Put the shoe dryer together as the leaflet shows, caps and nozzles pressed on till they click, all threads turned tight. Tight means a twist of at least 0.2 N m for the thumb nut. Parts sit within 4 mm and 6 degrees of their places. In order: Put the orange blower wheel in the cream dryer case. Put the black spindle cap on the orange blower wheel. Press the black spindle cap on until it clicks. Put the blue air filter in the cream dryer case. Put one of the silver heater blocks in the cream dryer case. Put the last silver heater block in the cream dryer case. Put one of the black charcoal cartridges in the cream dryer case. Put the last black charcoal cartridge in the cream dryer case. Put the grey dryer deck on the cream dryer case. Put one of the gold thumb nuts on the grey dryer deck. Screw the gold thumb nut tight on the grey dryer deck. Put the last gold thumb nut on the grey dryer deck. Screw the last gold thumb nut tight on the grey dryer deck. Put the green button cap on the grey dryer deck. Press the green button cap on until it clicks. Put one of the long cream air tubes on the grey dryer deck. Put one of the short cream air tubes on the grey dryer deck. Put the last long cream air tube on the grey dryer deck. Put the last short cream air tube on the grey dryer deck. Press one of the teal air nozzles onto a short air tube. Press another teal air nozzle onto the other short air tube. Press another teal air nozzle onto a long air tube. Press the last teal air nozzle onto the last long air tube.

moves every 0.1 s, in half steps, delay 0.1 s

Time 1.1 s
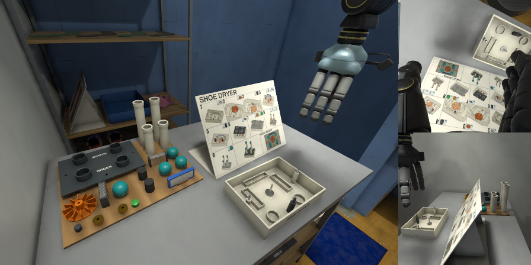C532 R598552383500600500436500423153t500408676i530590678m500590678r470590678e622398307

hold
Ri500503499r500503499
Ri500513494r500513494
Ri500520490r500520490
Ri500528483r500528483
Ri500522485r500522485
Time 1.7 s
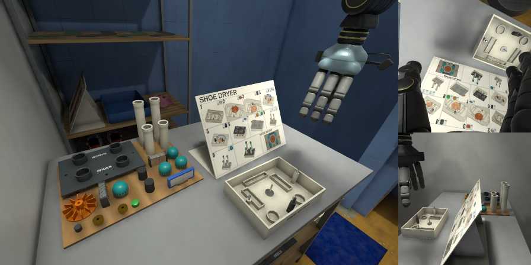C532 R598552383500600500436500423153t500408676i530611668m500590678r470611668e622398307

Ri500512491r500512491
Ri500506495r500506495
hold
hold
R485502495500502500500t500504500m500497500
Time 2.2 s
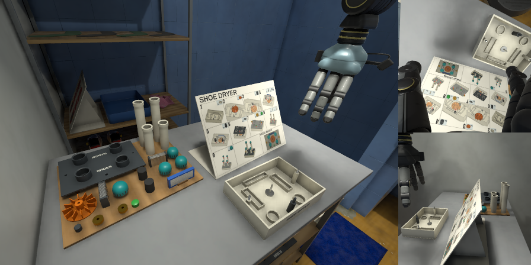C532 R598552383500600500436500423153t500407676i530623658m500590678r470623658e623398307

R461506490500506502500t500507500m500493500
R431510481503512504500t500510500m500490500
R407514474503516504500t500510499m500490499
R394514471503518504500t500510499m500490499
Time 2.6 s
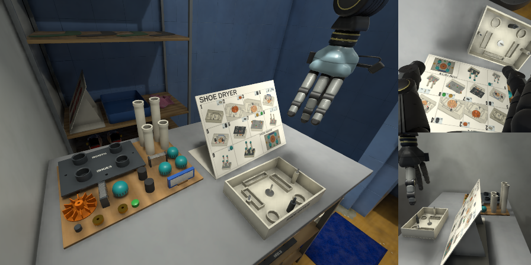C532 R586554380498600502430500428138t500418676i530623658m500579678r470623658e616398308

R390516469503518504500t500508500m500490500
R390516471503518505500t500507500m500490500
R392518471505518505500t500506500m500489500
R392516471505518505500t500507500m500489500
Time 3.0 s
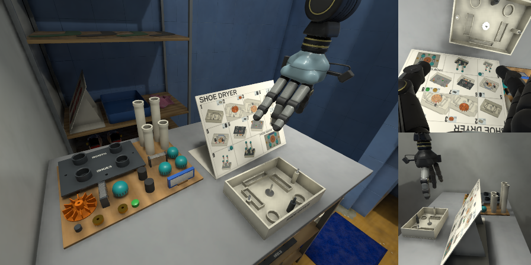C532 R566557374496600504423499437120t500426676i530623658m500568678r470623658e606397309

R390516469505518505500t500507500m500489500
R392516469503518505500t500508500m500489500
R392516469503516504500t500508500m500495500
R390516471505516503500t500509499m500495500
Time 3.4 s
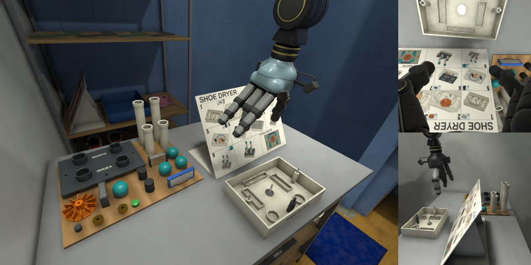C532 R541561368494599508414498449097t500435676i530623658m500554678r470623658e587398309

R390516469505518503500t500509499
R392516469505518505500t500509500
R396516470505518505500t500502501i500500499m500491500r500500499
R396516472505516503500t500498500i500501499m500499500r500501499e417514482
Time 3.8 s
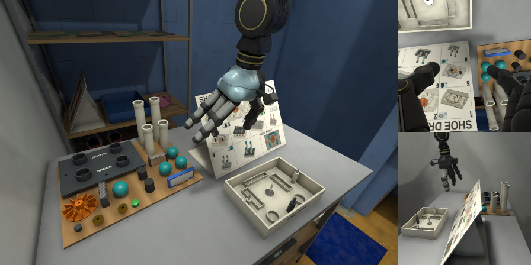C532 R522564362492599511409498459086t500443676i530623658m500552678r470623658e573399307

R396514472505516503500t500500499i500502498m500501500r500502498e414516479
R396514472507516503500t500504500e410516471
R396516472507518503500t500501500m500499500e405518466
R394516471507518503500t500513500i500501499m500480498r500501499e406522462
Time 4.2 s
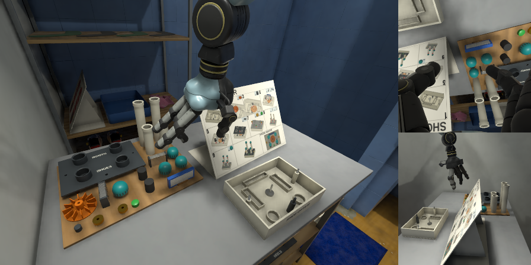C532 R501567357492598515405497470084t500444676i530622660m500551678r470622660e555402303

R392516471505518503500t500502500i500504496m500501500r500504496e406526458
R392516471507518503500t500501500e406528452
R390516471506518501500e406532450
R390516469506518501500e410534449
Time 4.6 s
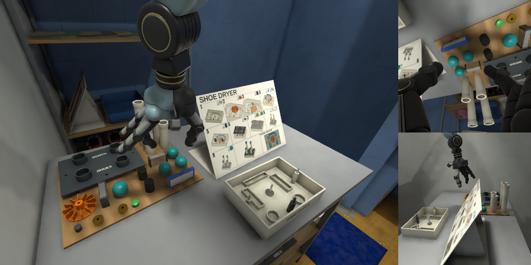C532 R476571350494598520401497484080t500447676i530621660m500550678r470621660e532409292

R390516469507518503500r500503497e413538446
R392516471507516503500e417542445
R392516471507516503500e419546445
R390516471506518501500r500503497e422550447
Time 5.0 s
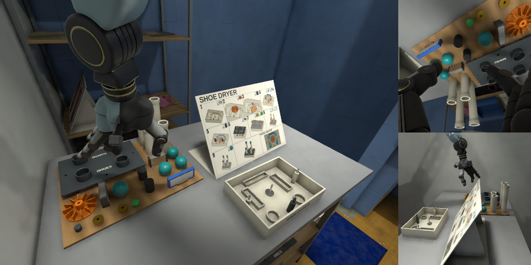C532 R454574344495597525400496497081t500447676i530621660m500551678r470620661e515417282

R390518469506518501500
R390518471506518501500
R394516473509518502500r500503497
R405514475507516503500
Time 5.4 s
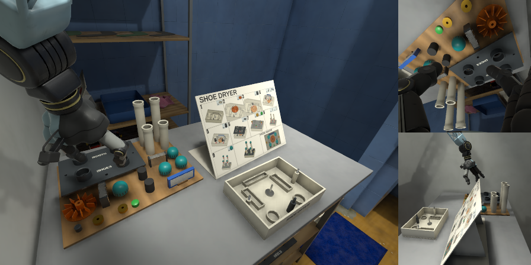C532 R432577338499596529401496510081t500447676i530621660m500551678r470619662e501429272

R429510480504510501500r500503497
R455506489502506502500r500506494
R481502496502502502500r500507494
hold
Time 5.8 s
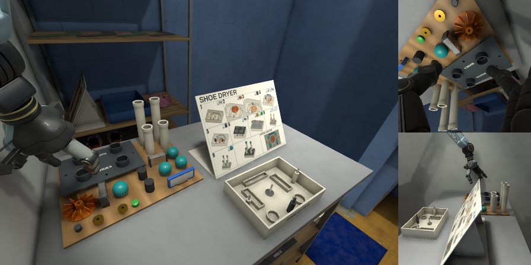C532 R422579335500595531401495516081t500447676i530621661m500551678r470618663e495436268

Ri500508493r500504497
Ri500505495r500503497
R500500500500502500500i500506494
R507502507492520502500
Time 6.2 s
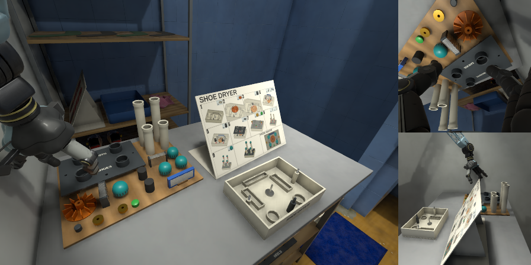C532 R422579335500595531401495516081t500447676i530620661m500551678r470624658e495436267

R519504514482546502500i500507493
R528506525475562505500i500504496
R527508523473566508500i500503497
R524508518474566511500
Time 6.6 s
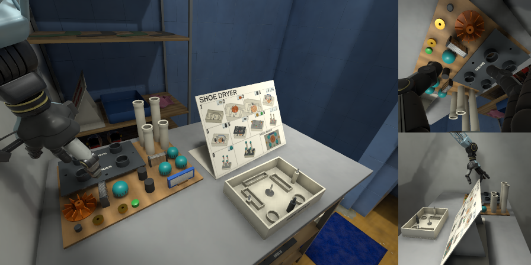C532 R426580338506599516414497552082t500447676i530620661m500551678r470625657e497439277

R521508512475568515500i500503497
R514510509480570514500i500503497
R509510504488570513500i500503497
R502510498495570507500i500503497
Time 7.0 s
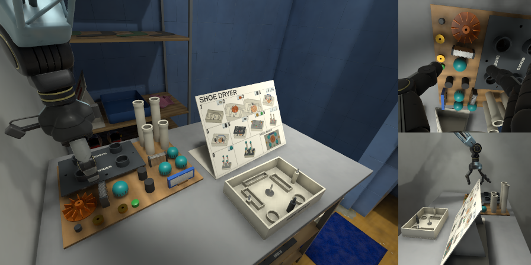C532 R429582340501600501449500586082t500447676i530618662m500551678r470625657e500440284

R500508498499572504500i500506494
R500508498500572502500
R497508496502572502500
R494508493502572502500
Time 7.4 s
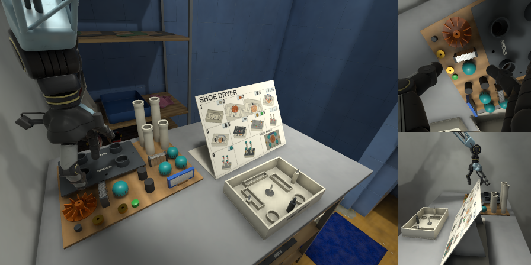C532 R429584339499600500491500600082t500447676i530619662m500551678r470625657e498441281

R492508491502572502500
R493510493502572500500
R491510494502572500500
R488510490502572500500
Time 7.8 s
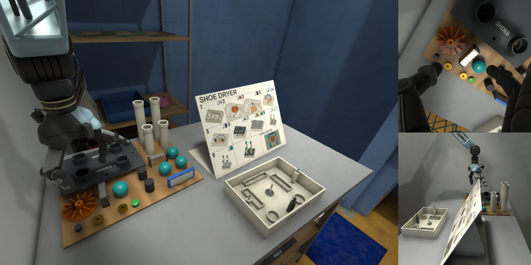C532 R427586338499600502547498588082t500447676i530619662m500551678r470625657e492445272

R488510492502572502500
R490510492502572502500
R490512492502572500500
R488514490504572499500
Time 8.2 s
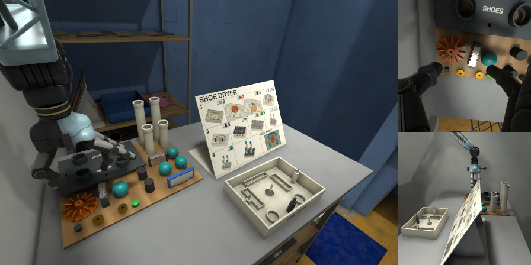C532 R425588336500600503584498554082t500447676i530619662m500551678r470625657e487450265

R486518491504572499500
R481532486506570501500
R474548485510570500500
R474554483510560500500
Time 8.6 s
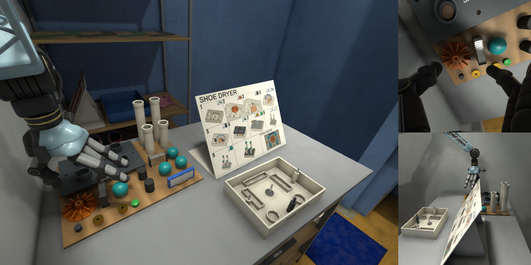C532 R422593334502600506599497512082t500447676i530619662m500551678r470625657e484456260

R476544484508548500500
R488524492506528501500
hold
hold
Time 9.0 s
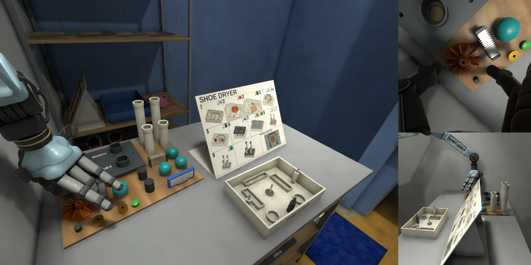C532 R418600331505599510598497483082t500447676i530619662m500551678r470625657e479468252

hold
R500516500
R500534500
R500548500
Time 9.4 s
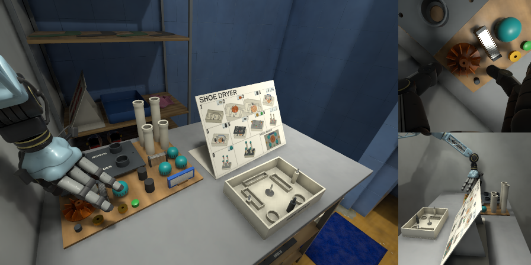C532 R418602331505599510599497483082t500447676i530619662m500551678r470625657e479468253

R498544500
R500536500
R500526500
R500512500
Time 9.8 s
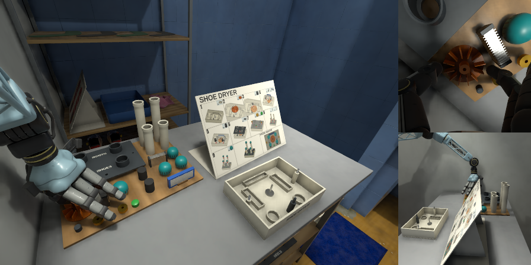C532 R418611331505599510599497483082t500447676i530619662m500551678r470625657e478475254

hold
hold
Rt500502500m500498500
Rt500505500m500495500
Rt500509500m500491500
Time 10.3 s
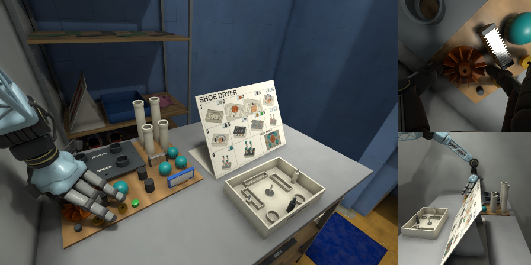C532 R418612331505599510599497483080t500447676i530619662m500551678r470625657e477476254

Rt500511500m500489500
Rt500512500m500489500
Rt500502500i500505495m500497500r500499501
Rt500502499i500502498m500494499r500493506
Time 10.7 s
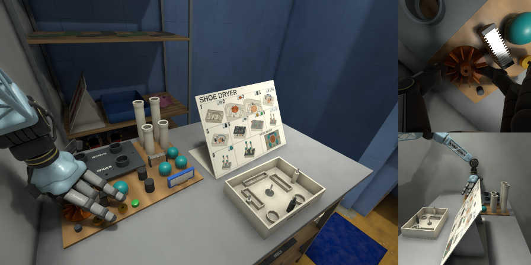C532 R418612331505599510599497483062t500457676i530619662m500542678r470625657e477476254

Ri500498502
Rt500506499i500496503m500491499r500492506
Ri500496503m500492499r500492506
Ri500496503r500492506
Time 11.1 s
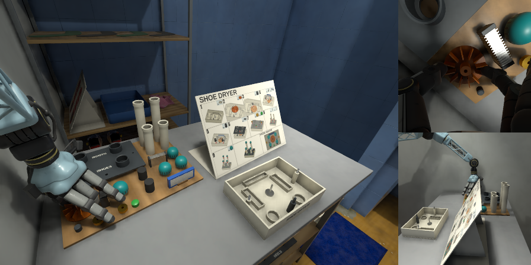C532 R418612331505599510599497483060t500456676i530614666m500540678r470616664e477476254

Ri500495503r500492505
Rr500492505
Ri500497502r500492505
R500488500i500495503r500492504
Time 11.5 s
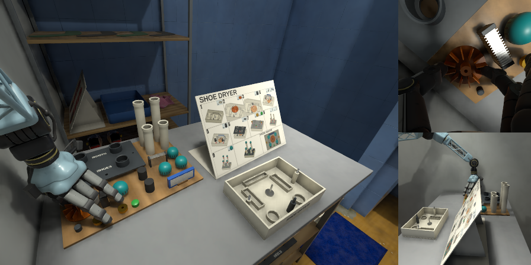C532 R418612331505599510599497483060t500457676i530609669m500540678r470607670e477476254

R500466500
R508442500500490500500
R525428503500474500500i500497502r500499501e514428489
R553432508500462500500
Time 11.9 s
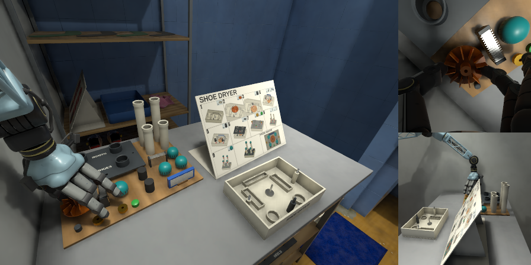C532 R419602331504599510600497491060t500457676i530605672m500540678r470600673e479467253

R584446511500456498500
R605458513500452498500
R611462516500452498500
R613464516498452498500
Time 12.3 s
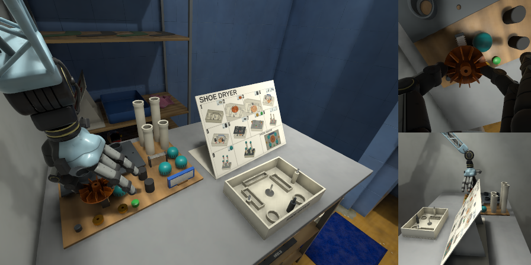C532 R438593334500599511597497524060t500457676i530603673m500540678r470600674e487446256

R611464516498454498500
R611466516500452498500
R611466514500452500500
R613470514500452498500
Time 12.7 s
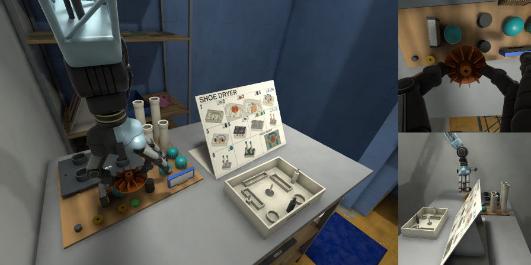C532 R460586337496599511584497555060t500457676i530603673m500540678r470600674e501427268

R615472515498452498500
R611478516498452498500
R610482516498454498500
R605488515500456498500
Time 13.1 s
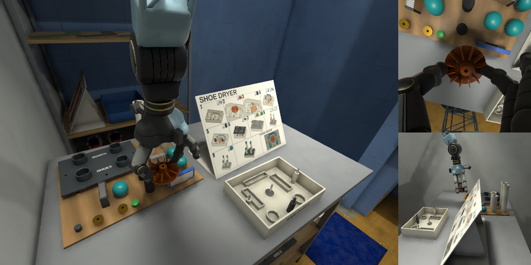C532 R483581341493599509561497579060t500457676i530603673m500540678r470600674e518414282

R601492514500458500500e582466561
R599496513498460500500e581472559
R603498514498458498500e579478557
R605502515498456498500e576482552
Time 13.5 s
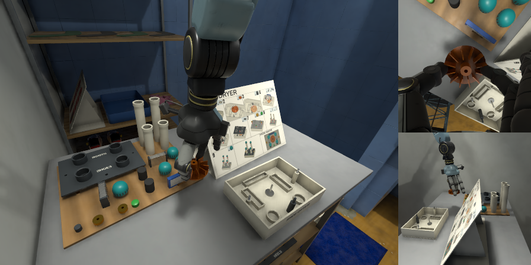C532 R503580343491599507535496594060t500457676i530603673m500540678r470600674e535408294

R609506514498454500500e572488551
R611510514498454500500e572494551
R611514516500454500500e572498551
R610518516500454500500e571502549
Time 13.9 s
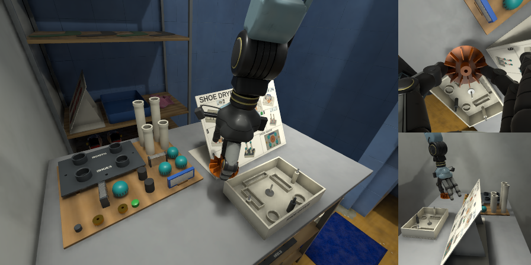C532 R526582347489599504503497600060t500457676i530603673m500540678r470600674e550406304

R609518514498454500500e567506548
R609518514498454498500e564508544
R609518514500454498500e568508543
R607518515500454500500e578510543
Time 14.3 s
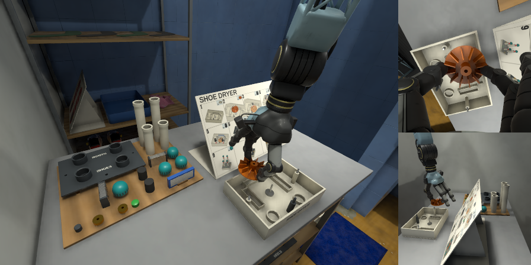C532 R545585349489599500475497597060t500457676i530603673m500540678r470600674e561407311

R593528514500454500500
R565556509500454500500
R536570505500462500500
R513562502500480500500
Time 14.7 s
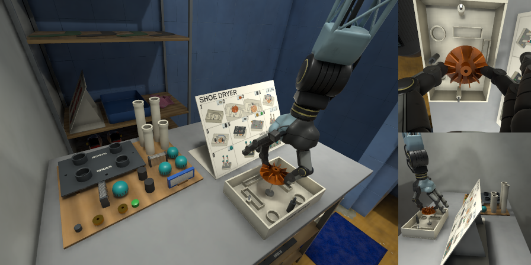C532 R562595352489599496443497582060t500457676i530603673m500540678r470600674e578415326

R504538499
R500516498
R498504500
R500500500500500500500
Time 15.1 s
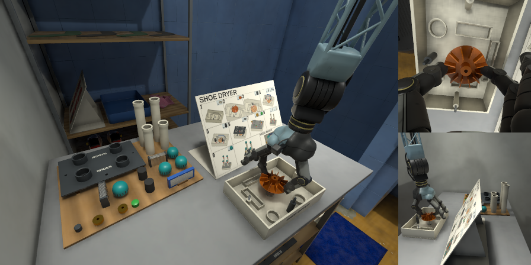C532 R562601352490599496441497581060t500457676i530603673m500540678r470600674e579419329

R500498500
hold
hold
R500504498502498500500
R500508498
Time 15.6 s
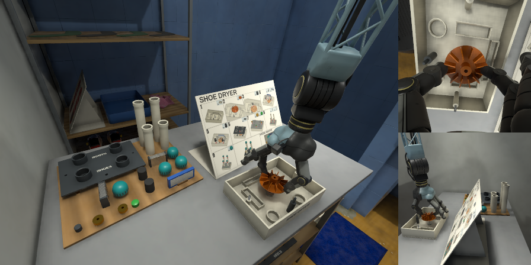C532 R562600352490599496441497581060t500457676i530603673m500540678r470600674e579419329

R499512496
R500512498
R500512498
R500512500
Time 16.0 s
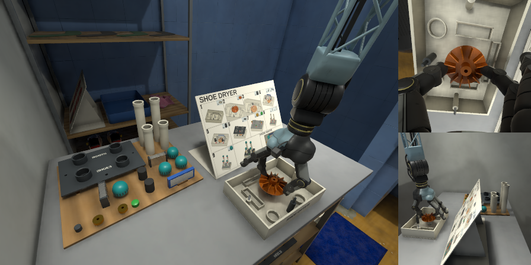C532 R562602351490599497440497580060t500457676i530603673m500540678r470600674e579421331

R500512500
R500512500
R500512500
R500512500
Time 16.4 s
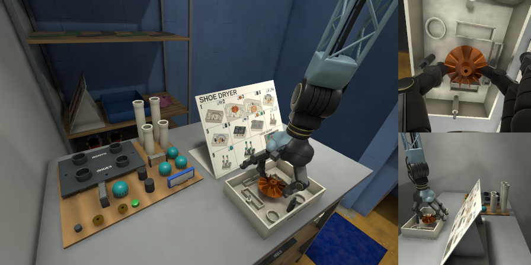C532 R562605351490599497440497580060t500457676i530603673m500540678r470600674e579423333

R500512500
R500512500
R500512500
R500512500
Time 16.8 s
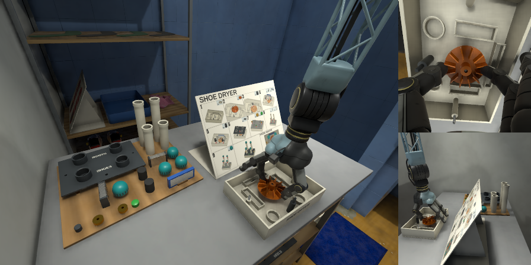C532 R562608352490599497440497580060t500457676i530603673m500540678r470600674e580426335

R500512500
R500512500
R500512500
R500508498
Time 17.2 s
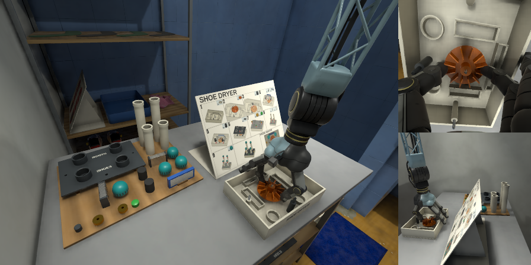C532 R562610352490599497440497580060t500457676i530604673m500540678r470600674e580428336

Ri500500499m500492499
R500500500500500500500
Rt500506499i500499500
Ri500496502
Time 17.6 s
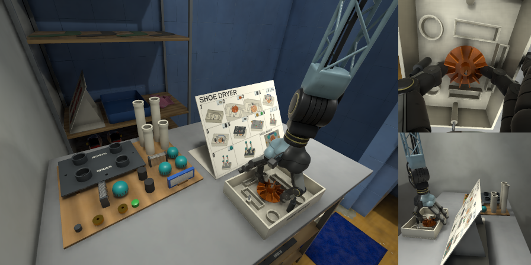C532 R562611352490599497440496580059t500457676i530602672m500539678r470600674e581428336

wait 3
Rt500505500i500499500m500494499r500501499
Rt500501500i500508496m500499500r500506497
Rt500496500i500512492m500506500r500519488
Rt500494500i500519487m500508500r500519487
R500500500t500493500i500515488m500509500r500515489
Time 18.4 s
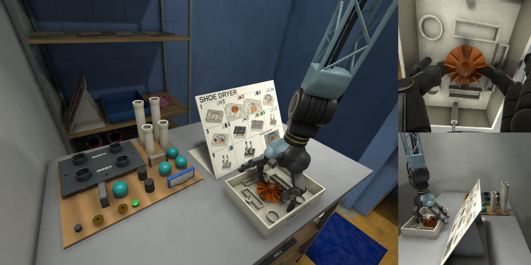C532 R562611352490599497440496580062t500455676i530610668m500541678r470612667e581428336

Rt500493500m500508500r500509492
Ri500505496m500504500
Rt500495500m500501500
Rm500499500
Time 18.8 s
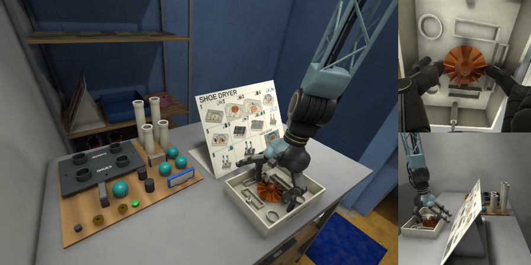C532 R562611352490599497440496580076t500450676i530625657m500549678r470624657e580428336

hold
hold
R499476496502496500500m500499500
R495452495502490500500
R467440490502472500500t500499500
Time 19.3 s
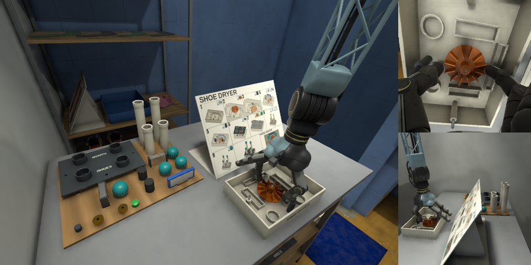C532 R562606352490599497438496578077t500448676i530624657m500548678r470624657e580424333

R433450483500454498500t500501500m500498500
R406462478500444498500t500506500m500495500
R392468473502440498500t500509500m500492500
R390470471502440498500t500512500m500490500
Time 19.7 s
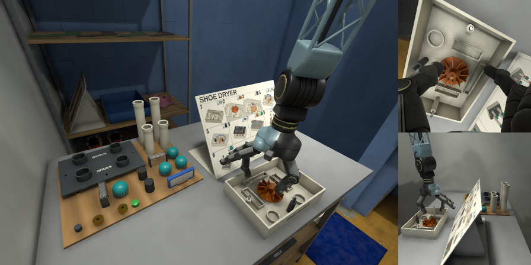C532 R548598348492600494417496556072t500450676i530625657m500545678r470624657e569418326

R388470472502440498500t500512500m500489500
R387472474502440498500t500512500m500488500
R388472474502438500500t500512500m500488500
R388478472502438500500t500512500m500488500
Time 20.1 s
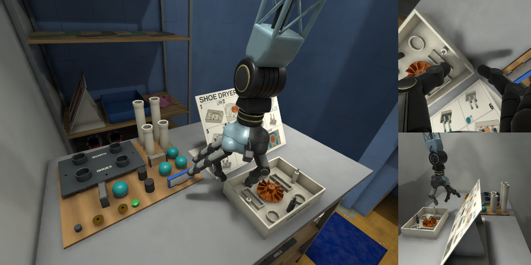C532 R523592341497600493401497510042t500465676i530625657m500530678r470624657e549414313

R386482472502440500500t500504499m500495499r500500501
R386486470502440500500t500515495i500495504m500478492r500497503e436506458
R386490470502438500500t500502500i500500499m500498500r500500501
R386496470502438502500t500503501i500501499m500501502
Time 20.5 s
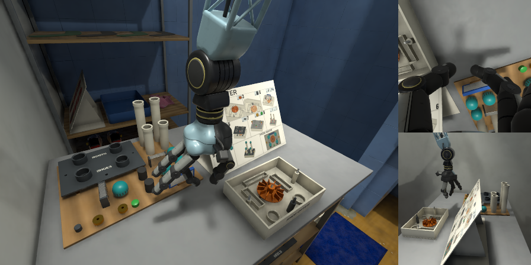C532 R500589335500600494406498467015t500477674i530622659m500514674r470623658e536415304

R386500472502438502500t500503500i500501499m500497500r500499500
R386504472502438502500t500517494i500497503m500475489r500494505
R386508472502438502500t500500501i500501500m500503501r500501499
R386514470502440502500
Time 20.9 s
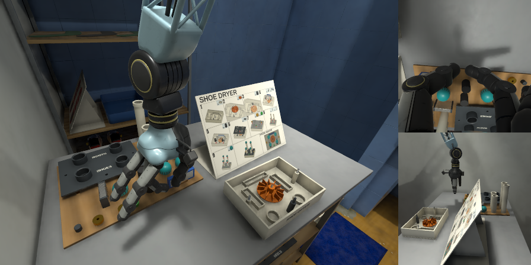C532 R477589329502600496429498430000t500484673i530622659m500506672r470621660e526421301

R388520472503440504500
R388524472503440504500
R388526470503440504500
R390528471503440504500e449556492
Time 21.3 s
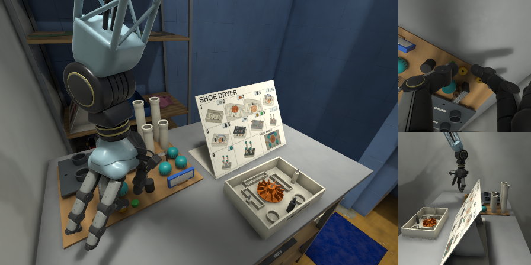C532 R454594323502600498464499407022t500476676i530625657m500521678r470624657e516431300

R390528471501440504500e452560494
R392526473501440504500e454564497
R397524474501444504500e461564500
R420520480501458504500
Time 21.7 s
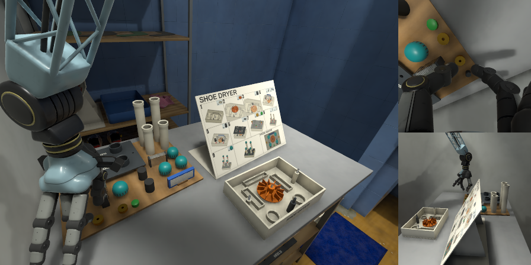C532 R432599318501600499506499400022t500476676i530625657m500522678r470624657e506444299

R446514487501472504500
R474506495500486502500
R491502498500494502500
hold
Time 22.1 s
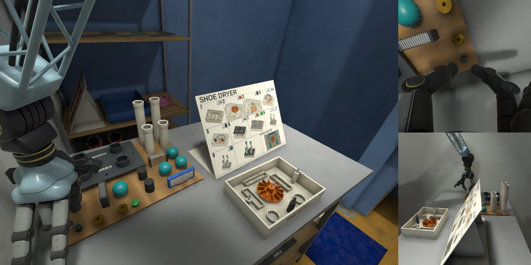C532 R425601316501600499519499402023t500476676i530625657m500522678r470624657e504449299

hold
hold
R500514500
R500532500
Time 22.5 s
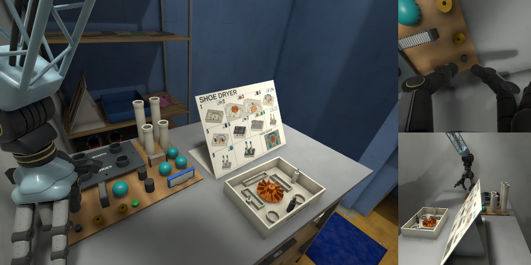C532 R425601316500600500519500402023t500476676i530625657m500522678r470624657e504449299

R500546500502502500500
R500546500
R500536500
R502524502
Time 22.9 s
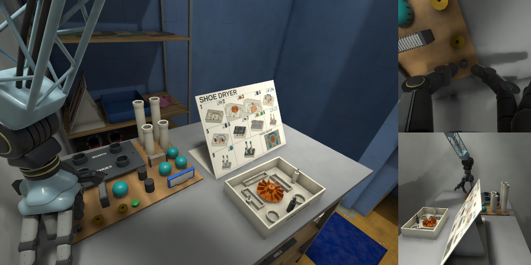C532 R425610316500600500518500402023t500476676i530625657m500522678r470624657e501455299

R502512502
hold
hold
Rt500502500m500499500
Rt500505500m500495500
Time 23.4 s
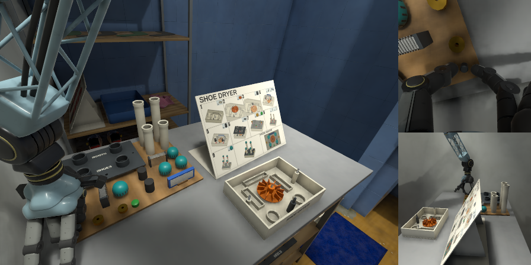C532 R425612316500600500518500402022t500476676i530625657m500522678r470624657e500456299

Rt500505500
Rt500505500m500495500
Rt500502500m500498500
Rt500503499i500498502m500495498r500498502
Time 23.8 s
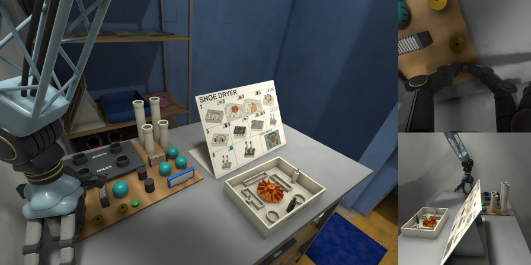C532 R425612316500600500518501402014t500481676i530625657m500517678r470624657e500456299

Rt500503498i500494505m500494497r500494505
Rt500505499i500493506m500493498r500493506
Rt500504499i500493506m500495499r500492506
Ri500492506r500492506
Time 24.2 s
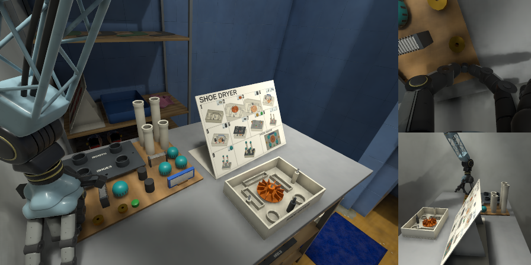C532 R425612316500600500518501402012t500481676i530619662m500516678r470618663e500456299

Ri500494504r500492506
Ri500497502m500494498r500492505
R502490502500502500500i500496503r500493504
R509468502500504500500i500495503r500495503
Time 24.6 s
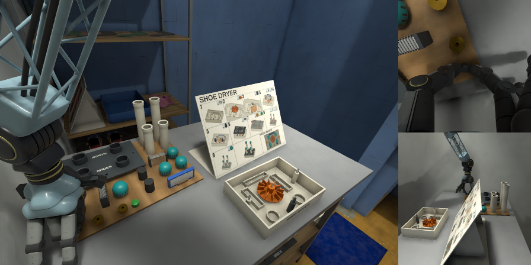C532 R425612316500600500518501402012t500482676i530613666m500516678r470609669e500456299

R533456510500512500500
R569458517500520500500
R597466525500526500500i500497501
R608466527498526500500
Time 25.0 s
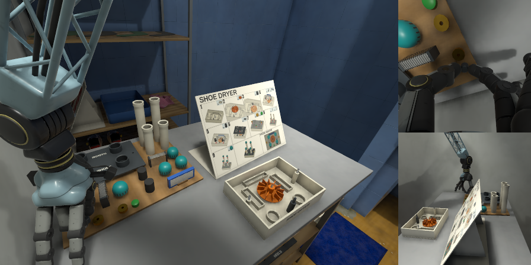C532 R437604319499600501506501400012t500482676i530607670m500516678r470606671e507444300

R610466527498526498500
R608468527500526498500
R608468527500528498500
R608470527500528498500
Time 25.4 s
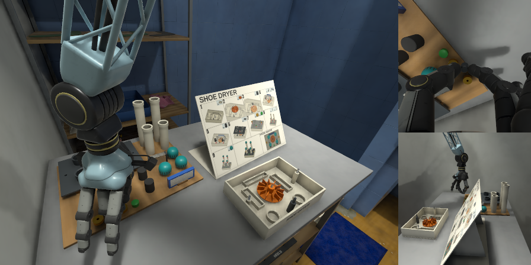C532 R456598324499600501490501401012t500482676i530605671m500516678r470605671e516434302

R608472527498526498500
R608478527498526498500
R610482527500528498500
R610486529500528498500
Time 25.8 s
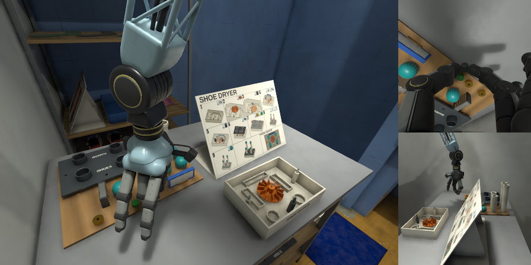C532 R478593330500600500471500404012t500482676i530605671m500516678r470605671e527423305

R610490529500528500500e547468511
R612494528500528500500
R612498528500526498500
R612504526500526498500
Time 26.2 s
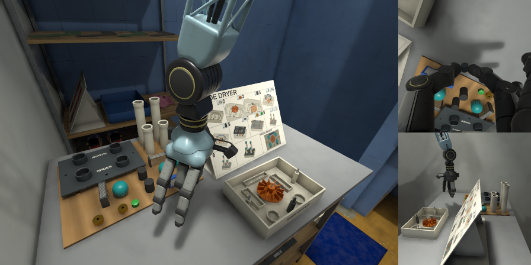C532 R503591336500600500451500413012t500482676i530605671m500516678r470605671e540415308

R610510529500528498500
R610514527500528498500
R610516527500526498500
R610520527500526500500
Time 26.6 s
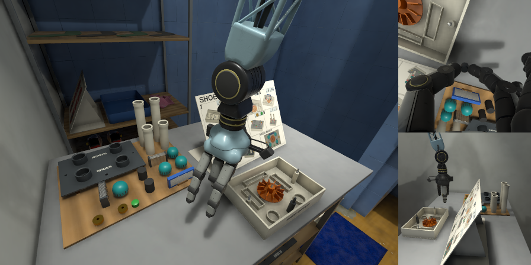C532 R525593342500600500435500424012t500482676i530605671m500516678r470605671e550415314

R610522527500526500500
R608522527500528500500
R606520527500526500500
R606520527500526500500
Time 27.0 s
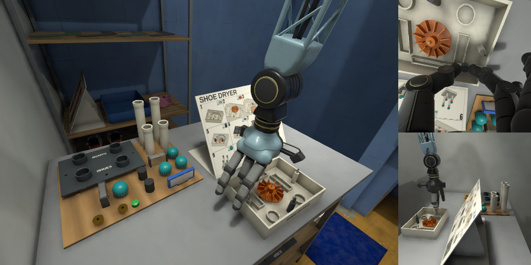C532 R547598347500600500422500438012t500482676i530605671m500516678r470605671e563417323

R590518522500522500500
R566514515500516500500
R537508509500508500500
R515504503502504498500
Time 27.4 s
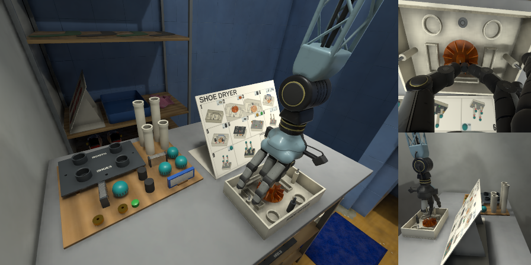C532 R561601351499600500415499447012t500482676i530605671m500516678r470605671e572419327

R502500502
hold
R500498500500500500500
hold
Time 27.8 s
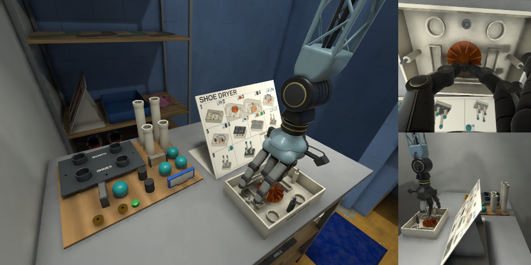C532 R562601351500600500415500448012t500482676i530605671m500516678r470605671e572419328

hold
hold
R500506500
R500510500
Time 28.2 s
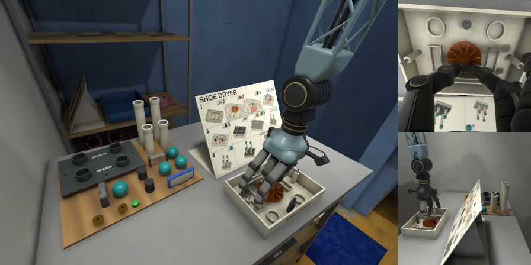C532 R562601351500600500415500448012t500482676i530605671m500516678r470605671e572419328

R500512500
R500512500
R500512500
R500512500
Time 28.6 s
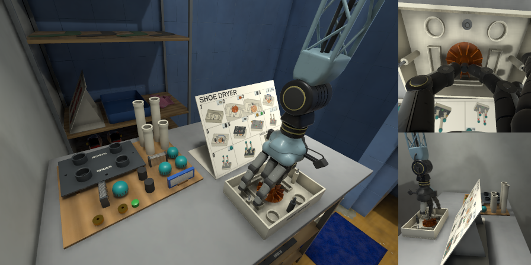C532 R562604351500600500415500448012t500482676i530605671m500516678r470605671e571421329

R500510502
hold
hold
R500500500
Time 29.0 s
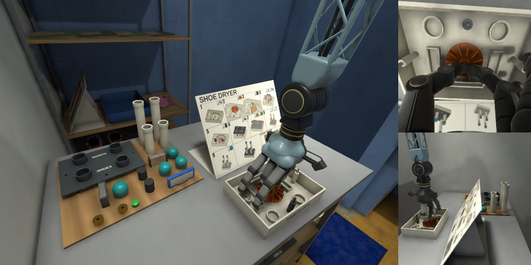C532 R562605352500600500415500448012t500482676i530605671m500516678r470605671e571422330

hold
hold
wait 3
Rm500496499
Rt500501500m500498500
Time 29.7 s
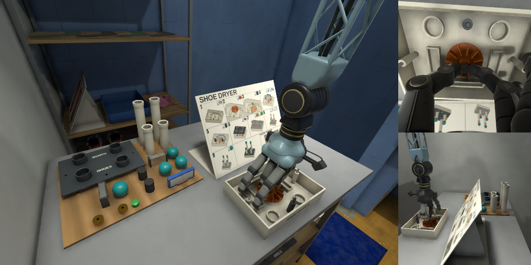C532 R562605352500600500415500448012t500482676i530605671m500516678r470605671e571422330

Rt500499500m500501500
hold
Rt500499500
Rt500499500m500501500
Rt500497500m500503500
Rt500494500i500506497m500506500r500505497
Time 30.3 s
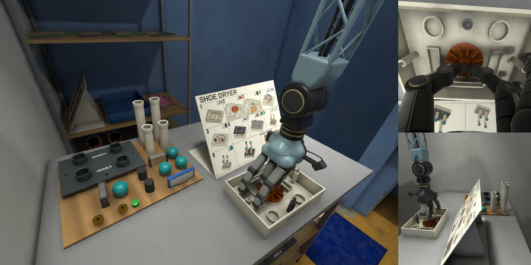C532 R562605352500600500415500448016t500480676i530605671m500519678r470605671e571422330

Rt500495500i500511493m500504500r500512492
Ri500513491r500514490
Rt500499500i500512491r500512491
R500496500i500509493r500508493
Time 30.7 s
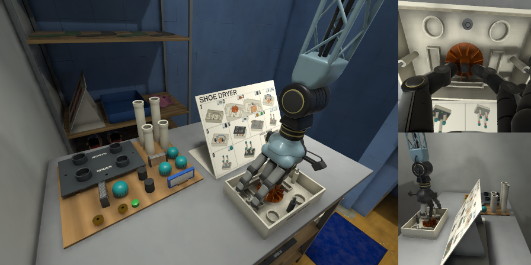C532 R562605352500600500415500448024t500475676i530618662m500522678r470619662e571422330

R500492500i500506495r500505496
R498482500r500503497
R498476498i500502498
R498482498r500501499
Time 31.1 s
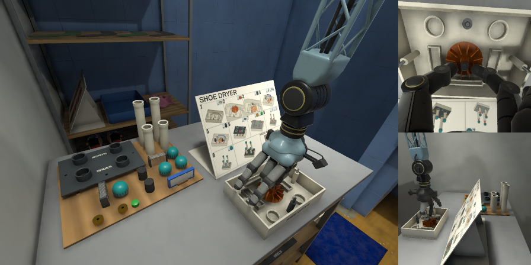C532 R562603352500600500415500448024t500475676i530624658m500522678r470623658e571421329

R500494498498500498500
hold
Rt500503500m500498500
Rt500506500m500495500
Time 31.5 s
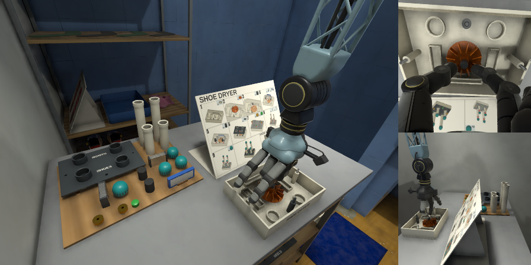C532 R562601352501600499415500448024t500475676i530624657m500522678r470625657e572419328

Rm500495500
Rt500506500m500494500
Rt500506500m500494500
Rt500506500m500494500
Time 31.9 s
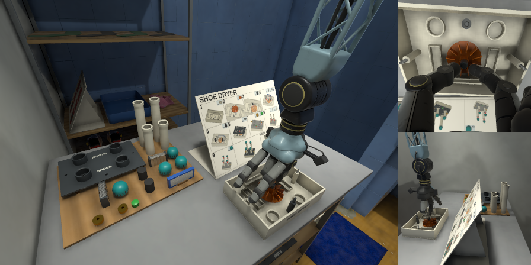C532 R562601352501600499415500448010t500482676i530624657m500516678r470625657e572419328

Rt500506500m500494500
Rt500506500m500494500
Rt500503499m500497499
R500502500t500504498i500499502m500494497r500498502
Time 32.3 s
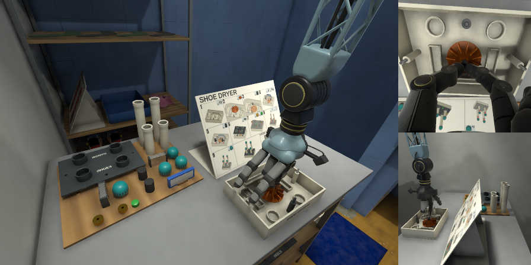C532 R562601352501600499415500448000t500488676i530624657m500510678r470625657e572419328

R500506500t500507497i500496503m500489495r500495505
R500512500t500508497i500493506m500489496r500493506
R500518500t500503499i500492506m500496499r500492506
R500518500i500492506r500492506
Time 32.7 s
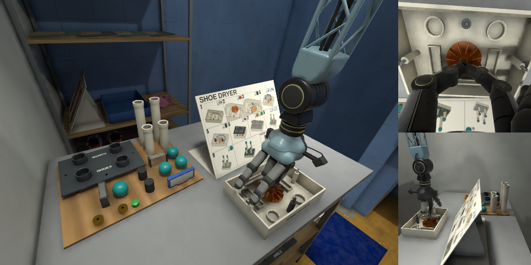C532 R561603352501600500415500448000t500490675i530618662m500509678r470618663e571421329

R500520500t500504498i500493505m500492497r500493505
Rt500504499i500495504m500492497r500494504
R500518500i500496503
hold
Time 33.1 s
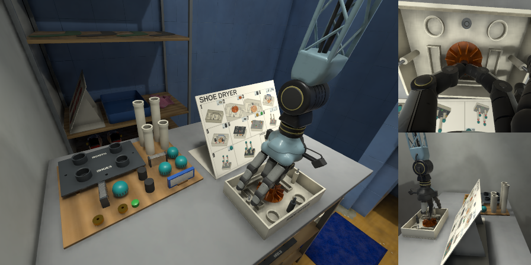C532 R561603352501600500415501448000t500490675i530611667m500509677r470610668e571421329

Ri500499501
hold
R502508500t500503500i500501499m500493498r500502499
R502488500t500498500i500506496m500499499r500507495
R498468500500500502500t500493501i500512491m500505500r500512491
R490452500500498502500t500491501i500513490m500508501r500513490
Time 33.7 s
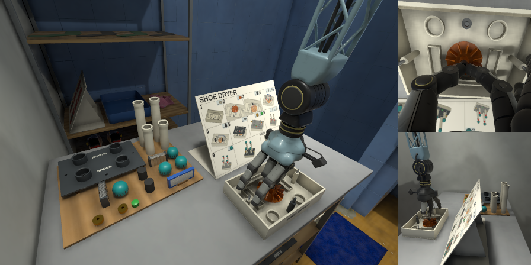C532 R561602352501600500415501448000t500490675i530612667m500509678r470612667e571420328

R466456503501498504500t500497501m500503501
R428476509501498506500t500496500m500504500
R397494515502498508500t500494500m500506500
R385500515500496508500t500491500m500509500
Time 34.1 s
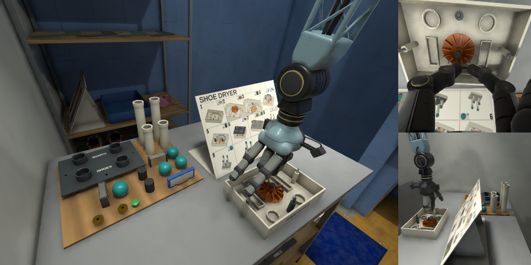C532 R552595353497600501415498447010t500483676i530624657m500515678r470625657e570415324

R386498513500496508500t500489500m500511500
R387496515502498508500t500488500m500511500
R387498515502498508500t500488500m500512500
R383500516502498510500t500488500m500512500
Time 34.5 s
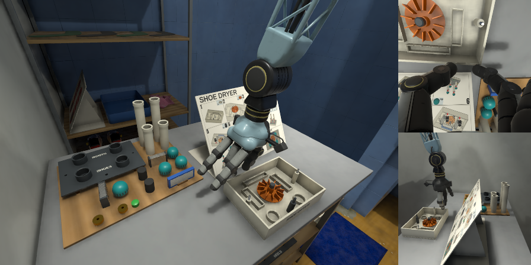C532 R532594355493600501416495445031t500472676i530625657m500526678r470625657e564417323

R387500515502496510500t500488500m500512500
R387498515502496510500t500487500m500512500e457522499
R386498513502496510500t500487500m500511500
R387498515502498510500t500487500m500512500
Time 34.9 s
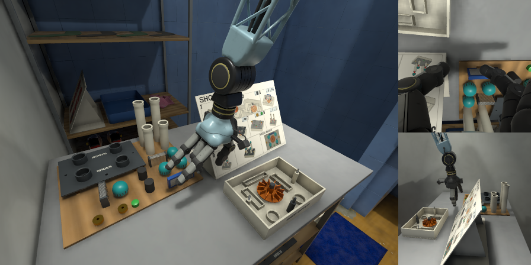C532 R508594358488599501418490443059t500459676i530625657m500540678r470625657e555422323

R409504513502498508500t500487500m500512500
R440520508501498506500t500488500m500512500
R474526503t500488500m500511500
R494518501t500490500m500509500
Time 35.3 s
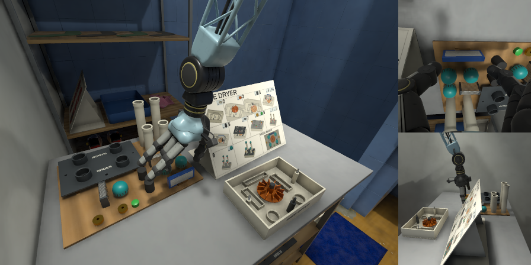C532 R489595360483599502420487442087t500444676i530625657m500555678r470625657e547427324

hold
R500498500500500502500
hold
hold
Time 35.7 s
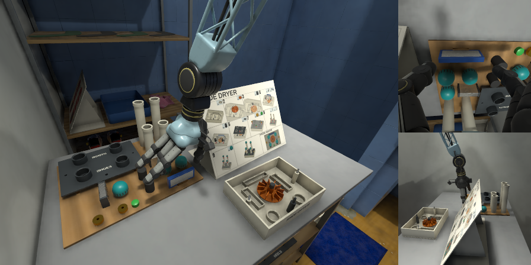C532 R488597361482598502420486442105t500435676i530625657m500563678r470625657e547429325

R502516500
R504534499
R504548499
R502546500t500504500m500499500
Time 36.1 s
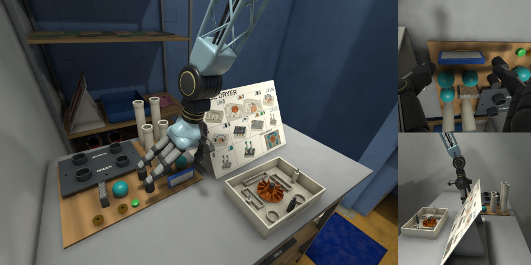C532 R488602361482598502420486442106t500435676i530625657m500563678r470625657e546433327

R502536500t500507500m500496500
R502524500
R500512500t500503500m500495500
Rt500498500m500498500
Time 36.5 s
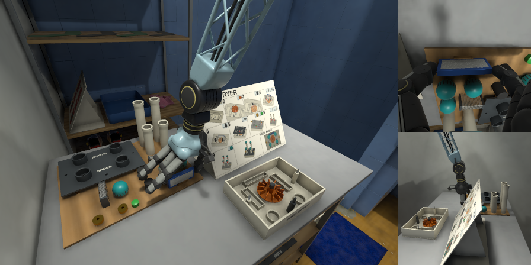C532 R489608361482598502420486442099t500440676i530625657m500561678r470625657e544437329

Rt500501500i500497502m500493500r500497503
Rt500501500i500494505m500494500r500494506
Rt500504500i500493506m500493500r500492507
R500488500i500492506r500493506
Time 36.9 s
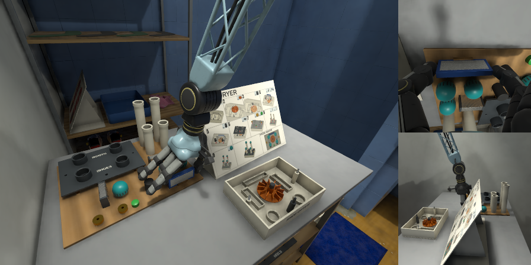C532 R489609361482598502420486442098t500438676i530621660m500559678r470621660e544437329

R500468500t500505500i500492506r500495504
R500444500
R502426500500502500500i500494504
R521426494498502500500
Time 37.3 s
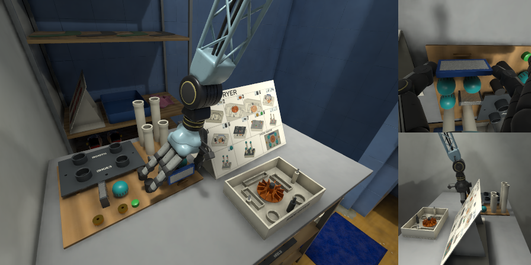C532 R489603361482598502420486442097t500439676i530613667m500559678r470615665e546433327

R556444482498504502500
R589470474i500496502r500499501
R602488469498502502500
R605498472498502500500
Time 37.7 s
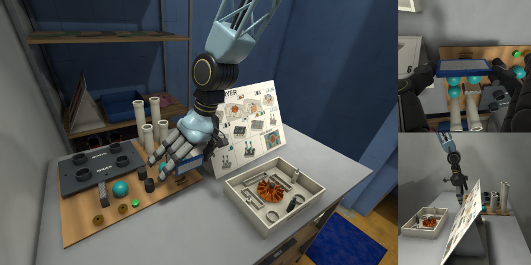C532 R501591357480598502419485444097t500439676i530607670m500559678r470615666e560420324

R608500480496502501500
R609500492496504501500
R611500506
R608500517498502500500
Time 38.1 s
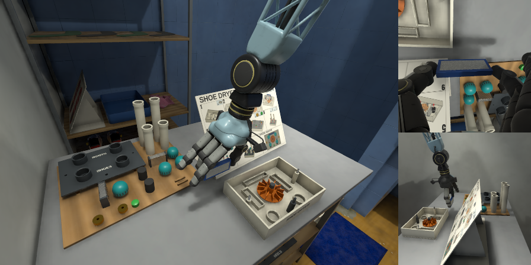C532 R520591354480598501418484445097t500439676i530605671m500559678r470613667e572417326

R604500530498502500500
R604500540498504502500
R601502545e595508513
R585520538
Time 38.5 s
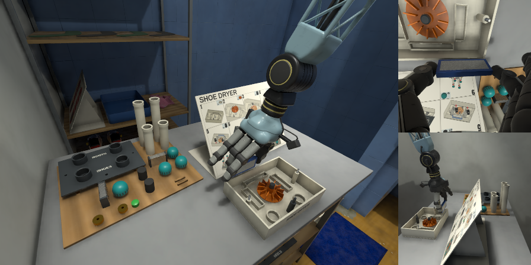C532 R544591360478598501417482447097t500439676i530605671m500559678r470613667e597418330

R556550525498502500500
R527568513
R511558506500502500500
R502534500
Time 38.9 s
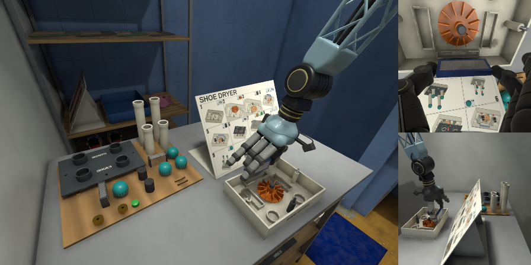C532 R554601365478598500417481448097t500439676i530605671m500559678r470613667e602427337

hold
hold
hold
hold
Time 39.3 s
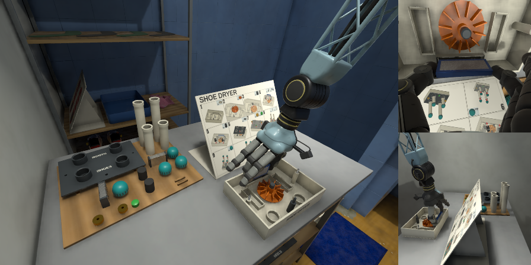C532 R554604365478598500416481449097t500439676i530605671m500559678r470613667e602428338

R500500500
R500502502
R500506502
R500510500
R500512500
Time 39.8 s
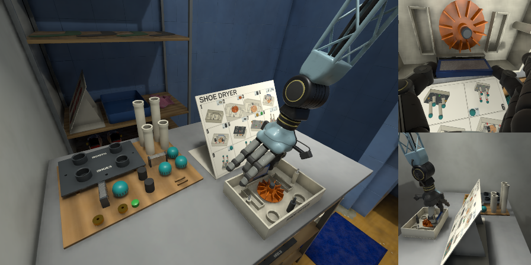C532 R554605365478598500416481449097t500439676i530605671m500559678r470613667e601429339

R502510502
R502508502500502498500
R502506502501502496500
R498508500503500495500
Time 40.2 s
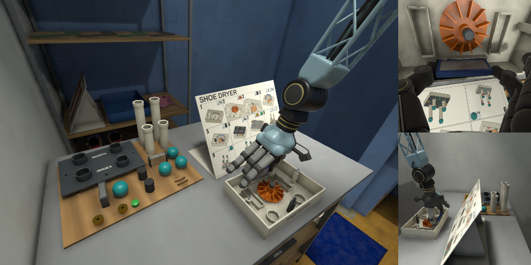C532 R555607365479598500416482449097t500439676i530605671m500559678r470613667e599430340

R498510498503500495500
R498512498501500496500
R498512498501500496500
R498510498
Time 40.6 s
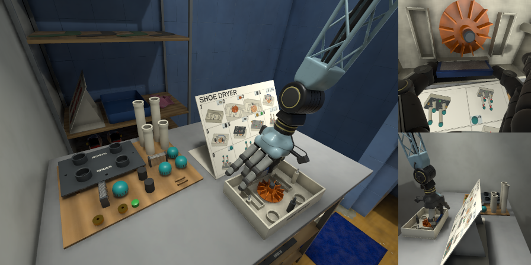C532 R554609365482598502415485449097t500439676i530605671m500560678r470613667e594431340

hold
R500498500
hold
hold
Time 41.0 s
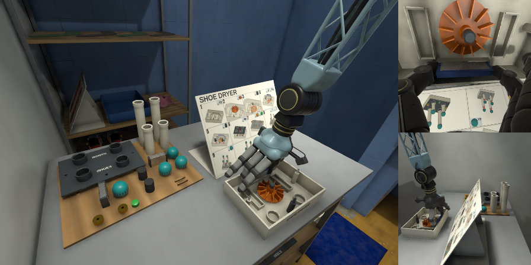C532 R554609365483598502415486449097t500439676i530605671m500560678r470613667e592431340

hold
hold
hold
Rt500502500m500496500
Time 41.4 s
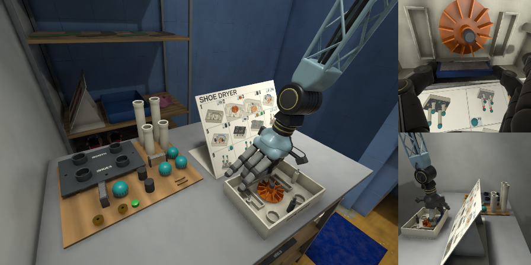C532 R554609365482598502415486449097t500439676i530605671m500560678r470613667e593431340

Rt500500499m500500501r500501500
Rt500499500m500501500r500501500
hold
Rt500499501m500501500
Rt500498500r500499501
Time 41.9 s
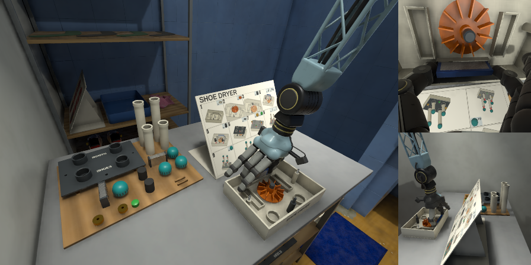C532 R554609365482598502415486449101t500438676i530605671m500561678r470614666e593431340

Rt500497500m500502500
Rt500498500
Ri500507496r500504497
Rt500499500i500513492r500508494
Ri500514490
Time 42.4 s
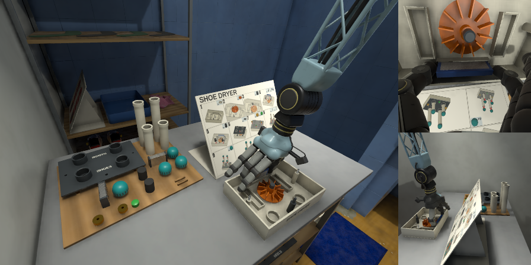C532 R554609365482598502415486449104t500436676i530607670m500563678r470613666e593431340

Ri500511492r500506495
Rr500505496
R500496500i500503497r500505496
R500476500i500505496r500504496
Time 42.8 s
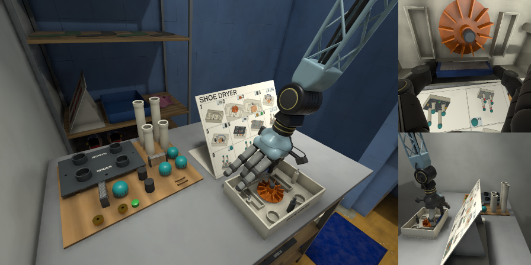C532 R554609365482598502415486449105t500435676i530619662m500563678r470621661e593431340

R500452500500498500500
R496426499495486497500
R487416495491472494500t500501500i500504496m500498500
R452432487485460489500t500505500m500495500
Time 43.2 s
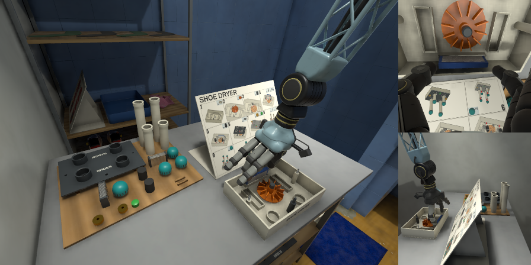C532 R554598365483599500418486444105t500435676i530622660m500563678r470624657e595421333

R418460476483452485500t500508500m500491500
R390482469482448483500t500511500m500489500
R383490467486450482500m500489500
R383492467488452482500t500506500m500489500
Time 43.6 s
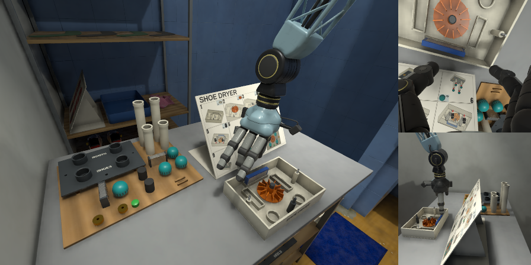C532 R537590360496599486439486422087t500444676i530620661m500553678r470625657e580422332

R382490471490450480500t500505500m500489500
R378492482490448480500t500506500m500488500
R376492495491448477500t500509500m500488500
R380492510495448476500t500510500m500488500
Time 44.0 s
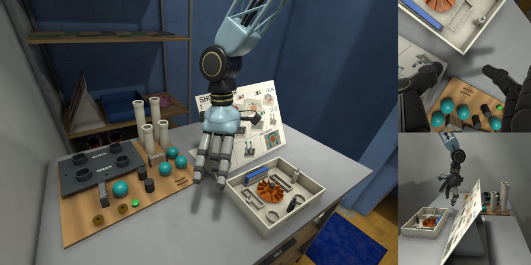C532 R517589355513597481464486408070t500449676i530620661m500542678r470625657e563427331

R380492524497446476500t500512500m500488500
R386492540500446478500t500512500m500489500
R392494553501448477500t500512500m500495500
R399494564504450479500t500512500m500496500
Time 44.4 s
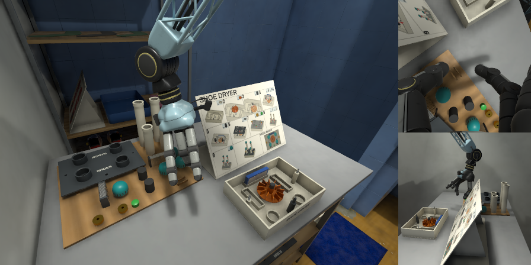C532 R491586361537592488503486401041t500462676i530620661m500526678r470625657e536444328

R402494569506452480500t500504499i500504496m500494499r500499501
R407494572508452480500t500514495i500502499m500476491r500495505
R410500569510452480500t500503500i500505496m500500501r500501500
R429528551512450481500t500503500i500504496m500499500r500501500
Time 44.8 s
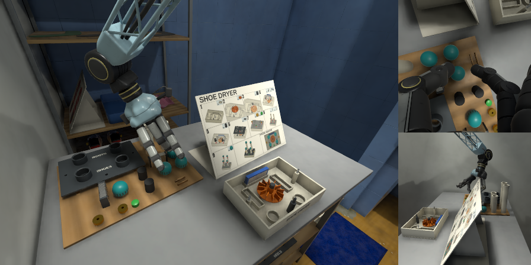C532 R472585374551586505534486407015t500474674i530621661m500512674r470623659e517463322

R456558534513452483500t500499502i500503497m500512504r500502498
R481566516510468490500
R496552509507484496500
R503528504
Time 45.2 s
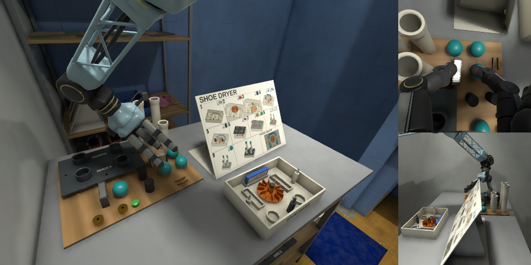C532 R463594381556580524555486418025t500474676i530624657m500522678r470624657e508475317

hold
R500500500
hold
hold
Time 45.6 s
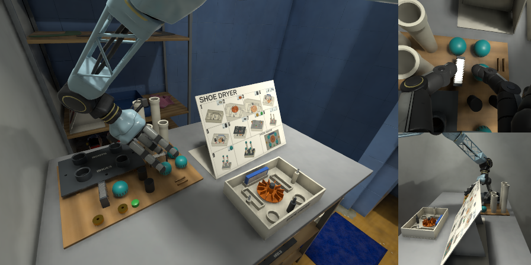C532 R463597381555579526557488419026t500474676i530624657m500523678r470625657e508475317

R500516502500504500500
R499532504500508500500
R497546507500508500500
R495544507t500502500m500499500
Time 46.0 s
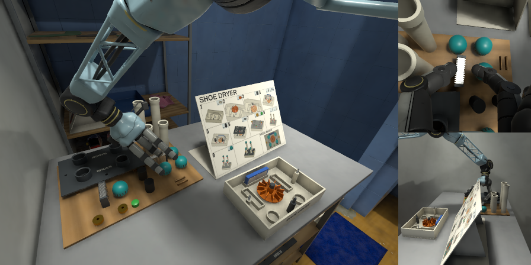C532 R463601381556579524554488417026t500474676i530624657m500523678r470625657e508479317

R498536502t500505500m500495500
R498528500500500500500t500505500
R498516500t500505500m500495500
Rt500501500m500499500
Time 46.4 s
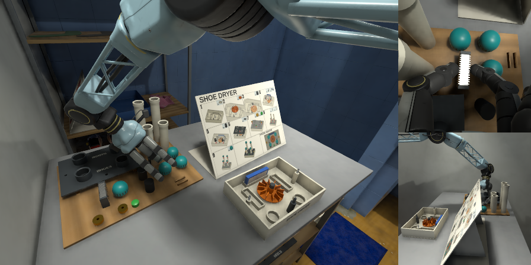C532 R463608382556579523553487416019t500478676i530624657m500519678r470625657e506488317

R500500500t500502499i500498502m500495498r500498502
Rt500503498i500493506m500494497r500493506
Rt500504499i500493506m500493498
R502488498t500504499i500492506r500493506
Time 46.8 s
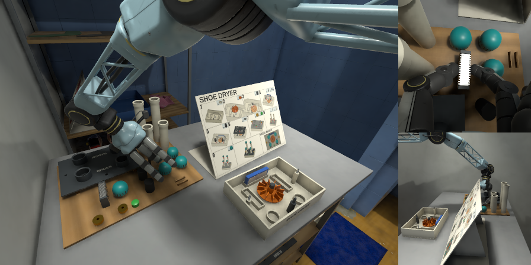C532 R462608382556579523553488416017t500479676i530621660m500518677r470621660e506489317

R505468493i500492506r500493505
R508444488500504500500i500492506
R513428483500508500500i500492505
R526434468498516500500r500495503
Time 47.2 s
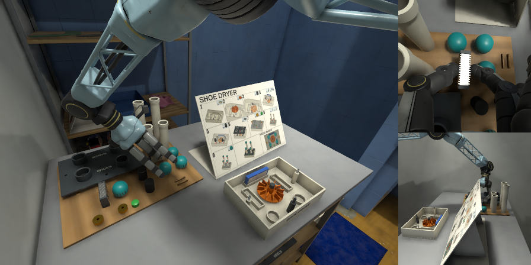C532 R464599380557579522551488415017t500479676i530610668m500518678r470612667e508478317

R551456449498524500500r500494504
R572478432498532500500i500498501
R582488424500536500500
R584492420498536500500
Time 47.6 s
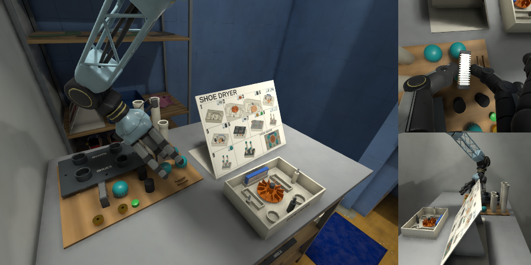C532 R476593367559580511534488407017t500479676i530606670m500518678r470607670e514462318

R586492419498536500500e546436515
R588492423498536500500
R593490426498538500500
R597490433498540502500
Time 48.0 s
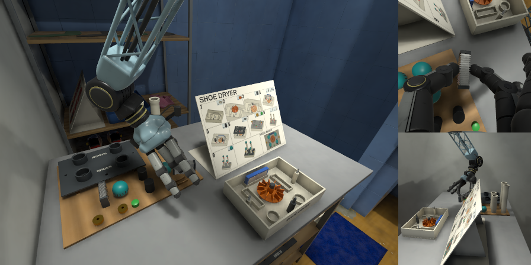C532 R494591351559581497511489401017t500479676i530606670m500518678r470606671e523449320

R603490446498542502500
R610490461498542500500
R614490477498542500500
R615490495498542502500
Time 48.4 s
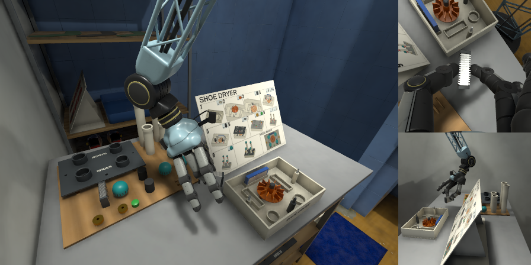C532 R512589343556581483486489402017t500479676i530606670m500518678r470606671e532440322

R619490510498542502500
R617490525498540500500
R614490538500538500500
R612492547500536500500
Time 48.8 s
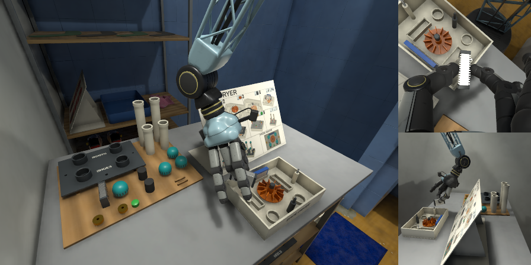C532 R536587345548582468460489409017t500479676i530606670m500518678r470606671e548433328

R610490551500536502500
R609490553500534502500
R609490553500534500500
R602498549500534500500
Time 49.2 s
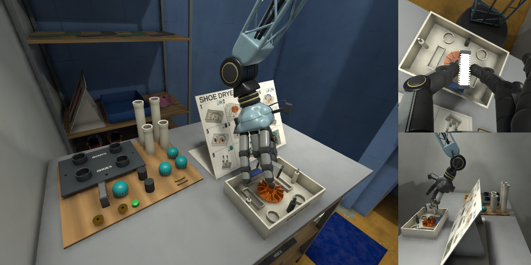C532 R557586355537583458439488422017t500479676i530606670m500518678r470606671e566430334

R593512544502536500500
R568540533502534500500
R537574519502534500500
R513588505502526500500
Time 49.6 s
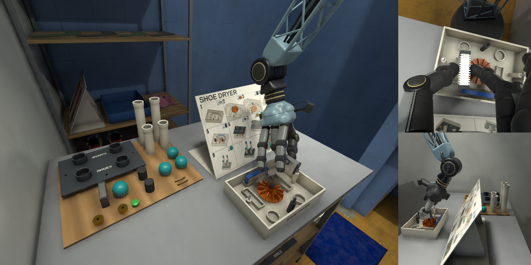C532 R574593364525583450420489442017t500479676i530606670m500518678r470606671e582437342

R504570501502514500500
R500540500
hold
R498504498
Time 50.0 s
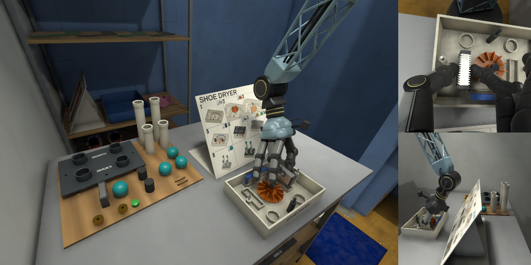C532 R575603364522583449416489447017t500479676i530606670m500518678r470606671e583445346

hold
hold
R500500500500500502500
R500502498496502503500
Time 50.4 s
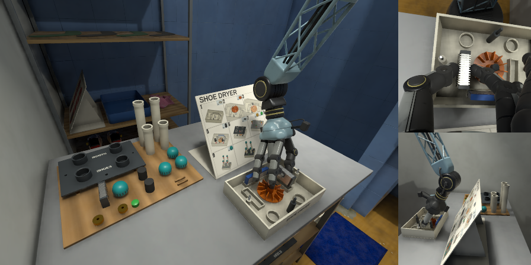C532 R574603364522583449416489447017t500479676i530606670m500518678r470606671e583445346

R502506498
R500510500
R500510500
R502508498
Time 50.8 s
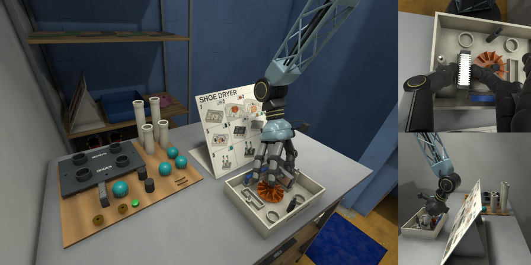C532 R574605364520583448416487448017t500479676i530606670m500518678r470606671e584447347

R502508498498500498500
R500508500495500497500
R498510502493500497500
R498510502493500497500
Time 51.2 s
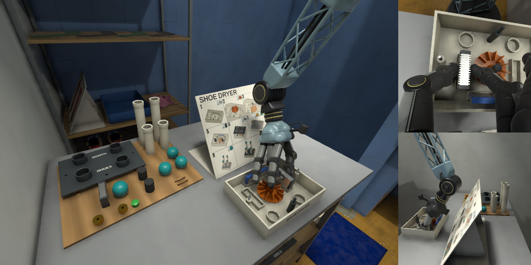C532 R575606364521581445416487448017t500479676i530606670m500518678r470606671e583450348

R498512502495500497500
R498512502495500497500
R498510500
R500506500
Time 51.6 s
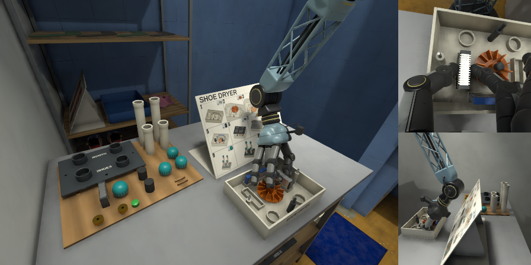C532 R574609364523579443415487448016t500479676i530606670m500518678r470606671e582454350

R500498500
hold
hold
hold
hold
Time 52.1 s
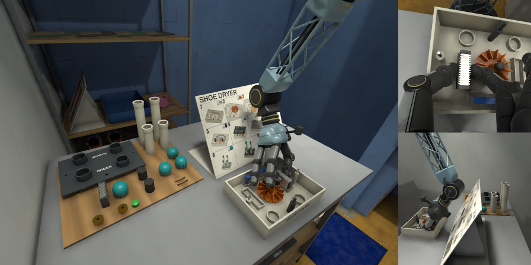C532 R574608364523579443415487448017t500479676i530606670m500518678r470606671e582454350

hold
Rt500503499m500495498r500499500
Rt500501499m500498499
Rt500499500m500501500r500501500
Rr500501500
Rt500499500m500501500
Rt500499500m500501500
Rt500497500m500502500
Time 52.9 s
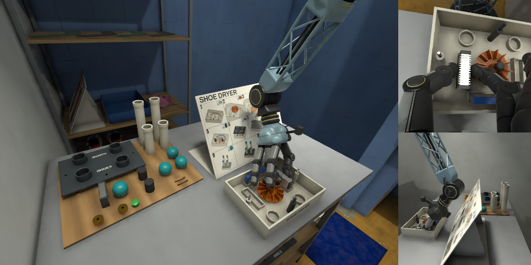C532 R574608364523579443415487448020t500477676i530606670m500520678r470607671e582454350

Rt500496500m500502500
Rm500502500
Rt500496500
R502502500
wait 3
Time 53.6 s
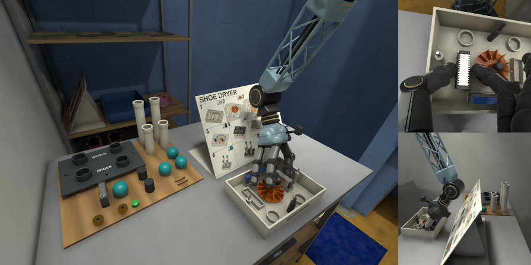C532 R574608364523579443415487448025t500474675i530606670m500522678r470607671e582454350

R500476500500504500500
R496452499502508502500
R469446496505518503500t500501501i500506496r500506496
R434458489507528503500t500499500i500512492m500503500r500512492
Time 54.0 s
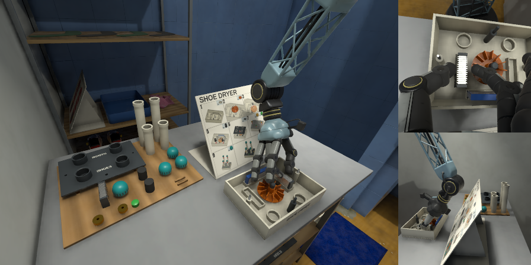C532 R574603364521580443414488451027t500473676i530606670m500522678r470607671e583450348

R403472485507536503500t500496500i500515490m500506500r500513491
R390480484509538502500t500492500i500511492m500509500r500511491
R388484480509538504500t500490500i500507494m500511500r500507494
R386486482509538504500t500489500i500503497m500512500
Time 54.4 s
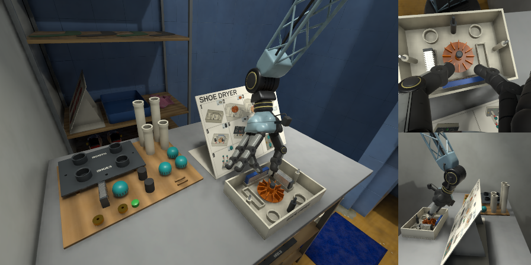C532 R551597360504584446404489476041t500467676i530620661m500531678r470620662e580441344

R386486480509540502500t500488500i500505496m500512500r500505496
R386486480511540502500t500488500m500512500r500504496
R384486481511538502500t500489500m500510500r500502498
R384488481510538500500
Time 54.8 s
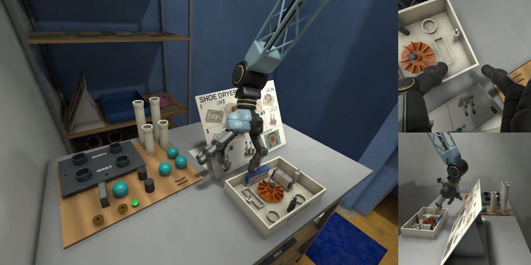C532 R528594357489587452401489502068t500454676i530624657m500545678r470624657e573436340

R383492479510538500500
R383494479510538500500
R383496479512538498500
R384498481512538498500
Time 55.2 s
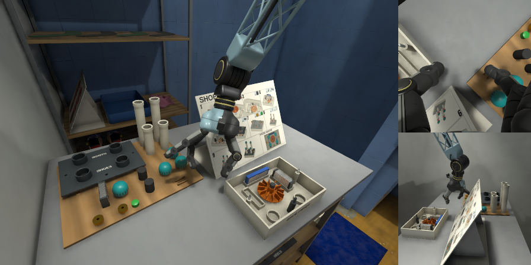C532 R504593353479590463404489527075t500450676i530625657m500548678r470625657e563433335

R383500479510538498500
R384500481510538498500
R384504481509538496500
R381506479509538494500
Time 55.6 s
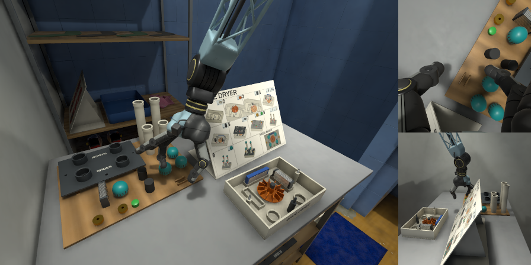C532 R481593349474593475415490551075t500450676i530625657m500548678r470625657e548431327

R381508477509538494500e395504436
R381508479511538494500e394508430
R381510479509538494500e405514436
R382510481509538494500e415522442
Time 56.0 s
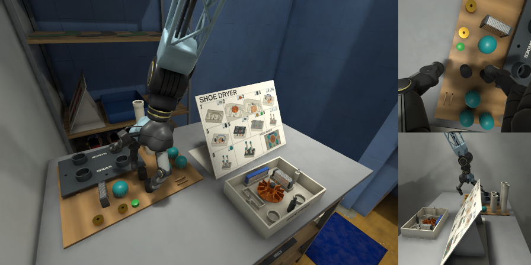C532 R457595345473595487431490571075t500450676i530625657m500548678r470625657e528433314

R386510482509538492500e419528443
R390508482507534493500e423532442
R411506485507526494500e434528448
R441506492505518497500e450520455
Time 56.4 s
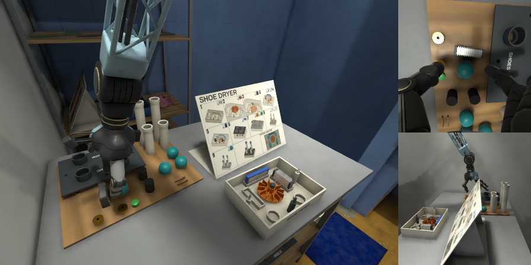C532 R437596342476597496447491584075t500450676i530625657m500548678r470625657e516438306

R473502495504510499500e472510473
hold
R500500502500500500500
hold
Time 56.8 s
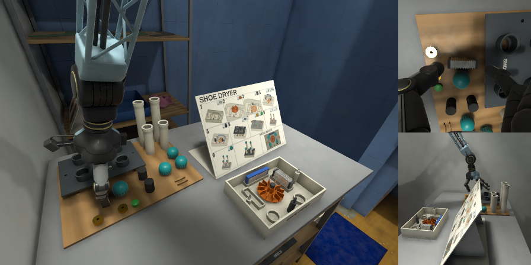C532 R432597341477597499453490587075t500450676i530625657m500548678r470625657e509441300

R500500500
hold
R502508500
R500524500
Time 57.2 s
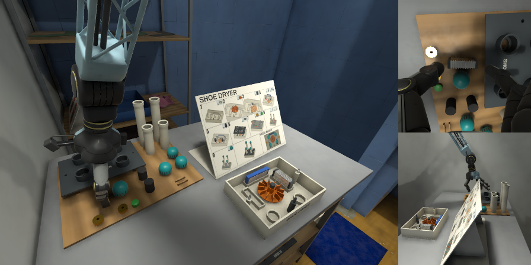C532 R432597341477597498452490587075t500450676i530625657m500548678r470625657e509441300

R500540500
R500546500
R502542500502498502500t500504500m500496500
R502530500t500505500m500495500
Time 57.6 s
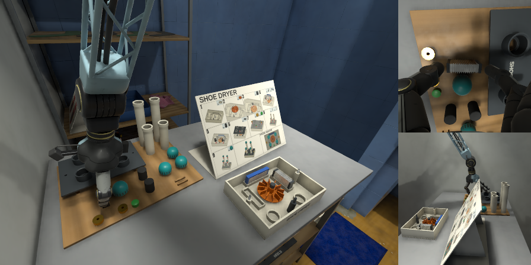C532 R432605341477597498452490587075t500450676i530625657m500548678r470625657e507445301

R500518500t500505500m500495500
Rt500505500m500495500
Rt500502499i500499501m500496499r500499501
Rt500503499i500495504m500494499r500493506
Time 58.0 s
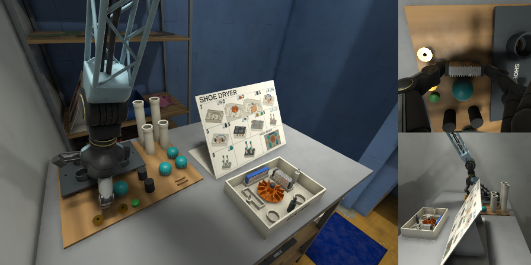C532 R432608341476597499451489587067t500454676i530625657m500544678r470624657e507449303

Ri500493506
R500496500t500505500i500493506m500493499r500492506
R500476500i500492506r500492506
R500452500i500493505r500492506
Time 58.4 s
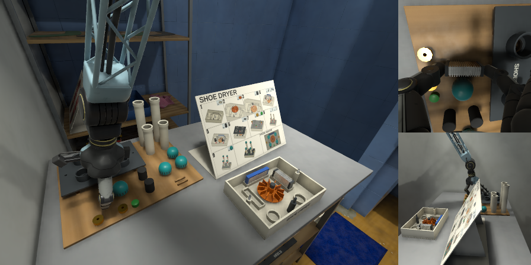C532 R432607341476597499451489587067t500454676i530617664m500544678r470615665e507448302

R502428502r500492505
R510418500i500495503r500495503
R541422502i500495503r500497502
R576436503i500495503r500497501
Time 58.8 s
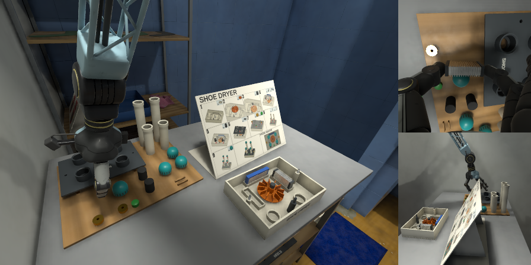C532 R435592341476597499451489587067t500454676i530610668m500544678r470608669e512435299

R603454503i500496503
R609462502498498498500
R609468502
R609468504
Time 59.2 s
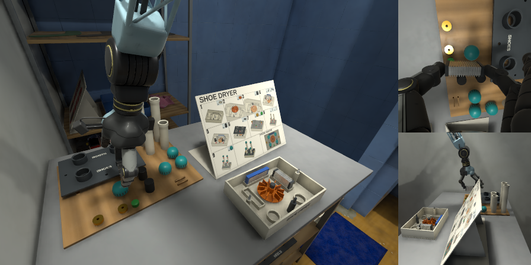C532 R453584342476597499451489587067t500454676i530606671m500544678r470605671e523425302

R611472502i500500499
R613476503500498498500
R613484501
R615490503
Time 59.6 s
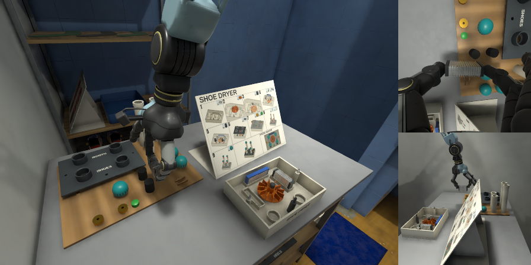C532 R478579342476597499450488586067t500454676i530606670m500544678r470605670e542412306

R615496503498498500500
R615502503
R613510503
R611516502
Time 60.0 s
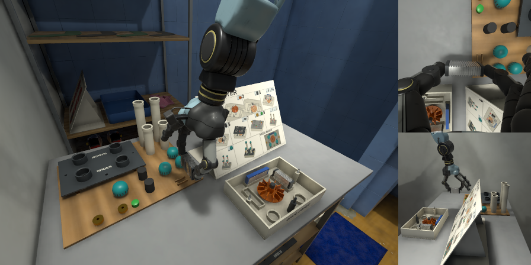C532 R502579343476597499450488586067t500454676i530606670m500544678r470605670e559408312

R611524504
R611528504
R611532504498498498500
R609532502
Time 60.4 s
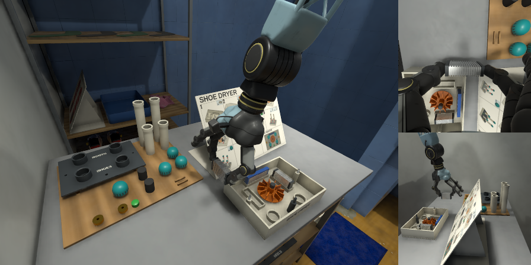C532 R524584344476597498449489585067t500454676i530606670m500544678r470605670e575410320

R609534502
R605538503
R580558502
R547574503
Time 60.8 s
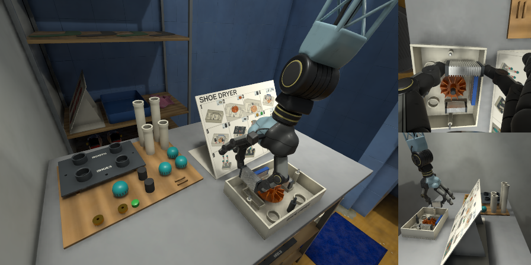C532 R543591345477597498449489585067t500454676i530606670m500544678r470605670e588413326

R518570498500498498500
R506550501
R500524498
R500508498
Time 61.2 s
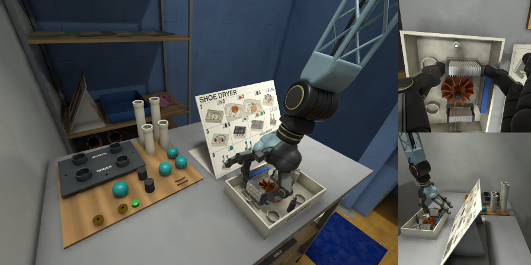C532 R547604345477597497448490585067t500454676i530606670m500544678r470605670e592425336

hold
hold
hold
R500502500
R500506502502502500500
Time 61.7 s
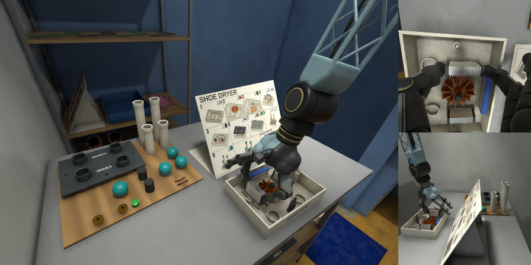C532 R547604345477597498448490585067t500454676i530606670m500544678r470605670e591425336

R500510502
R500512502
R500512500
R500512500
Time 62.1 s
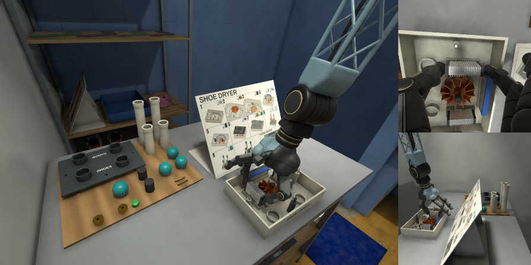C532 R547606345477597499449489585067t500454676i530606670m500544678r470605670e591427337

R500512500
R500512500
R500510500
R500506500
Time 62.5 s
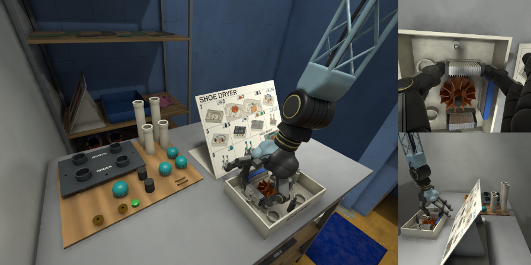C532 R547609345477597499449489585067t500454676i530606670m500544678r470605670e591429339

hold
R500500500
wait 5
Rt500503500i500499501m500495500
Rt500501500i500500501m500498500
Rt500499500i500500499m500501500
Ri500500499
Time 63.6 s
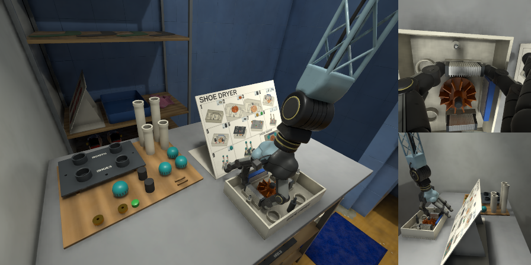C532 R547609345477597499449489585068t500454676i530606671m500544678r470605670e591429339

Rt500499500i500500499m500501500
Rt500499500i500501500m500501500
Rt500496500m500503500
hold
Ri500504498r500505497
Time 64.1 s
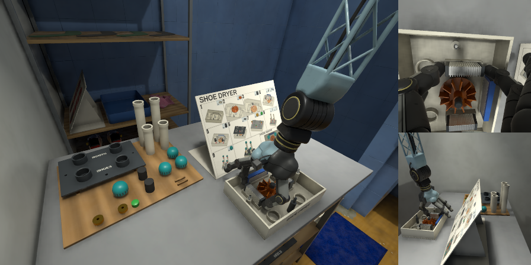C532 R547609345477597499449489585072t500451676i530607670m500547678r470605670e591430339

Rt500499500i500506496r500507496
hold
hold
R500476500
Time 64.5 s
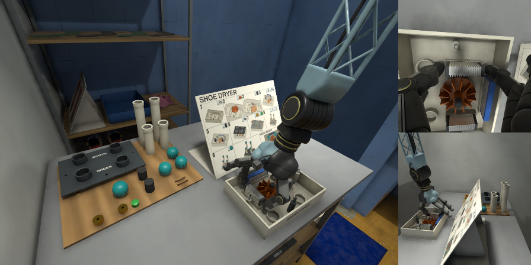C532 R547609345477597499449489585075t500450676i530612667m500547678r470611667e591430339

R498452498500502500500
R485436495502512498500i500505497r500505496
R469442488503522493500t500502500i500512491m500498500r500513490
R446462485502524491500t500505500m500495500
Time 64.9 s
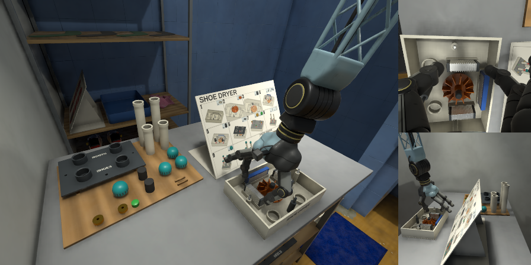C532 R545600344478598500453489588075t500450676i530615664m500548678r470614665e590422334

R435486481502524491500t500509500i500507494m500491500
R430500478501522494500t500511500m500489500
R430502480501520494500t500512500m500488500
R435500481501520494500t500512500m500488500
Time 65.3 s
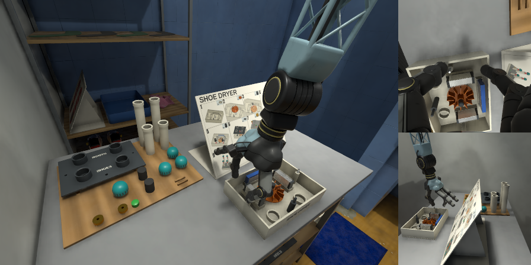C532 R533597341483598505468490594057t500458676i530624657m500538678r470624657e570416325

R435500481503520493500t500507498i500499501m500489497r500499501
R437500482503518493500t500501500i500501500m500499500r500501500
R436500485501518494500t500502500m500499500
R438500488501520494500t500507498i500498501m500491498r500499501
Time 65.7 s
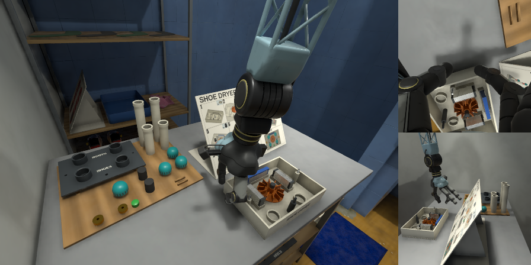C532 R520597337488599507481490598040t500466676i530625656m500529677r470625657e550416315

R437500490501520494500t500500501i500499501m500501500r500499500
R435500493501520494500t500502500i500501499m500501501e411512434
R430500498501522494500t500500501i500505496r500501499e417516435
R429502504500524492500i500503497e419522435
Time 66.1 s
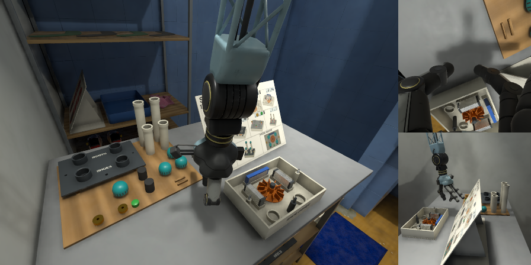C532 R505597335494599509497491600036t500469676i530623658m500528678r470624657e527418299

R422502510500526492500e417530435
R407502523498530490500e413540436
R397502537498536490500e410556437
R394502552498538490500e416568448
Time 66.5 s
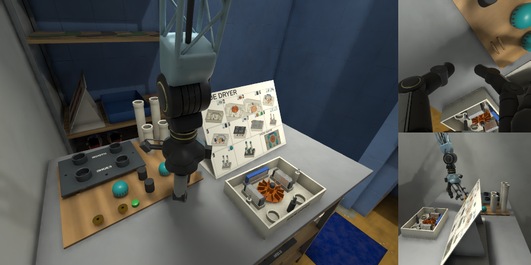C532 R490597338501600508514492599036t500469676i530625656m500528678r470625657e515423290

R398502562498536490500e428576466
R404500571498534490500
R409502576496534491500
R411502575496534493500
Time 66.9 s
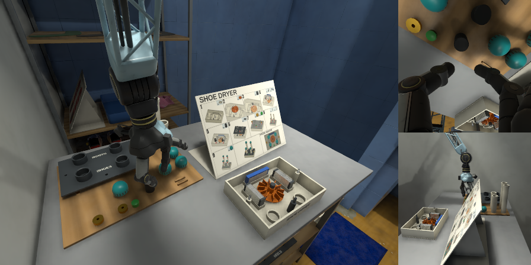C532 R470597351510599504538493592036t500469676i530625656m500528678r470625657e500438282

R422504567497530495500
R441502549497522496500
R464500532498512498500
R483500516500506500500
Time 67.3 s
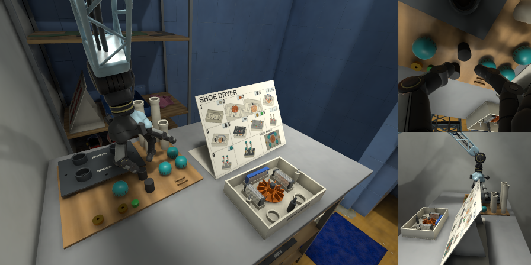C532 R454598362515599498555493583036t500469676i530625656m500528678r470625657e493458287

hold
hold
R502498500
hold
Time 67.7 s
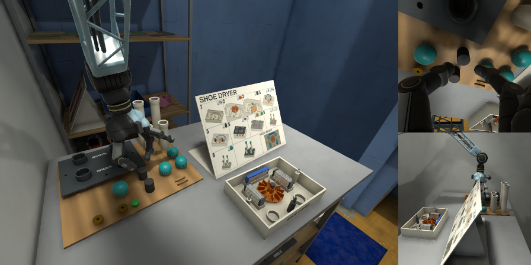C532 R454598363515599498556493582036t500469676i530625656m500528678r470625657e493458288

hold
R500516500
R500532500
R500546500
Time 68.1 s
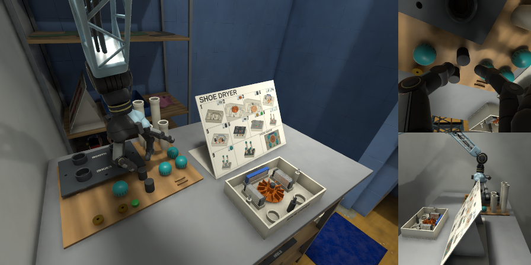C532 R454601363515599498556493582036t500469676i530625656m500528678r470625657e493460288

R498546500t500502500m500498500
R500538498t500505500m500495500
R500526498t500505500m500495500
Rt500505500m500495500
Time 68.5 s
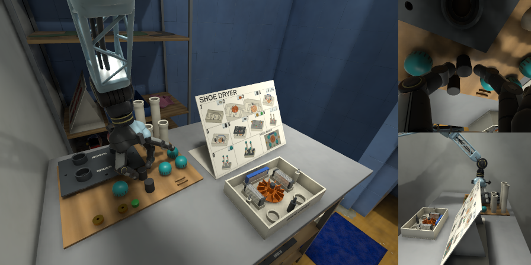C532 R454608363515599498556493582030t500472676i530625656m500526678r470625657e492465290

R500504500t500501500i500499501m500498500
Rt500503499i500495504m500494498r500496504
Ri500493506r500493506
Rt500505499i500493506m500493498r500493506
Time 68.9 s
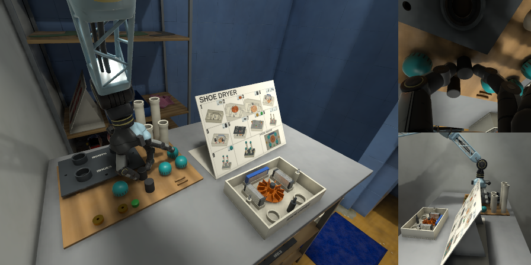C532 R454609363515599498556493582027t500474676i530622659m500524678r470623658e492466290

R500488500i500492506r500492506
R500466500i500492506r500492506
R502440500i500492506r500492506
R504420497498504500500i500492505r500493505
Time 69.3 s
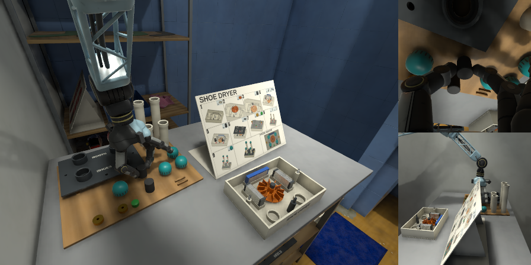C532 R454605363515599498556493582026t500474676i530613666m500524678r470613666e492464290

R522424487498510498500
R555444470498514498500
R585470454499514496500
R598484449500514498500
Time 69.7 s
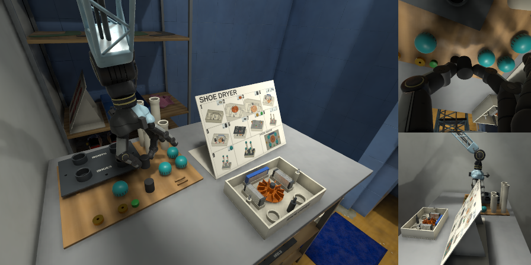C532 R463591358515599496563493578026t500475676i530606670m500524678r470608670e496447285

R599492447498514498500
R601494445497514496500i500499501
R601494447497514496500
R602496449497514496500
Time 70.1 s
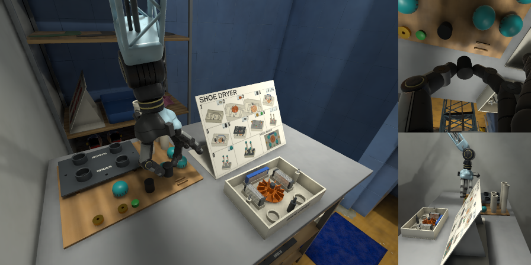C532 R481590349515599494569493572026t500475676i530606671m500524678r470608670e500437282

R603496454497514496500e525458491
R606494458497514496500e526460497
R607494464498514498500e532462506
R610494471498514498500e536466515
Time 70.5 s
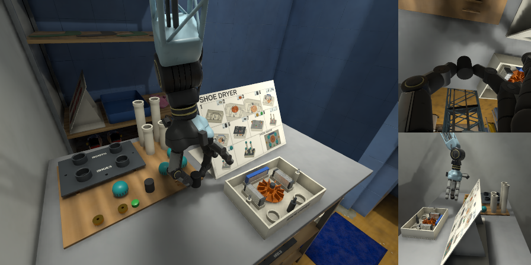C532 R505589339515598491577494564026t500475676i530605671m500524678r470608670e508425281

R612496481497514496500e537472523
R612494487497514496500e541474530
R613494495497514496500e543478538
R615494503498514498500e545482542
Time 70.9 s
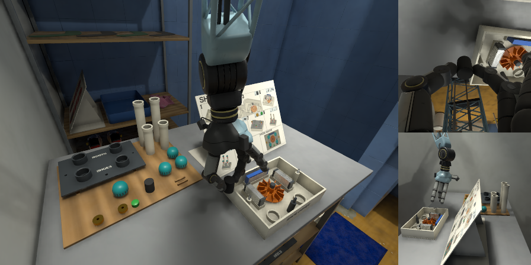C532 R528588336516598488583493556026t500475676i530605671m500524678r470608670e516420287

R612494510498514498500e546486546
R611496516498514498500
R611494522498514498500
R613496524498514498500
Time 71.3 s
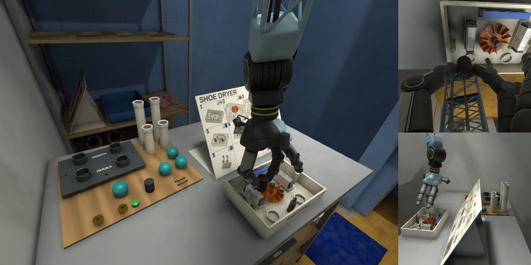C532 R550587339515598485588494548026t500475676i530605671m500524678r470608670e527417297

R611494524498514498500
R611494524497514496500
R608504527497514496500
R601520524498516498500
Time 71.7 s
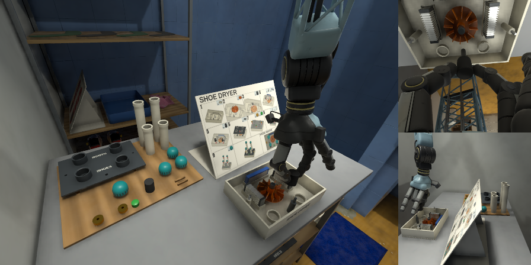C532 R573587344514597482592494539026t500475676i530605671m500524678r470608670e538417308

R577548519500516498500
R543576510500514498500
R511584502500510498500
R500566502
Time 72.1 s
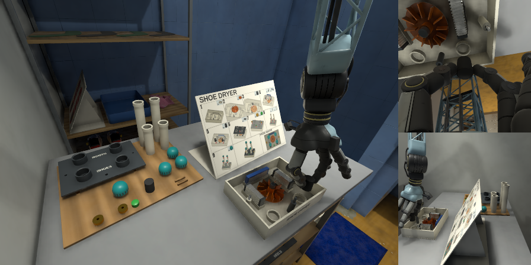C532 R583600347513597480595493530026t500475676i530605671m500524678r470608670e543428322

R500536500
R500514500
hold
hold
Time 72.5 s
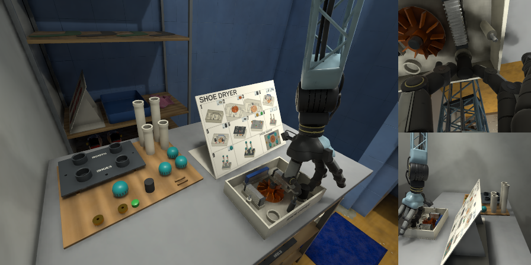C532 R583605347513597480595493529026t500475676i530605671m500524678r470608670e544432325

hold
R500500500498500500500
R500502500494502499500
R500504500489502496500
R500508500
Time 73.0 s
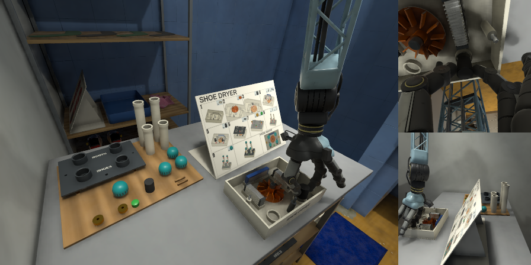C532 R583605347513597477596493528026t500475676i530605671m500524678r470608670e543432325

R500512500
R500510502
hold
R500504500502500502500
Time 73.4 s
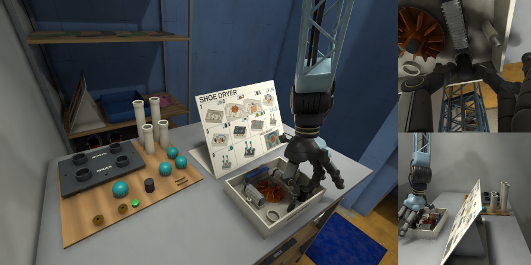C532 R583607347515596475596493529026t500475676i530605671m500524678r470608670e540436326

R501506496509500502500
R503508495511500504500
R501510496509500502500
R501512496507500503500
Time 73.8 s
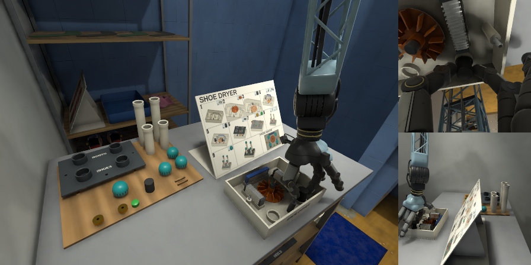C532 R583608347513597480596493528026t500475676i530605671m500523678r470608670e543435327

R498498500498500500500
hold
hold
hold
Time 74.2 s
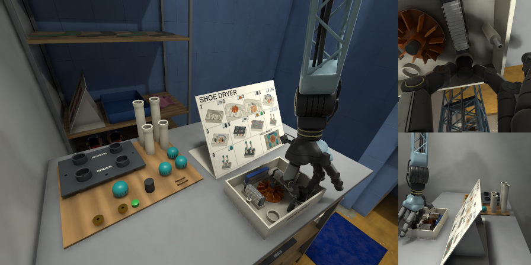C532 R583608347513597480596493528026t500475676i530605671m500524678r470608670e544434327

R502500500
hold
hold
R500496500
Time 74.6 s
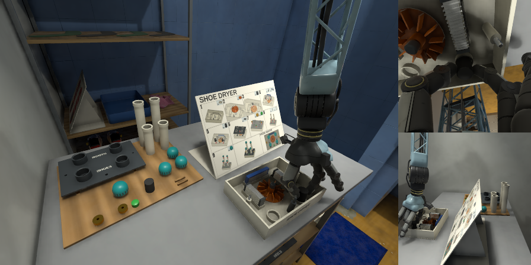C532 R583608347513597479596494528026t500475676i530605671m500524678r470608670e544434327

R500494500
hold
hold
hold
R500502502496500499500
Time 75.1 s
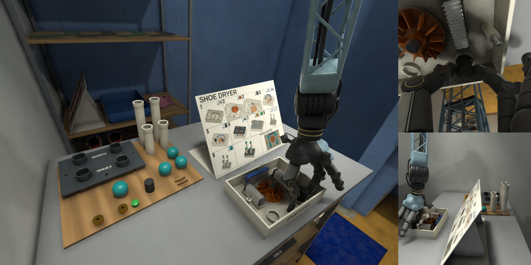C532 R583607347513597479596494528026t500475676i530605671m500524678r470608670e544434326

R499502506487500497500
R498502511477502497500
R497504513473502497500
R498504513477500497500
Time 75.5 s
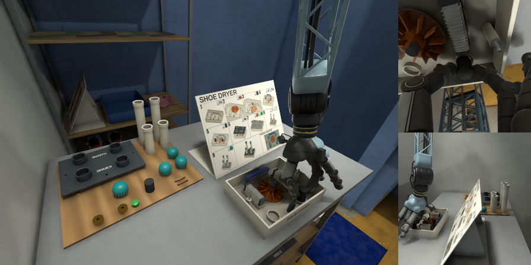C532 R583608348514593467596495528026t500475676i530605671m500524678r470608670e539441328

R499508506487500498500
R500510502496500499500
R500508500
R500506502
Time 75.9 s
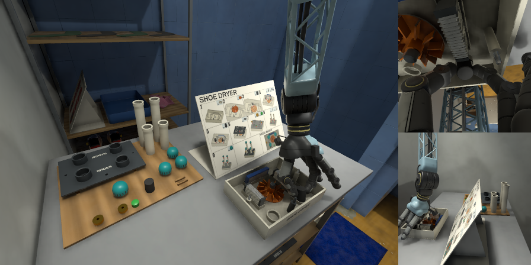C532 R583609349515591461596496529026t500475676i530605671m500524678r470608670e538446330

R498506500504500501500
R500500500500500500500
hold
hold
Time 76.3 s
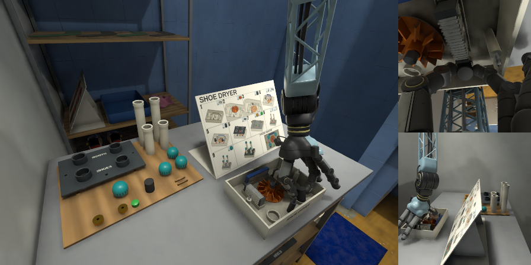C532 R583609349515591461596496529026t500475676i530605671m500524678r470608670e538446330

hold
hold
hold
hold
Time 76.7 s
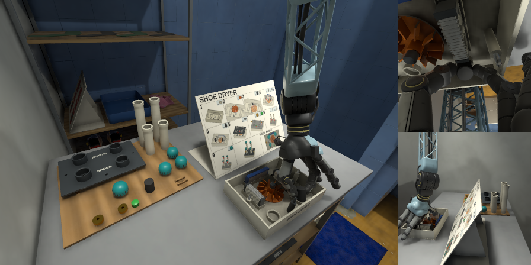C532 R583609349515591461596496529026t500475676i530605671m500524678r470608670e538446330

R502496498507500503500
R501494496516498507500
R502490491524498509500
R500492492528498509500
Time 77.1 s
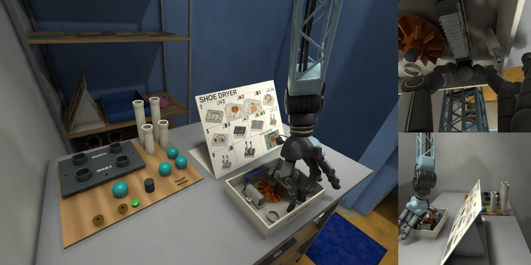C532 R583609349513594468596497529026t500475676i530605671m500524678r470608670e540442329

R502494491528500509500
R502494489528500509500
R504496491524500507500
R503500493519500504500
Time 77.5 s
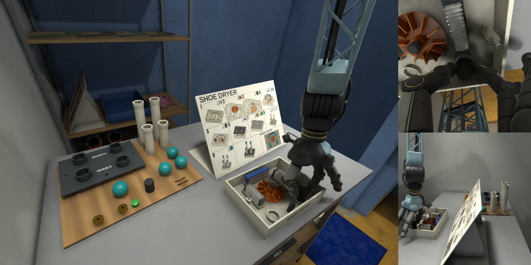C532 R583608347507599489596497529026t500475676i530605671m500524678r470608670e556428329

R501508494513502503500
R499510494513500505500
R503510493513500505500
R503510495511500504500
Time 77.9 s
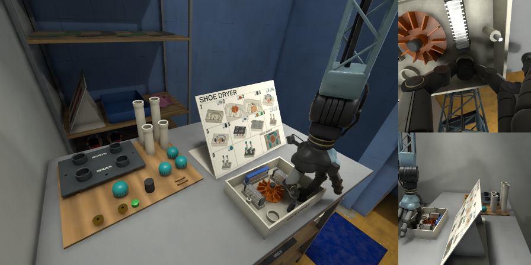C532 R584609346505600498596496529026t500475676i530605671m500524678r470608670e573426333

R500510498509500502500
R498506498
R500498500498500500500
hold
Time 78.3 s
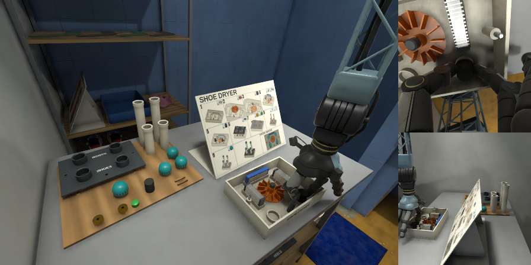C532 R584610346504600502596496529026t500475676i530605671m500524678r470608670e580426335

hold
hold
hold
hold
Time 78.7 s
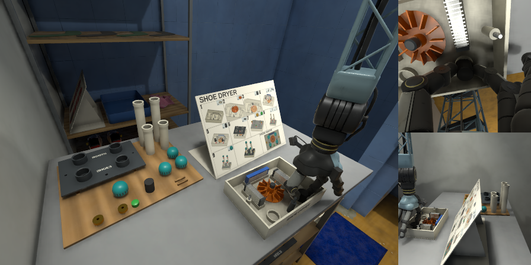C532 R584610346504600501596496529026t500475676i530605671m500524678r470608670e579426334

Rt500502499m500496499
Rt500501500m500499500
Rt500499500m500501500
hold
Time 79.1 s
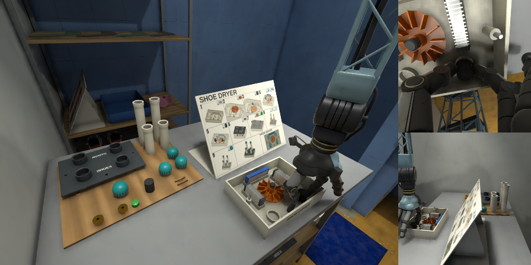C532 R584610346504600501596496529027t500474676i530605671m500524678r470608670e579426334

Rt500499500m500501500
Rt500498500m500501500
Rt500496500m500504500
Rm500503500
Ri500509494r500507495
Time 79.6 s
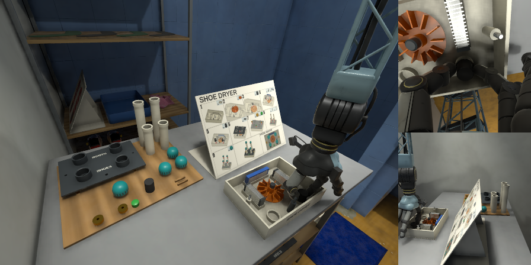C532 R584610346504600501596496529033t500471676i530605671m500527678r470608670e579426334

Ri500514491r500512491
Ri500515489r500513490
Ri500510492r500510492
Ri500506494r500506495
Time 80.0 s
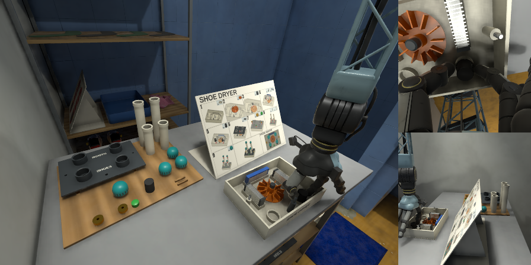C532 R584610346504600501596496529036t500470676i530617663m500528678r470618663e579426334

Ri500504497
Ri500503498r500502498
R500498500
R500482500
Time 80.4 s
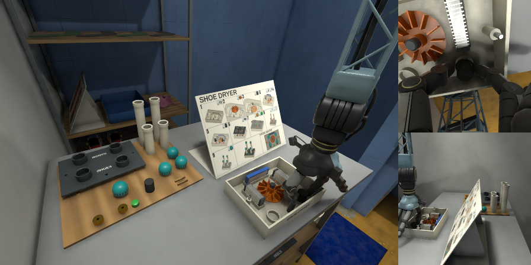C532 R584610346504600501596496529036t500470676i530625657m500528678r470624658e579426334

R500458500
R498432498502492502500
R493416495502482502500
R471430488502472500500
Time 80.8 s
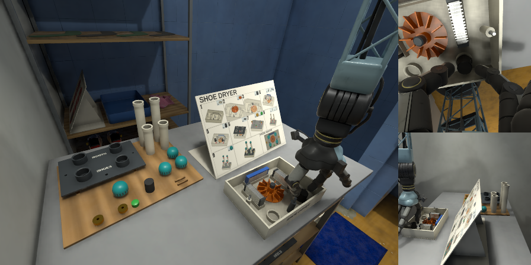C532 R583603346503600501595496530036t500470676i530625657m500528678r470624657e576419329

R438460478502466500500
R410488467502462500500
R399498464502462502500
R392500459502460502500
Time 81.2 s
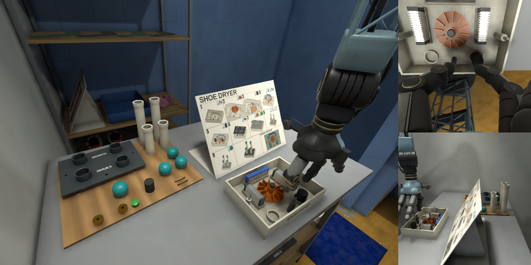C532 R573593342502600504586496550036t500470676i530625657m500529679r470624657e568410318

R390500459504462501500
R390502461502462502500
R391502467503462504500
R390502473503460504500
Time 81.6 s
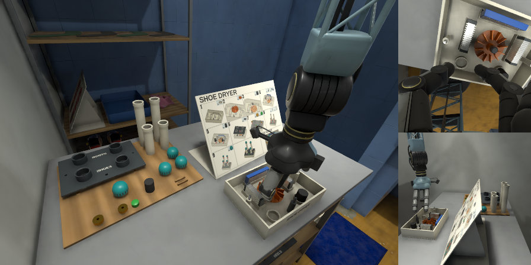C532 R548593333500600507567495574036t500470676i530625657m500529679r470624657e551410310

R390500482503460504500
R390500490503460504500
R389500498501460504500
R391502508501462504500
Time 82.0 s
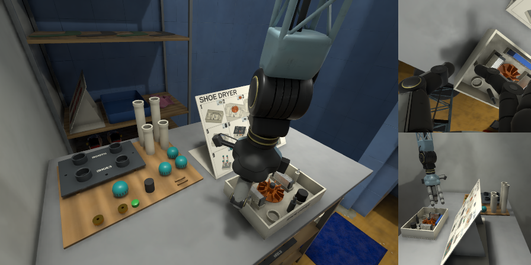C532 R526593329496600508544494590036t500470676i530625657m500529679r470624657e538411302

R393502516501462504500
R393502526503462504500
R392500532503460505500
R394502540501460506500
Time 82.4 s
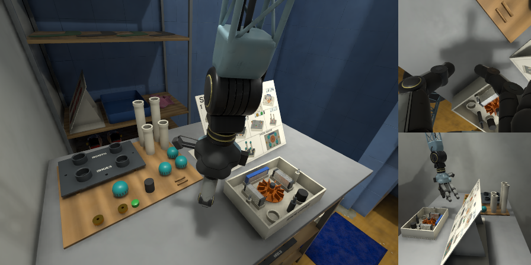C532 R506593332493599507521495598036t500470676i530625657m500529679r470624657e530414297

R395502546501462504500
R396502552501462504500
R394500550501462506500
R398500551501462506500
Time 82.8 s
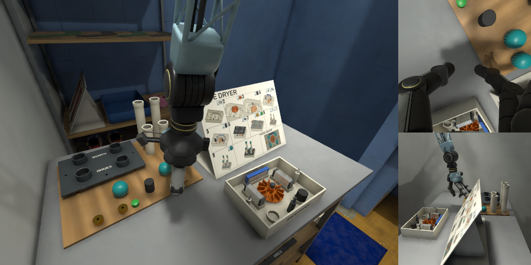C532 R482594342488599505490494599036t500470676i530625657m500529679r470624657e522423299

R402502549501464506500
R425514534501470504500
R459526519501480504500
R487524509
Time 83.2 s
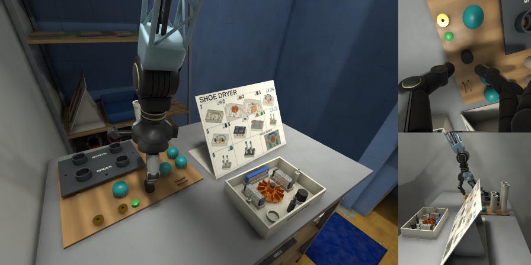C532 R464596350485599501467494594036t500470676i530625657m500529679r470624657e518431303

R498510502500498502500
R500500500
hold
hold
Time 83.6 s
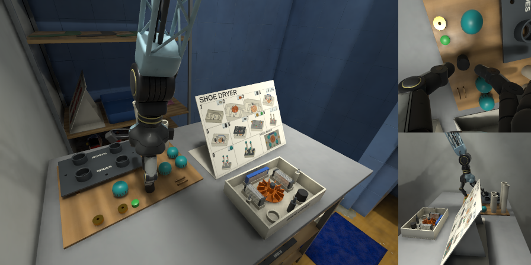C532 R463598350484599501465493593036t500470676i530625657m500529679r470624657e518432305

hold
R502516500
R502532500
R502546500
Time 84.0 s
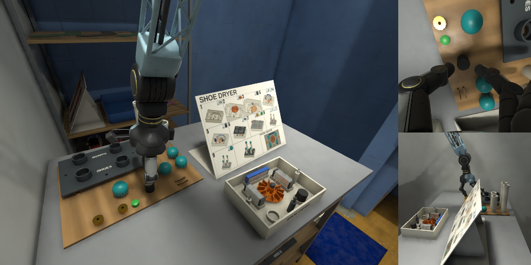C532 R463599350484599501465493594036t500470676i530625657m500529679r470624657e518433305

R500544500t500503500m500497500
R500536500t500506500m500494500
R500526500
R500512500t500503499m500498499
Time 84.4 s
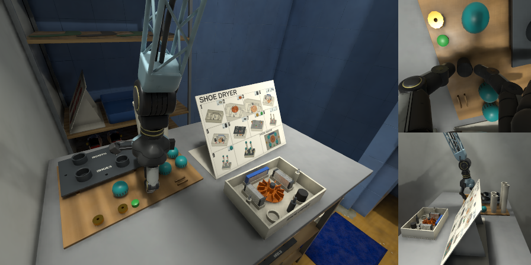C532 R464607350484599501465493594031t500472676i530625657m500526679r470624657e516439308

Rt500504499i500499501m500495498r500498502
R500500500i500495504m500493498r500494505
Rt500504499i500493506r500493506
Ri500493506r500492506
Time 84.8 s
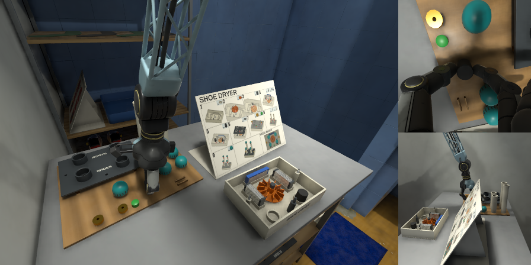C532 R464609351484599501465493594026t500474676i530622660m500524678r470621660e516441309

R504488499500494500500i500492506r500492506
R510466498500486500500i500494504r500492506
R533448493498472502500i500497502r500493505
R569444486498456502500i500495503r500493504
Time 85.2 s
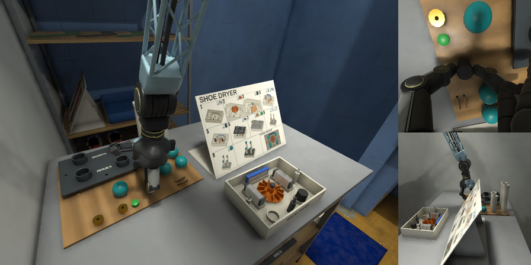C532 R465605350484599500459493591026t500474676i530613666m500524678r470612667e521436310

R596448480498446502500i500494504r500495503
R604448479496440503500
R605448476496440501500i500496502
R606450478496438501500
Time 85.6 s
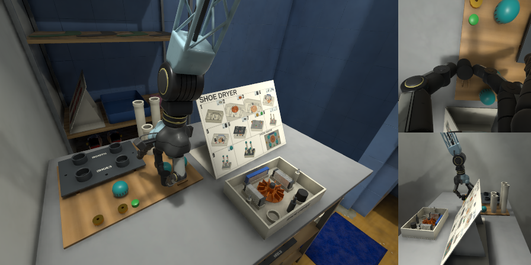C532 R480595347483598495432492573026t500474676i530608670m500524678r470606670e536426315

R608456478494438501500
R610464478494436499500
R614474477494436499500
R615484472496436499500
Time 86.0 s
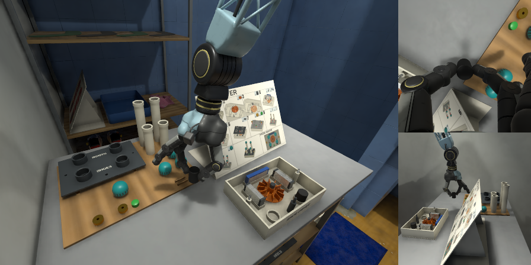C532 R502586343486598486408493538026t500474676i530606671m500524678r470606671e557417320

R615496474496436499500e568484511
R615506474496438499500
R613516475495438497500
R613522475495440497500
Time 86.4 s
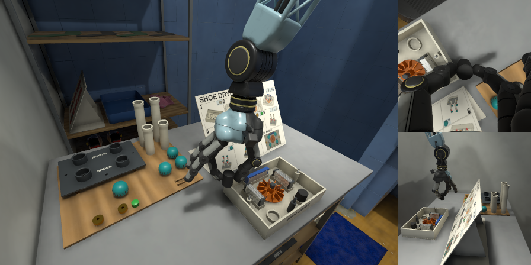C532 R528585337495598480401493489026t500474676i530606671m500524678r470606671e574413323

R611526473495440497500
R609528474497440496500
R592540479498440498500
R562562485497442496500
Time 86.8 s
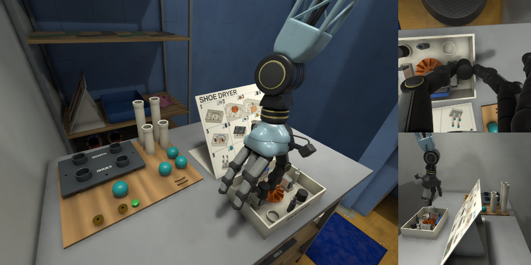C532 R548590332504597478411493454026t500474676i530606671m500523678r470606671e580415326

R531572492497454496500
R507562496500476498500
R502538498502492498500
R502516500
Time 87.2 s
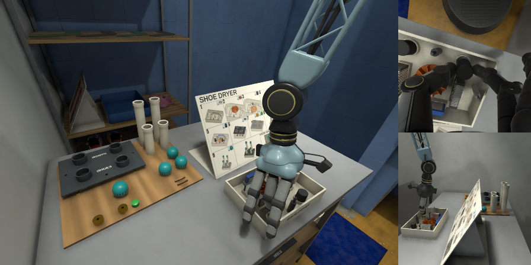C532 R556602330512597478430493429026t500474676i530606671m500523678r470606671e576424332

hold
hold
hold
R500500500
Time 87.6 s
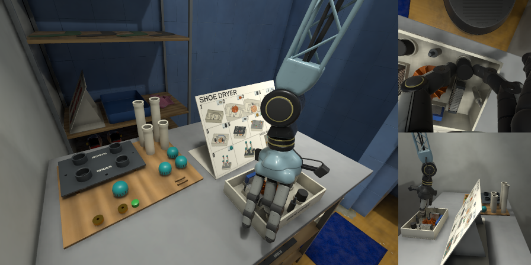C532 R557604330513597479430494428026t500474676i530606671m500523678r470606671e574425333

R500502500
R500504500
R500508500500500498500
R500510500
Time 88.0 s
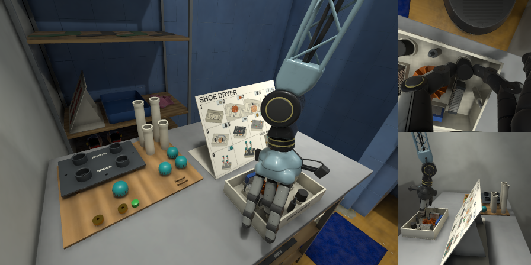C532 R557605330513597479430494429026t500474676i530606671m500523678r470606671e573426333

R498508500
R500506500
R502506500505500503500
R504508497507500507500
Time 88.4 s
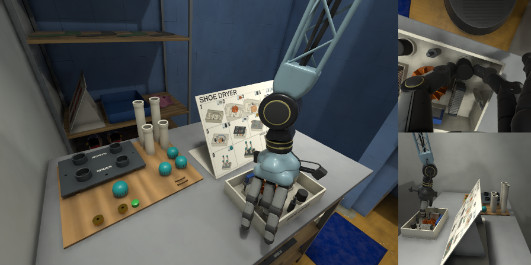C532 R557607331513597480430495429026t500474676i530606671m500523678r470606671e572427334

R501508496508500509500
R501510496506500507500
R504512497505500505500
R504512497505500505500
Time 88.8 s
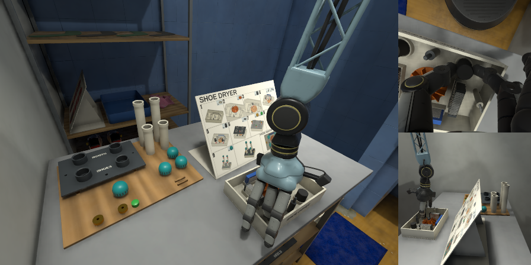C532 R557609330509598484430495428026t500474676i530606671m500523678r470606671e570427333

R502508498
hold
R500500500
hold
hold
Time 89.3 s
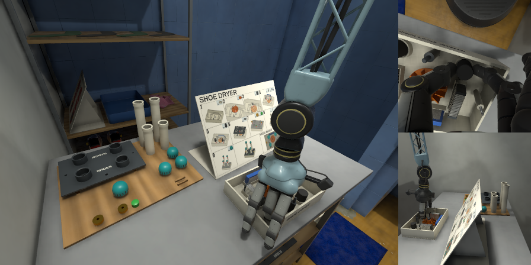C532 R557610330507599486430495428026t500474676i530606671m500523678r470606671e569427333

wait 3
Rt500502499m500497499
Rt500501500m500499500
Rt500499500m500501500
hold
Rt500499500m500501500
Rt500498500m500501500
Rt500496500m500504500
Rm500503500
Ri500509495r500508495
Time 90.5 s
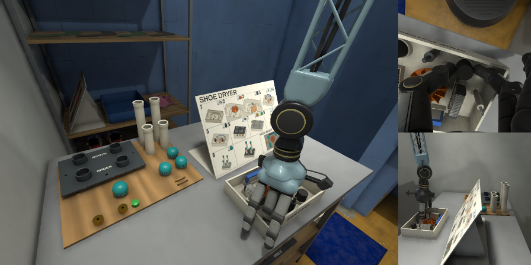C532 R557610330507599486431495428034t500470676i530606671m500528678r470606671e569427333

Rt500499500i500513492r500513491
Ri500514490r500514490
Ri500509492r500511492
Rr500507494
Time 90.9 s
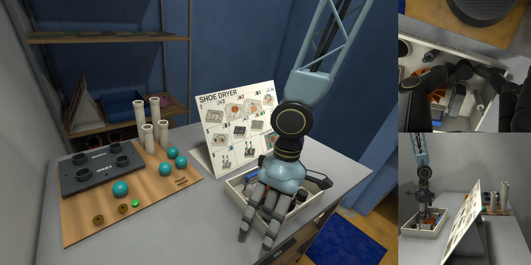C532 R557610330507599486431495428036t500469676i530619662m500528678r470619662e569427333

Ri500505496
Ri500506495r500502498
R500496500
R500478500i500504496r500501499
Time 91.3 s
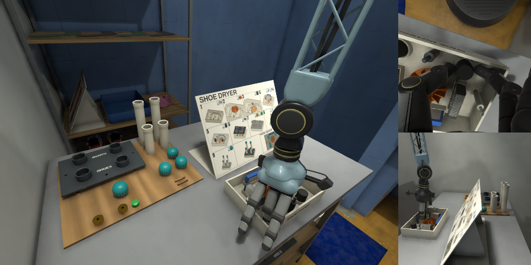C532 R557610330507599486431495428036t500469676i530622659m500528678r470624658e569427333

R498456500
R483442506500496500500
R462440512502494500500i500504496m500501500
R429458523502492502500t500496500i500503497m500504500
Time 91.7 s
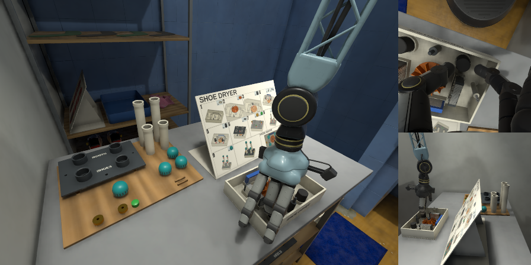C532 R554599331507599487432495427036t500469676i530621660m500528678r470624657e573419328

R404482530502490502500t500492500m500508500
R391498537502490502500t500490500m500510500
R389500537502490502500t500488500m500511500
R389498535503490504500t500488500i500503497m500511500
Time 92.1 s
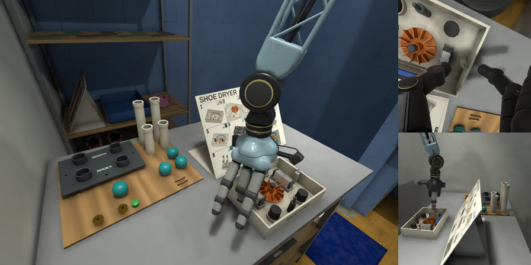C532 R533597338507599489437496422055t500460676i530620661m500538678r470624657e566420327

R391498535503490504500t500488500m500512500
R391500537505490503500t500488500m500512500
R389500535505490503500t500487500i500503497m500512500
R389500535505490503500t500487499m500512499
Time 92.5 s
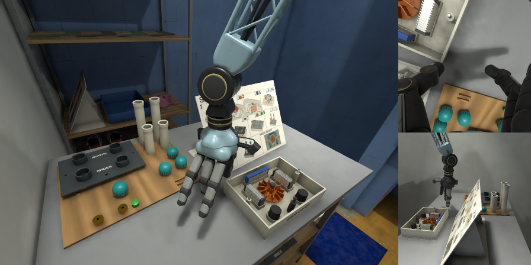C532 R514597344507599491442496418079t500448676i530619662m500551679r470624657e559425328

R389498537503492504500t500487499i500503497m500512499
R391498537503492504500t500488500i500503497m500511500
R391500537505490503500t500488500m500511500
R389500535505490503500t500489500m500510500
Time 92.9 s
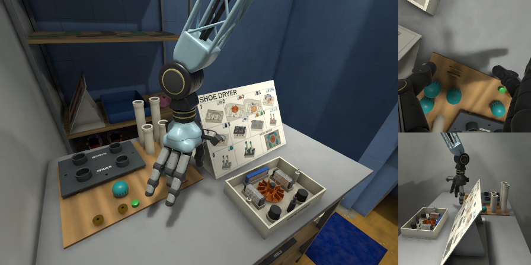C532 R492596351506600493447497415108t500434676i530616664m500565678r470624657e550432329

R389500535505490503500m500507500
R391498535503490504500i500506495
R391498537503490504500
R391498535505490503500t500498500
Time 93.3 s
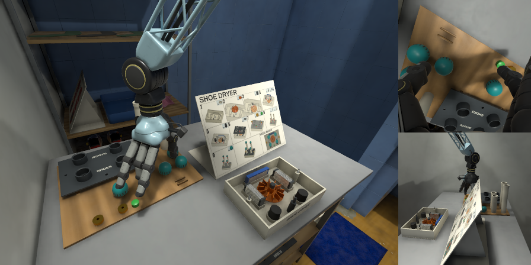C532 R466596359504600495455498411124t500426676i530617663m500573678r470624657e538445329

R389500535505490505500i500505496
R391500535505490505500i500505496
R391500537503490504500i500505496
R389500537503490504500i500504496
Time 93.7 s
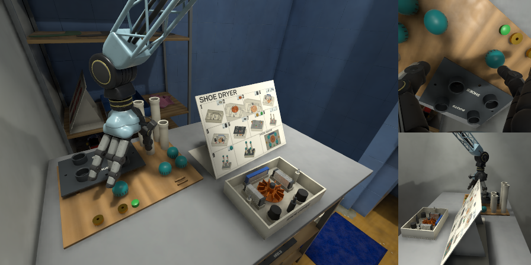C532 R447596365503600497460499408126t500424676i530621660m500573678r470624657e529455328

R389500537505492505500
R399500533505492505500
R408498529505492503500
R424500526503492504500
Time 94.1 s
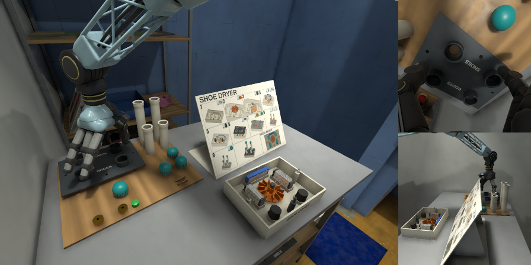C532 R423596373501600499467499406126t500424676i530624657m500573678r470624657e514477323

R439500519503494504500
R462500514
R481500506
hold
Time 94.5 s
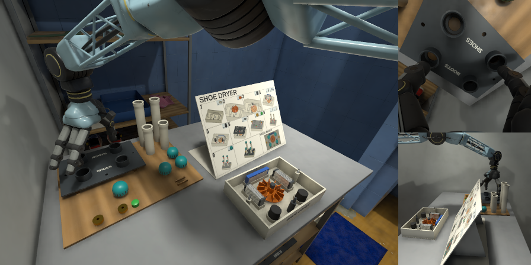C532 R414596375500600499469499405126t500424676i530624657m500573678r470624657e508490319

hold
hold
hold
R502516502
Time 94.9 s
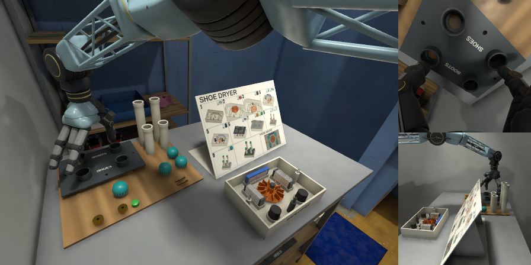C532 R414596375499600500469500405126t500424676i530624657m500573678r470624657e508489319

R502532502
R502546502
R500544500502500498500
R502536500
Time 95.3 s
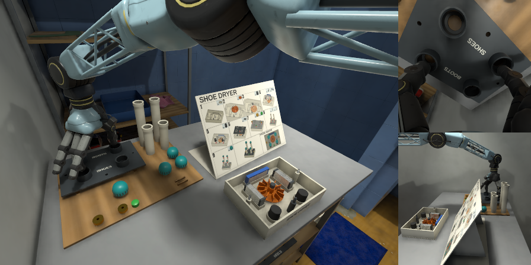C532 R415603376500600500469500405126t500424676i530624657m500573678r470624657e507496318

R500524500
R500512502
hold
hold
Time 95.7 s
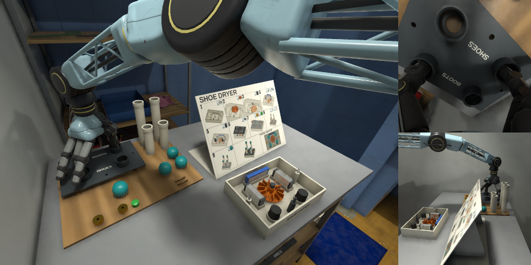C532 R414607376501600500469501405126t500424676i530624657m500573678r470624657e506499317

Rt500502500m500499500
Rt500505500m500496500
Rt500505500
Rt500504500m500496500
Rm500496500
Rt500502500m500495500
Rt500503500m500500499
Rt500501500m500501500
Rt500505501i500498502m500489501r500498502
Rt500512501i500493506m500476501r500494505
Rt500519501i500493506m500469499r500493506
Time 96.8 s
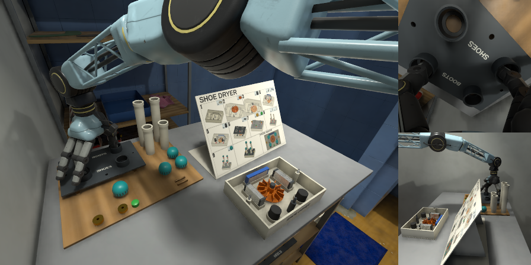C532 R414607376501600501469501405113t500430676i530624658m500567678r470624658e506499317

Ri500492506m500472499r500492506
Rt500521501i500492506m500470499r500492506
Ri500492506m500471499r500492506
Rt500519500i500492505m500472499r500492505
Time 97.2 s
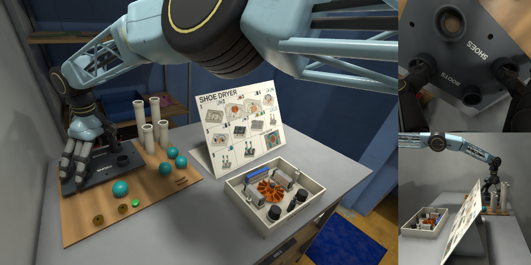C532 R414607376501600501469501405110t500431676i530614666m500564678r470614665e506499317

Rt500517501i500492505m500475500r500492505
R500488500t500515501i500492505m500478500r500492505
R500464500t500514501i500492505m500479500r500492505
R500434500i500492504m500480500r500492504
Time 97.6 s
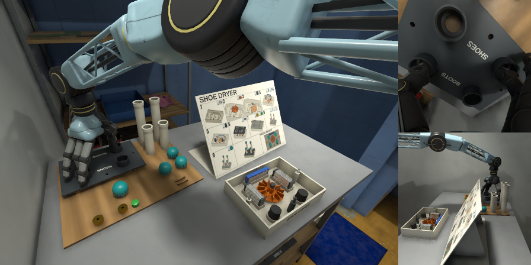C532 R414606376501600500469501405111t500431676i530604672m500565678r470604671e507497318

R502410500r500493504
R502396498i500496502m500479500r500494503
R502386498t500515501i500496501m500478500
R513386491498502500500t500519501i500497501m500472499e532412516
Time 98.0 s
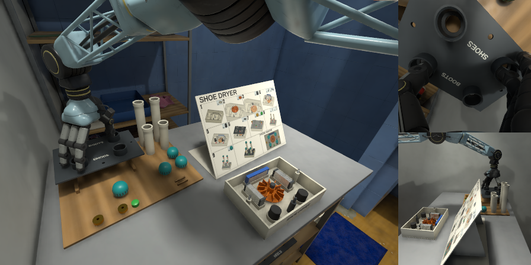C532 R415591376500600501469501405112t500431676i530597675m500565678r470597676e508485319

R530400478t500520501m500470499e552398526
R548422464500502500500e559384521
R561456451e555384507
R572486440
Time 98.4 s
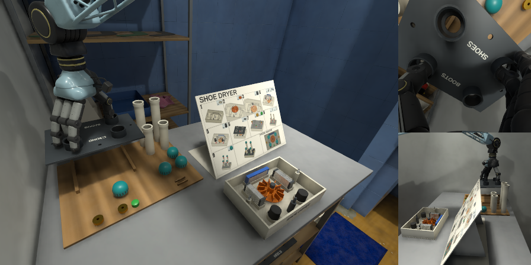C532 R421570371500600501468501405111t500431676i530594676m500565678r470595676e520458322

R583504436498502498500
R588510433
R591514426
R593516426498502498500
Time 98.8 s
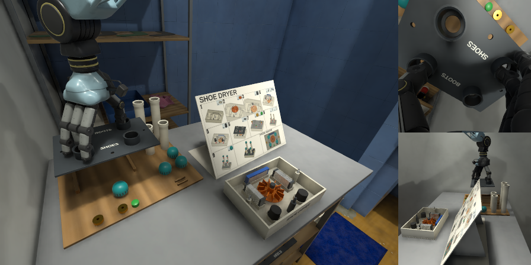C532 R438571358500600501467501406111t500431676i530594676m500565678r470595676e531439321

R596514429
R599514435
R600516441
R604516450498502498500
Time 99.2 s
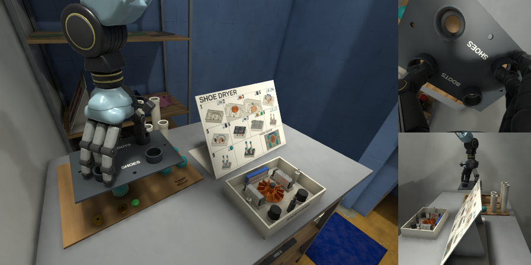C532 R457575344500600501466501406111t500431676i530594676m500565678r470595676e540426318

R608516461
R614516469500502498500
R616518480
R616518490500502498500
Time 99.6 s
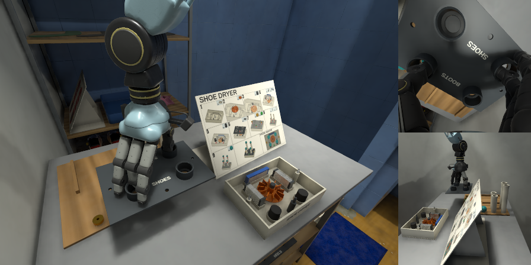C532 R476578337500600501465501406111t500431676i530594676m500565678r470595676e546419316

R615516503
R617516511
R615516521498502500500
R614516530
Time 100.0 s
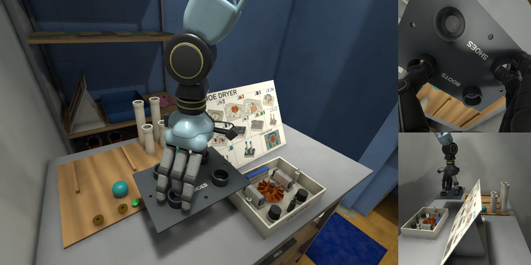C532 R503582337500600501464501407111t500431676i530594676m500565678r470595676e559413317

R612516538500502498500
R608514541
R608514541500502498500
R609514543
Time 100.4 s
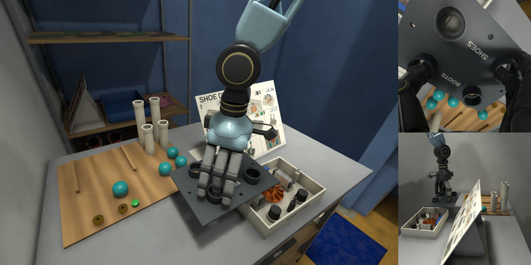C532 R525586345501600501463501407111t500431676i530594676m500565678r470595676e571413322

R608516541
R604514538502502500500
R584510532
R560506522
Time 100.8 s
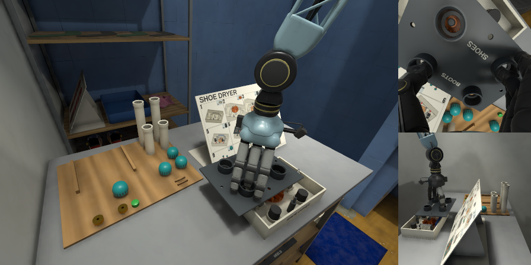C532 R547589353501600501462501407111t500431676i530594676m500565678r470595676e584414326

R531504512
hold
hold
hold
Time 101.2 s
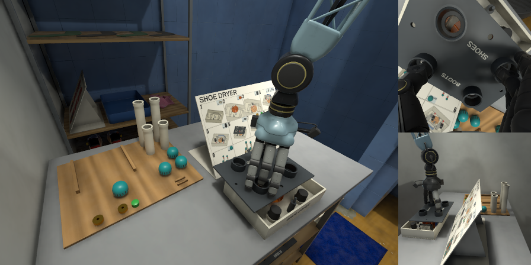C532 R552590355501600501462501407111t500431676i530594676m500565678r470595676e586414327

hold
R515498493498500498500
R530498488
R543500481
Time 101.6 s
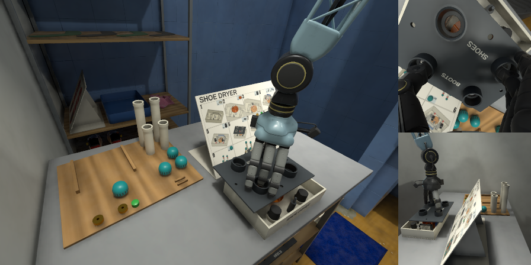C532 R554590355502600500462501407111t500431676i530594676m500565678r470595676e588414326

R547502478498500498500
R535508483
R522514489
hold
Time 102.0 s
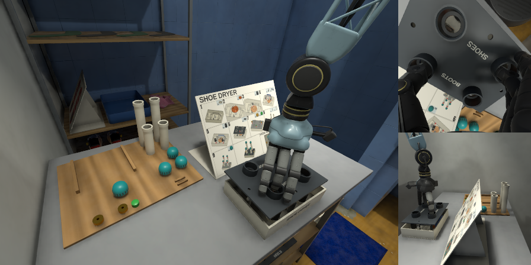C532 R562592351502600499462500407111t500431676i530594676m500565678r470595676e590414327

R502504498
hold
hold
hold
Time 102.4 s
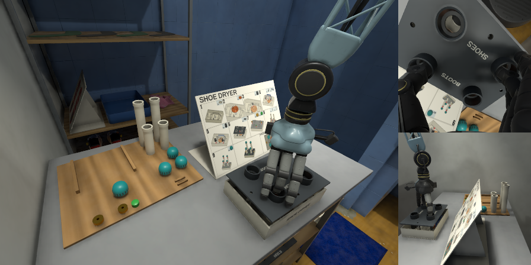C532 R563593351502600499462500407111t500431676i530594676m500565678r470595676e589414327

R500500500
R500504500
R500510500
R500510500
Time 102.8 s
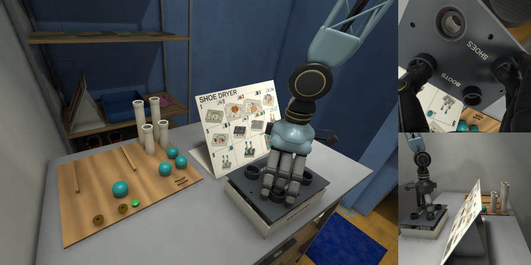C532 R563593351502600499462500407111t500431676i530594676m500565678r470595676e589415327

R500510500
R500510500
R500510500
R500510500
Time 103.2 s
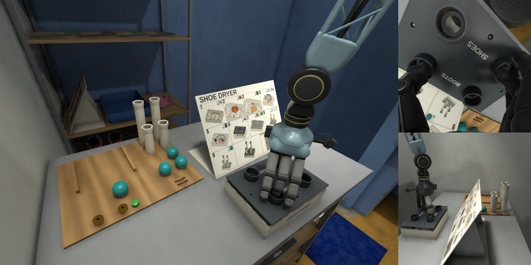C532 R563596351502600499462500407111t500431676i530594676m500565678r470595676e587417329

R500510500
R500510498
R500510498
R500506500
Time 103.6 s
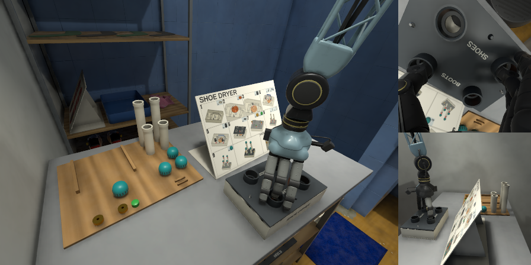C532 R563599351502600499462500408111t500431676i530594676m500565678r470595676e585419330

R500502500
R500498500
hold
hold
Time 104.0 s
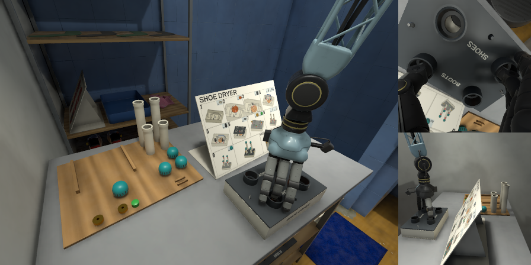C532 R563599351502600499462500407111t500431676i530594676m500565678r470595676e585419330

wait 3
R500500500t500510501m500485501
Rt500501500m500500501
Rt500499500m500501500
hold
Rt500499500m500499500
Rt500499500m500501500
Rt500498501
hold
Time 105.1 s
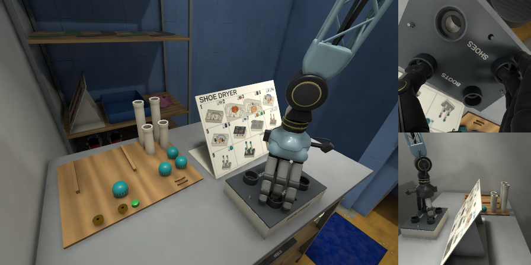C532 R563599351502600499462500407118t500428676i530594676m500568678r470595676e585419330

hold
Rt500501500
Rt500503500
R500496500
R500476500t500503499
R498454498
R485442497500498500500t500503499
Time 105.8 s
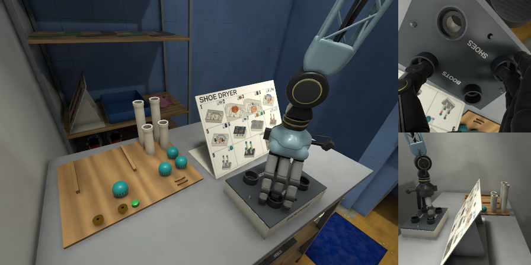C532 R562595351502600499462500407115t500430676i530594676m500569678r470595676e588415328

R464446493500496500500t500491500i500530481m500499500r500530480
R429472490500494500500t500493500m500495500
R401498484500492500500t500498500m500492500
R384514481500490500500t500506500m500489500
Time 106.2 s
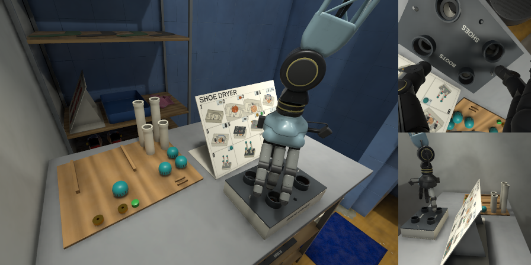C532 R550588349502600500466501406116t500426676i530622659m500564678r470622659e584412324

R383516479500490500500m500489500r500502498
R386514480500492502500m500489500
R386514480500492502500t500506499m500489500
R384514481500492502500t500508499m500488500
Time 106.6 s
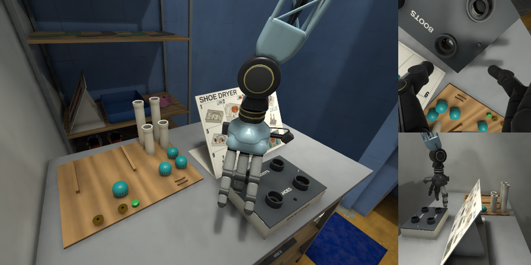C532 R529591345502600500471500404099t500431676i530624657m500553678r470624657e572415324

R383514479500490502500t500510500m500488500
R383514479500490502500t500511500m500488500
R384514481500490502500t500512500m500488500
R384514481500492502500t500511500m500488500
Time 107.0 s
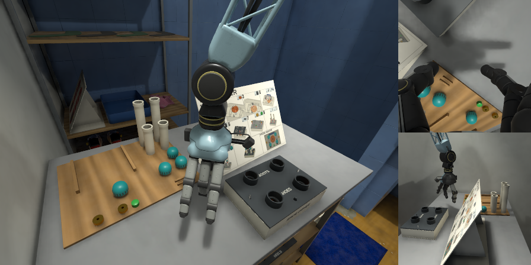C532 R503594340501600500478500402071t500443676i530624657m500537678r470624657e554423324

R384514481500492502500t500510500m500494500
R384514481500490502500t500510500m500495500
R386514480500490500500t500511500m500496500
R386514480500492502500t500512500
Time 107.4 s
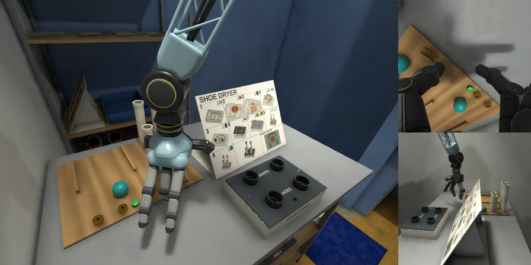C532 R482597337501600500484500401053t500453676i530624657m500530678r470624657e544429323

R386514480502492502500t500512500
R388514480502492502500t500512500
R390512482500492502500t500504499i500499500m500493498r500499501
R416510487500494502500t500513496i500495505m500478492r500496504
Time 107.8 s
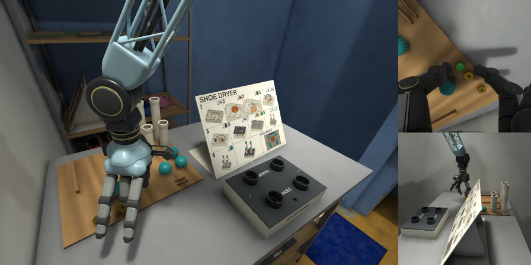C532 R456600332501600500490500401036t500467676i530624658m500526678r470624657e529441321

R443508491500494502500t500503500i500501499m500501500r500501500
R474504495t500502501
R491500498
hold
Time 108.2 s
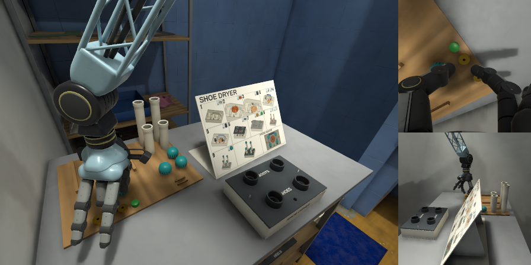C532 R449601331501600500492500400030t500471676i530624657m500524677r470624657e525445320

hold
hold
R500516502
R500534502
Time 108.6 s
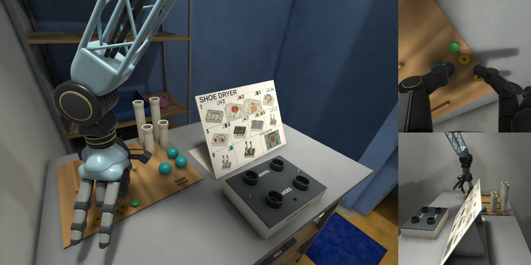C532 R449601331500600500492500400033t500471676i530625657m500526678r470625657e524445320

R500546502
R500546502
R500536500
R500526498
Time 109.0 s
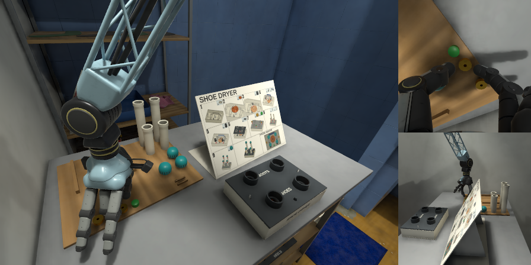C532 R449610331500600500492500400033t500471676i530625657m500526678r470625657e522452321

R500512498
R500504500
hold
Rt500502500m500499501
Rt500506500m500496501
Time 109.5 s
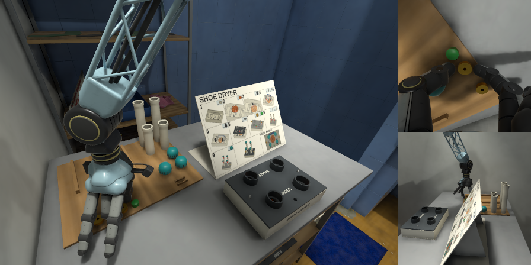C532 R449612331500600500492500400033t500471676i530625657m500526678r470625657e521453321

Rm500495500
Rt500505500m500494500
Rt500502499i500500501m500496499
Rt500504499i500495504m500493498r500496503
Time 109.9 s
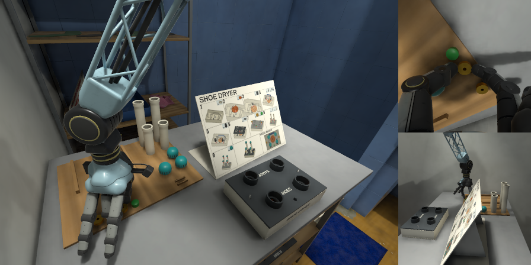C532 R449612331500600500492500400024t500476676i530625656m500522679r470625657e521453321

Ri500493506r500493506
Rt500505499i500492506m500493498r500493506
Ri500497502r500492506
Rr500492506
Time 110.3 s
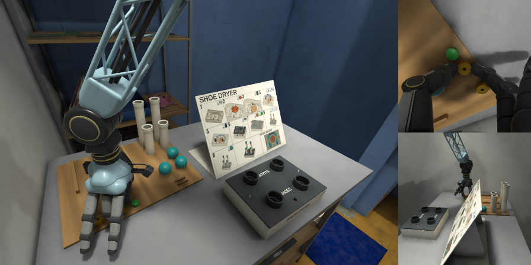C532 R449612331500600500492500400022t500476676i530612667m500521678r470617663e521453321

Ri500502498r500493505
Rr500493504
R504488499500498500500
R508470500500492500500r500496502
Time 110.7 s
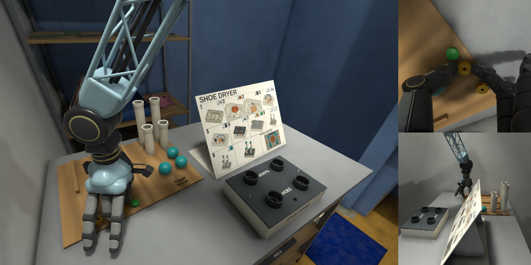C532 R449612331500600500492500400022t500476676i530609670m500521678r470609669e521453321

R531458502500484500500
R568466504500474500500
R599476506500466500500
R611480506500462500500
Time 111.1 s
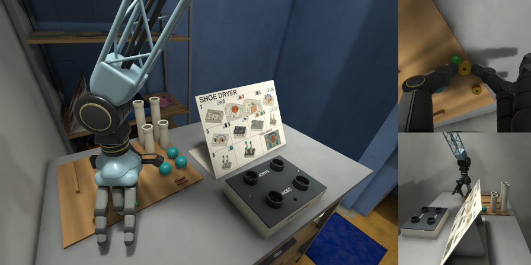C532 R461605332500600501509501400022t500476676i530608670m500521678r470606670e530443323

R609478504500460500500
R609480504498462498500
R609480504498462498500
R609482506500462498500
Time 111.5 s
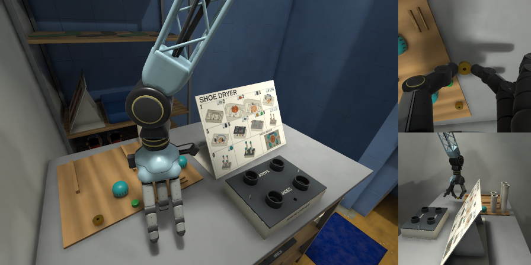C532 R480601333500600501533501406022t500476676i530608670m500521678r470606670e541436326

R609480504500462500500e579464517
R609480502500462498500
R611480506500462498500
R609482504498462498500
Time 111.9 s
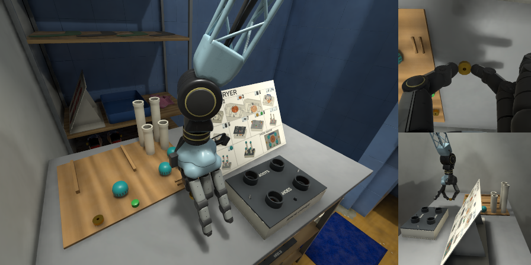C532 R502597334500600501557501418022t500476676i530608670m500521678r470606670e556428329

R609480504498464500500
R609480504500464500500
R609480504500462500500
R605482503500462498500
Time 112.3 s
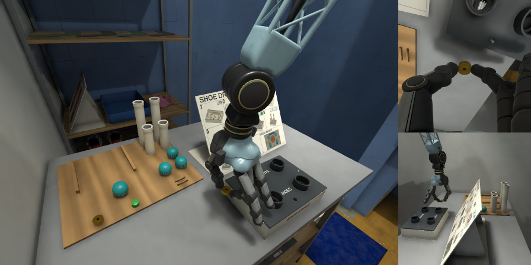C532 R527593335499600501579501439022t500476676i530608670m500521678r470606670e577419329

R587494505500468498500
R552512504500478498500
R518522500500488498500
hold
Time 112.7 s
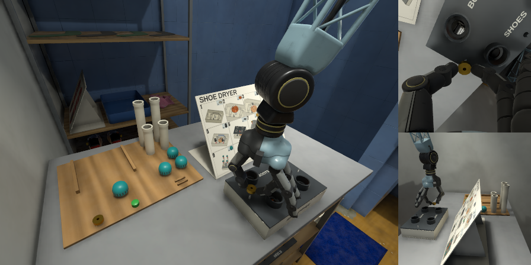C532 R539594336500600501588501453022t500476676i530608670m500521678r470606670e585418330

hold
hold
hold
R500502500
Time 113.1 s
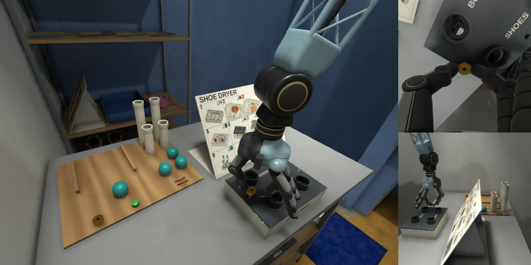C532 R539595336500600501589500454022t500476676i530608670m500521678r470606670e584419330

R500506498
R500508498500500502500
R500512498
R502512500
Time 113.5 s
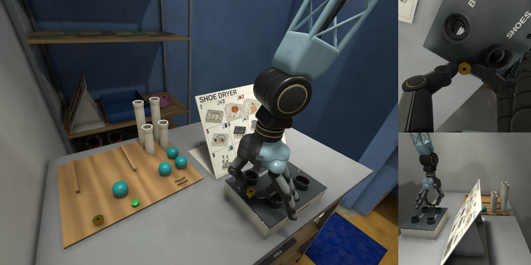C532 R539596336499600501588501453022t500476676i530608670m500521678r470606670e583419330

R502512498
R500512500
R500508500
R500500500
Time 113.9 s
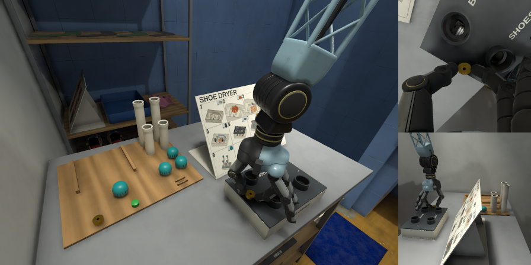C532 R539598336499600501589501454022t500476676i530608670m500521678r470606670e581421331

hold
hold
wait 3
R500500500500506500500
R500500500500538500500
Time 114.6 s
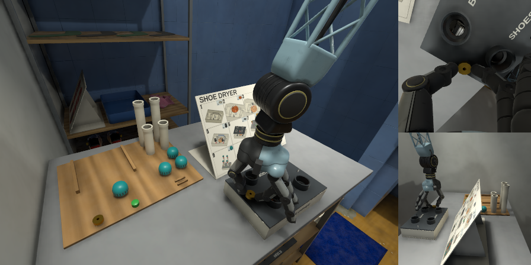C532 R539598336499600501588501453022t500476676i530608670m500521678r470606670e581421331

R500500500500574498500
R500500500498594498500
R500502500500600500500
R500500500500602500500
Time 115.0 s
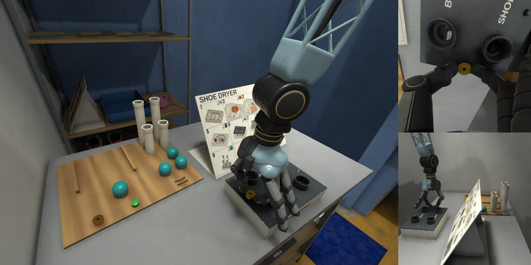C532 R539598336500600500554500416022t500476676i530608670m500521678r470606670e573419328

R498500498500610498500
R500500500500618500500
R500500502500620500500
R500500500500622500500
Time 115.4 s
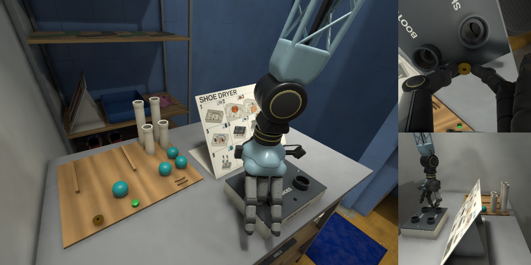C532 R539598336499600501479500402022t500476676i530608670m500521678r470606670e563416322

R500500502500622498500
R500500502500620498500
R500500500500620500500
R500500500502620500500
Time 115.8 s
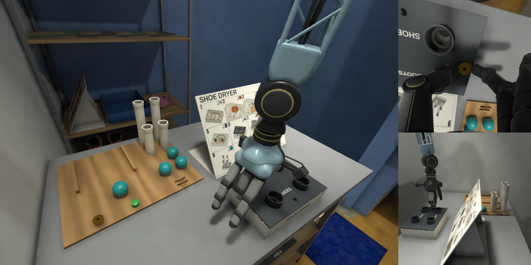C532 R539598336500600500412500452022t500476676i530608670m500522678r470606670e556416319

R500500500502622500500
R500500500500620500500
R500500500500620500500
R502500502500620500500
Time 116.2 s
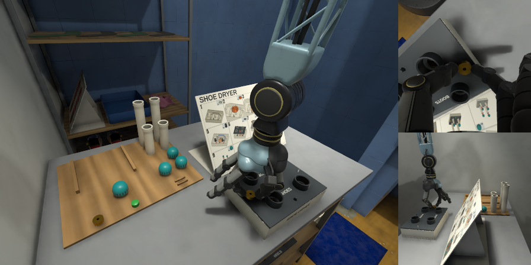C532 R539598336500600501403500525022t500476676i530608670m500521678r470606670e552416317

R500500500500622500500
R500500500500622500500
R502500502500622500500
R500500500502620500500
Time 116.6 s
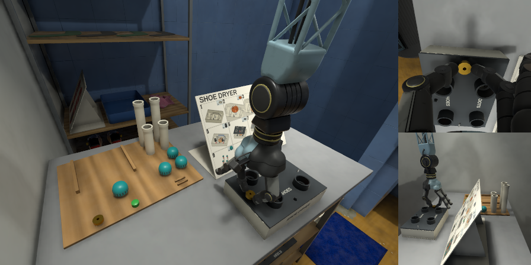C532 R539598336500600500466500594022t500476676i530608670m500522678r470606670e547416314

R500500500502620500500
R502500500500620500500
R502500500500622500500
R502500500502622500500
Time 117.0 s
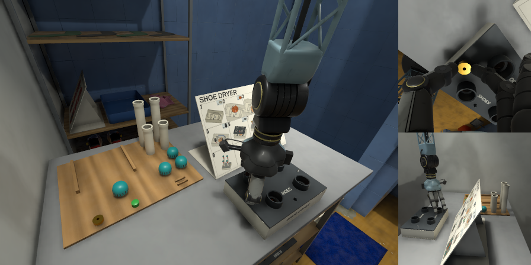C532 R539598336500600499548500588022t500476676i530608670m500521678r470606670e543416311

R500500500502622500500
R500500500500610500500
R500500500500568500500
hold
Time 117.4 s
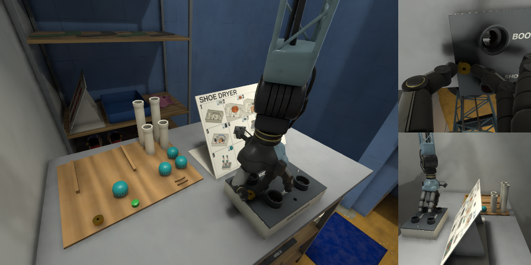C532 R539598336500600500595500533022t500476676i530608670m500521678r470606670e537417308

hold
R500498500500492500500i500505496m500495498r500499501
R500494500500454500500t500502499i500503498m500498499
R500490500500410500500t500499500i500501500m500499500r500500499
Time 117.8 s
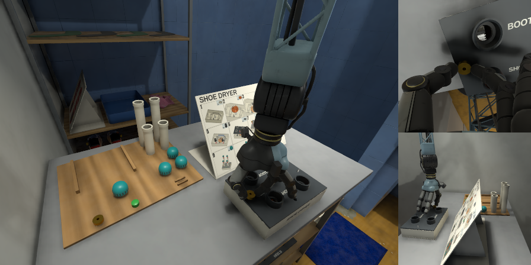C532 R539598336500600500597500523022t500476676i530608670m500521678r470606670e536417307

R500492500500382500500m500501500r500500499
R500496500500376500500
R498498500500378500500t500498500i500503498m500503500r500504498
R500498500500378500500t500496500i500509493m500505500r500509495
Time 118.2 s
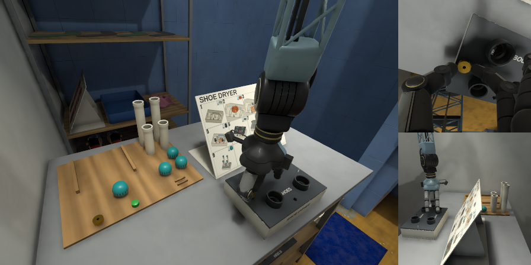C532 R539597336500600500557500582023t500475676i530608670m500522678r470606670e543415310

R500500500500380500500i500512491m500504500r500510494
R502502500498380500500i500510492r500511492
R500500500498380500500i500508493r500510492
R500500500498378500500r500508494
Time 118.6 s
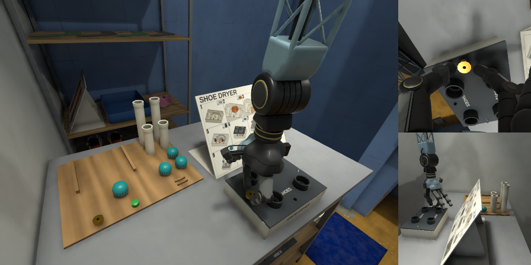C532 R539597336500600500465500594031t500472676i530621661m500526678r470618662e549414314

R500500500500378500500i500505496r500505496
R502500500500380500500
R500500500500380500500
R500500500500380500500r500503497
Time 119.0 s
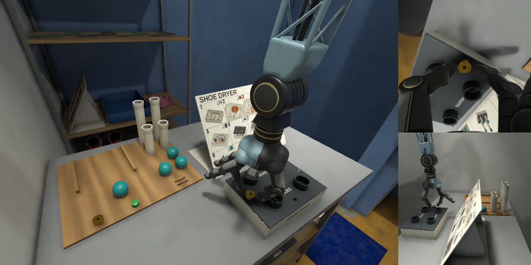C532 R539597336500600500410500544032t500471676i530623659m500526678r470623659e553414316

R500500500500378500500
R502500500500380500500
R502500500500380500500
R500500500500380500500
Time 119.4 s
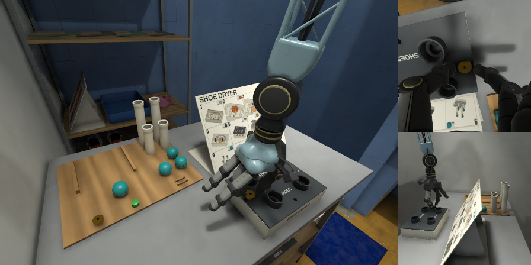C532 R539597336500600500412500452032t500471676i530625657m500526678r470622660e559415319

R498500500500378500500r500504496e537504519
R500500500500378500500
R502500500498380500500e550508524
R500498500498382500500t500503500m500497500r500503497
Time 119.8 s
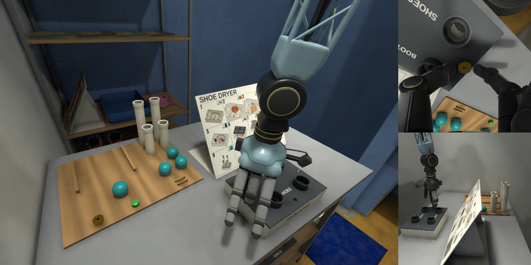C532 R539597336500600501470501405032t500471676i530625657m500526678r470622659e565416322

R500498500500384500500t500506500m500494500
R500500500500390502500r500503497
R500504498500396500500t500506500m500494500
R500508500500398500500t500503499i500499501m500496499r500503497
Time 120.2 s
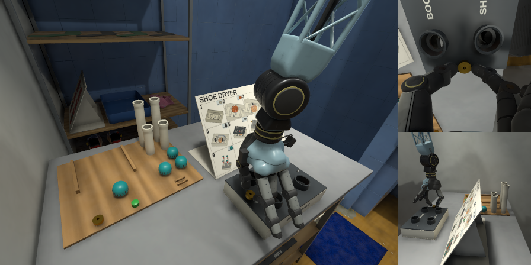C532 R539597336500600500556500417022t500476676i530625657m500521678r470621660e578419329

R500510500500414500500t500505498i500495504m500493497r500500499
R500508500500450502500i500493506r500497502
R500506500500498500500i500493506m500494498r500497503e506506507
R500506500500550500500i500492506r500499501e483498497
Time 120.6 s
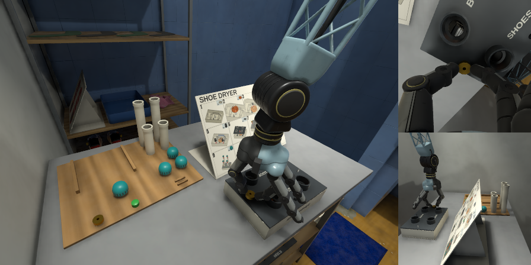C532 R539598336500600501589501454019t500478675i530620661m500520677r470615665e582421332

R500506500500584500500t500503499i500493505r500500499
R500504500500600500500
R500504500500604500500i500494504r500498501
R500504500498608500500i500494504r500493505
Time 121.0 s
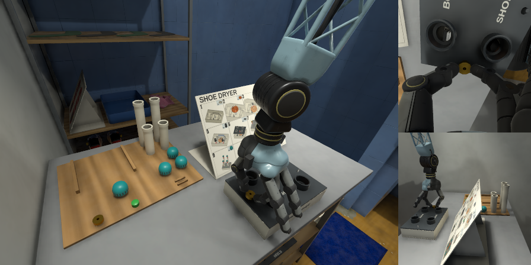C532 R539598336500600501551501414020t500478675i530612667m500520678r470614665e575419328

R500504500498614500500
R500504500500618498500
R500504500500622498500i500497501
R500504500500624500500
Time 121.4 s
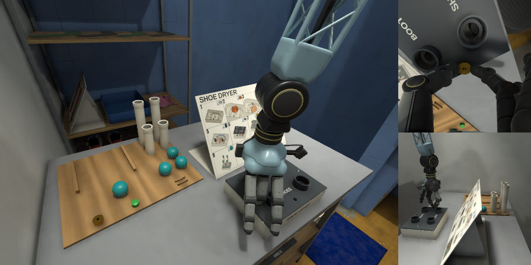C532 R539598336500600500477500403020t500478675i530607670m500520678r470607670e565416323

R500504502500626500500
R500504502500626500500
R500504502500626498500
R500504502500626500500
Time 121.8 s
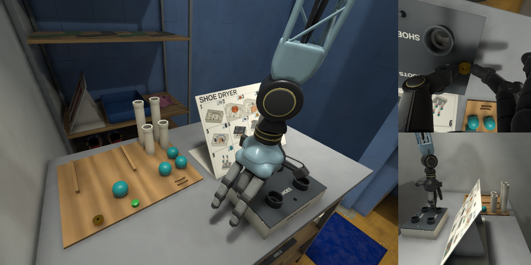C532 R539598336499600500411499454020t500478675i530605671m500520678r470607670e558416320

R500504502500626500500
R502504502500626500500
R500504500500626498500
R500504502500626498500
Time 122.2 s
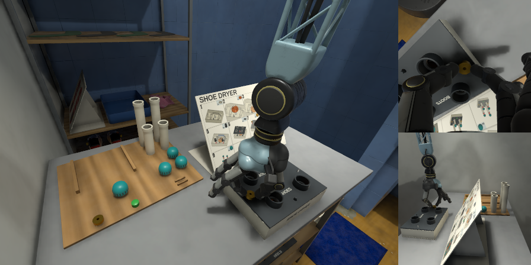C532 R539598336499600500407499537020t500478675i530605671m500521678r470607670e553415317

R500504502502626500500
R502504502502626500500
R502504500500626500500
R500504500500626500500
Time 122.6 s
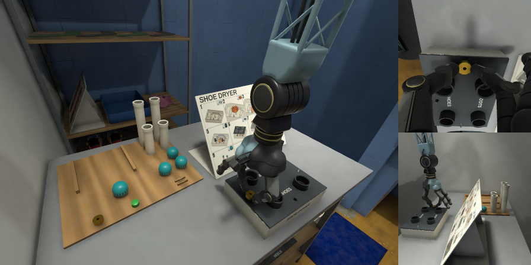C532 R539598336500600500468500595020t500478675i530605671m500521678r470607670e549415314

R502504502500626500500
R500504500500626498500
R500504500500626498500
R500504500502626500500
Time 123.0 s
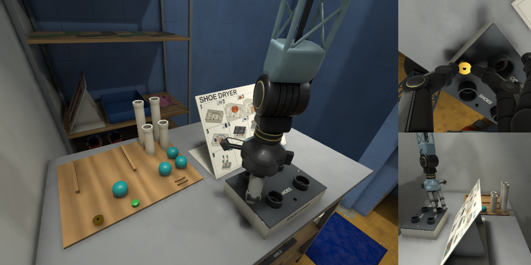C532 R539598336499600500542501591020t500478675i530605671m500521678r470607670e545416312

R502502500502626500500
R502502500502608500500
R500504500500564498500
hold
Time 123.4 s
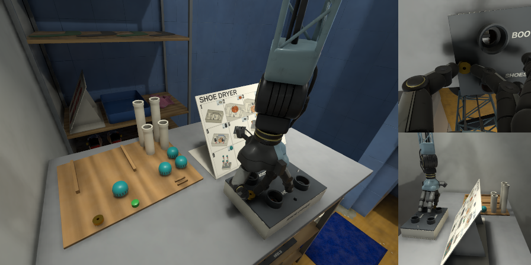C532 R539598336499600500597501526020t500478675i530605671m500521678r470607670e538417307

hold
hold
R500498500502454500500t500502500m500496499
R500492500500408500500t500501500m500499500
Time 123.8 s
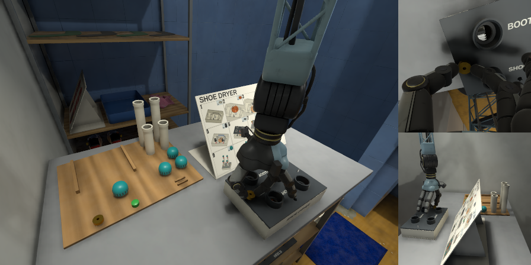C532 R539598336500600500597500524020t500478675i530605671m500521678r470607670e538416307

R500492502500380500500t500499500m500501500
R500496502500378500500
R500500502500378500500t500498500m500502500
R500500502500380500500t500495500i500510494m500504500r500509494
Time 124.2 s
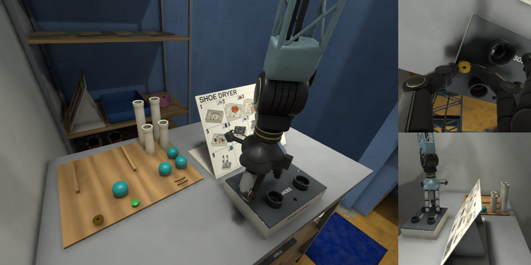C532 R539597335500600500548500588021t500477675i530605671m500521678r470607670e544415311

R500498502500380502500i500511493m500504500r500510493
R500500500498380500500i500513491r500512491
R502500500498378500500t500498500i500510492r500509492
R500500500500378500500i500508494m500501500r500507494
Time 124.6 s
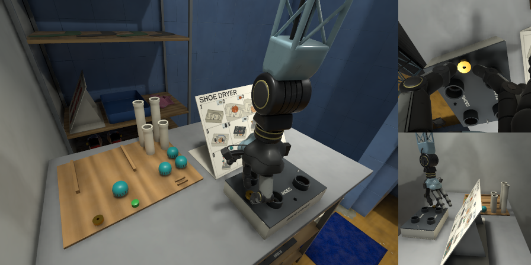C532 R539597336500600500465500594029t500473675i530617663m500525678r470618663e550415314

R500500500500380500500i500506496r500505496
R502500500500380500500
R500500500500380500500i500501499r500501499
R502500500500380500500
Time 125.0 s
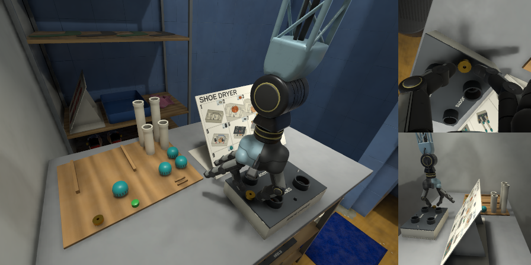C532 R539597336500600500406500535031t500472676i530624658m500526678r470625657e554414317

R500500500500378500500i500502498
R502500500500378500500i500503497r500503497
R500500500500380500500
R500500500500380500500
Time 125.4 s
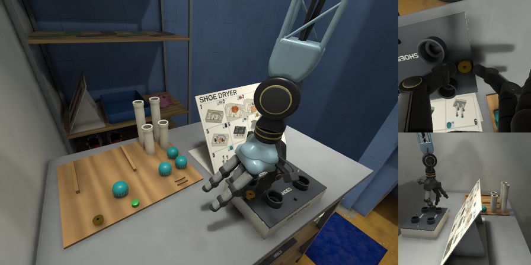C532 R539597336500600500408500461031t500472676i530622659m500526678r470621660e558415319

R500500500500380500500e537506519
R500500500500380500500i500504496
R500500500500382500500
R500500500500384500500t500501500i500503497m500499500r500503497
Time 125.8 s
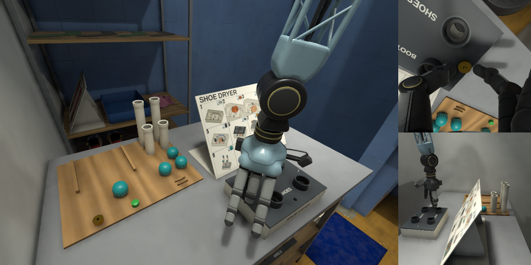C532 R539597336500600500479500402031t500472676i530622659m500526678r470622660e568416324

R500500500500390500500t500504500m500496500
R500500500500396500500m500495500
R500502500498398500500t500504500i500503497m500495500
R500508500498400500500t500504500m500495500
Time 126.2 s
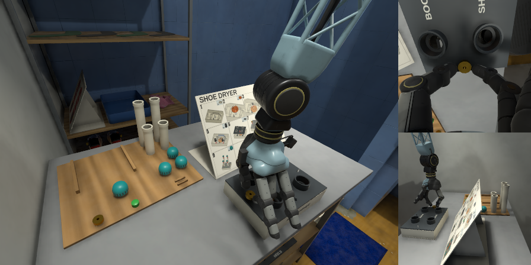C532 R539597336500600501553500415024t500475675i530621660m500522678r470621660e579419330

R500512500500408502500t500504500m500496500
R500508500500442502500t500501500m500499499
R500504498500486500500t500502499i500501499m500494498r500501499
R500506500500540500500i500498502r500498502
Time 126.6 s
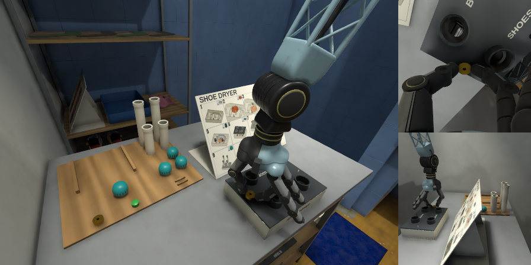C532 R539598336500600500588500453021t500477676i530621660m500521678r470621660e584422333

R500504498500576500500i500496503r500496503
R500504498500596500500i500496503r500496503
R500504500500602500500
R500504500500606500500i500495504r500495504
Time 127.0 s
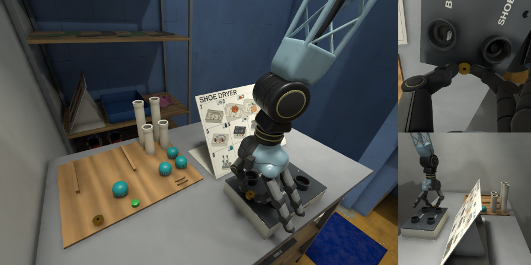C532 R539598336500600501555501417020t500477675i530616664m500520678r470616664e576419329

R498504500500610500500
R498504500500616500500
R498504502500622500500i500500499r500500499
R500502502500624500500
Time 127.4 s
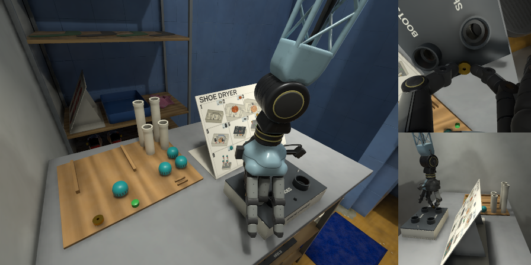C532 R539598336499600501482500402020t500477675i530612668m500520678r470612667e565417323

R500502502500626498500
R500504502500626500500
R500504502500626500500
R500502502500626500500
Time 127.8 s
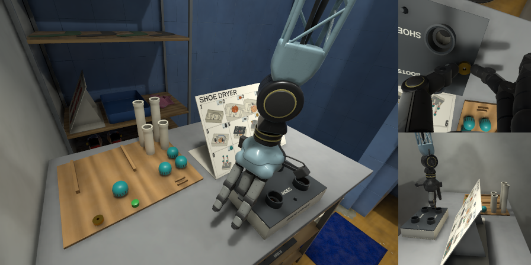C532 R539598335500600500420500440021t500477675i530608670m500521678r470608670e559416320

R500502502500626500500
R500502502500626500500
R500502502500626500500
R502502502500626500500
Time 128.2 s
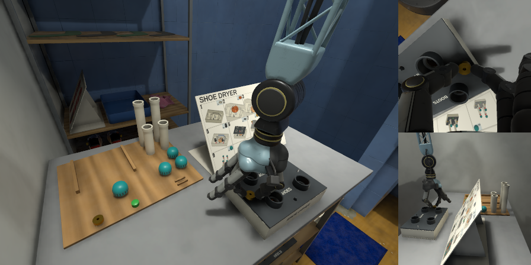C532 R539598335500600500405500532021t500477675i530608670m500521678r470608670e553416317

R502502502500626500500
R502502502500626498500
R502502502500626498500
R502502502502624500500
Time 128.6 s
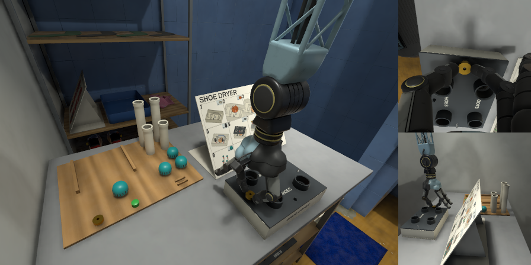C532 R539598336499600500453500588021t500477675i530608670m500521678r470608670e550416315

R502502500502624500500
R502502500500626500500
R500502500500626500500
R502502500500626500500
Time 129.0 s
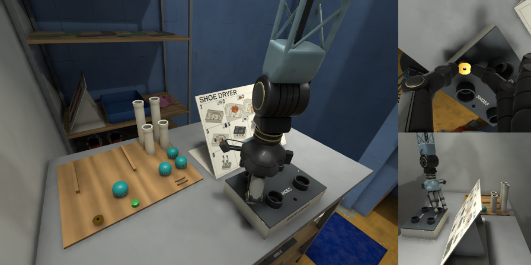C532 R539598336499600500545501589021t500477675i530608670m500521678r470608670e545416312

R502502500502626498500
R500502500500618498500
R500502500502578500500
R500502500502534500500
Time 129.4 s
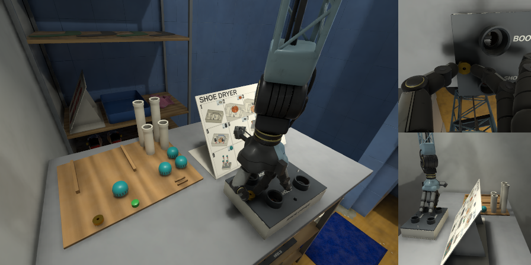C532 R539598336500600500596500528021t500477675i530608670m500521678r470608670e538417308

hold
hold
R500496500500454500500t500502500i500505497m500495499r500505497
R500490500500406500500t500501500i500502499m500498500r500502499
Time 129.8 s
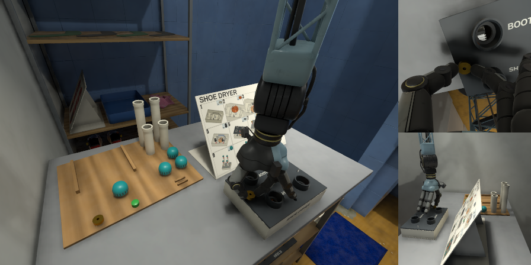C532 R539598336500600500597500524021t500477675i530608670m500521678r470608670e539416308

R500490502500380500500t500499500i500499500m500500499r500499500
R500494502500378500500i500498501m500501500r500498501
R500498502500378500500t500497500i500501499m500503500r500501499
R500500502500378500500t500495500i500509494m500505500r500509494
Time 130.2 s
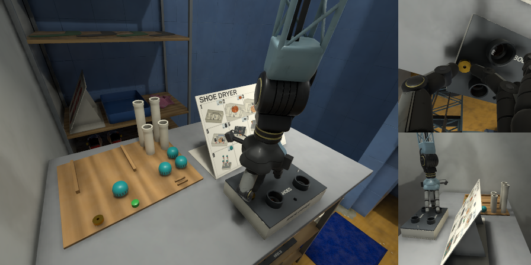C532 R539597336500600500548500588021t500477675i530608670m500521678r470608670e545415311

R500500500500380500500i500512491m500505500r500512491
R500500498500380500500i500512491r500512491
R502500500500380500500i500506495r500506495
R502500500500378500500i500505496r500505496
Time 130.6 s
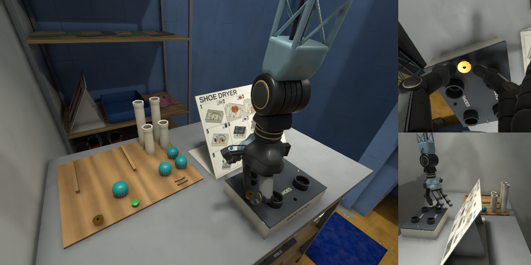C532 R539597336500600500465499594030t500472675i530618662m500526678r470618662e550414314

R500500500498378500500i500505496r500505496
R500500500500380500500t500500501
R500500502500380500500
R500500500500380500500i500502498r500503497
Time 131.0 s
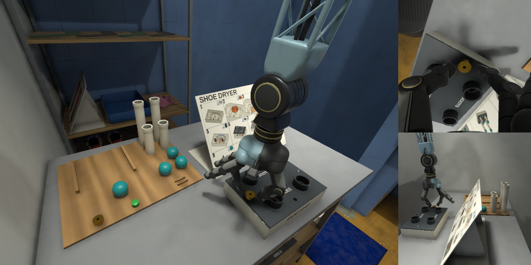C532 R539597336500600500406500535031t500472676i530623659m500526678r470622659e555414317

R500500500500380500500
R502500500500380500500i500503497
R502500500500378500500
R500500500500378500500
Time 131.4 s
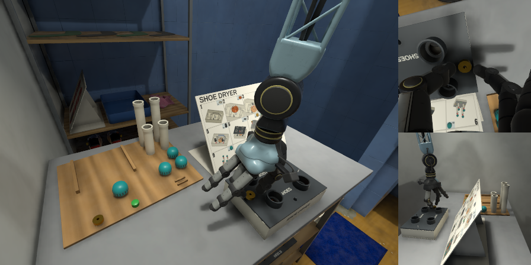C532 R539597336500600500408500461031t500472676i530622659m500526678r470622659e559415319

R500500500500380500500
R500500500500380500500
R500500500500382500500
R500500502500384500500t500502500i500503498m500499500r500502498
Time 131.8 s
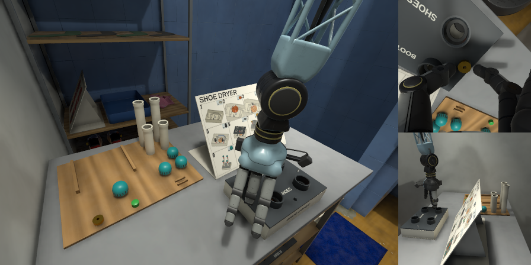C532 R539597336500600500480500402031t500472676i530622659m500526678r470622659e570417325

R500500500500390500500t500505500m500496500
R500500500500396500500t500506500
R500502500500400500500t500506500m500496500r500503497
R500508500500400500500t500505500m500496500
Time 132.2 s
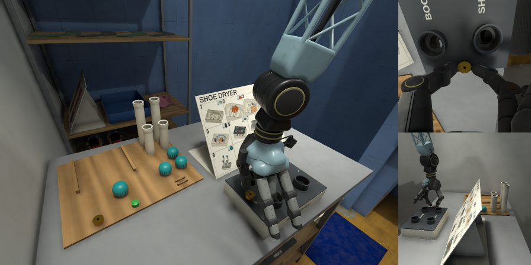C532 R539597336500600500546500411025t500476676i530624657m500523678r470621660e578419329

R500512500498408500500m500496500
R500508500498442500500t500502499m500499499
R500506498500486502500t500504498i500495504m500495498r500501499
R500506498500538500500i500493506r500498502
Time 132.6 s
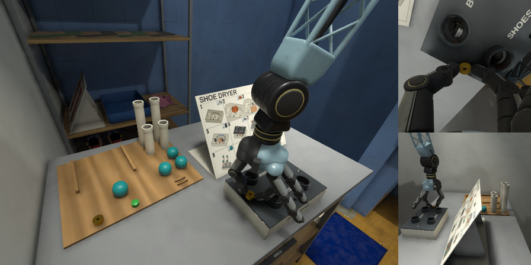C532 R539598336500600500588500453019t500479676i530625657m500521678r470621660e585422333

R500504498500576500500t500503499i500492506r500496503
R502504498500594500500i500492506r500496503
R502504498500600500500i500492506
R500504498498602498500i500494505r500495504
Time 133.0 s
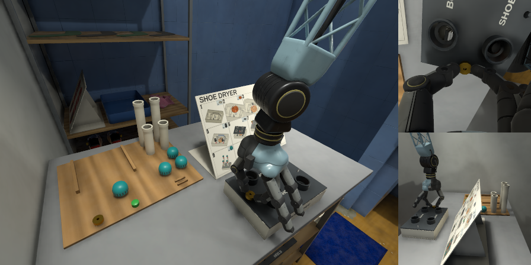C532 R539598336499600501556501417019t500479675i530615664m500521677r470616664e577419329

R500504498498606500500i500493504r500495504
R500504498500610500500i500494504r500497502
R500504498500618498500r500501499
R500504500500622498500
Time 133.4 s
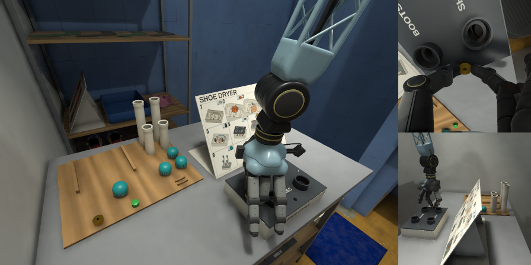C532 R539598336500600501486500401019t500479675i530607670m500521677r470611668e567417324

R500504500500624500500
R500504500500626500500
R498504500500626500500
R498504502500626500500
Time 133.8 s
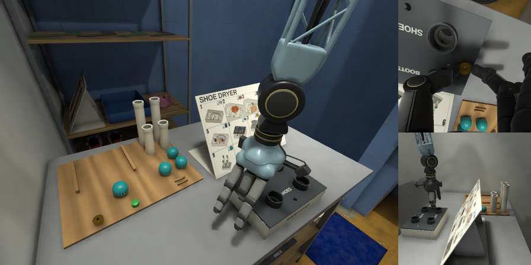C532 R539598336500600500416500445019t500479675i530606671m500521677r470610669e559416320

R498504502500626500500
R498504500500626500500
R500504502500626500500
R500504502500626500500
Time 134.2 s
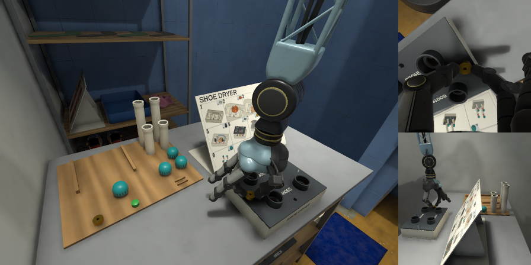C532 R539598335500600500404500528019t500479675i530606671m500521677r470610669e554416317

R500504502500626500500
R500502502502626500500
R500504502502626500500
R500504502502626500500
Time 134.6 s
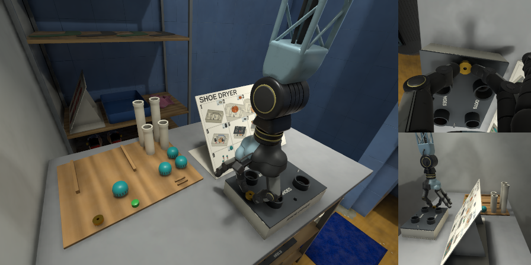C532 R539598335500600500458500591019t500479675i530606671m500521677r470610669e549416315

R500504502500626500500
R500502502500626500500
R500502502500624500500
R502504502502624500500
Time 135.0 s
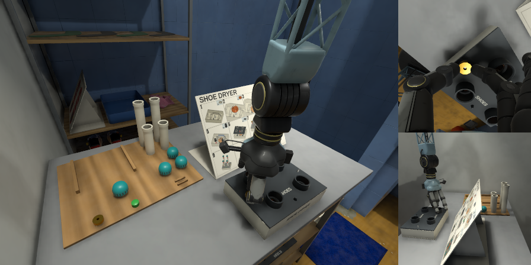C532 R539598335499600500542500591019t500479675i530606671m500521677r470610669e545416312

R502504502502626498500
R502502502500624498500
R500502502500588500500
R502504502502542500500
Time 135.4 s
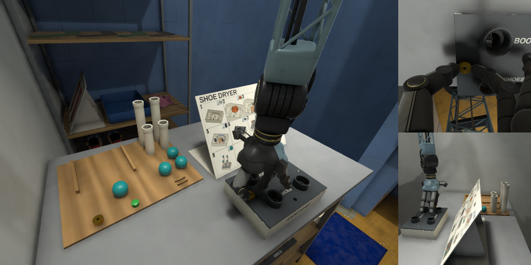C532 R539598336500600499595501530019t500479675i530606671m500521677r470610669e539417308

hold
hold
R502496502500454500500i500499500r500504497
R502490502500406500500t500501500m500498500r500501499
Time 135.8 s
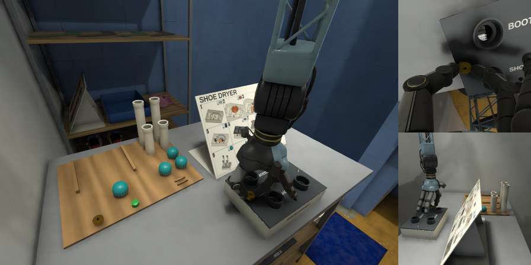C532 R539598335500600500598500522019t500479675i530606671m500521677r470610669e538417308

R502492502500380500500t500499500i500501500m500501500r500501500
R500496502500378500500i500501500
R498498500500378500500t500495500i500506497m500505500r500506496
R500498502500378500500t500493500i500511492m500505500r500510493
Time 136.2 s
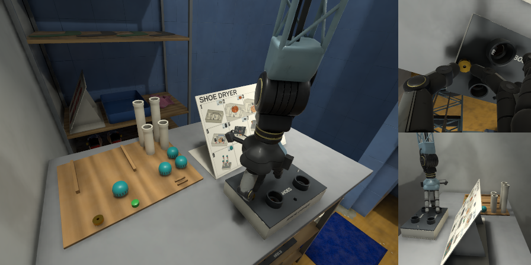C532 R539597336500600500557500582019t500479675i530607671m500521677r470609669e544415311

R502500500500380500500i500512491m500504501r500511491
R500500500500380500500i500510492r500508493
R500500500500380500500i500508493
R500500500500378500500i500506495
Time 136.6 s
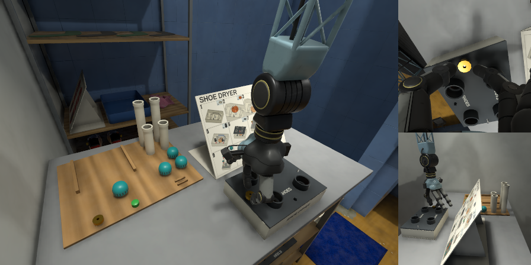C532 R539597336500600500465500594031t500472675i530620661m500526678r470618663e550414314

R500500500500378500500
R502500500500380500500
R500500500500380500500
R500500500500380500500
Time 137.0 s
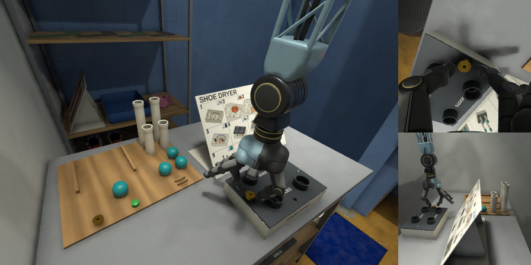C532 R539597336500600500406500535031t500472675i530625657m500526678r470618663e555414317

R500500500500378500500
R502500500500380500500
R502500500500380500500
R500500500500380500500
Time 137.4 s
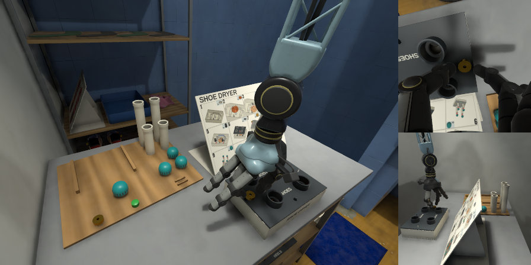C532 R539597336500600501408500461031t500472675i530625657m500526678r470618663e559415319

R500500500500378500500
R500500500500380500500
R500500500500384500500
R500500500500388500500m500498500r500507494
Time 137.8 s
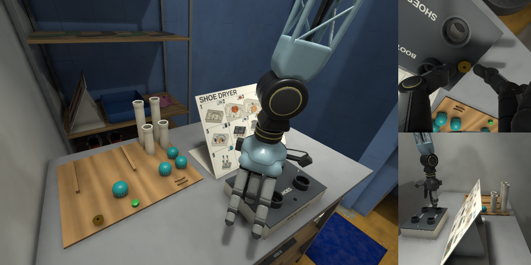C532 R539597336500600500479500402031t500472675i530625657m500526678r470618663e570416325

R500500500500394500500t500503501m500495500
R500500500500400500500t500504501m500495500
R500502500500404500500m500495500
R500506500500404500500t500505500m500495500
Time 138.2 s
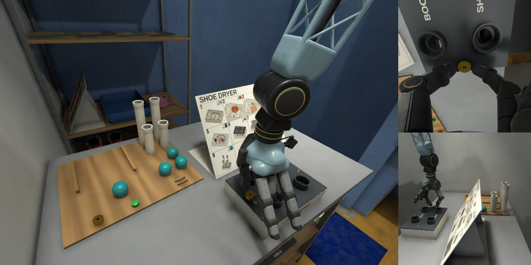C532 R539597336500600500543500410026t500474676i530625657m500522678r470624658e578419329

R500512500500406500500t500502499m500498499
R500510500500434500500t500505499i500497502m500494498r500498502e529520521
Ri500494505m500494498r500495505e517512511
R500504500500524500500i500493506r500493506
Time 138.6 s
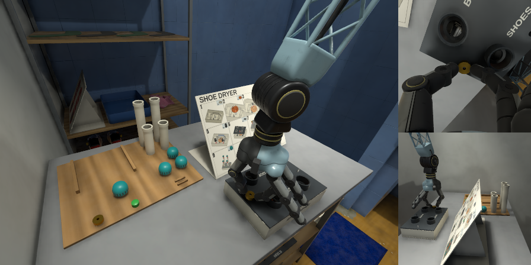C532 R539598336500600501588500453019t500477676i530622659m500519678r470624658e586423334

R500504500500566500500t500503499i500492506r500493506
R500504500500590500500i500492506r500494505
R500504500500598500500i500492505
R500504500500600500500i500492505
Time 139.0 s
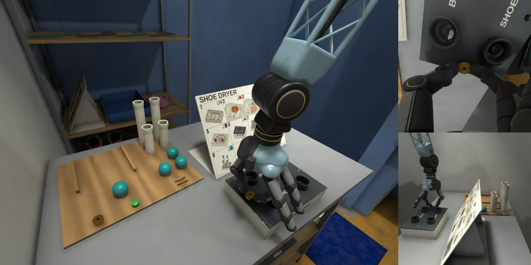C532 R539598336500600500561500420019t500478676i530613666m500519678r470616665e580421331

R500504500500604500500
R500504502500608500500
R500504502500612500500i500498502
R500504502500618500500
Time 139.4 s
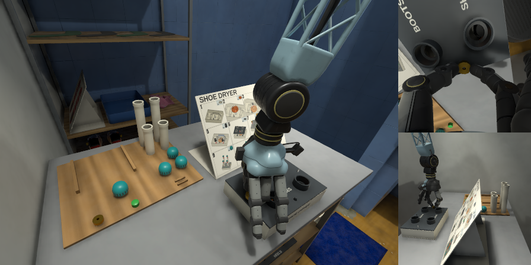C532 R539598336500600500493500400019t500478676i530607670m500519678r470614666e570418326

R500504502500624500500
R500504502500626500500
R500504502500626498500
R500504502500626498500i500501499
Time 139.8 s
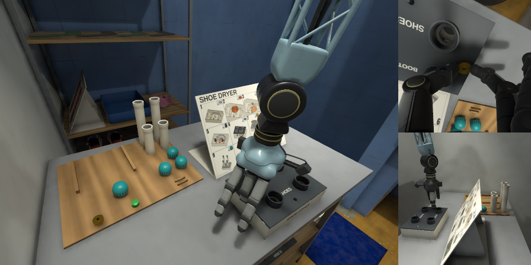C532 R539598336499600500421500438019t500478675i530606671m500519678r470614666e561416321

R502504502500626500500
R502502502500626500500
R502502502500626500500i500499500
R502504502500626498500
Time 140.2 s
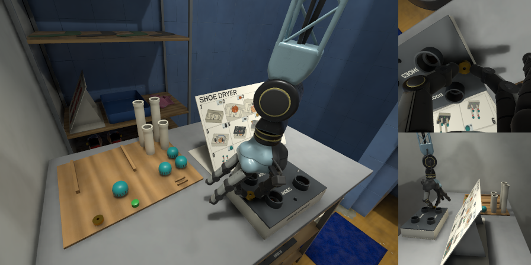C532 R539598336499600500400499509019t500478675i530607670m500520678r470614666e557416319

R500504500500624498500
R502502500502624498500
R502502500502626500500
R502504500500626500500
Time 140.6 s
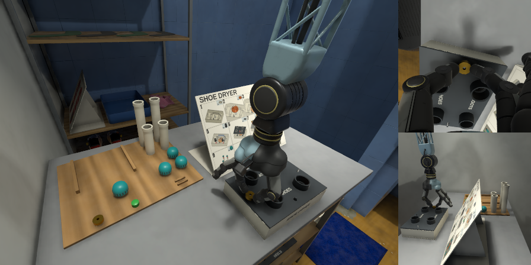C532 R539598336500600500441500581019t500478675i530605671m500520678r470614666e552416316

R502504502500626500500
R500502500500626500500
R500502500500626500500
R500502500500626500500
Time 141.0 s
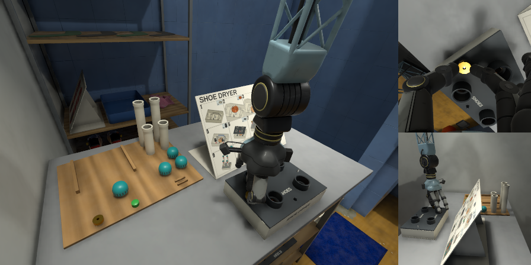C532 R539598336499600500534500594019t500478675i530605671m500520678r470614666e547416313

R502504500500626498500
R500504498500626498500
R500502500502604500500
R500502500502558500500
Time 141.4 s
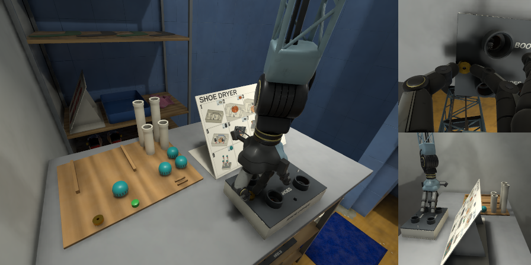C532 R539598336500600500593500537019t500478675i530605671m500520678r470614666e540416309

hold
R498502502500504500500
hold
R500502500500496500500m500495499
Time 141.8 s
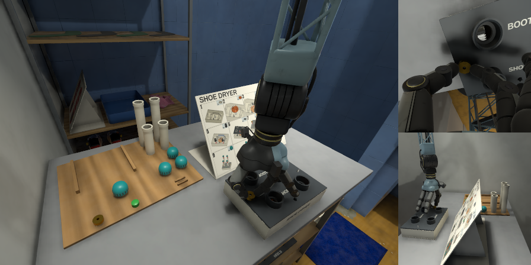C532 R539598336499600500598500522019t500478675i530605671m500520678r470614666e540416309

R500496500500458500500t500501500m500498500
R500490500500410500500t500499500m500501500
R500492502500380500500
R498496502500374500500t500498500m500501500
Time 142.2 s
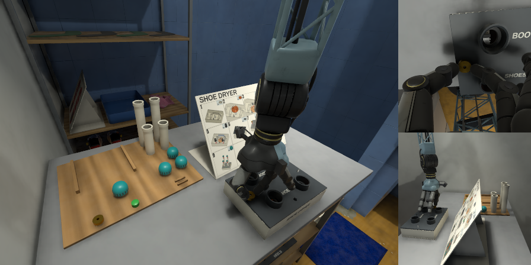C532 R539597335500600500581500559019t500478675i530605671m500520678r470614666e544415310

R500500502500374500500t500495500i500509495m500505500r500505496
R500498500500374500500t500495500i500513492m500506500r500507494
R502498500500374500500i500514490r500506495
R500500500500374500500i500509492r500505496
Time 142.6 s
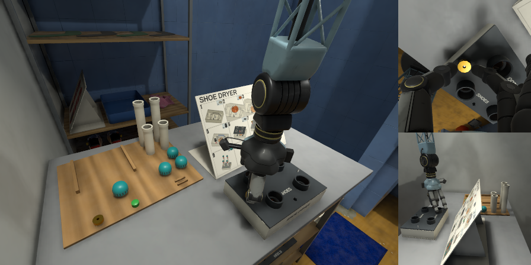C532 R539597336500600500504500600028t500474676i530616664m500525678r470617664e548414313

R500502500500374500500i500506494r500508493
R500500500500374500500i500504496r500505496
R502500500498374500500i500503498r500504496
R500500500498374500500i500502499
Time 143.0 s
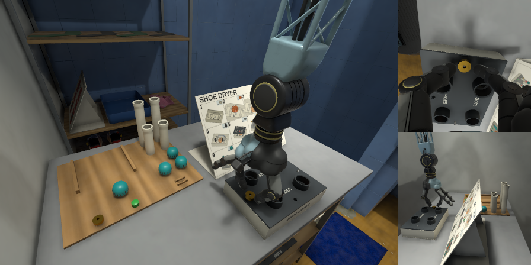C532 R539597336500600501424500566031t500472676i530623658m500526678r470623659e553414316

R502500502500374500500
R500500500500374500500
R500500498500374500500
R500500500500376500500
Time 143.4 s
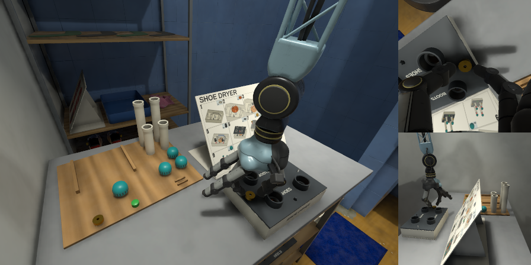C532 R539597336500600500400500493031t500472676i530625657m500526678r470624657e557415318

R500500500500376500500
R500500500500376500500
R500500500500378500500
R500500502498382500500
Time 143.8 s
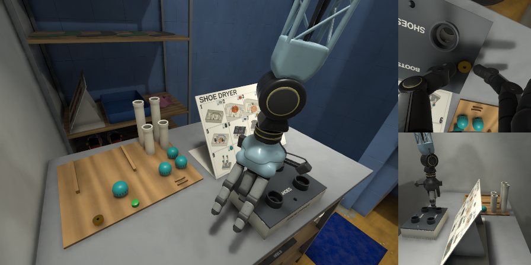C532 R539597336500600500452501412031t500472676i530625657m500526678r470625657e567416323

R500500500498388500500
R502500502500396502500
R500500500500400502500
R498502498500402500500
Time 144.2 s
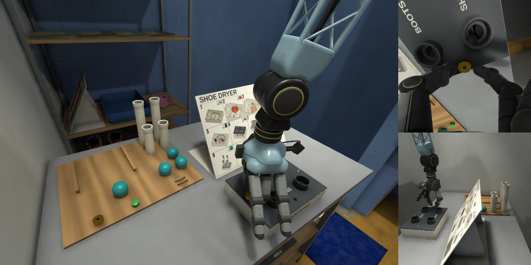C532 R539597336500600500519500402031t500472676i530625657m500526678r470625657e576418328

R500506500500402500500
R500506500500426500500
R500502500500464500500
hold
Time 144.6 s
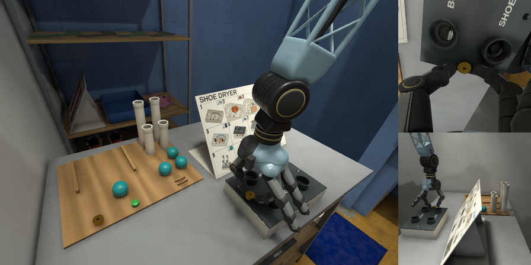C532 R539598336500600500576500435031t500472676i530625657m500526678r470625657e584422333

R500500500
hold
hold
R502506498
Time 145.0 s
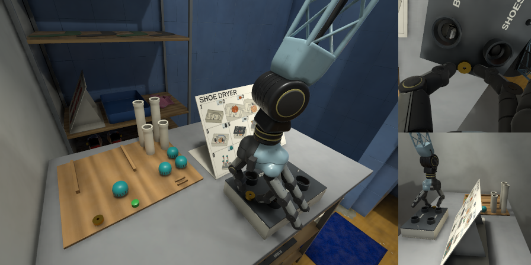C532 R539598336500600500576500436031t500472676i530625657m500526678r470625657e584422332

R502510498t500501500m500498500
R502508498t500504500m500495500
hold
Rt500504500m500495500
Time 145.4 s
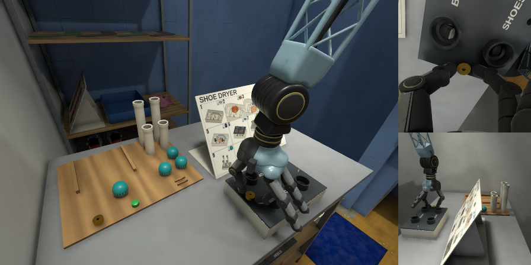C532 R540599336500600500576500435026t500474676i530625657m500523678r470625657e583423333

Rt500499500m500495500
Rm500495500
Rt500507498i500499501m500491497r500499501
Rt500519493i500496503m500476489r500494505
Rt500529488i500492506m500462479r500493506
Rt500529487i500492506m500460477r500492506
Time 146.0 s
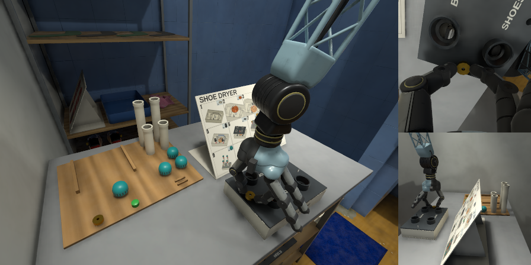C532 R540599335500600500576500435020t500476675i530622660m500519678r470621659e583423333

R500502500t500529487i500492506m500460477r500492506
Rt500526489i500492506m500462479r500492506
Rt500518492i500492505m500469483r500492505
Ri500492505m500468482r500492505
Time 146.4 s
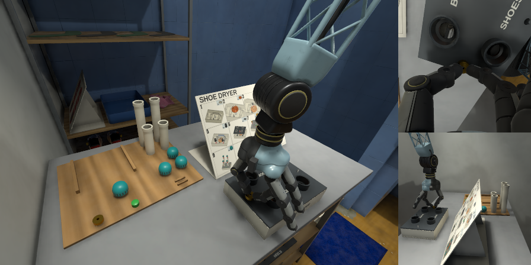C532 R540598335500600501576500435006t500484672i530613666m500513675r470613666e583422332

Rt500519491i500492505m500467481r500492505
Ri500492505m500466480r500492505
R498510500498508500500i500492505r500492505
R498510500498522500500i500493503r500492504e495506505
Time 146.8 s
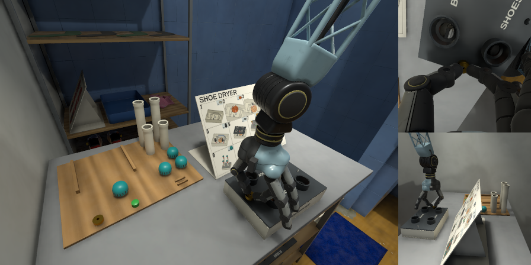C532 R540598335500600501576500435006t500484672i530602673m500513675r470602673e583422332

R498510500500534500500e488504502
R498510500500538500500e482502500
R498510500500538500500i500498501r500498501e479502498
R498510500500540500500
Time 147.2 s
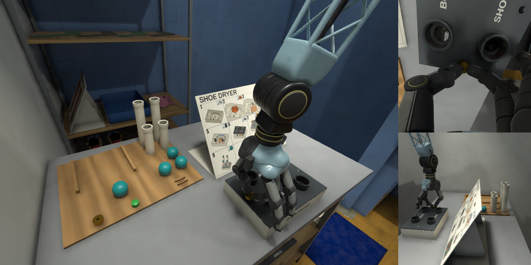C532 R540598335500600500560501420006t500484672i530596675m500513675r470596676e581421331

R498510502500540500500
R498510502500540500500
R498510502498530500500
hold
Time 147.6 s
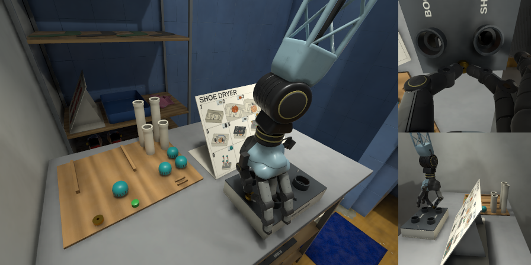C532 R539598335500600501537501407006t500484672i530595676m500513675r470595676e578420330

hold
R498510502500504500500
R498510502500516500500
R498510502500528500500
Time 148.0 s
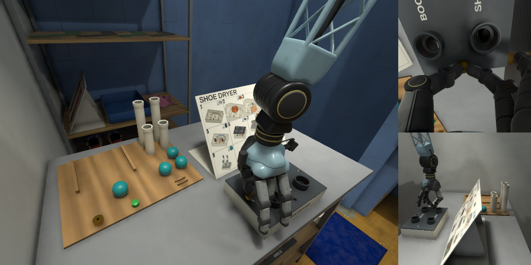C532 R539598335500600500533501406006t500484672i530595676m500513675r470595676e578420330

R498510502500536500500
R498510502500534498500
R498510502500524498500
hold
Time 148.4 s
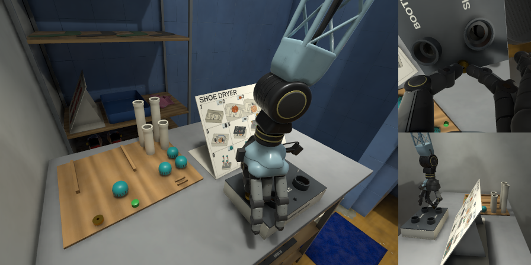C532 R539598335500600501513501401005t500485672i530595676m500513675r470595676e574419328

R500510502
hold
hold
R500500500500500500500
hold
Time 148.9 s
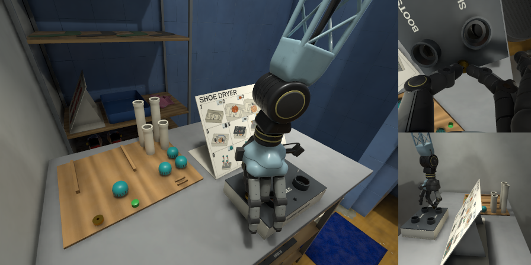C532 R539598335500600501512501401005t500484672i530595676m500512675r470595676e574419328

hold
hold
Rt500518491i500501499m500469482r500501499
Rt500508496i500512494m500483491r500511494
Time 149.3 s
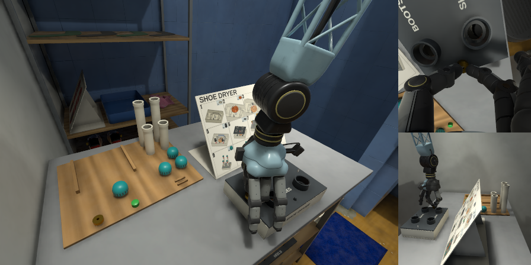C532 R539598335500600501512501401005t500484673i530595676m500512675r470595676e574418328

Rt500494501i500523486m500504500r500524486
Rt500487503i500521487m500515503r500522486
Rt500485504i500516489m500517504r500516489
R500502502t500484504i500510492m500513503
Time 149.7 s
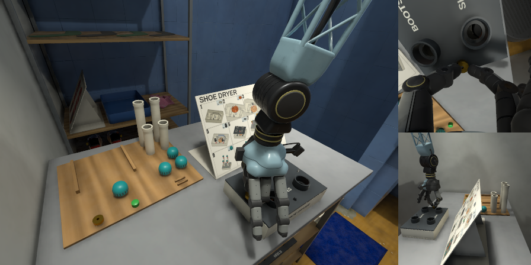C532 R539598335500600501511501401022t500478674i530618663m500523677r470617664e574418328

Rt500487504i500507494m500504501
Rt500496501r500505496
Rt500501500r500504496
Rt500503499
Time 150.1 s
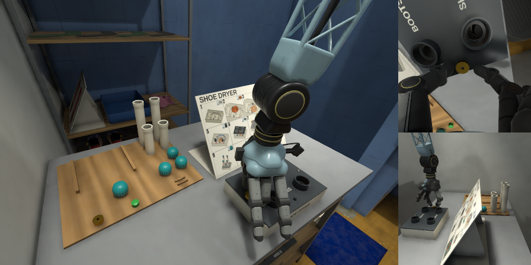C532 R539598335500600501511501401037t500468677i530624657m500527678r470623659e574419328

Rt500503499
hold
hold
R489486498500504500500
R475474497500508500500
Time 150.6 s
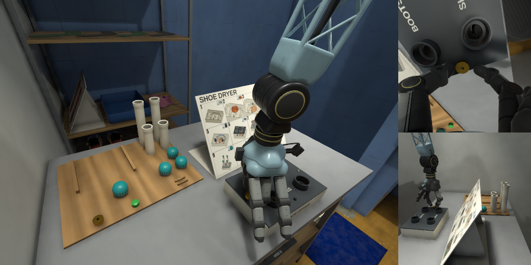C532 R539597335500600501510501401034t500470676i530624657m500527678r470624657e574418328

R438480494500512500500
R404496489500512500500
R379508486500514500500
R379508486500514500500
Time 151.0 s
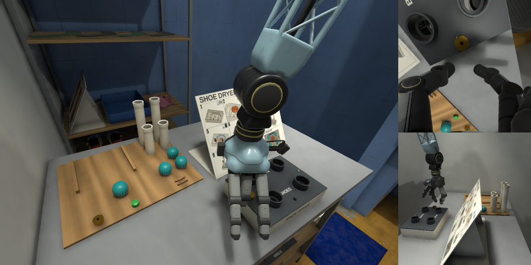C532 R522595333500600501501501400034t500470676i530624657m500527678r470624657e567420327

R380508484500514500500
R383508485500514500500
R379508486500514502500
R381508486500514502500
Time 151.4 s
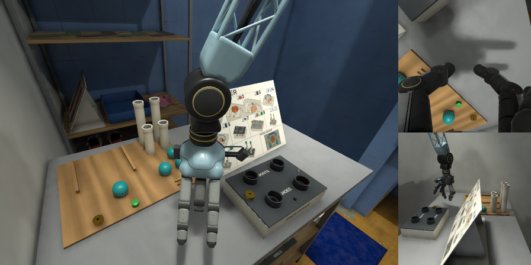C532 R500597330501600500492500400034t500470676i530624657m500527678r470624657e556424326

R381508486500512502500
R381508486500512500500e438542494
R381508486500514500500e437544490
R381506486500514502500e434544487
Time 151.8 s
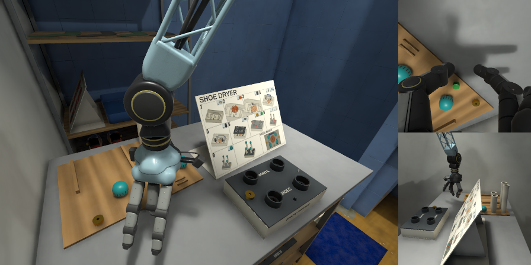C532 R476598327501600500483500401034t500470676i530624657m500527678r470624657e543432325

R381506486502514502500e433544481
R381508486502514502500
R383508485500514502500
R389506486500512502500
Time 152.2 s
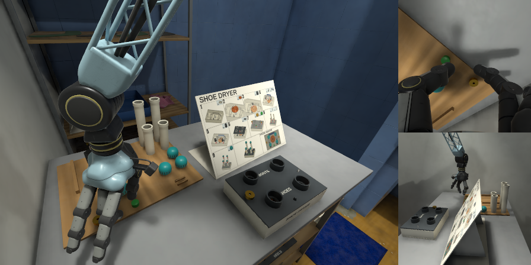C532 R449600324500600500472500404034t500470676i530624657m500527678r470624657e526445321

R412504489500510502500
R441504492
R471502498502504502500
hold
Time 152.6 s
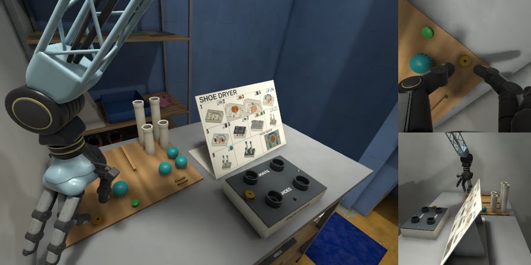C532 R436601322500600500467500406034t500470676i530624657m500527678r470624657e518451317

hold
hold
hold
R500516500
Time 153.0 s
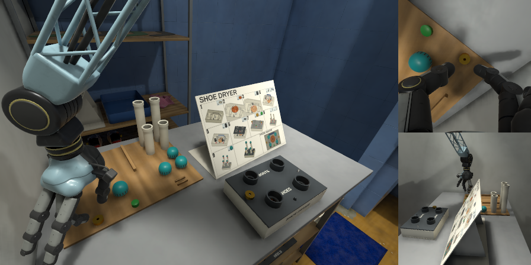C532 R436601322500600501466501406034t500470676i530624657m500527678r470624657e518451317

R500532500
R500544500
R500544502498498500500
R502538502
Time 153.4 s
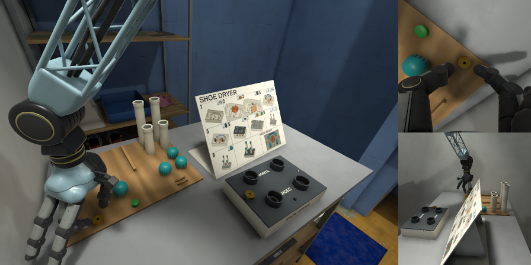C532 R435607322500600500467500406034t500470676i530624657m500527678r470624657e517454317

R501526504500500500500
R500512500
hold
hold
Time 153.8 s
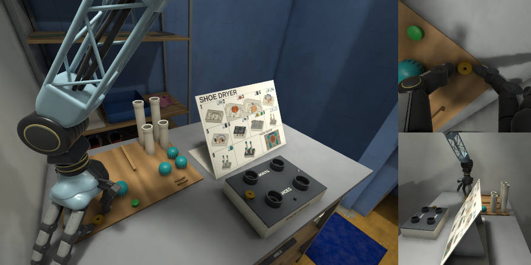C532 R435612322500600500467500406034t500470676i530624657m500527678r470624657e515459318

Rt500502500m500498500
Rt500505500m500494500
hold
Rt500505500m500494500
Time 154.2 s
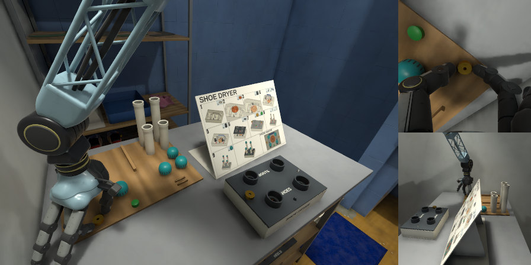C532 R435612322500600500467500406026t500473676i530624657m500523678r470624657e515459318

Rt500505500
Rt500501500i500500501m500497499
Rt500503498i500496504m500493497r500495505
Ri500493506r500493506
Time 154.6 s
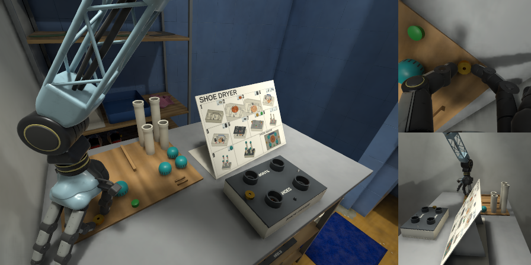C532 R435612322500600500467500406023t500475676i530624657m500521678r470624658e515459318

Rt500505499i500493506m500493498r500493506
Rt500505499i500492506r500493505
Ri500492506r500493505
Ri500492505r500493505
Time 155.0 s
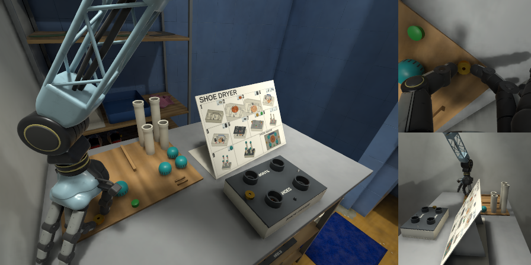C532 R435612322500600500467500406022t500475676i530616664m500521678r470616664e515459318

Ri500493504r500493505
Ri500494503r500494504
R504488501
R513468503500502500500
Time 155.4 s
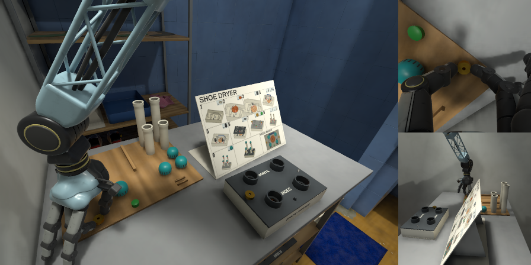C532 R436611322500600500467500406022t500475676i530606670m500521678r470607670e515458318

R537452511500504500500
R573452520500506500500
R602460528500508500500
R610462531500508500500e575434526
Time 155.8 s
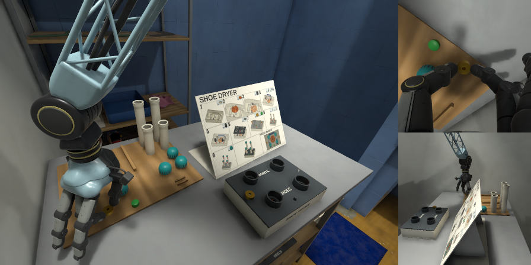C532 R448602326500600501463500407022t500475676i530606670m500521678r470607670e524446320

R610462529498508498500e576440523
R610464529498508498500e577440519
R610464531500508498500
R610464531500508498500
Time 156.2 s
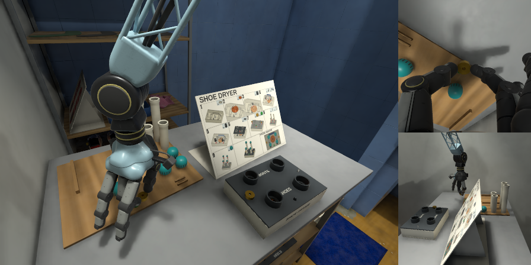C532 R471595332500600500458500409022t500475676i530606670m500521678r470607670e540433323

R608466531500508500500
R611468532498508500500
R612472530498508498500
R612476530500508498500
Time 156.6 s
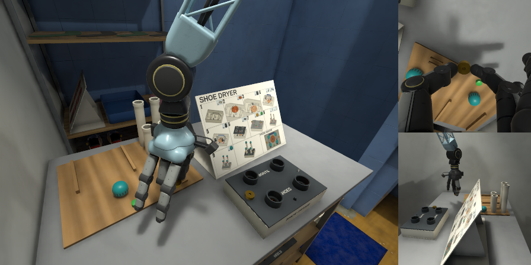C532 R490589337499600500454500411022t500475676i530606670m500521678r470607670e551425324

R612480530500508498500
R613484532500506498500
R615488532500508498500
R615492532500508500500
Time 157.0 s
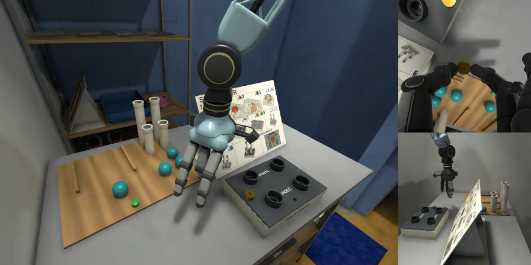C532 R516585345500600500449500414022t500475676i530606670m500520678r470607670e570416325

R614496530500508500500
R615500532500508498500
R613504532500508498500e580496510
R613508532500508498500e582500510
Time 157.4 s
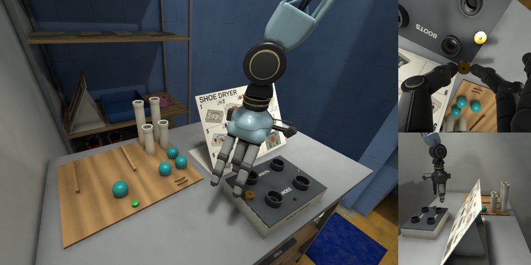C532 R539585351500600500444500417022t500475676i530606670m500520678r470607670e586413326

R615512532500508500500e577502509
R615514532500508500500e573504506
R612514530500508500500e575506505
R614514530500508498500e577508505
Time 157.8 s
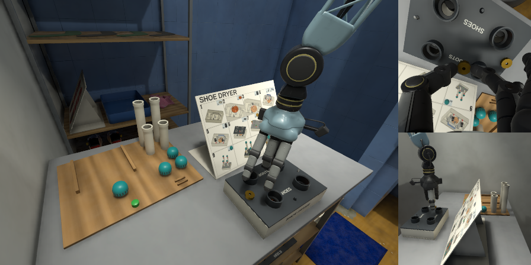C532 R562588358500600500440500420022t500475676i530606670m500520678r470607670e602414327

R612512530500508498500e576510503
R610512531500506500500e578512500
R591518526500506500500
R559528517
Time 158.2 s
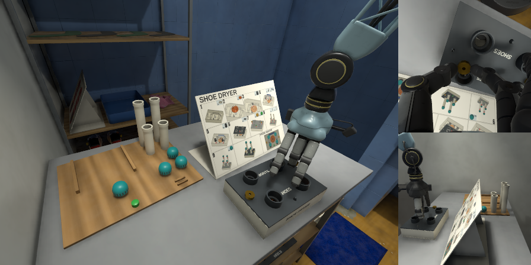C532 R584590364500600500436499423022t500475676i530606670m500520678r470607670e617417328

R524530507
R504516501502502500500
R500502500502502500500
hold
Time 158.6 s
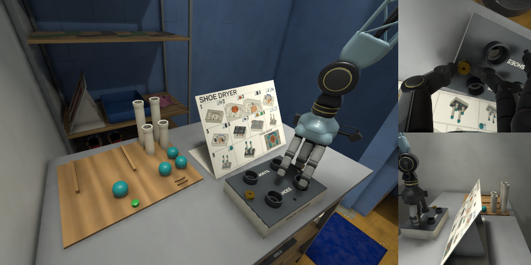C532 R587594365500600500435500424022t500475676i530606670m500520678r470607670e618419330

hold
hold
R500504498
R500508498500500498500
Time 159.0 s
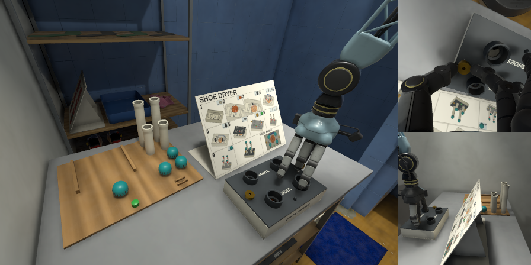C532 R587594365500600500435500424022t500475676i530606670m500520678r470607670e618419330

R500512500
R498512500
R500512500
R500512500
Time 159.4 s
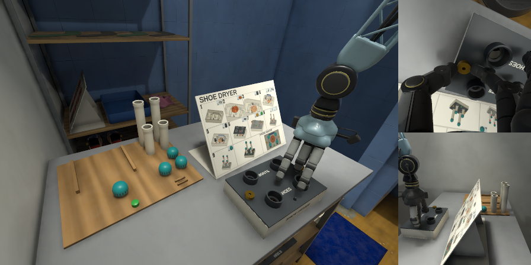C532 R587597365501600500435500424022t500475676i530606670m500520678r470607670e615421332

hold
R500500500
hold
hold
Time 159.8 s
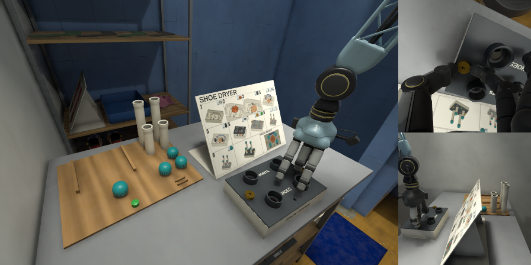C532 R587598365501600500435500424021t500476676i530606670m500519678r470607670e615421332

hold
hold
hold
R500502500500546500500
R500504502500594500500
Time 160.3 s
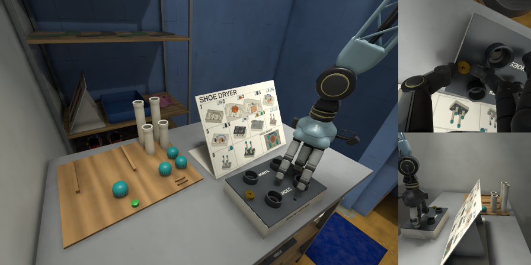C532 R587598365501600500434500425021t500476676i530606670m500519678r470607670e615421332

R498504502500620500500
R500504502500622500500
R500504502500624500500
R500504502500624500500
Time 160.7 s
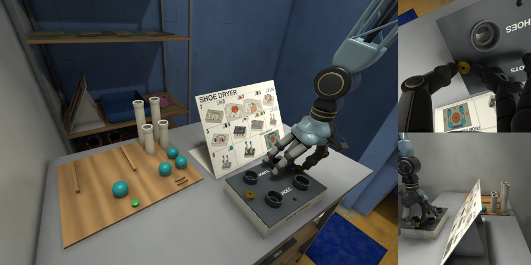C532 R587598365500600500400500508021t500476676i530606670m500519678r470607670e603419332

R500504500500622500500
R500504500500622500500
R500502500502622498500
R500502500502622498500
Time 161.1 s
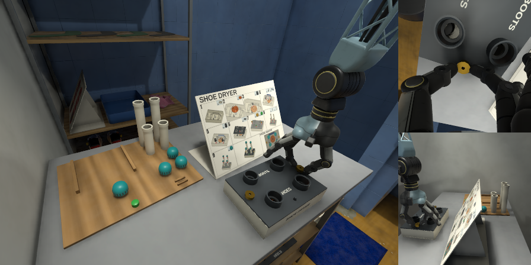C532 R588598365500600500441500580021t500475676i530606670m500519678r470607670e594418331

R500504500500622500500i500499501m500496499r500498501
R502504502500622500500
R502504502500622500500
R498502500502622500500
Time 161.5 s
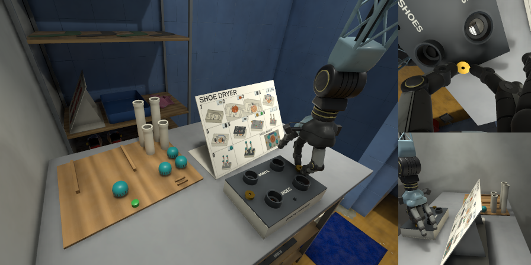C532 R588598365500600499521501598021t500475676i530605671m500519678r470605671e586418330

R500502500502624500500
R500504500502624498500
R500504500502622498500
R498502500502622498500
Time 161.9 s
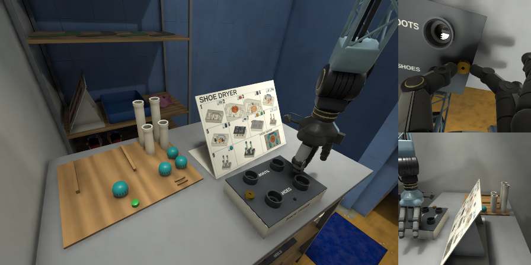C532 R588598365500600500588500548021t500475676i530605671m500519678r470605671e576419329

R500504500502622500500
R500504500500622500500
R500504498500618498500
R498504500500614498500
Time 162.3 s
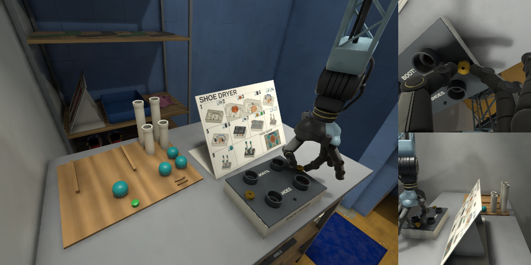C532 R588598364500600500594500466021t500475676i530605671m500519678r470605671e564422327

R498504500502608498500
R500502500502604498500
R500502500500602498500
R498504500500600500500
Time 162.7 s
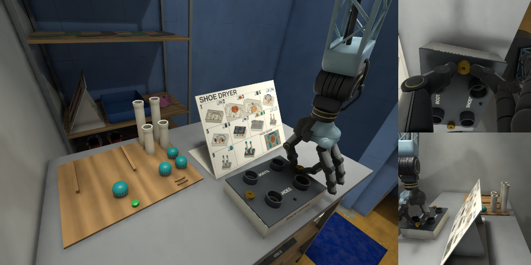C532 R587598364500600500555500416021t500476676i530605671m500520678r470605671e555424326

R498504502500594500500
R500502502500564498500
R500502500500528498500
hold
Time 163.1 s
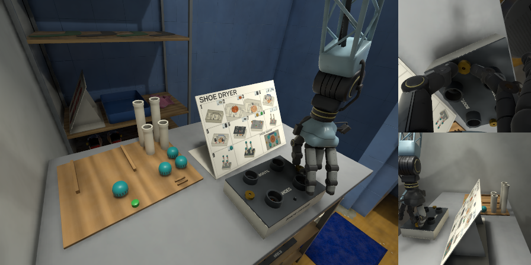C532 R587598365500600500504500400021t500476676i530605671m500520678r470605671e545429324

hold
hold
R500498502500460500500t500502499m500497499
R503494504500420502500t500501500m500499500
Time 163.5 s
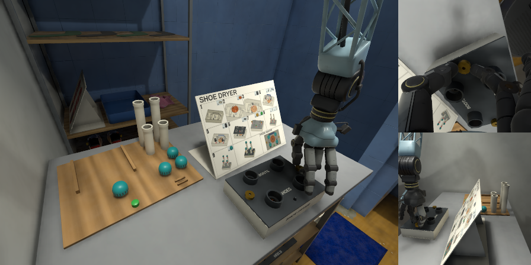C532 R587598364501600500505500400021t500476676i530605671m500520678r470605671e544429324

R503492504500400502500t500499500m500501500
R502496502500400500500
R498498500500398500500t500497500m500501500
R498500500498394500500m500502500
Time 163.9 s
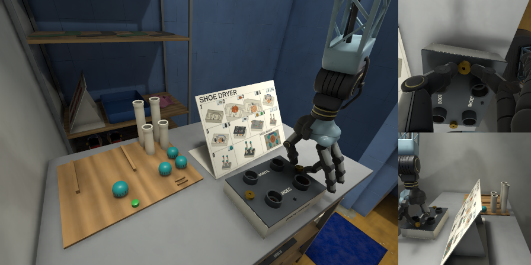C532 R587597365500600500574500432023t500475676i530605671m500521678r470605671e556423325

R500500500498390500500t500496500m500504500
R500500498498386500500t500498500i500501499r500501499
R500500498500382502500i500508495m500503500r500508495
R502498500500380502500t500499500i500513492r500514491
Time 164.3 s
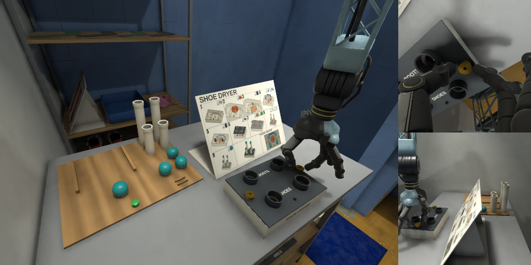C532 R587597365501600500600499495029t500473676i530605671m500525678r470605671e564421327

R502500500500380502500i500512492r500514490
R498500500498380502500i500511492r500510492
R498500500498380500500i500507494r500505495
R500500500500380500500i500505495r500505496
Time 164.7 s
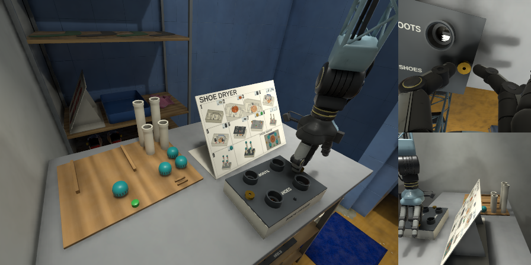C532 R587597365500600500561500579031t500472676i530623659m500526678r470618663e579418329

R500500500500380502500i500502498r500508493
R502500500500380502500i500505496r500505496
R502500500498380500500i500505496r500504497
R500500498500380500500
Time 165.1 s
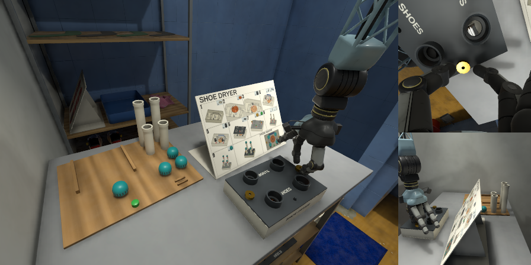C532 R587597365500600500491500600031t500472676i530623658m500526678r470624658e587417330

R500500498500380500500
R502500500500382500500
R502500500498382500500
R500500500498380500500
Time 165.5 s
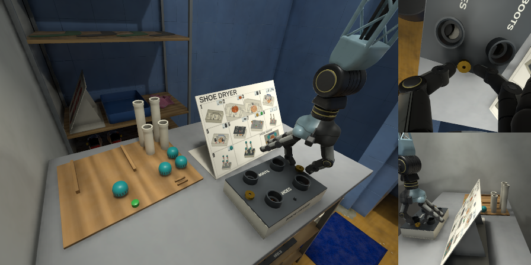C532 R587597365500600500419500559031t500472676i530623658m500526678r470624658e595417330

R500500500500380502500t500501500m500498500
R500500500500380502500t500504500m500494500
R500500498500380500500
R500504500500380500500t500504501m500494500
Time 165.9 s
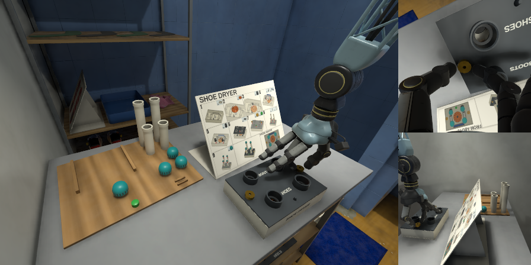C532 R587597365500600500402500478026t500474676i530623658m500523678r470624658e605418331

R500510500500388500500t500504500m500499499
R500510500500428502500t500505500
R502506500500480500500t500502499i500501499m500494498r500500499
R500502500500544500500t500502499i500497502m500489497r500497503
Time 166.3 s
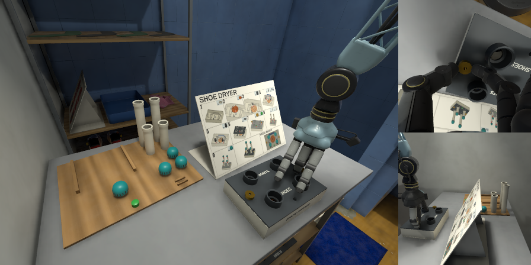C532 R587598365500600500434500424023t500477676i530623658m500523678r470623659e615421332

R500502500500592500500i500495504r500495504
R500502500500618500500i500494504m500491498r500495504
R500500500500624500500t500503499i500498502r500496503
R500500500500622500500r500494504
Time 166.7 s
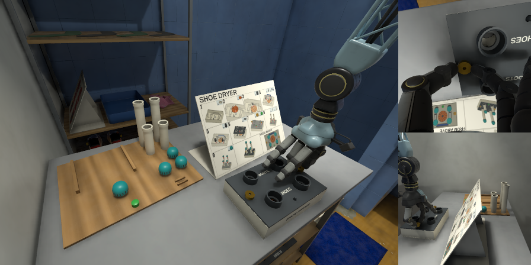C532 R587598365500600500401500487022t500476676i530613667m500521678r470617664e605419332

R500502500500620498500i500502499r500494504
R500502500500620498500r500494504
R500500500500622500500r500494504
R500500498500622500500
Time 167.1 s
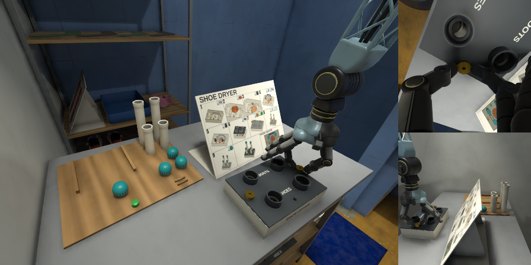C532 R587598365500600500425500567022t500475676i530614666m500520678r470610668e595418331

R500502498500620500500i500499500m500493498r500496502
R498502500500620500500
R498500500500620500500i500497502r500498501
R498500500500620500500i500494504
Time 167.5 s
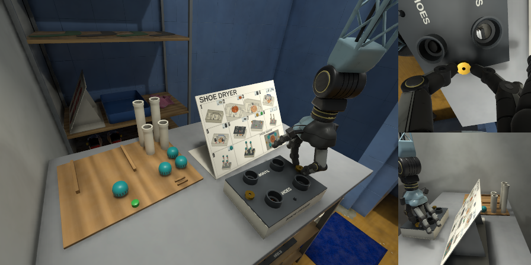C532 R588598365500600500491500600022t500475676i530613667m500520678r470606671e589418331

R498502500500620498500
R498502500500620498500
R496500501500620500500
R498500500502620500500
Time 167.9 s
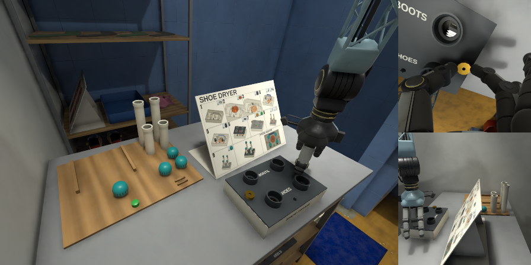C532 R588598365500600500576501565022t500475676i530607670m500520678r470605671e578419330

R498502502502620500500
R498502502500620498500
R498502502500618498500
R498500500500614498500e439516492
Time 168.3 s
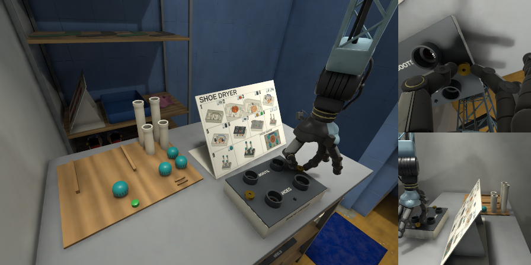C532 R588598365500600500599500486022t500476676i530607670m500521678r470605671e566422328

R498500498500612500500
R498500498500608500500
R498502498500602500500i500499500
R496500499500600498500
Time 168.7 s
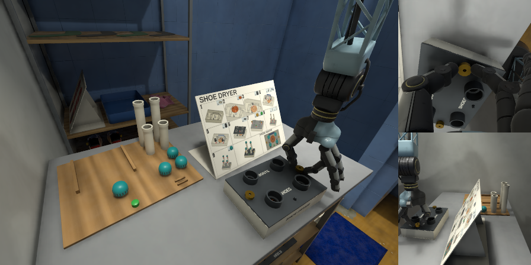C532 R588598365500600500561500421022t500477676i530606671m500522679r470605671e555425326

R496502499500598498500i500499500
R496502501500592500500
R496500501500560500500
R498500500500526500500
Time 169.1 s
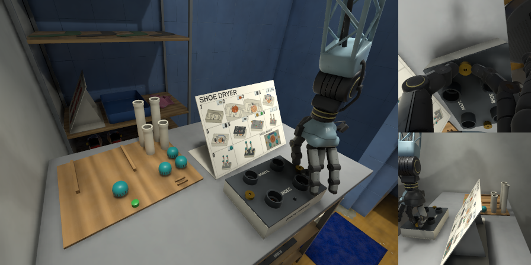C532 R587598365500600500505500400022t500477675i530605671m500523679r470605671e546429324

hold
hold
R498496502500458500500t500501500m500492498
R496492503500418500500m500497499
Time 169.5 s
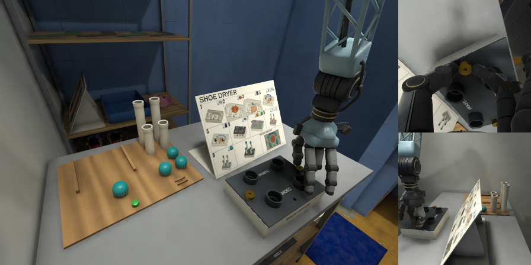C532 R588598365500600500504500400022t500477675i530605671m500523679r470605671e545429324

R498490502500396500500t500499500m500500499
R500494500500396500500m500500499
R500498500498394500500t500498500m500501500
R500500498498392500500t500498500
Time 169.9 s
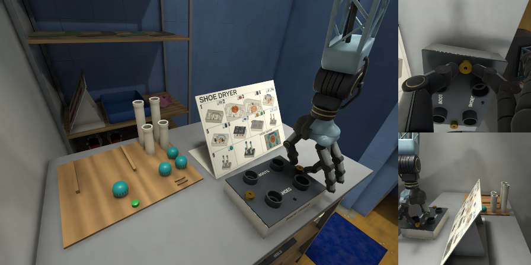C532 R587597365501600500573500432024t500477675i530605671m500523679r470605671e556423325

R500500500498390502500t500496500i500503498m500504500r500504498
R500500498500386502500t500496500i500511493r500511493
R502500500500382502500i500514490m500502499r500514490
R500500500500380500500i500513490r500513490
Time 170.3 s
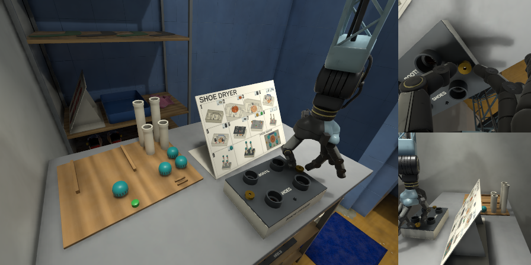C532 R587597365500600500600500506031t500473676i530614665m500527678r470614665e569419328

R500500500498380500500i500509493r500509493
R500500500498380500500r500506495
R502498500500380502500i500503498
R500498498500380502500i500502499
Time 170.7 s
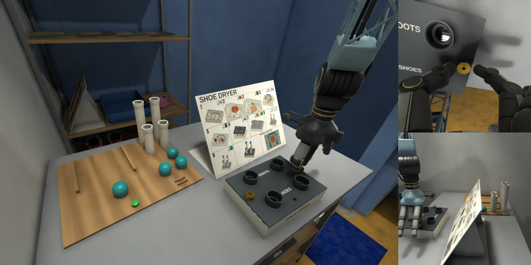C532 R587597365500600500561500579031t500472676i530624658m500526678r470624658e580418329

R500498498500380502500r500501499
R500500498498380500500
R500502500498380500500
R500502500500380500500
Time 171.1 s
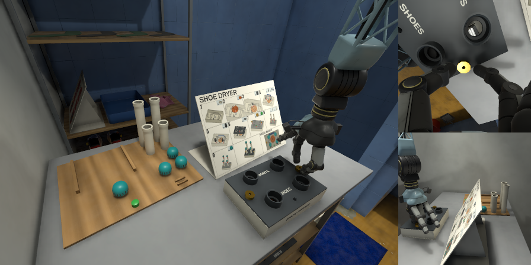C532 R587597365500600500491500600031t500472676i530625657m500526678r470624657e587417330

R500500500500380502500
R502498500500382500500
R502500500500382500500
R500500498500380500500
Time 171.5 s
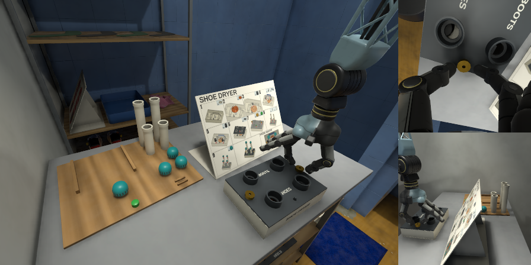C532 R587597365500600500414500550031t500472676i530625657m500526678r470625657e597417331

R500500500498380500500t500501500m500499500
R502500500498380500500t500504500m500495500
R500502500500380502500
R500506500500380502500t500504500m500495500
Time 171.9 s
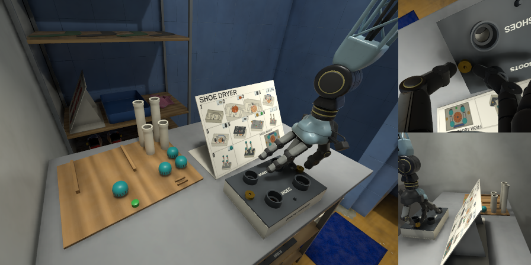C532 R587597365500600499402500478027t500474675i530625657m500524678r470625657e605418331

R500510500500388500500t500504500m500495500
R500510500500428500500t500504500
R500506500500480500500t500501500m500497499
R500502500500544500500t500502499i500497503m500492497r500495504
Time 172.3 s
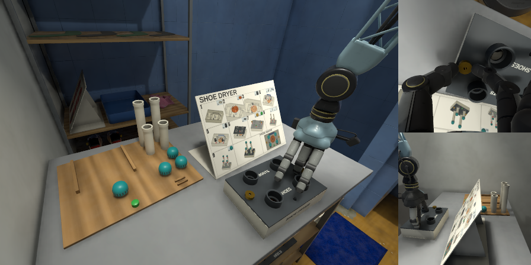C532 R587598365500600500435500424023t500477676i530625657m500523679r470625657e615422332

R500502500500594500500i500494505r500493506
R500502500500620500500i500492506r500493506
R500502500500624500500t500503499i500493506m500494498r500492506
R500500500500622500500i500492506r500492506
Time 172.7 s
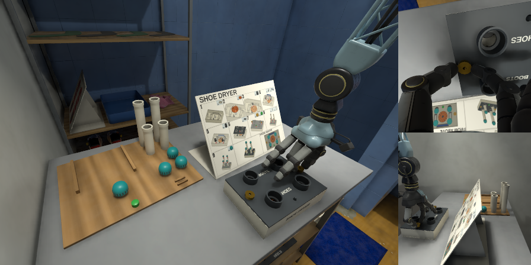C532 R587598365500600500401500487022t500476676i530617663m500522678r470617663e606420332

R500500500500620498500i500492506r500492506
R500500498500620498500i500496502r500492505
R498502498500620500500i500497502r500495503
R498500500500620500500i500497502
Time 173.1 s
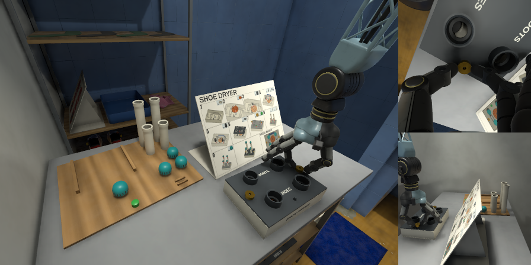C532 R588598365500600500425500566023t500476676i530610668m500521678r470607670e596419332

R498500500500620500500i500495503r500498501
R498500500500620500500i500497502
R498500500500620500500
R498500500500620498500i500498501
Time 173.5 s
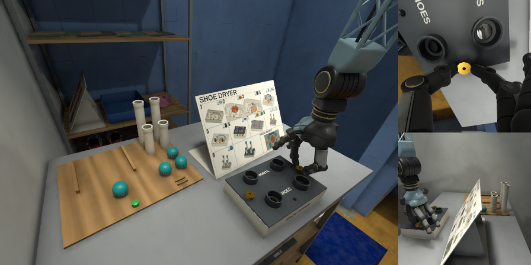C532 R588598365499600500501500600022t500475676i530607670m500521678r470605671e588419331

R498500500500622498500i500499500
R496500503502622498500
R500500502502620500500
R500500500502620500500
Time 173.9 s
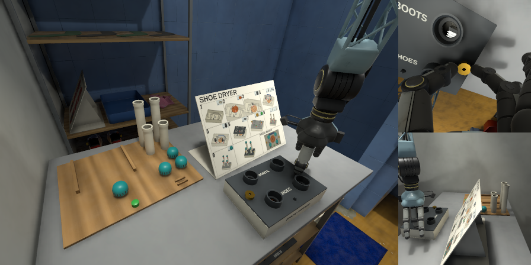C532 R587598365500600500576500565022t500476676i530606671m500521678r470605671e578419330

R500502500500620500500
R498502500500620498500
R498500502500618498500
R498500502500616498500
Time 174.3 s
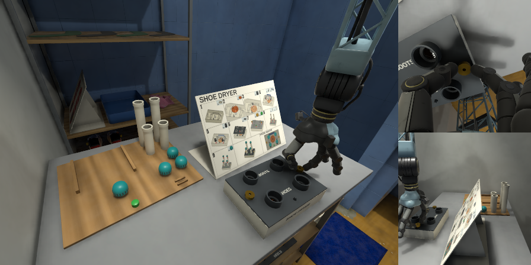C532 R587598365500600500599500486022t500476676i530606670m500521678r470605671e566422328

R500500500502612500500
R500502500502606500500
R498500498500602500500
R498500498500600498500
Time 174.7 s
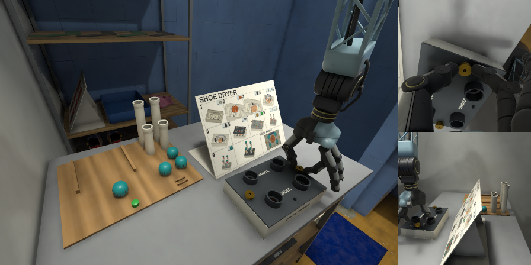C532 R588598365500600500561501421022t500477675i530606670m500522678r470605671e555425326

R498500498500598498500i500499501
R498500500500592500500
R498500500500562500500
R498502500500526500500
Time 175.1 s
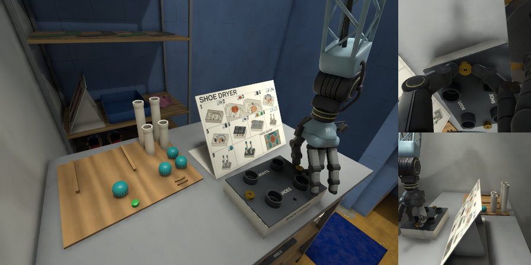C532 R588598365500600500508500400022t500477675i530605671m500523678r470605671e547429325

hold
hold
R496494501500458500500m500494499
R496490501500418500500t500501500m500498500
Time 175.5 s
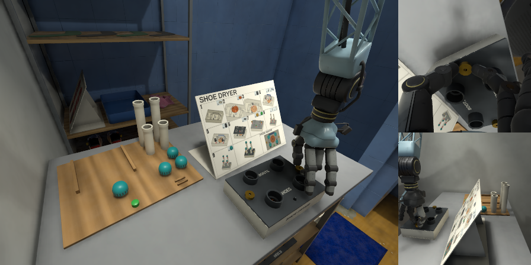C532 R587598365500600500511500401022t500478675i530605671m500523678r470605671e546429324

R498490500500398500500t500499500m500501500
R502494502498396500500
R500498502498396500500t500498500
R500500500500394500500t500495500i500506496m500503500r500506496
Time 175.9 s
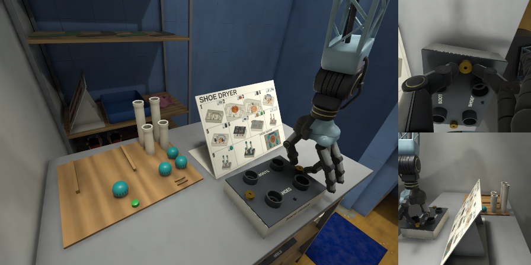C532 R587597365500600500574500432024t500477675i530605671m500524678r470605671e555424325

R500500498500390502500i500513491r500513492
R502498498500386502500t500496501i500515489r500514491
R500500500498382500500i500512491r500511491
R500500500500380500500i500508494r500506494
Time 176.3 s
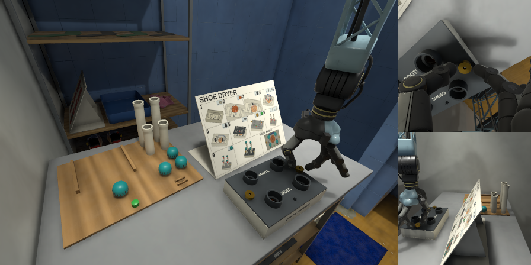C532 R587597365500600500600500506031t500473676i530619661m500526678r470620661e568420327

R500500498500380500500i500505496r500505496
R502498500498380502500r500505496
R500498500498380502500
R500500500498380500500i500502498r500504496
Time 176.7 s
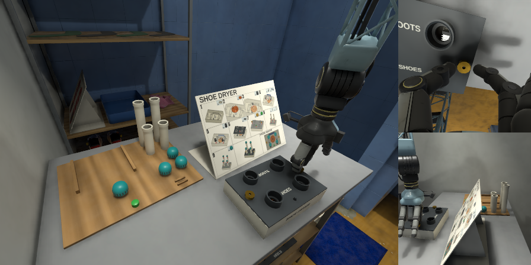C532 R587597365500600500569500572031t500472676i530623659m500526678r470622659e577418329

R500500500500380500500r500502498
R500500500500380502500
R500500500500380502500
R502500498500380500500
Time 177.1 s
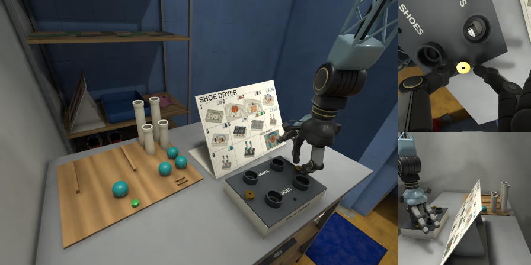C532 R587597365500600500480500598031t500472676i530622659m500526678r470624657e589417330

R500500498500380500500
R500500500498382500500
R502500500498382500500
R502500500500380500500
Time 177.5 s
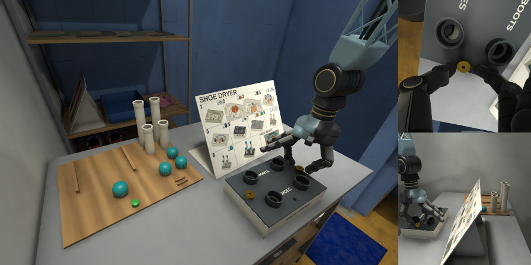C532 R587597365500600500419500559031t500472676i530622659m500526678r470625657e595417330

R500500500500380502500t500502500m500498500
R500500500500380502500t500505500m500494500
R500500500500380500500t500505500
R500506500500380500500t500505500m500494500
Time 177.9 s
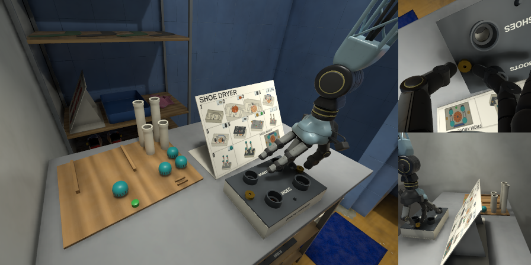C532 R588597365500600500402500478025t500475676i530622659m500523678r470625657e605418331

R498512500500388500500t500501499m500498499
R502510500500428500500t500504499i500500499m500494498r500496503
R502506500500480500500i500497503m500493498r500493506
R500502500500544500500i500495504r500493506
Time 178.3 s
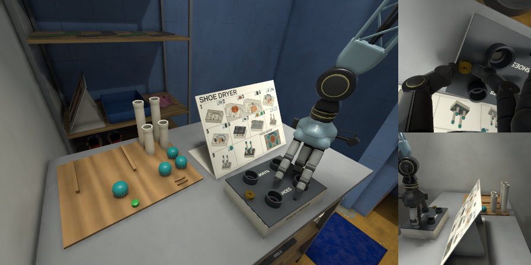C532 R587598365500600500435500424021t500477676i530619662m500522678r470621660e614421332

R500502500500592500500i500496503r500492506
R502502500500620500500r500492506
R502504500500626500500i500495503r500492505
R500504500500626500500i500495503r500493505
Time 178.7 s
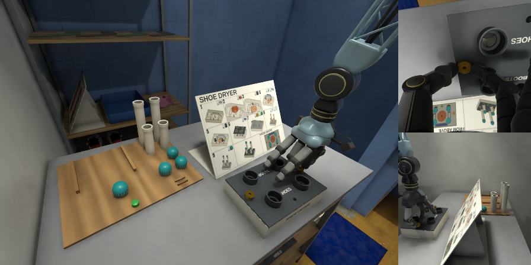C532 R587598365500600500403500475021t500477676i530615665m500521678r470613666e608420332

R500502500500626500500i500495504r500494504
R500502500500626498500i500494504
R500502498500626498500i500496503
R498502500500624500500i500500499
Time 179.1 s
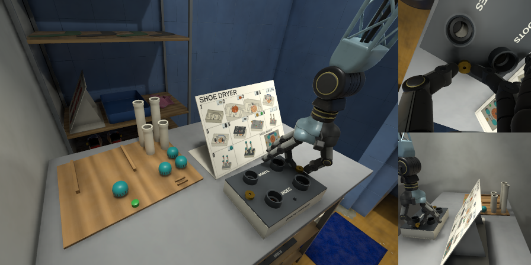C532 R588598365500600500424500565021t500477676i530607670m500521678r470606671e595419331

R498502500500624500500i500500499r500499500
R498502500500626500500
R498502500500626498500i500497502
R498502500502626498500
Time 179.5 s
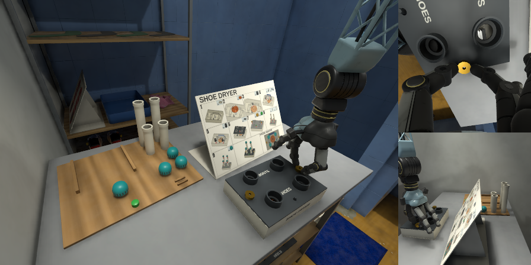C532 R588598365500600499499501600021t500476676i530607670m500520678r470605671e587419331

R498502500502624500500
R498502502502624500500
R498502502500626500500
R498502502500626498500
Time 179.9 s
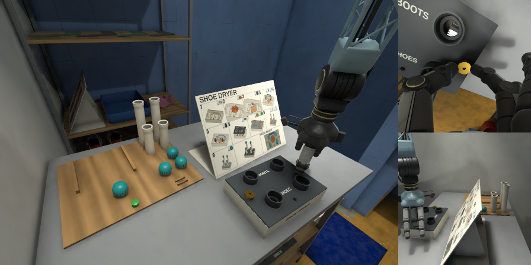C532 R588598365500600500575501567021t500476676i530605671m500521678r470605671e578419330

R498502502502626498500
R498502502502624498500
R498502502502624500500
R499502504502620500500
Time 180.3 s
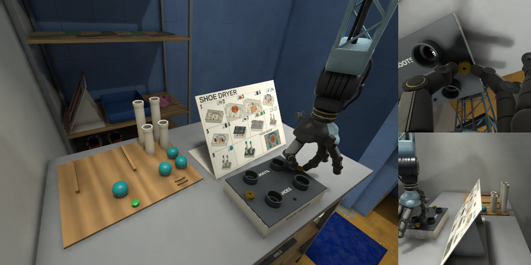C532 R587598364500600499600500499021t500477676i530605671m500521678r470605671e569421329

R499502504502616498500
R499502504500612498500
R499502504502608498500
R501500504502604498500
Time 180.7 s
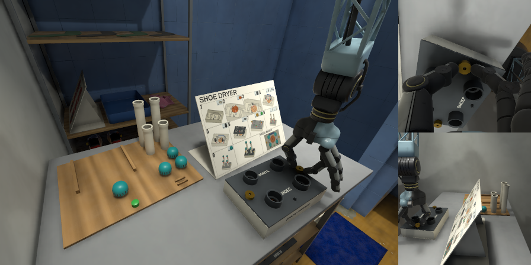C532 R587598365500600499563500422021t500477676i530605671m500521678r470605671e554426326

R501500504502602498500
R501500504502598500500
R501502504502568500500
hold
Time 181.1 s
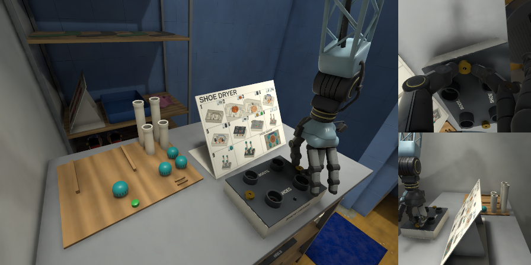C532 R587598365500600500507500400021t500477676i530605671m500521678r470605671e545430324

hold
R501500504
hold
R501498504500484500500t500502499m500496499
R501492504500448500500t500501500m500499500
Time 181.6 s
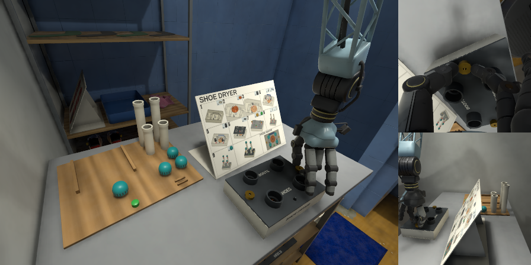C532 R587598365500600499509499400021t500477676i530605671m500521678r470605671e545430324

R501488504502416500500t500499500m500501500
R500490502502402500500
R500496502500400500500t500498500m500501500
R500500500498398500500t500496500i500506496m500503500r500506496
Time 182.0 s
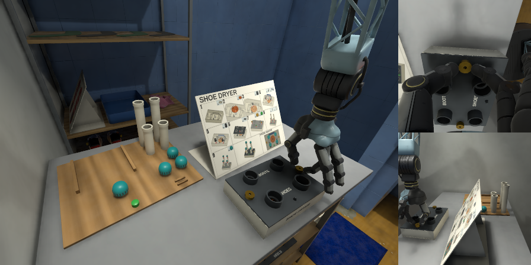C532 R587597365500600500559500419023t500477676i530605671m500522679r470605671e551425324

R500500500500394502500t500495500i500513491m500504500r500512492
R500498500500390502500i500515489r500513491
R500498500500384502500t500498500i500512491r500511492
R498500500498380500500i500508494r500508494
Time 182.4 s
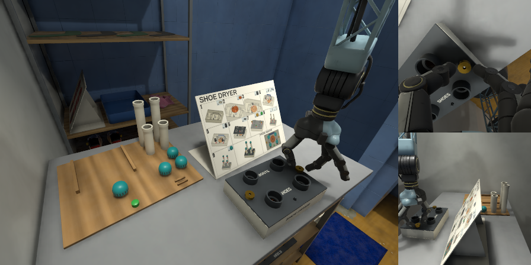C532 R587597365500600500598500482031t500472676i530618662m500526679r470617663e563421327

R500500500500380500500r500506495
R502500500500380500500i500502498
R502500500498380502500
R500500500498380502500i500501499
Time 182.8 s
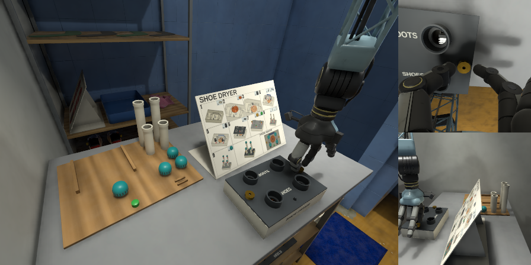C532 R587597365500600500571500571031t500472676i530622659m500526679r470624657e577418329

R500500500500380502500
R500498498500380500500i500505496
R500498498500380500500
R498500498498382500500i500501499
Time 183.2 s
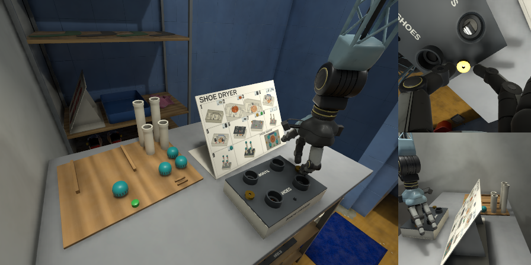C532 R587597365500600500493500600031t500472676i530625657m500526679r470624657e587417330

R502502500498382500500
R502500500500380502500
R500500500500380502500
R500500500500380500500
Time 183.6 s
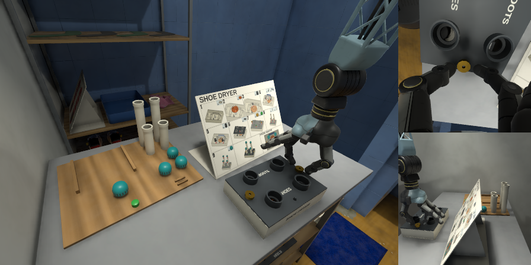C532 R587597365500600500421500561031t500472676i530624657m500526679r470624657e596417330

R500500500500380500500
R500500500500380500500t500504500m500495500
R502500500500380500500t500505500m500494500
R502504500500380500500t500505500m500494500
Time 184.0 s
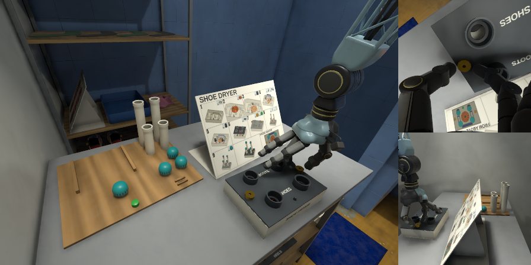C532 R587597365500600500400500490028t500473676i530624657m500524679r470624657e602418331

R500508500498380500500t500505500m500495500
R500510500498402502500t500502499m500496498
R500508500500448502500t500503498i500496503m500493497r500495504
R502504500500506500500i500493506r500493506
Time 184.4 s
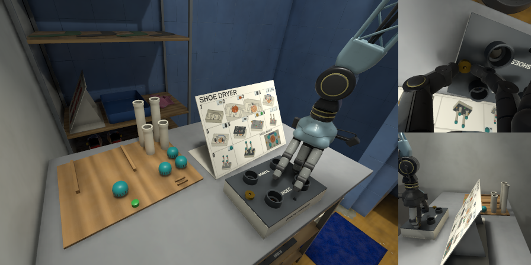C532 R587598365500600500435500424020t500478675i530623658m500521678r470623658e615421332

R500504500500566498500t500502499i500493506r500492506
R500504500500606500500t500502500i500492506r500493506
R502502500500624500500i500493505r500492505
R502502500500626498500i500494504r500493505
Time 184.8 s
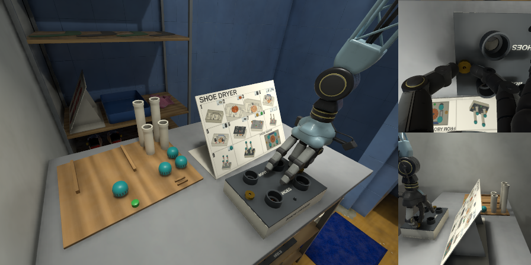C532 R587598365499600500404499473020t500477675i530614666m500520678r470614665e607420332

R500504500500626498500i500494504m500494499r500492505
R500504500500626498500i500494504
R500502500500626500500
R500502500500626500500
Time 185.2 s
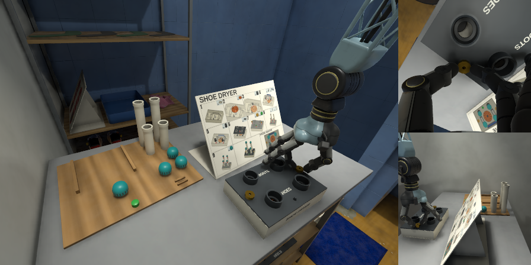C532 R587598365500600500411500546020t500477676i530608669m500520678r470607670e599419332

R500504500500624498500
R500504498500624498500
R498504498502626498500i500498501r500499501
R498502500502626500500
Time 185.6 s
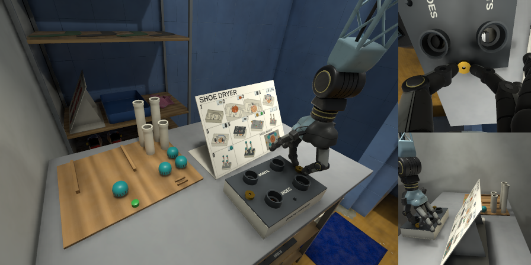C532 R588598365500600500486500599020t500477676i530606671m500520678r470606670e588418331

R498502500500624500500
R498502500500624500500
R498504500500626498500
R498502500502626498500
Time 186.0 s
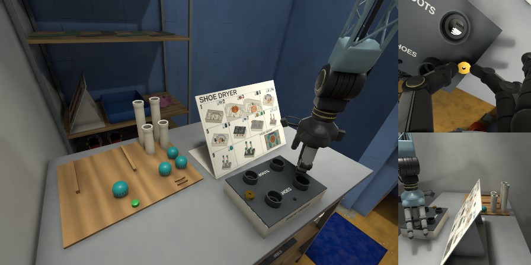C532 R588598365500600499565501576020t500477676i530605671m500520678r470606671e579419330

R498502502502626498500
R498502502502624500500
R498504502502624500500
R498502502502624498500
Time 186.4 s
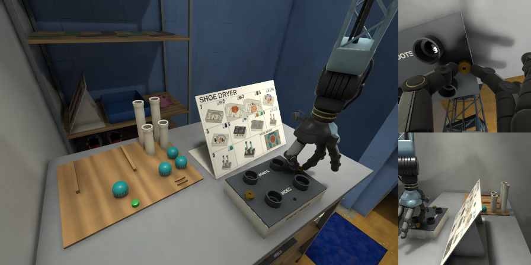C532 R587598364499600500600501501020t500477676i530605671m500520678r470606671e569421328

R499502504500620498500
R497502505500614498500
R499502504502610500500
R499502504502606498500
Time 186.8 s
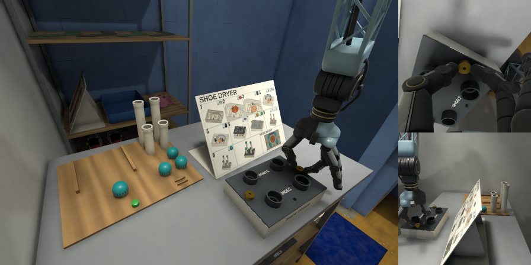C532 R587598364500600499577500436020t500477676i530605671m500520678r470606671e558424327

R501502504502604498500
R499502504502602498500
R501502504502586500500
R501502504502552500500
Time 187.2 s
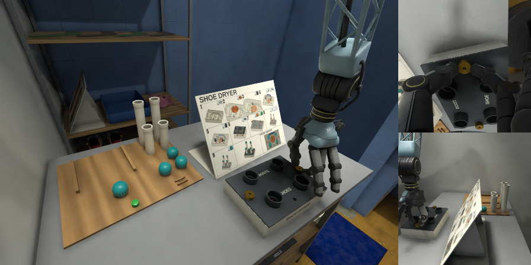C532 R587598364500600499512499401020t500477676i530605671m500521678r470606671e545429324

hold
hold
R501496504502462500500m500495499
R501490504502422500500t500501500m500498500
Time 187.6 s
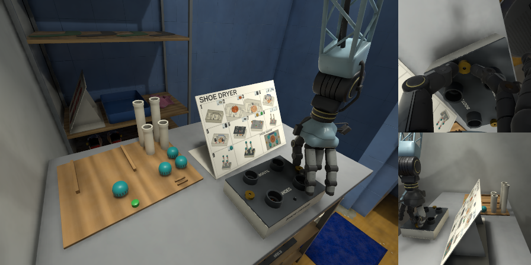C532 R587598364500600499506499400020t500477676i530605671m500521678r470606671e544430324

R501490504500402500500t500499500m500501500
R501494504500400500500
R498498502500398500500t500498500m500502500
R500498500500396502500t500495500i500509494m500505500r500508495
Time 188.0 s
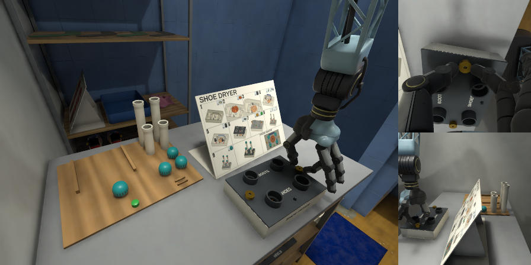C532 R587597365500600500574500433022t500477676i530605671m500521678r470606671e555424325

R502498500500394502500t500495500m500505500
R500500500500392500500i500512492r500512492
R500500500500390500500i500510492r500510492
R498500500500388500500i500509493r500509493
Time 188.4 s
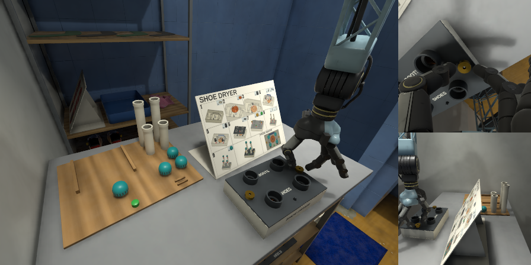C532 R587597365500600500600500503031t500472676i530617663m500526678r470619662e566420327

R502500500498388502500i500506495r500505496
R502506500498390502500i500504497
R500506500500414502500i500502498r500504497
R500504500500454500500
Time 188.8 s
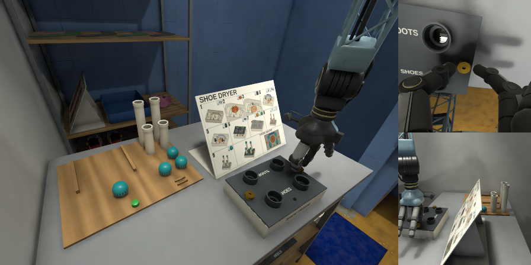C532 R587598365500600500576500565031t500472676i530624658m500526678r470623659e575419329

hold
Ri500501499
Rr500501499
hold
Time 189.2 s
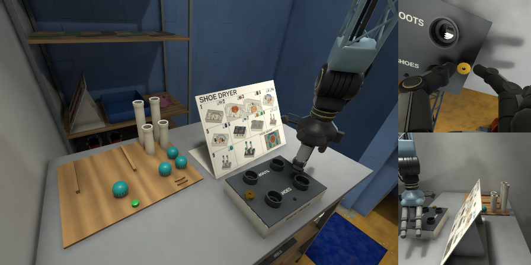C532 R587598365500600500568500574031t500472676i530624657m500526678r470623658e578419329

R500504498500502502500
R502510500500504502500t500501500m500498500
Rt500505500m500494500
hold
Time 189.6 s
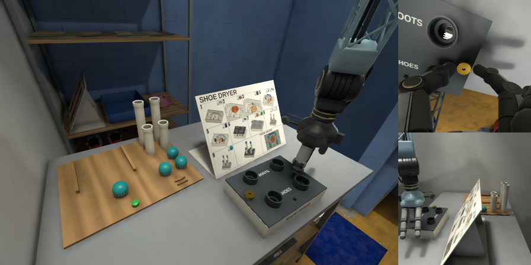C532 R588599365499600500569501572030t500472676i530624657m500525678r470623659e579419330

Rt500499500m500494500
Rm500494500
Rt500505498i500500501m500492497
Rt500518494i500495505m500478490r500498501
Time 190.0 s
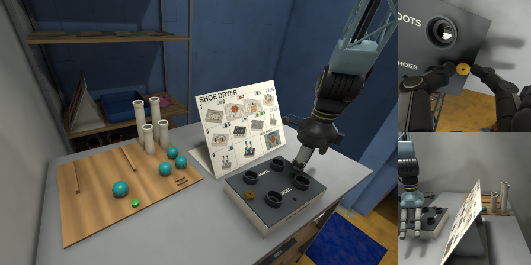C532 R588599365499600500569501572024t500472676i530625657m500519679r470623659e579420330

Rt500528489i500493506m500465481r500495504
R500500498t500530487i500491508m500460477r500492506
Ri500492506r500493505
Ri500492506m500459477r500496503
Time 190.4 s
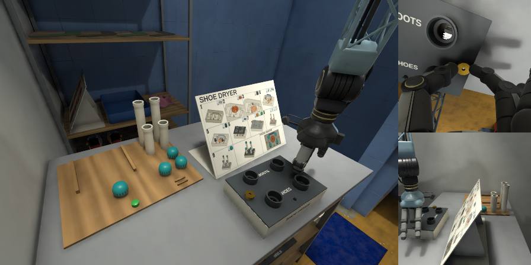C532 R588599365499600500569501572019t500476675i530617663m500518678r470612667e579420330

Ri500492506r500499501
Ri500492505
hold
R500500500502506500500
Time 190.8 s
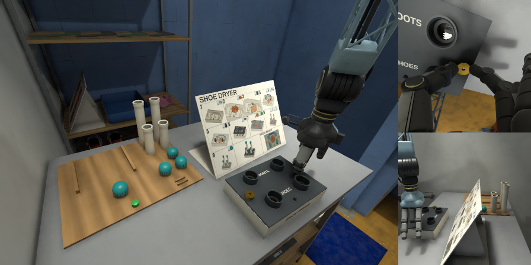C532 R588599365499600500569501572019t500476675i530607671m500518678r470609670e580420330

R500500500502518500500i500495503r500499500
R500502500500526500500i500494503
R500502500500530500500
R502502500500530498500m500459476r500495503
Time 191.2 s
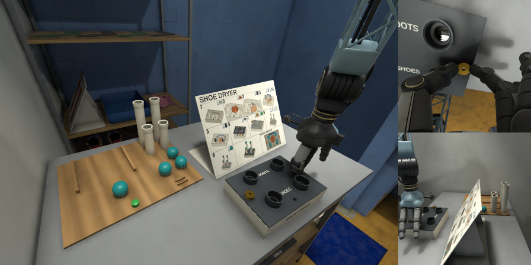C532 R588599365499600500580501561018t500477675i530600674m500518678r470607670e578420330

R502502500500530498500t500527488i500496501r500493504
R500502500500530500500
R502502500500532500500i500496502
R502502500500532500500r500497501
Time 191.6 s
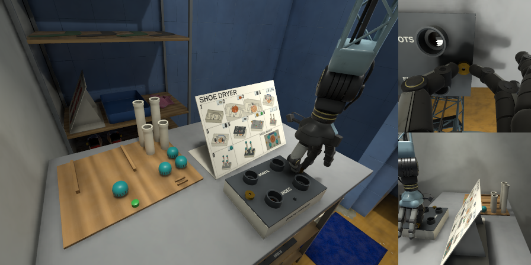C532 R588599365499600500591501542018t500477675i530596675m500518678r470601674e576420330

R500502500502530498500
R500504498502524498500m500460477r500497501
R497510496t500518493m500469483r500497501
Rt500518492i500501499m500468482
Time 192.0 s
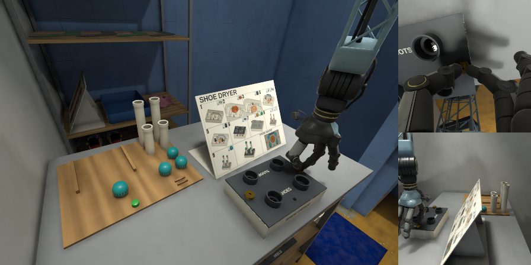C532 R588598365499600501596500527005t500484672i530595677m500512675r470598675e573420329

Rm500467481
Rt500519491m500466480
R497510496498502500500
R497510496498512500500
R497510496500524500500
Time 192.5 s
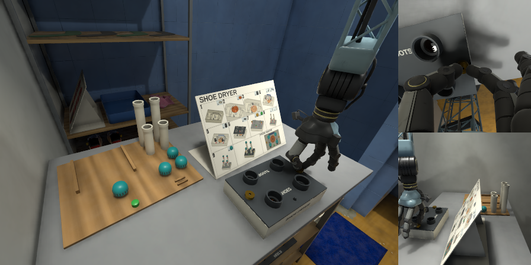C532 R588598365499600500597501524005t500484672i530595676m500512675r470596676e573420329

R497510496500530498500i500499501r500499501
R497510496500532498500
R497510496498532500500
R497510496498532500500
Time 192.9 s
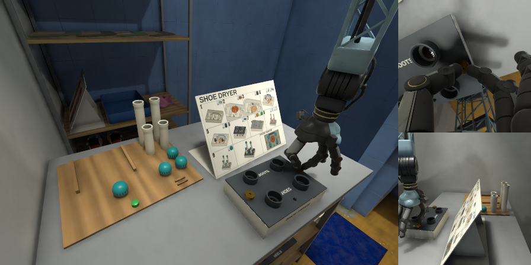C532 R588598365499600501600501502005t500484672i530595676m500512675r470595676e570420328

R497510496498532500500
R495510497500532498500
R495510497500532498500
R498510498500532500500
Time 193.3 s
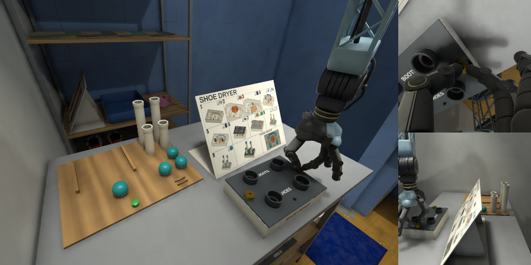C532 R588598365500600501598500480005t500484672i530595677m500512675r470595677e566421328

R496510499500532500500
R496510499498530500500
R496510499498520498500
hold
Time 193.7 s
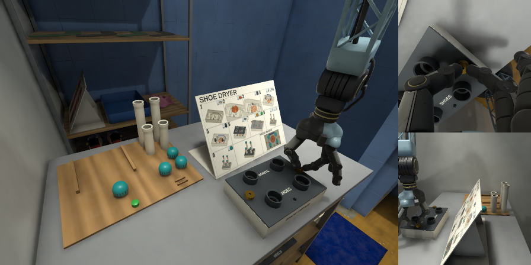C532 R588598364500600501592500461005t500484672i530595677m500512675r470595677e563422327

hold
hold
R496510499500512500500
R496510499500524500500
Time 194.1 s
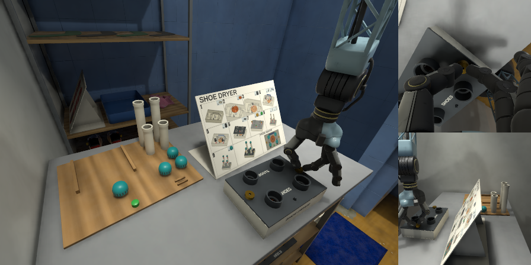C532 R588598364500600501591500458005t500484672i530595677m500512675r470595677e562422327

R496510499500532500500
R496510499498532500500
R496510501498532500500
R496510501500532500500
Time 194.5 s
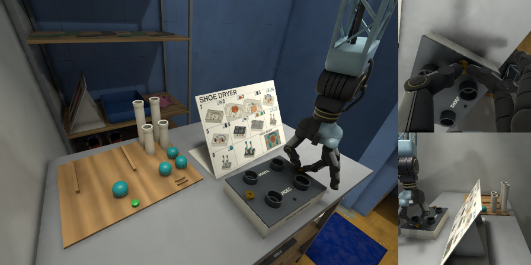C532 R588598364500600501580501439005t500484672i530595677m500512675r470595677e559423327

R496510501500532500500
R496510501500532500500
R496510501498532500500
R496510501500532500500
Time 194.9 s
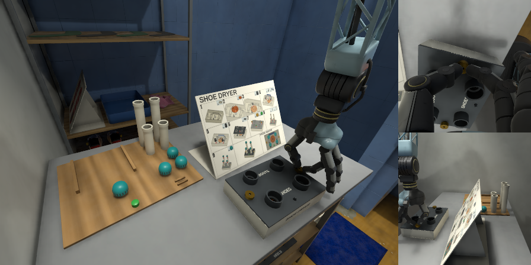C532 R588598364500600501564501423005t500484672i530595677m500512675r470595677e555424326

R496510501500532500500
R496510501500530500500
R496510503498520500500
hold
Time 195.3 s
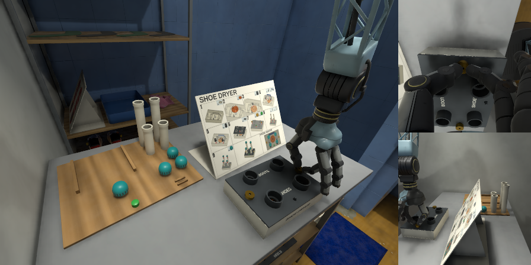C532 R588598364500600501548501412005t500484672i530595677m500512675r470595677e552425325

hold
R496510503500500500500
hold
R496510503500508500500
R496510503500520500500
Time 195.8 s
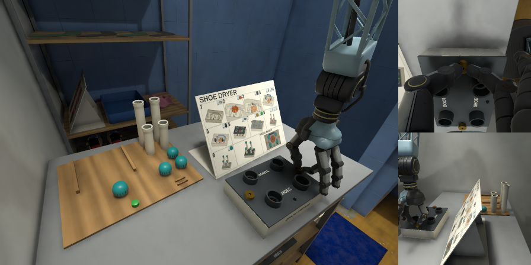C532 R588598364500600501546501411005t500484672i530595677m500512675r470595677e552426325

R496510503500530500500
R496510503500534500500
R496510503500534500500
R496510503500534500500
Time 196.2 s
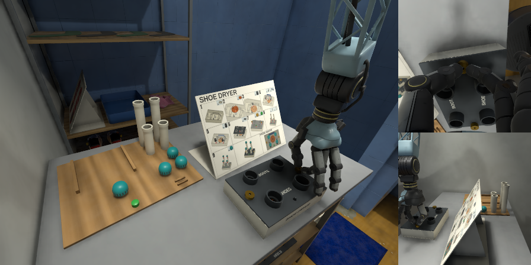C532 R588598364500600501528501404005t500484672i530595677m500512675r470595677e549427325

R496510503500528500500
hold
hold
hold
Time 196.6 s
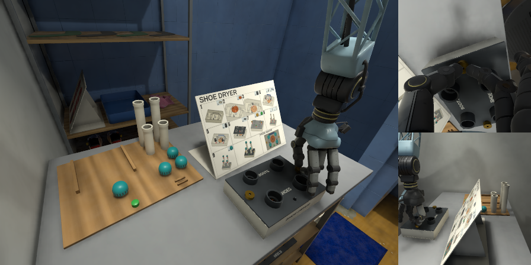C532 R588598364500600501513501401005t500484672i530595677m500512675r470595677e546428324

R500500502
hold
hold
hold
R500500500
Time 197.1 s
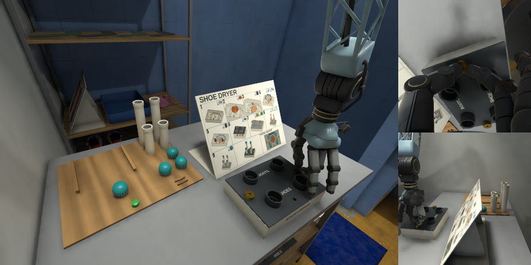C532 R588598363500600501513501401005t500484673i530595677m500512675r470595677e546428324

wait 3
Rt500519491i500501499m500467481r500500499
Rt500511495i500509495m500479488r500509495
Rt500497501i500522487m500500499r500517491
Rt500488503i500522487m500514502r500523486
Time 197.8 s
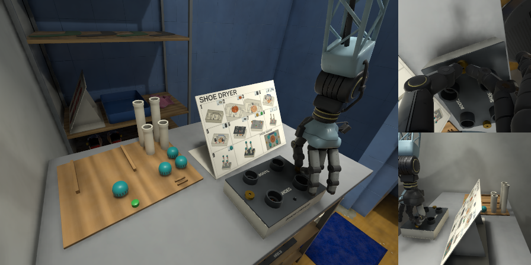C532 R588598363500600501513501401005t500484673i530604672m500512675r470603672e547427324

Rt500486503i500516489m500517503r500522485
Rt500484504i500512491r500514489
Rt500486503m500506501
Rt500495501
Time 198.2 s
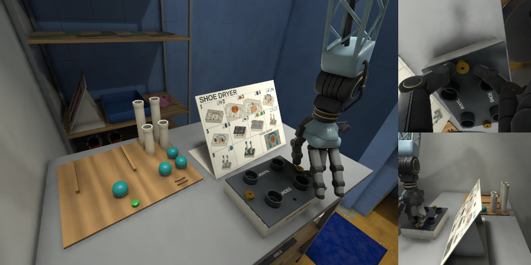C532 R588598364500600501513501401035t500469676i530623658m500527678r470623658e547428324

Rt500501500r500501499
hold
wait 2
R498496502500462500500t500502499
R497492507500422500500t500505499i500499501m500495499r500499501
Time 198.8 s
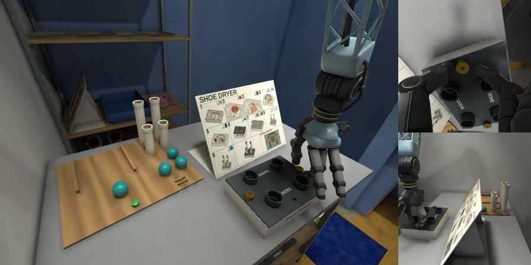C532 R588598363500600501515501401035t500470676i530624657m500527678r470624657e548427324

R500492508500400500500t500502500i500500499m500498500r500501500
R501498504500398500500m500499500
R500500500500396500500i500501499
R500500500498396500500
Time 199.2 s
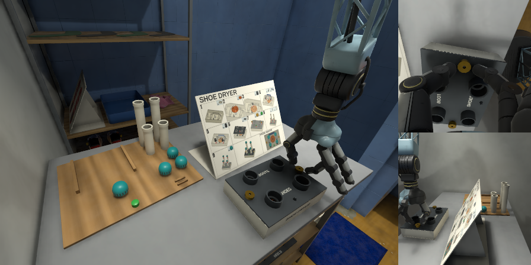C532 R587597365500600501574500433030t500472676i530624657m500525678r470625657e558422326

R500500498498394500500m500501500
R498500500500394500500
R500498500500394502500
R502500500500394502500
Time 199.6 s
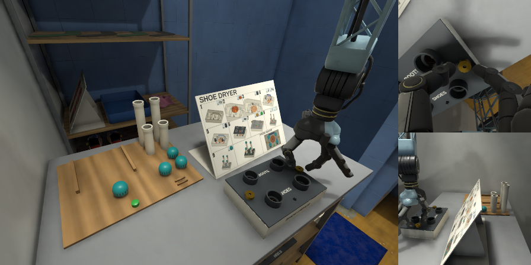C532 R587597365500600501600500502031t500472676i530625657m500526678r470624658e569419327

R500504500500394502500
R500506500500398500500
R500504500500430500500
R500502498500468500500
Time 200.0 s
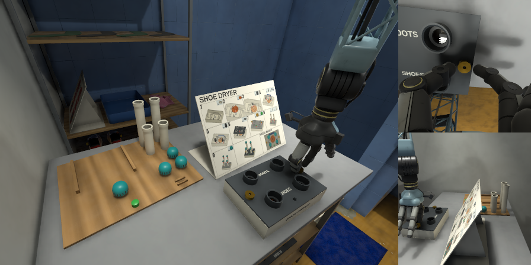C532 R587598365500600500573500568031t500472676i530625657m500526678r470624658e579418329

hold
hold
hold
R500504502
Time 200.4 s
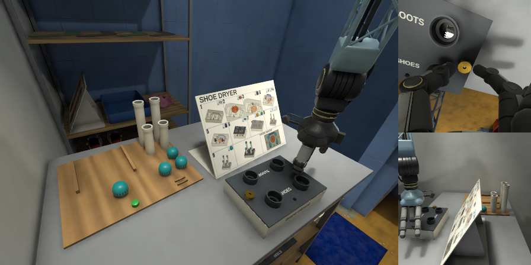C532 R587598364500600501569500573031t500472676i530625657m500526678r470624658e579418329

R503510504t500502500m500499500
Rt500506500m500496500
hold
R500500500t500500499m500496500
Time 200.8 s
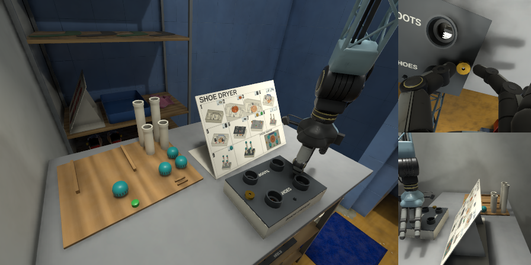C532 R588599365500600500569500572027t500474676i530625657m500524678r470624658e580419330

Rm500496500
Rt500499499m500496500
Rm500496500
Rm500499500
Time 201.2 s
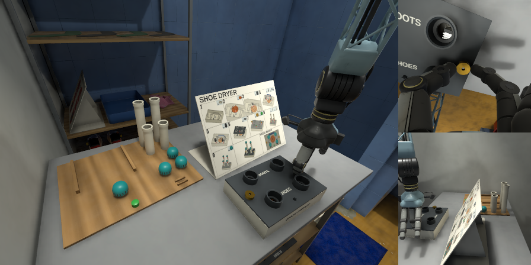C532 R588599365500600500569500572024t500472676i530625657m500520678r470624658e580420330

Rt500511497i500496503m500485494r500499501
R500500500498500500500t500522492i500493506m500469485r500495504
Rt500529487i500493506m500460477r500492507
Ri500492506r500492507
Rt500528488i500492506m500460478r500492506
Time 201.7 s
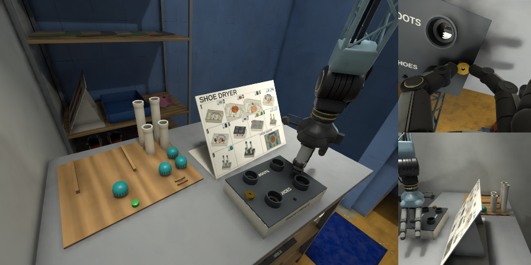C532 R588599365499600500569501572019t500476675i530618662m500517677r470618663e579420330

Rt500526489i500492506r500492506
Rt500518492i500492505m500468482
Ri500492505r500499501
R497510496500506500500t500519492i500492505m500467481
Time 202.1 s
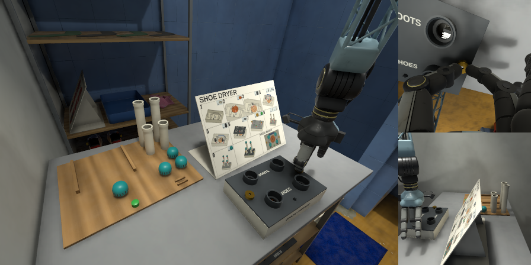C532 R588598365499600500569501572005t500483672i530607670m500512675r470609670e579419330

R497510496500518500500i500492505r500499500
R497510496500526500500
R497510496500530500500r500498501
R497510496500532500500r500495503
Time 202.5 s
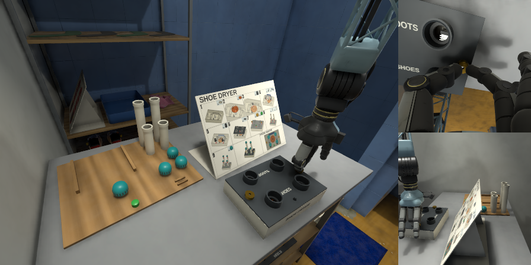C532 R588598365499600500578501563005t500484672i530600675m500512675r470607670e579419330

R497510496500532500500r500494504
R497510496500530500500
R498510498500530498500
R498510498498530498500m500466480r500501499
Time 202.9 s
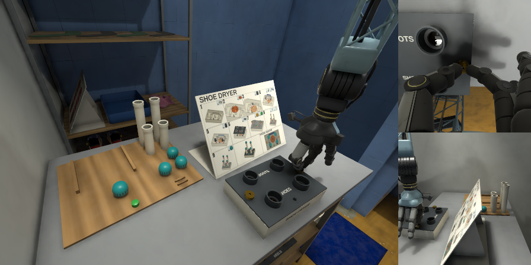C532 R588598365499600501590501543005t500484672i530599675m500512675r470602674e576419329

R498510498498532500500
R498510498500524500500
Rr500498501
R496510499500504500500
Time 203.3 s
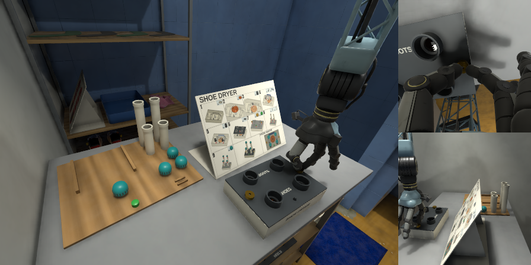C532 R588598365499600500596501528005t500484672i530599675m500512675r470603673e574420329

hold
hold
R496510499500512498500
R496510499500524498500
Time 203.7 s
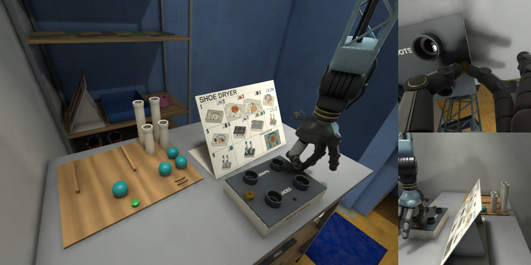C532 R588598365499600500597501525005t500484672i530599675m500512675r470601674e573420329

R496510499500532500500
R498510498500532500500
R498510498500532500500
R496510499500532500500
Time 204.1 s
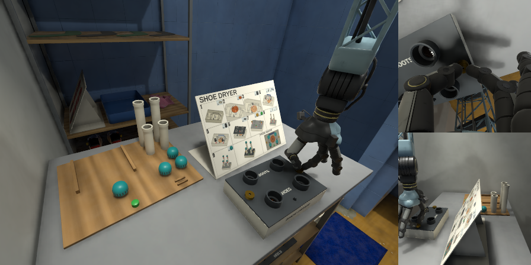C532 R588598365499600501600501506005t500484673i530599675m500512675r470601674e571420329

R496510499500534500500
R496510501500534500500
R496510501500532498500
R496510501500532498500
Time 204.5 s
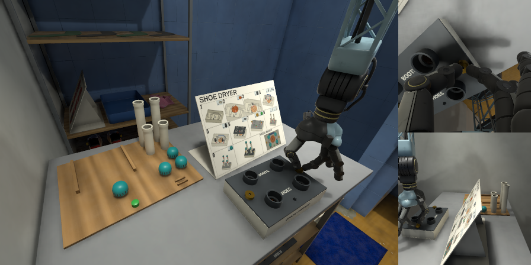C532 R588598364499600501598501480005t500484672i530599675m500512675r470601674e567421328

R496510501500532500500
R496510501500530500500
R496510501498520500500
hold
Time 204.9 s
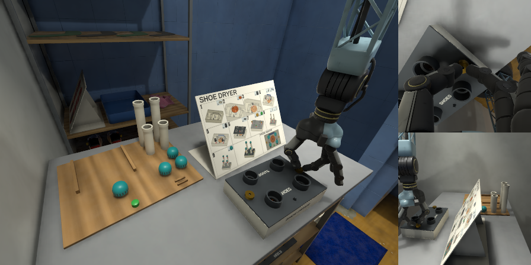C532 R588598364499600501592501462005t500484673i530599675m500512675r470601674e563422327

R496510501500502500500
hold
hold
R496510501500512500500
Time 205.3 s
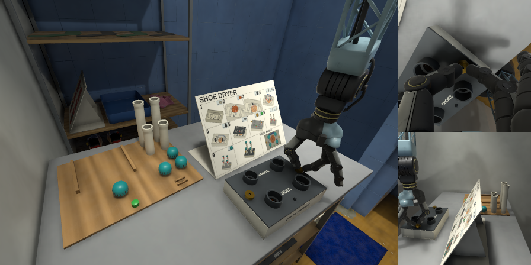C532 R588598364499600501592501461005t500484673i530599675m500512675r470601674e564422327

R496510501500524500500
R496510501500532500500
R496510501500532500500
R496510503500532500500
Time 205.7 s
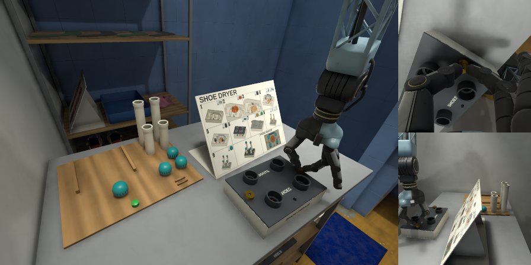C532 R588598364499600501583501445005t500484673i530599675m500512675r470601674e561422327

R496510503498532500500
R496510503498534500500
R496510503500534500500
R496510503500532500500
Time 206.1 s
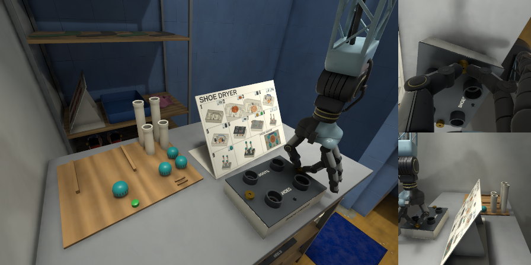C532 R588598364499600500568501427005t500484672i530599675m500512675r470601674e557424326

R496510503500532500500
R496510503500532500500
R496510503500530500500
R496510503500520498500
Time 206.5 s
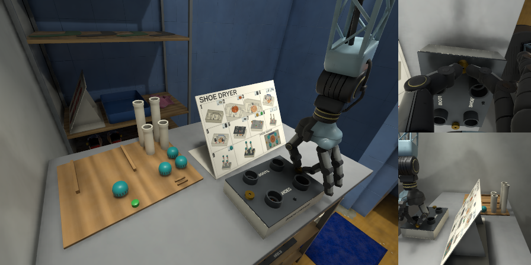C532 R588598364499600501551501414005t500484673i530599675m500512675r470601674e554425326

hold
R499510504500502500500
hold
hold
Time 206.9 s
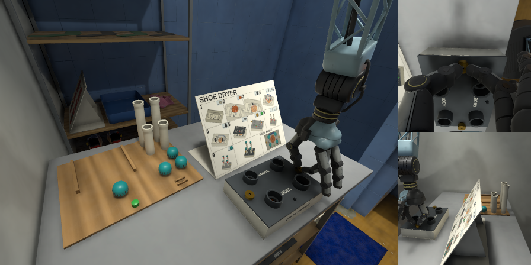C532 R588598364499600500548501412005t500484672i530599675m500512675r470601674e553425325

R498510502500514500500
R498510502500528500500
R496510503500534500500
R497510505500536500500
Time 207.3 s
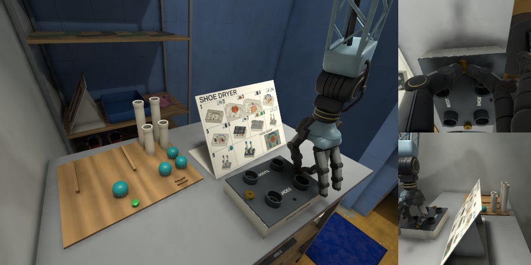C532 R588598364499600501537501407005t500484672i530599675m500512675r470601674e552426325

R499510504500536500500
R499510504500534500500
R499510504500522500500
hold
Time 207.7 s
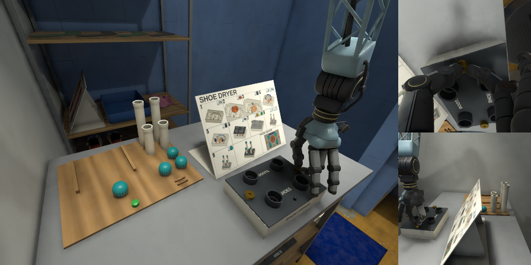C532 R587598363500600500514501401005t500484672i530599675m500512675r470601674e548427324

hold
R500500502
hold
hold
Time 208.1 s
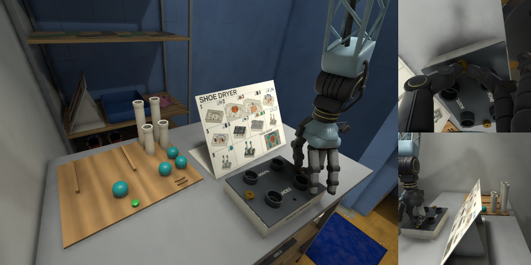C532 R587598363499600500513500401005t500484673i530599675m500512675r470601674e547427324

R500502502
R500500500
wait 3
Rr500498500
Rt500515493i500503498m500471484r500502499
Rt500503498i500512492m500489494r500513492
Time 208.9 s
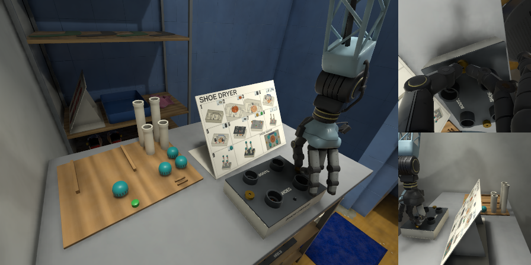C532 R587598363499600501513501401005t500484673i530599675m500512676r470600674e548427324

Rt500491502i500516490m500509501r500522485
Rt500487503i500520486m500515503r500520486
Rt500485503i500515488m500518503r500514489
Rt500485504i500510492m500510502
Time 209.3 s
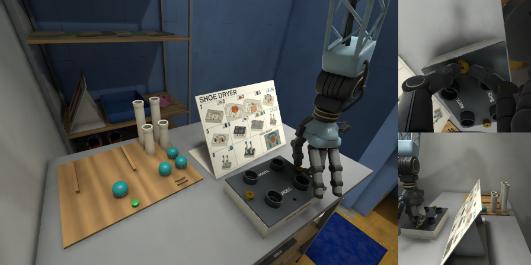C532 R587598363499600501513501401021t500477674i530618663m500521677r470621660e548427324

Rt500493501
Rt500499500
Rt500502500
hold
Rt500502500
hold
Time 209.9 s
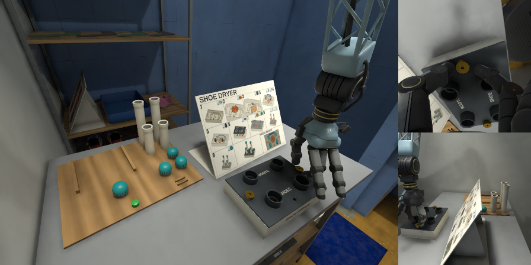C532 R587598363499600500513501401034t500470676i530625657m500527678r470625657e548427324

hold
R499496504500462500500
R500492508500422500500t500504499i500499501m500495499r500498501
R500492508500400500500t500502500i500499500m500498500r500499500
R500498502500398500500t500501500m500499500r500501499
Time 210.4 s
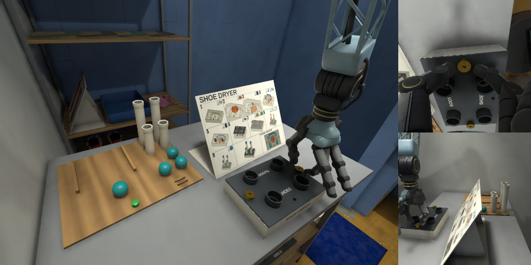C532 R587597365500600500553500416030t500472676i530624658m500525678r470623658e553424325

R498500500500396500500i500501499r500502499
R500500500500396500500i500503497m500501500
R502500500500394500500i500503497
R500500500500394502500i500505496
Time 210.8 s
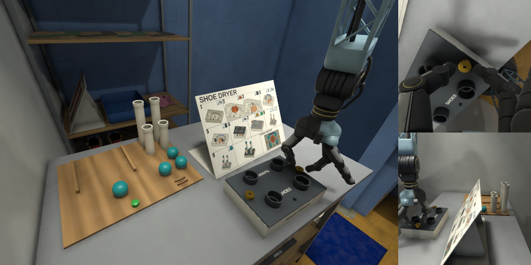C532 R587597364500600500596500474031t500472676i530620661m500526678r470625657e564421327

R500498500500394502500
R500500500500394502500i500505496
R500502500500394500500i500504497
R500506500500398500500i500502498
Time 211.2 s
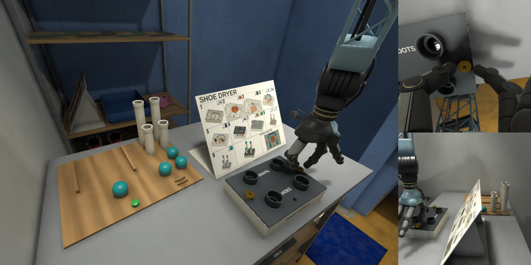C532 R587597365499600500588500547031t500472676i530624657m500526678r470625657e575418328

R500504500500428500500
hold
hold
hold
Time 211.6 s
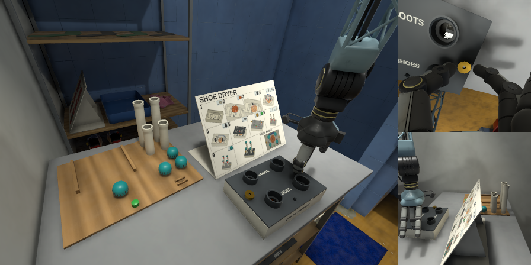C532 R587598365500600500569500573031t500472676i530623659m500526678r470625657e579418329

R502506502500500500500
R502512502t500502500i500502498m500499500
Rt500505500m500495500
hold
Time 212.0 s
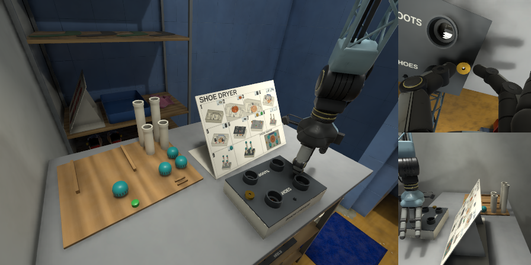C532 R588599365500600500569500573030t500473676i530622659m500526678r470625657e579419330

Rt500499500m500495500
Rt500499500m500495500
Rt500506498i500502498m500493498
Rt500518494i500499500m500478491r500497503
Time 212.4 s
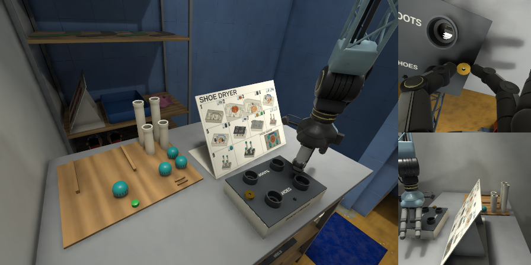C532 R588599365500600500569500573024t500473676i530622660m500520678r470625657e580420330

Rt500528488i500496503m500465481r500493506
Rt500530486i500493505m500460477r500491508
Rt500529487i500494504m500460478r500492506
Rt500526489i500496503m500463481r500492506
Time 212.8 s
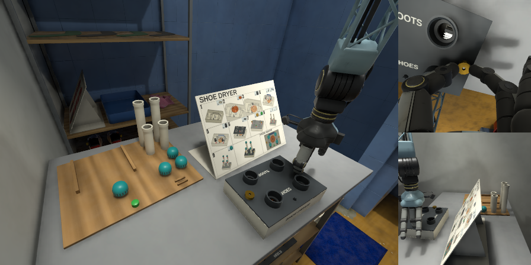C532 R588598365500600500569500572005t500485672i530610669m500513675r470616664e580419330

Rt500518492m500469483r500493505
Ri500502499m500468482
Rt500519491i500501499m500467481
R500510498500506500500
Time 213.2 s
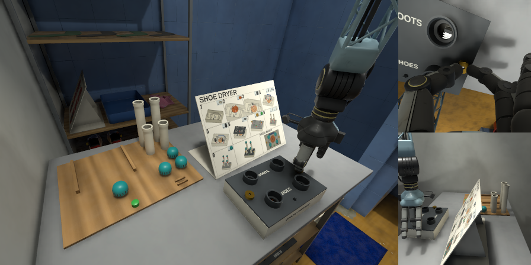C532 R588598365499600500569500572005t500485672i530608670m500513675r470606671e580419330

R500510498500518500500
R500510498498526500500i500496502r500502499
R500510498498530500500
R500510498500532500500i500495503
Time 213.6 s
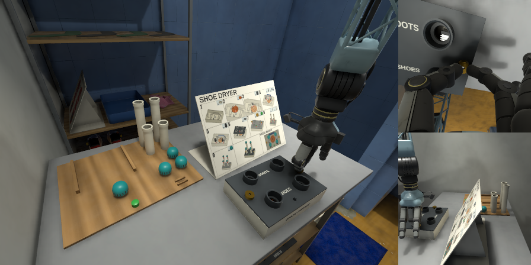C532 R588598365499600500579501561005t500485672i530605672m500513675r470607671e578419330

R500510498500532500500i500495503
R500510498500530498500
R498510498500530498500
R498510498500530498500
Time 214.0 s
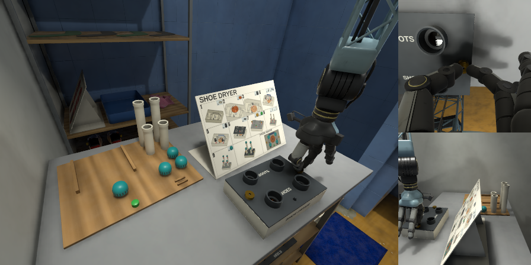C532 R588598365499600500590500543005t500485672i530601674m500513675r470608670e575419329

R500510498500532500500
R498510498500524500500
R498510498500514500500
hold
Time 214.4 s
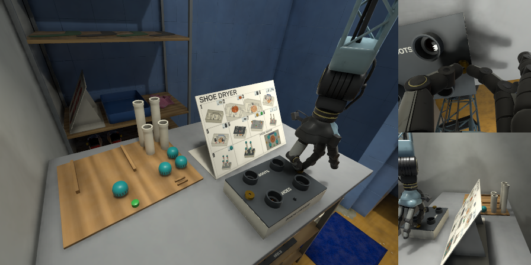C532 R588598365499600501596501528005t500485672i530600674m500513675r470608670e574420329

hold
hold
R498510498500512500500
R498510498500524500500
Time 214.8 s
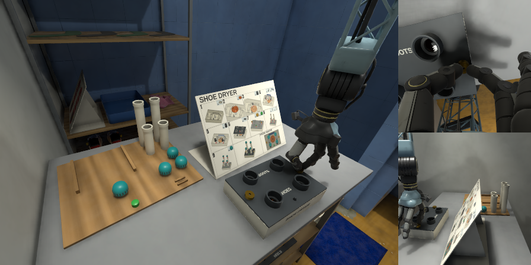C532 R588598365499600501597501525005t500485672i530600674m500513675r470608670e574420329

R498510498500532500500
R498510498498532498500
R498508498498532498500
R498508498500532500500
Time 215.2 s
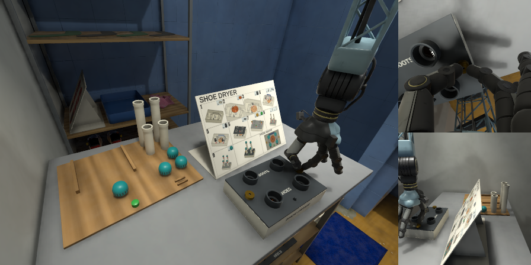C532 R588598365500600500600500504005t500485672i530600674m500513675r470608670e569420328

R498510498500534500500
R498508498500532500500
R498508498500532500500
R498508498500532500500
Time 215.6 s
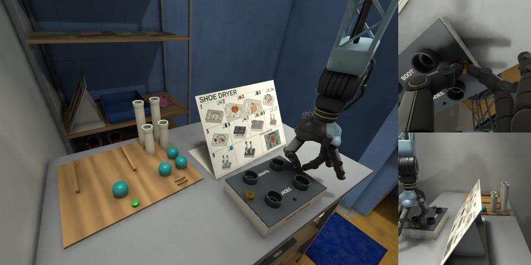C532 R588598364499600501598501481005t500485672i530600674m500513675r470608670e567421328

R498508498498534500500
R498508498498532500500
R498508498500520500500
hold
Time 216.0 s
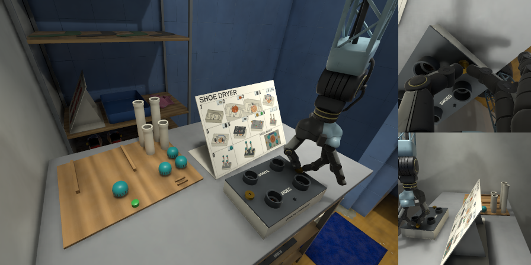C532 R588598364499600501593501462005t500485672i530600674m500513675r470608670e564422328

hold
R498508500498514498500
R498508500498528500500
R496508499500534500500
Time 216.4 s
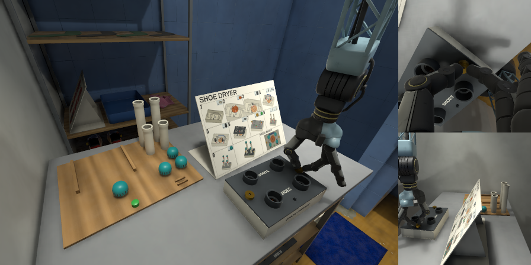C532 R588598364499600500589501454005t500485672i530600674m500513675r470608670e562422327

R498508498500534500500
R498508500500536500500
R496508501500536500500
R498508500500536500500
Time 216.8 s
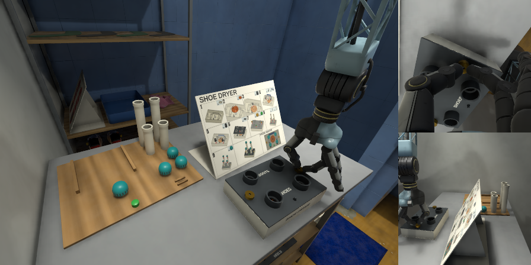C532 R588598364499600501576501434005t500485672i530600674m500513675r470608670e559423327

R498508500500536500500
R496508501500536500500
R496508501500534500500
R498508500500522500500
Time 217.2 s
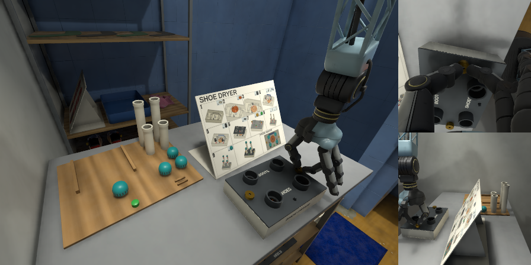C532 R588598364499600501558501419005t500485672i530600674m500513675r470608670e555424326

hold
hold
R498508500498516500500
R496508501498530500500
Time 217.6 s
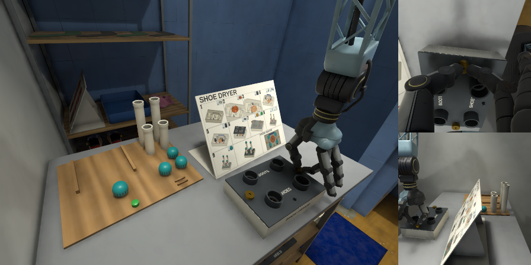C532 R588598364499600501553501415005t500485672i530600674m500513675r470608670e554425326

R496508501500538500500
R496508501500536500500
R498508502500524500500
hold
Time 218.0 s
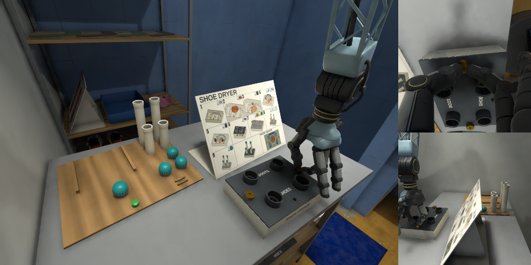C532 R588598364499600501535501406005t500485672i530600674m500513675r470608670e551426325

hold
R500500502500500500500
hold
hold
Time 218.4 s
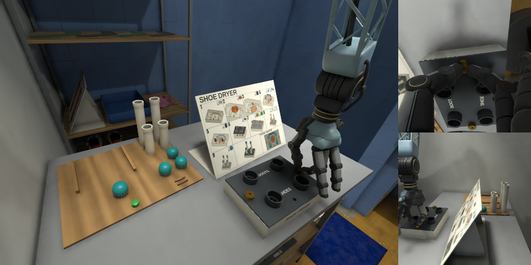C532 R588598364500600501535501406005t500485673i530600674m500513675r470608670e551426325

hold
R500500500500500500500
hold
hold
hold
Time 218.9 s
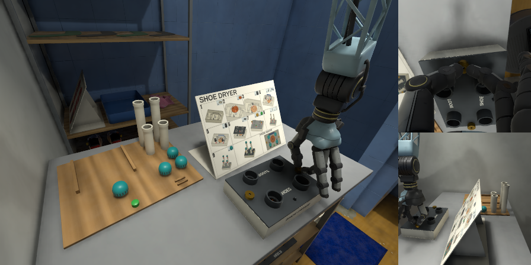C532 R588598364500600501535501406005t500485673i530600674m500513675r470608670e551426325

hold
Rt500516492i500502498m500471484r500502499
Rt500503498i500512492m500489494r500507495
Rt500490502i500520487m500508501r500514489
Rt500486503i500521485m500514503r500513489
Rt500484504m500517504
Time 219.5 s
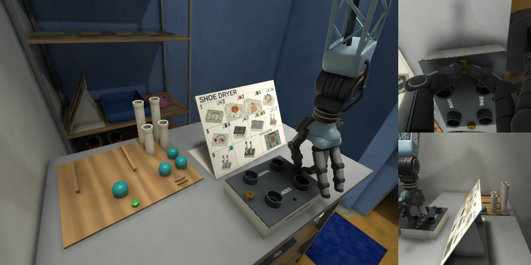C532 R588598364500600501535501406009t500483673i530616665m500515675r470616665e551426325

Rt500485503m500510502r500508493
Rt500494501i500505496m500503500r500507494
Rt500499500r500504497
Rt500502500i500503497r500503497
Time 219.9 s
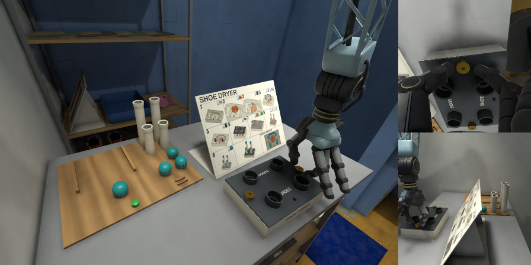C532 R588598364500600501535501406036t500468676i530622660m500528678r470622659e551426325

hold
hold
R500496500
R498480500500502500500
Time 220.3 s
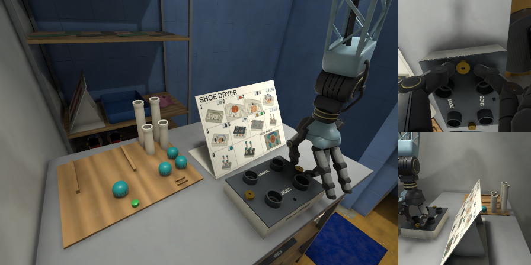C532 R588598364500600501535501406034t500470676i530625657m500527678r470625657e551426325

R494464499500498500500
R468460494500486500500
R438466488500472500500t500502500m500499500
R409478484500464500500m500497499r500499501
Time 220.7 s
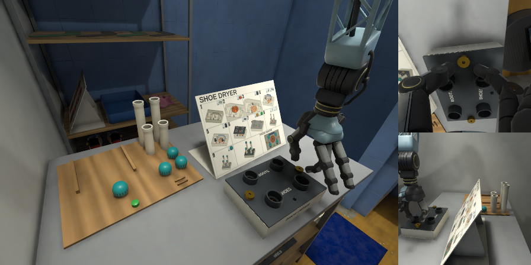C532 R585592363499600501538501407034t500470676i530625657m500527678r470625657e549422321

R396488480500462500500t500511497i500495504m500484495r500495504
R389494478500462498500t500502500i500500501m500498501r500500501
R389494478500462500500t500507498i500498501m500493498r500499501
R387494476500462500500t500497501i500502498m500506503r500503498
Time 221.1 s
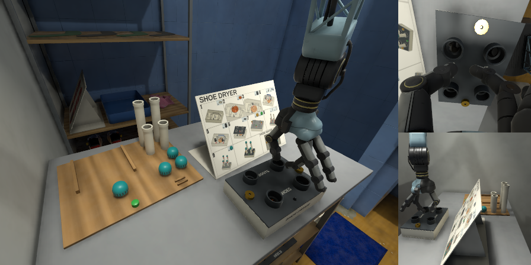C532 R563589359500600501563500422020t500476675i530623658m500520676r470623659e537418308

R389494478500462500500
R389496478500460500500
R389498478500462502500
R389500478500462502500
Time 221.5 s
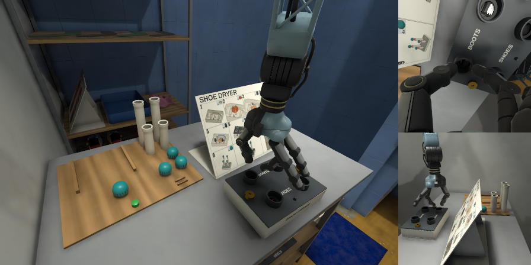C532 R540588354500600501582500442026t500474675i530624657m500524678r470625657e527417298

R389502478500462500500i500501500m500501500
R387506476500462500500
R389506478500462500500
R392508479500462502500
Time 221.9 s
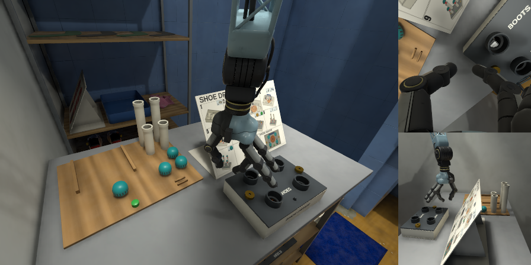C532 R520588350500600501593500463027t500474676i530625656m500524678r470625657e519419291

R392512479498462502500
R391514477500462502500
R391516477500462500500
R391516477500462500500
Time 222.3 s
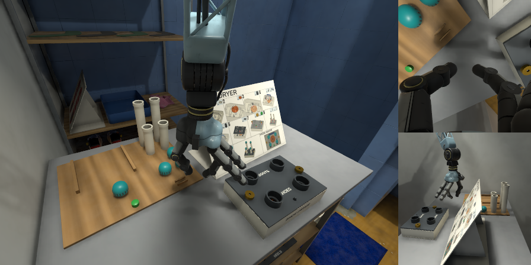C532 R498590345500600500599500489028t500474676i530625657m500525678r470625657e511423284

R390518480500462502500
R390518480500462502500
R391518477500462502500
R391518477500462502500
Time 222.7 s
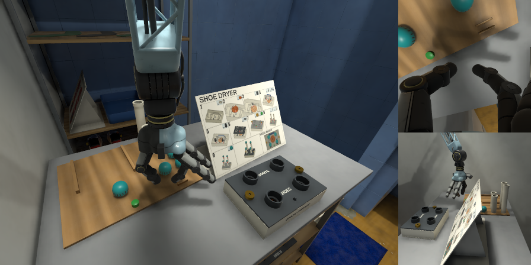C532 R473594340500600500598500519028t500474676i530625657m500525678r470625657e501433277

R402520479500464502500
R432526489500472502500
R468532492500482502500
R491522498
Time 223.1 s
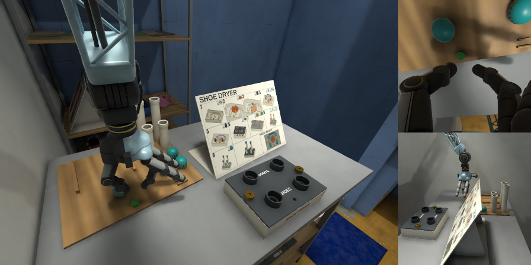C532 R456599336500600500591500541028t500474676i530625657m500525678r470625657e495440276

R500508500
hold
R502498502500500500500
hold
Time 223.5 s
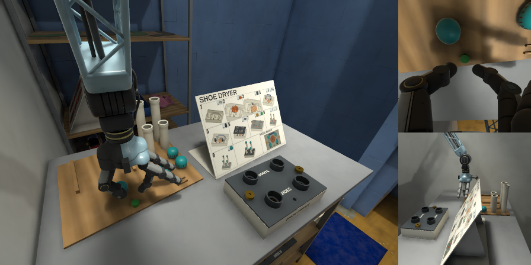C532 R456601336499600500590501543028t500474676i530625657m500525678r470625657e495441276

R500500500
R500510500
R500524500
R500538500
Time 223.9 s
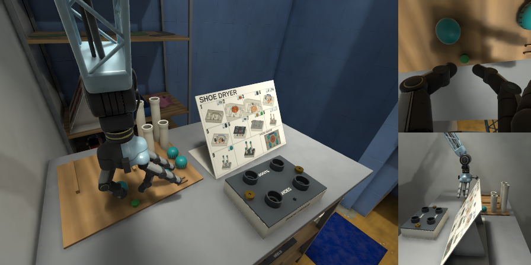C532 R456602336499600500590501543028t500474676i530625657m500525678r470625657e495442277

R500546500
R500544500
R500532500500500500500
R500518500
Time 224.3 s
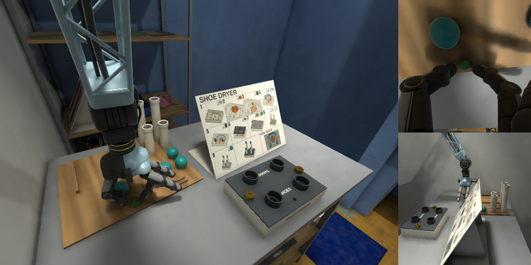C532 R456610336499600500590501543028t500474676i530625657m500525678r470625657e493447279

hold
R500502500
Rt500501501m500498500
Rt500504501m500494500
Rt500505500
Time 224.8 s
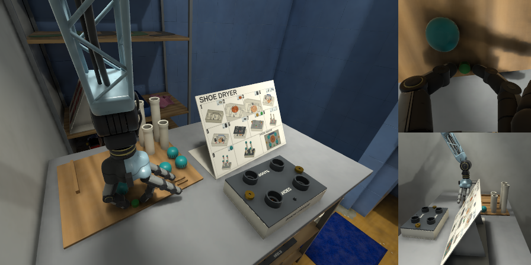C532 R456612336499600500590500543028t500474676i530625657m500524678r470625657e493449280

Rt500506500m500494500
Rt500503499m500497499
Rt500504498i500497503m500494497r500497503
Ri500494505r500494506
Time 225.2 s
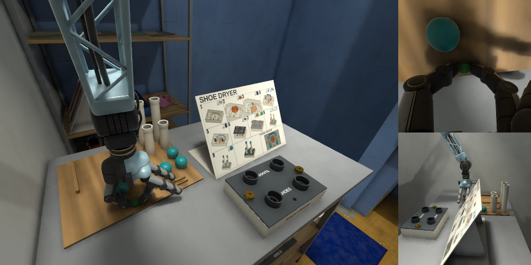C532 R456612336499600500590501543018t500478676i530625657m500519678r470625657e493449280

Rt500505499i500492506m500493498r500492507
Ri500493506r500493506
Ri500492506r500495504
Ri500492506
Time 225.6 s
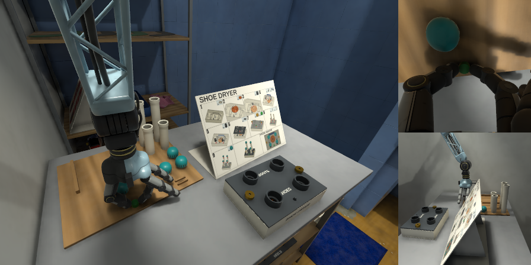C532 R456612336499600500590501543017t500478676i530617664m500519678r470617664e493449280

Ri500496502
R506488501i500497502r500499501
R512468500i500497502
R537454501i500495503
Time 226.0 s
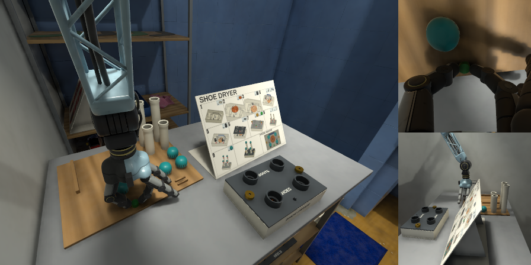C532 R456612336500600500590500543017t500479676i530610668m500519678r470615665e493449279

R573456499i500497502
R604464499
R614466499i500499501
R612466498
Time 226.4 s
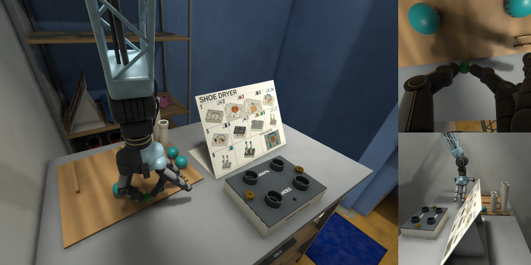C532 R472603336499600500590501543017t500479676i530607670m500519678r470613666e503433283

R612466498i500500499
R614468497
R614470499
R614474499i500499500
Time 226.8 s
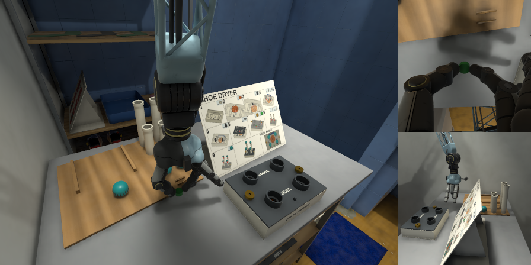C532 R491597336499600501590501543017t500479676i530606671m500519678r470613666e512424288

R614476499498498498500
R616480497
R616482499
R614484499
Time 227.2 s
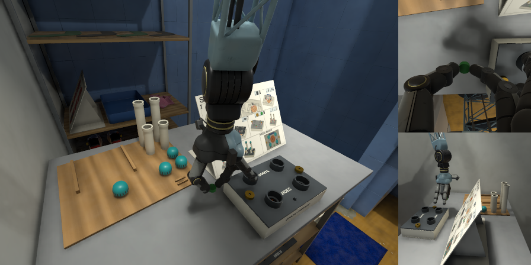C532 R518592336499600500590501544017t500479676i530605671m500519678r470613667e531413298

R616488499
R616490497
R618494498
R616494499
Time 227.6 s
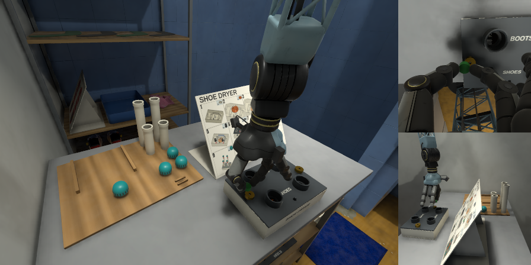C532 R541589336499600500590501544017t500479676i530605671m500519678r470613667e549408306

R616496499
R612502498
R602512498
R577526498
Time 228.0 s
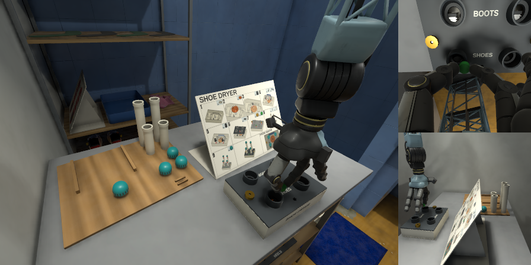C532 R561589336499600500590501544017t500479676i530605671m500519678r470613667e564406313

R537536501
R508534500
R498518498500500500500
hold
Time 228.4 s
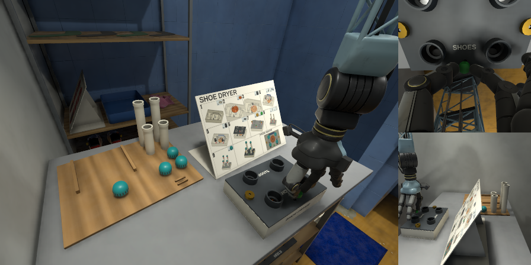C532 R571595336500600500590501544017t500479676i530605671m500519678r470613667e574411322

hold
hold
R500502500
R500506500
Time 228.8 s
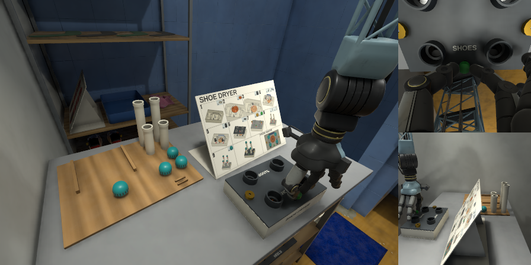C532 R571595336499600500590501544017t500479676i530605671m500519678r470613667e575411322

R500510502
R500512502500500502500
R502510502
R502510500
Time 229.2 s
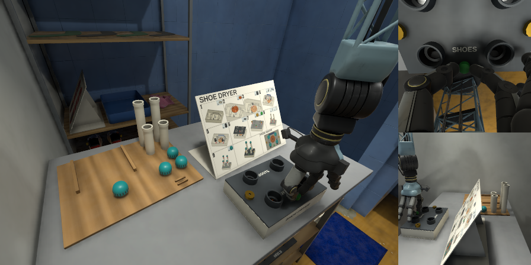C532 R571597336499600500590501544017t500479676i530605671m500519678r470613667e575413324

R498512500
R498510500
hold
hold
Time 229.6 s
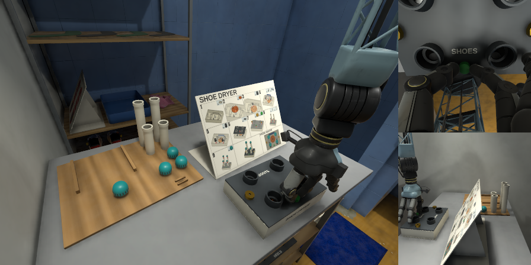C532 R572599336498600500590501544017t500479676i530605671m500519678r470613667e577415326

hold
hold
hold
hold
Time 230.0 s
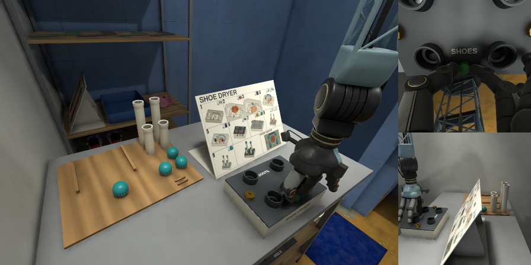C532 R572599336498600500590501544017t500479676i530605671m500519678r470613667e577415326

hold
Rm500495499
Rt500502499m500498499
Rt500499500m500500499
Rm500501500
Rt500499500
Rt500499500m500501500
Rt500497500m500502500
Rt500494500i500505497m500506500r500503498
Ri500511493m500504500r500507495
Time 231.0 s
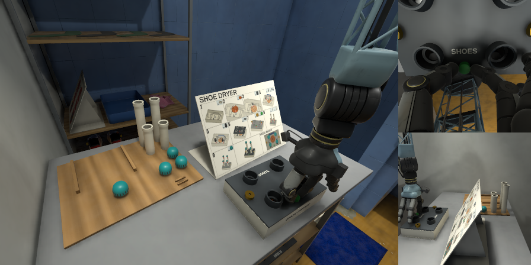C532 R572599336498600500590501544021t500477676i530605671m500521678r470613667e577415326

Rt500497500i500515490
Ri500513491r500506495
R500496500r500505496
R500492500t500501500i500505496r500505496
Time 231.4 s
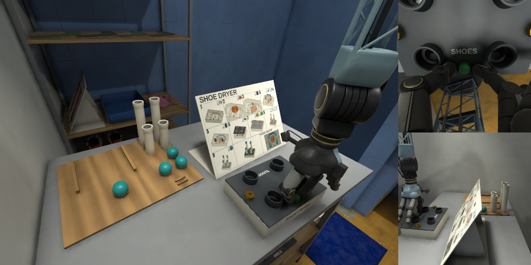C532 R572599336498600500590501544030t500472676i530620660m500525678r470620661e577415326

R500484498r500504496
R502478498i500502498
R500482500r500503497
Ri500501499r500505496
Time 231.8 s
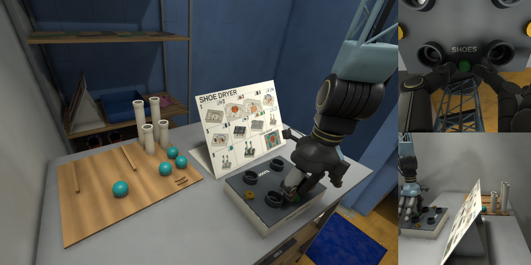C532 R572596336498600500590501543029t500473676i530624658m500525678r470621660e577411323

Rr500503497
Rt500502500m500499500r500502498
Rt500506500m500495500
hold
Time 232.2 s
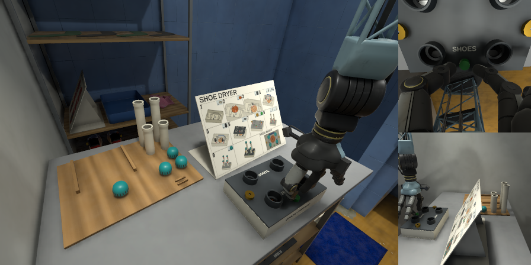C532 R572595336498600500590501544029t500473676i530624657m500525678r470624658e576411322

Rt500506500m500495500
Rt500506500m500495500
Rt500506500m500495500
Rt500506500m500495500
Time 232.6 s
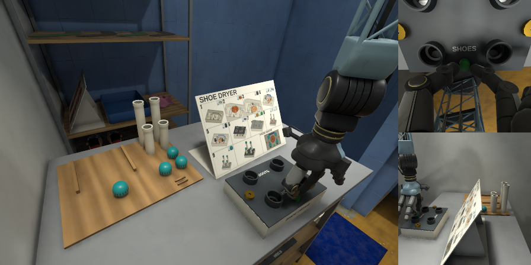C532 R572595336498600500590501544014t500481676i530624657m500518678r470624657e576411322

Rt500506500m500494500
Rt500506500m500494500
Rt500506500m500494500
Rm500494500
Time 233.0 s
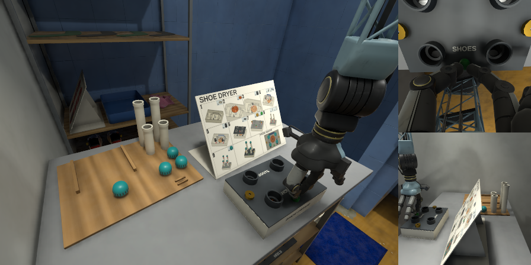C532 R572595336498600500590501544001t500488676i530624657m500512678r470624657e576411322

R500502500t500503498i500500501m500496498
R502506500t500505498i500495504m500493497r500495504
R500512500i500493506r500493506
R500518500i500495505r500493506
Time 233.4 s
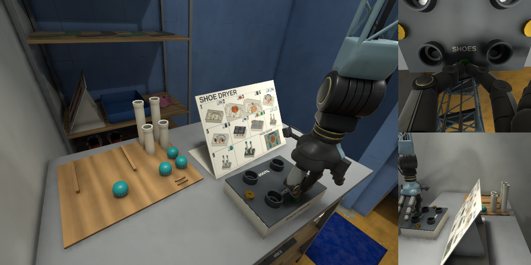C532 R572596336498600500590501544000t500490676i530621660m500509678r470622659e577412323

R498520498i500499500r500492506
R498522498t500507498i500502498m500492498r500495504
R498524498i500498501r500496503
Ri500495504r500497502
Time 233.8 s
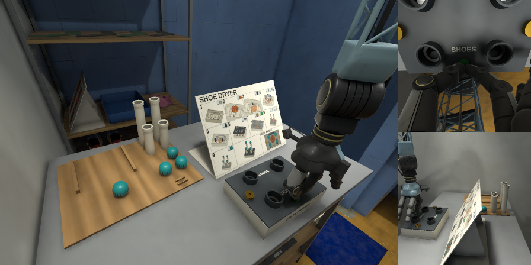C532 R572597336498600500590501543000t500490676i530617663m500509677r470614666e577413324

Ri500494504
Rr500498501
hold
R500516498t500505498m500493499
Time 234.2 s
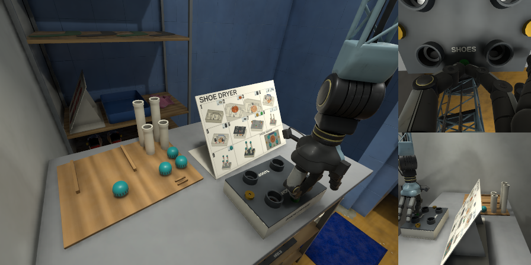C532 R572597336498600500590501544000t500490676i530611667m500509677r470611668e577413324

R500496498t500500499i500505497m500498500r500505496
R498474498t500494500i500511492m500505501r500511492
R500452500t500491500i500513490m500508501r500512491
R500432500500498500500t500492500r500509493
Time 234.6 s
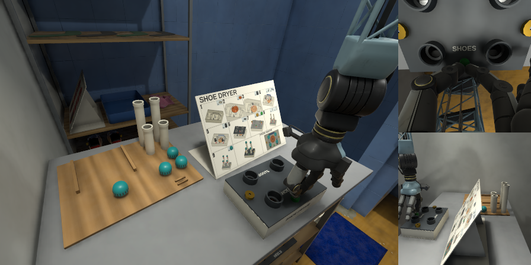C532 R572592336498600500590501544004t500486676i530620661m500512678r470620661e575408319

R496418503500492500500m500505500
R482412512500486500500r500502498
R455420532500482498500m500501500e453452420
R433434552500478498500t500498500m500502500e444472438
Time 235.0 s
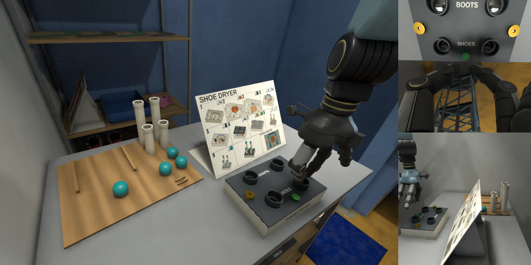C532 R568575338498600500586501551013t500481676i530625657m500517678r470624657e570396303

R417446564500478498500t500494500m500506500
R414450567500478500500t500491500m500509500
R411450565500478500500t500489500m500511500
R414450567500478500500t500488500m500511500
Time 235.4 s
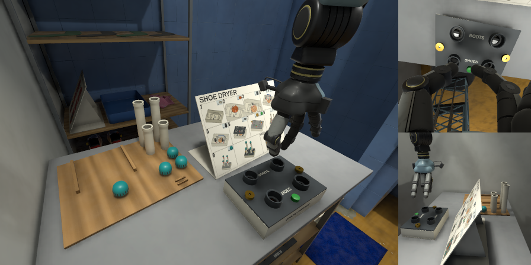C532 R553566349499600500578501562026t500475676i530625657m500524678r470624657e562395296

R412450567500480500500t500490500m500510500
R412452567500480500500t500493500
R412454567500478500500
R412458567500478500500
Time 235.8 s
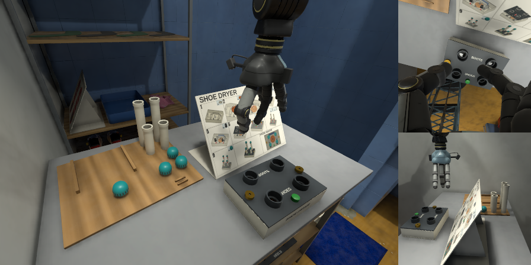C532 R533554364499600499567501574048t500464676i530625657m500535678r470625657e553396294

R408462570500478500500
R408468570502478502500
R406472570502478502500
R408476570500480502500
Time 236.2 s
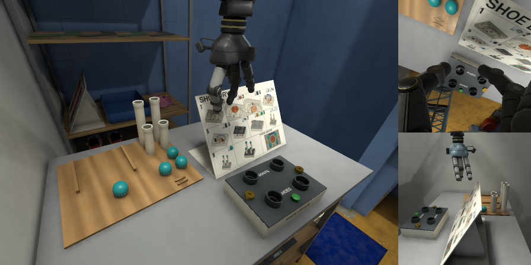C532 R514547378500600500554501584049t500463676i530625657m500535678r470625657e547402297

R405480573500480500500
R405486573500478500500
R403490573502478502500
R405494573502480502500
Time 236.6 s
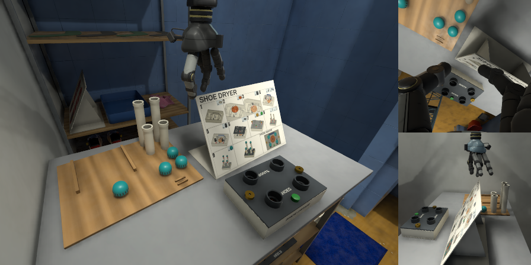C532 R495544393500600499541501591049t500463676i530625657m500535678r470625657e539414306

R405498573502480502500
R404502571500480502500
R408504570500480502500
R416504566502482502500
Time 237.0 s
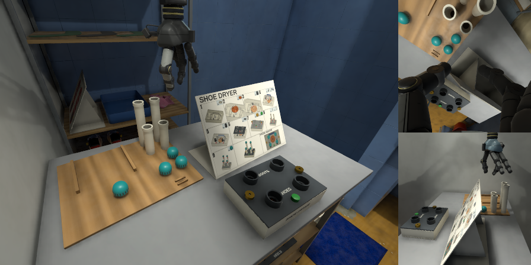C532 R476543407500600499528501596049t500463676i530625657m500535678r470625657e531431316

R426504558502484502500
R436502548502486502500
R444502544500488502500
R453522538500486502500
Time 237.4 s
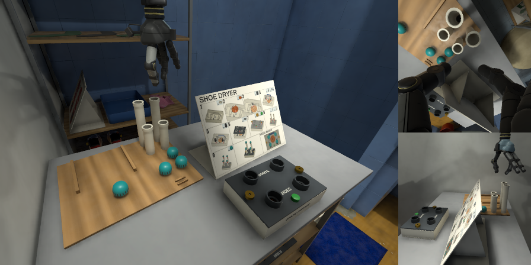C532 R463544416500600499519501598049t500463676i530625657m500535678r470625657e526446322

R460554533500482502500
R473568520500484500500
R487558509
R496534503502498502500
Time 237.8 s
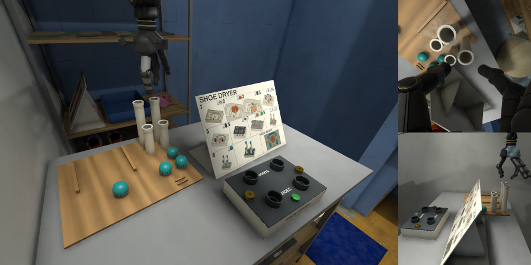C532 R456554422500600499508501600049t500463676i530625657m500535678r470625657e523469329

R500514500
hold
hold
R502524500
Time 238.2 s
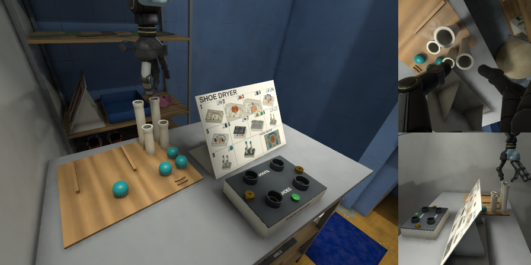C532 R456557422500600500508500600049t500463676i530625657m500535678r470625657e523470329

R504548499
R504576501
R500582502
R502586500
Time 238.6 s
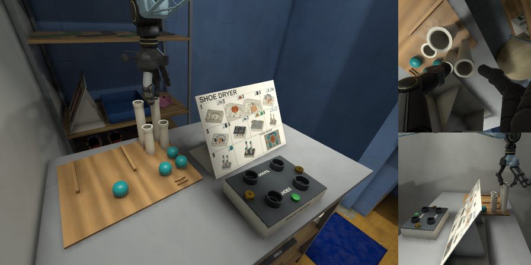C532 R456570422500600500508500600049t500463676i530625657m500535678r470625657e522477330

R500580500t500502500m500498500
R500562500t500506500m500495500
R500542500t500509500m500492500
R500518500t500505500m500490500
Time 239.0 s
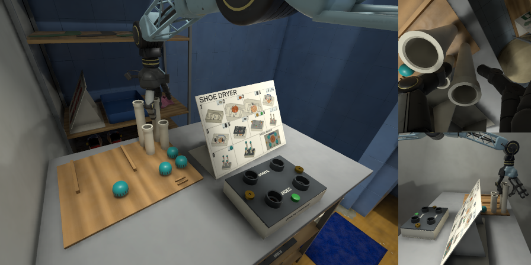C532 R456582422500600500508501600043t500466676i530625657m500532678r470625657e522484331

Rt500505500m500495500
Rt500502500m500499500
Rt500504499i500499501m500497499r500499501
R500500500t500506498i500496504m500491497r500493506
R500486500t500508497i500492506m500488496
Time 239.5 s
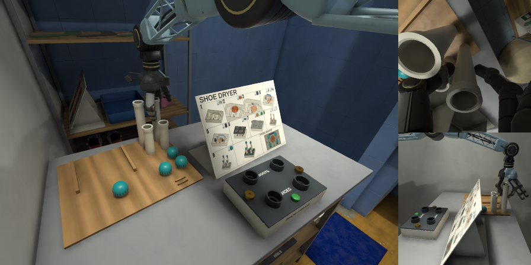C532 R456583422499600500508500600034t500471676i530625657m500527678r470624657e522485331

R500464500t500507498i500492507r500492506
R500434500t500508498i500492506m500488497r500492506
R500412500i500492506r500492506
R500396500i500492506r500492505
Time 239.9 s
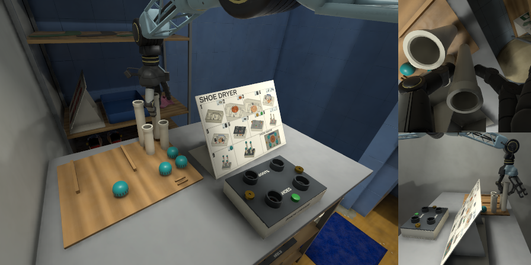C532 R456575422499600500508500600031t500472675i530614666m500526678r470614665e522477330

R502384498i500497502r500492505
R508390488r500492505
R517408472r500492505
R525426460i500499500r500492505
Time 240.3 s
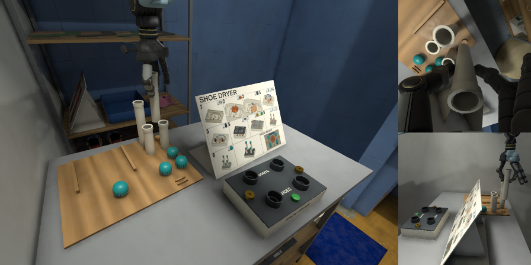C532 R457555421499600500508500600031t500472676i530608671m500526678r470606671e523466328

R532446448i500498501r500494503
R539468439t500507498i500497502
R545486430i500495503e513396446
R549492421i500496502r500498501
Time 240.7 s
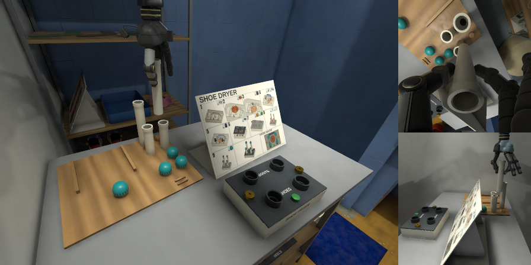C532 R464544410499600500508500600031t500472676i530606672m500526678r470597675e527437317

R553496412
R560498406
R565498401498498498500i500497501r500498500
R570498402
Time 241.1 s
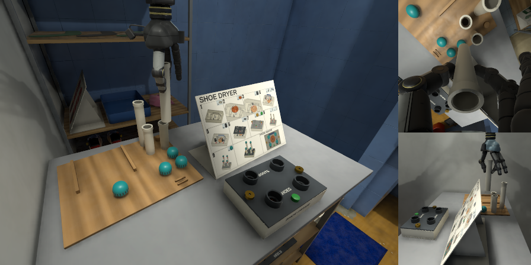C532 R475544392499600501508500600031t500472676i530602673m500526678r470596676e533418305

R577498407i500496502
R587500417i500496502
R593500426
R601500436
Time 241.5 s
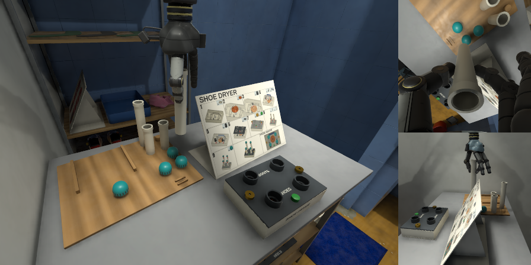C532 R491544374499600500507500600031t500472676i530597676m500526678r470594676e542403295

R608498447
R615500462
R618500476
R618500490
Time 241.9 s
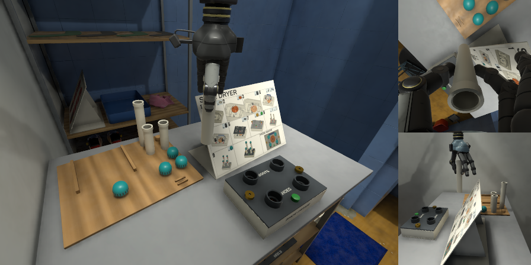C532 R514544364499600500507500600031t500472676i530596676m500526678r470594676e554394290

R618498500
R620500506
R619500512
R619500514
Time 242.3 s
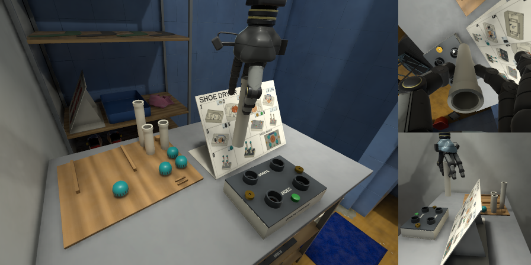C532 R535544364499600500507500600031t500472676i530596676m500526678r470594676e562391290

R619500514
R617508515
R613520514
R582550510
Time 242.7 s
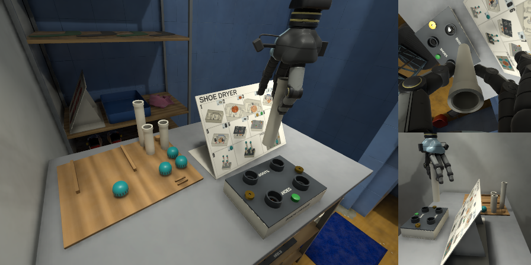C532 R562545368499600500507500600031t500472676i530596676m500526678r470594676e575389293

R544584505
R511588502
R500568500
R500534498
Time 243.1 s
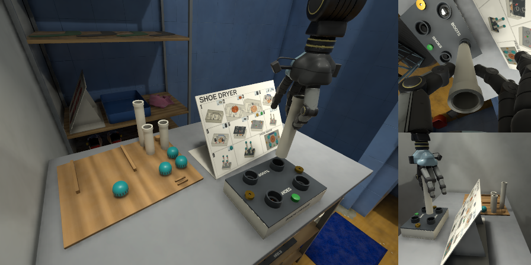C532 R570558369500600499507501600031t500472676i530596676m500526678r470594676e575395303

R500512498
hold
hold
hold
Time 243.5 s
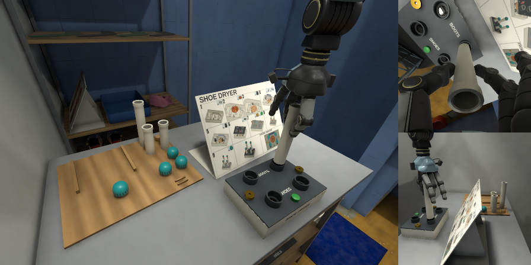C532 R570563369500600500507501600031t500472676i530596676m500526678r470594676e574397306

R502500500
R500506500502500500500
R500510498504500499500
R498512498504500499500
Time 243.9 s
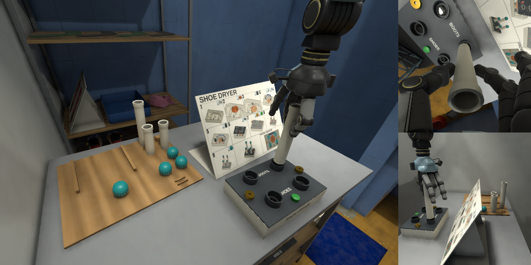C532 R570564369500600500507500600031t500472676i530596676m500526678r470594676e574397306

R500512500
R500512500
R500512500
R500512498
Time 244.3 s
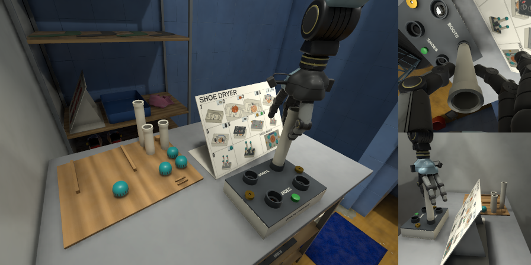C532 R570566369500600502507498600031t500472676i530596676m500526678r470594676e573399307

R500512500
R502510500
R502510500
R500512498
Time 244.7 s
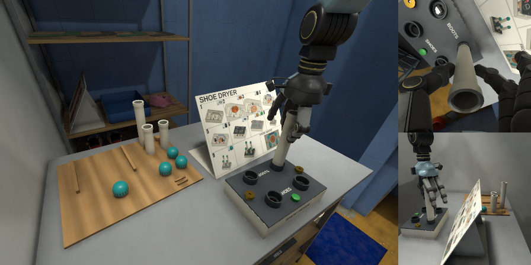C532 R570568369500600502507498600031t500472676i530596676m500526678r470594676e573400309

R500512500
R500512500
R500508500
hold
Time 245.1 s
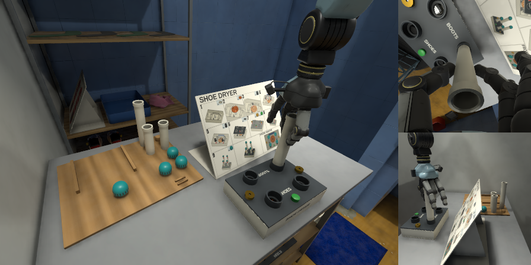C532 R570571369500600502507498600031t500472676i530596676m500526678r470594676e573401310

R500498500
hold
R500500500
hold
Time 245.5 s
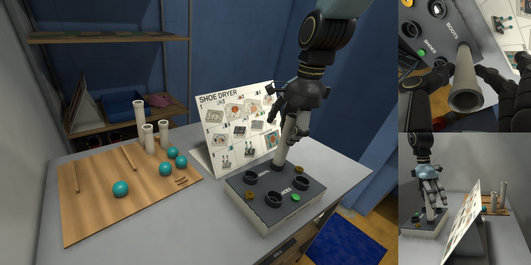C532 R570571369500600502507498600031t500472675i530596676m500526678r470594676e573401310

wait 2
Rt500504499m500493498
Rt500501500m500499500
Rt500499500m500501500
hold
Rt500499500m500501500
Rt500499500
Rt500495500i500502499m500505500r500502499
Rt500491500i500515492m500508500r500514493
Rt500493500i500517490r500517491
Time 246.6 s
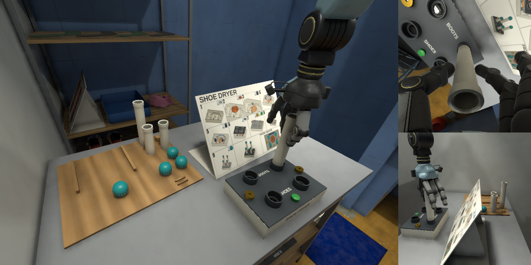C532 R570571369500600502507498600042t500467676i530600674m500532678r470598674e573401310

Ri500516490m500504500r500520488
Ri500514490m500501500r500515490
Ri500512490r500512491
Ri500509493r500508493
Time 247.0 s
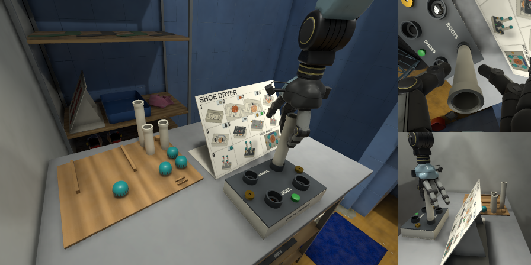C532 R570571369500600502507498600050t500463676i530619662m500536678r470619661e573401310

Rr500505496
Ri500503498
hold
hold
R500476500
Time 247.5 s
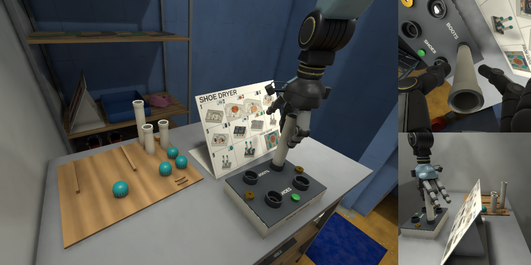C532 R570571369500600502507498600050t500463676i530624658m500536678r470624657e573401310

R500452500
R500432500r500500499
R500430498
R500428500r500501499
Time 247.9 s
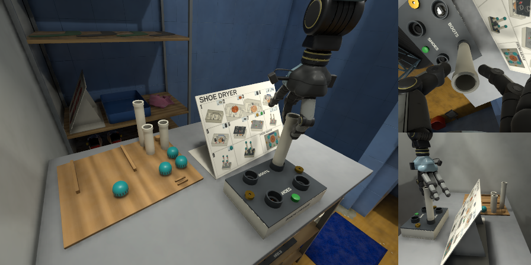C532 R570559369500600502507498600050t500463676i530623658m500536678r470623658e574395302

R494430501i500502498
R471438510500496500500
R443450522500492500500
R415462536500488498500
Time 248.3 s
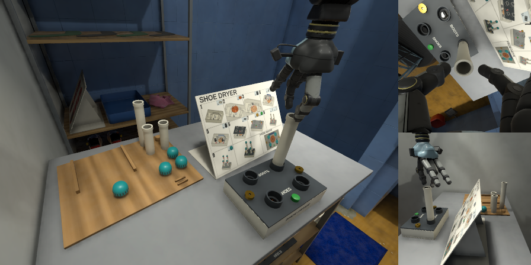C532 R565546371500600502505498600050t500463676i530623659m500536678r470625657e574390294

R398470541498486498500
R390474543498486500500m500499500
R390478543500486500500
R392480542500486502500
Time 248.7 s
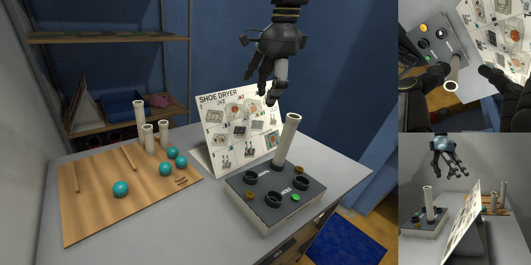C532 R544541379501600501495499600050t500463676i530623659m500535678r470625657e566393296

R390484541500486502500
R390492543500488502500
R390500543500488500500
R390508543500486500500
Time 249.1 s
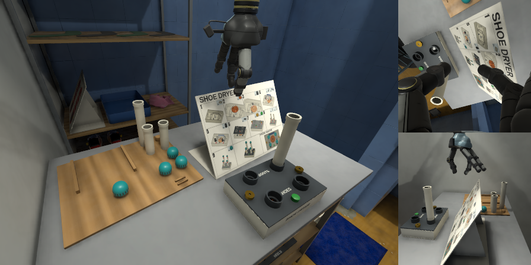C532 R521539387500600501486499599049t500463676i530623659m500535678r470625657e556400301

R390516543500486502500
R392524542500486502500
R394530542500486502500
R394538542502486502500
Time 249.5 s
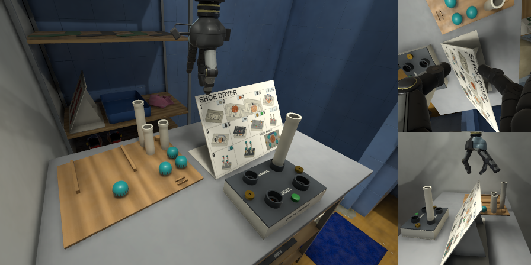C532 R499543396500600500476500597049t500463676i530623659m500535678r470625657e545412309

R396542540502486502500
R396544540500486502500
R398546539500486502500
R406556538500486500500
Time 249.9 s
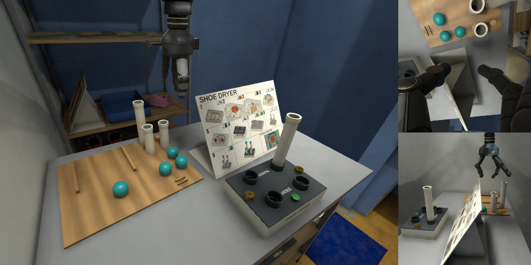C532 R478551404500600500467500594049t500463676i530623659m500535678r470625657e534430317

R417568531502486500500
R447588521502486502500
R475598509502488502500
R496584503500492502500
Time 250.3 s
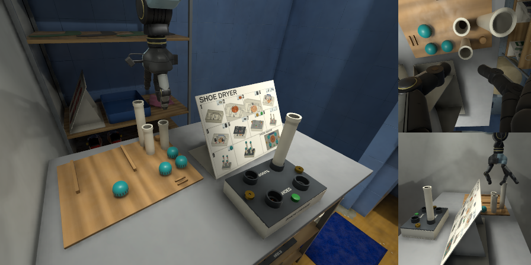C532 R466568408501600500458501591049t500463676i530623659m500535678r470625657e526449323

R500556500
R502526500
R502508500
hold
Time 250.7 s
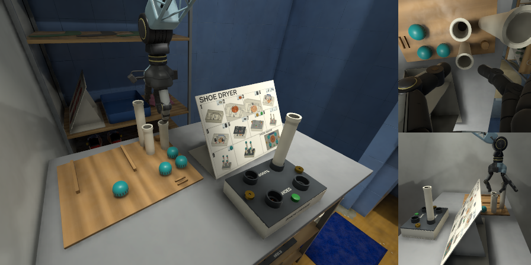C532 R466575408500600500456500590049t500463676i530623659m500535678r470625657e526453325

hold
R502524500
R502548500
R502572500
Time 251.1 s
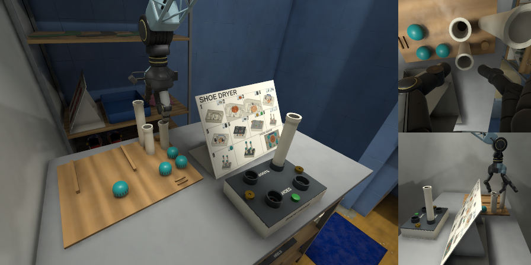C532 R466580408500600500457500590049t500463676i530623659m500535678r470625657e525455326

R500576502t500502500i500502498m500498500
R502562500t500505500m500494500
R500542500t500509500m500491500
R500518500t500510500m500494500
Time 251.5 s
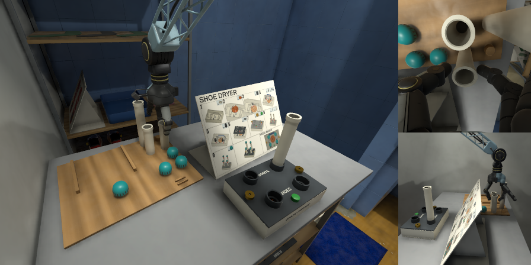C532 R466592408500600500457500590040t500467676i530622659m500530678r470625657e524464328

Rt500505500m500494500
Rm500499500
Rt500502499i500502498m500494498r500498502
Rt500505498i500498501m500490496r500493506
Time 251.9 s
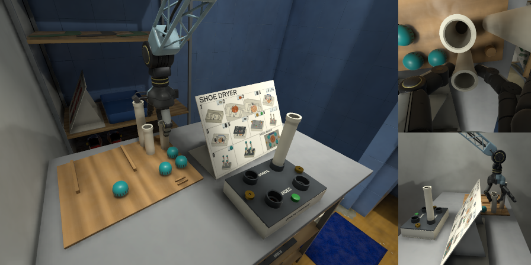C532 R466593408500600500457500590033t500471676i530622660m500527678r470625657e524464328

R500488500t500507498i500494505m500487496r500493506
R500464500t500507498i500492506m500489497r500492506
R500436500500496502500i500494504m500489497r500492506
R500416500500490500500t500508498i500496503r500492506
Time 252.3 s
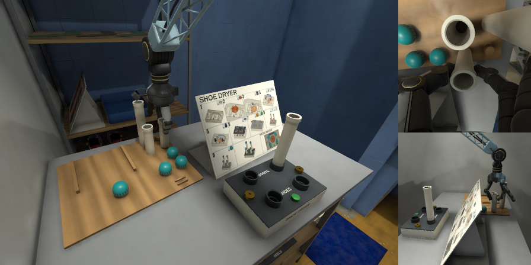C532 R466587408499600500456500590031t500471676i530610669m500525678r470615664e525459327

R500402500500482500500i500499501r500492505
R500392498500476500500r500492505
R510390490500474500500t500507498r500492505
R525396474500472498500r500492505
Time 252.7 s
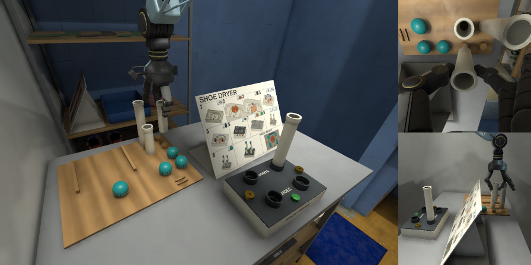C532 R467566408499600501443499582031t500472676i530608670m500525678r470606671e529446324

R543422452498470498500r500492505
R556454433498466498500
R569484420498466498500
R575502415500470498500i500499500r500499500
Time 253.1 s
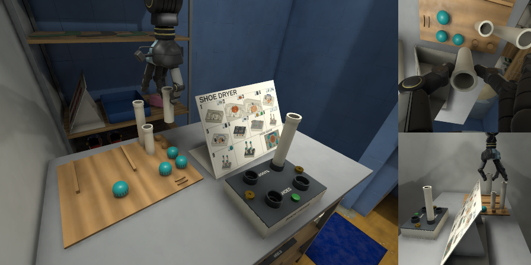C532 R475555398500600500428499569031t500472676i530609670m500525678r470599675e535431319

R576510413500472498500
R578514413498474500500
R581514416498474500500i500495503r500498500
R586512419498474498500i500493504r500497501
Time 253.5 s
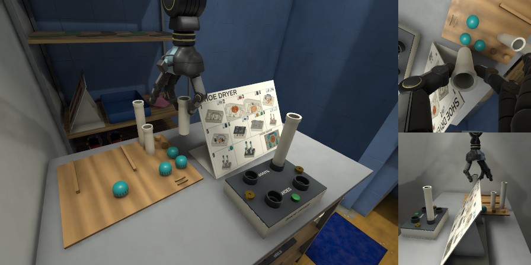C532 R493558379499600501414499551031t500472676i530606671m500525678r470597675e547412310

R586512423498472498500
R591512428498472498500
R597514437498472498500i500497501
R601512445500472498500
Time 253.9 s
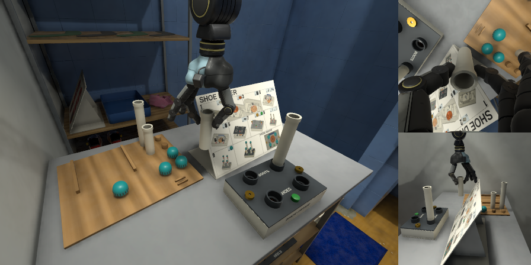C532 R512561364500600500406499533031t500472676i530600674m500525678r470595676e558403305

R604514450500472498500i500497501
R608512458498472498500i500497501
R612514467498472498500
R613512475498472500500
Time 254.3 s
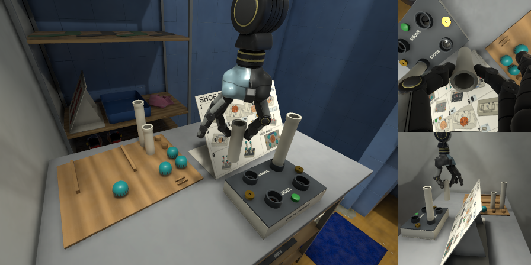C532 R533563355500600500401500514031t500472676i530596676m500525678r470595676e570397304

R614514479500474500500
R615512483500474500500
R615512485500474498500
R616512487500474498500
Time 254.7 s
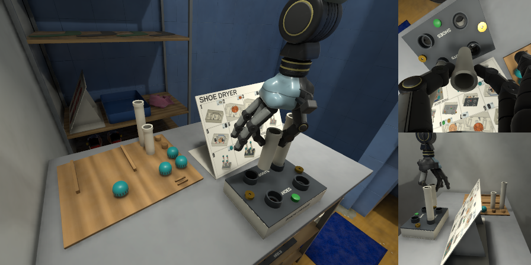C532 R557566352500600501400500495031t500472676i530596676m500525678r470595676e584395305

R614512489500474500500
R612512487500474500500
R592518489500478498500
R556528493500484498500
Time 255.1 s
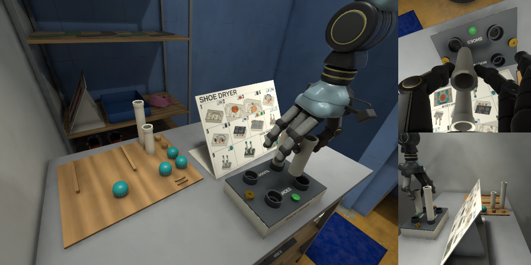C532 R579569350500600501403500477031t500472676i530595676m500525678r470595676e598394306

R522528498500490498500
hold
hold
hold
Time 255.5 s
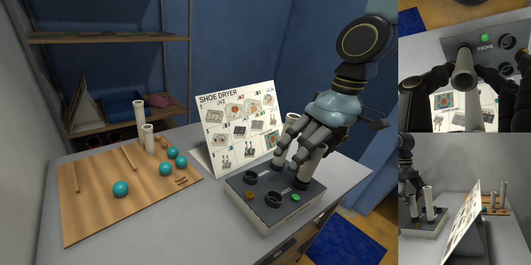C532 R582573349500600500404500473031t500472676i530595676m500525678r470595676e599396309

hold
R500502500
R500506500
R500510500
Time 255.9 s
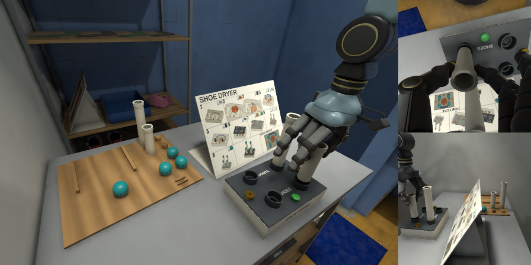C532 R582573349500600501404501473031t500472676i530595676m500525678r470595676e599397309

R500510500
R500512500
R500512498
R500512498
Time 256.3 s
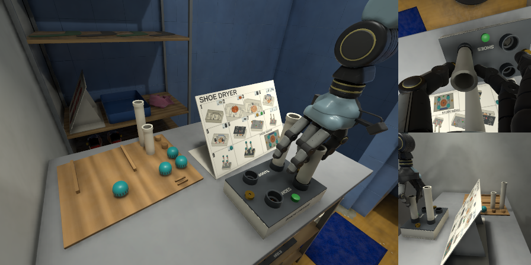C532 R582575349500600501404501473031t500472676i530595676m500525678r470595676e598398311

R500512500
R500512500
R500512500
R500510500
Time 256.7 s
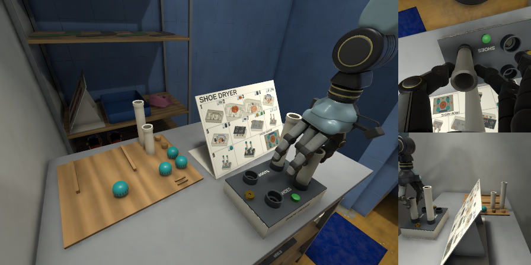C532 R582578349500600500404501473031t500472676i530595676m500525678r470595676e597399313

R500510498
R500512500
R500514500
R500512500
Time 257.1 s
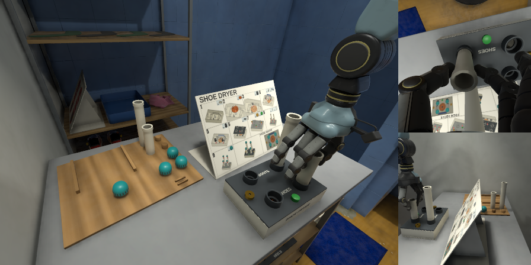C532 R582580349500600500404501473031t500472676i530595676m500525678r470595676e596401315

hold
R500498500
R500500500
R500500500
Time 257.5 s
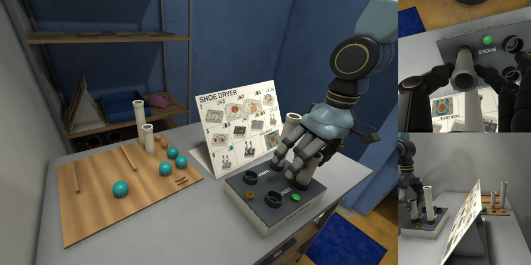C532 R582581349500600501404501473031t500472676i530595676m500525678r470595676e596402315

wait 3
Rt500505498i500499500m500492498
Rt500502499m500497499
Rt500499500i500501500m500501500
Ri500501500
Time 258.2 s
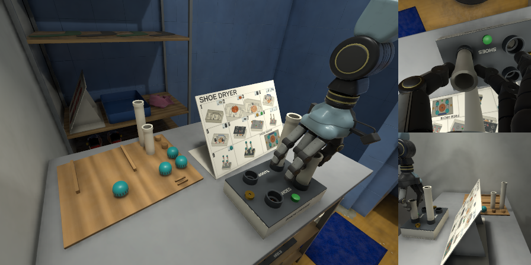C532 R582581349500600501404501473034t500470676i530596676m500527678r470595676e596402315

Rt500499500m500501500
Rt500499500
Rt500497500m500503500
Rt500493500i500509495m500507500r500510495
Rt500493500i500517491m500507500r500517491
Ri500517490r500517490
Ri500516489r500516489
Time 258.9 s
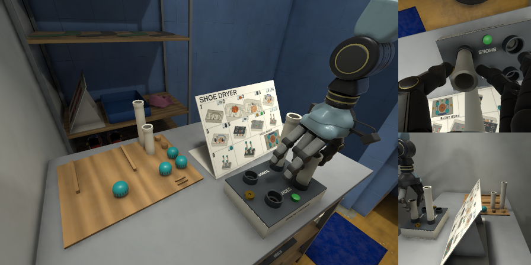C532 R582581349500600501404501473047t500464676i530608670m500534678r470607670e596402315

Ri500513490m500501500r500514489
Ri500510492r500511492
Ri500506495
Rr500503498
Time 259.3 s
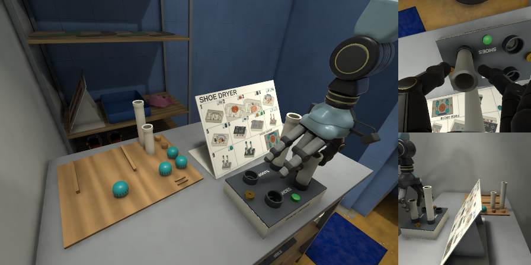C532 R582581349500600501404501473049t500463676i530622659m500535678r470623658e596402315

hold
hold
R500476500
R500452500
R502432500r500501499
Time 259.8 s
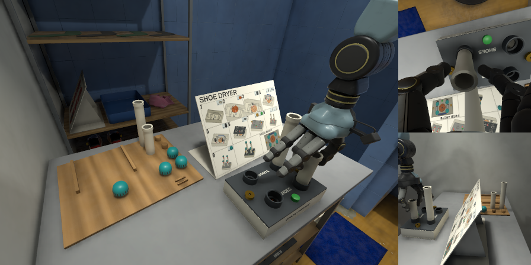C532 R582580349501600500404501473050t500462676i530624658m500535678r470624658e596401314

R496430499
R466440505498500500500
R432454508
R402474512
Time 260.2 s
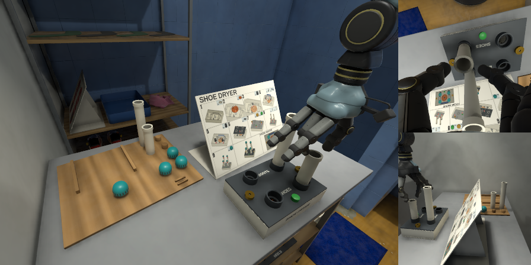C532 R578565350500600500404500473050t500462676i530624657m500535678r470623658e598392303

R386488513
R382494514
R380496514
R382496514
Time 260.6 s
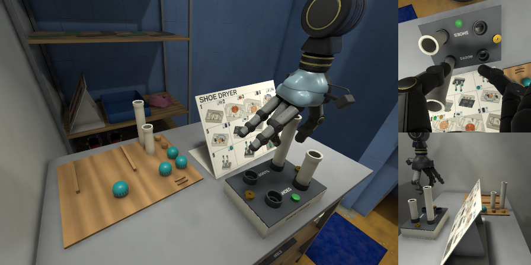C532 R555562352501600500404501473050t500462676i530624657m500535678r470623658e586394304

R381496516
R384494520
R384496522
R385496528
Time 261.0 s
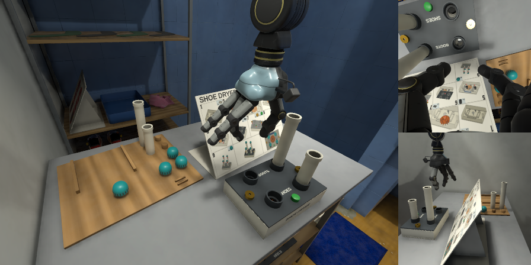C532 R534561355501600500404501473050t500462676i530624657m500535678r470623658e577397306

R384496534
R388494541
R391494545
R394496550
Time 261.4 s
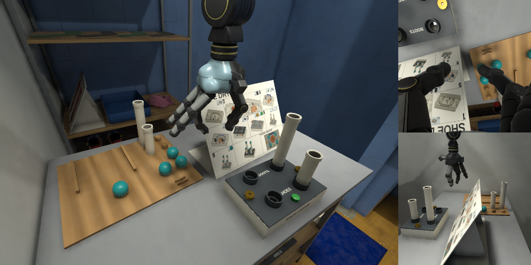C532 R511560361501600500404501473050t500462676i530624657m500535678r470623658e565403310

R395496556
R398496562
R399494566
R404494571
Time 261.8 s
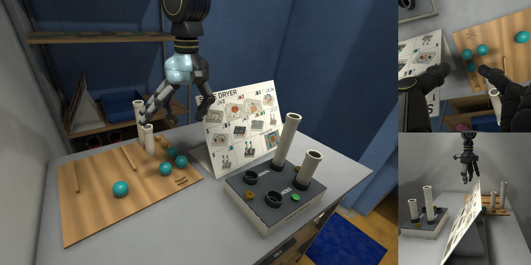C532 R487559374501600499404501473050t500462676i530624657m500535678r470623658e551417317

R407496576
R410496580
R412496581
R418496576
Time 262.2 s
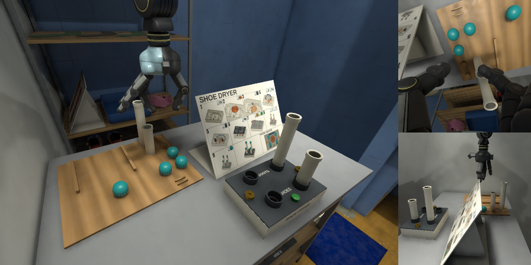C532 R468558389501600499404501473050t500462676i530624657m500535678r470623658e541433324

R421496573
R432496565
R440498555
R448498547
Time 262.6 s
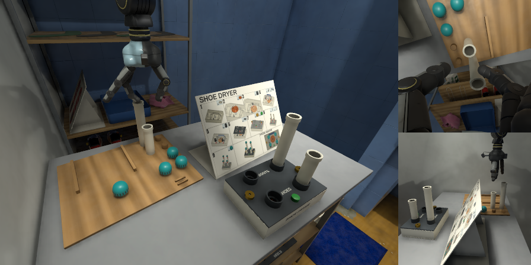C532 R454557402501600499404500473050t500462676i530624657m500535678r470623658e533448328

R454498542
R461498539
R469500529
R483500516
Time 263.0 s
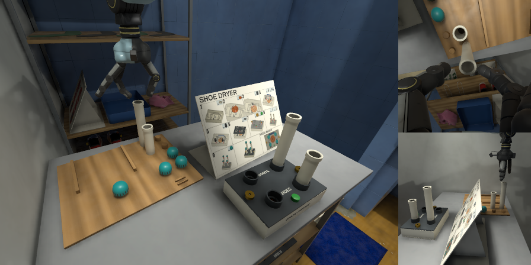C532 R445557410500600499404500473050t500462676i530624657m500535678r470623658e524467329

hold
hold
hold
R500522502
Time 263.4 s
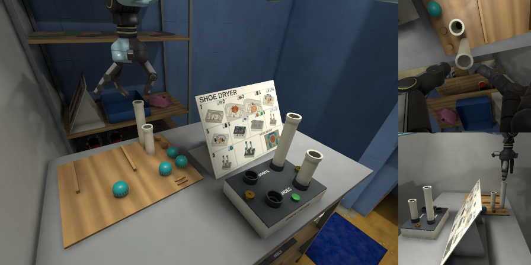C532 R443557412500600500404500473050t500462676i530624657m500535678r470623658e522474329

R500548502
R502574502
R500584500
R502586500
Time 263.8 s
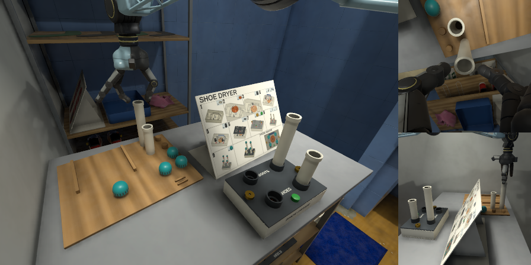C532 R443567413500600499404500473050t500462676i530624657m500535678r470623658e521481330

R500580500t500501500m500498500
R500562500t500505500m500495500
R500542500t500508500m500491500
R498518500t500511500m500495500
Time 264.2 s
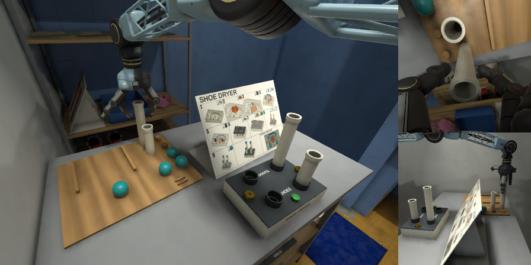C532 R443582412500600500404500473044t500465676i530624657m500532678r470623658e520489330

Rt500505500m500495500
Rt500505500m500495500
Rt500501500m500496499r500501499
Rt500504499i500496503m500493498r500499501
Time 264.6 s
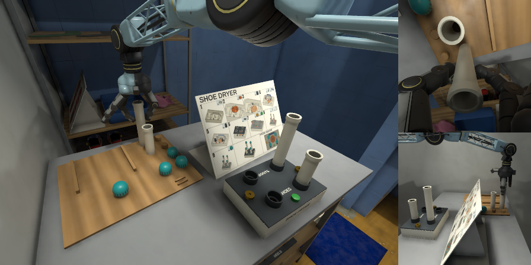C532 R443583412500600500404500473033t500471676i530624657m500527679r470623658e520490330

R500486500t500507498i500493506m500489496r500495505
R500464500i500492506r500491507
R500434500t500508498i500492506m500488497r500491507
R502412500i500492506r500492506
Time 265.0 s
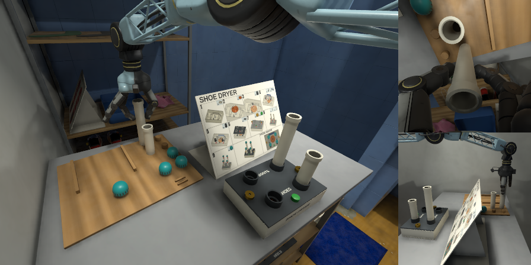C532 R443579413500600500404500473032t500471676i530617663m500526678r470616664e521485330

R502396500i500492505r500492505
R504386499i500492505r500492505
R511394492i500492505r500493504e520428500
R522416479i500492505r500492504e540408506
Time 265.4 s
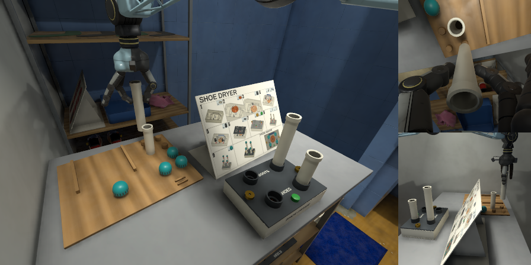C532 R443558412500600500404500473031t500472676i530607670m500526678r470607671e523471329

R532436469498502498500i500492505e557402509
R539450463i500493504r500494503e558398502
R546474456498500500500r500494503e556396493
R555494448
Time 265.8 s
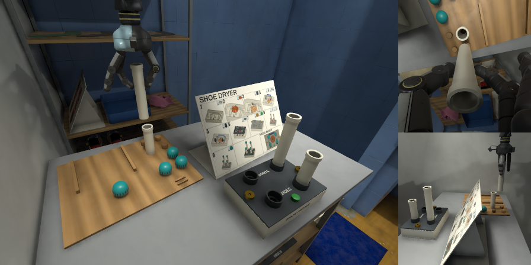C532 R449547407500600500404500473031t500472676i530599675m500526678r470600674e532455330

R563502440
R571504437
R575508429
R583512426
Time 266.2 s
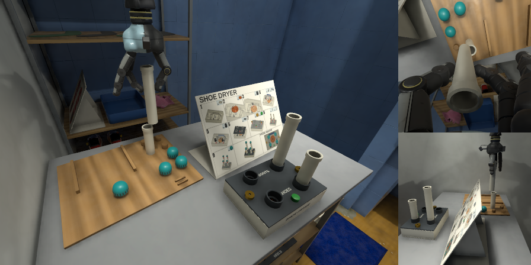C532 R463547394500600500404500473031t500472676i530597676m500526678r470595676e546430325

R591514424
R595514427
R598514431
R599516435
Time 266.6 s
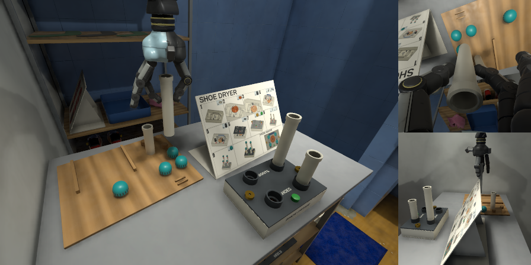C532 R481550379500600500404500473031t500472676i530597676m500526678r470595676e558415319

R604516440
R607514445
R608514449e557460478
R609514453e557464480
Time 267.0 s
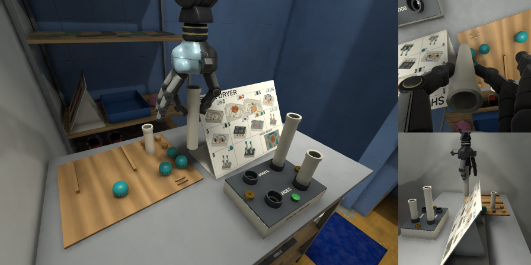C532 R502553368500600500404500473031t500472676i530597676m500526678r470595676e569404313

R612516457e555468479
R612514461e552470477
R612514461e551474479
R611514463e549474480
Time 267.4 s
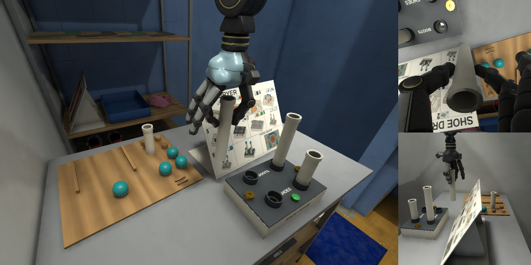C532 R525557359500600500404500473031t500472676i530597676m500526678r470595676e580398308

R603516465e543480483
R572524475e526496497
R536530487e506508511
R509524496e497512513
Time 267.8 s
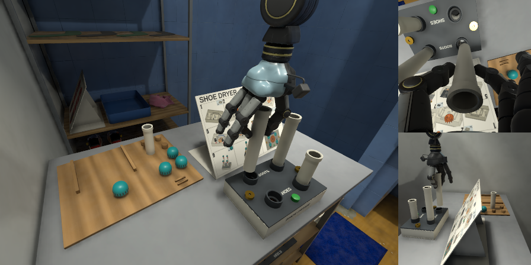C532 R543561353500600500404500473031t500472676i530597676m500526678r470595676e586396307

R502508500500500498500
R502498500500500498500
hold
hold
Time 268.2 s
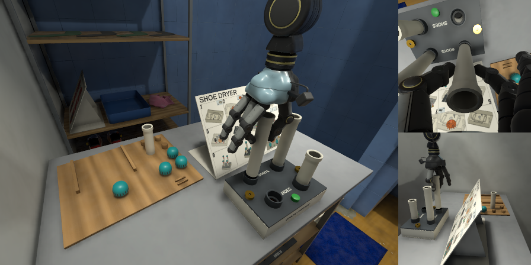C532 R543563353501600499404500473031t500472676i530597676m500526678r470595676e586396308

R498502502
R500506500
R500510502498500500500
R500512502
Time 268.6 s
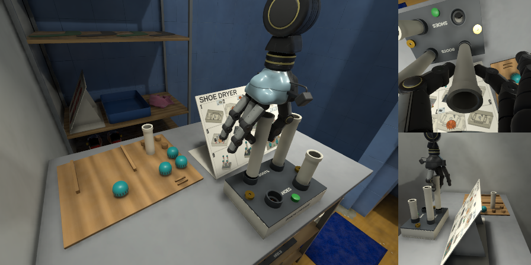C532 R543564353501600499404501473031t500472676i530597676m500526678r470595676e585397309

R500512500
R500512498
R500512498
R500512500
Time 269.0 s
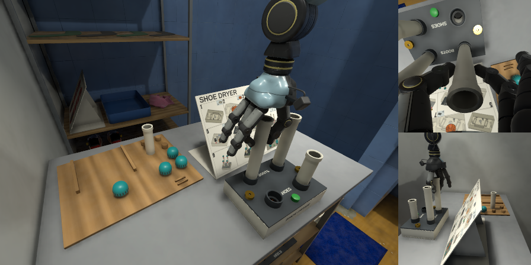C532 R543566353501600498404500473031t500472676i530597676m500526678r470595676e585399310

R500512500
R500512500
R500512500
R502512500
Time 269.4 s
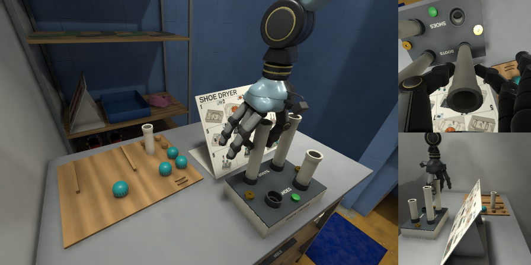C532 R543568353501600498404500473031t500472676i530597676m500526678r470595676e584400312

R500512500
R500510500
R500506500
R500500500
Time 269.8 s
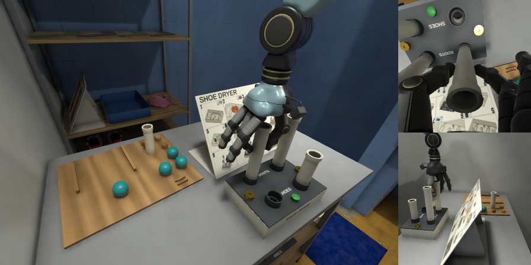C532 R543571353501600498404500473031t500472676i530597676m500526678r470595676e583401313

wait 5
Ri500499500m500489497
Rt500504499m500495499
Rt500499500i500501500m500500501
Ri500501500m500501500
Rt500499500
Rt500499500m500501499
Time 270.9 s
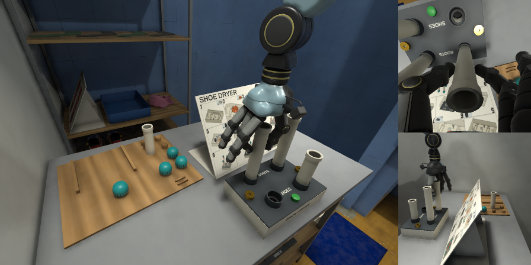C532 R543571353501600498404500473034t500471676i530597676m500528679r470595676e583401313

Rt500498500m500501500
Rt500494500i500503498m500505500r500504498
Rt500492500i500514492m500508500r500516491
Ri500520487m500506500r500522487
Ri500520486r500519488
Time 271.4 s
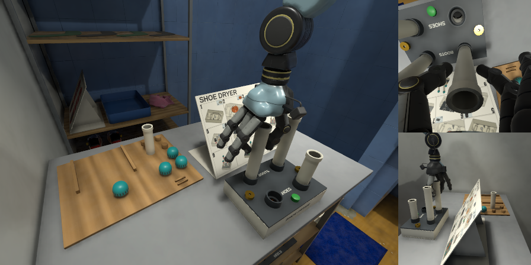C532 R543571353501600498404500473048t500464676i530609669m500534678r470609669e583401313

Ri500513490r500514490
Ri500508493r500508493
Ri500505496r500505495
Rr500503497
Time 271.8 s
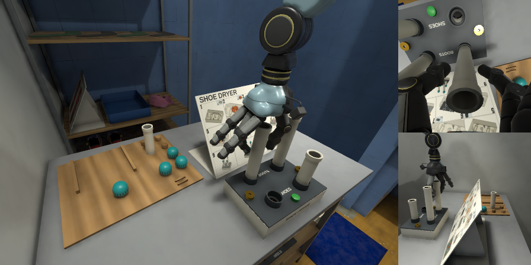C532 R543571353501600498404500473050t500462676i530623658m500535678r470622659e583401313

hold
hold
R500476500
R500450500
R502430498
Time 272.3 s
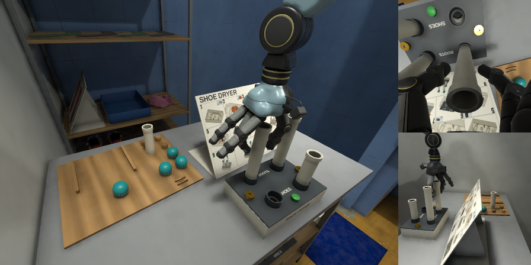C532 R543568354501600498404500473050t500462676i530624657m500535678r470624657e585399310

R502430498
R500428500
R495430503
R471442516500500500500
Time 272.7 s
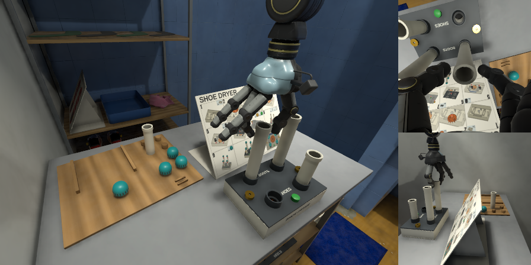C532 R543554353501600499404500473050t500462676i530624657m500535678r470624657e589391301

R441458530t500501500
R412476547
R399486553
R393490555
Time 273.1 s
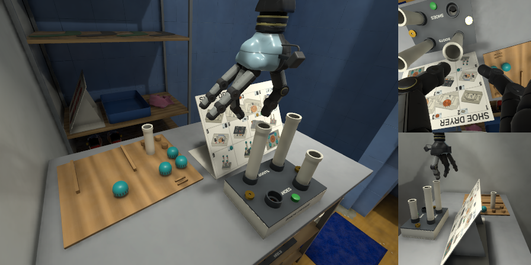C532 R530546360501600498404500473050t500462676i530624657m500535678r470624657e584394304

R393492555
R393498555502500502500
R395506556
R395516554
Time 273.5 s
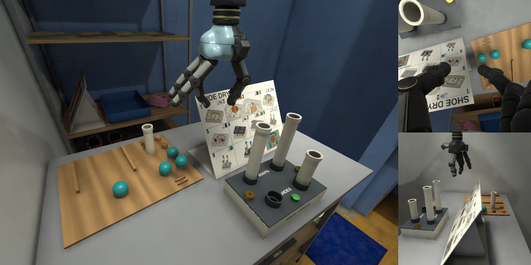C532 R509544371501600498404500473049t500463676i530624657m500535678r470624657e572403312

R395526554
R396536552e437574550
R400544551e436580548
R404552550e434586544
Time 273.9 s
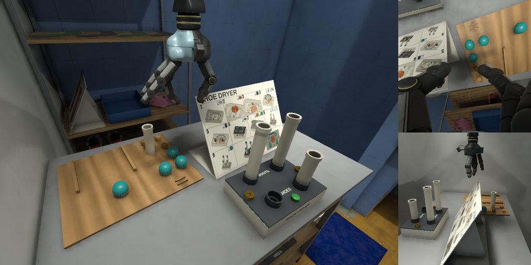C532 R487550381501600498404500473049t500463676i530624657m500535678r470624657e559418322

R406558548e430590537
R408562547e431596532
R408562547e430600529
R410562547e430608525
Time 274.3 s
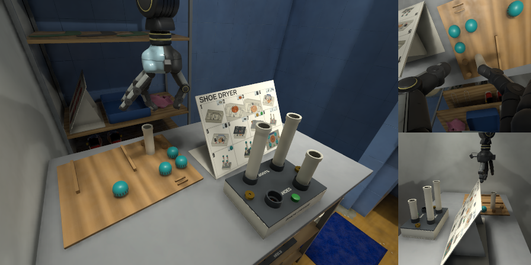C532 R471560390501600498404500473049t500463676i530624657m500535678r470624657e548433328

R413560544e432610518
R439556531504500501500e451586510
R469546517
R491528506
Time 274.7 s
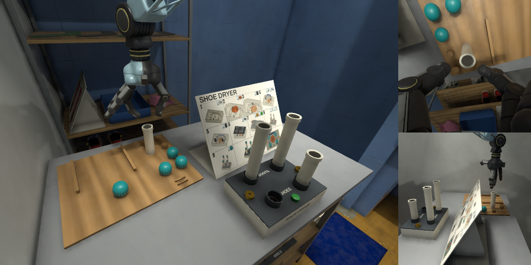C532 R453573398501600499404501473049t500463676i530624657m500535678r470624657e533456332

hold
hold
hold
hold
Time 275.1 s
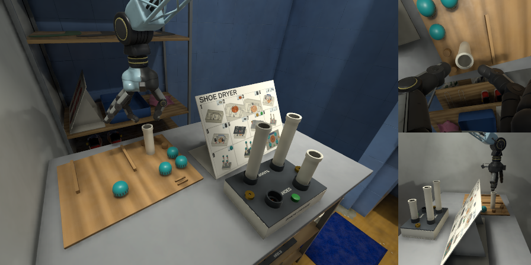C532 R453576399500600500404500473049t500463676i530624657m500535678r470624657e533457332

R500524502
R500550502
R502574500500498500500
R500574500t500502500m500498500
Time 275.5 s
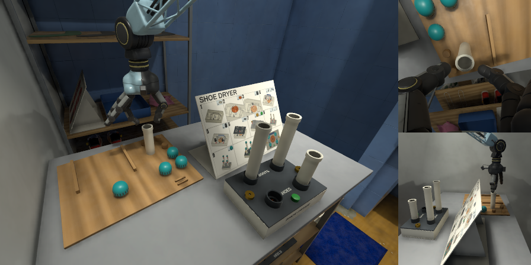C532 R453580399500600500404500473049t500463676i530624657m500535678r470624657e533460333

R502560498t500506500m500494500
R500540500t500509500m500491500
R500520500t500505500m500494500
Rt500505500m500494500
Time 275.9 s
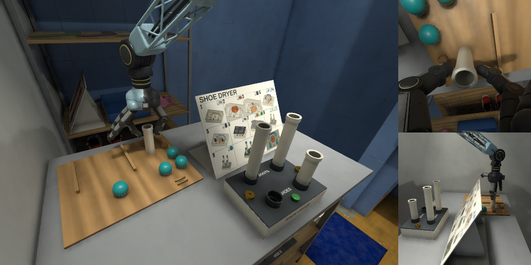C532 R453593399500600500404500473037t500469676i530624657m500529678r470624657e531468334

Rt500501499m500498499
Rt500504499i500499501m500494498r500498502
Rt500507498i500495504m500490497r500493505
R500486500t500508498i500492507m500488497r500493506
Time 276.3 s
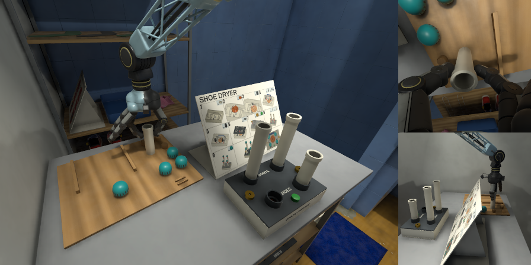C532 R453593399500600500404500473033t500470676i530624658m500526678r470623658e531468334

R500464500i500492506m500489497r500492506
R504442491t500508498i500492506m500489497r500492506
R513432473i500492506r500492506
R525444444i500492505r500492505
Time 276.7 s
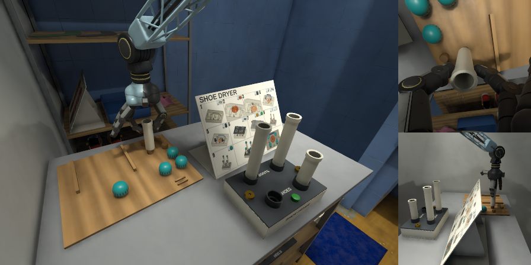C532 R454584397500600500404500472031t500471676i530613666m500525678r470612667e533459333

R538464415i500492505r500492505
R546482397i500493504r500492505
R547488392i500492504r500492505
R547490392i500493504r500491504
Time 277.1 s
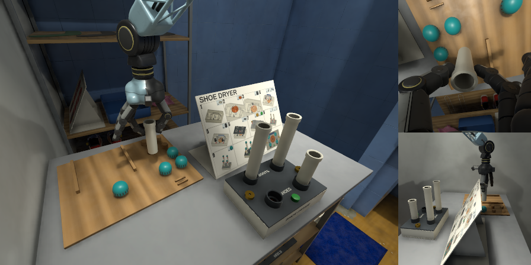C532 R461579381500600501404500473031t500471676i530605672m500526678r470604672e537444328

R547490392i500494503r500494503e526426466
R552490393i500495502r500495502e525430464
R559488398
R566488403i500497501
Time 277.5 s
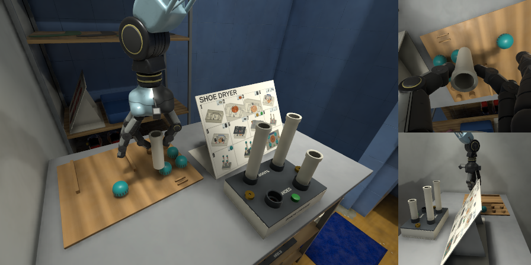C532 R473577357500600501404500473031t500471676i530596676m500526678r470596676e543424318

R574488411
R584488422
R594488432
R603488444
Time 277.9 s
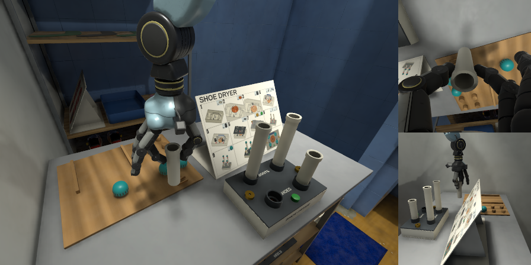C532 R487575342500600501404500472031t500471676i530595676m500526678r470595676e547414312

R607488456
R612488469498500498500
R614490481
R616490490
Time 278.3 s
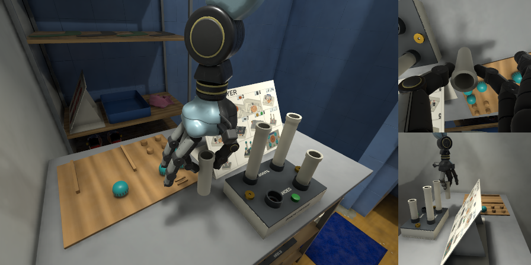C532 R512572333500600500404500472031t500471676i530595676m500526678r470595676e560402306

R616490497
R616490501
R619490502
R616490501
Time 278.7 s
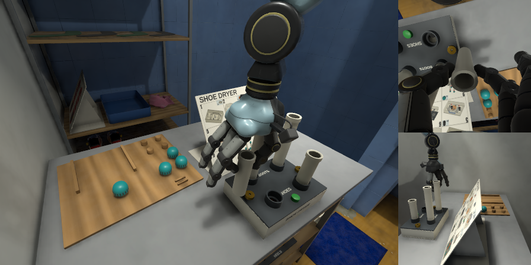C532 R535571333500600500404500472031t500471676i530595676m500526678r470595676e574396304

R615490501
R594500499
R559516500
R525524501
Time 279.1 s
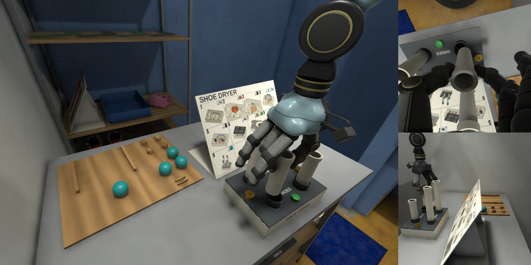C532 R554570333500600500404500472031t500471676i530595676m500526678r470595676e584394303

hold
R500502500
hold
hold
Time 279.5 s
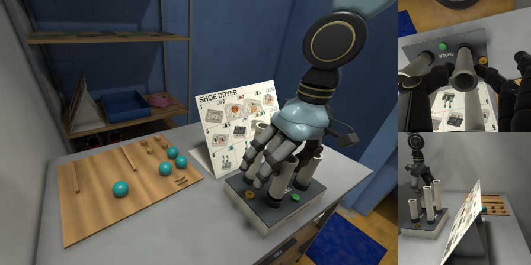C532 R555573333500600500404500472031t500471676i530595676m500526678r470595676e584395305

R500502500
R500506500
R500510498
R500512500498500500500
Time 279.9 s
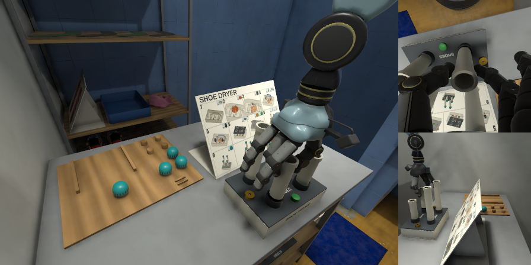C532 R555574333500600500404500473031t500471676i530595676m500526678r470595676e583396306

R500512500
R500510500
R498510498
R498512498
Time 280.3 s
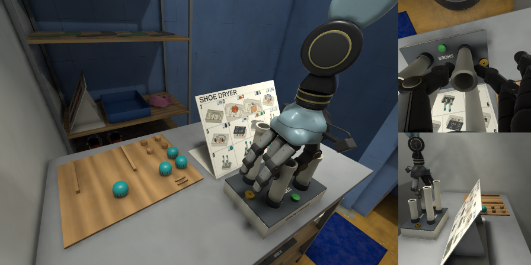C532 R555576333500600499404500473031t500471676i530595676m500526678r470595676e582397308

R500512500
R502512502
R502512500
R500512500
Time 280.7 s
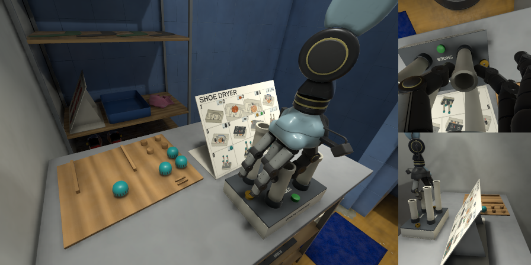C532 R555579333500600499404500472031t500471676i530595676m500526678r470595676e581399310

R500512500
R500510500
R500510498
hold
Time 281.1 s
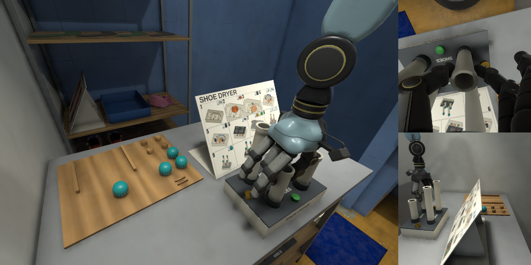C532 R555581333500600499404500472031t500471676i530595676m500526678r470595676e579401311

R500502500
R500500500
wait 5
Rt500504499m500494498
Rt500501500m500499500
Rt500499500m500501500
hold
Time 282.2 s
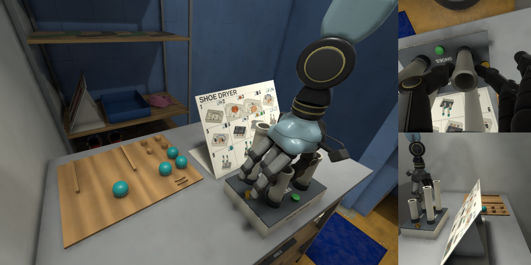C532 R555581333500600499404500472034t500471676i530595676m500527678r470595676e579401311

Rt500499500m500501500
Rt500498500
Rt500495500m500504500
Rt500492500i500514493m500508500r500514493
Rt500494500i500520489m500507500r500520489
Ri500522486r500520488
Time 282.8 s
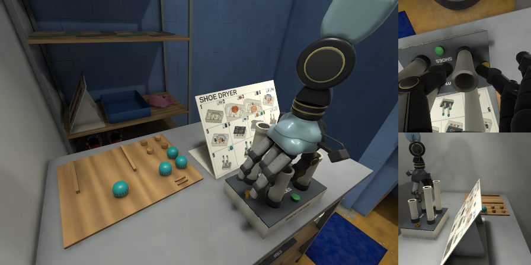C532 R555581333500600499404500472047t500464676i530606671m500534678r470607670e578401311

Ri500515489r500515489
Ri500511492r500511491
hold
Ri500504497
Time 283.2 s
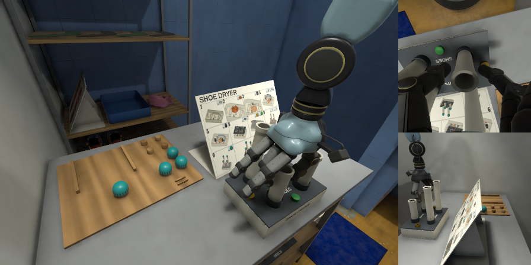C532 R555581333500600499404500472050t500463676i530622659m500536678r470622660e578401311

Ri500502498r500502498
hold
hold
R500476500i500504496
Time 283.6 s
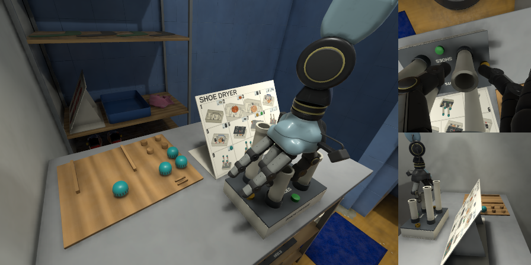C532 R555581333500600499404500472050t500463676i530621660m500536678r470624657e578401311

R500452500i500505496
R502432500
R496430501500502500500
R467440507500504500500i500501499
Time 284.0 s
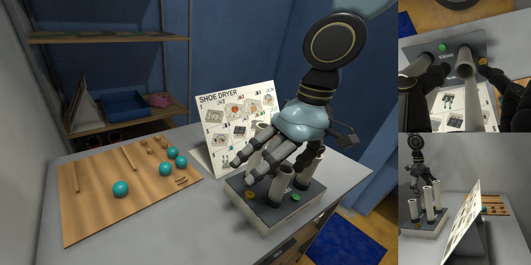C532 R555571333500600499404500472050t500463676i530624657m500536678r470624657e584395306

R433456510500506500500t500498500m500501500
R400478512500506500500
R384494513500506500500
R380502514500506500500m500501500
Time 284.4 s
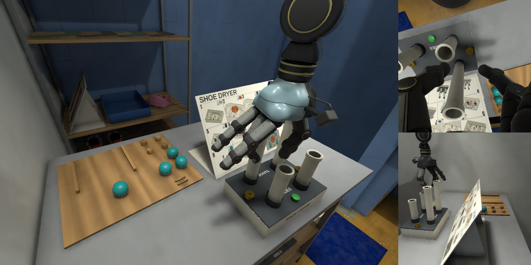C532 R538563335500600500403500477052t500461676i530625657m500536678r470624657e580392300

R381502516500508500500
R382506514500508500500
R380510514500506502500
R383518516500506502500
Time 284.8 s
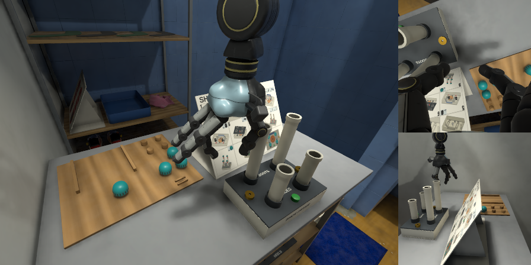C532 R513565338501600499402501482053t500461676i530625657m500537678r470624657e566398304

R385524515500506502500
R387532515500506502500
R389540515502506502500
R391546514502508502500
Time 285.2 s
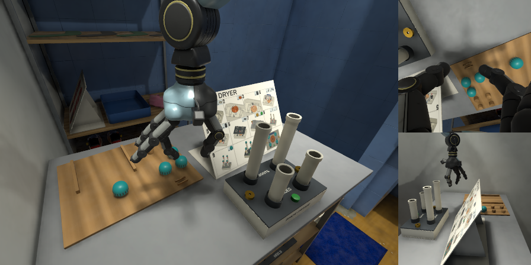C532 R493570341501600499401500486053t500461676i530625657m500537678r470624657e555406307

R392552512502508502500
R397558513500506502500
R398562513500506502500
R398562513502506502500
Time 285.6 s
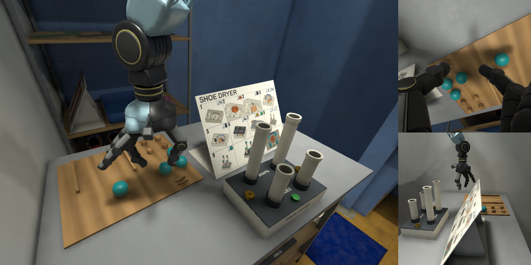C532 R469582343501600499400501492053t500461676i530625657m500537678r470624657e535424312

R398562513502506502500
R400562512502506502500
R407558513502506502500
R427546511502504502500
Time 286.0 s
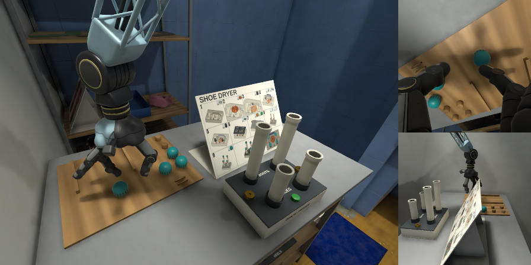C532 R449594346501600499400501496053t500461676i530625657m500537678r470624657e520441313

R450530506
R478514504500502502500
R492504502
hold
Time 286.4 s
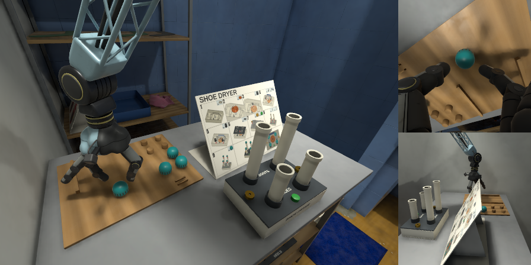C532 R442599347501600499400501498053t500461676i530625657m500537678r470624657e516448313

hold
hold
R500514500
R500532500
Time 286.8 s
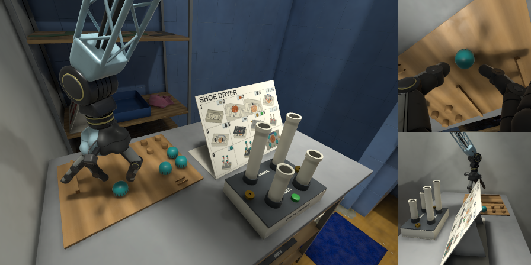C532 R442599347500600499400500498053t500461676i530625657m500537678r470624657e516447313

R502546500502500502500
R500544502t500502500m500498500
R502536500t500505500m500494500e496526509
R500526500
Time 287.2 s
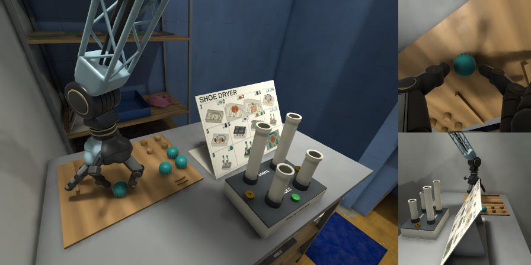C532 R442608346500600500400500498049t500462676i530625657m500535678r470624657e513454314

Rt500505500m500494500
Rt500505500m500496500
Rt500502500i500499501m500496499r500499501
Rt500504499i500495504m500491498r500495504
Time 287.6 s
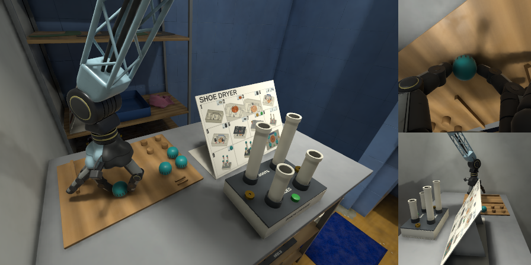C532 R442609346500600500400500498043t500466676i530625657m500532679r470624657e513455314

Rt500505498i500493506m500490497r500493506
R504488499t500507498i500493506m500489497r500492506
R510468498i500492506r500492506
R532452498i500492506r500492506
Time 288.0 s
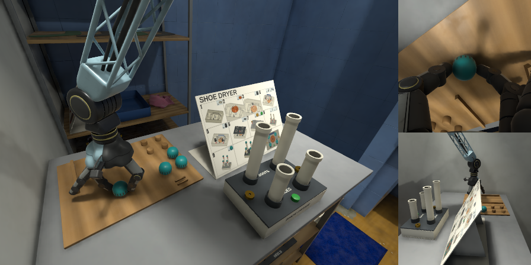C532 R442608346500600500400500498042t500466676i530618663m500531678r470617663e514454314

R566448493i500492506r500492505
R594454489i500492505r500492505
R603454487i500492505r500492505
R603454487i500494504r500492505
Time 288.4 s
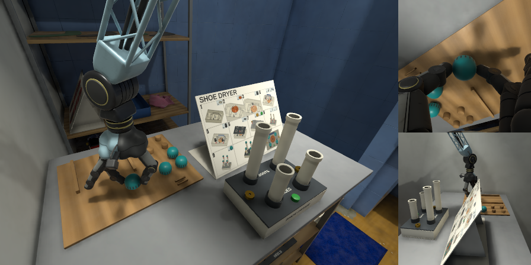C532 R459597344499600501400499498041t500466676i530606671m500530678r470606670e524437314

R604454489i500493504r500492504
R604456489i500495502r500491504
R604456489i500498501r500493503
R602456487498502498500i500498501
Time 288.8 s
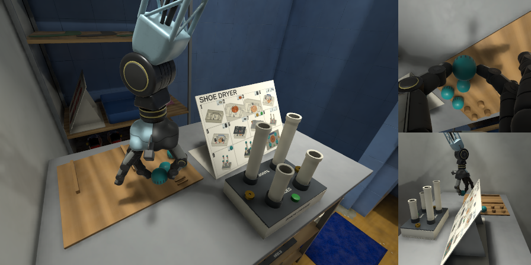C532 R480588342499600501400499498041t500466676i530600674m500530678r470596675e536422312

R601456485i500496502
R603456487i500497501
R603456487
R602454487i500498501
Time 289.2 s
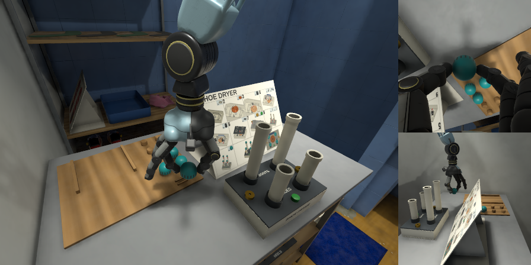C532 R498581340499600501400499498041t500466676i530597675m500530678r470595676e547413310

R602456487
R602456487
R602456487
R602456487
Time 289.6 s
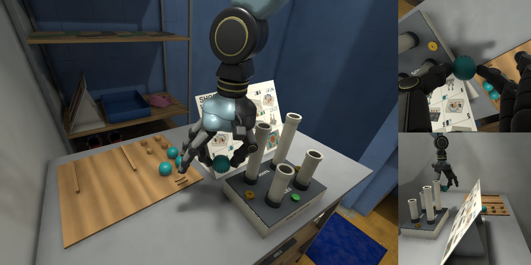C532 R518572338499600501400499498041t500466676i530596676m500530678r470595676e561402306

R602456487
R602456487
R602456487
R598464488
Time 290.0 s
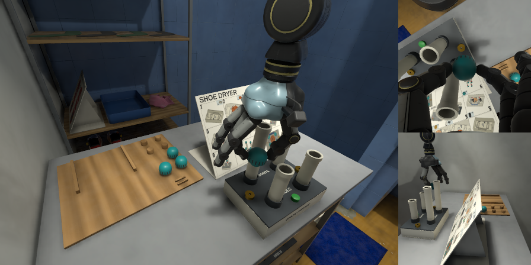C532 R542561335499600501400499498041t500466676i530595676m500530678r470595676e581390296

R590480490498502498500
R566502493
R532524498
R508530500
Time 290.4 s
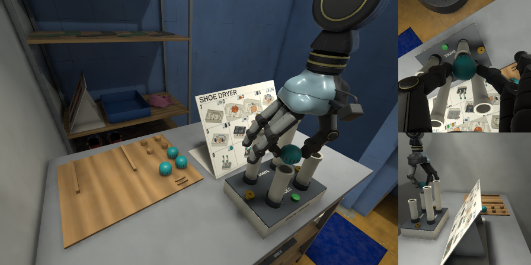C532 R555561333499600500400499499041t500466676i530595676m500530678r470595676e589388294

R498518500
hold
hold
R500500500
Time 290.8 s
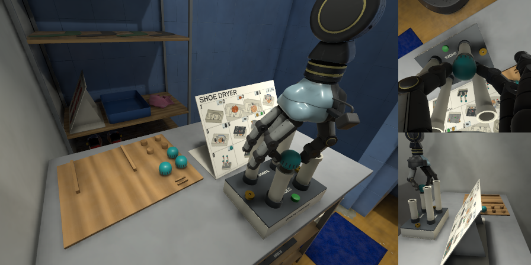C532 R555563333500600500400500499041t500466676i530595676m500530678r470595676e587389296

R500502500
R500506500502500500500
R500508500
R498512500
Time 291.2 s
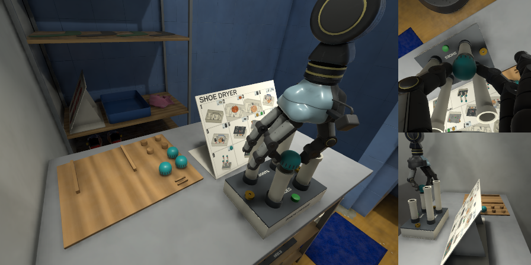C532 R555564333500600501400500499041t500466676i530595676m500530678r470595676e586389297

R498512498
R500512500
R500510500502500502500
R500510500
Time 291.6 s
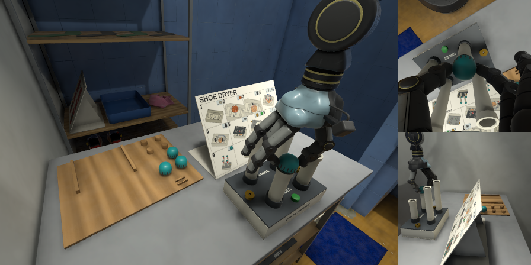C532 R555566334500600501400500499041t500466676i530595676m500530678r470595676e585391299

hold
hold
R500500500
hold
hold
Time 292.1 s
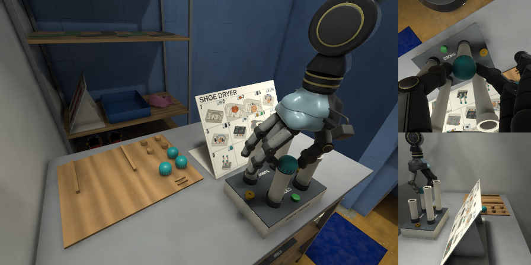C532 R555567333499600502400499499041t500466676i530595676m500530678r470595676e584391299

Rt500514496i500504497m500479493r500505498
Rt500523492i500505497m500466486r500506497
R500506500t500528490i500503498m500459482r500503499
R500514500t500528490i500499501m500459482r500499501
R500518500i500497502m500458481r500497502
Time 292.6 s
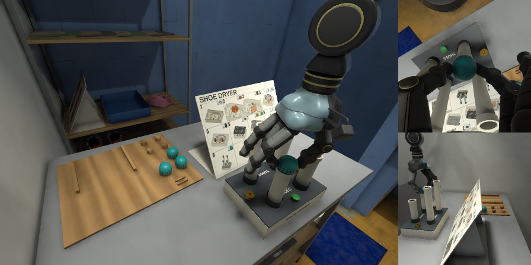C532 R555568333499600501400499499039t500467675i530599674m500530678r470599674e583392300

R500518500i500496502r500497502
R500520500r500497501
R500518500
Rt500529490m500456481
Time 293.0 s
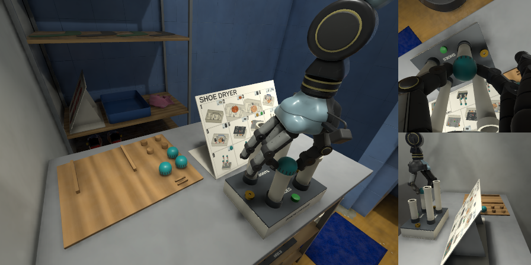C532 R555569333499600502400499499039t500468675i530595676m500530677r470595676e583392301

Rm500455480
Rt500529489
R500514500m500456480
R500508500
R500502500t500521494m500467488
R500502500t500506499m500490498
Rt500499500m500499500
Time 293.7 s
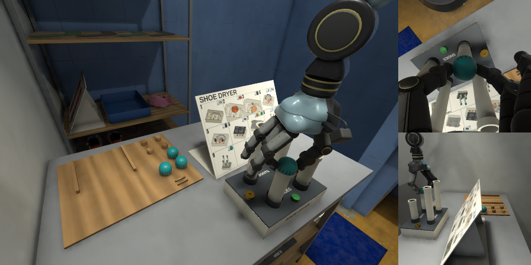C532 R555569333499600501400499499039t500468675i530595676m500530677r470595676e583392300

Rm500501500
hold
Rt500500499
Rt500497500m500502500
Rt500494500i500511494m500506500r500511494
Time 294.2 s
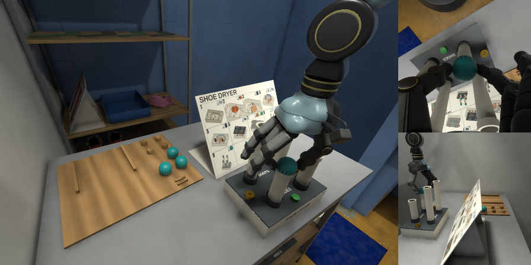C532 R555569333499600501400499499045t500465675i530595676m500533678r470595676e583392300

Rt500493501i500517491m500507500r500520489
Rt500496501i500517490m500504500r500520488
Ri500516489r500515490
Ri500514490r500512491
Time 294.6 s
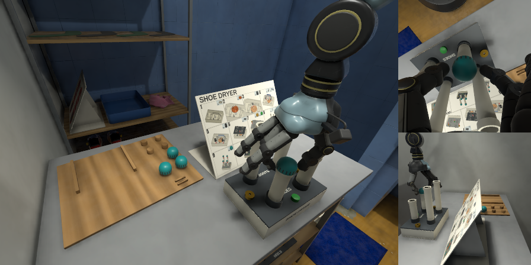C532 R555569333499600501400499499056t500460676i530611667m500538678r470614666e583392301

Ri500510492
Ri500506495r500505496
Rr500502498
hold
R500486500r500501499
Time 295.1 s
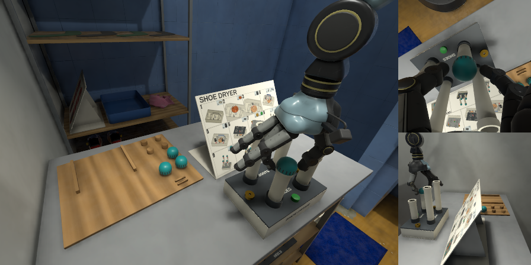C532 R555569333499600501400499499056t500459676i530624658m500538678r470623658e583392301

R500462500r500501499
R498436500
R494420499500502500500
R468438504t500502500m500498500
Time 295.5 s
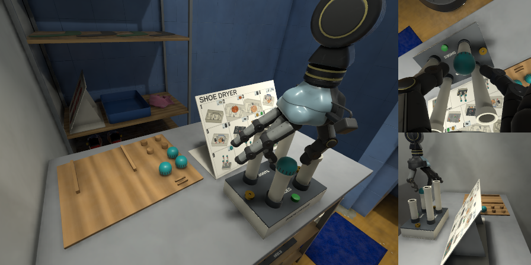C532 R555560334499600502400499499056t500459676i530624657m500538678r470624657e588386291

R429480512498502498500t500506499i500497503m500490498r500496503
R400520518498502498500t500502500i500501500m500497500r500500501
R388538521t500500501m500502500r500501499
R391540518500504500500t500498500m500505501
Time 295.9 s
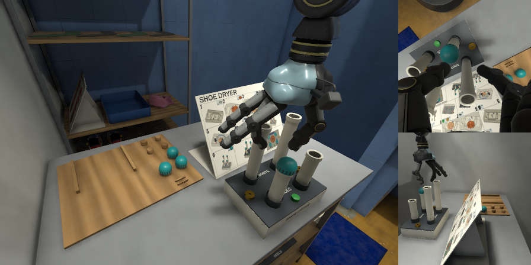C532 R543556336500600501400500501047t500463675i530623658m500532677r470622659e583387292

R394540520t500499500e431546553
R393542528500502502500e433550551
R397544533500502502500e434554546
R400542539
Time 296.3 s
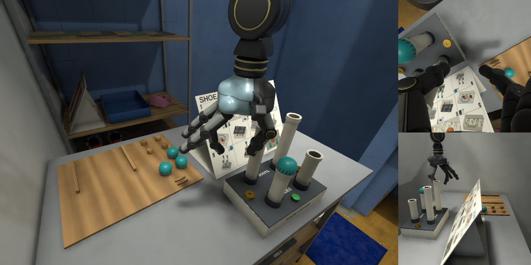C532 R521564340500600500400500503053t500461676i530624658m500537678r470624657e569396302

R403540544500502500500
R405540554500504502500
R410542559
R413540563502502502500
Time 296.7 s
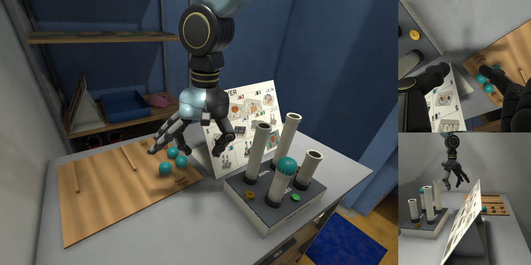C532 R501573348501600500400501505053t500461676i530624658m500537678r470624657e556409311

R414540569
R416540570502502502500
R419540572500504502500
R432552559
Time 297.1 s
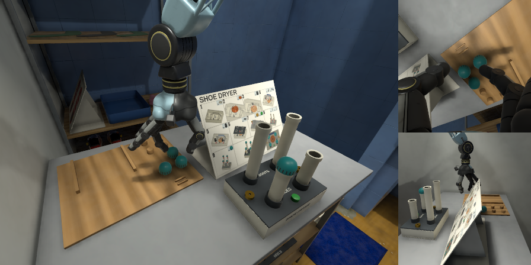C532 R481582363501600500400501507053t500461676i530624658m500537678r470624657e543428321

R453574540
R478578521502502500500
R492562510
R498534502502500502500
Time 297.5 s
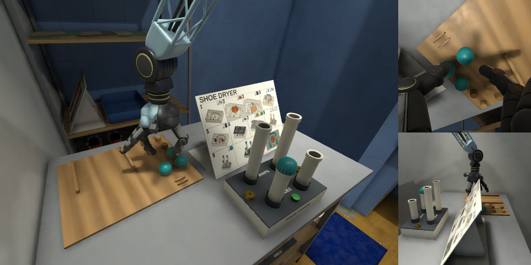C532 R473596371501600499400501509053t500461676i530624658m500537678r470624657e536442326

hold
hold
R502500500
hold
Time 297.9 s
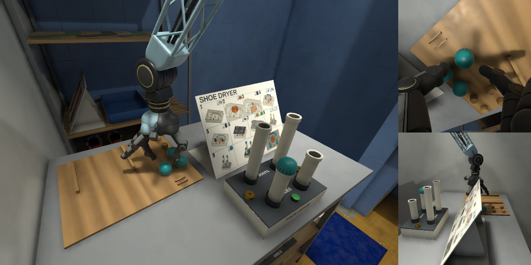C532 R473599371500600500400500508053t500461676i530624658m500537678r470624657e535443327

R502504500
R500516500
R500532498
R500544498
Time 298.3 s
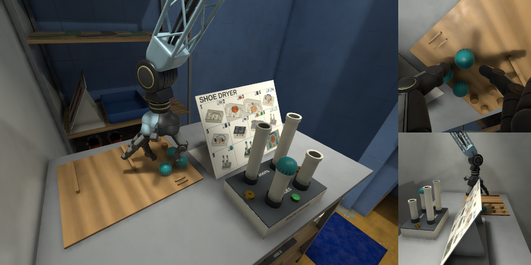C532 R473601371500600500400500508053t500461676i530624658m500537678r470624657e534445327

R502544500t500502500m500498500
R502536500t500505500m500495500
R500524500
R500512500t500505500m500496500
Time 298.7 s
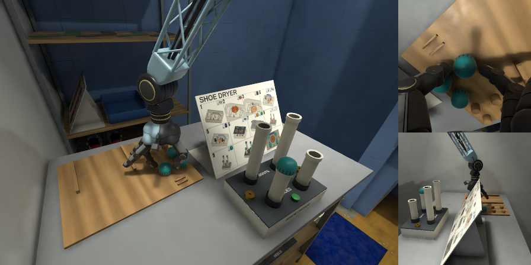C532 R473609371500600500400500508048t500463676i530624658m500534678r470624657e533451329

Rt500505500m500496500
Rt500500501m500500501
Rt500502499i500499500m500495499r500498502
Rt500505498i500496504m500490497r500495505
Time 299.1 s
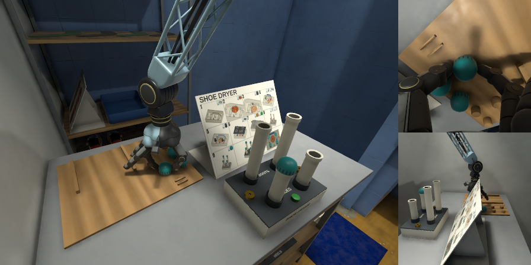C532 R473610371500600500400500508044t500466676i530624658m500533678r470624657e532451329

R500486500i500492507r500493506
R500464500t500506499i500492506m500491498r500492506
R498436500i500492506r500492506
R500416500i500493505r500492506
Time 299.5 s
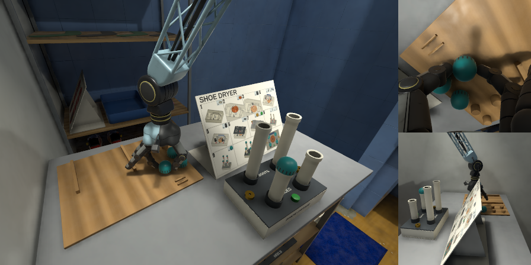C532 R473605371500600500400500508042t500467676i530614666m500531677r470616664e534446327

R500400500i500492505r500492505
R502392500r500492505e537430480
R510388498i500495503r500492505
R522388498i500495503r500492505
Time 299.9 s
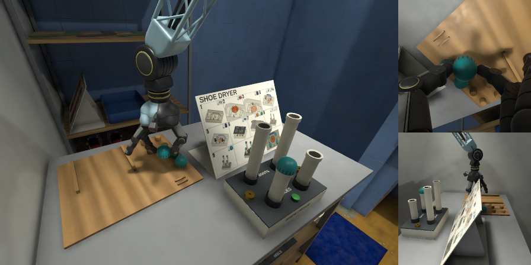C532 R473585371500600501400500508042t500467676i530606671m500531678r470607670e541432323

R543396491i500495503r500492505
R563408487
R582424483
R592436483
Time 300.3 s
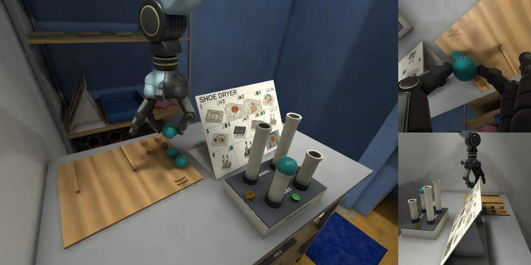C532 R483565369500600501400500508042t500467676i530601674m500531678r470599675e552415316

R598444480
R600446480
R600446480
R602450479
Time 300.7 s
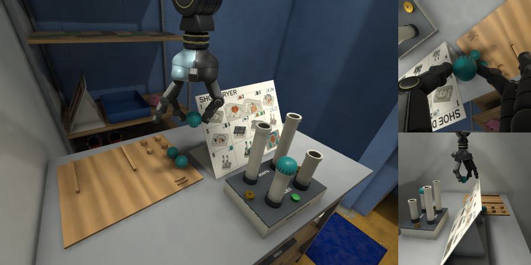C532 R502554365500600501400500508042t500467676i530601674m500531678r470598676e567402309

R604456479
R608464478
R610470478498500498500
R610476478
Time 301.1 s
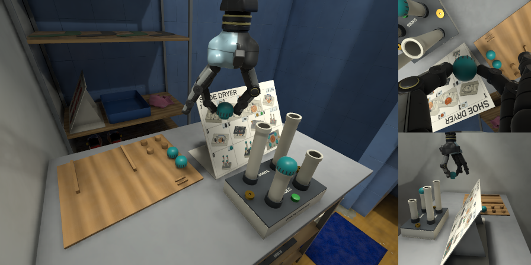C532 R521546361500600501400500508042t500467676i530601674m500531678r470598676e577394302

R612484477
R612492479
R614498477
R612504477
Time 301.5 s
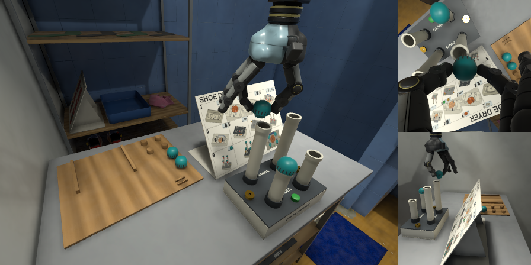C532 R544542357500600500400500508042t500467676i530601674m500531678r470598676e589387293

R614508477
R612510477e547488480
R608520478e545494491
R600534480
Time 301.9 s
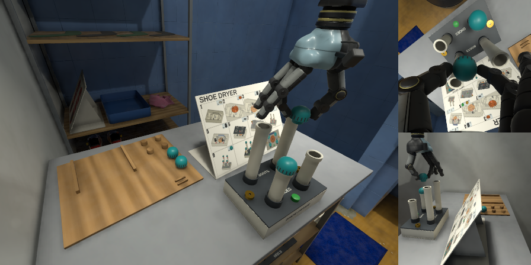C532 R569544352500600500400500508042t500467676i530601674m500531678r470598676e601383287

R574560485
R537584492
R510586498
R500564500500500498500
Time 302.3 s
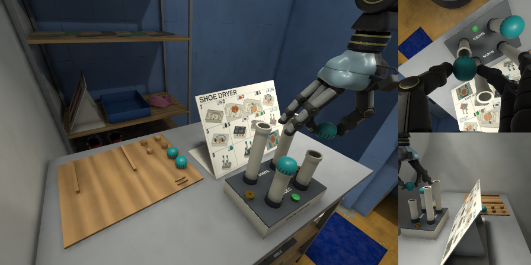C532 R582557349500600500400500508042t500467676i530601674m500531678r470598676e603389298

R500534500
R500512498
hold
hold
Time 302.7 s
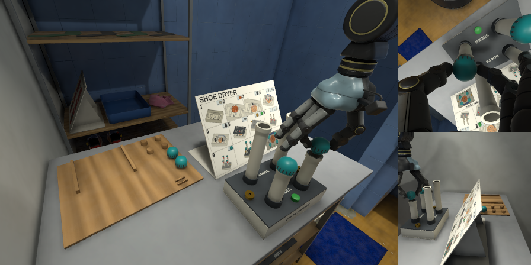C532 R582564349501600499400501508042t500467676i530601674m500531678r470598676e602391302

hold
R500500500
R500504500
R498510500
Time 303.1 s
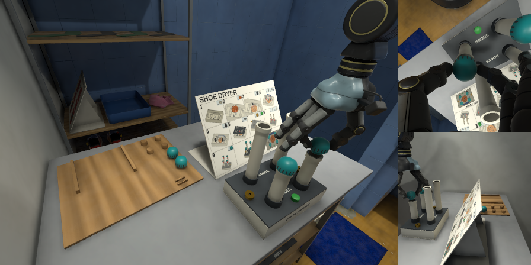C532 R582564349501600500400501508042t500467676i530601674m500531678r470598676e602391301

R498512500502500500500
R500512500
R500512500
R500512500
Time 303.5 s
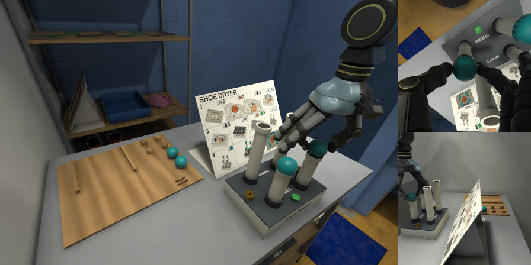C532 R582566349501600500400501508042t500467676i530601674m500531678r470598676e600393304

R500510500
hold
hold
hold
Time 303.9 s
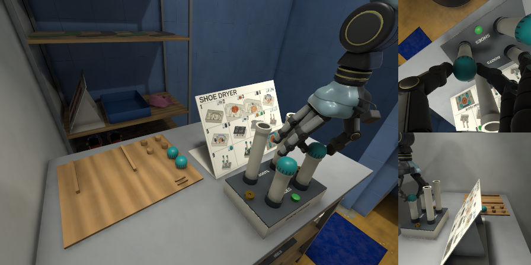C532 R582568349501600500400501508042t500467676i530601674m500531678r470598676e600393305

hold
Rt500513496i500502498m500480494r500503498
R500500500t500524492i500503498m500465486r500504497
R500508500t500531488i500501499m500455479r500502498
R500516500i500497501m500456480r500498501
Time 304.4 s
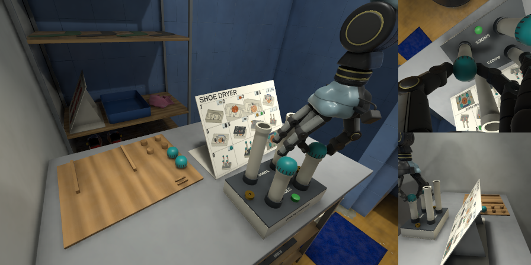C532 R582568349501600500400501508039t500468675i530603673m500530677r470601673e600394305

R500518500t500529489i500496502r500496502
R500520500t500528490i500495502m500458482r500495502
R500522500i500495502
hold
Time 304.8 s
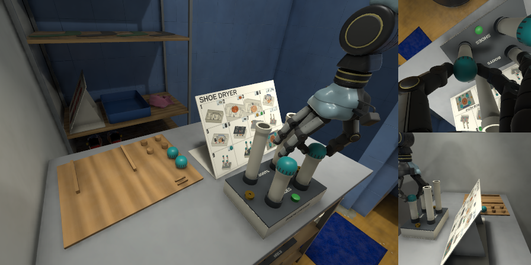C532 R582569349501600501400501508039t500469675i530597675m500531677r470595676e600394306

hold
R498510500t500528489m500457481
R498502500t500522493m500466488
R500502500t500508498m500488497
Rt500499500m500499500
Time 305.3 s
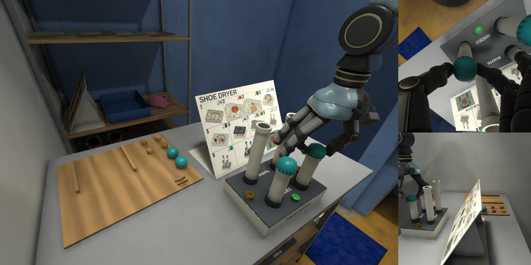C532 R582569349501600501400501508040t500468675i530595676m500531677r470595676e600394306

R500502500m500500499
Rm500500499
Rt500500499m500501500
Rt500498500m500502501
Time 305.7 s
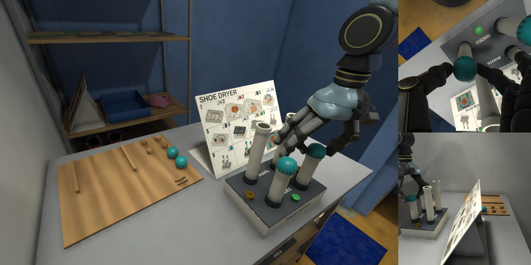C532 R582569349501600500400501508044t500466675i530595676m500533677r470595676e600394306

Rt500494500i500510495m500505501r500510495
Rt500492501i500516491m500505501r500516491
Rt500495501i500517490m500503501r500517490
Ri500515490m500501500r500515490
Ri500512492r500511492
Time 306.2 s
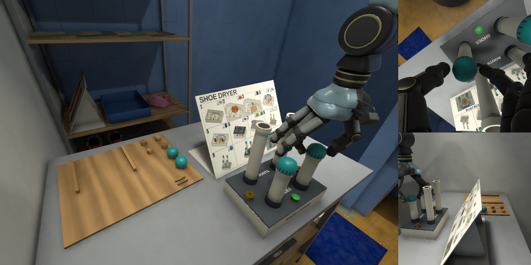C532 R582569349501600500400501508055t500460676i530611667m500538678r470611667e600394306

Ri500509493r500509494
Ri500507494r500506496
Rr500505496
hold
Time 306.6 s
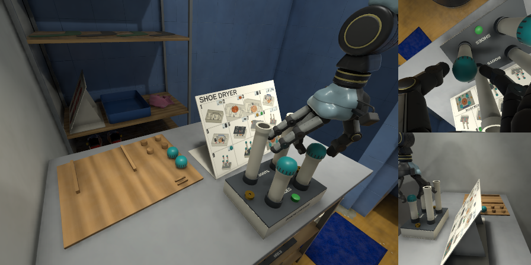C532 R582569349501600500400501508055t500460676i530622659m500538678r470622659e600394306

R500488498i500502499
R500464498
R500436500
R500416500
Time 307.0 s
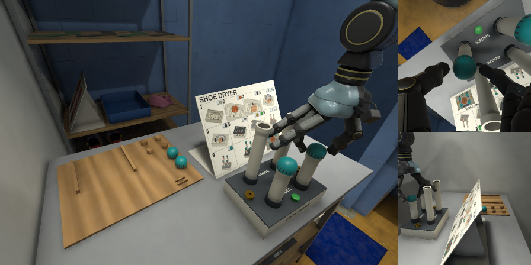C532 R582565349501600501400501508055t500460676i530626656m500538678r470624657e601390300

R487410505502500500500
R460414512504500499500
R427434523504500499500t500502500m500498500
R402462532504498499500t500505499i500498502m500493499r500497503
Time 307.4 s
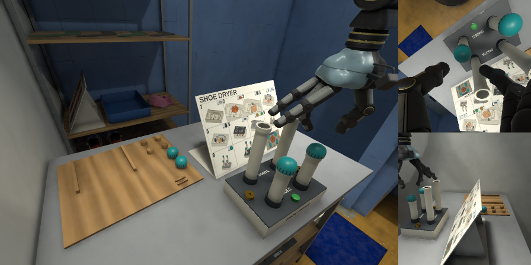C532 R579549350501600503400501508055t500460676i530625657m500538678r470624657e601384288

R392486539t500501500i500499500m500499500r500501500
R387494537502500502500
R385496538504500501500i500502498m500503501
R387502535504500501500i500503497
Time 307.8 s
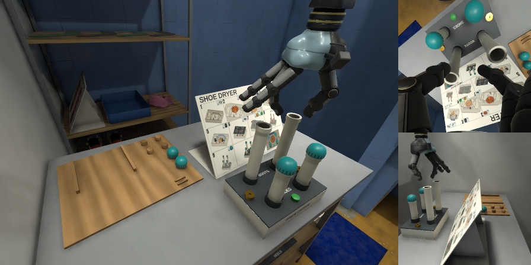C532 R555543358501600505400501508051t500462676i530620661m500536678r470624657e590386292

R387512537504500501500i500503497m500501500e450530543
R389522537504500501500i500505496e446536546
R391530537506500501500i500505496e438540545
R393538534506500501500
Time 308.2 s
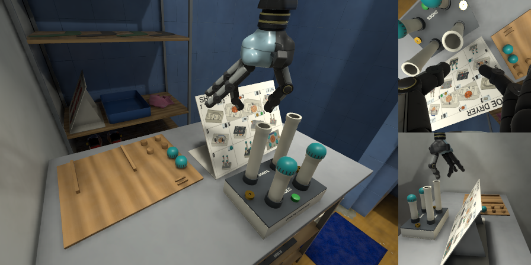C532 R532546365501600507400501508052t500461676i530621660m500537678r470624658e578393301

R397548533506498501500
R401556533506498501500
R402560532
R402562532506500501500
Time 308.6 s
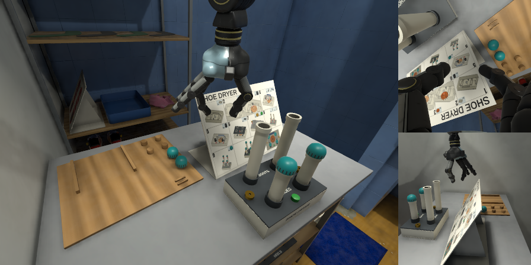C532 R514555371502599510400501508052t500461676i530625657m500537678r470624658e567401308

R406566531506500501500
R410568531506500501500
R424580526506500501500
R443596520507498503500
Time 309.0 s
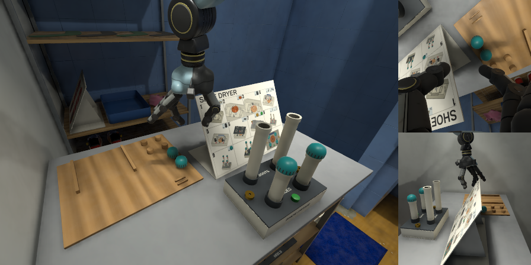C532 R494568377502599513400501508052t500461676i530625657m500537678r470624658e551415315

R467610511507498503500
R489612504
R500598502504500501500
R504572501
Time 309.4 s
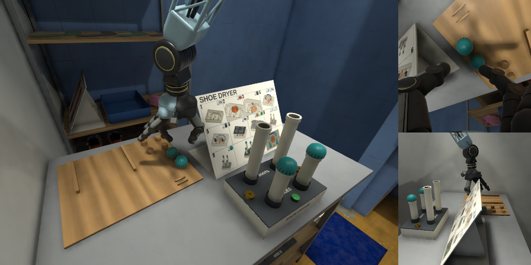C532 R486591380502599516400500508052t500461676i530625657m500537678r470624658e537433321

R504540499
R504516499
hold
hold
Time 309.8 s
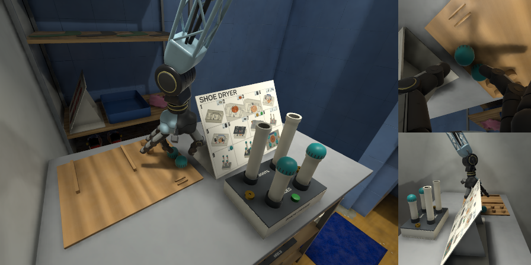C532 R486598380501599517400500508052t500461676i530625657m500537678r470624658e534436322

hold
R500516500
R500532500
R500546498
R500544500502500500500t500502500m500498500
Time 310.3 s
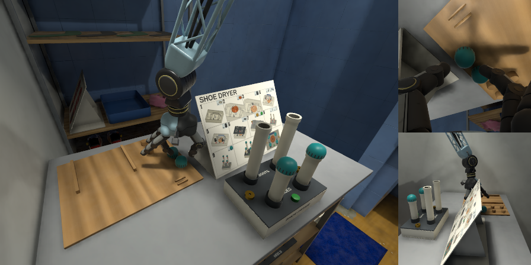C532 R486603380501599517400500508052t500461676i530625657m500537678r470624658e533440323

R500536498t500505500m500495500
R500524500
R502512502t500505500m500495500
Rt500505500m500495500
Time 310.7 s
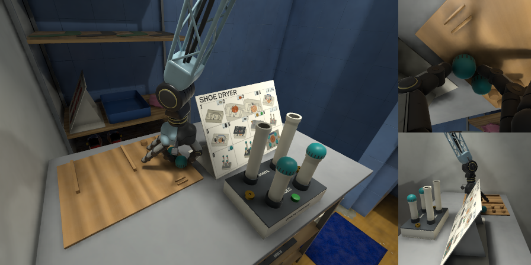C532 R486609380502598517400500508045t500465676i530625657m500533678r470624658e530444324

Rt500501500i500499501m500497500
Rt500503499i500496503m500493498r500498502
Rt500505498i500493506m500491497r500493506
R500488500t500506499i500493506m500490498r500490508
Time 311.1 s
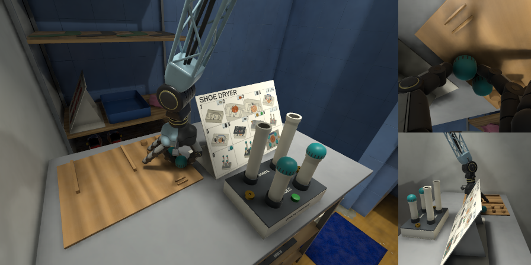C532 R486610380501598518400500508042t500466676i530621660m500531678r470622660e530444324

R500462500i500492506r500490507
R509432494t500506499i500492506r500492506
R528410486i500492506r500492505
R545400479i500492505r500492505e556410476
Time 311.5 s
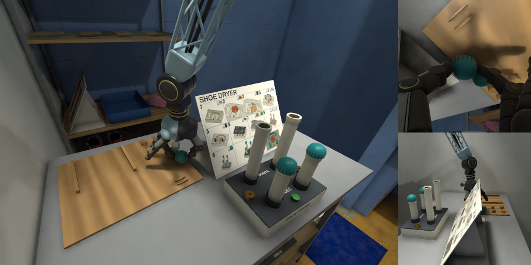C532 R488598379501598518400500508041t500467676i530612667m500531678r470610668e534435321

R554398475i500492505r500493504
R556398472i500494504r500493504
R558400472i500493504r500494503
R558398472
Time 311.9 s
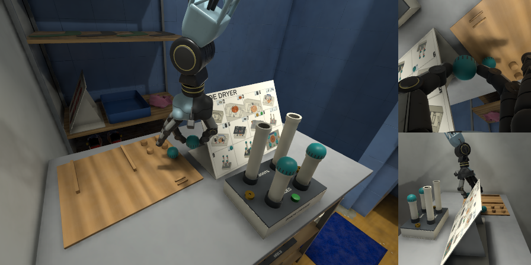C532 R499578374501598518400500507041t500467676i530604673m500531678r470601674e547416313

R559400471i500498501r500496502
R563402469i500498501r500496502
R567408466
R574414464
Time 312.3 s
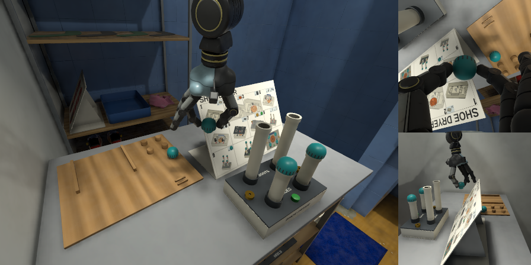C532 R510560368501598518400500507041t500467676i530600674m500531678r470597675e557403306

R582422461
R589432457
R595442454
R595456456
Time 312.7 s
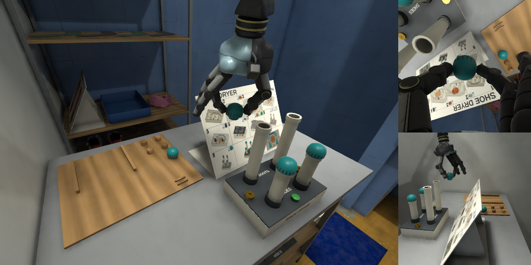C532 R530544359501598518400500507041t500467676i530599675m500531678r470596676e575387289

R589470457
R567494468
R535522483
R509532496
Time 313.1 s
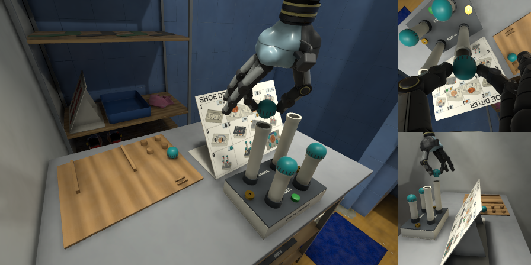C532 R543541353501598518400500507041t500467676i530599675m500531678r470596676e583382281

hold
R498504500
hold
hold
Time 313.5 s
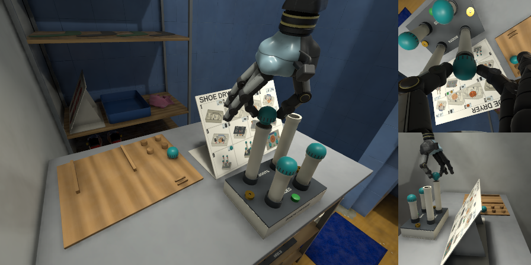C532 R543544353501598518400500508041t500467676i530599675m500531678r470596676e581383284

hold
hold
R502502500
R500506500
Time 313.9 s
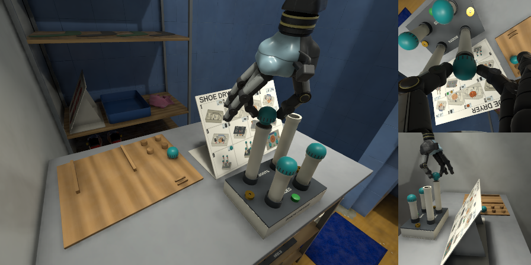C532 R543545353502598518400500508041t500467676i530599675m500531678r470596676e581383284

R500510500498502500500
R500512500
R500512502
R500512502
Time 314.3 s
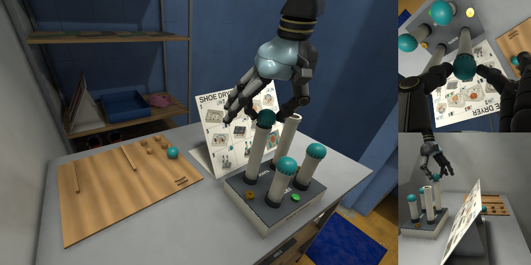C532 R543547353502599517400500508041t500467676i530599675m500531678r470596676e580384286

R500512500
R500510498
hold
hold
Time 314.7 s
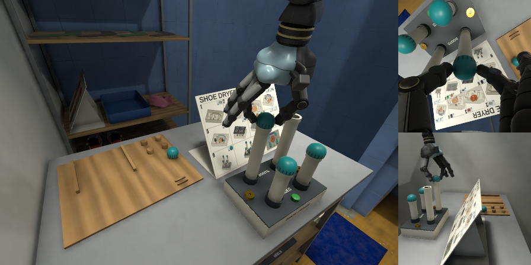C532 R543549353502599517400500509041t500467676i530599675m500531678r470596676e579385288

hold
Rt500509498i500500499m500487497r500501499
Rt500517495i500502498m500476492r500504497
R500508500t500525491i500501499m500463485r500504498
R500516500i500499501r500501500
R500520500i500496502r500498501
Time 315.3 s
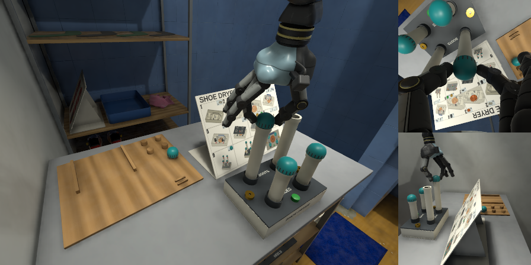C532 R543549353501599517400500508040t500468676i530600674m500530678r470599674e579385288

R500522500m500464486r500496502
R500522500500500498500t500524492i500497501m500463485
Rt500527491i500498501m500460483r500498501
Rt500529490m500456481
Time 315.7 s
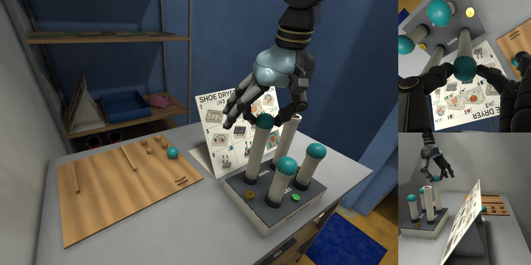C532 R543550353502598517400501508039t500468675i530596676m500530677r470596676e578386288

Rt500531488m500454479
Rm500454478r500499500
R500524500
R500530500t500531488
R502532500
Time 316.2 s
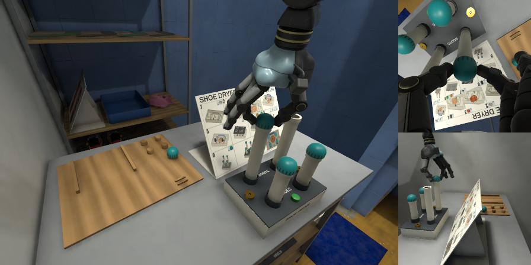C532 R543550353502598518400501508038t500469674i530595676m500530676r470595676e578386288

R500530500t500532488m500452478
R500530500
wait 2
R500516500
R500502500t500524492m500462486
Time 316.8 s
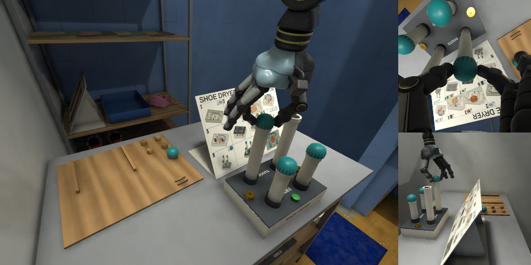C532 R543550353502598518400501508038t500469674i530595676m500530676r470595676e577386289

R500502500t500509498m500486497
R500502500t500500499m500499500
Rm500500499
Rt500500499m500500499
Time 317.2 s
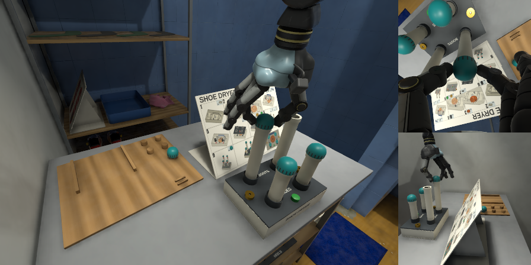C532 R543550353502599517400501508042t500467674i530595676m500532677r470595676e578386288

Rt500500499
Rt500498500m500501500
Rt500497500m500503500
Rt500497501
hold
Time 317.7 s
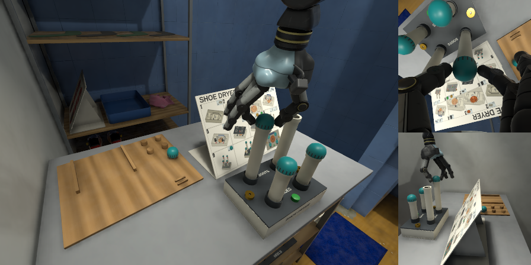C532 R543550353502599517400501508048t500464674i530595676m500535676r470595676e578386288

Ri500508496m500501501r500509496
Rt500498501i500517491m500502501r500519490
Rt500498501i500523486m500502501r500520488
Rt500498501i500516489r500516489
Rt500498501i500512491r500513490
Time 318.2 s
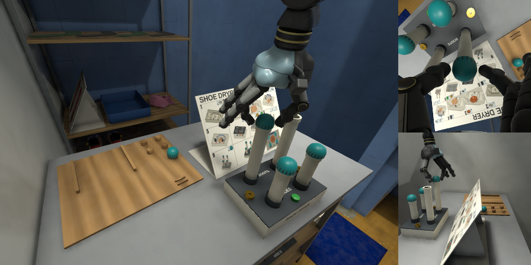C532 R543550353502599517400501508052t500462675i530610668m500537677r470610668e578386288

Ri500508493r500509493
R500488500
R500464500i500502498r500503498
R491442506
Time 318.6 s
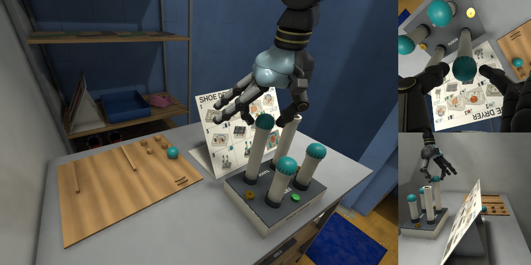C532 R543549353502599517400501508054t500460676i530620661m500537678r470623658e579385286

R473434518496500501500i500503497
R444444536t500501500i500505496
R419466553494502501500r500502498
R400484561494502501500r500502498e469534557
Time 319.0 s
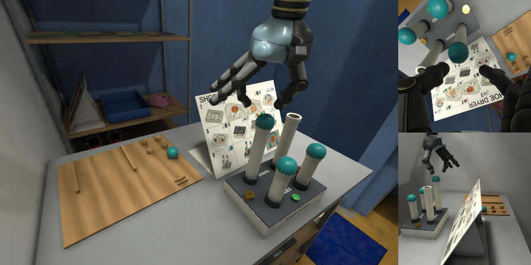C532 R536537358502599515400500509054t500460676i530621660m500537678r470623659e580384285

R397494564494502499500e463542567
R399504566496502501500
R398516562496502501500
R400530561496502501500r500503497
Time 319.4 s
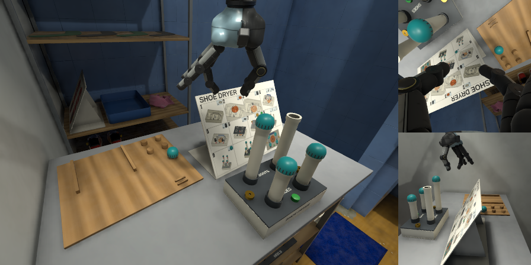C532 R515536370502599511401501510054t500460676i530623658m500537678r470623659e571394299

R404546558496502501500
R412558557496502503500
R417568552
R420574549498502502500
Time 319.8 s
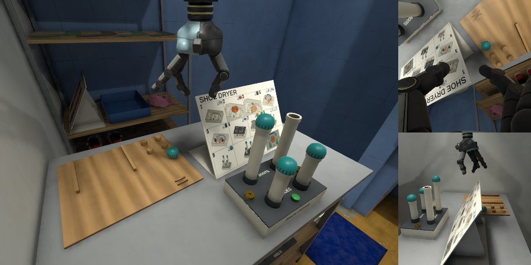C532 R496545382502600507401501512054t500460676i530623658m500537678r470623659e559409313

R422580549496502503500
R430586545496502503500
R443598538496500503500
R460608524498500502500
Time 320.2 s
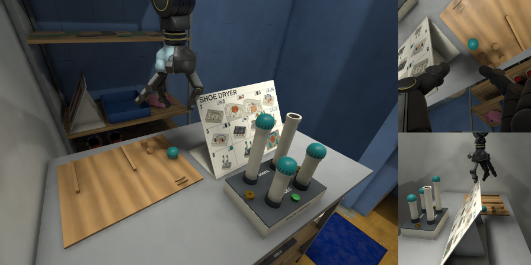C532 R482559390502600504401501513054t500460676i530623658m500537678r470622659e550423322

R478616515498502502500
R491618508498502502500
R498618502496502503500e487582537
R500600500e492568530
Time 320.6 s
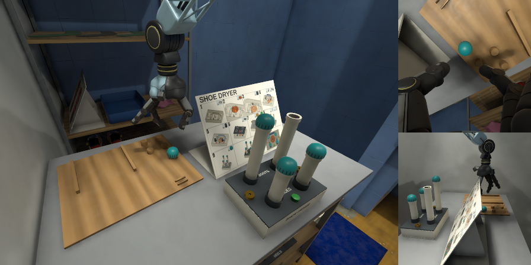C532 R476585394501600501401501514054t500461676i530623658m500537678r470622659e541446332

R502572500
R502540500
hold
hold
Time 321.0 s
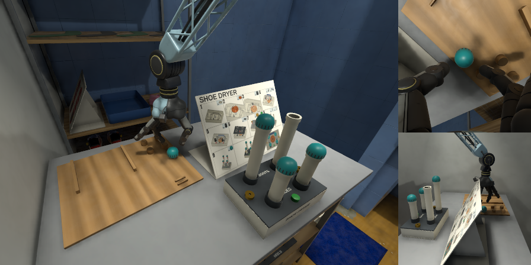C532 R476598394501600500401501515054t500461676i530623658m500537678r470622659e540453335

hold
R500500500
R500504500
R500516500
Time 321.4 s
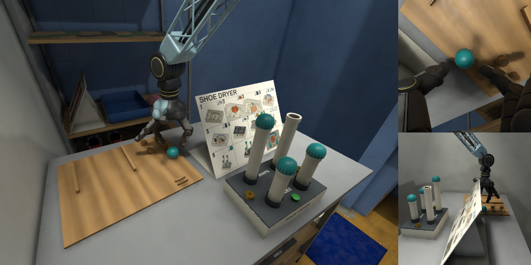C532 R476598394500600500401500515054t500461676i530623658m500537678r470622659e540453335

R500530498
R500544498
R502546500t500502500i500501499m500499501r500502498
R502536500t500505500m500496501
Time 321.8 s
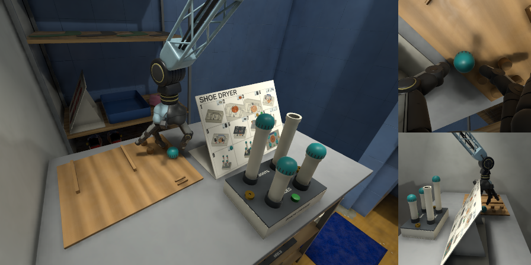C532 R476604394500600500401500515054t500461676i530623658m500537678r470622659e539457336

R502524500500500500500t500505500
R500512500t500505500i500502498m500495500
Rt500506500m500494500
R500500500t500502499m500497499
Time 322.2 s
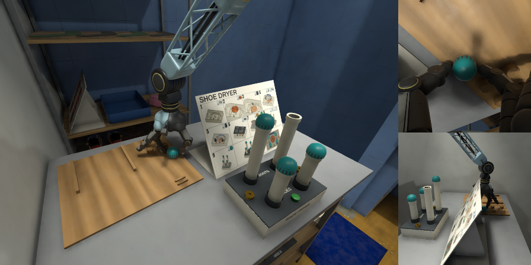C532 R476609394501600500401501515044t500465676i530622659m500533678r470621660e538461337

Rt500504499i500500499m500493498r500501499
Rt500505498i500496504m500490497r500496503
R500488500i500492506m500491498r500493506
R500466500t500506499i500492506m500491498r500492506
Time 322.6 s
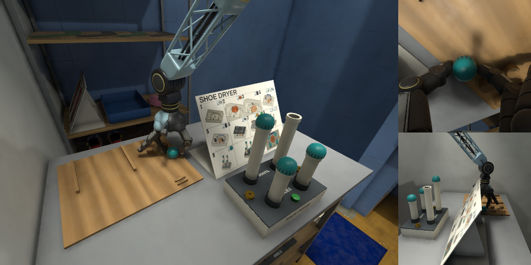C532 R477609394501600500401501515041t500467676i530617664m500531678r470615665e538461337

R500438500t500506499i500492506r500494504
R500416500i500492505
R500400500r500495503
R500388500i500497502r500494504
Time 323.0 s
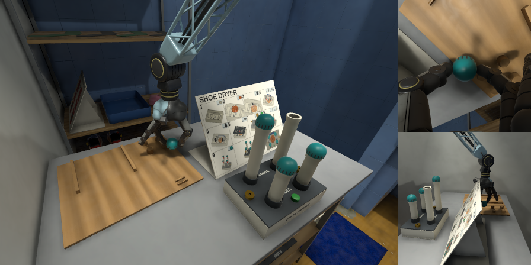C532 R477594394500600500401500515041t500467676i530606671m500531678r470609669e541449334

R502384498i500495503r500493504
R509382494
R524388487i500497502
R541396479i500498501r500497501
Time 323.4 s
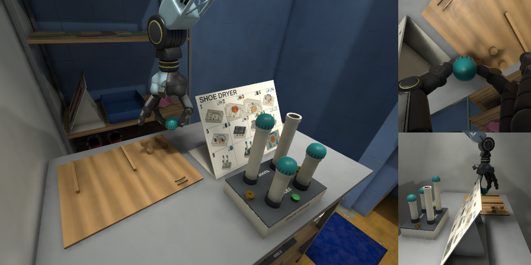C532 R478570393500600501401500514041t500467676i530602673m500531678r470602673e547433328

R562412465498502498500
R579432455i500499500r500496502e564416464
R592450449i500499500r500496502
R597464445
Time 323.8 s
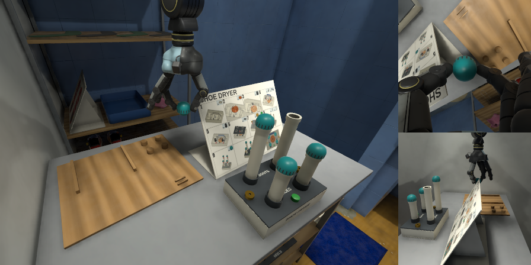C532 R491557386500600500401500515041t500467676i530601674m500531678r470599675e555420322

R601472447i500497501r500497501
R604474450i500496502
R608474458
R609474463i500496501
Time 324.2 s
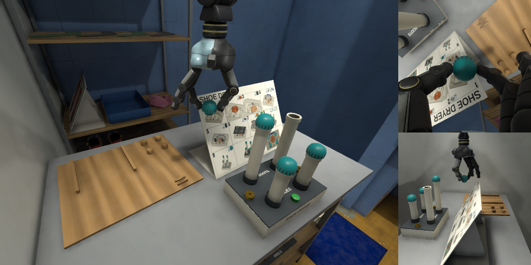C532 R511551375500600500401500515041t500467676i530598675m500531678r470595676e568405314

R610474469498502498500
R612474477
R613474485
R614474491
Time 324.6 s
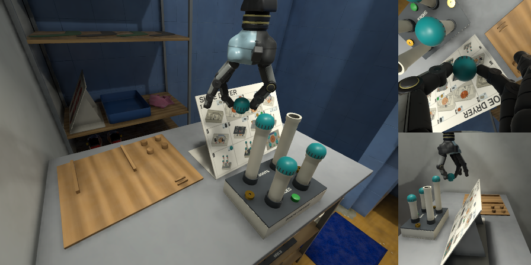C532 R537545370500600500401500516041t500467676i530594676m500531678r470595676e584394303

R615472495
R616474497
R610482500
R602494500
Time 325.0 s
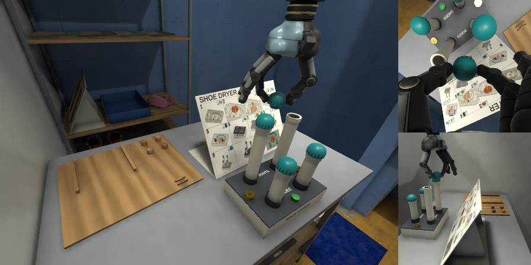C532 R560540369500600500401500516041t500467676i530594676m500531678r470595676e595388296

R577512498
R539530500
R508532500
R496520501
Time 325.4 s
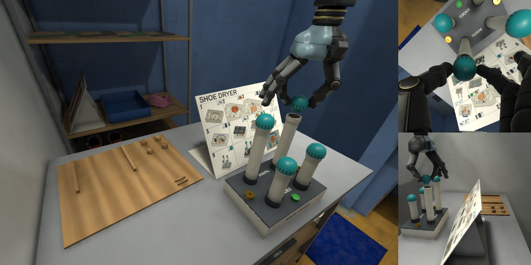C532 R570544369501600499401501516041t500467676i530594676m500531678r470595676e599389298

Re505502505
hold
hold
hold
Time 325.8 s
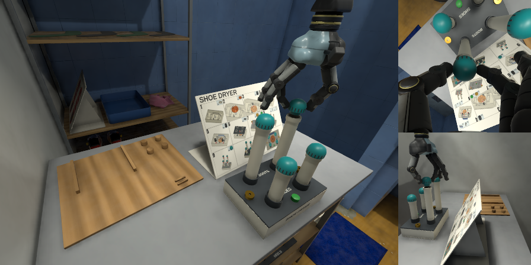C532 R570545369501600499401501516041t500467676i530594676m500531678r470595676e600389298

R500504498
R502508500500502500500
R502512500
R502512500
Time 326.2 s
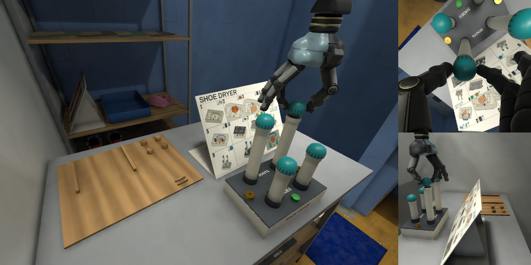C532 R570546369501600499401501517041t500467676i530594676m500531678r470595676e600390299

R502512498
R500512500
R500510500
hold
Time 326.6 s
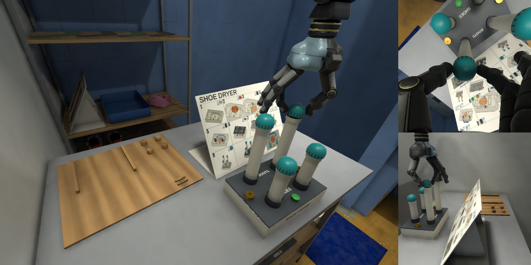C532 R570548369501600499401501517041t500467676i530594676m500531678r470595676e599391301

hold
hold
hold
hold
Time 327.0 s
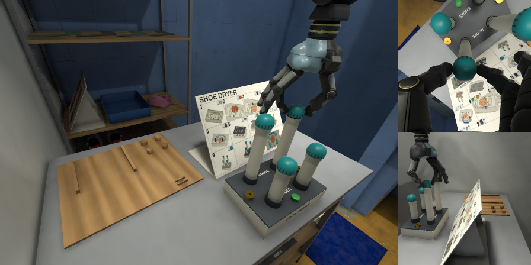C532 R570549369501600499401501517041t500467676i530594676m500531678r470595676e599391301

Rt500509498i500503499m500487497r500503499
R500502500t500518494i500507497m500474491r500506497
R498512500t500527490i500506498m500460483
R500522500t500528490i500501500m500459482r500501499
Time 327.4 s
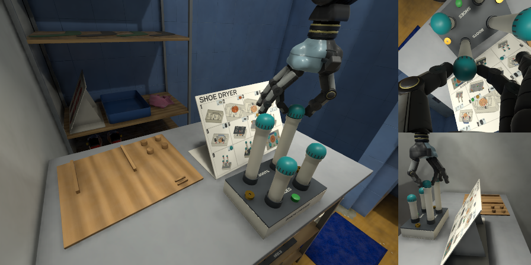C532 R570549369501600499401501517040t500468675i530598674m500531678r470598675e599391301

R500526500t500527490i500497502r500497501
R500532498i500496502r500496502
R500534500500500500500t500528490i500496501m500458482
Rt500529489m500455480r500498501
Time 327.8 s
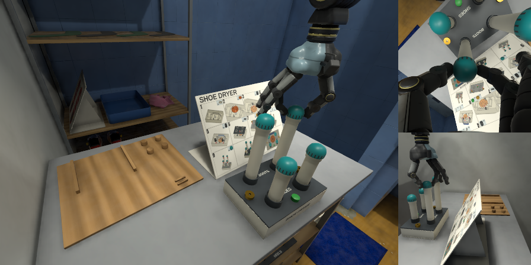C532 R570551369501600500401501517038t500469674i530596676m500530676r470596675e599392303

Rt500531489m500453479
Rt500531488m500453478
hold
R500522498i500500501m500452478
R500508498
R500502500t500516495m500474492
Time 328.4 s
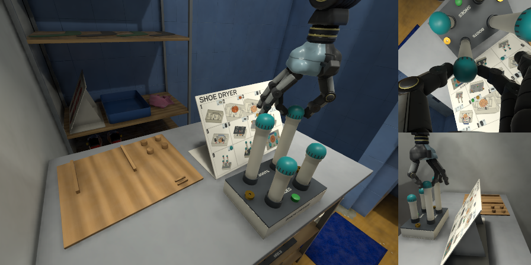C532 R570550369501600500401501517038t500469674i530595676m500530676r470595676e599392302

R500502500t500501500i500499500m500499500
Rt500500499m500499500
Rt500500499i500500499m500500499
Rt500500499m500499500
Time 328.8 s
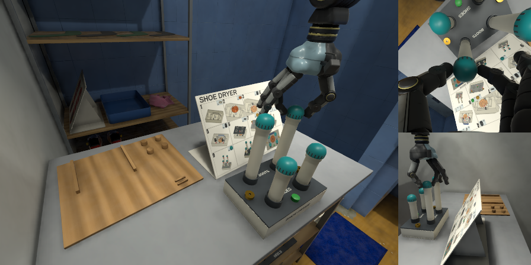C532 R570550369501600500401501517043t500467674i530594676m500532677r470595676e599392302

Rt500499500i500503499m500501500r500502499
Rt500496500m500503500
Rt500496501m500503500
hold
Rt500497501i500512493m500502501r500513493
Ri500517490r500520488
Rt500498501i500519488m500502501r500520488
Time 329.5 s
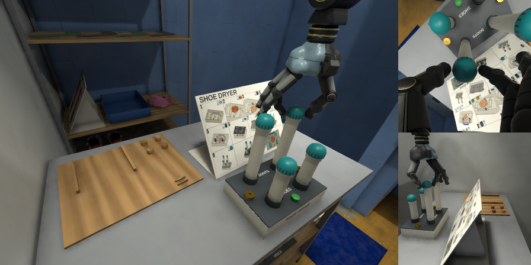C532 R570551369501600500401501517051t500462675i530603672m500536677r470603672e599392302

Rt500498501i500516489r500515489
Ri500511492r500509493
Ri500507494r500504496
R500496500r500505496
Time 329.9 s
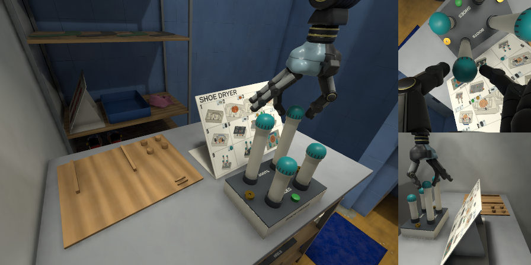C532 R570551369501600500401501517054t500460676i530621660m500538678r470620661e599392302

R500480500i500501499r500505496
R496460501
R478444502r500501499
R456442505t500498500i500504496m500502500r500501499
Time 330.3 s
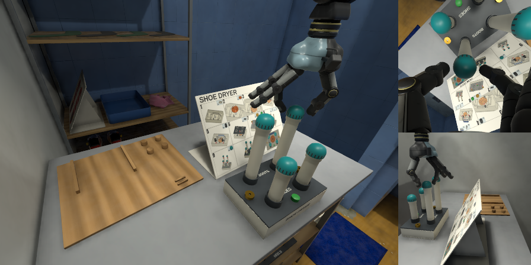C532 R570547369501600500401501517054t500460676i530622660m500538678r470624658e599390299

R429446512t500494500i500503497m500506500r500502498
R413450516t500491500i500503497m500509500
R409454516t500489500i500504496m500511500
R415458513500500502500t500488500m500511500
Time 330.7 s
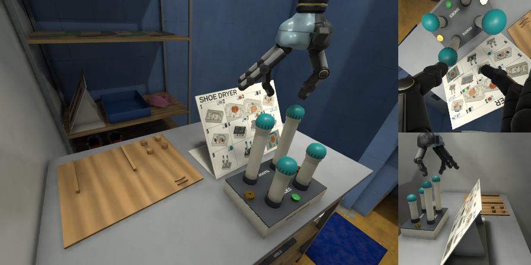C532 R558536371501600500401501517063t500456676i530622659m500542678r470623659e595388295

R433468512t500489500m500510500
R456478507
R478490504t500496500
hold
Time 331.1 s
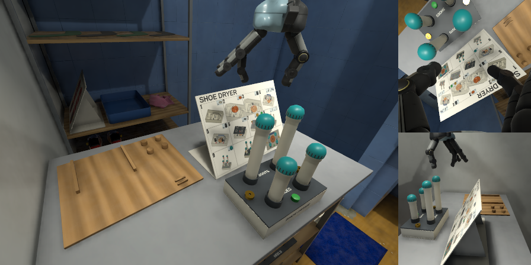C532 R543528373500600500401500517088t500443676i530622659m500555678r470623659e590388295

R500500500
hold
hold
hold
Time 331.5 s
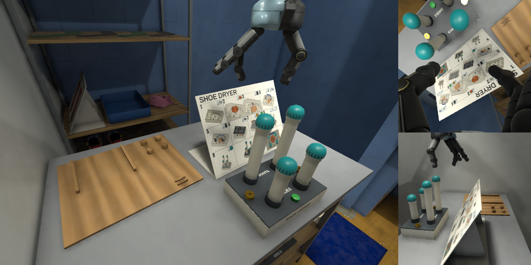C532 R543528373500600500401500517089t500443676i530622659m500555678r470623659e590388295

hold
hold
hold
hold
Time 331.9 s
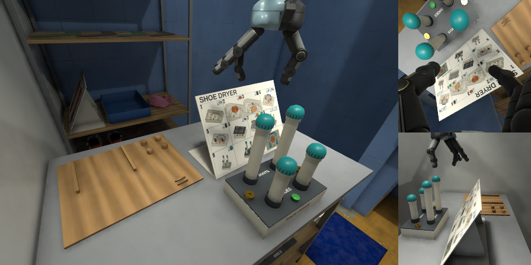C532 R543528373500600500401500517090t500443676i530622659m500555678r470623659e590388295

done
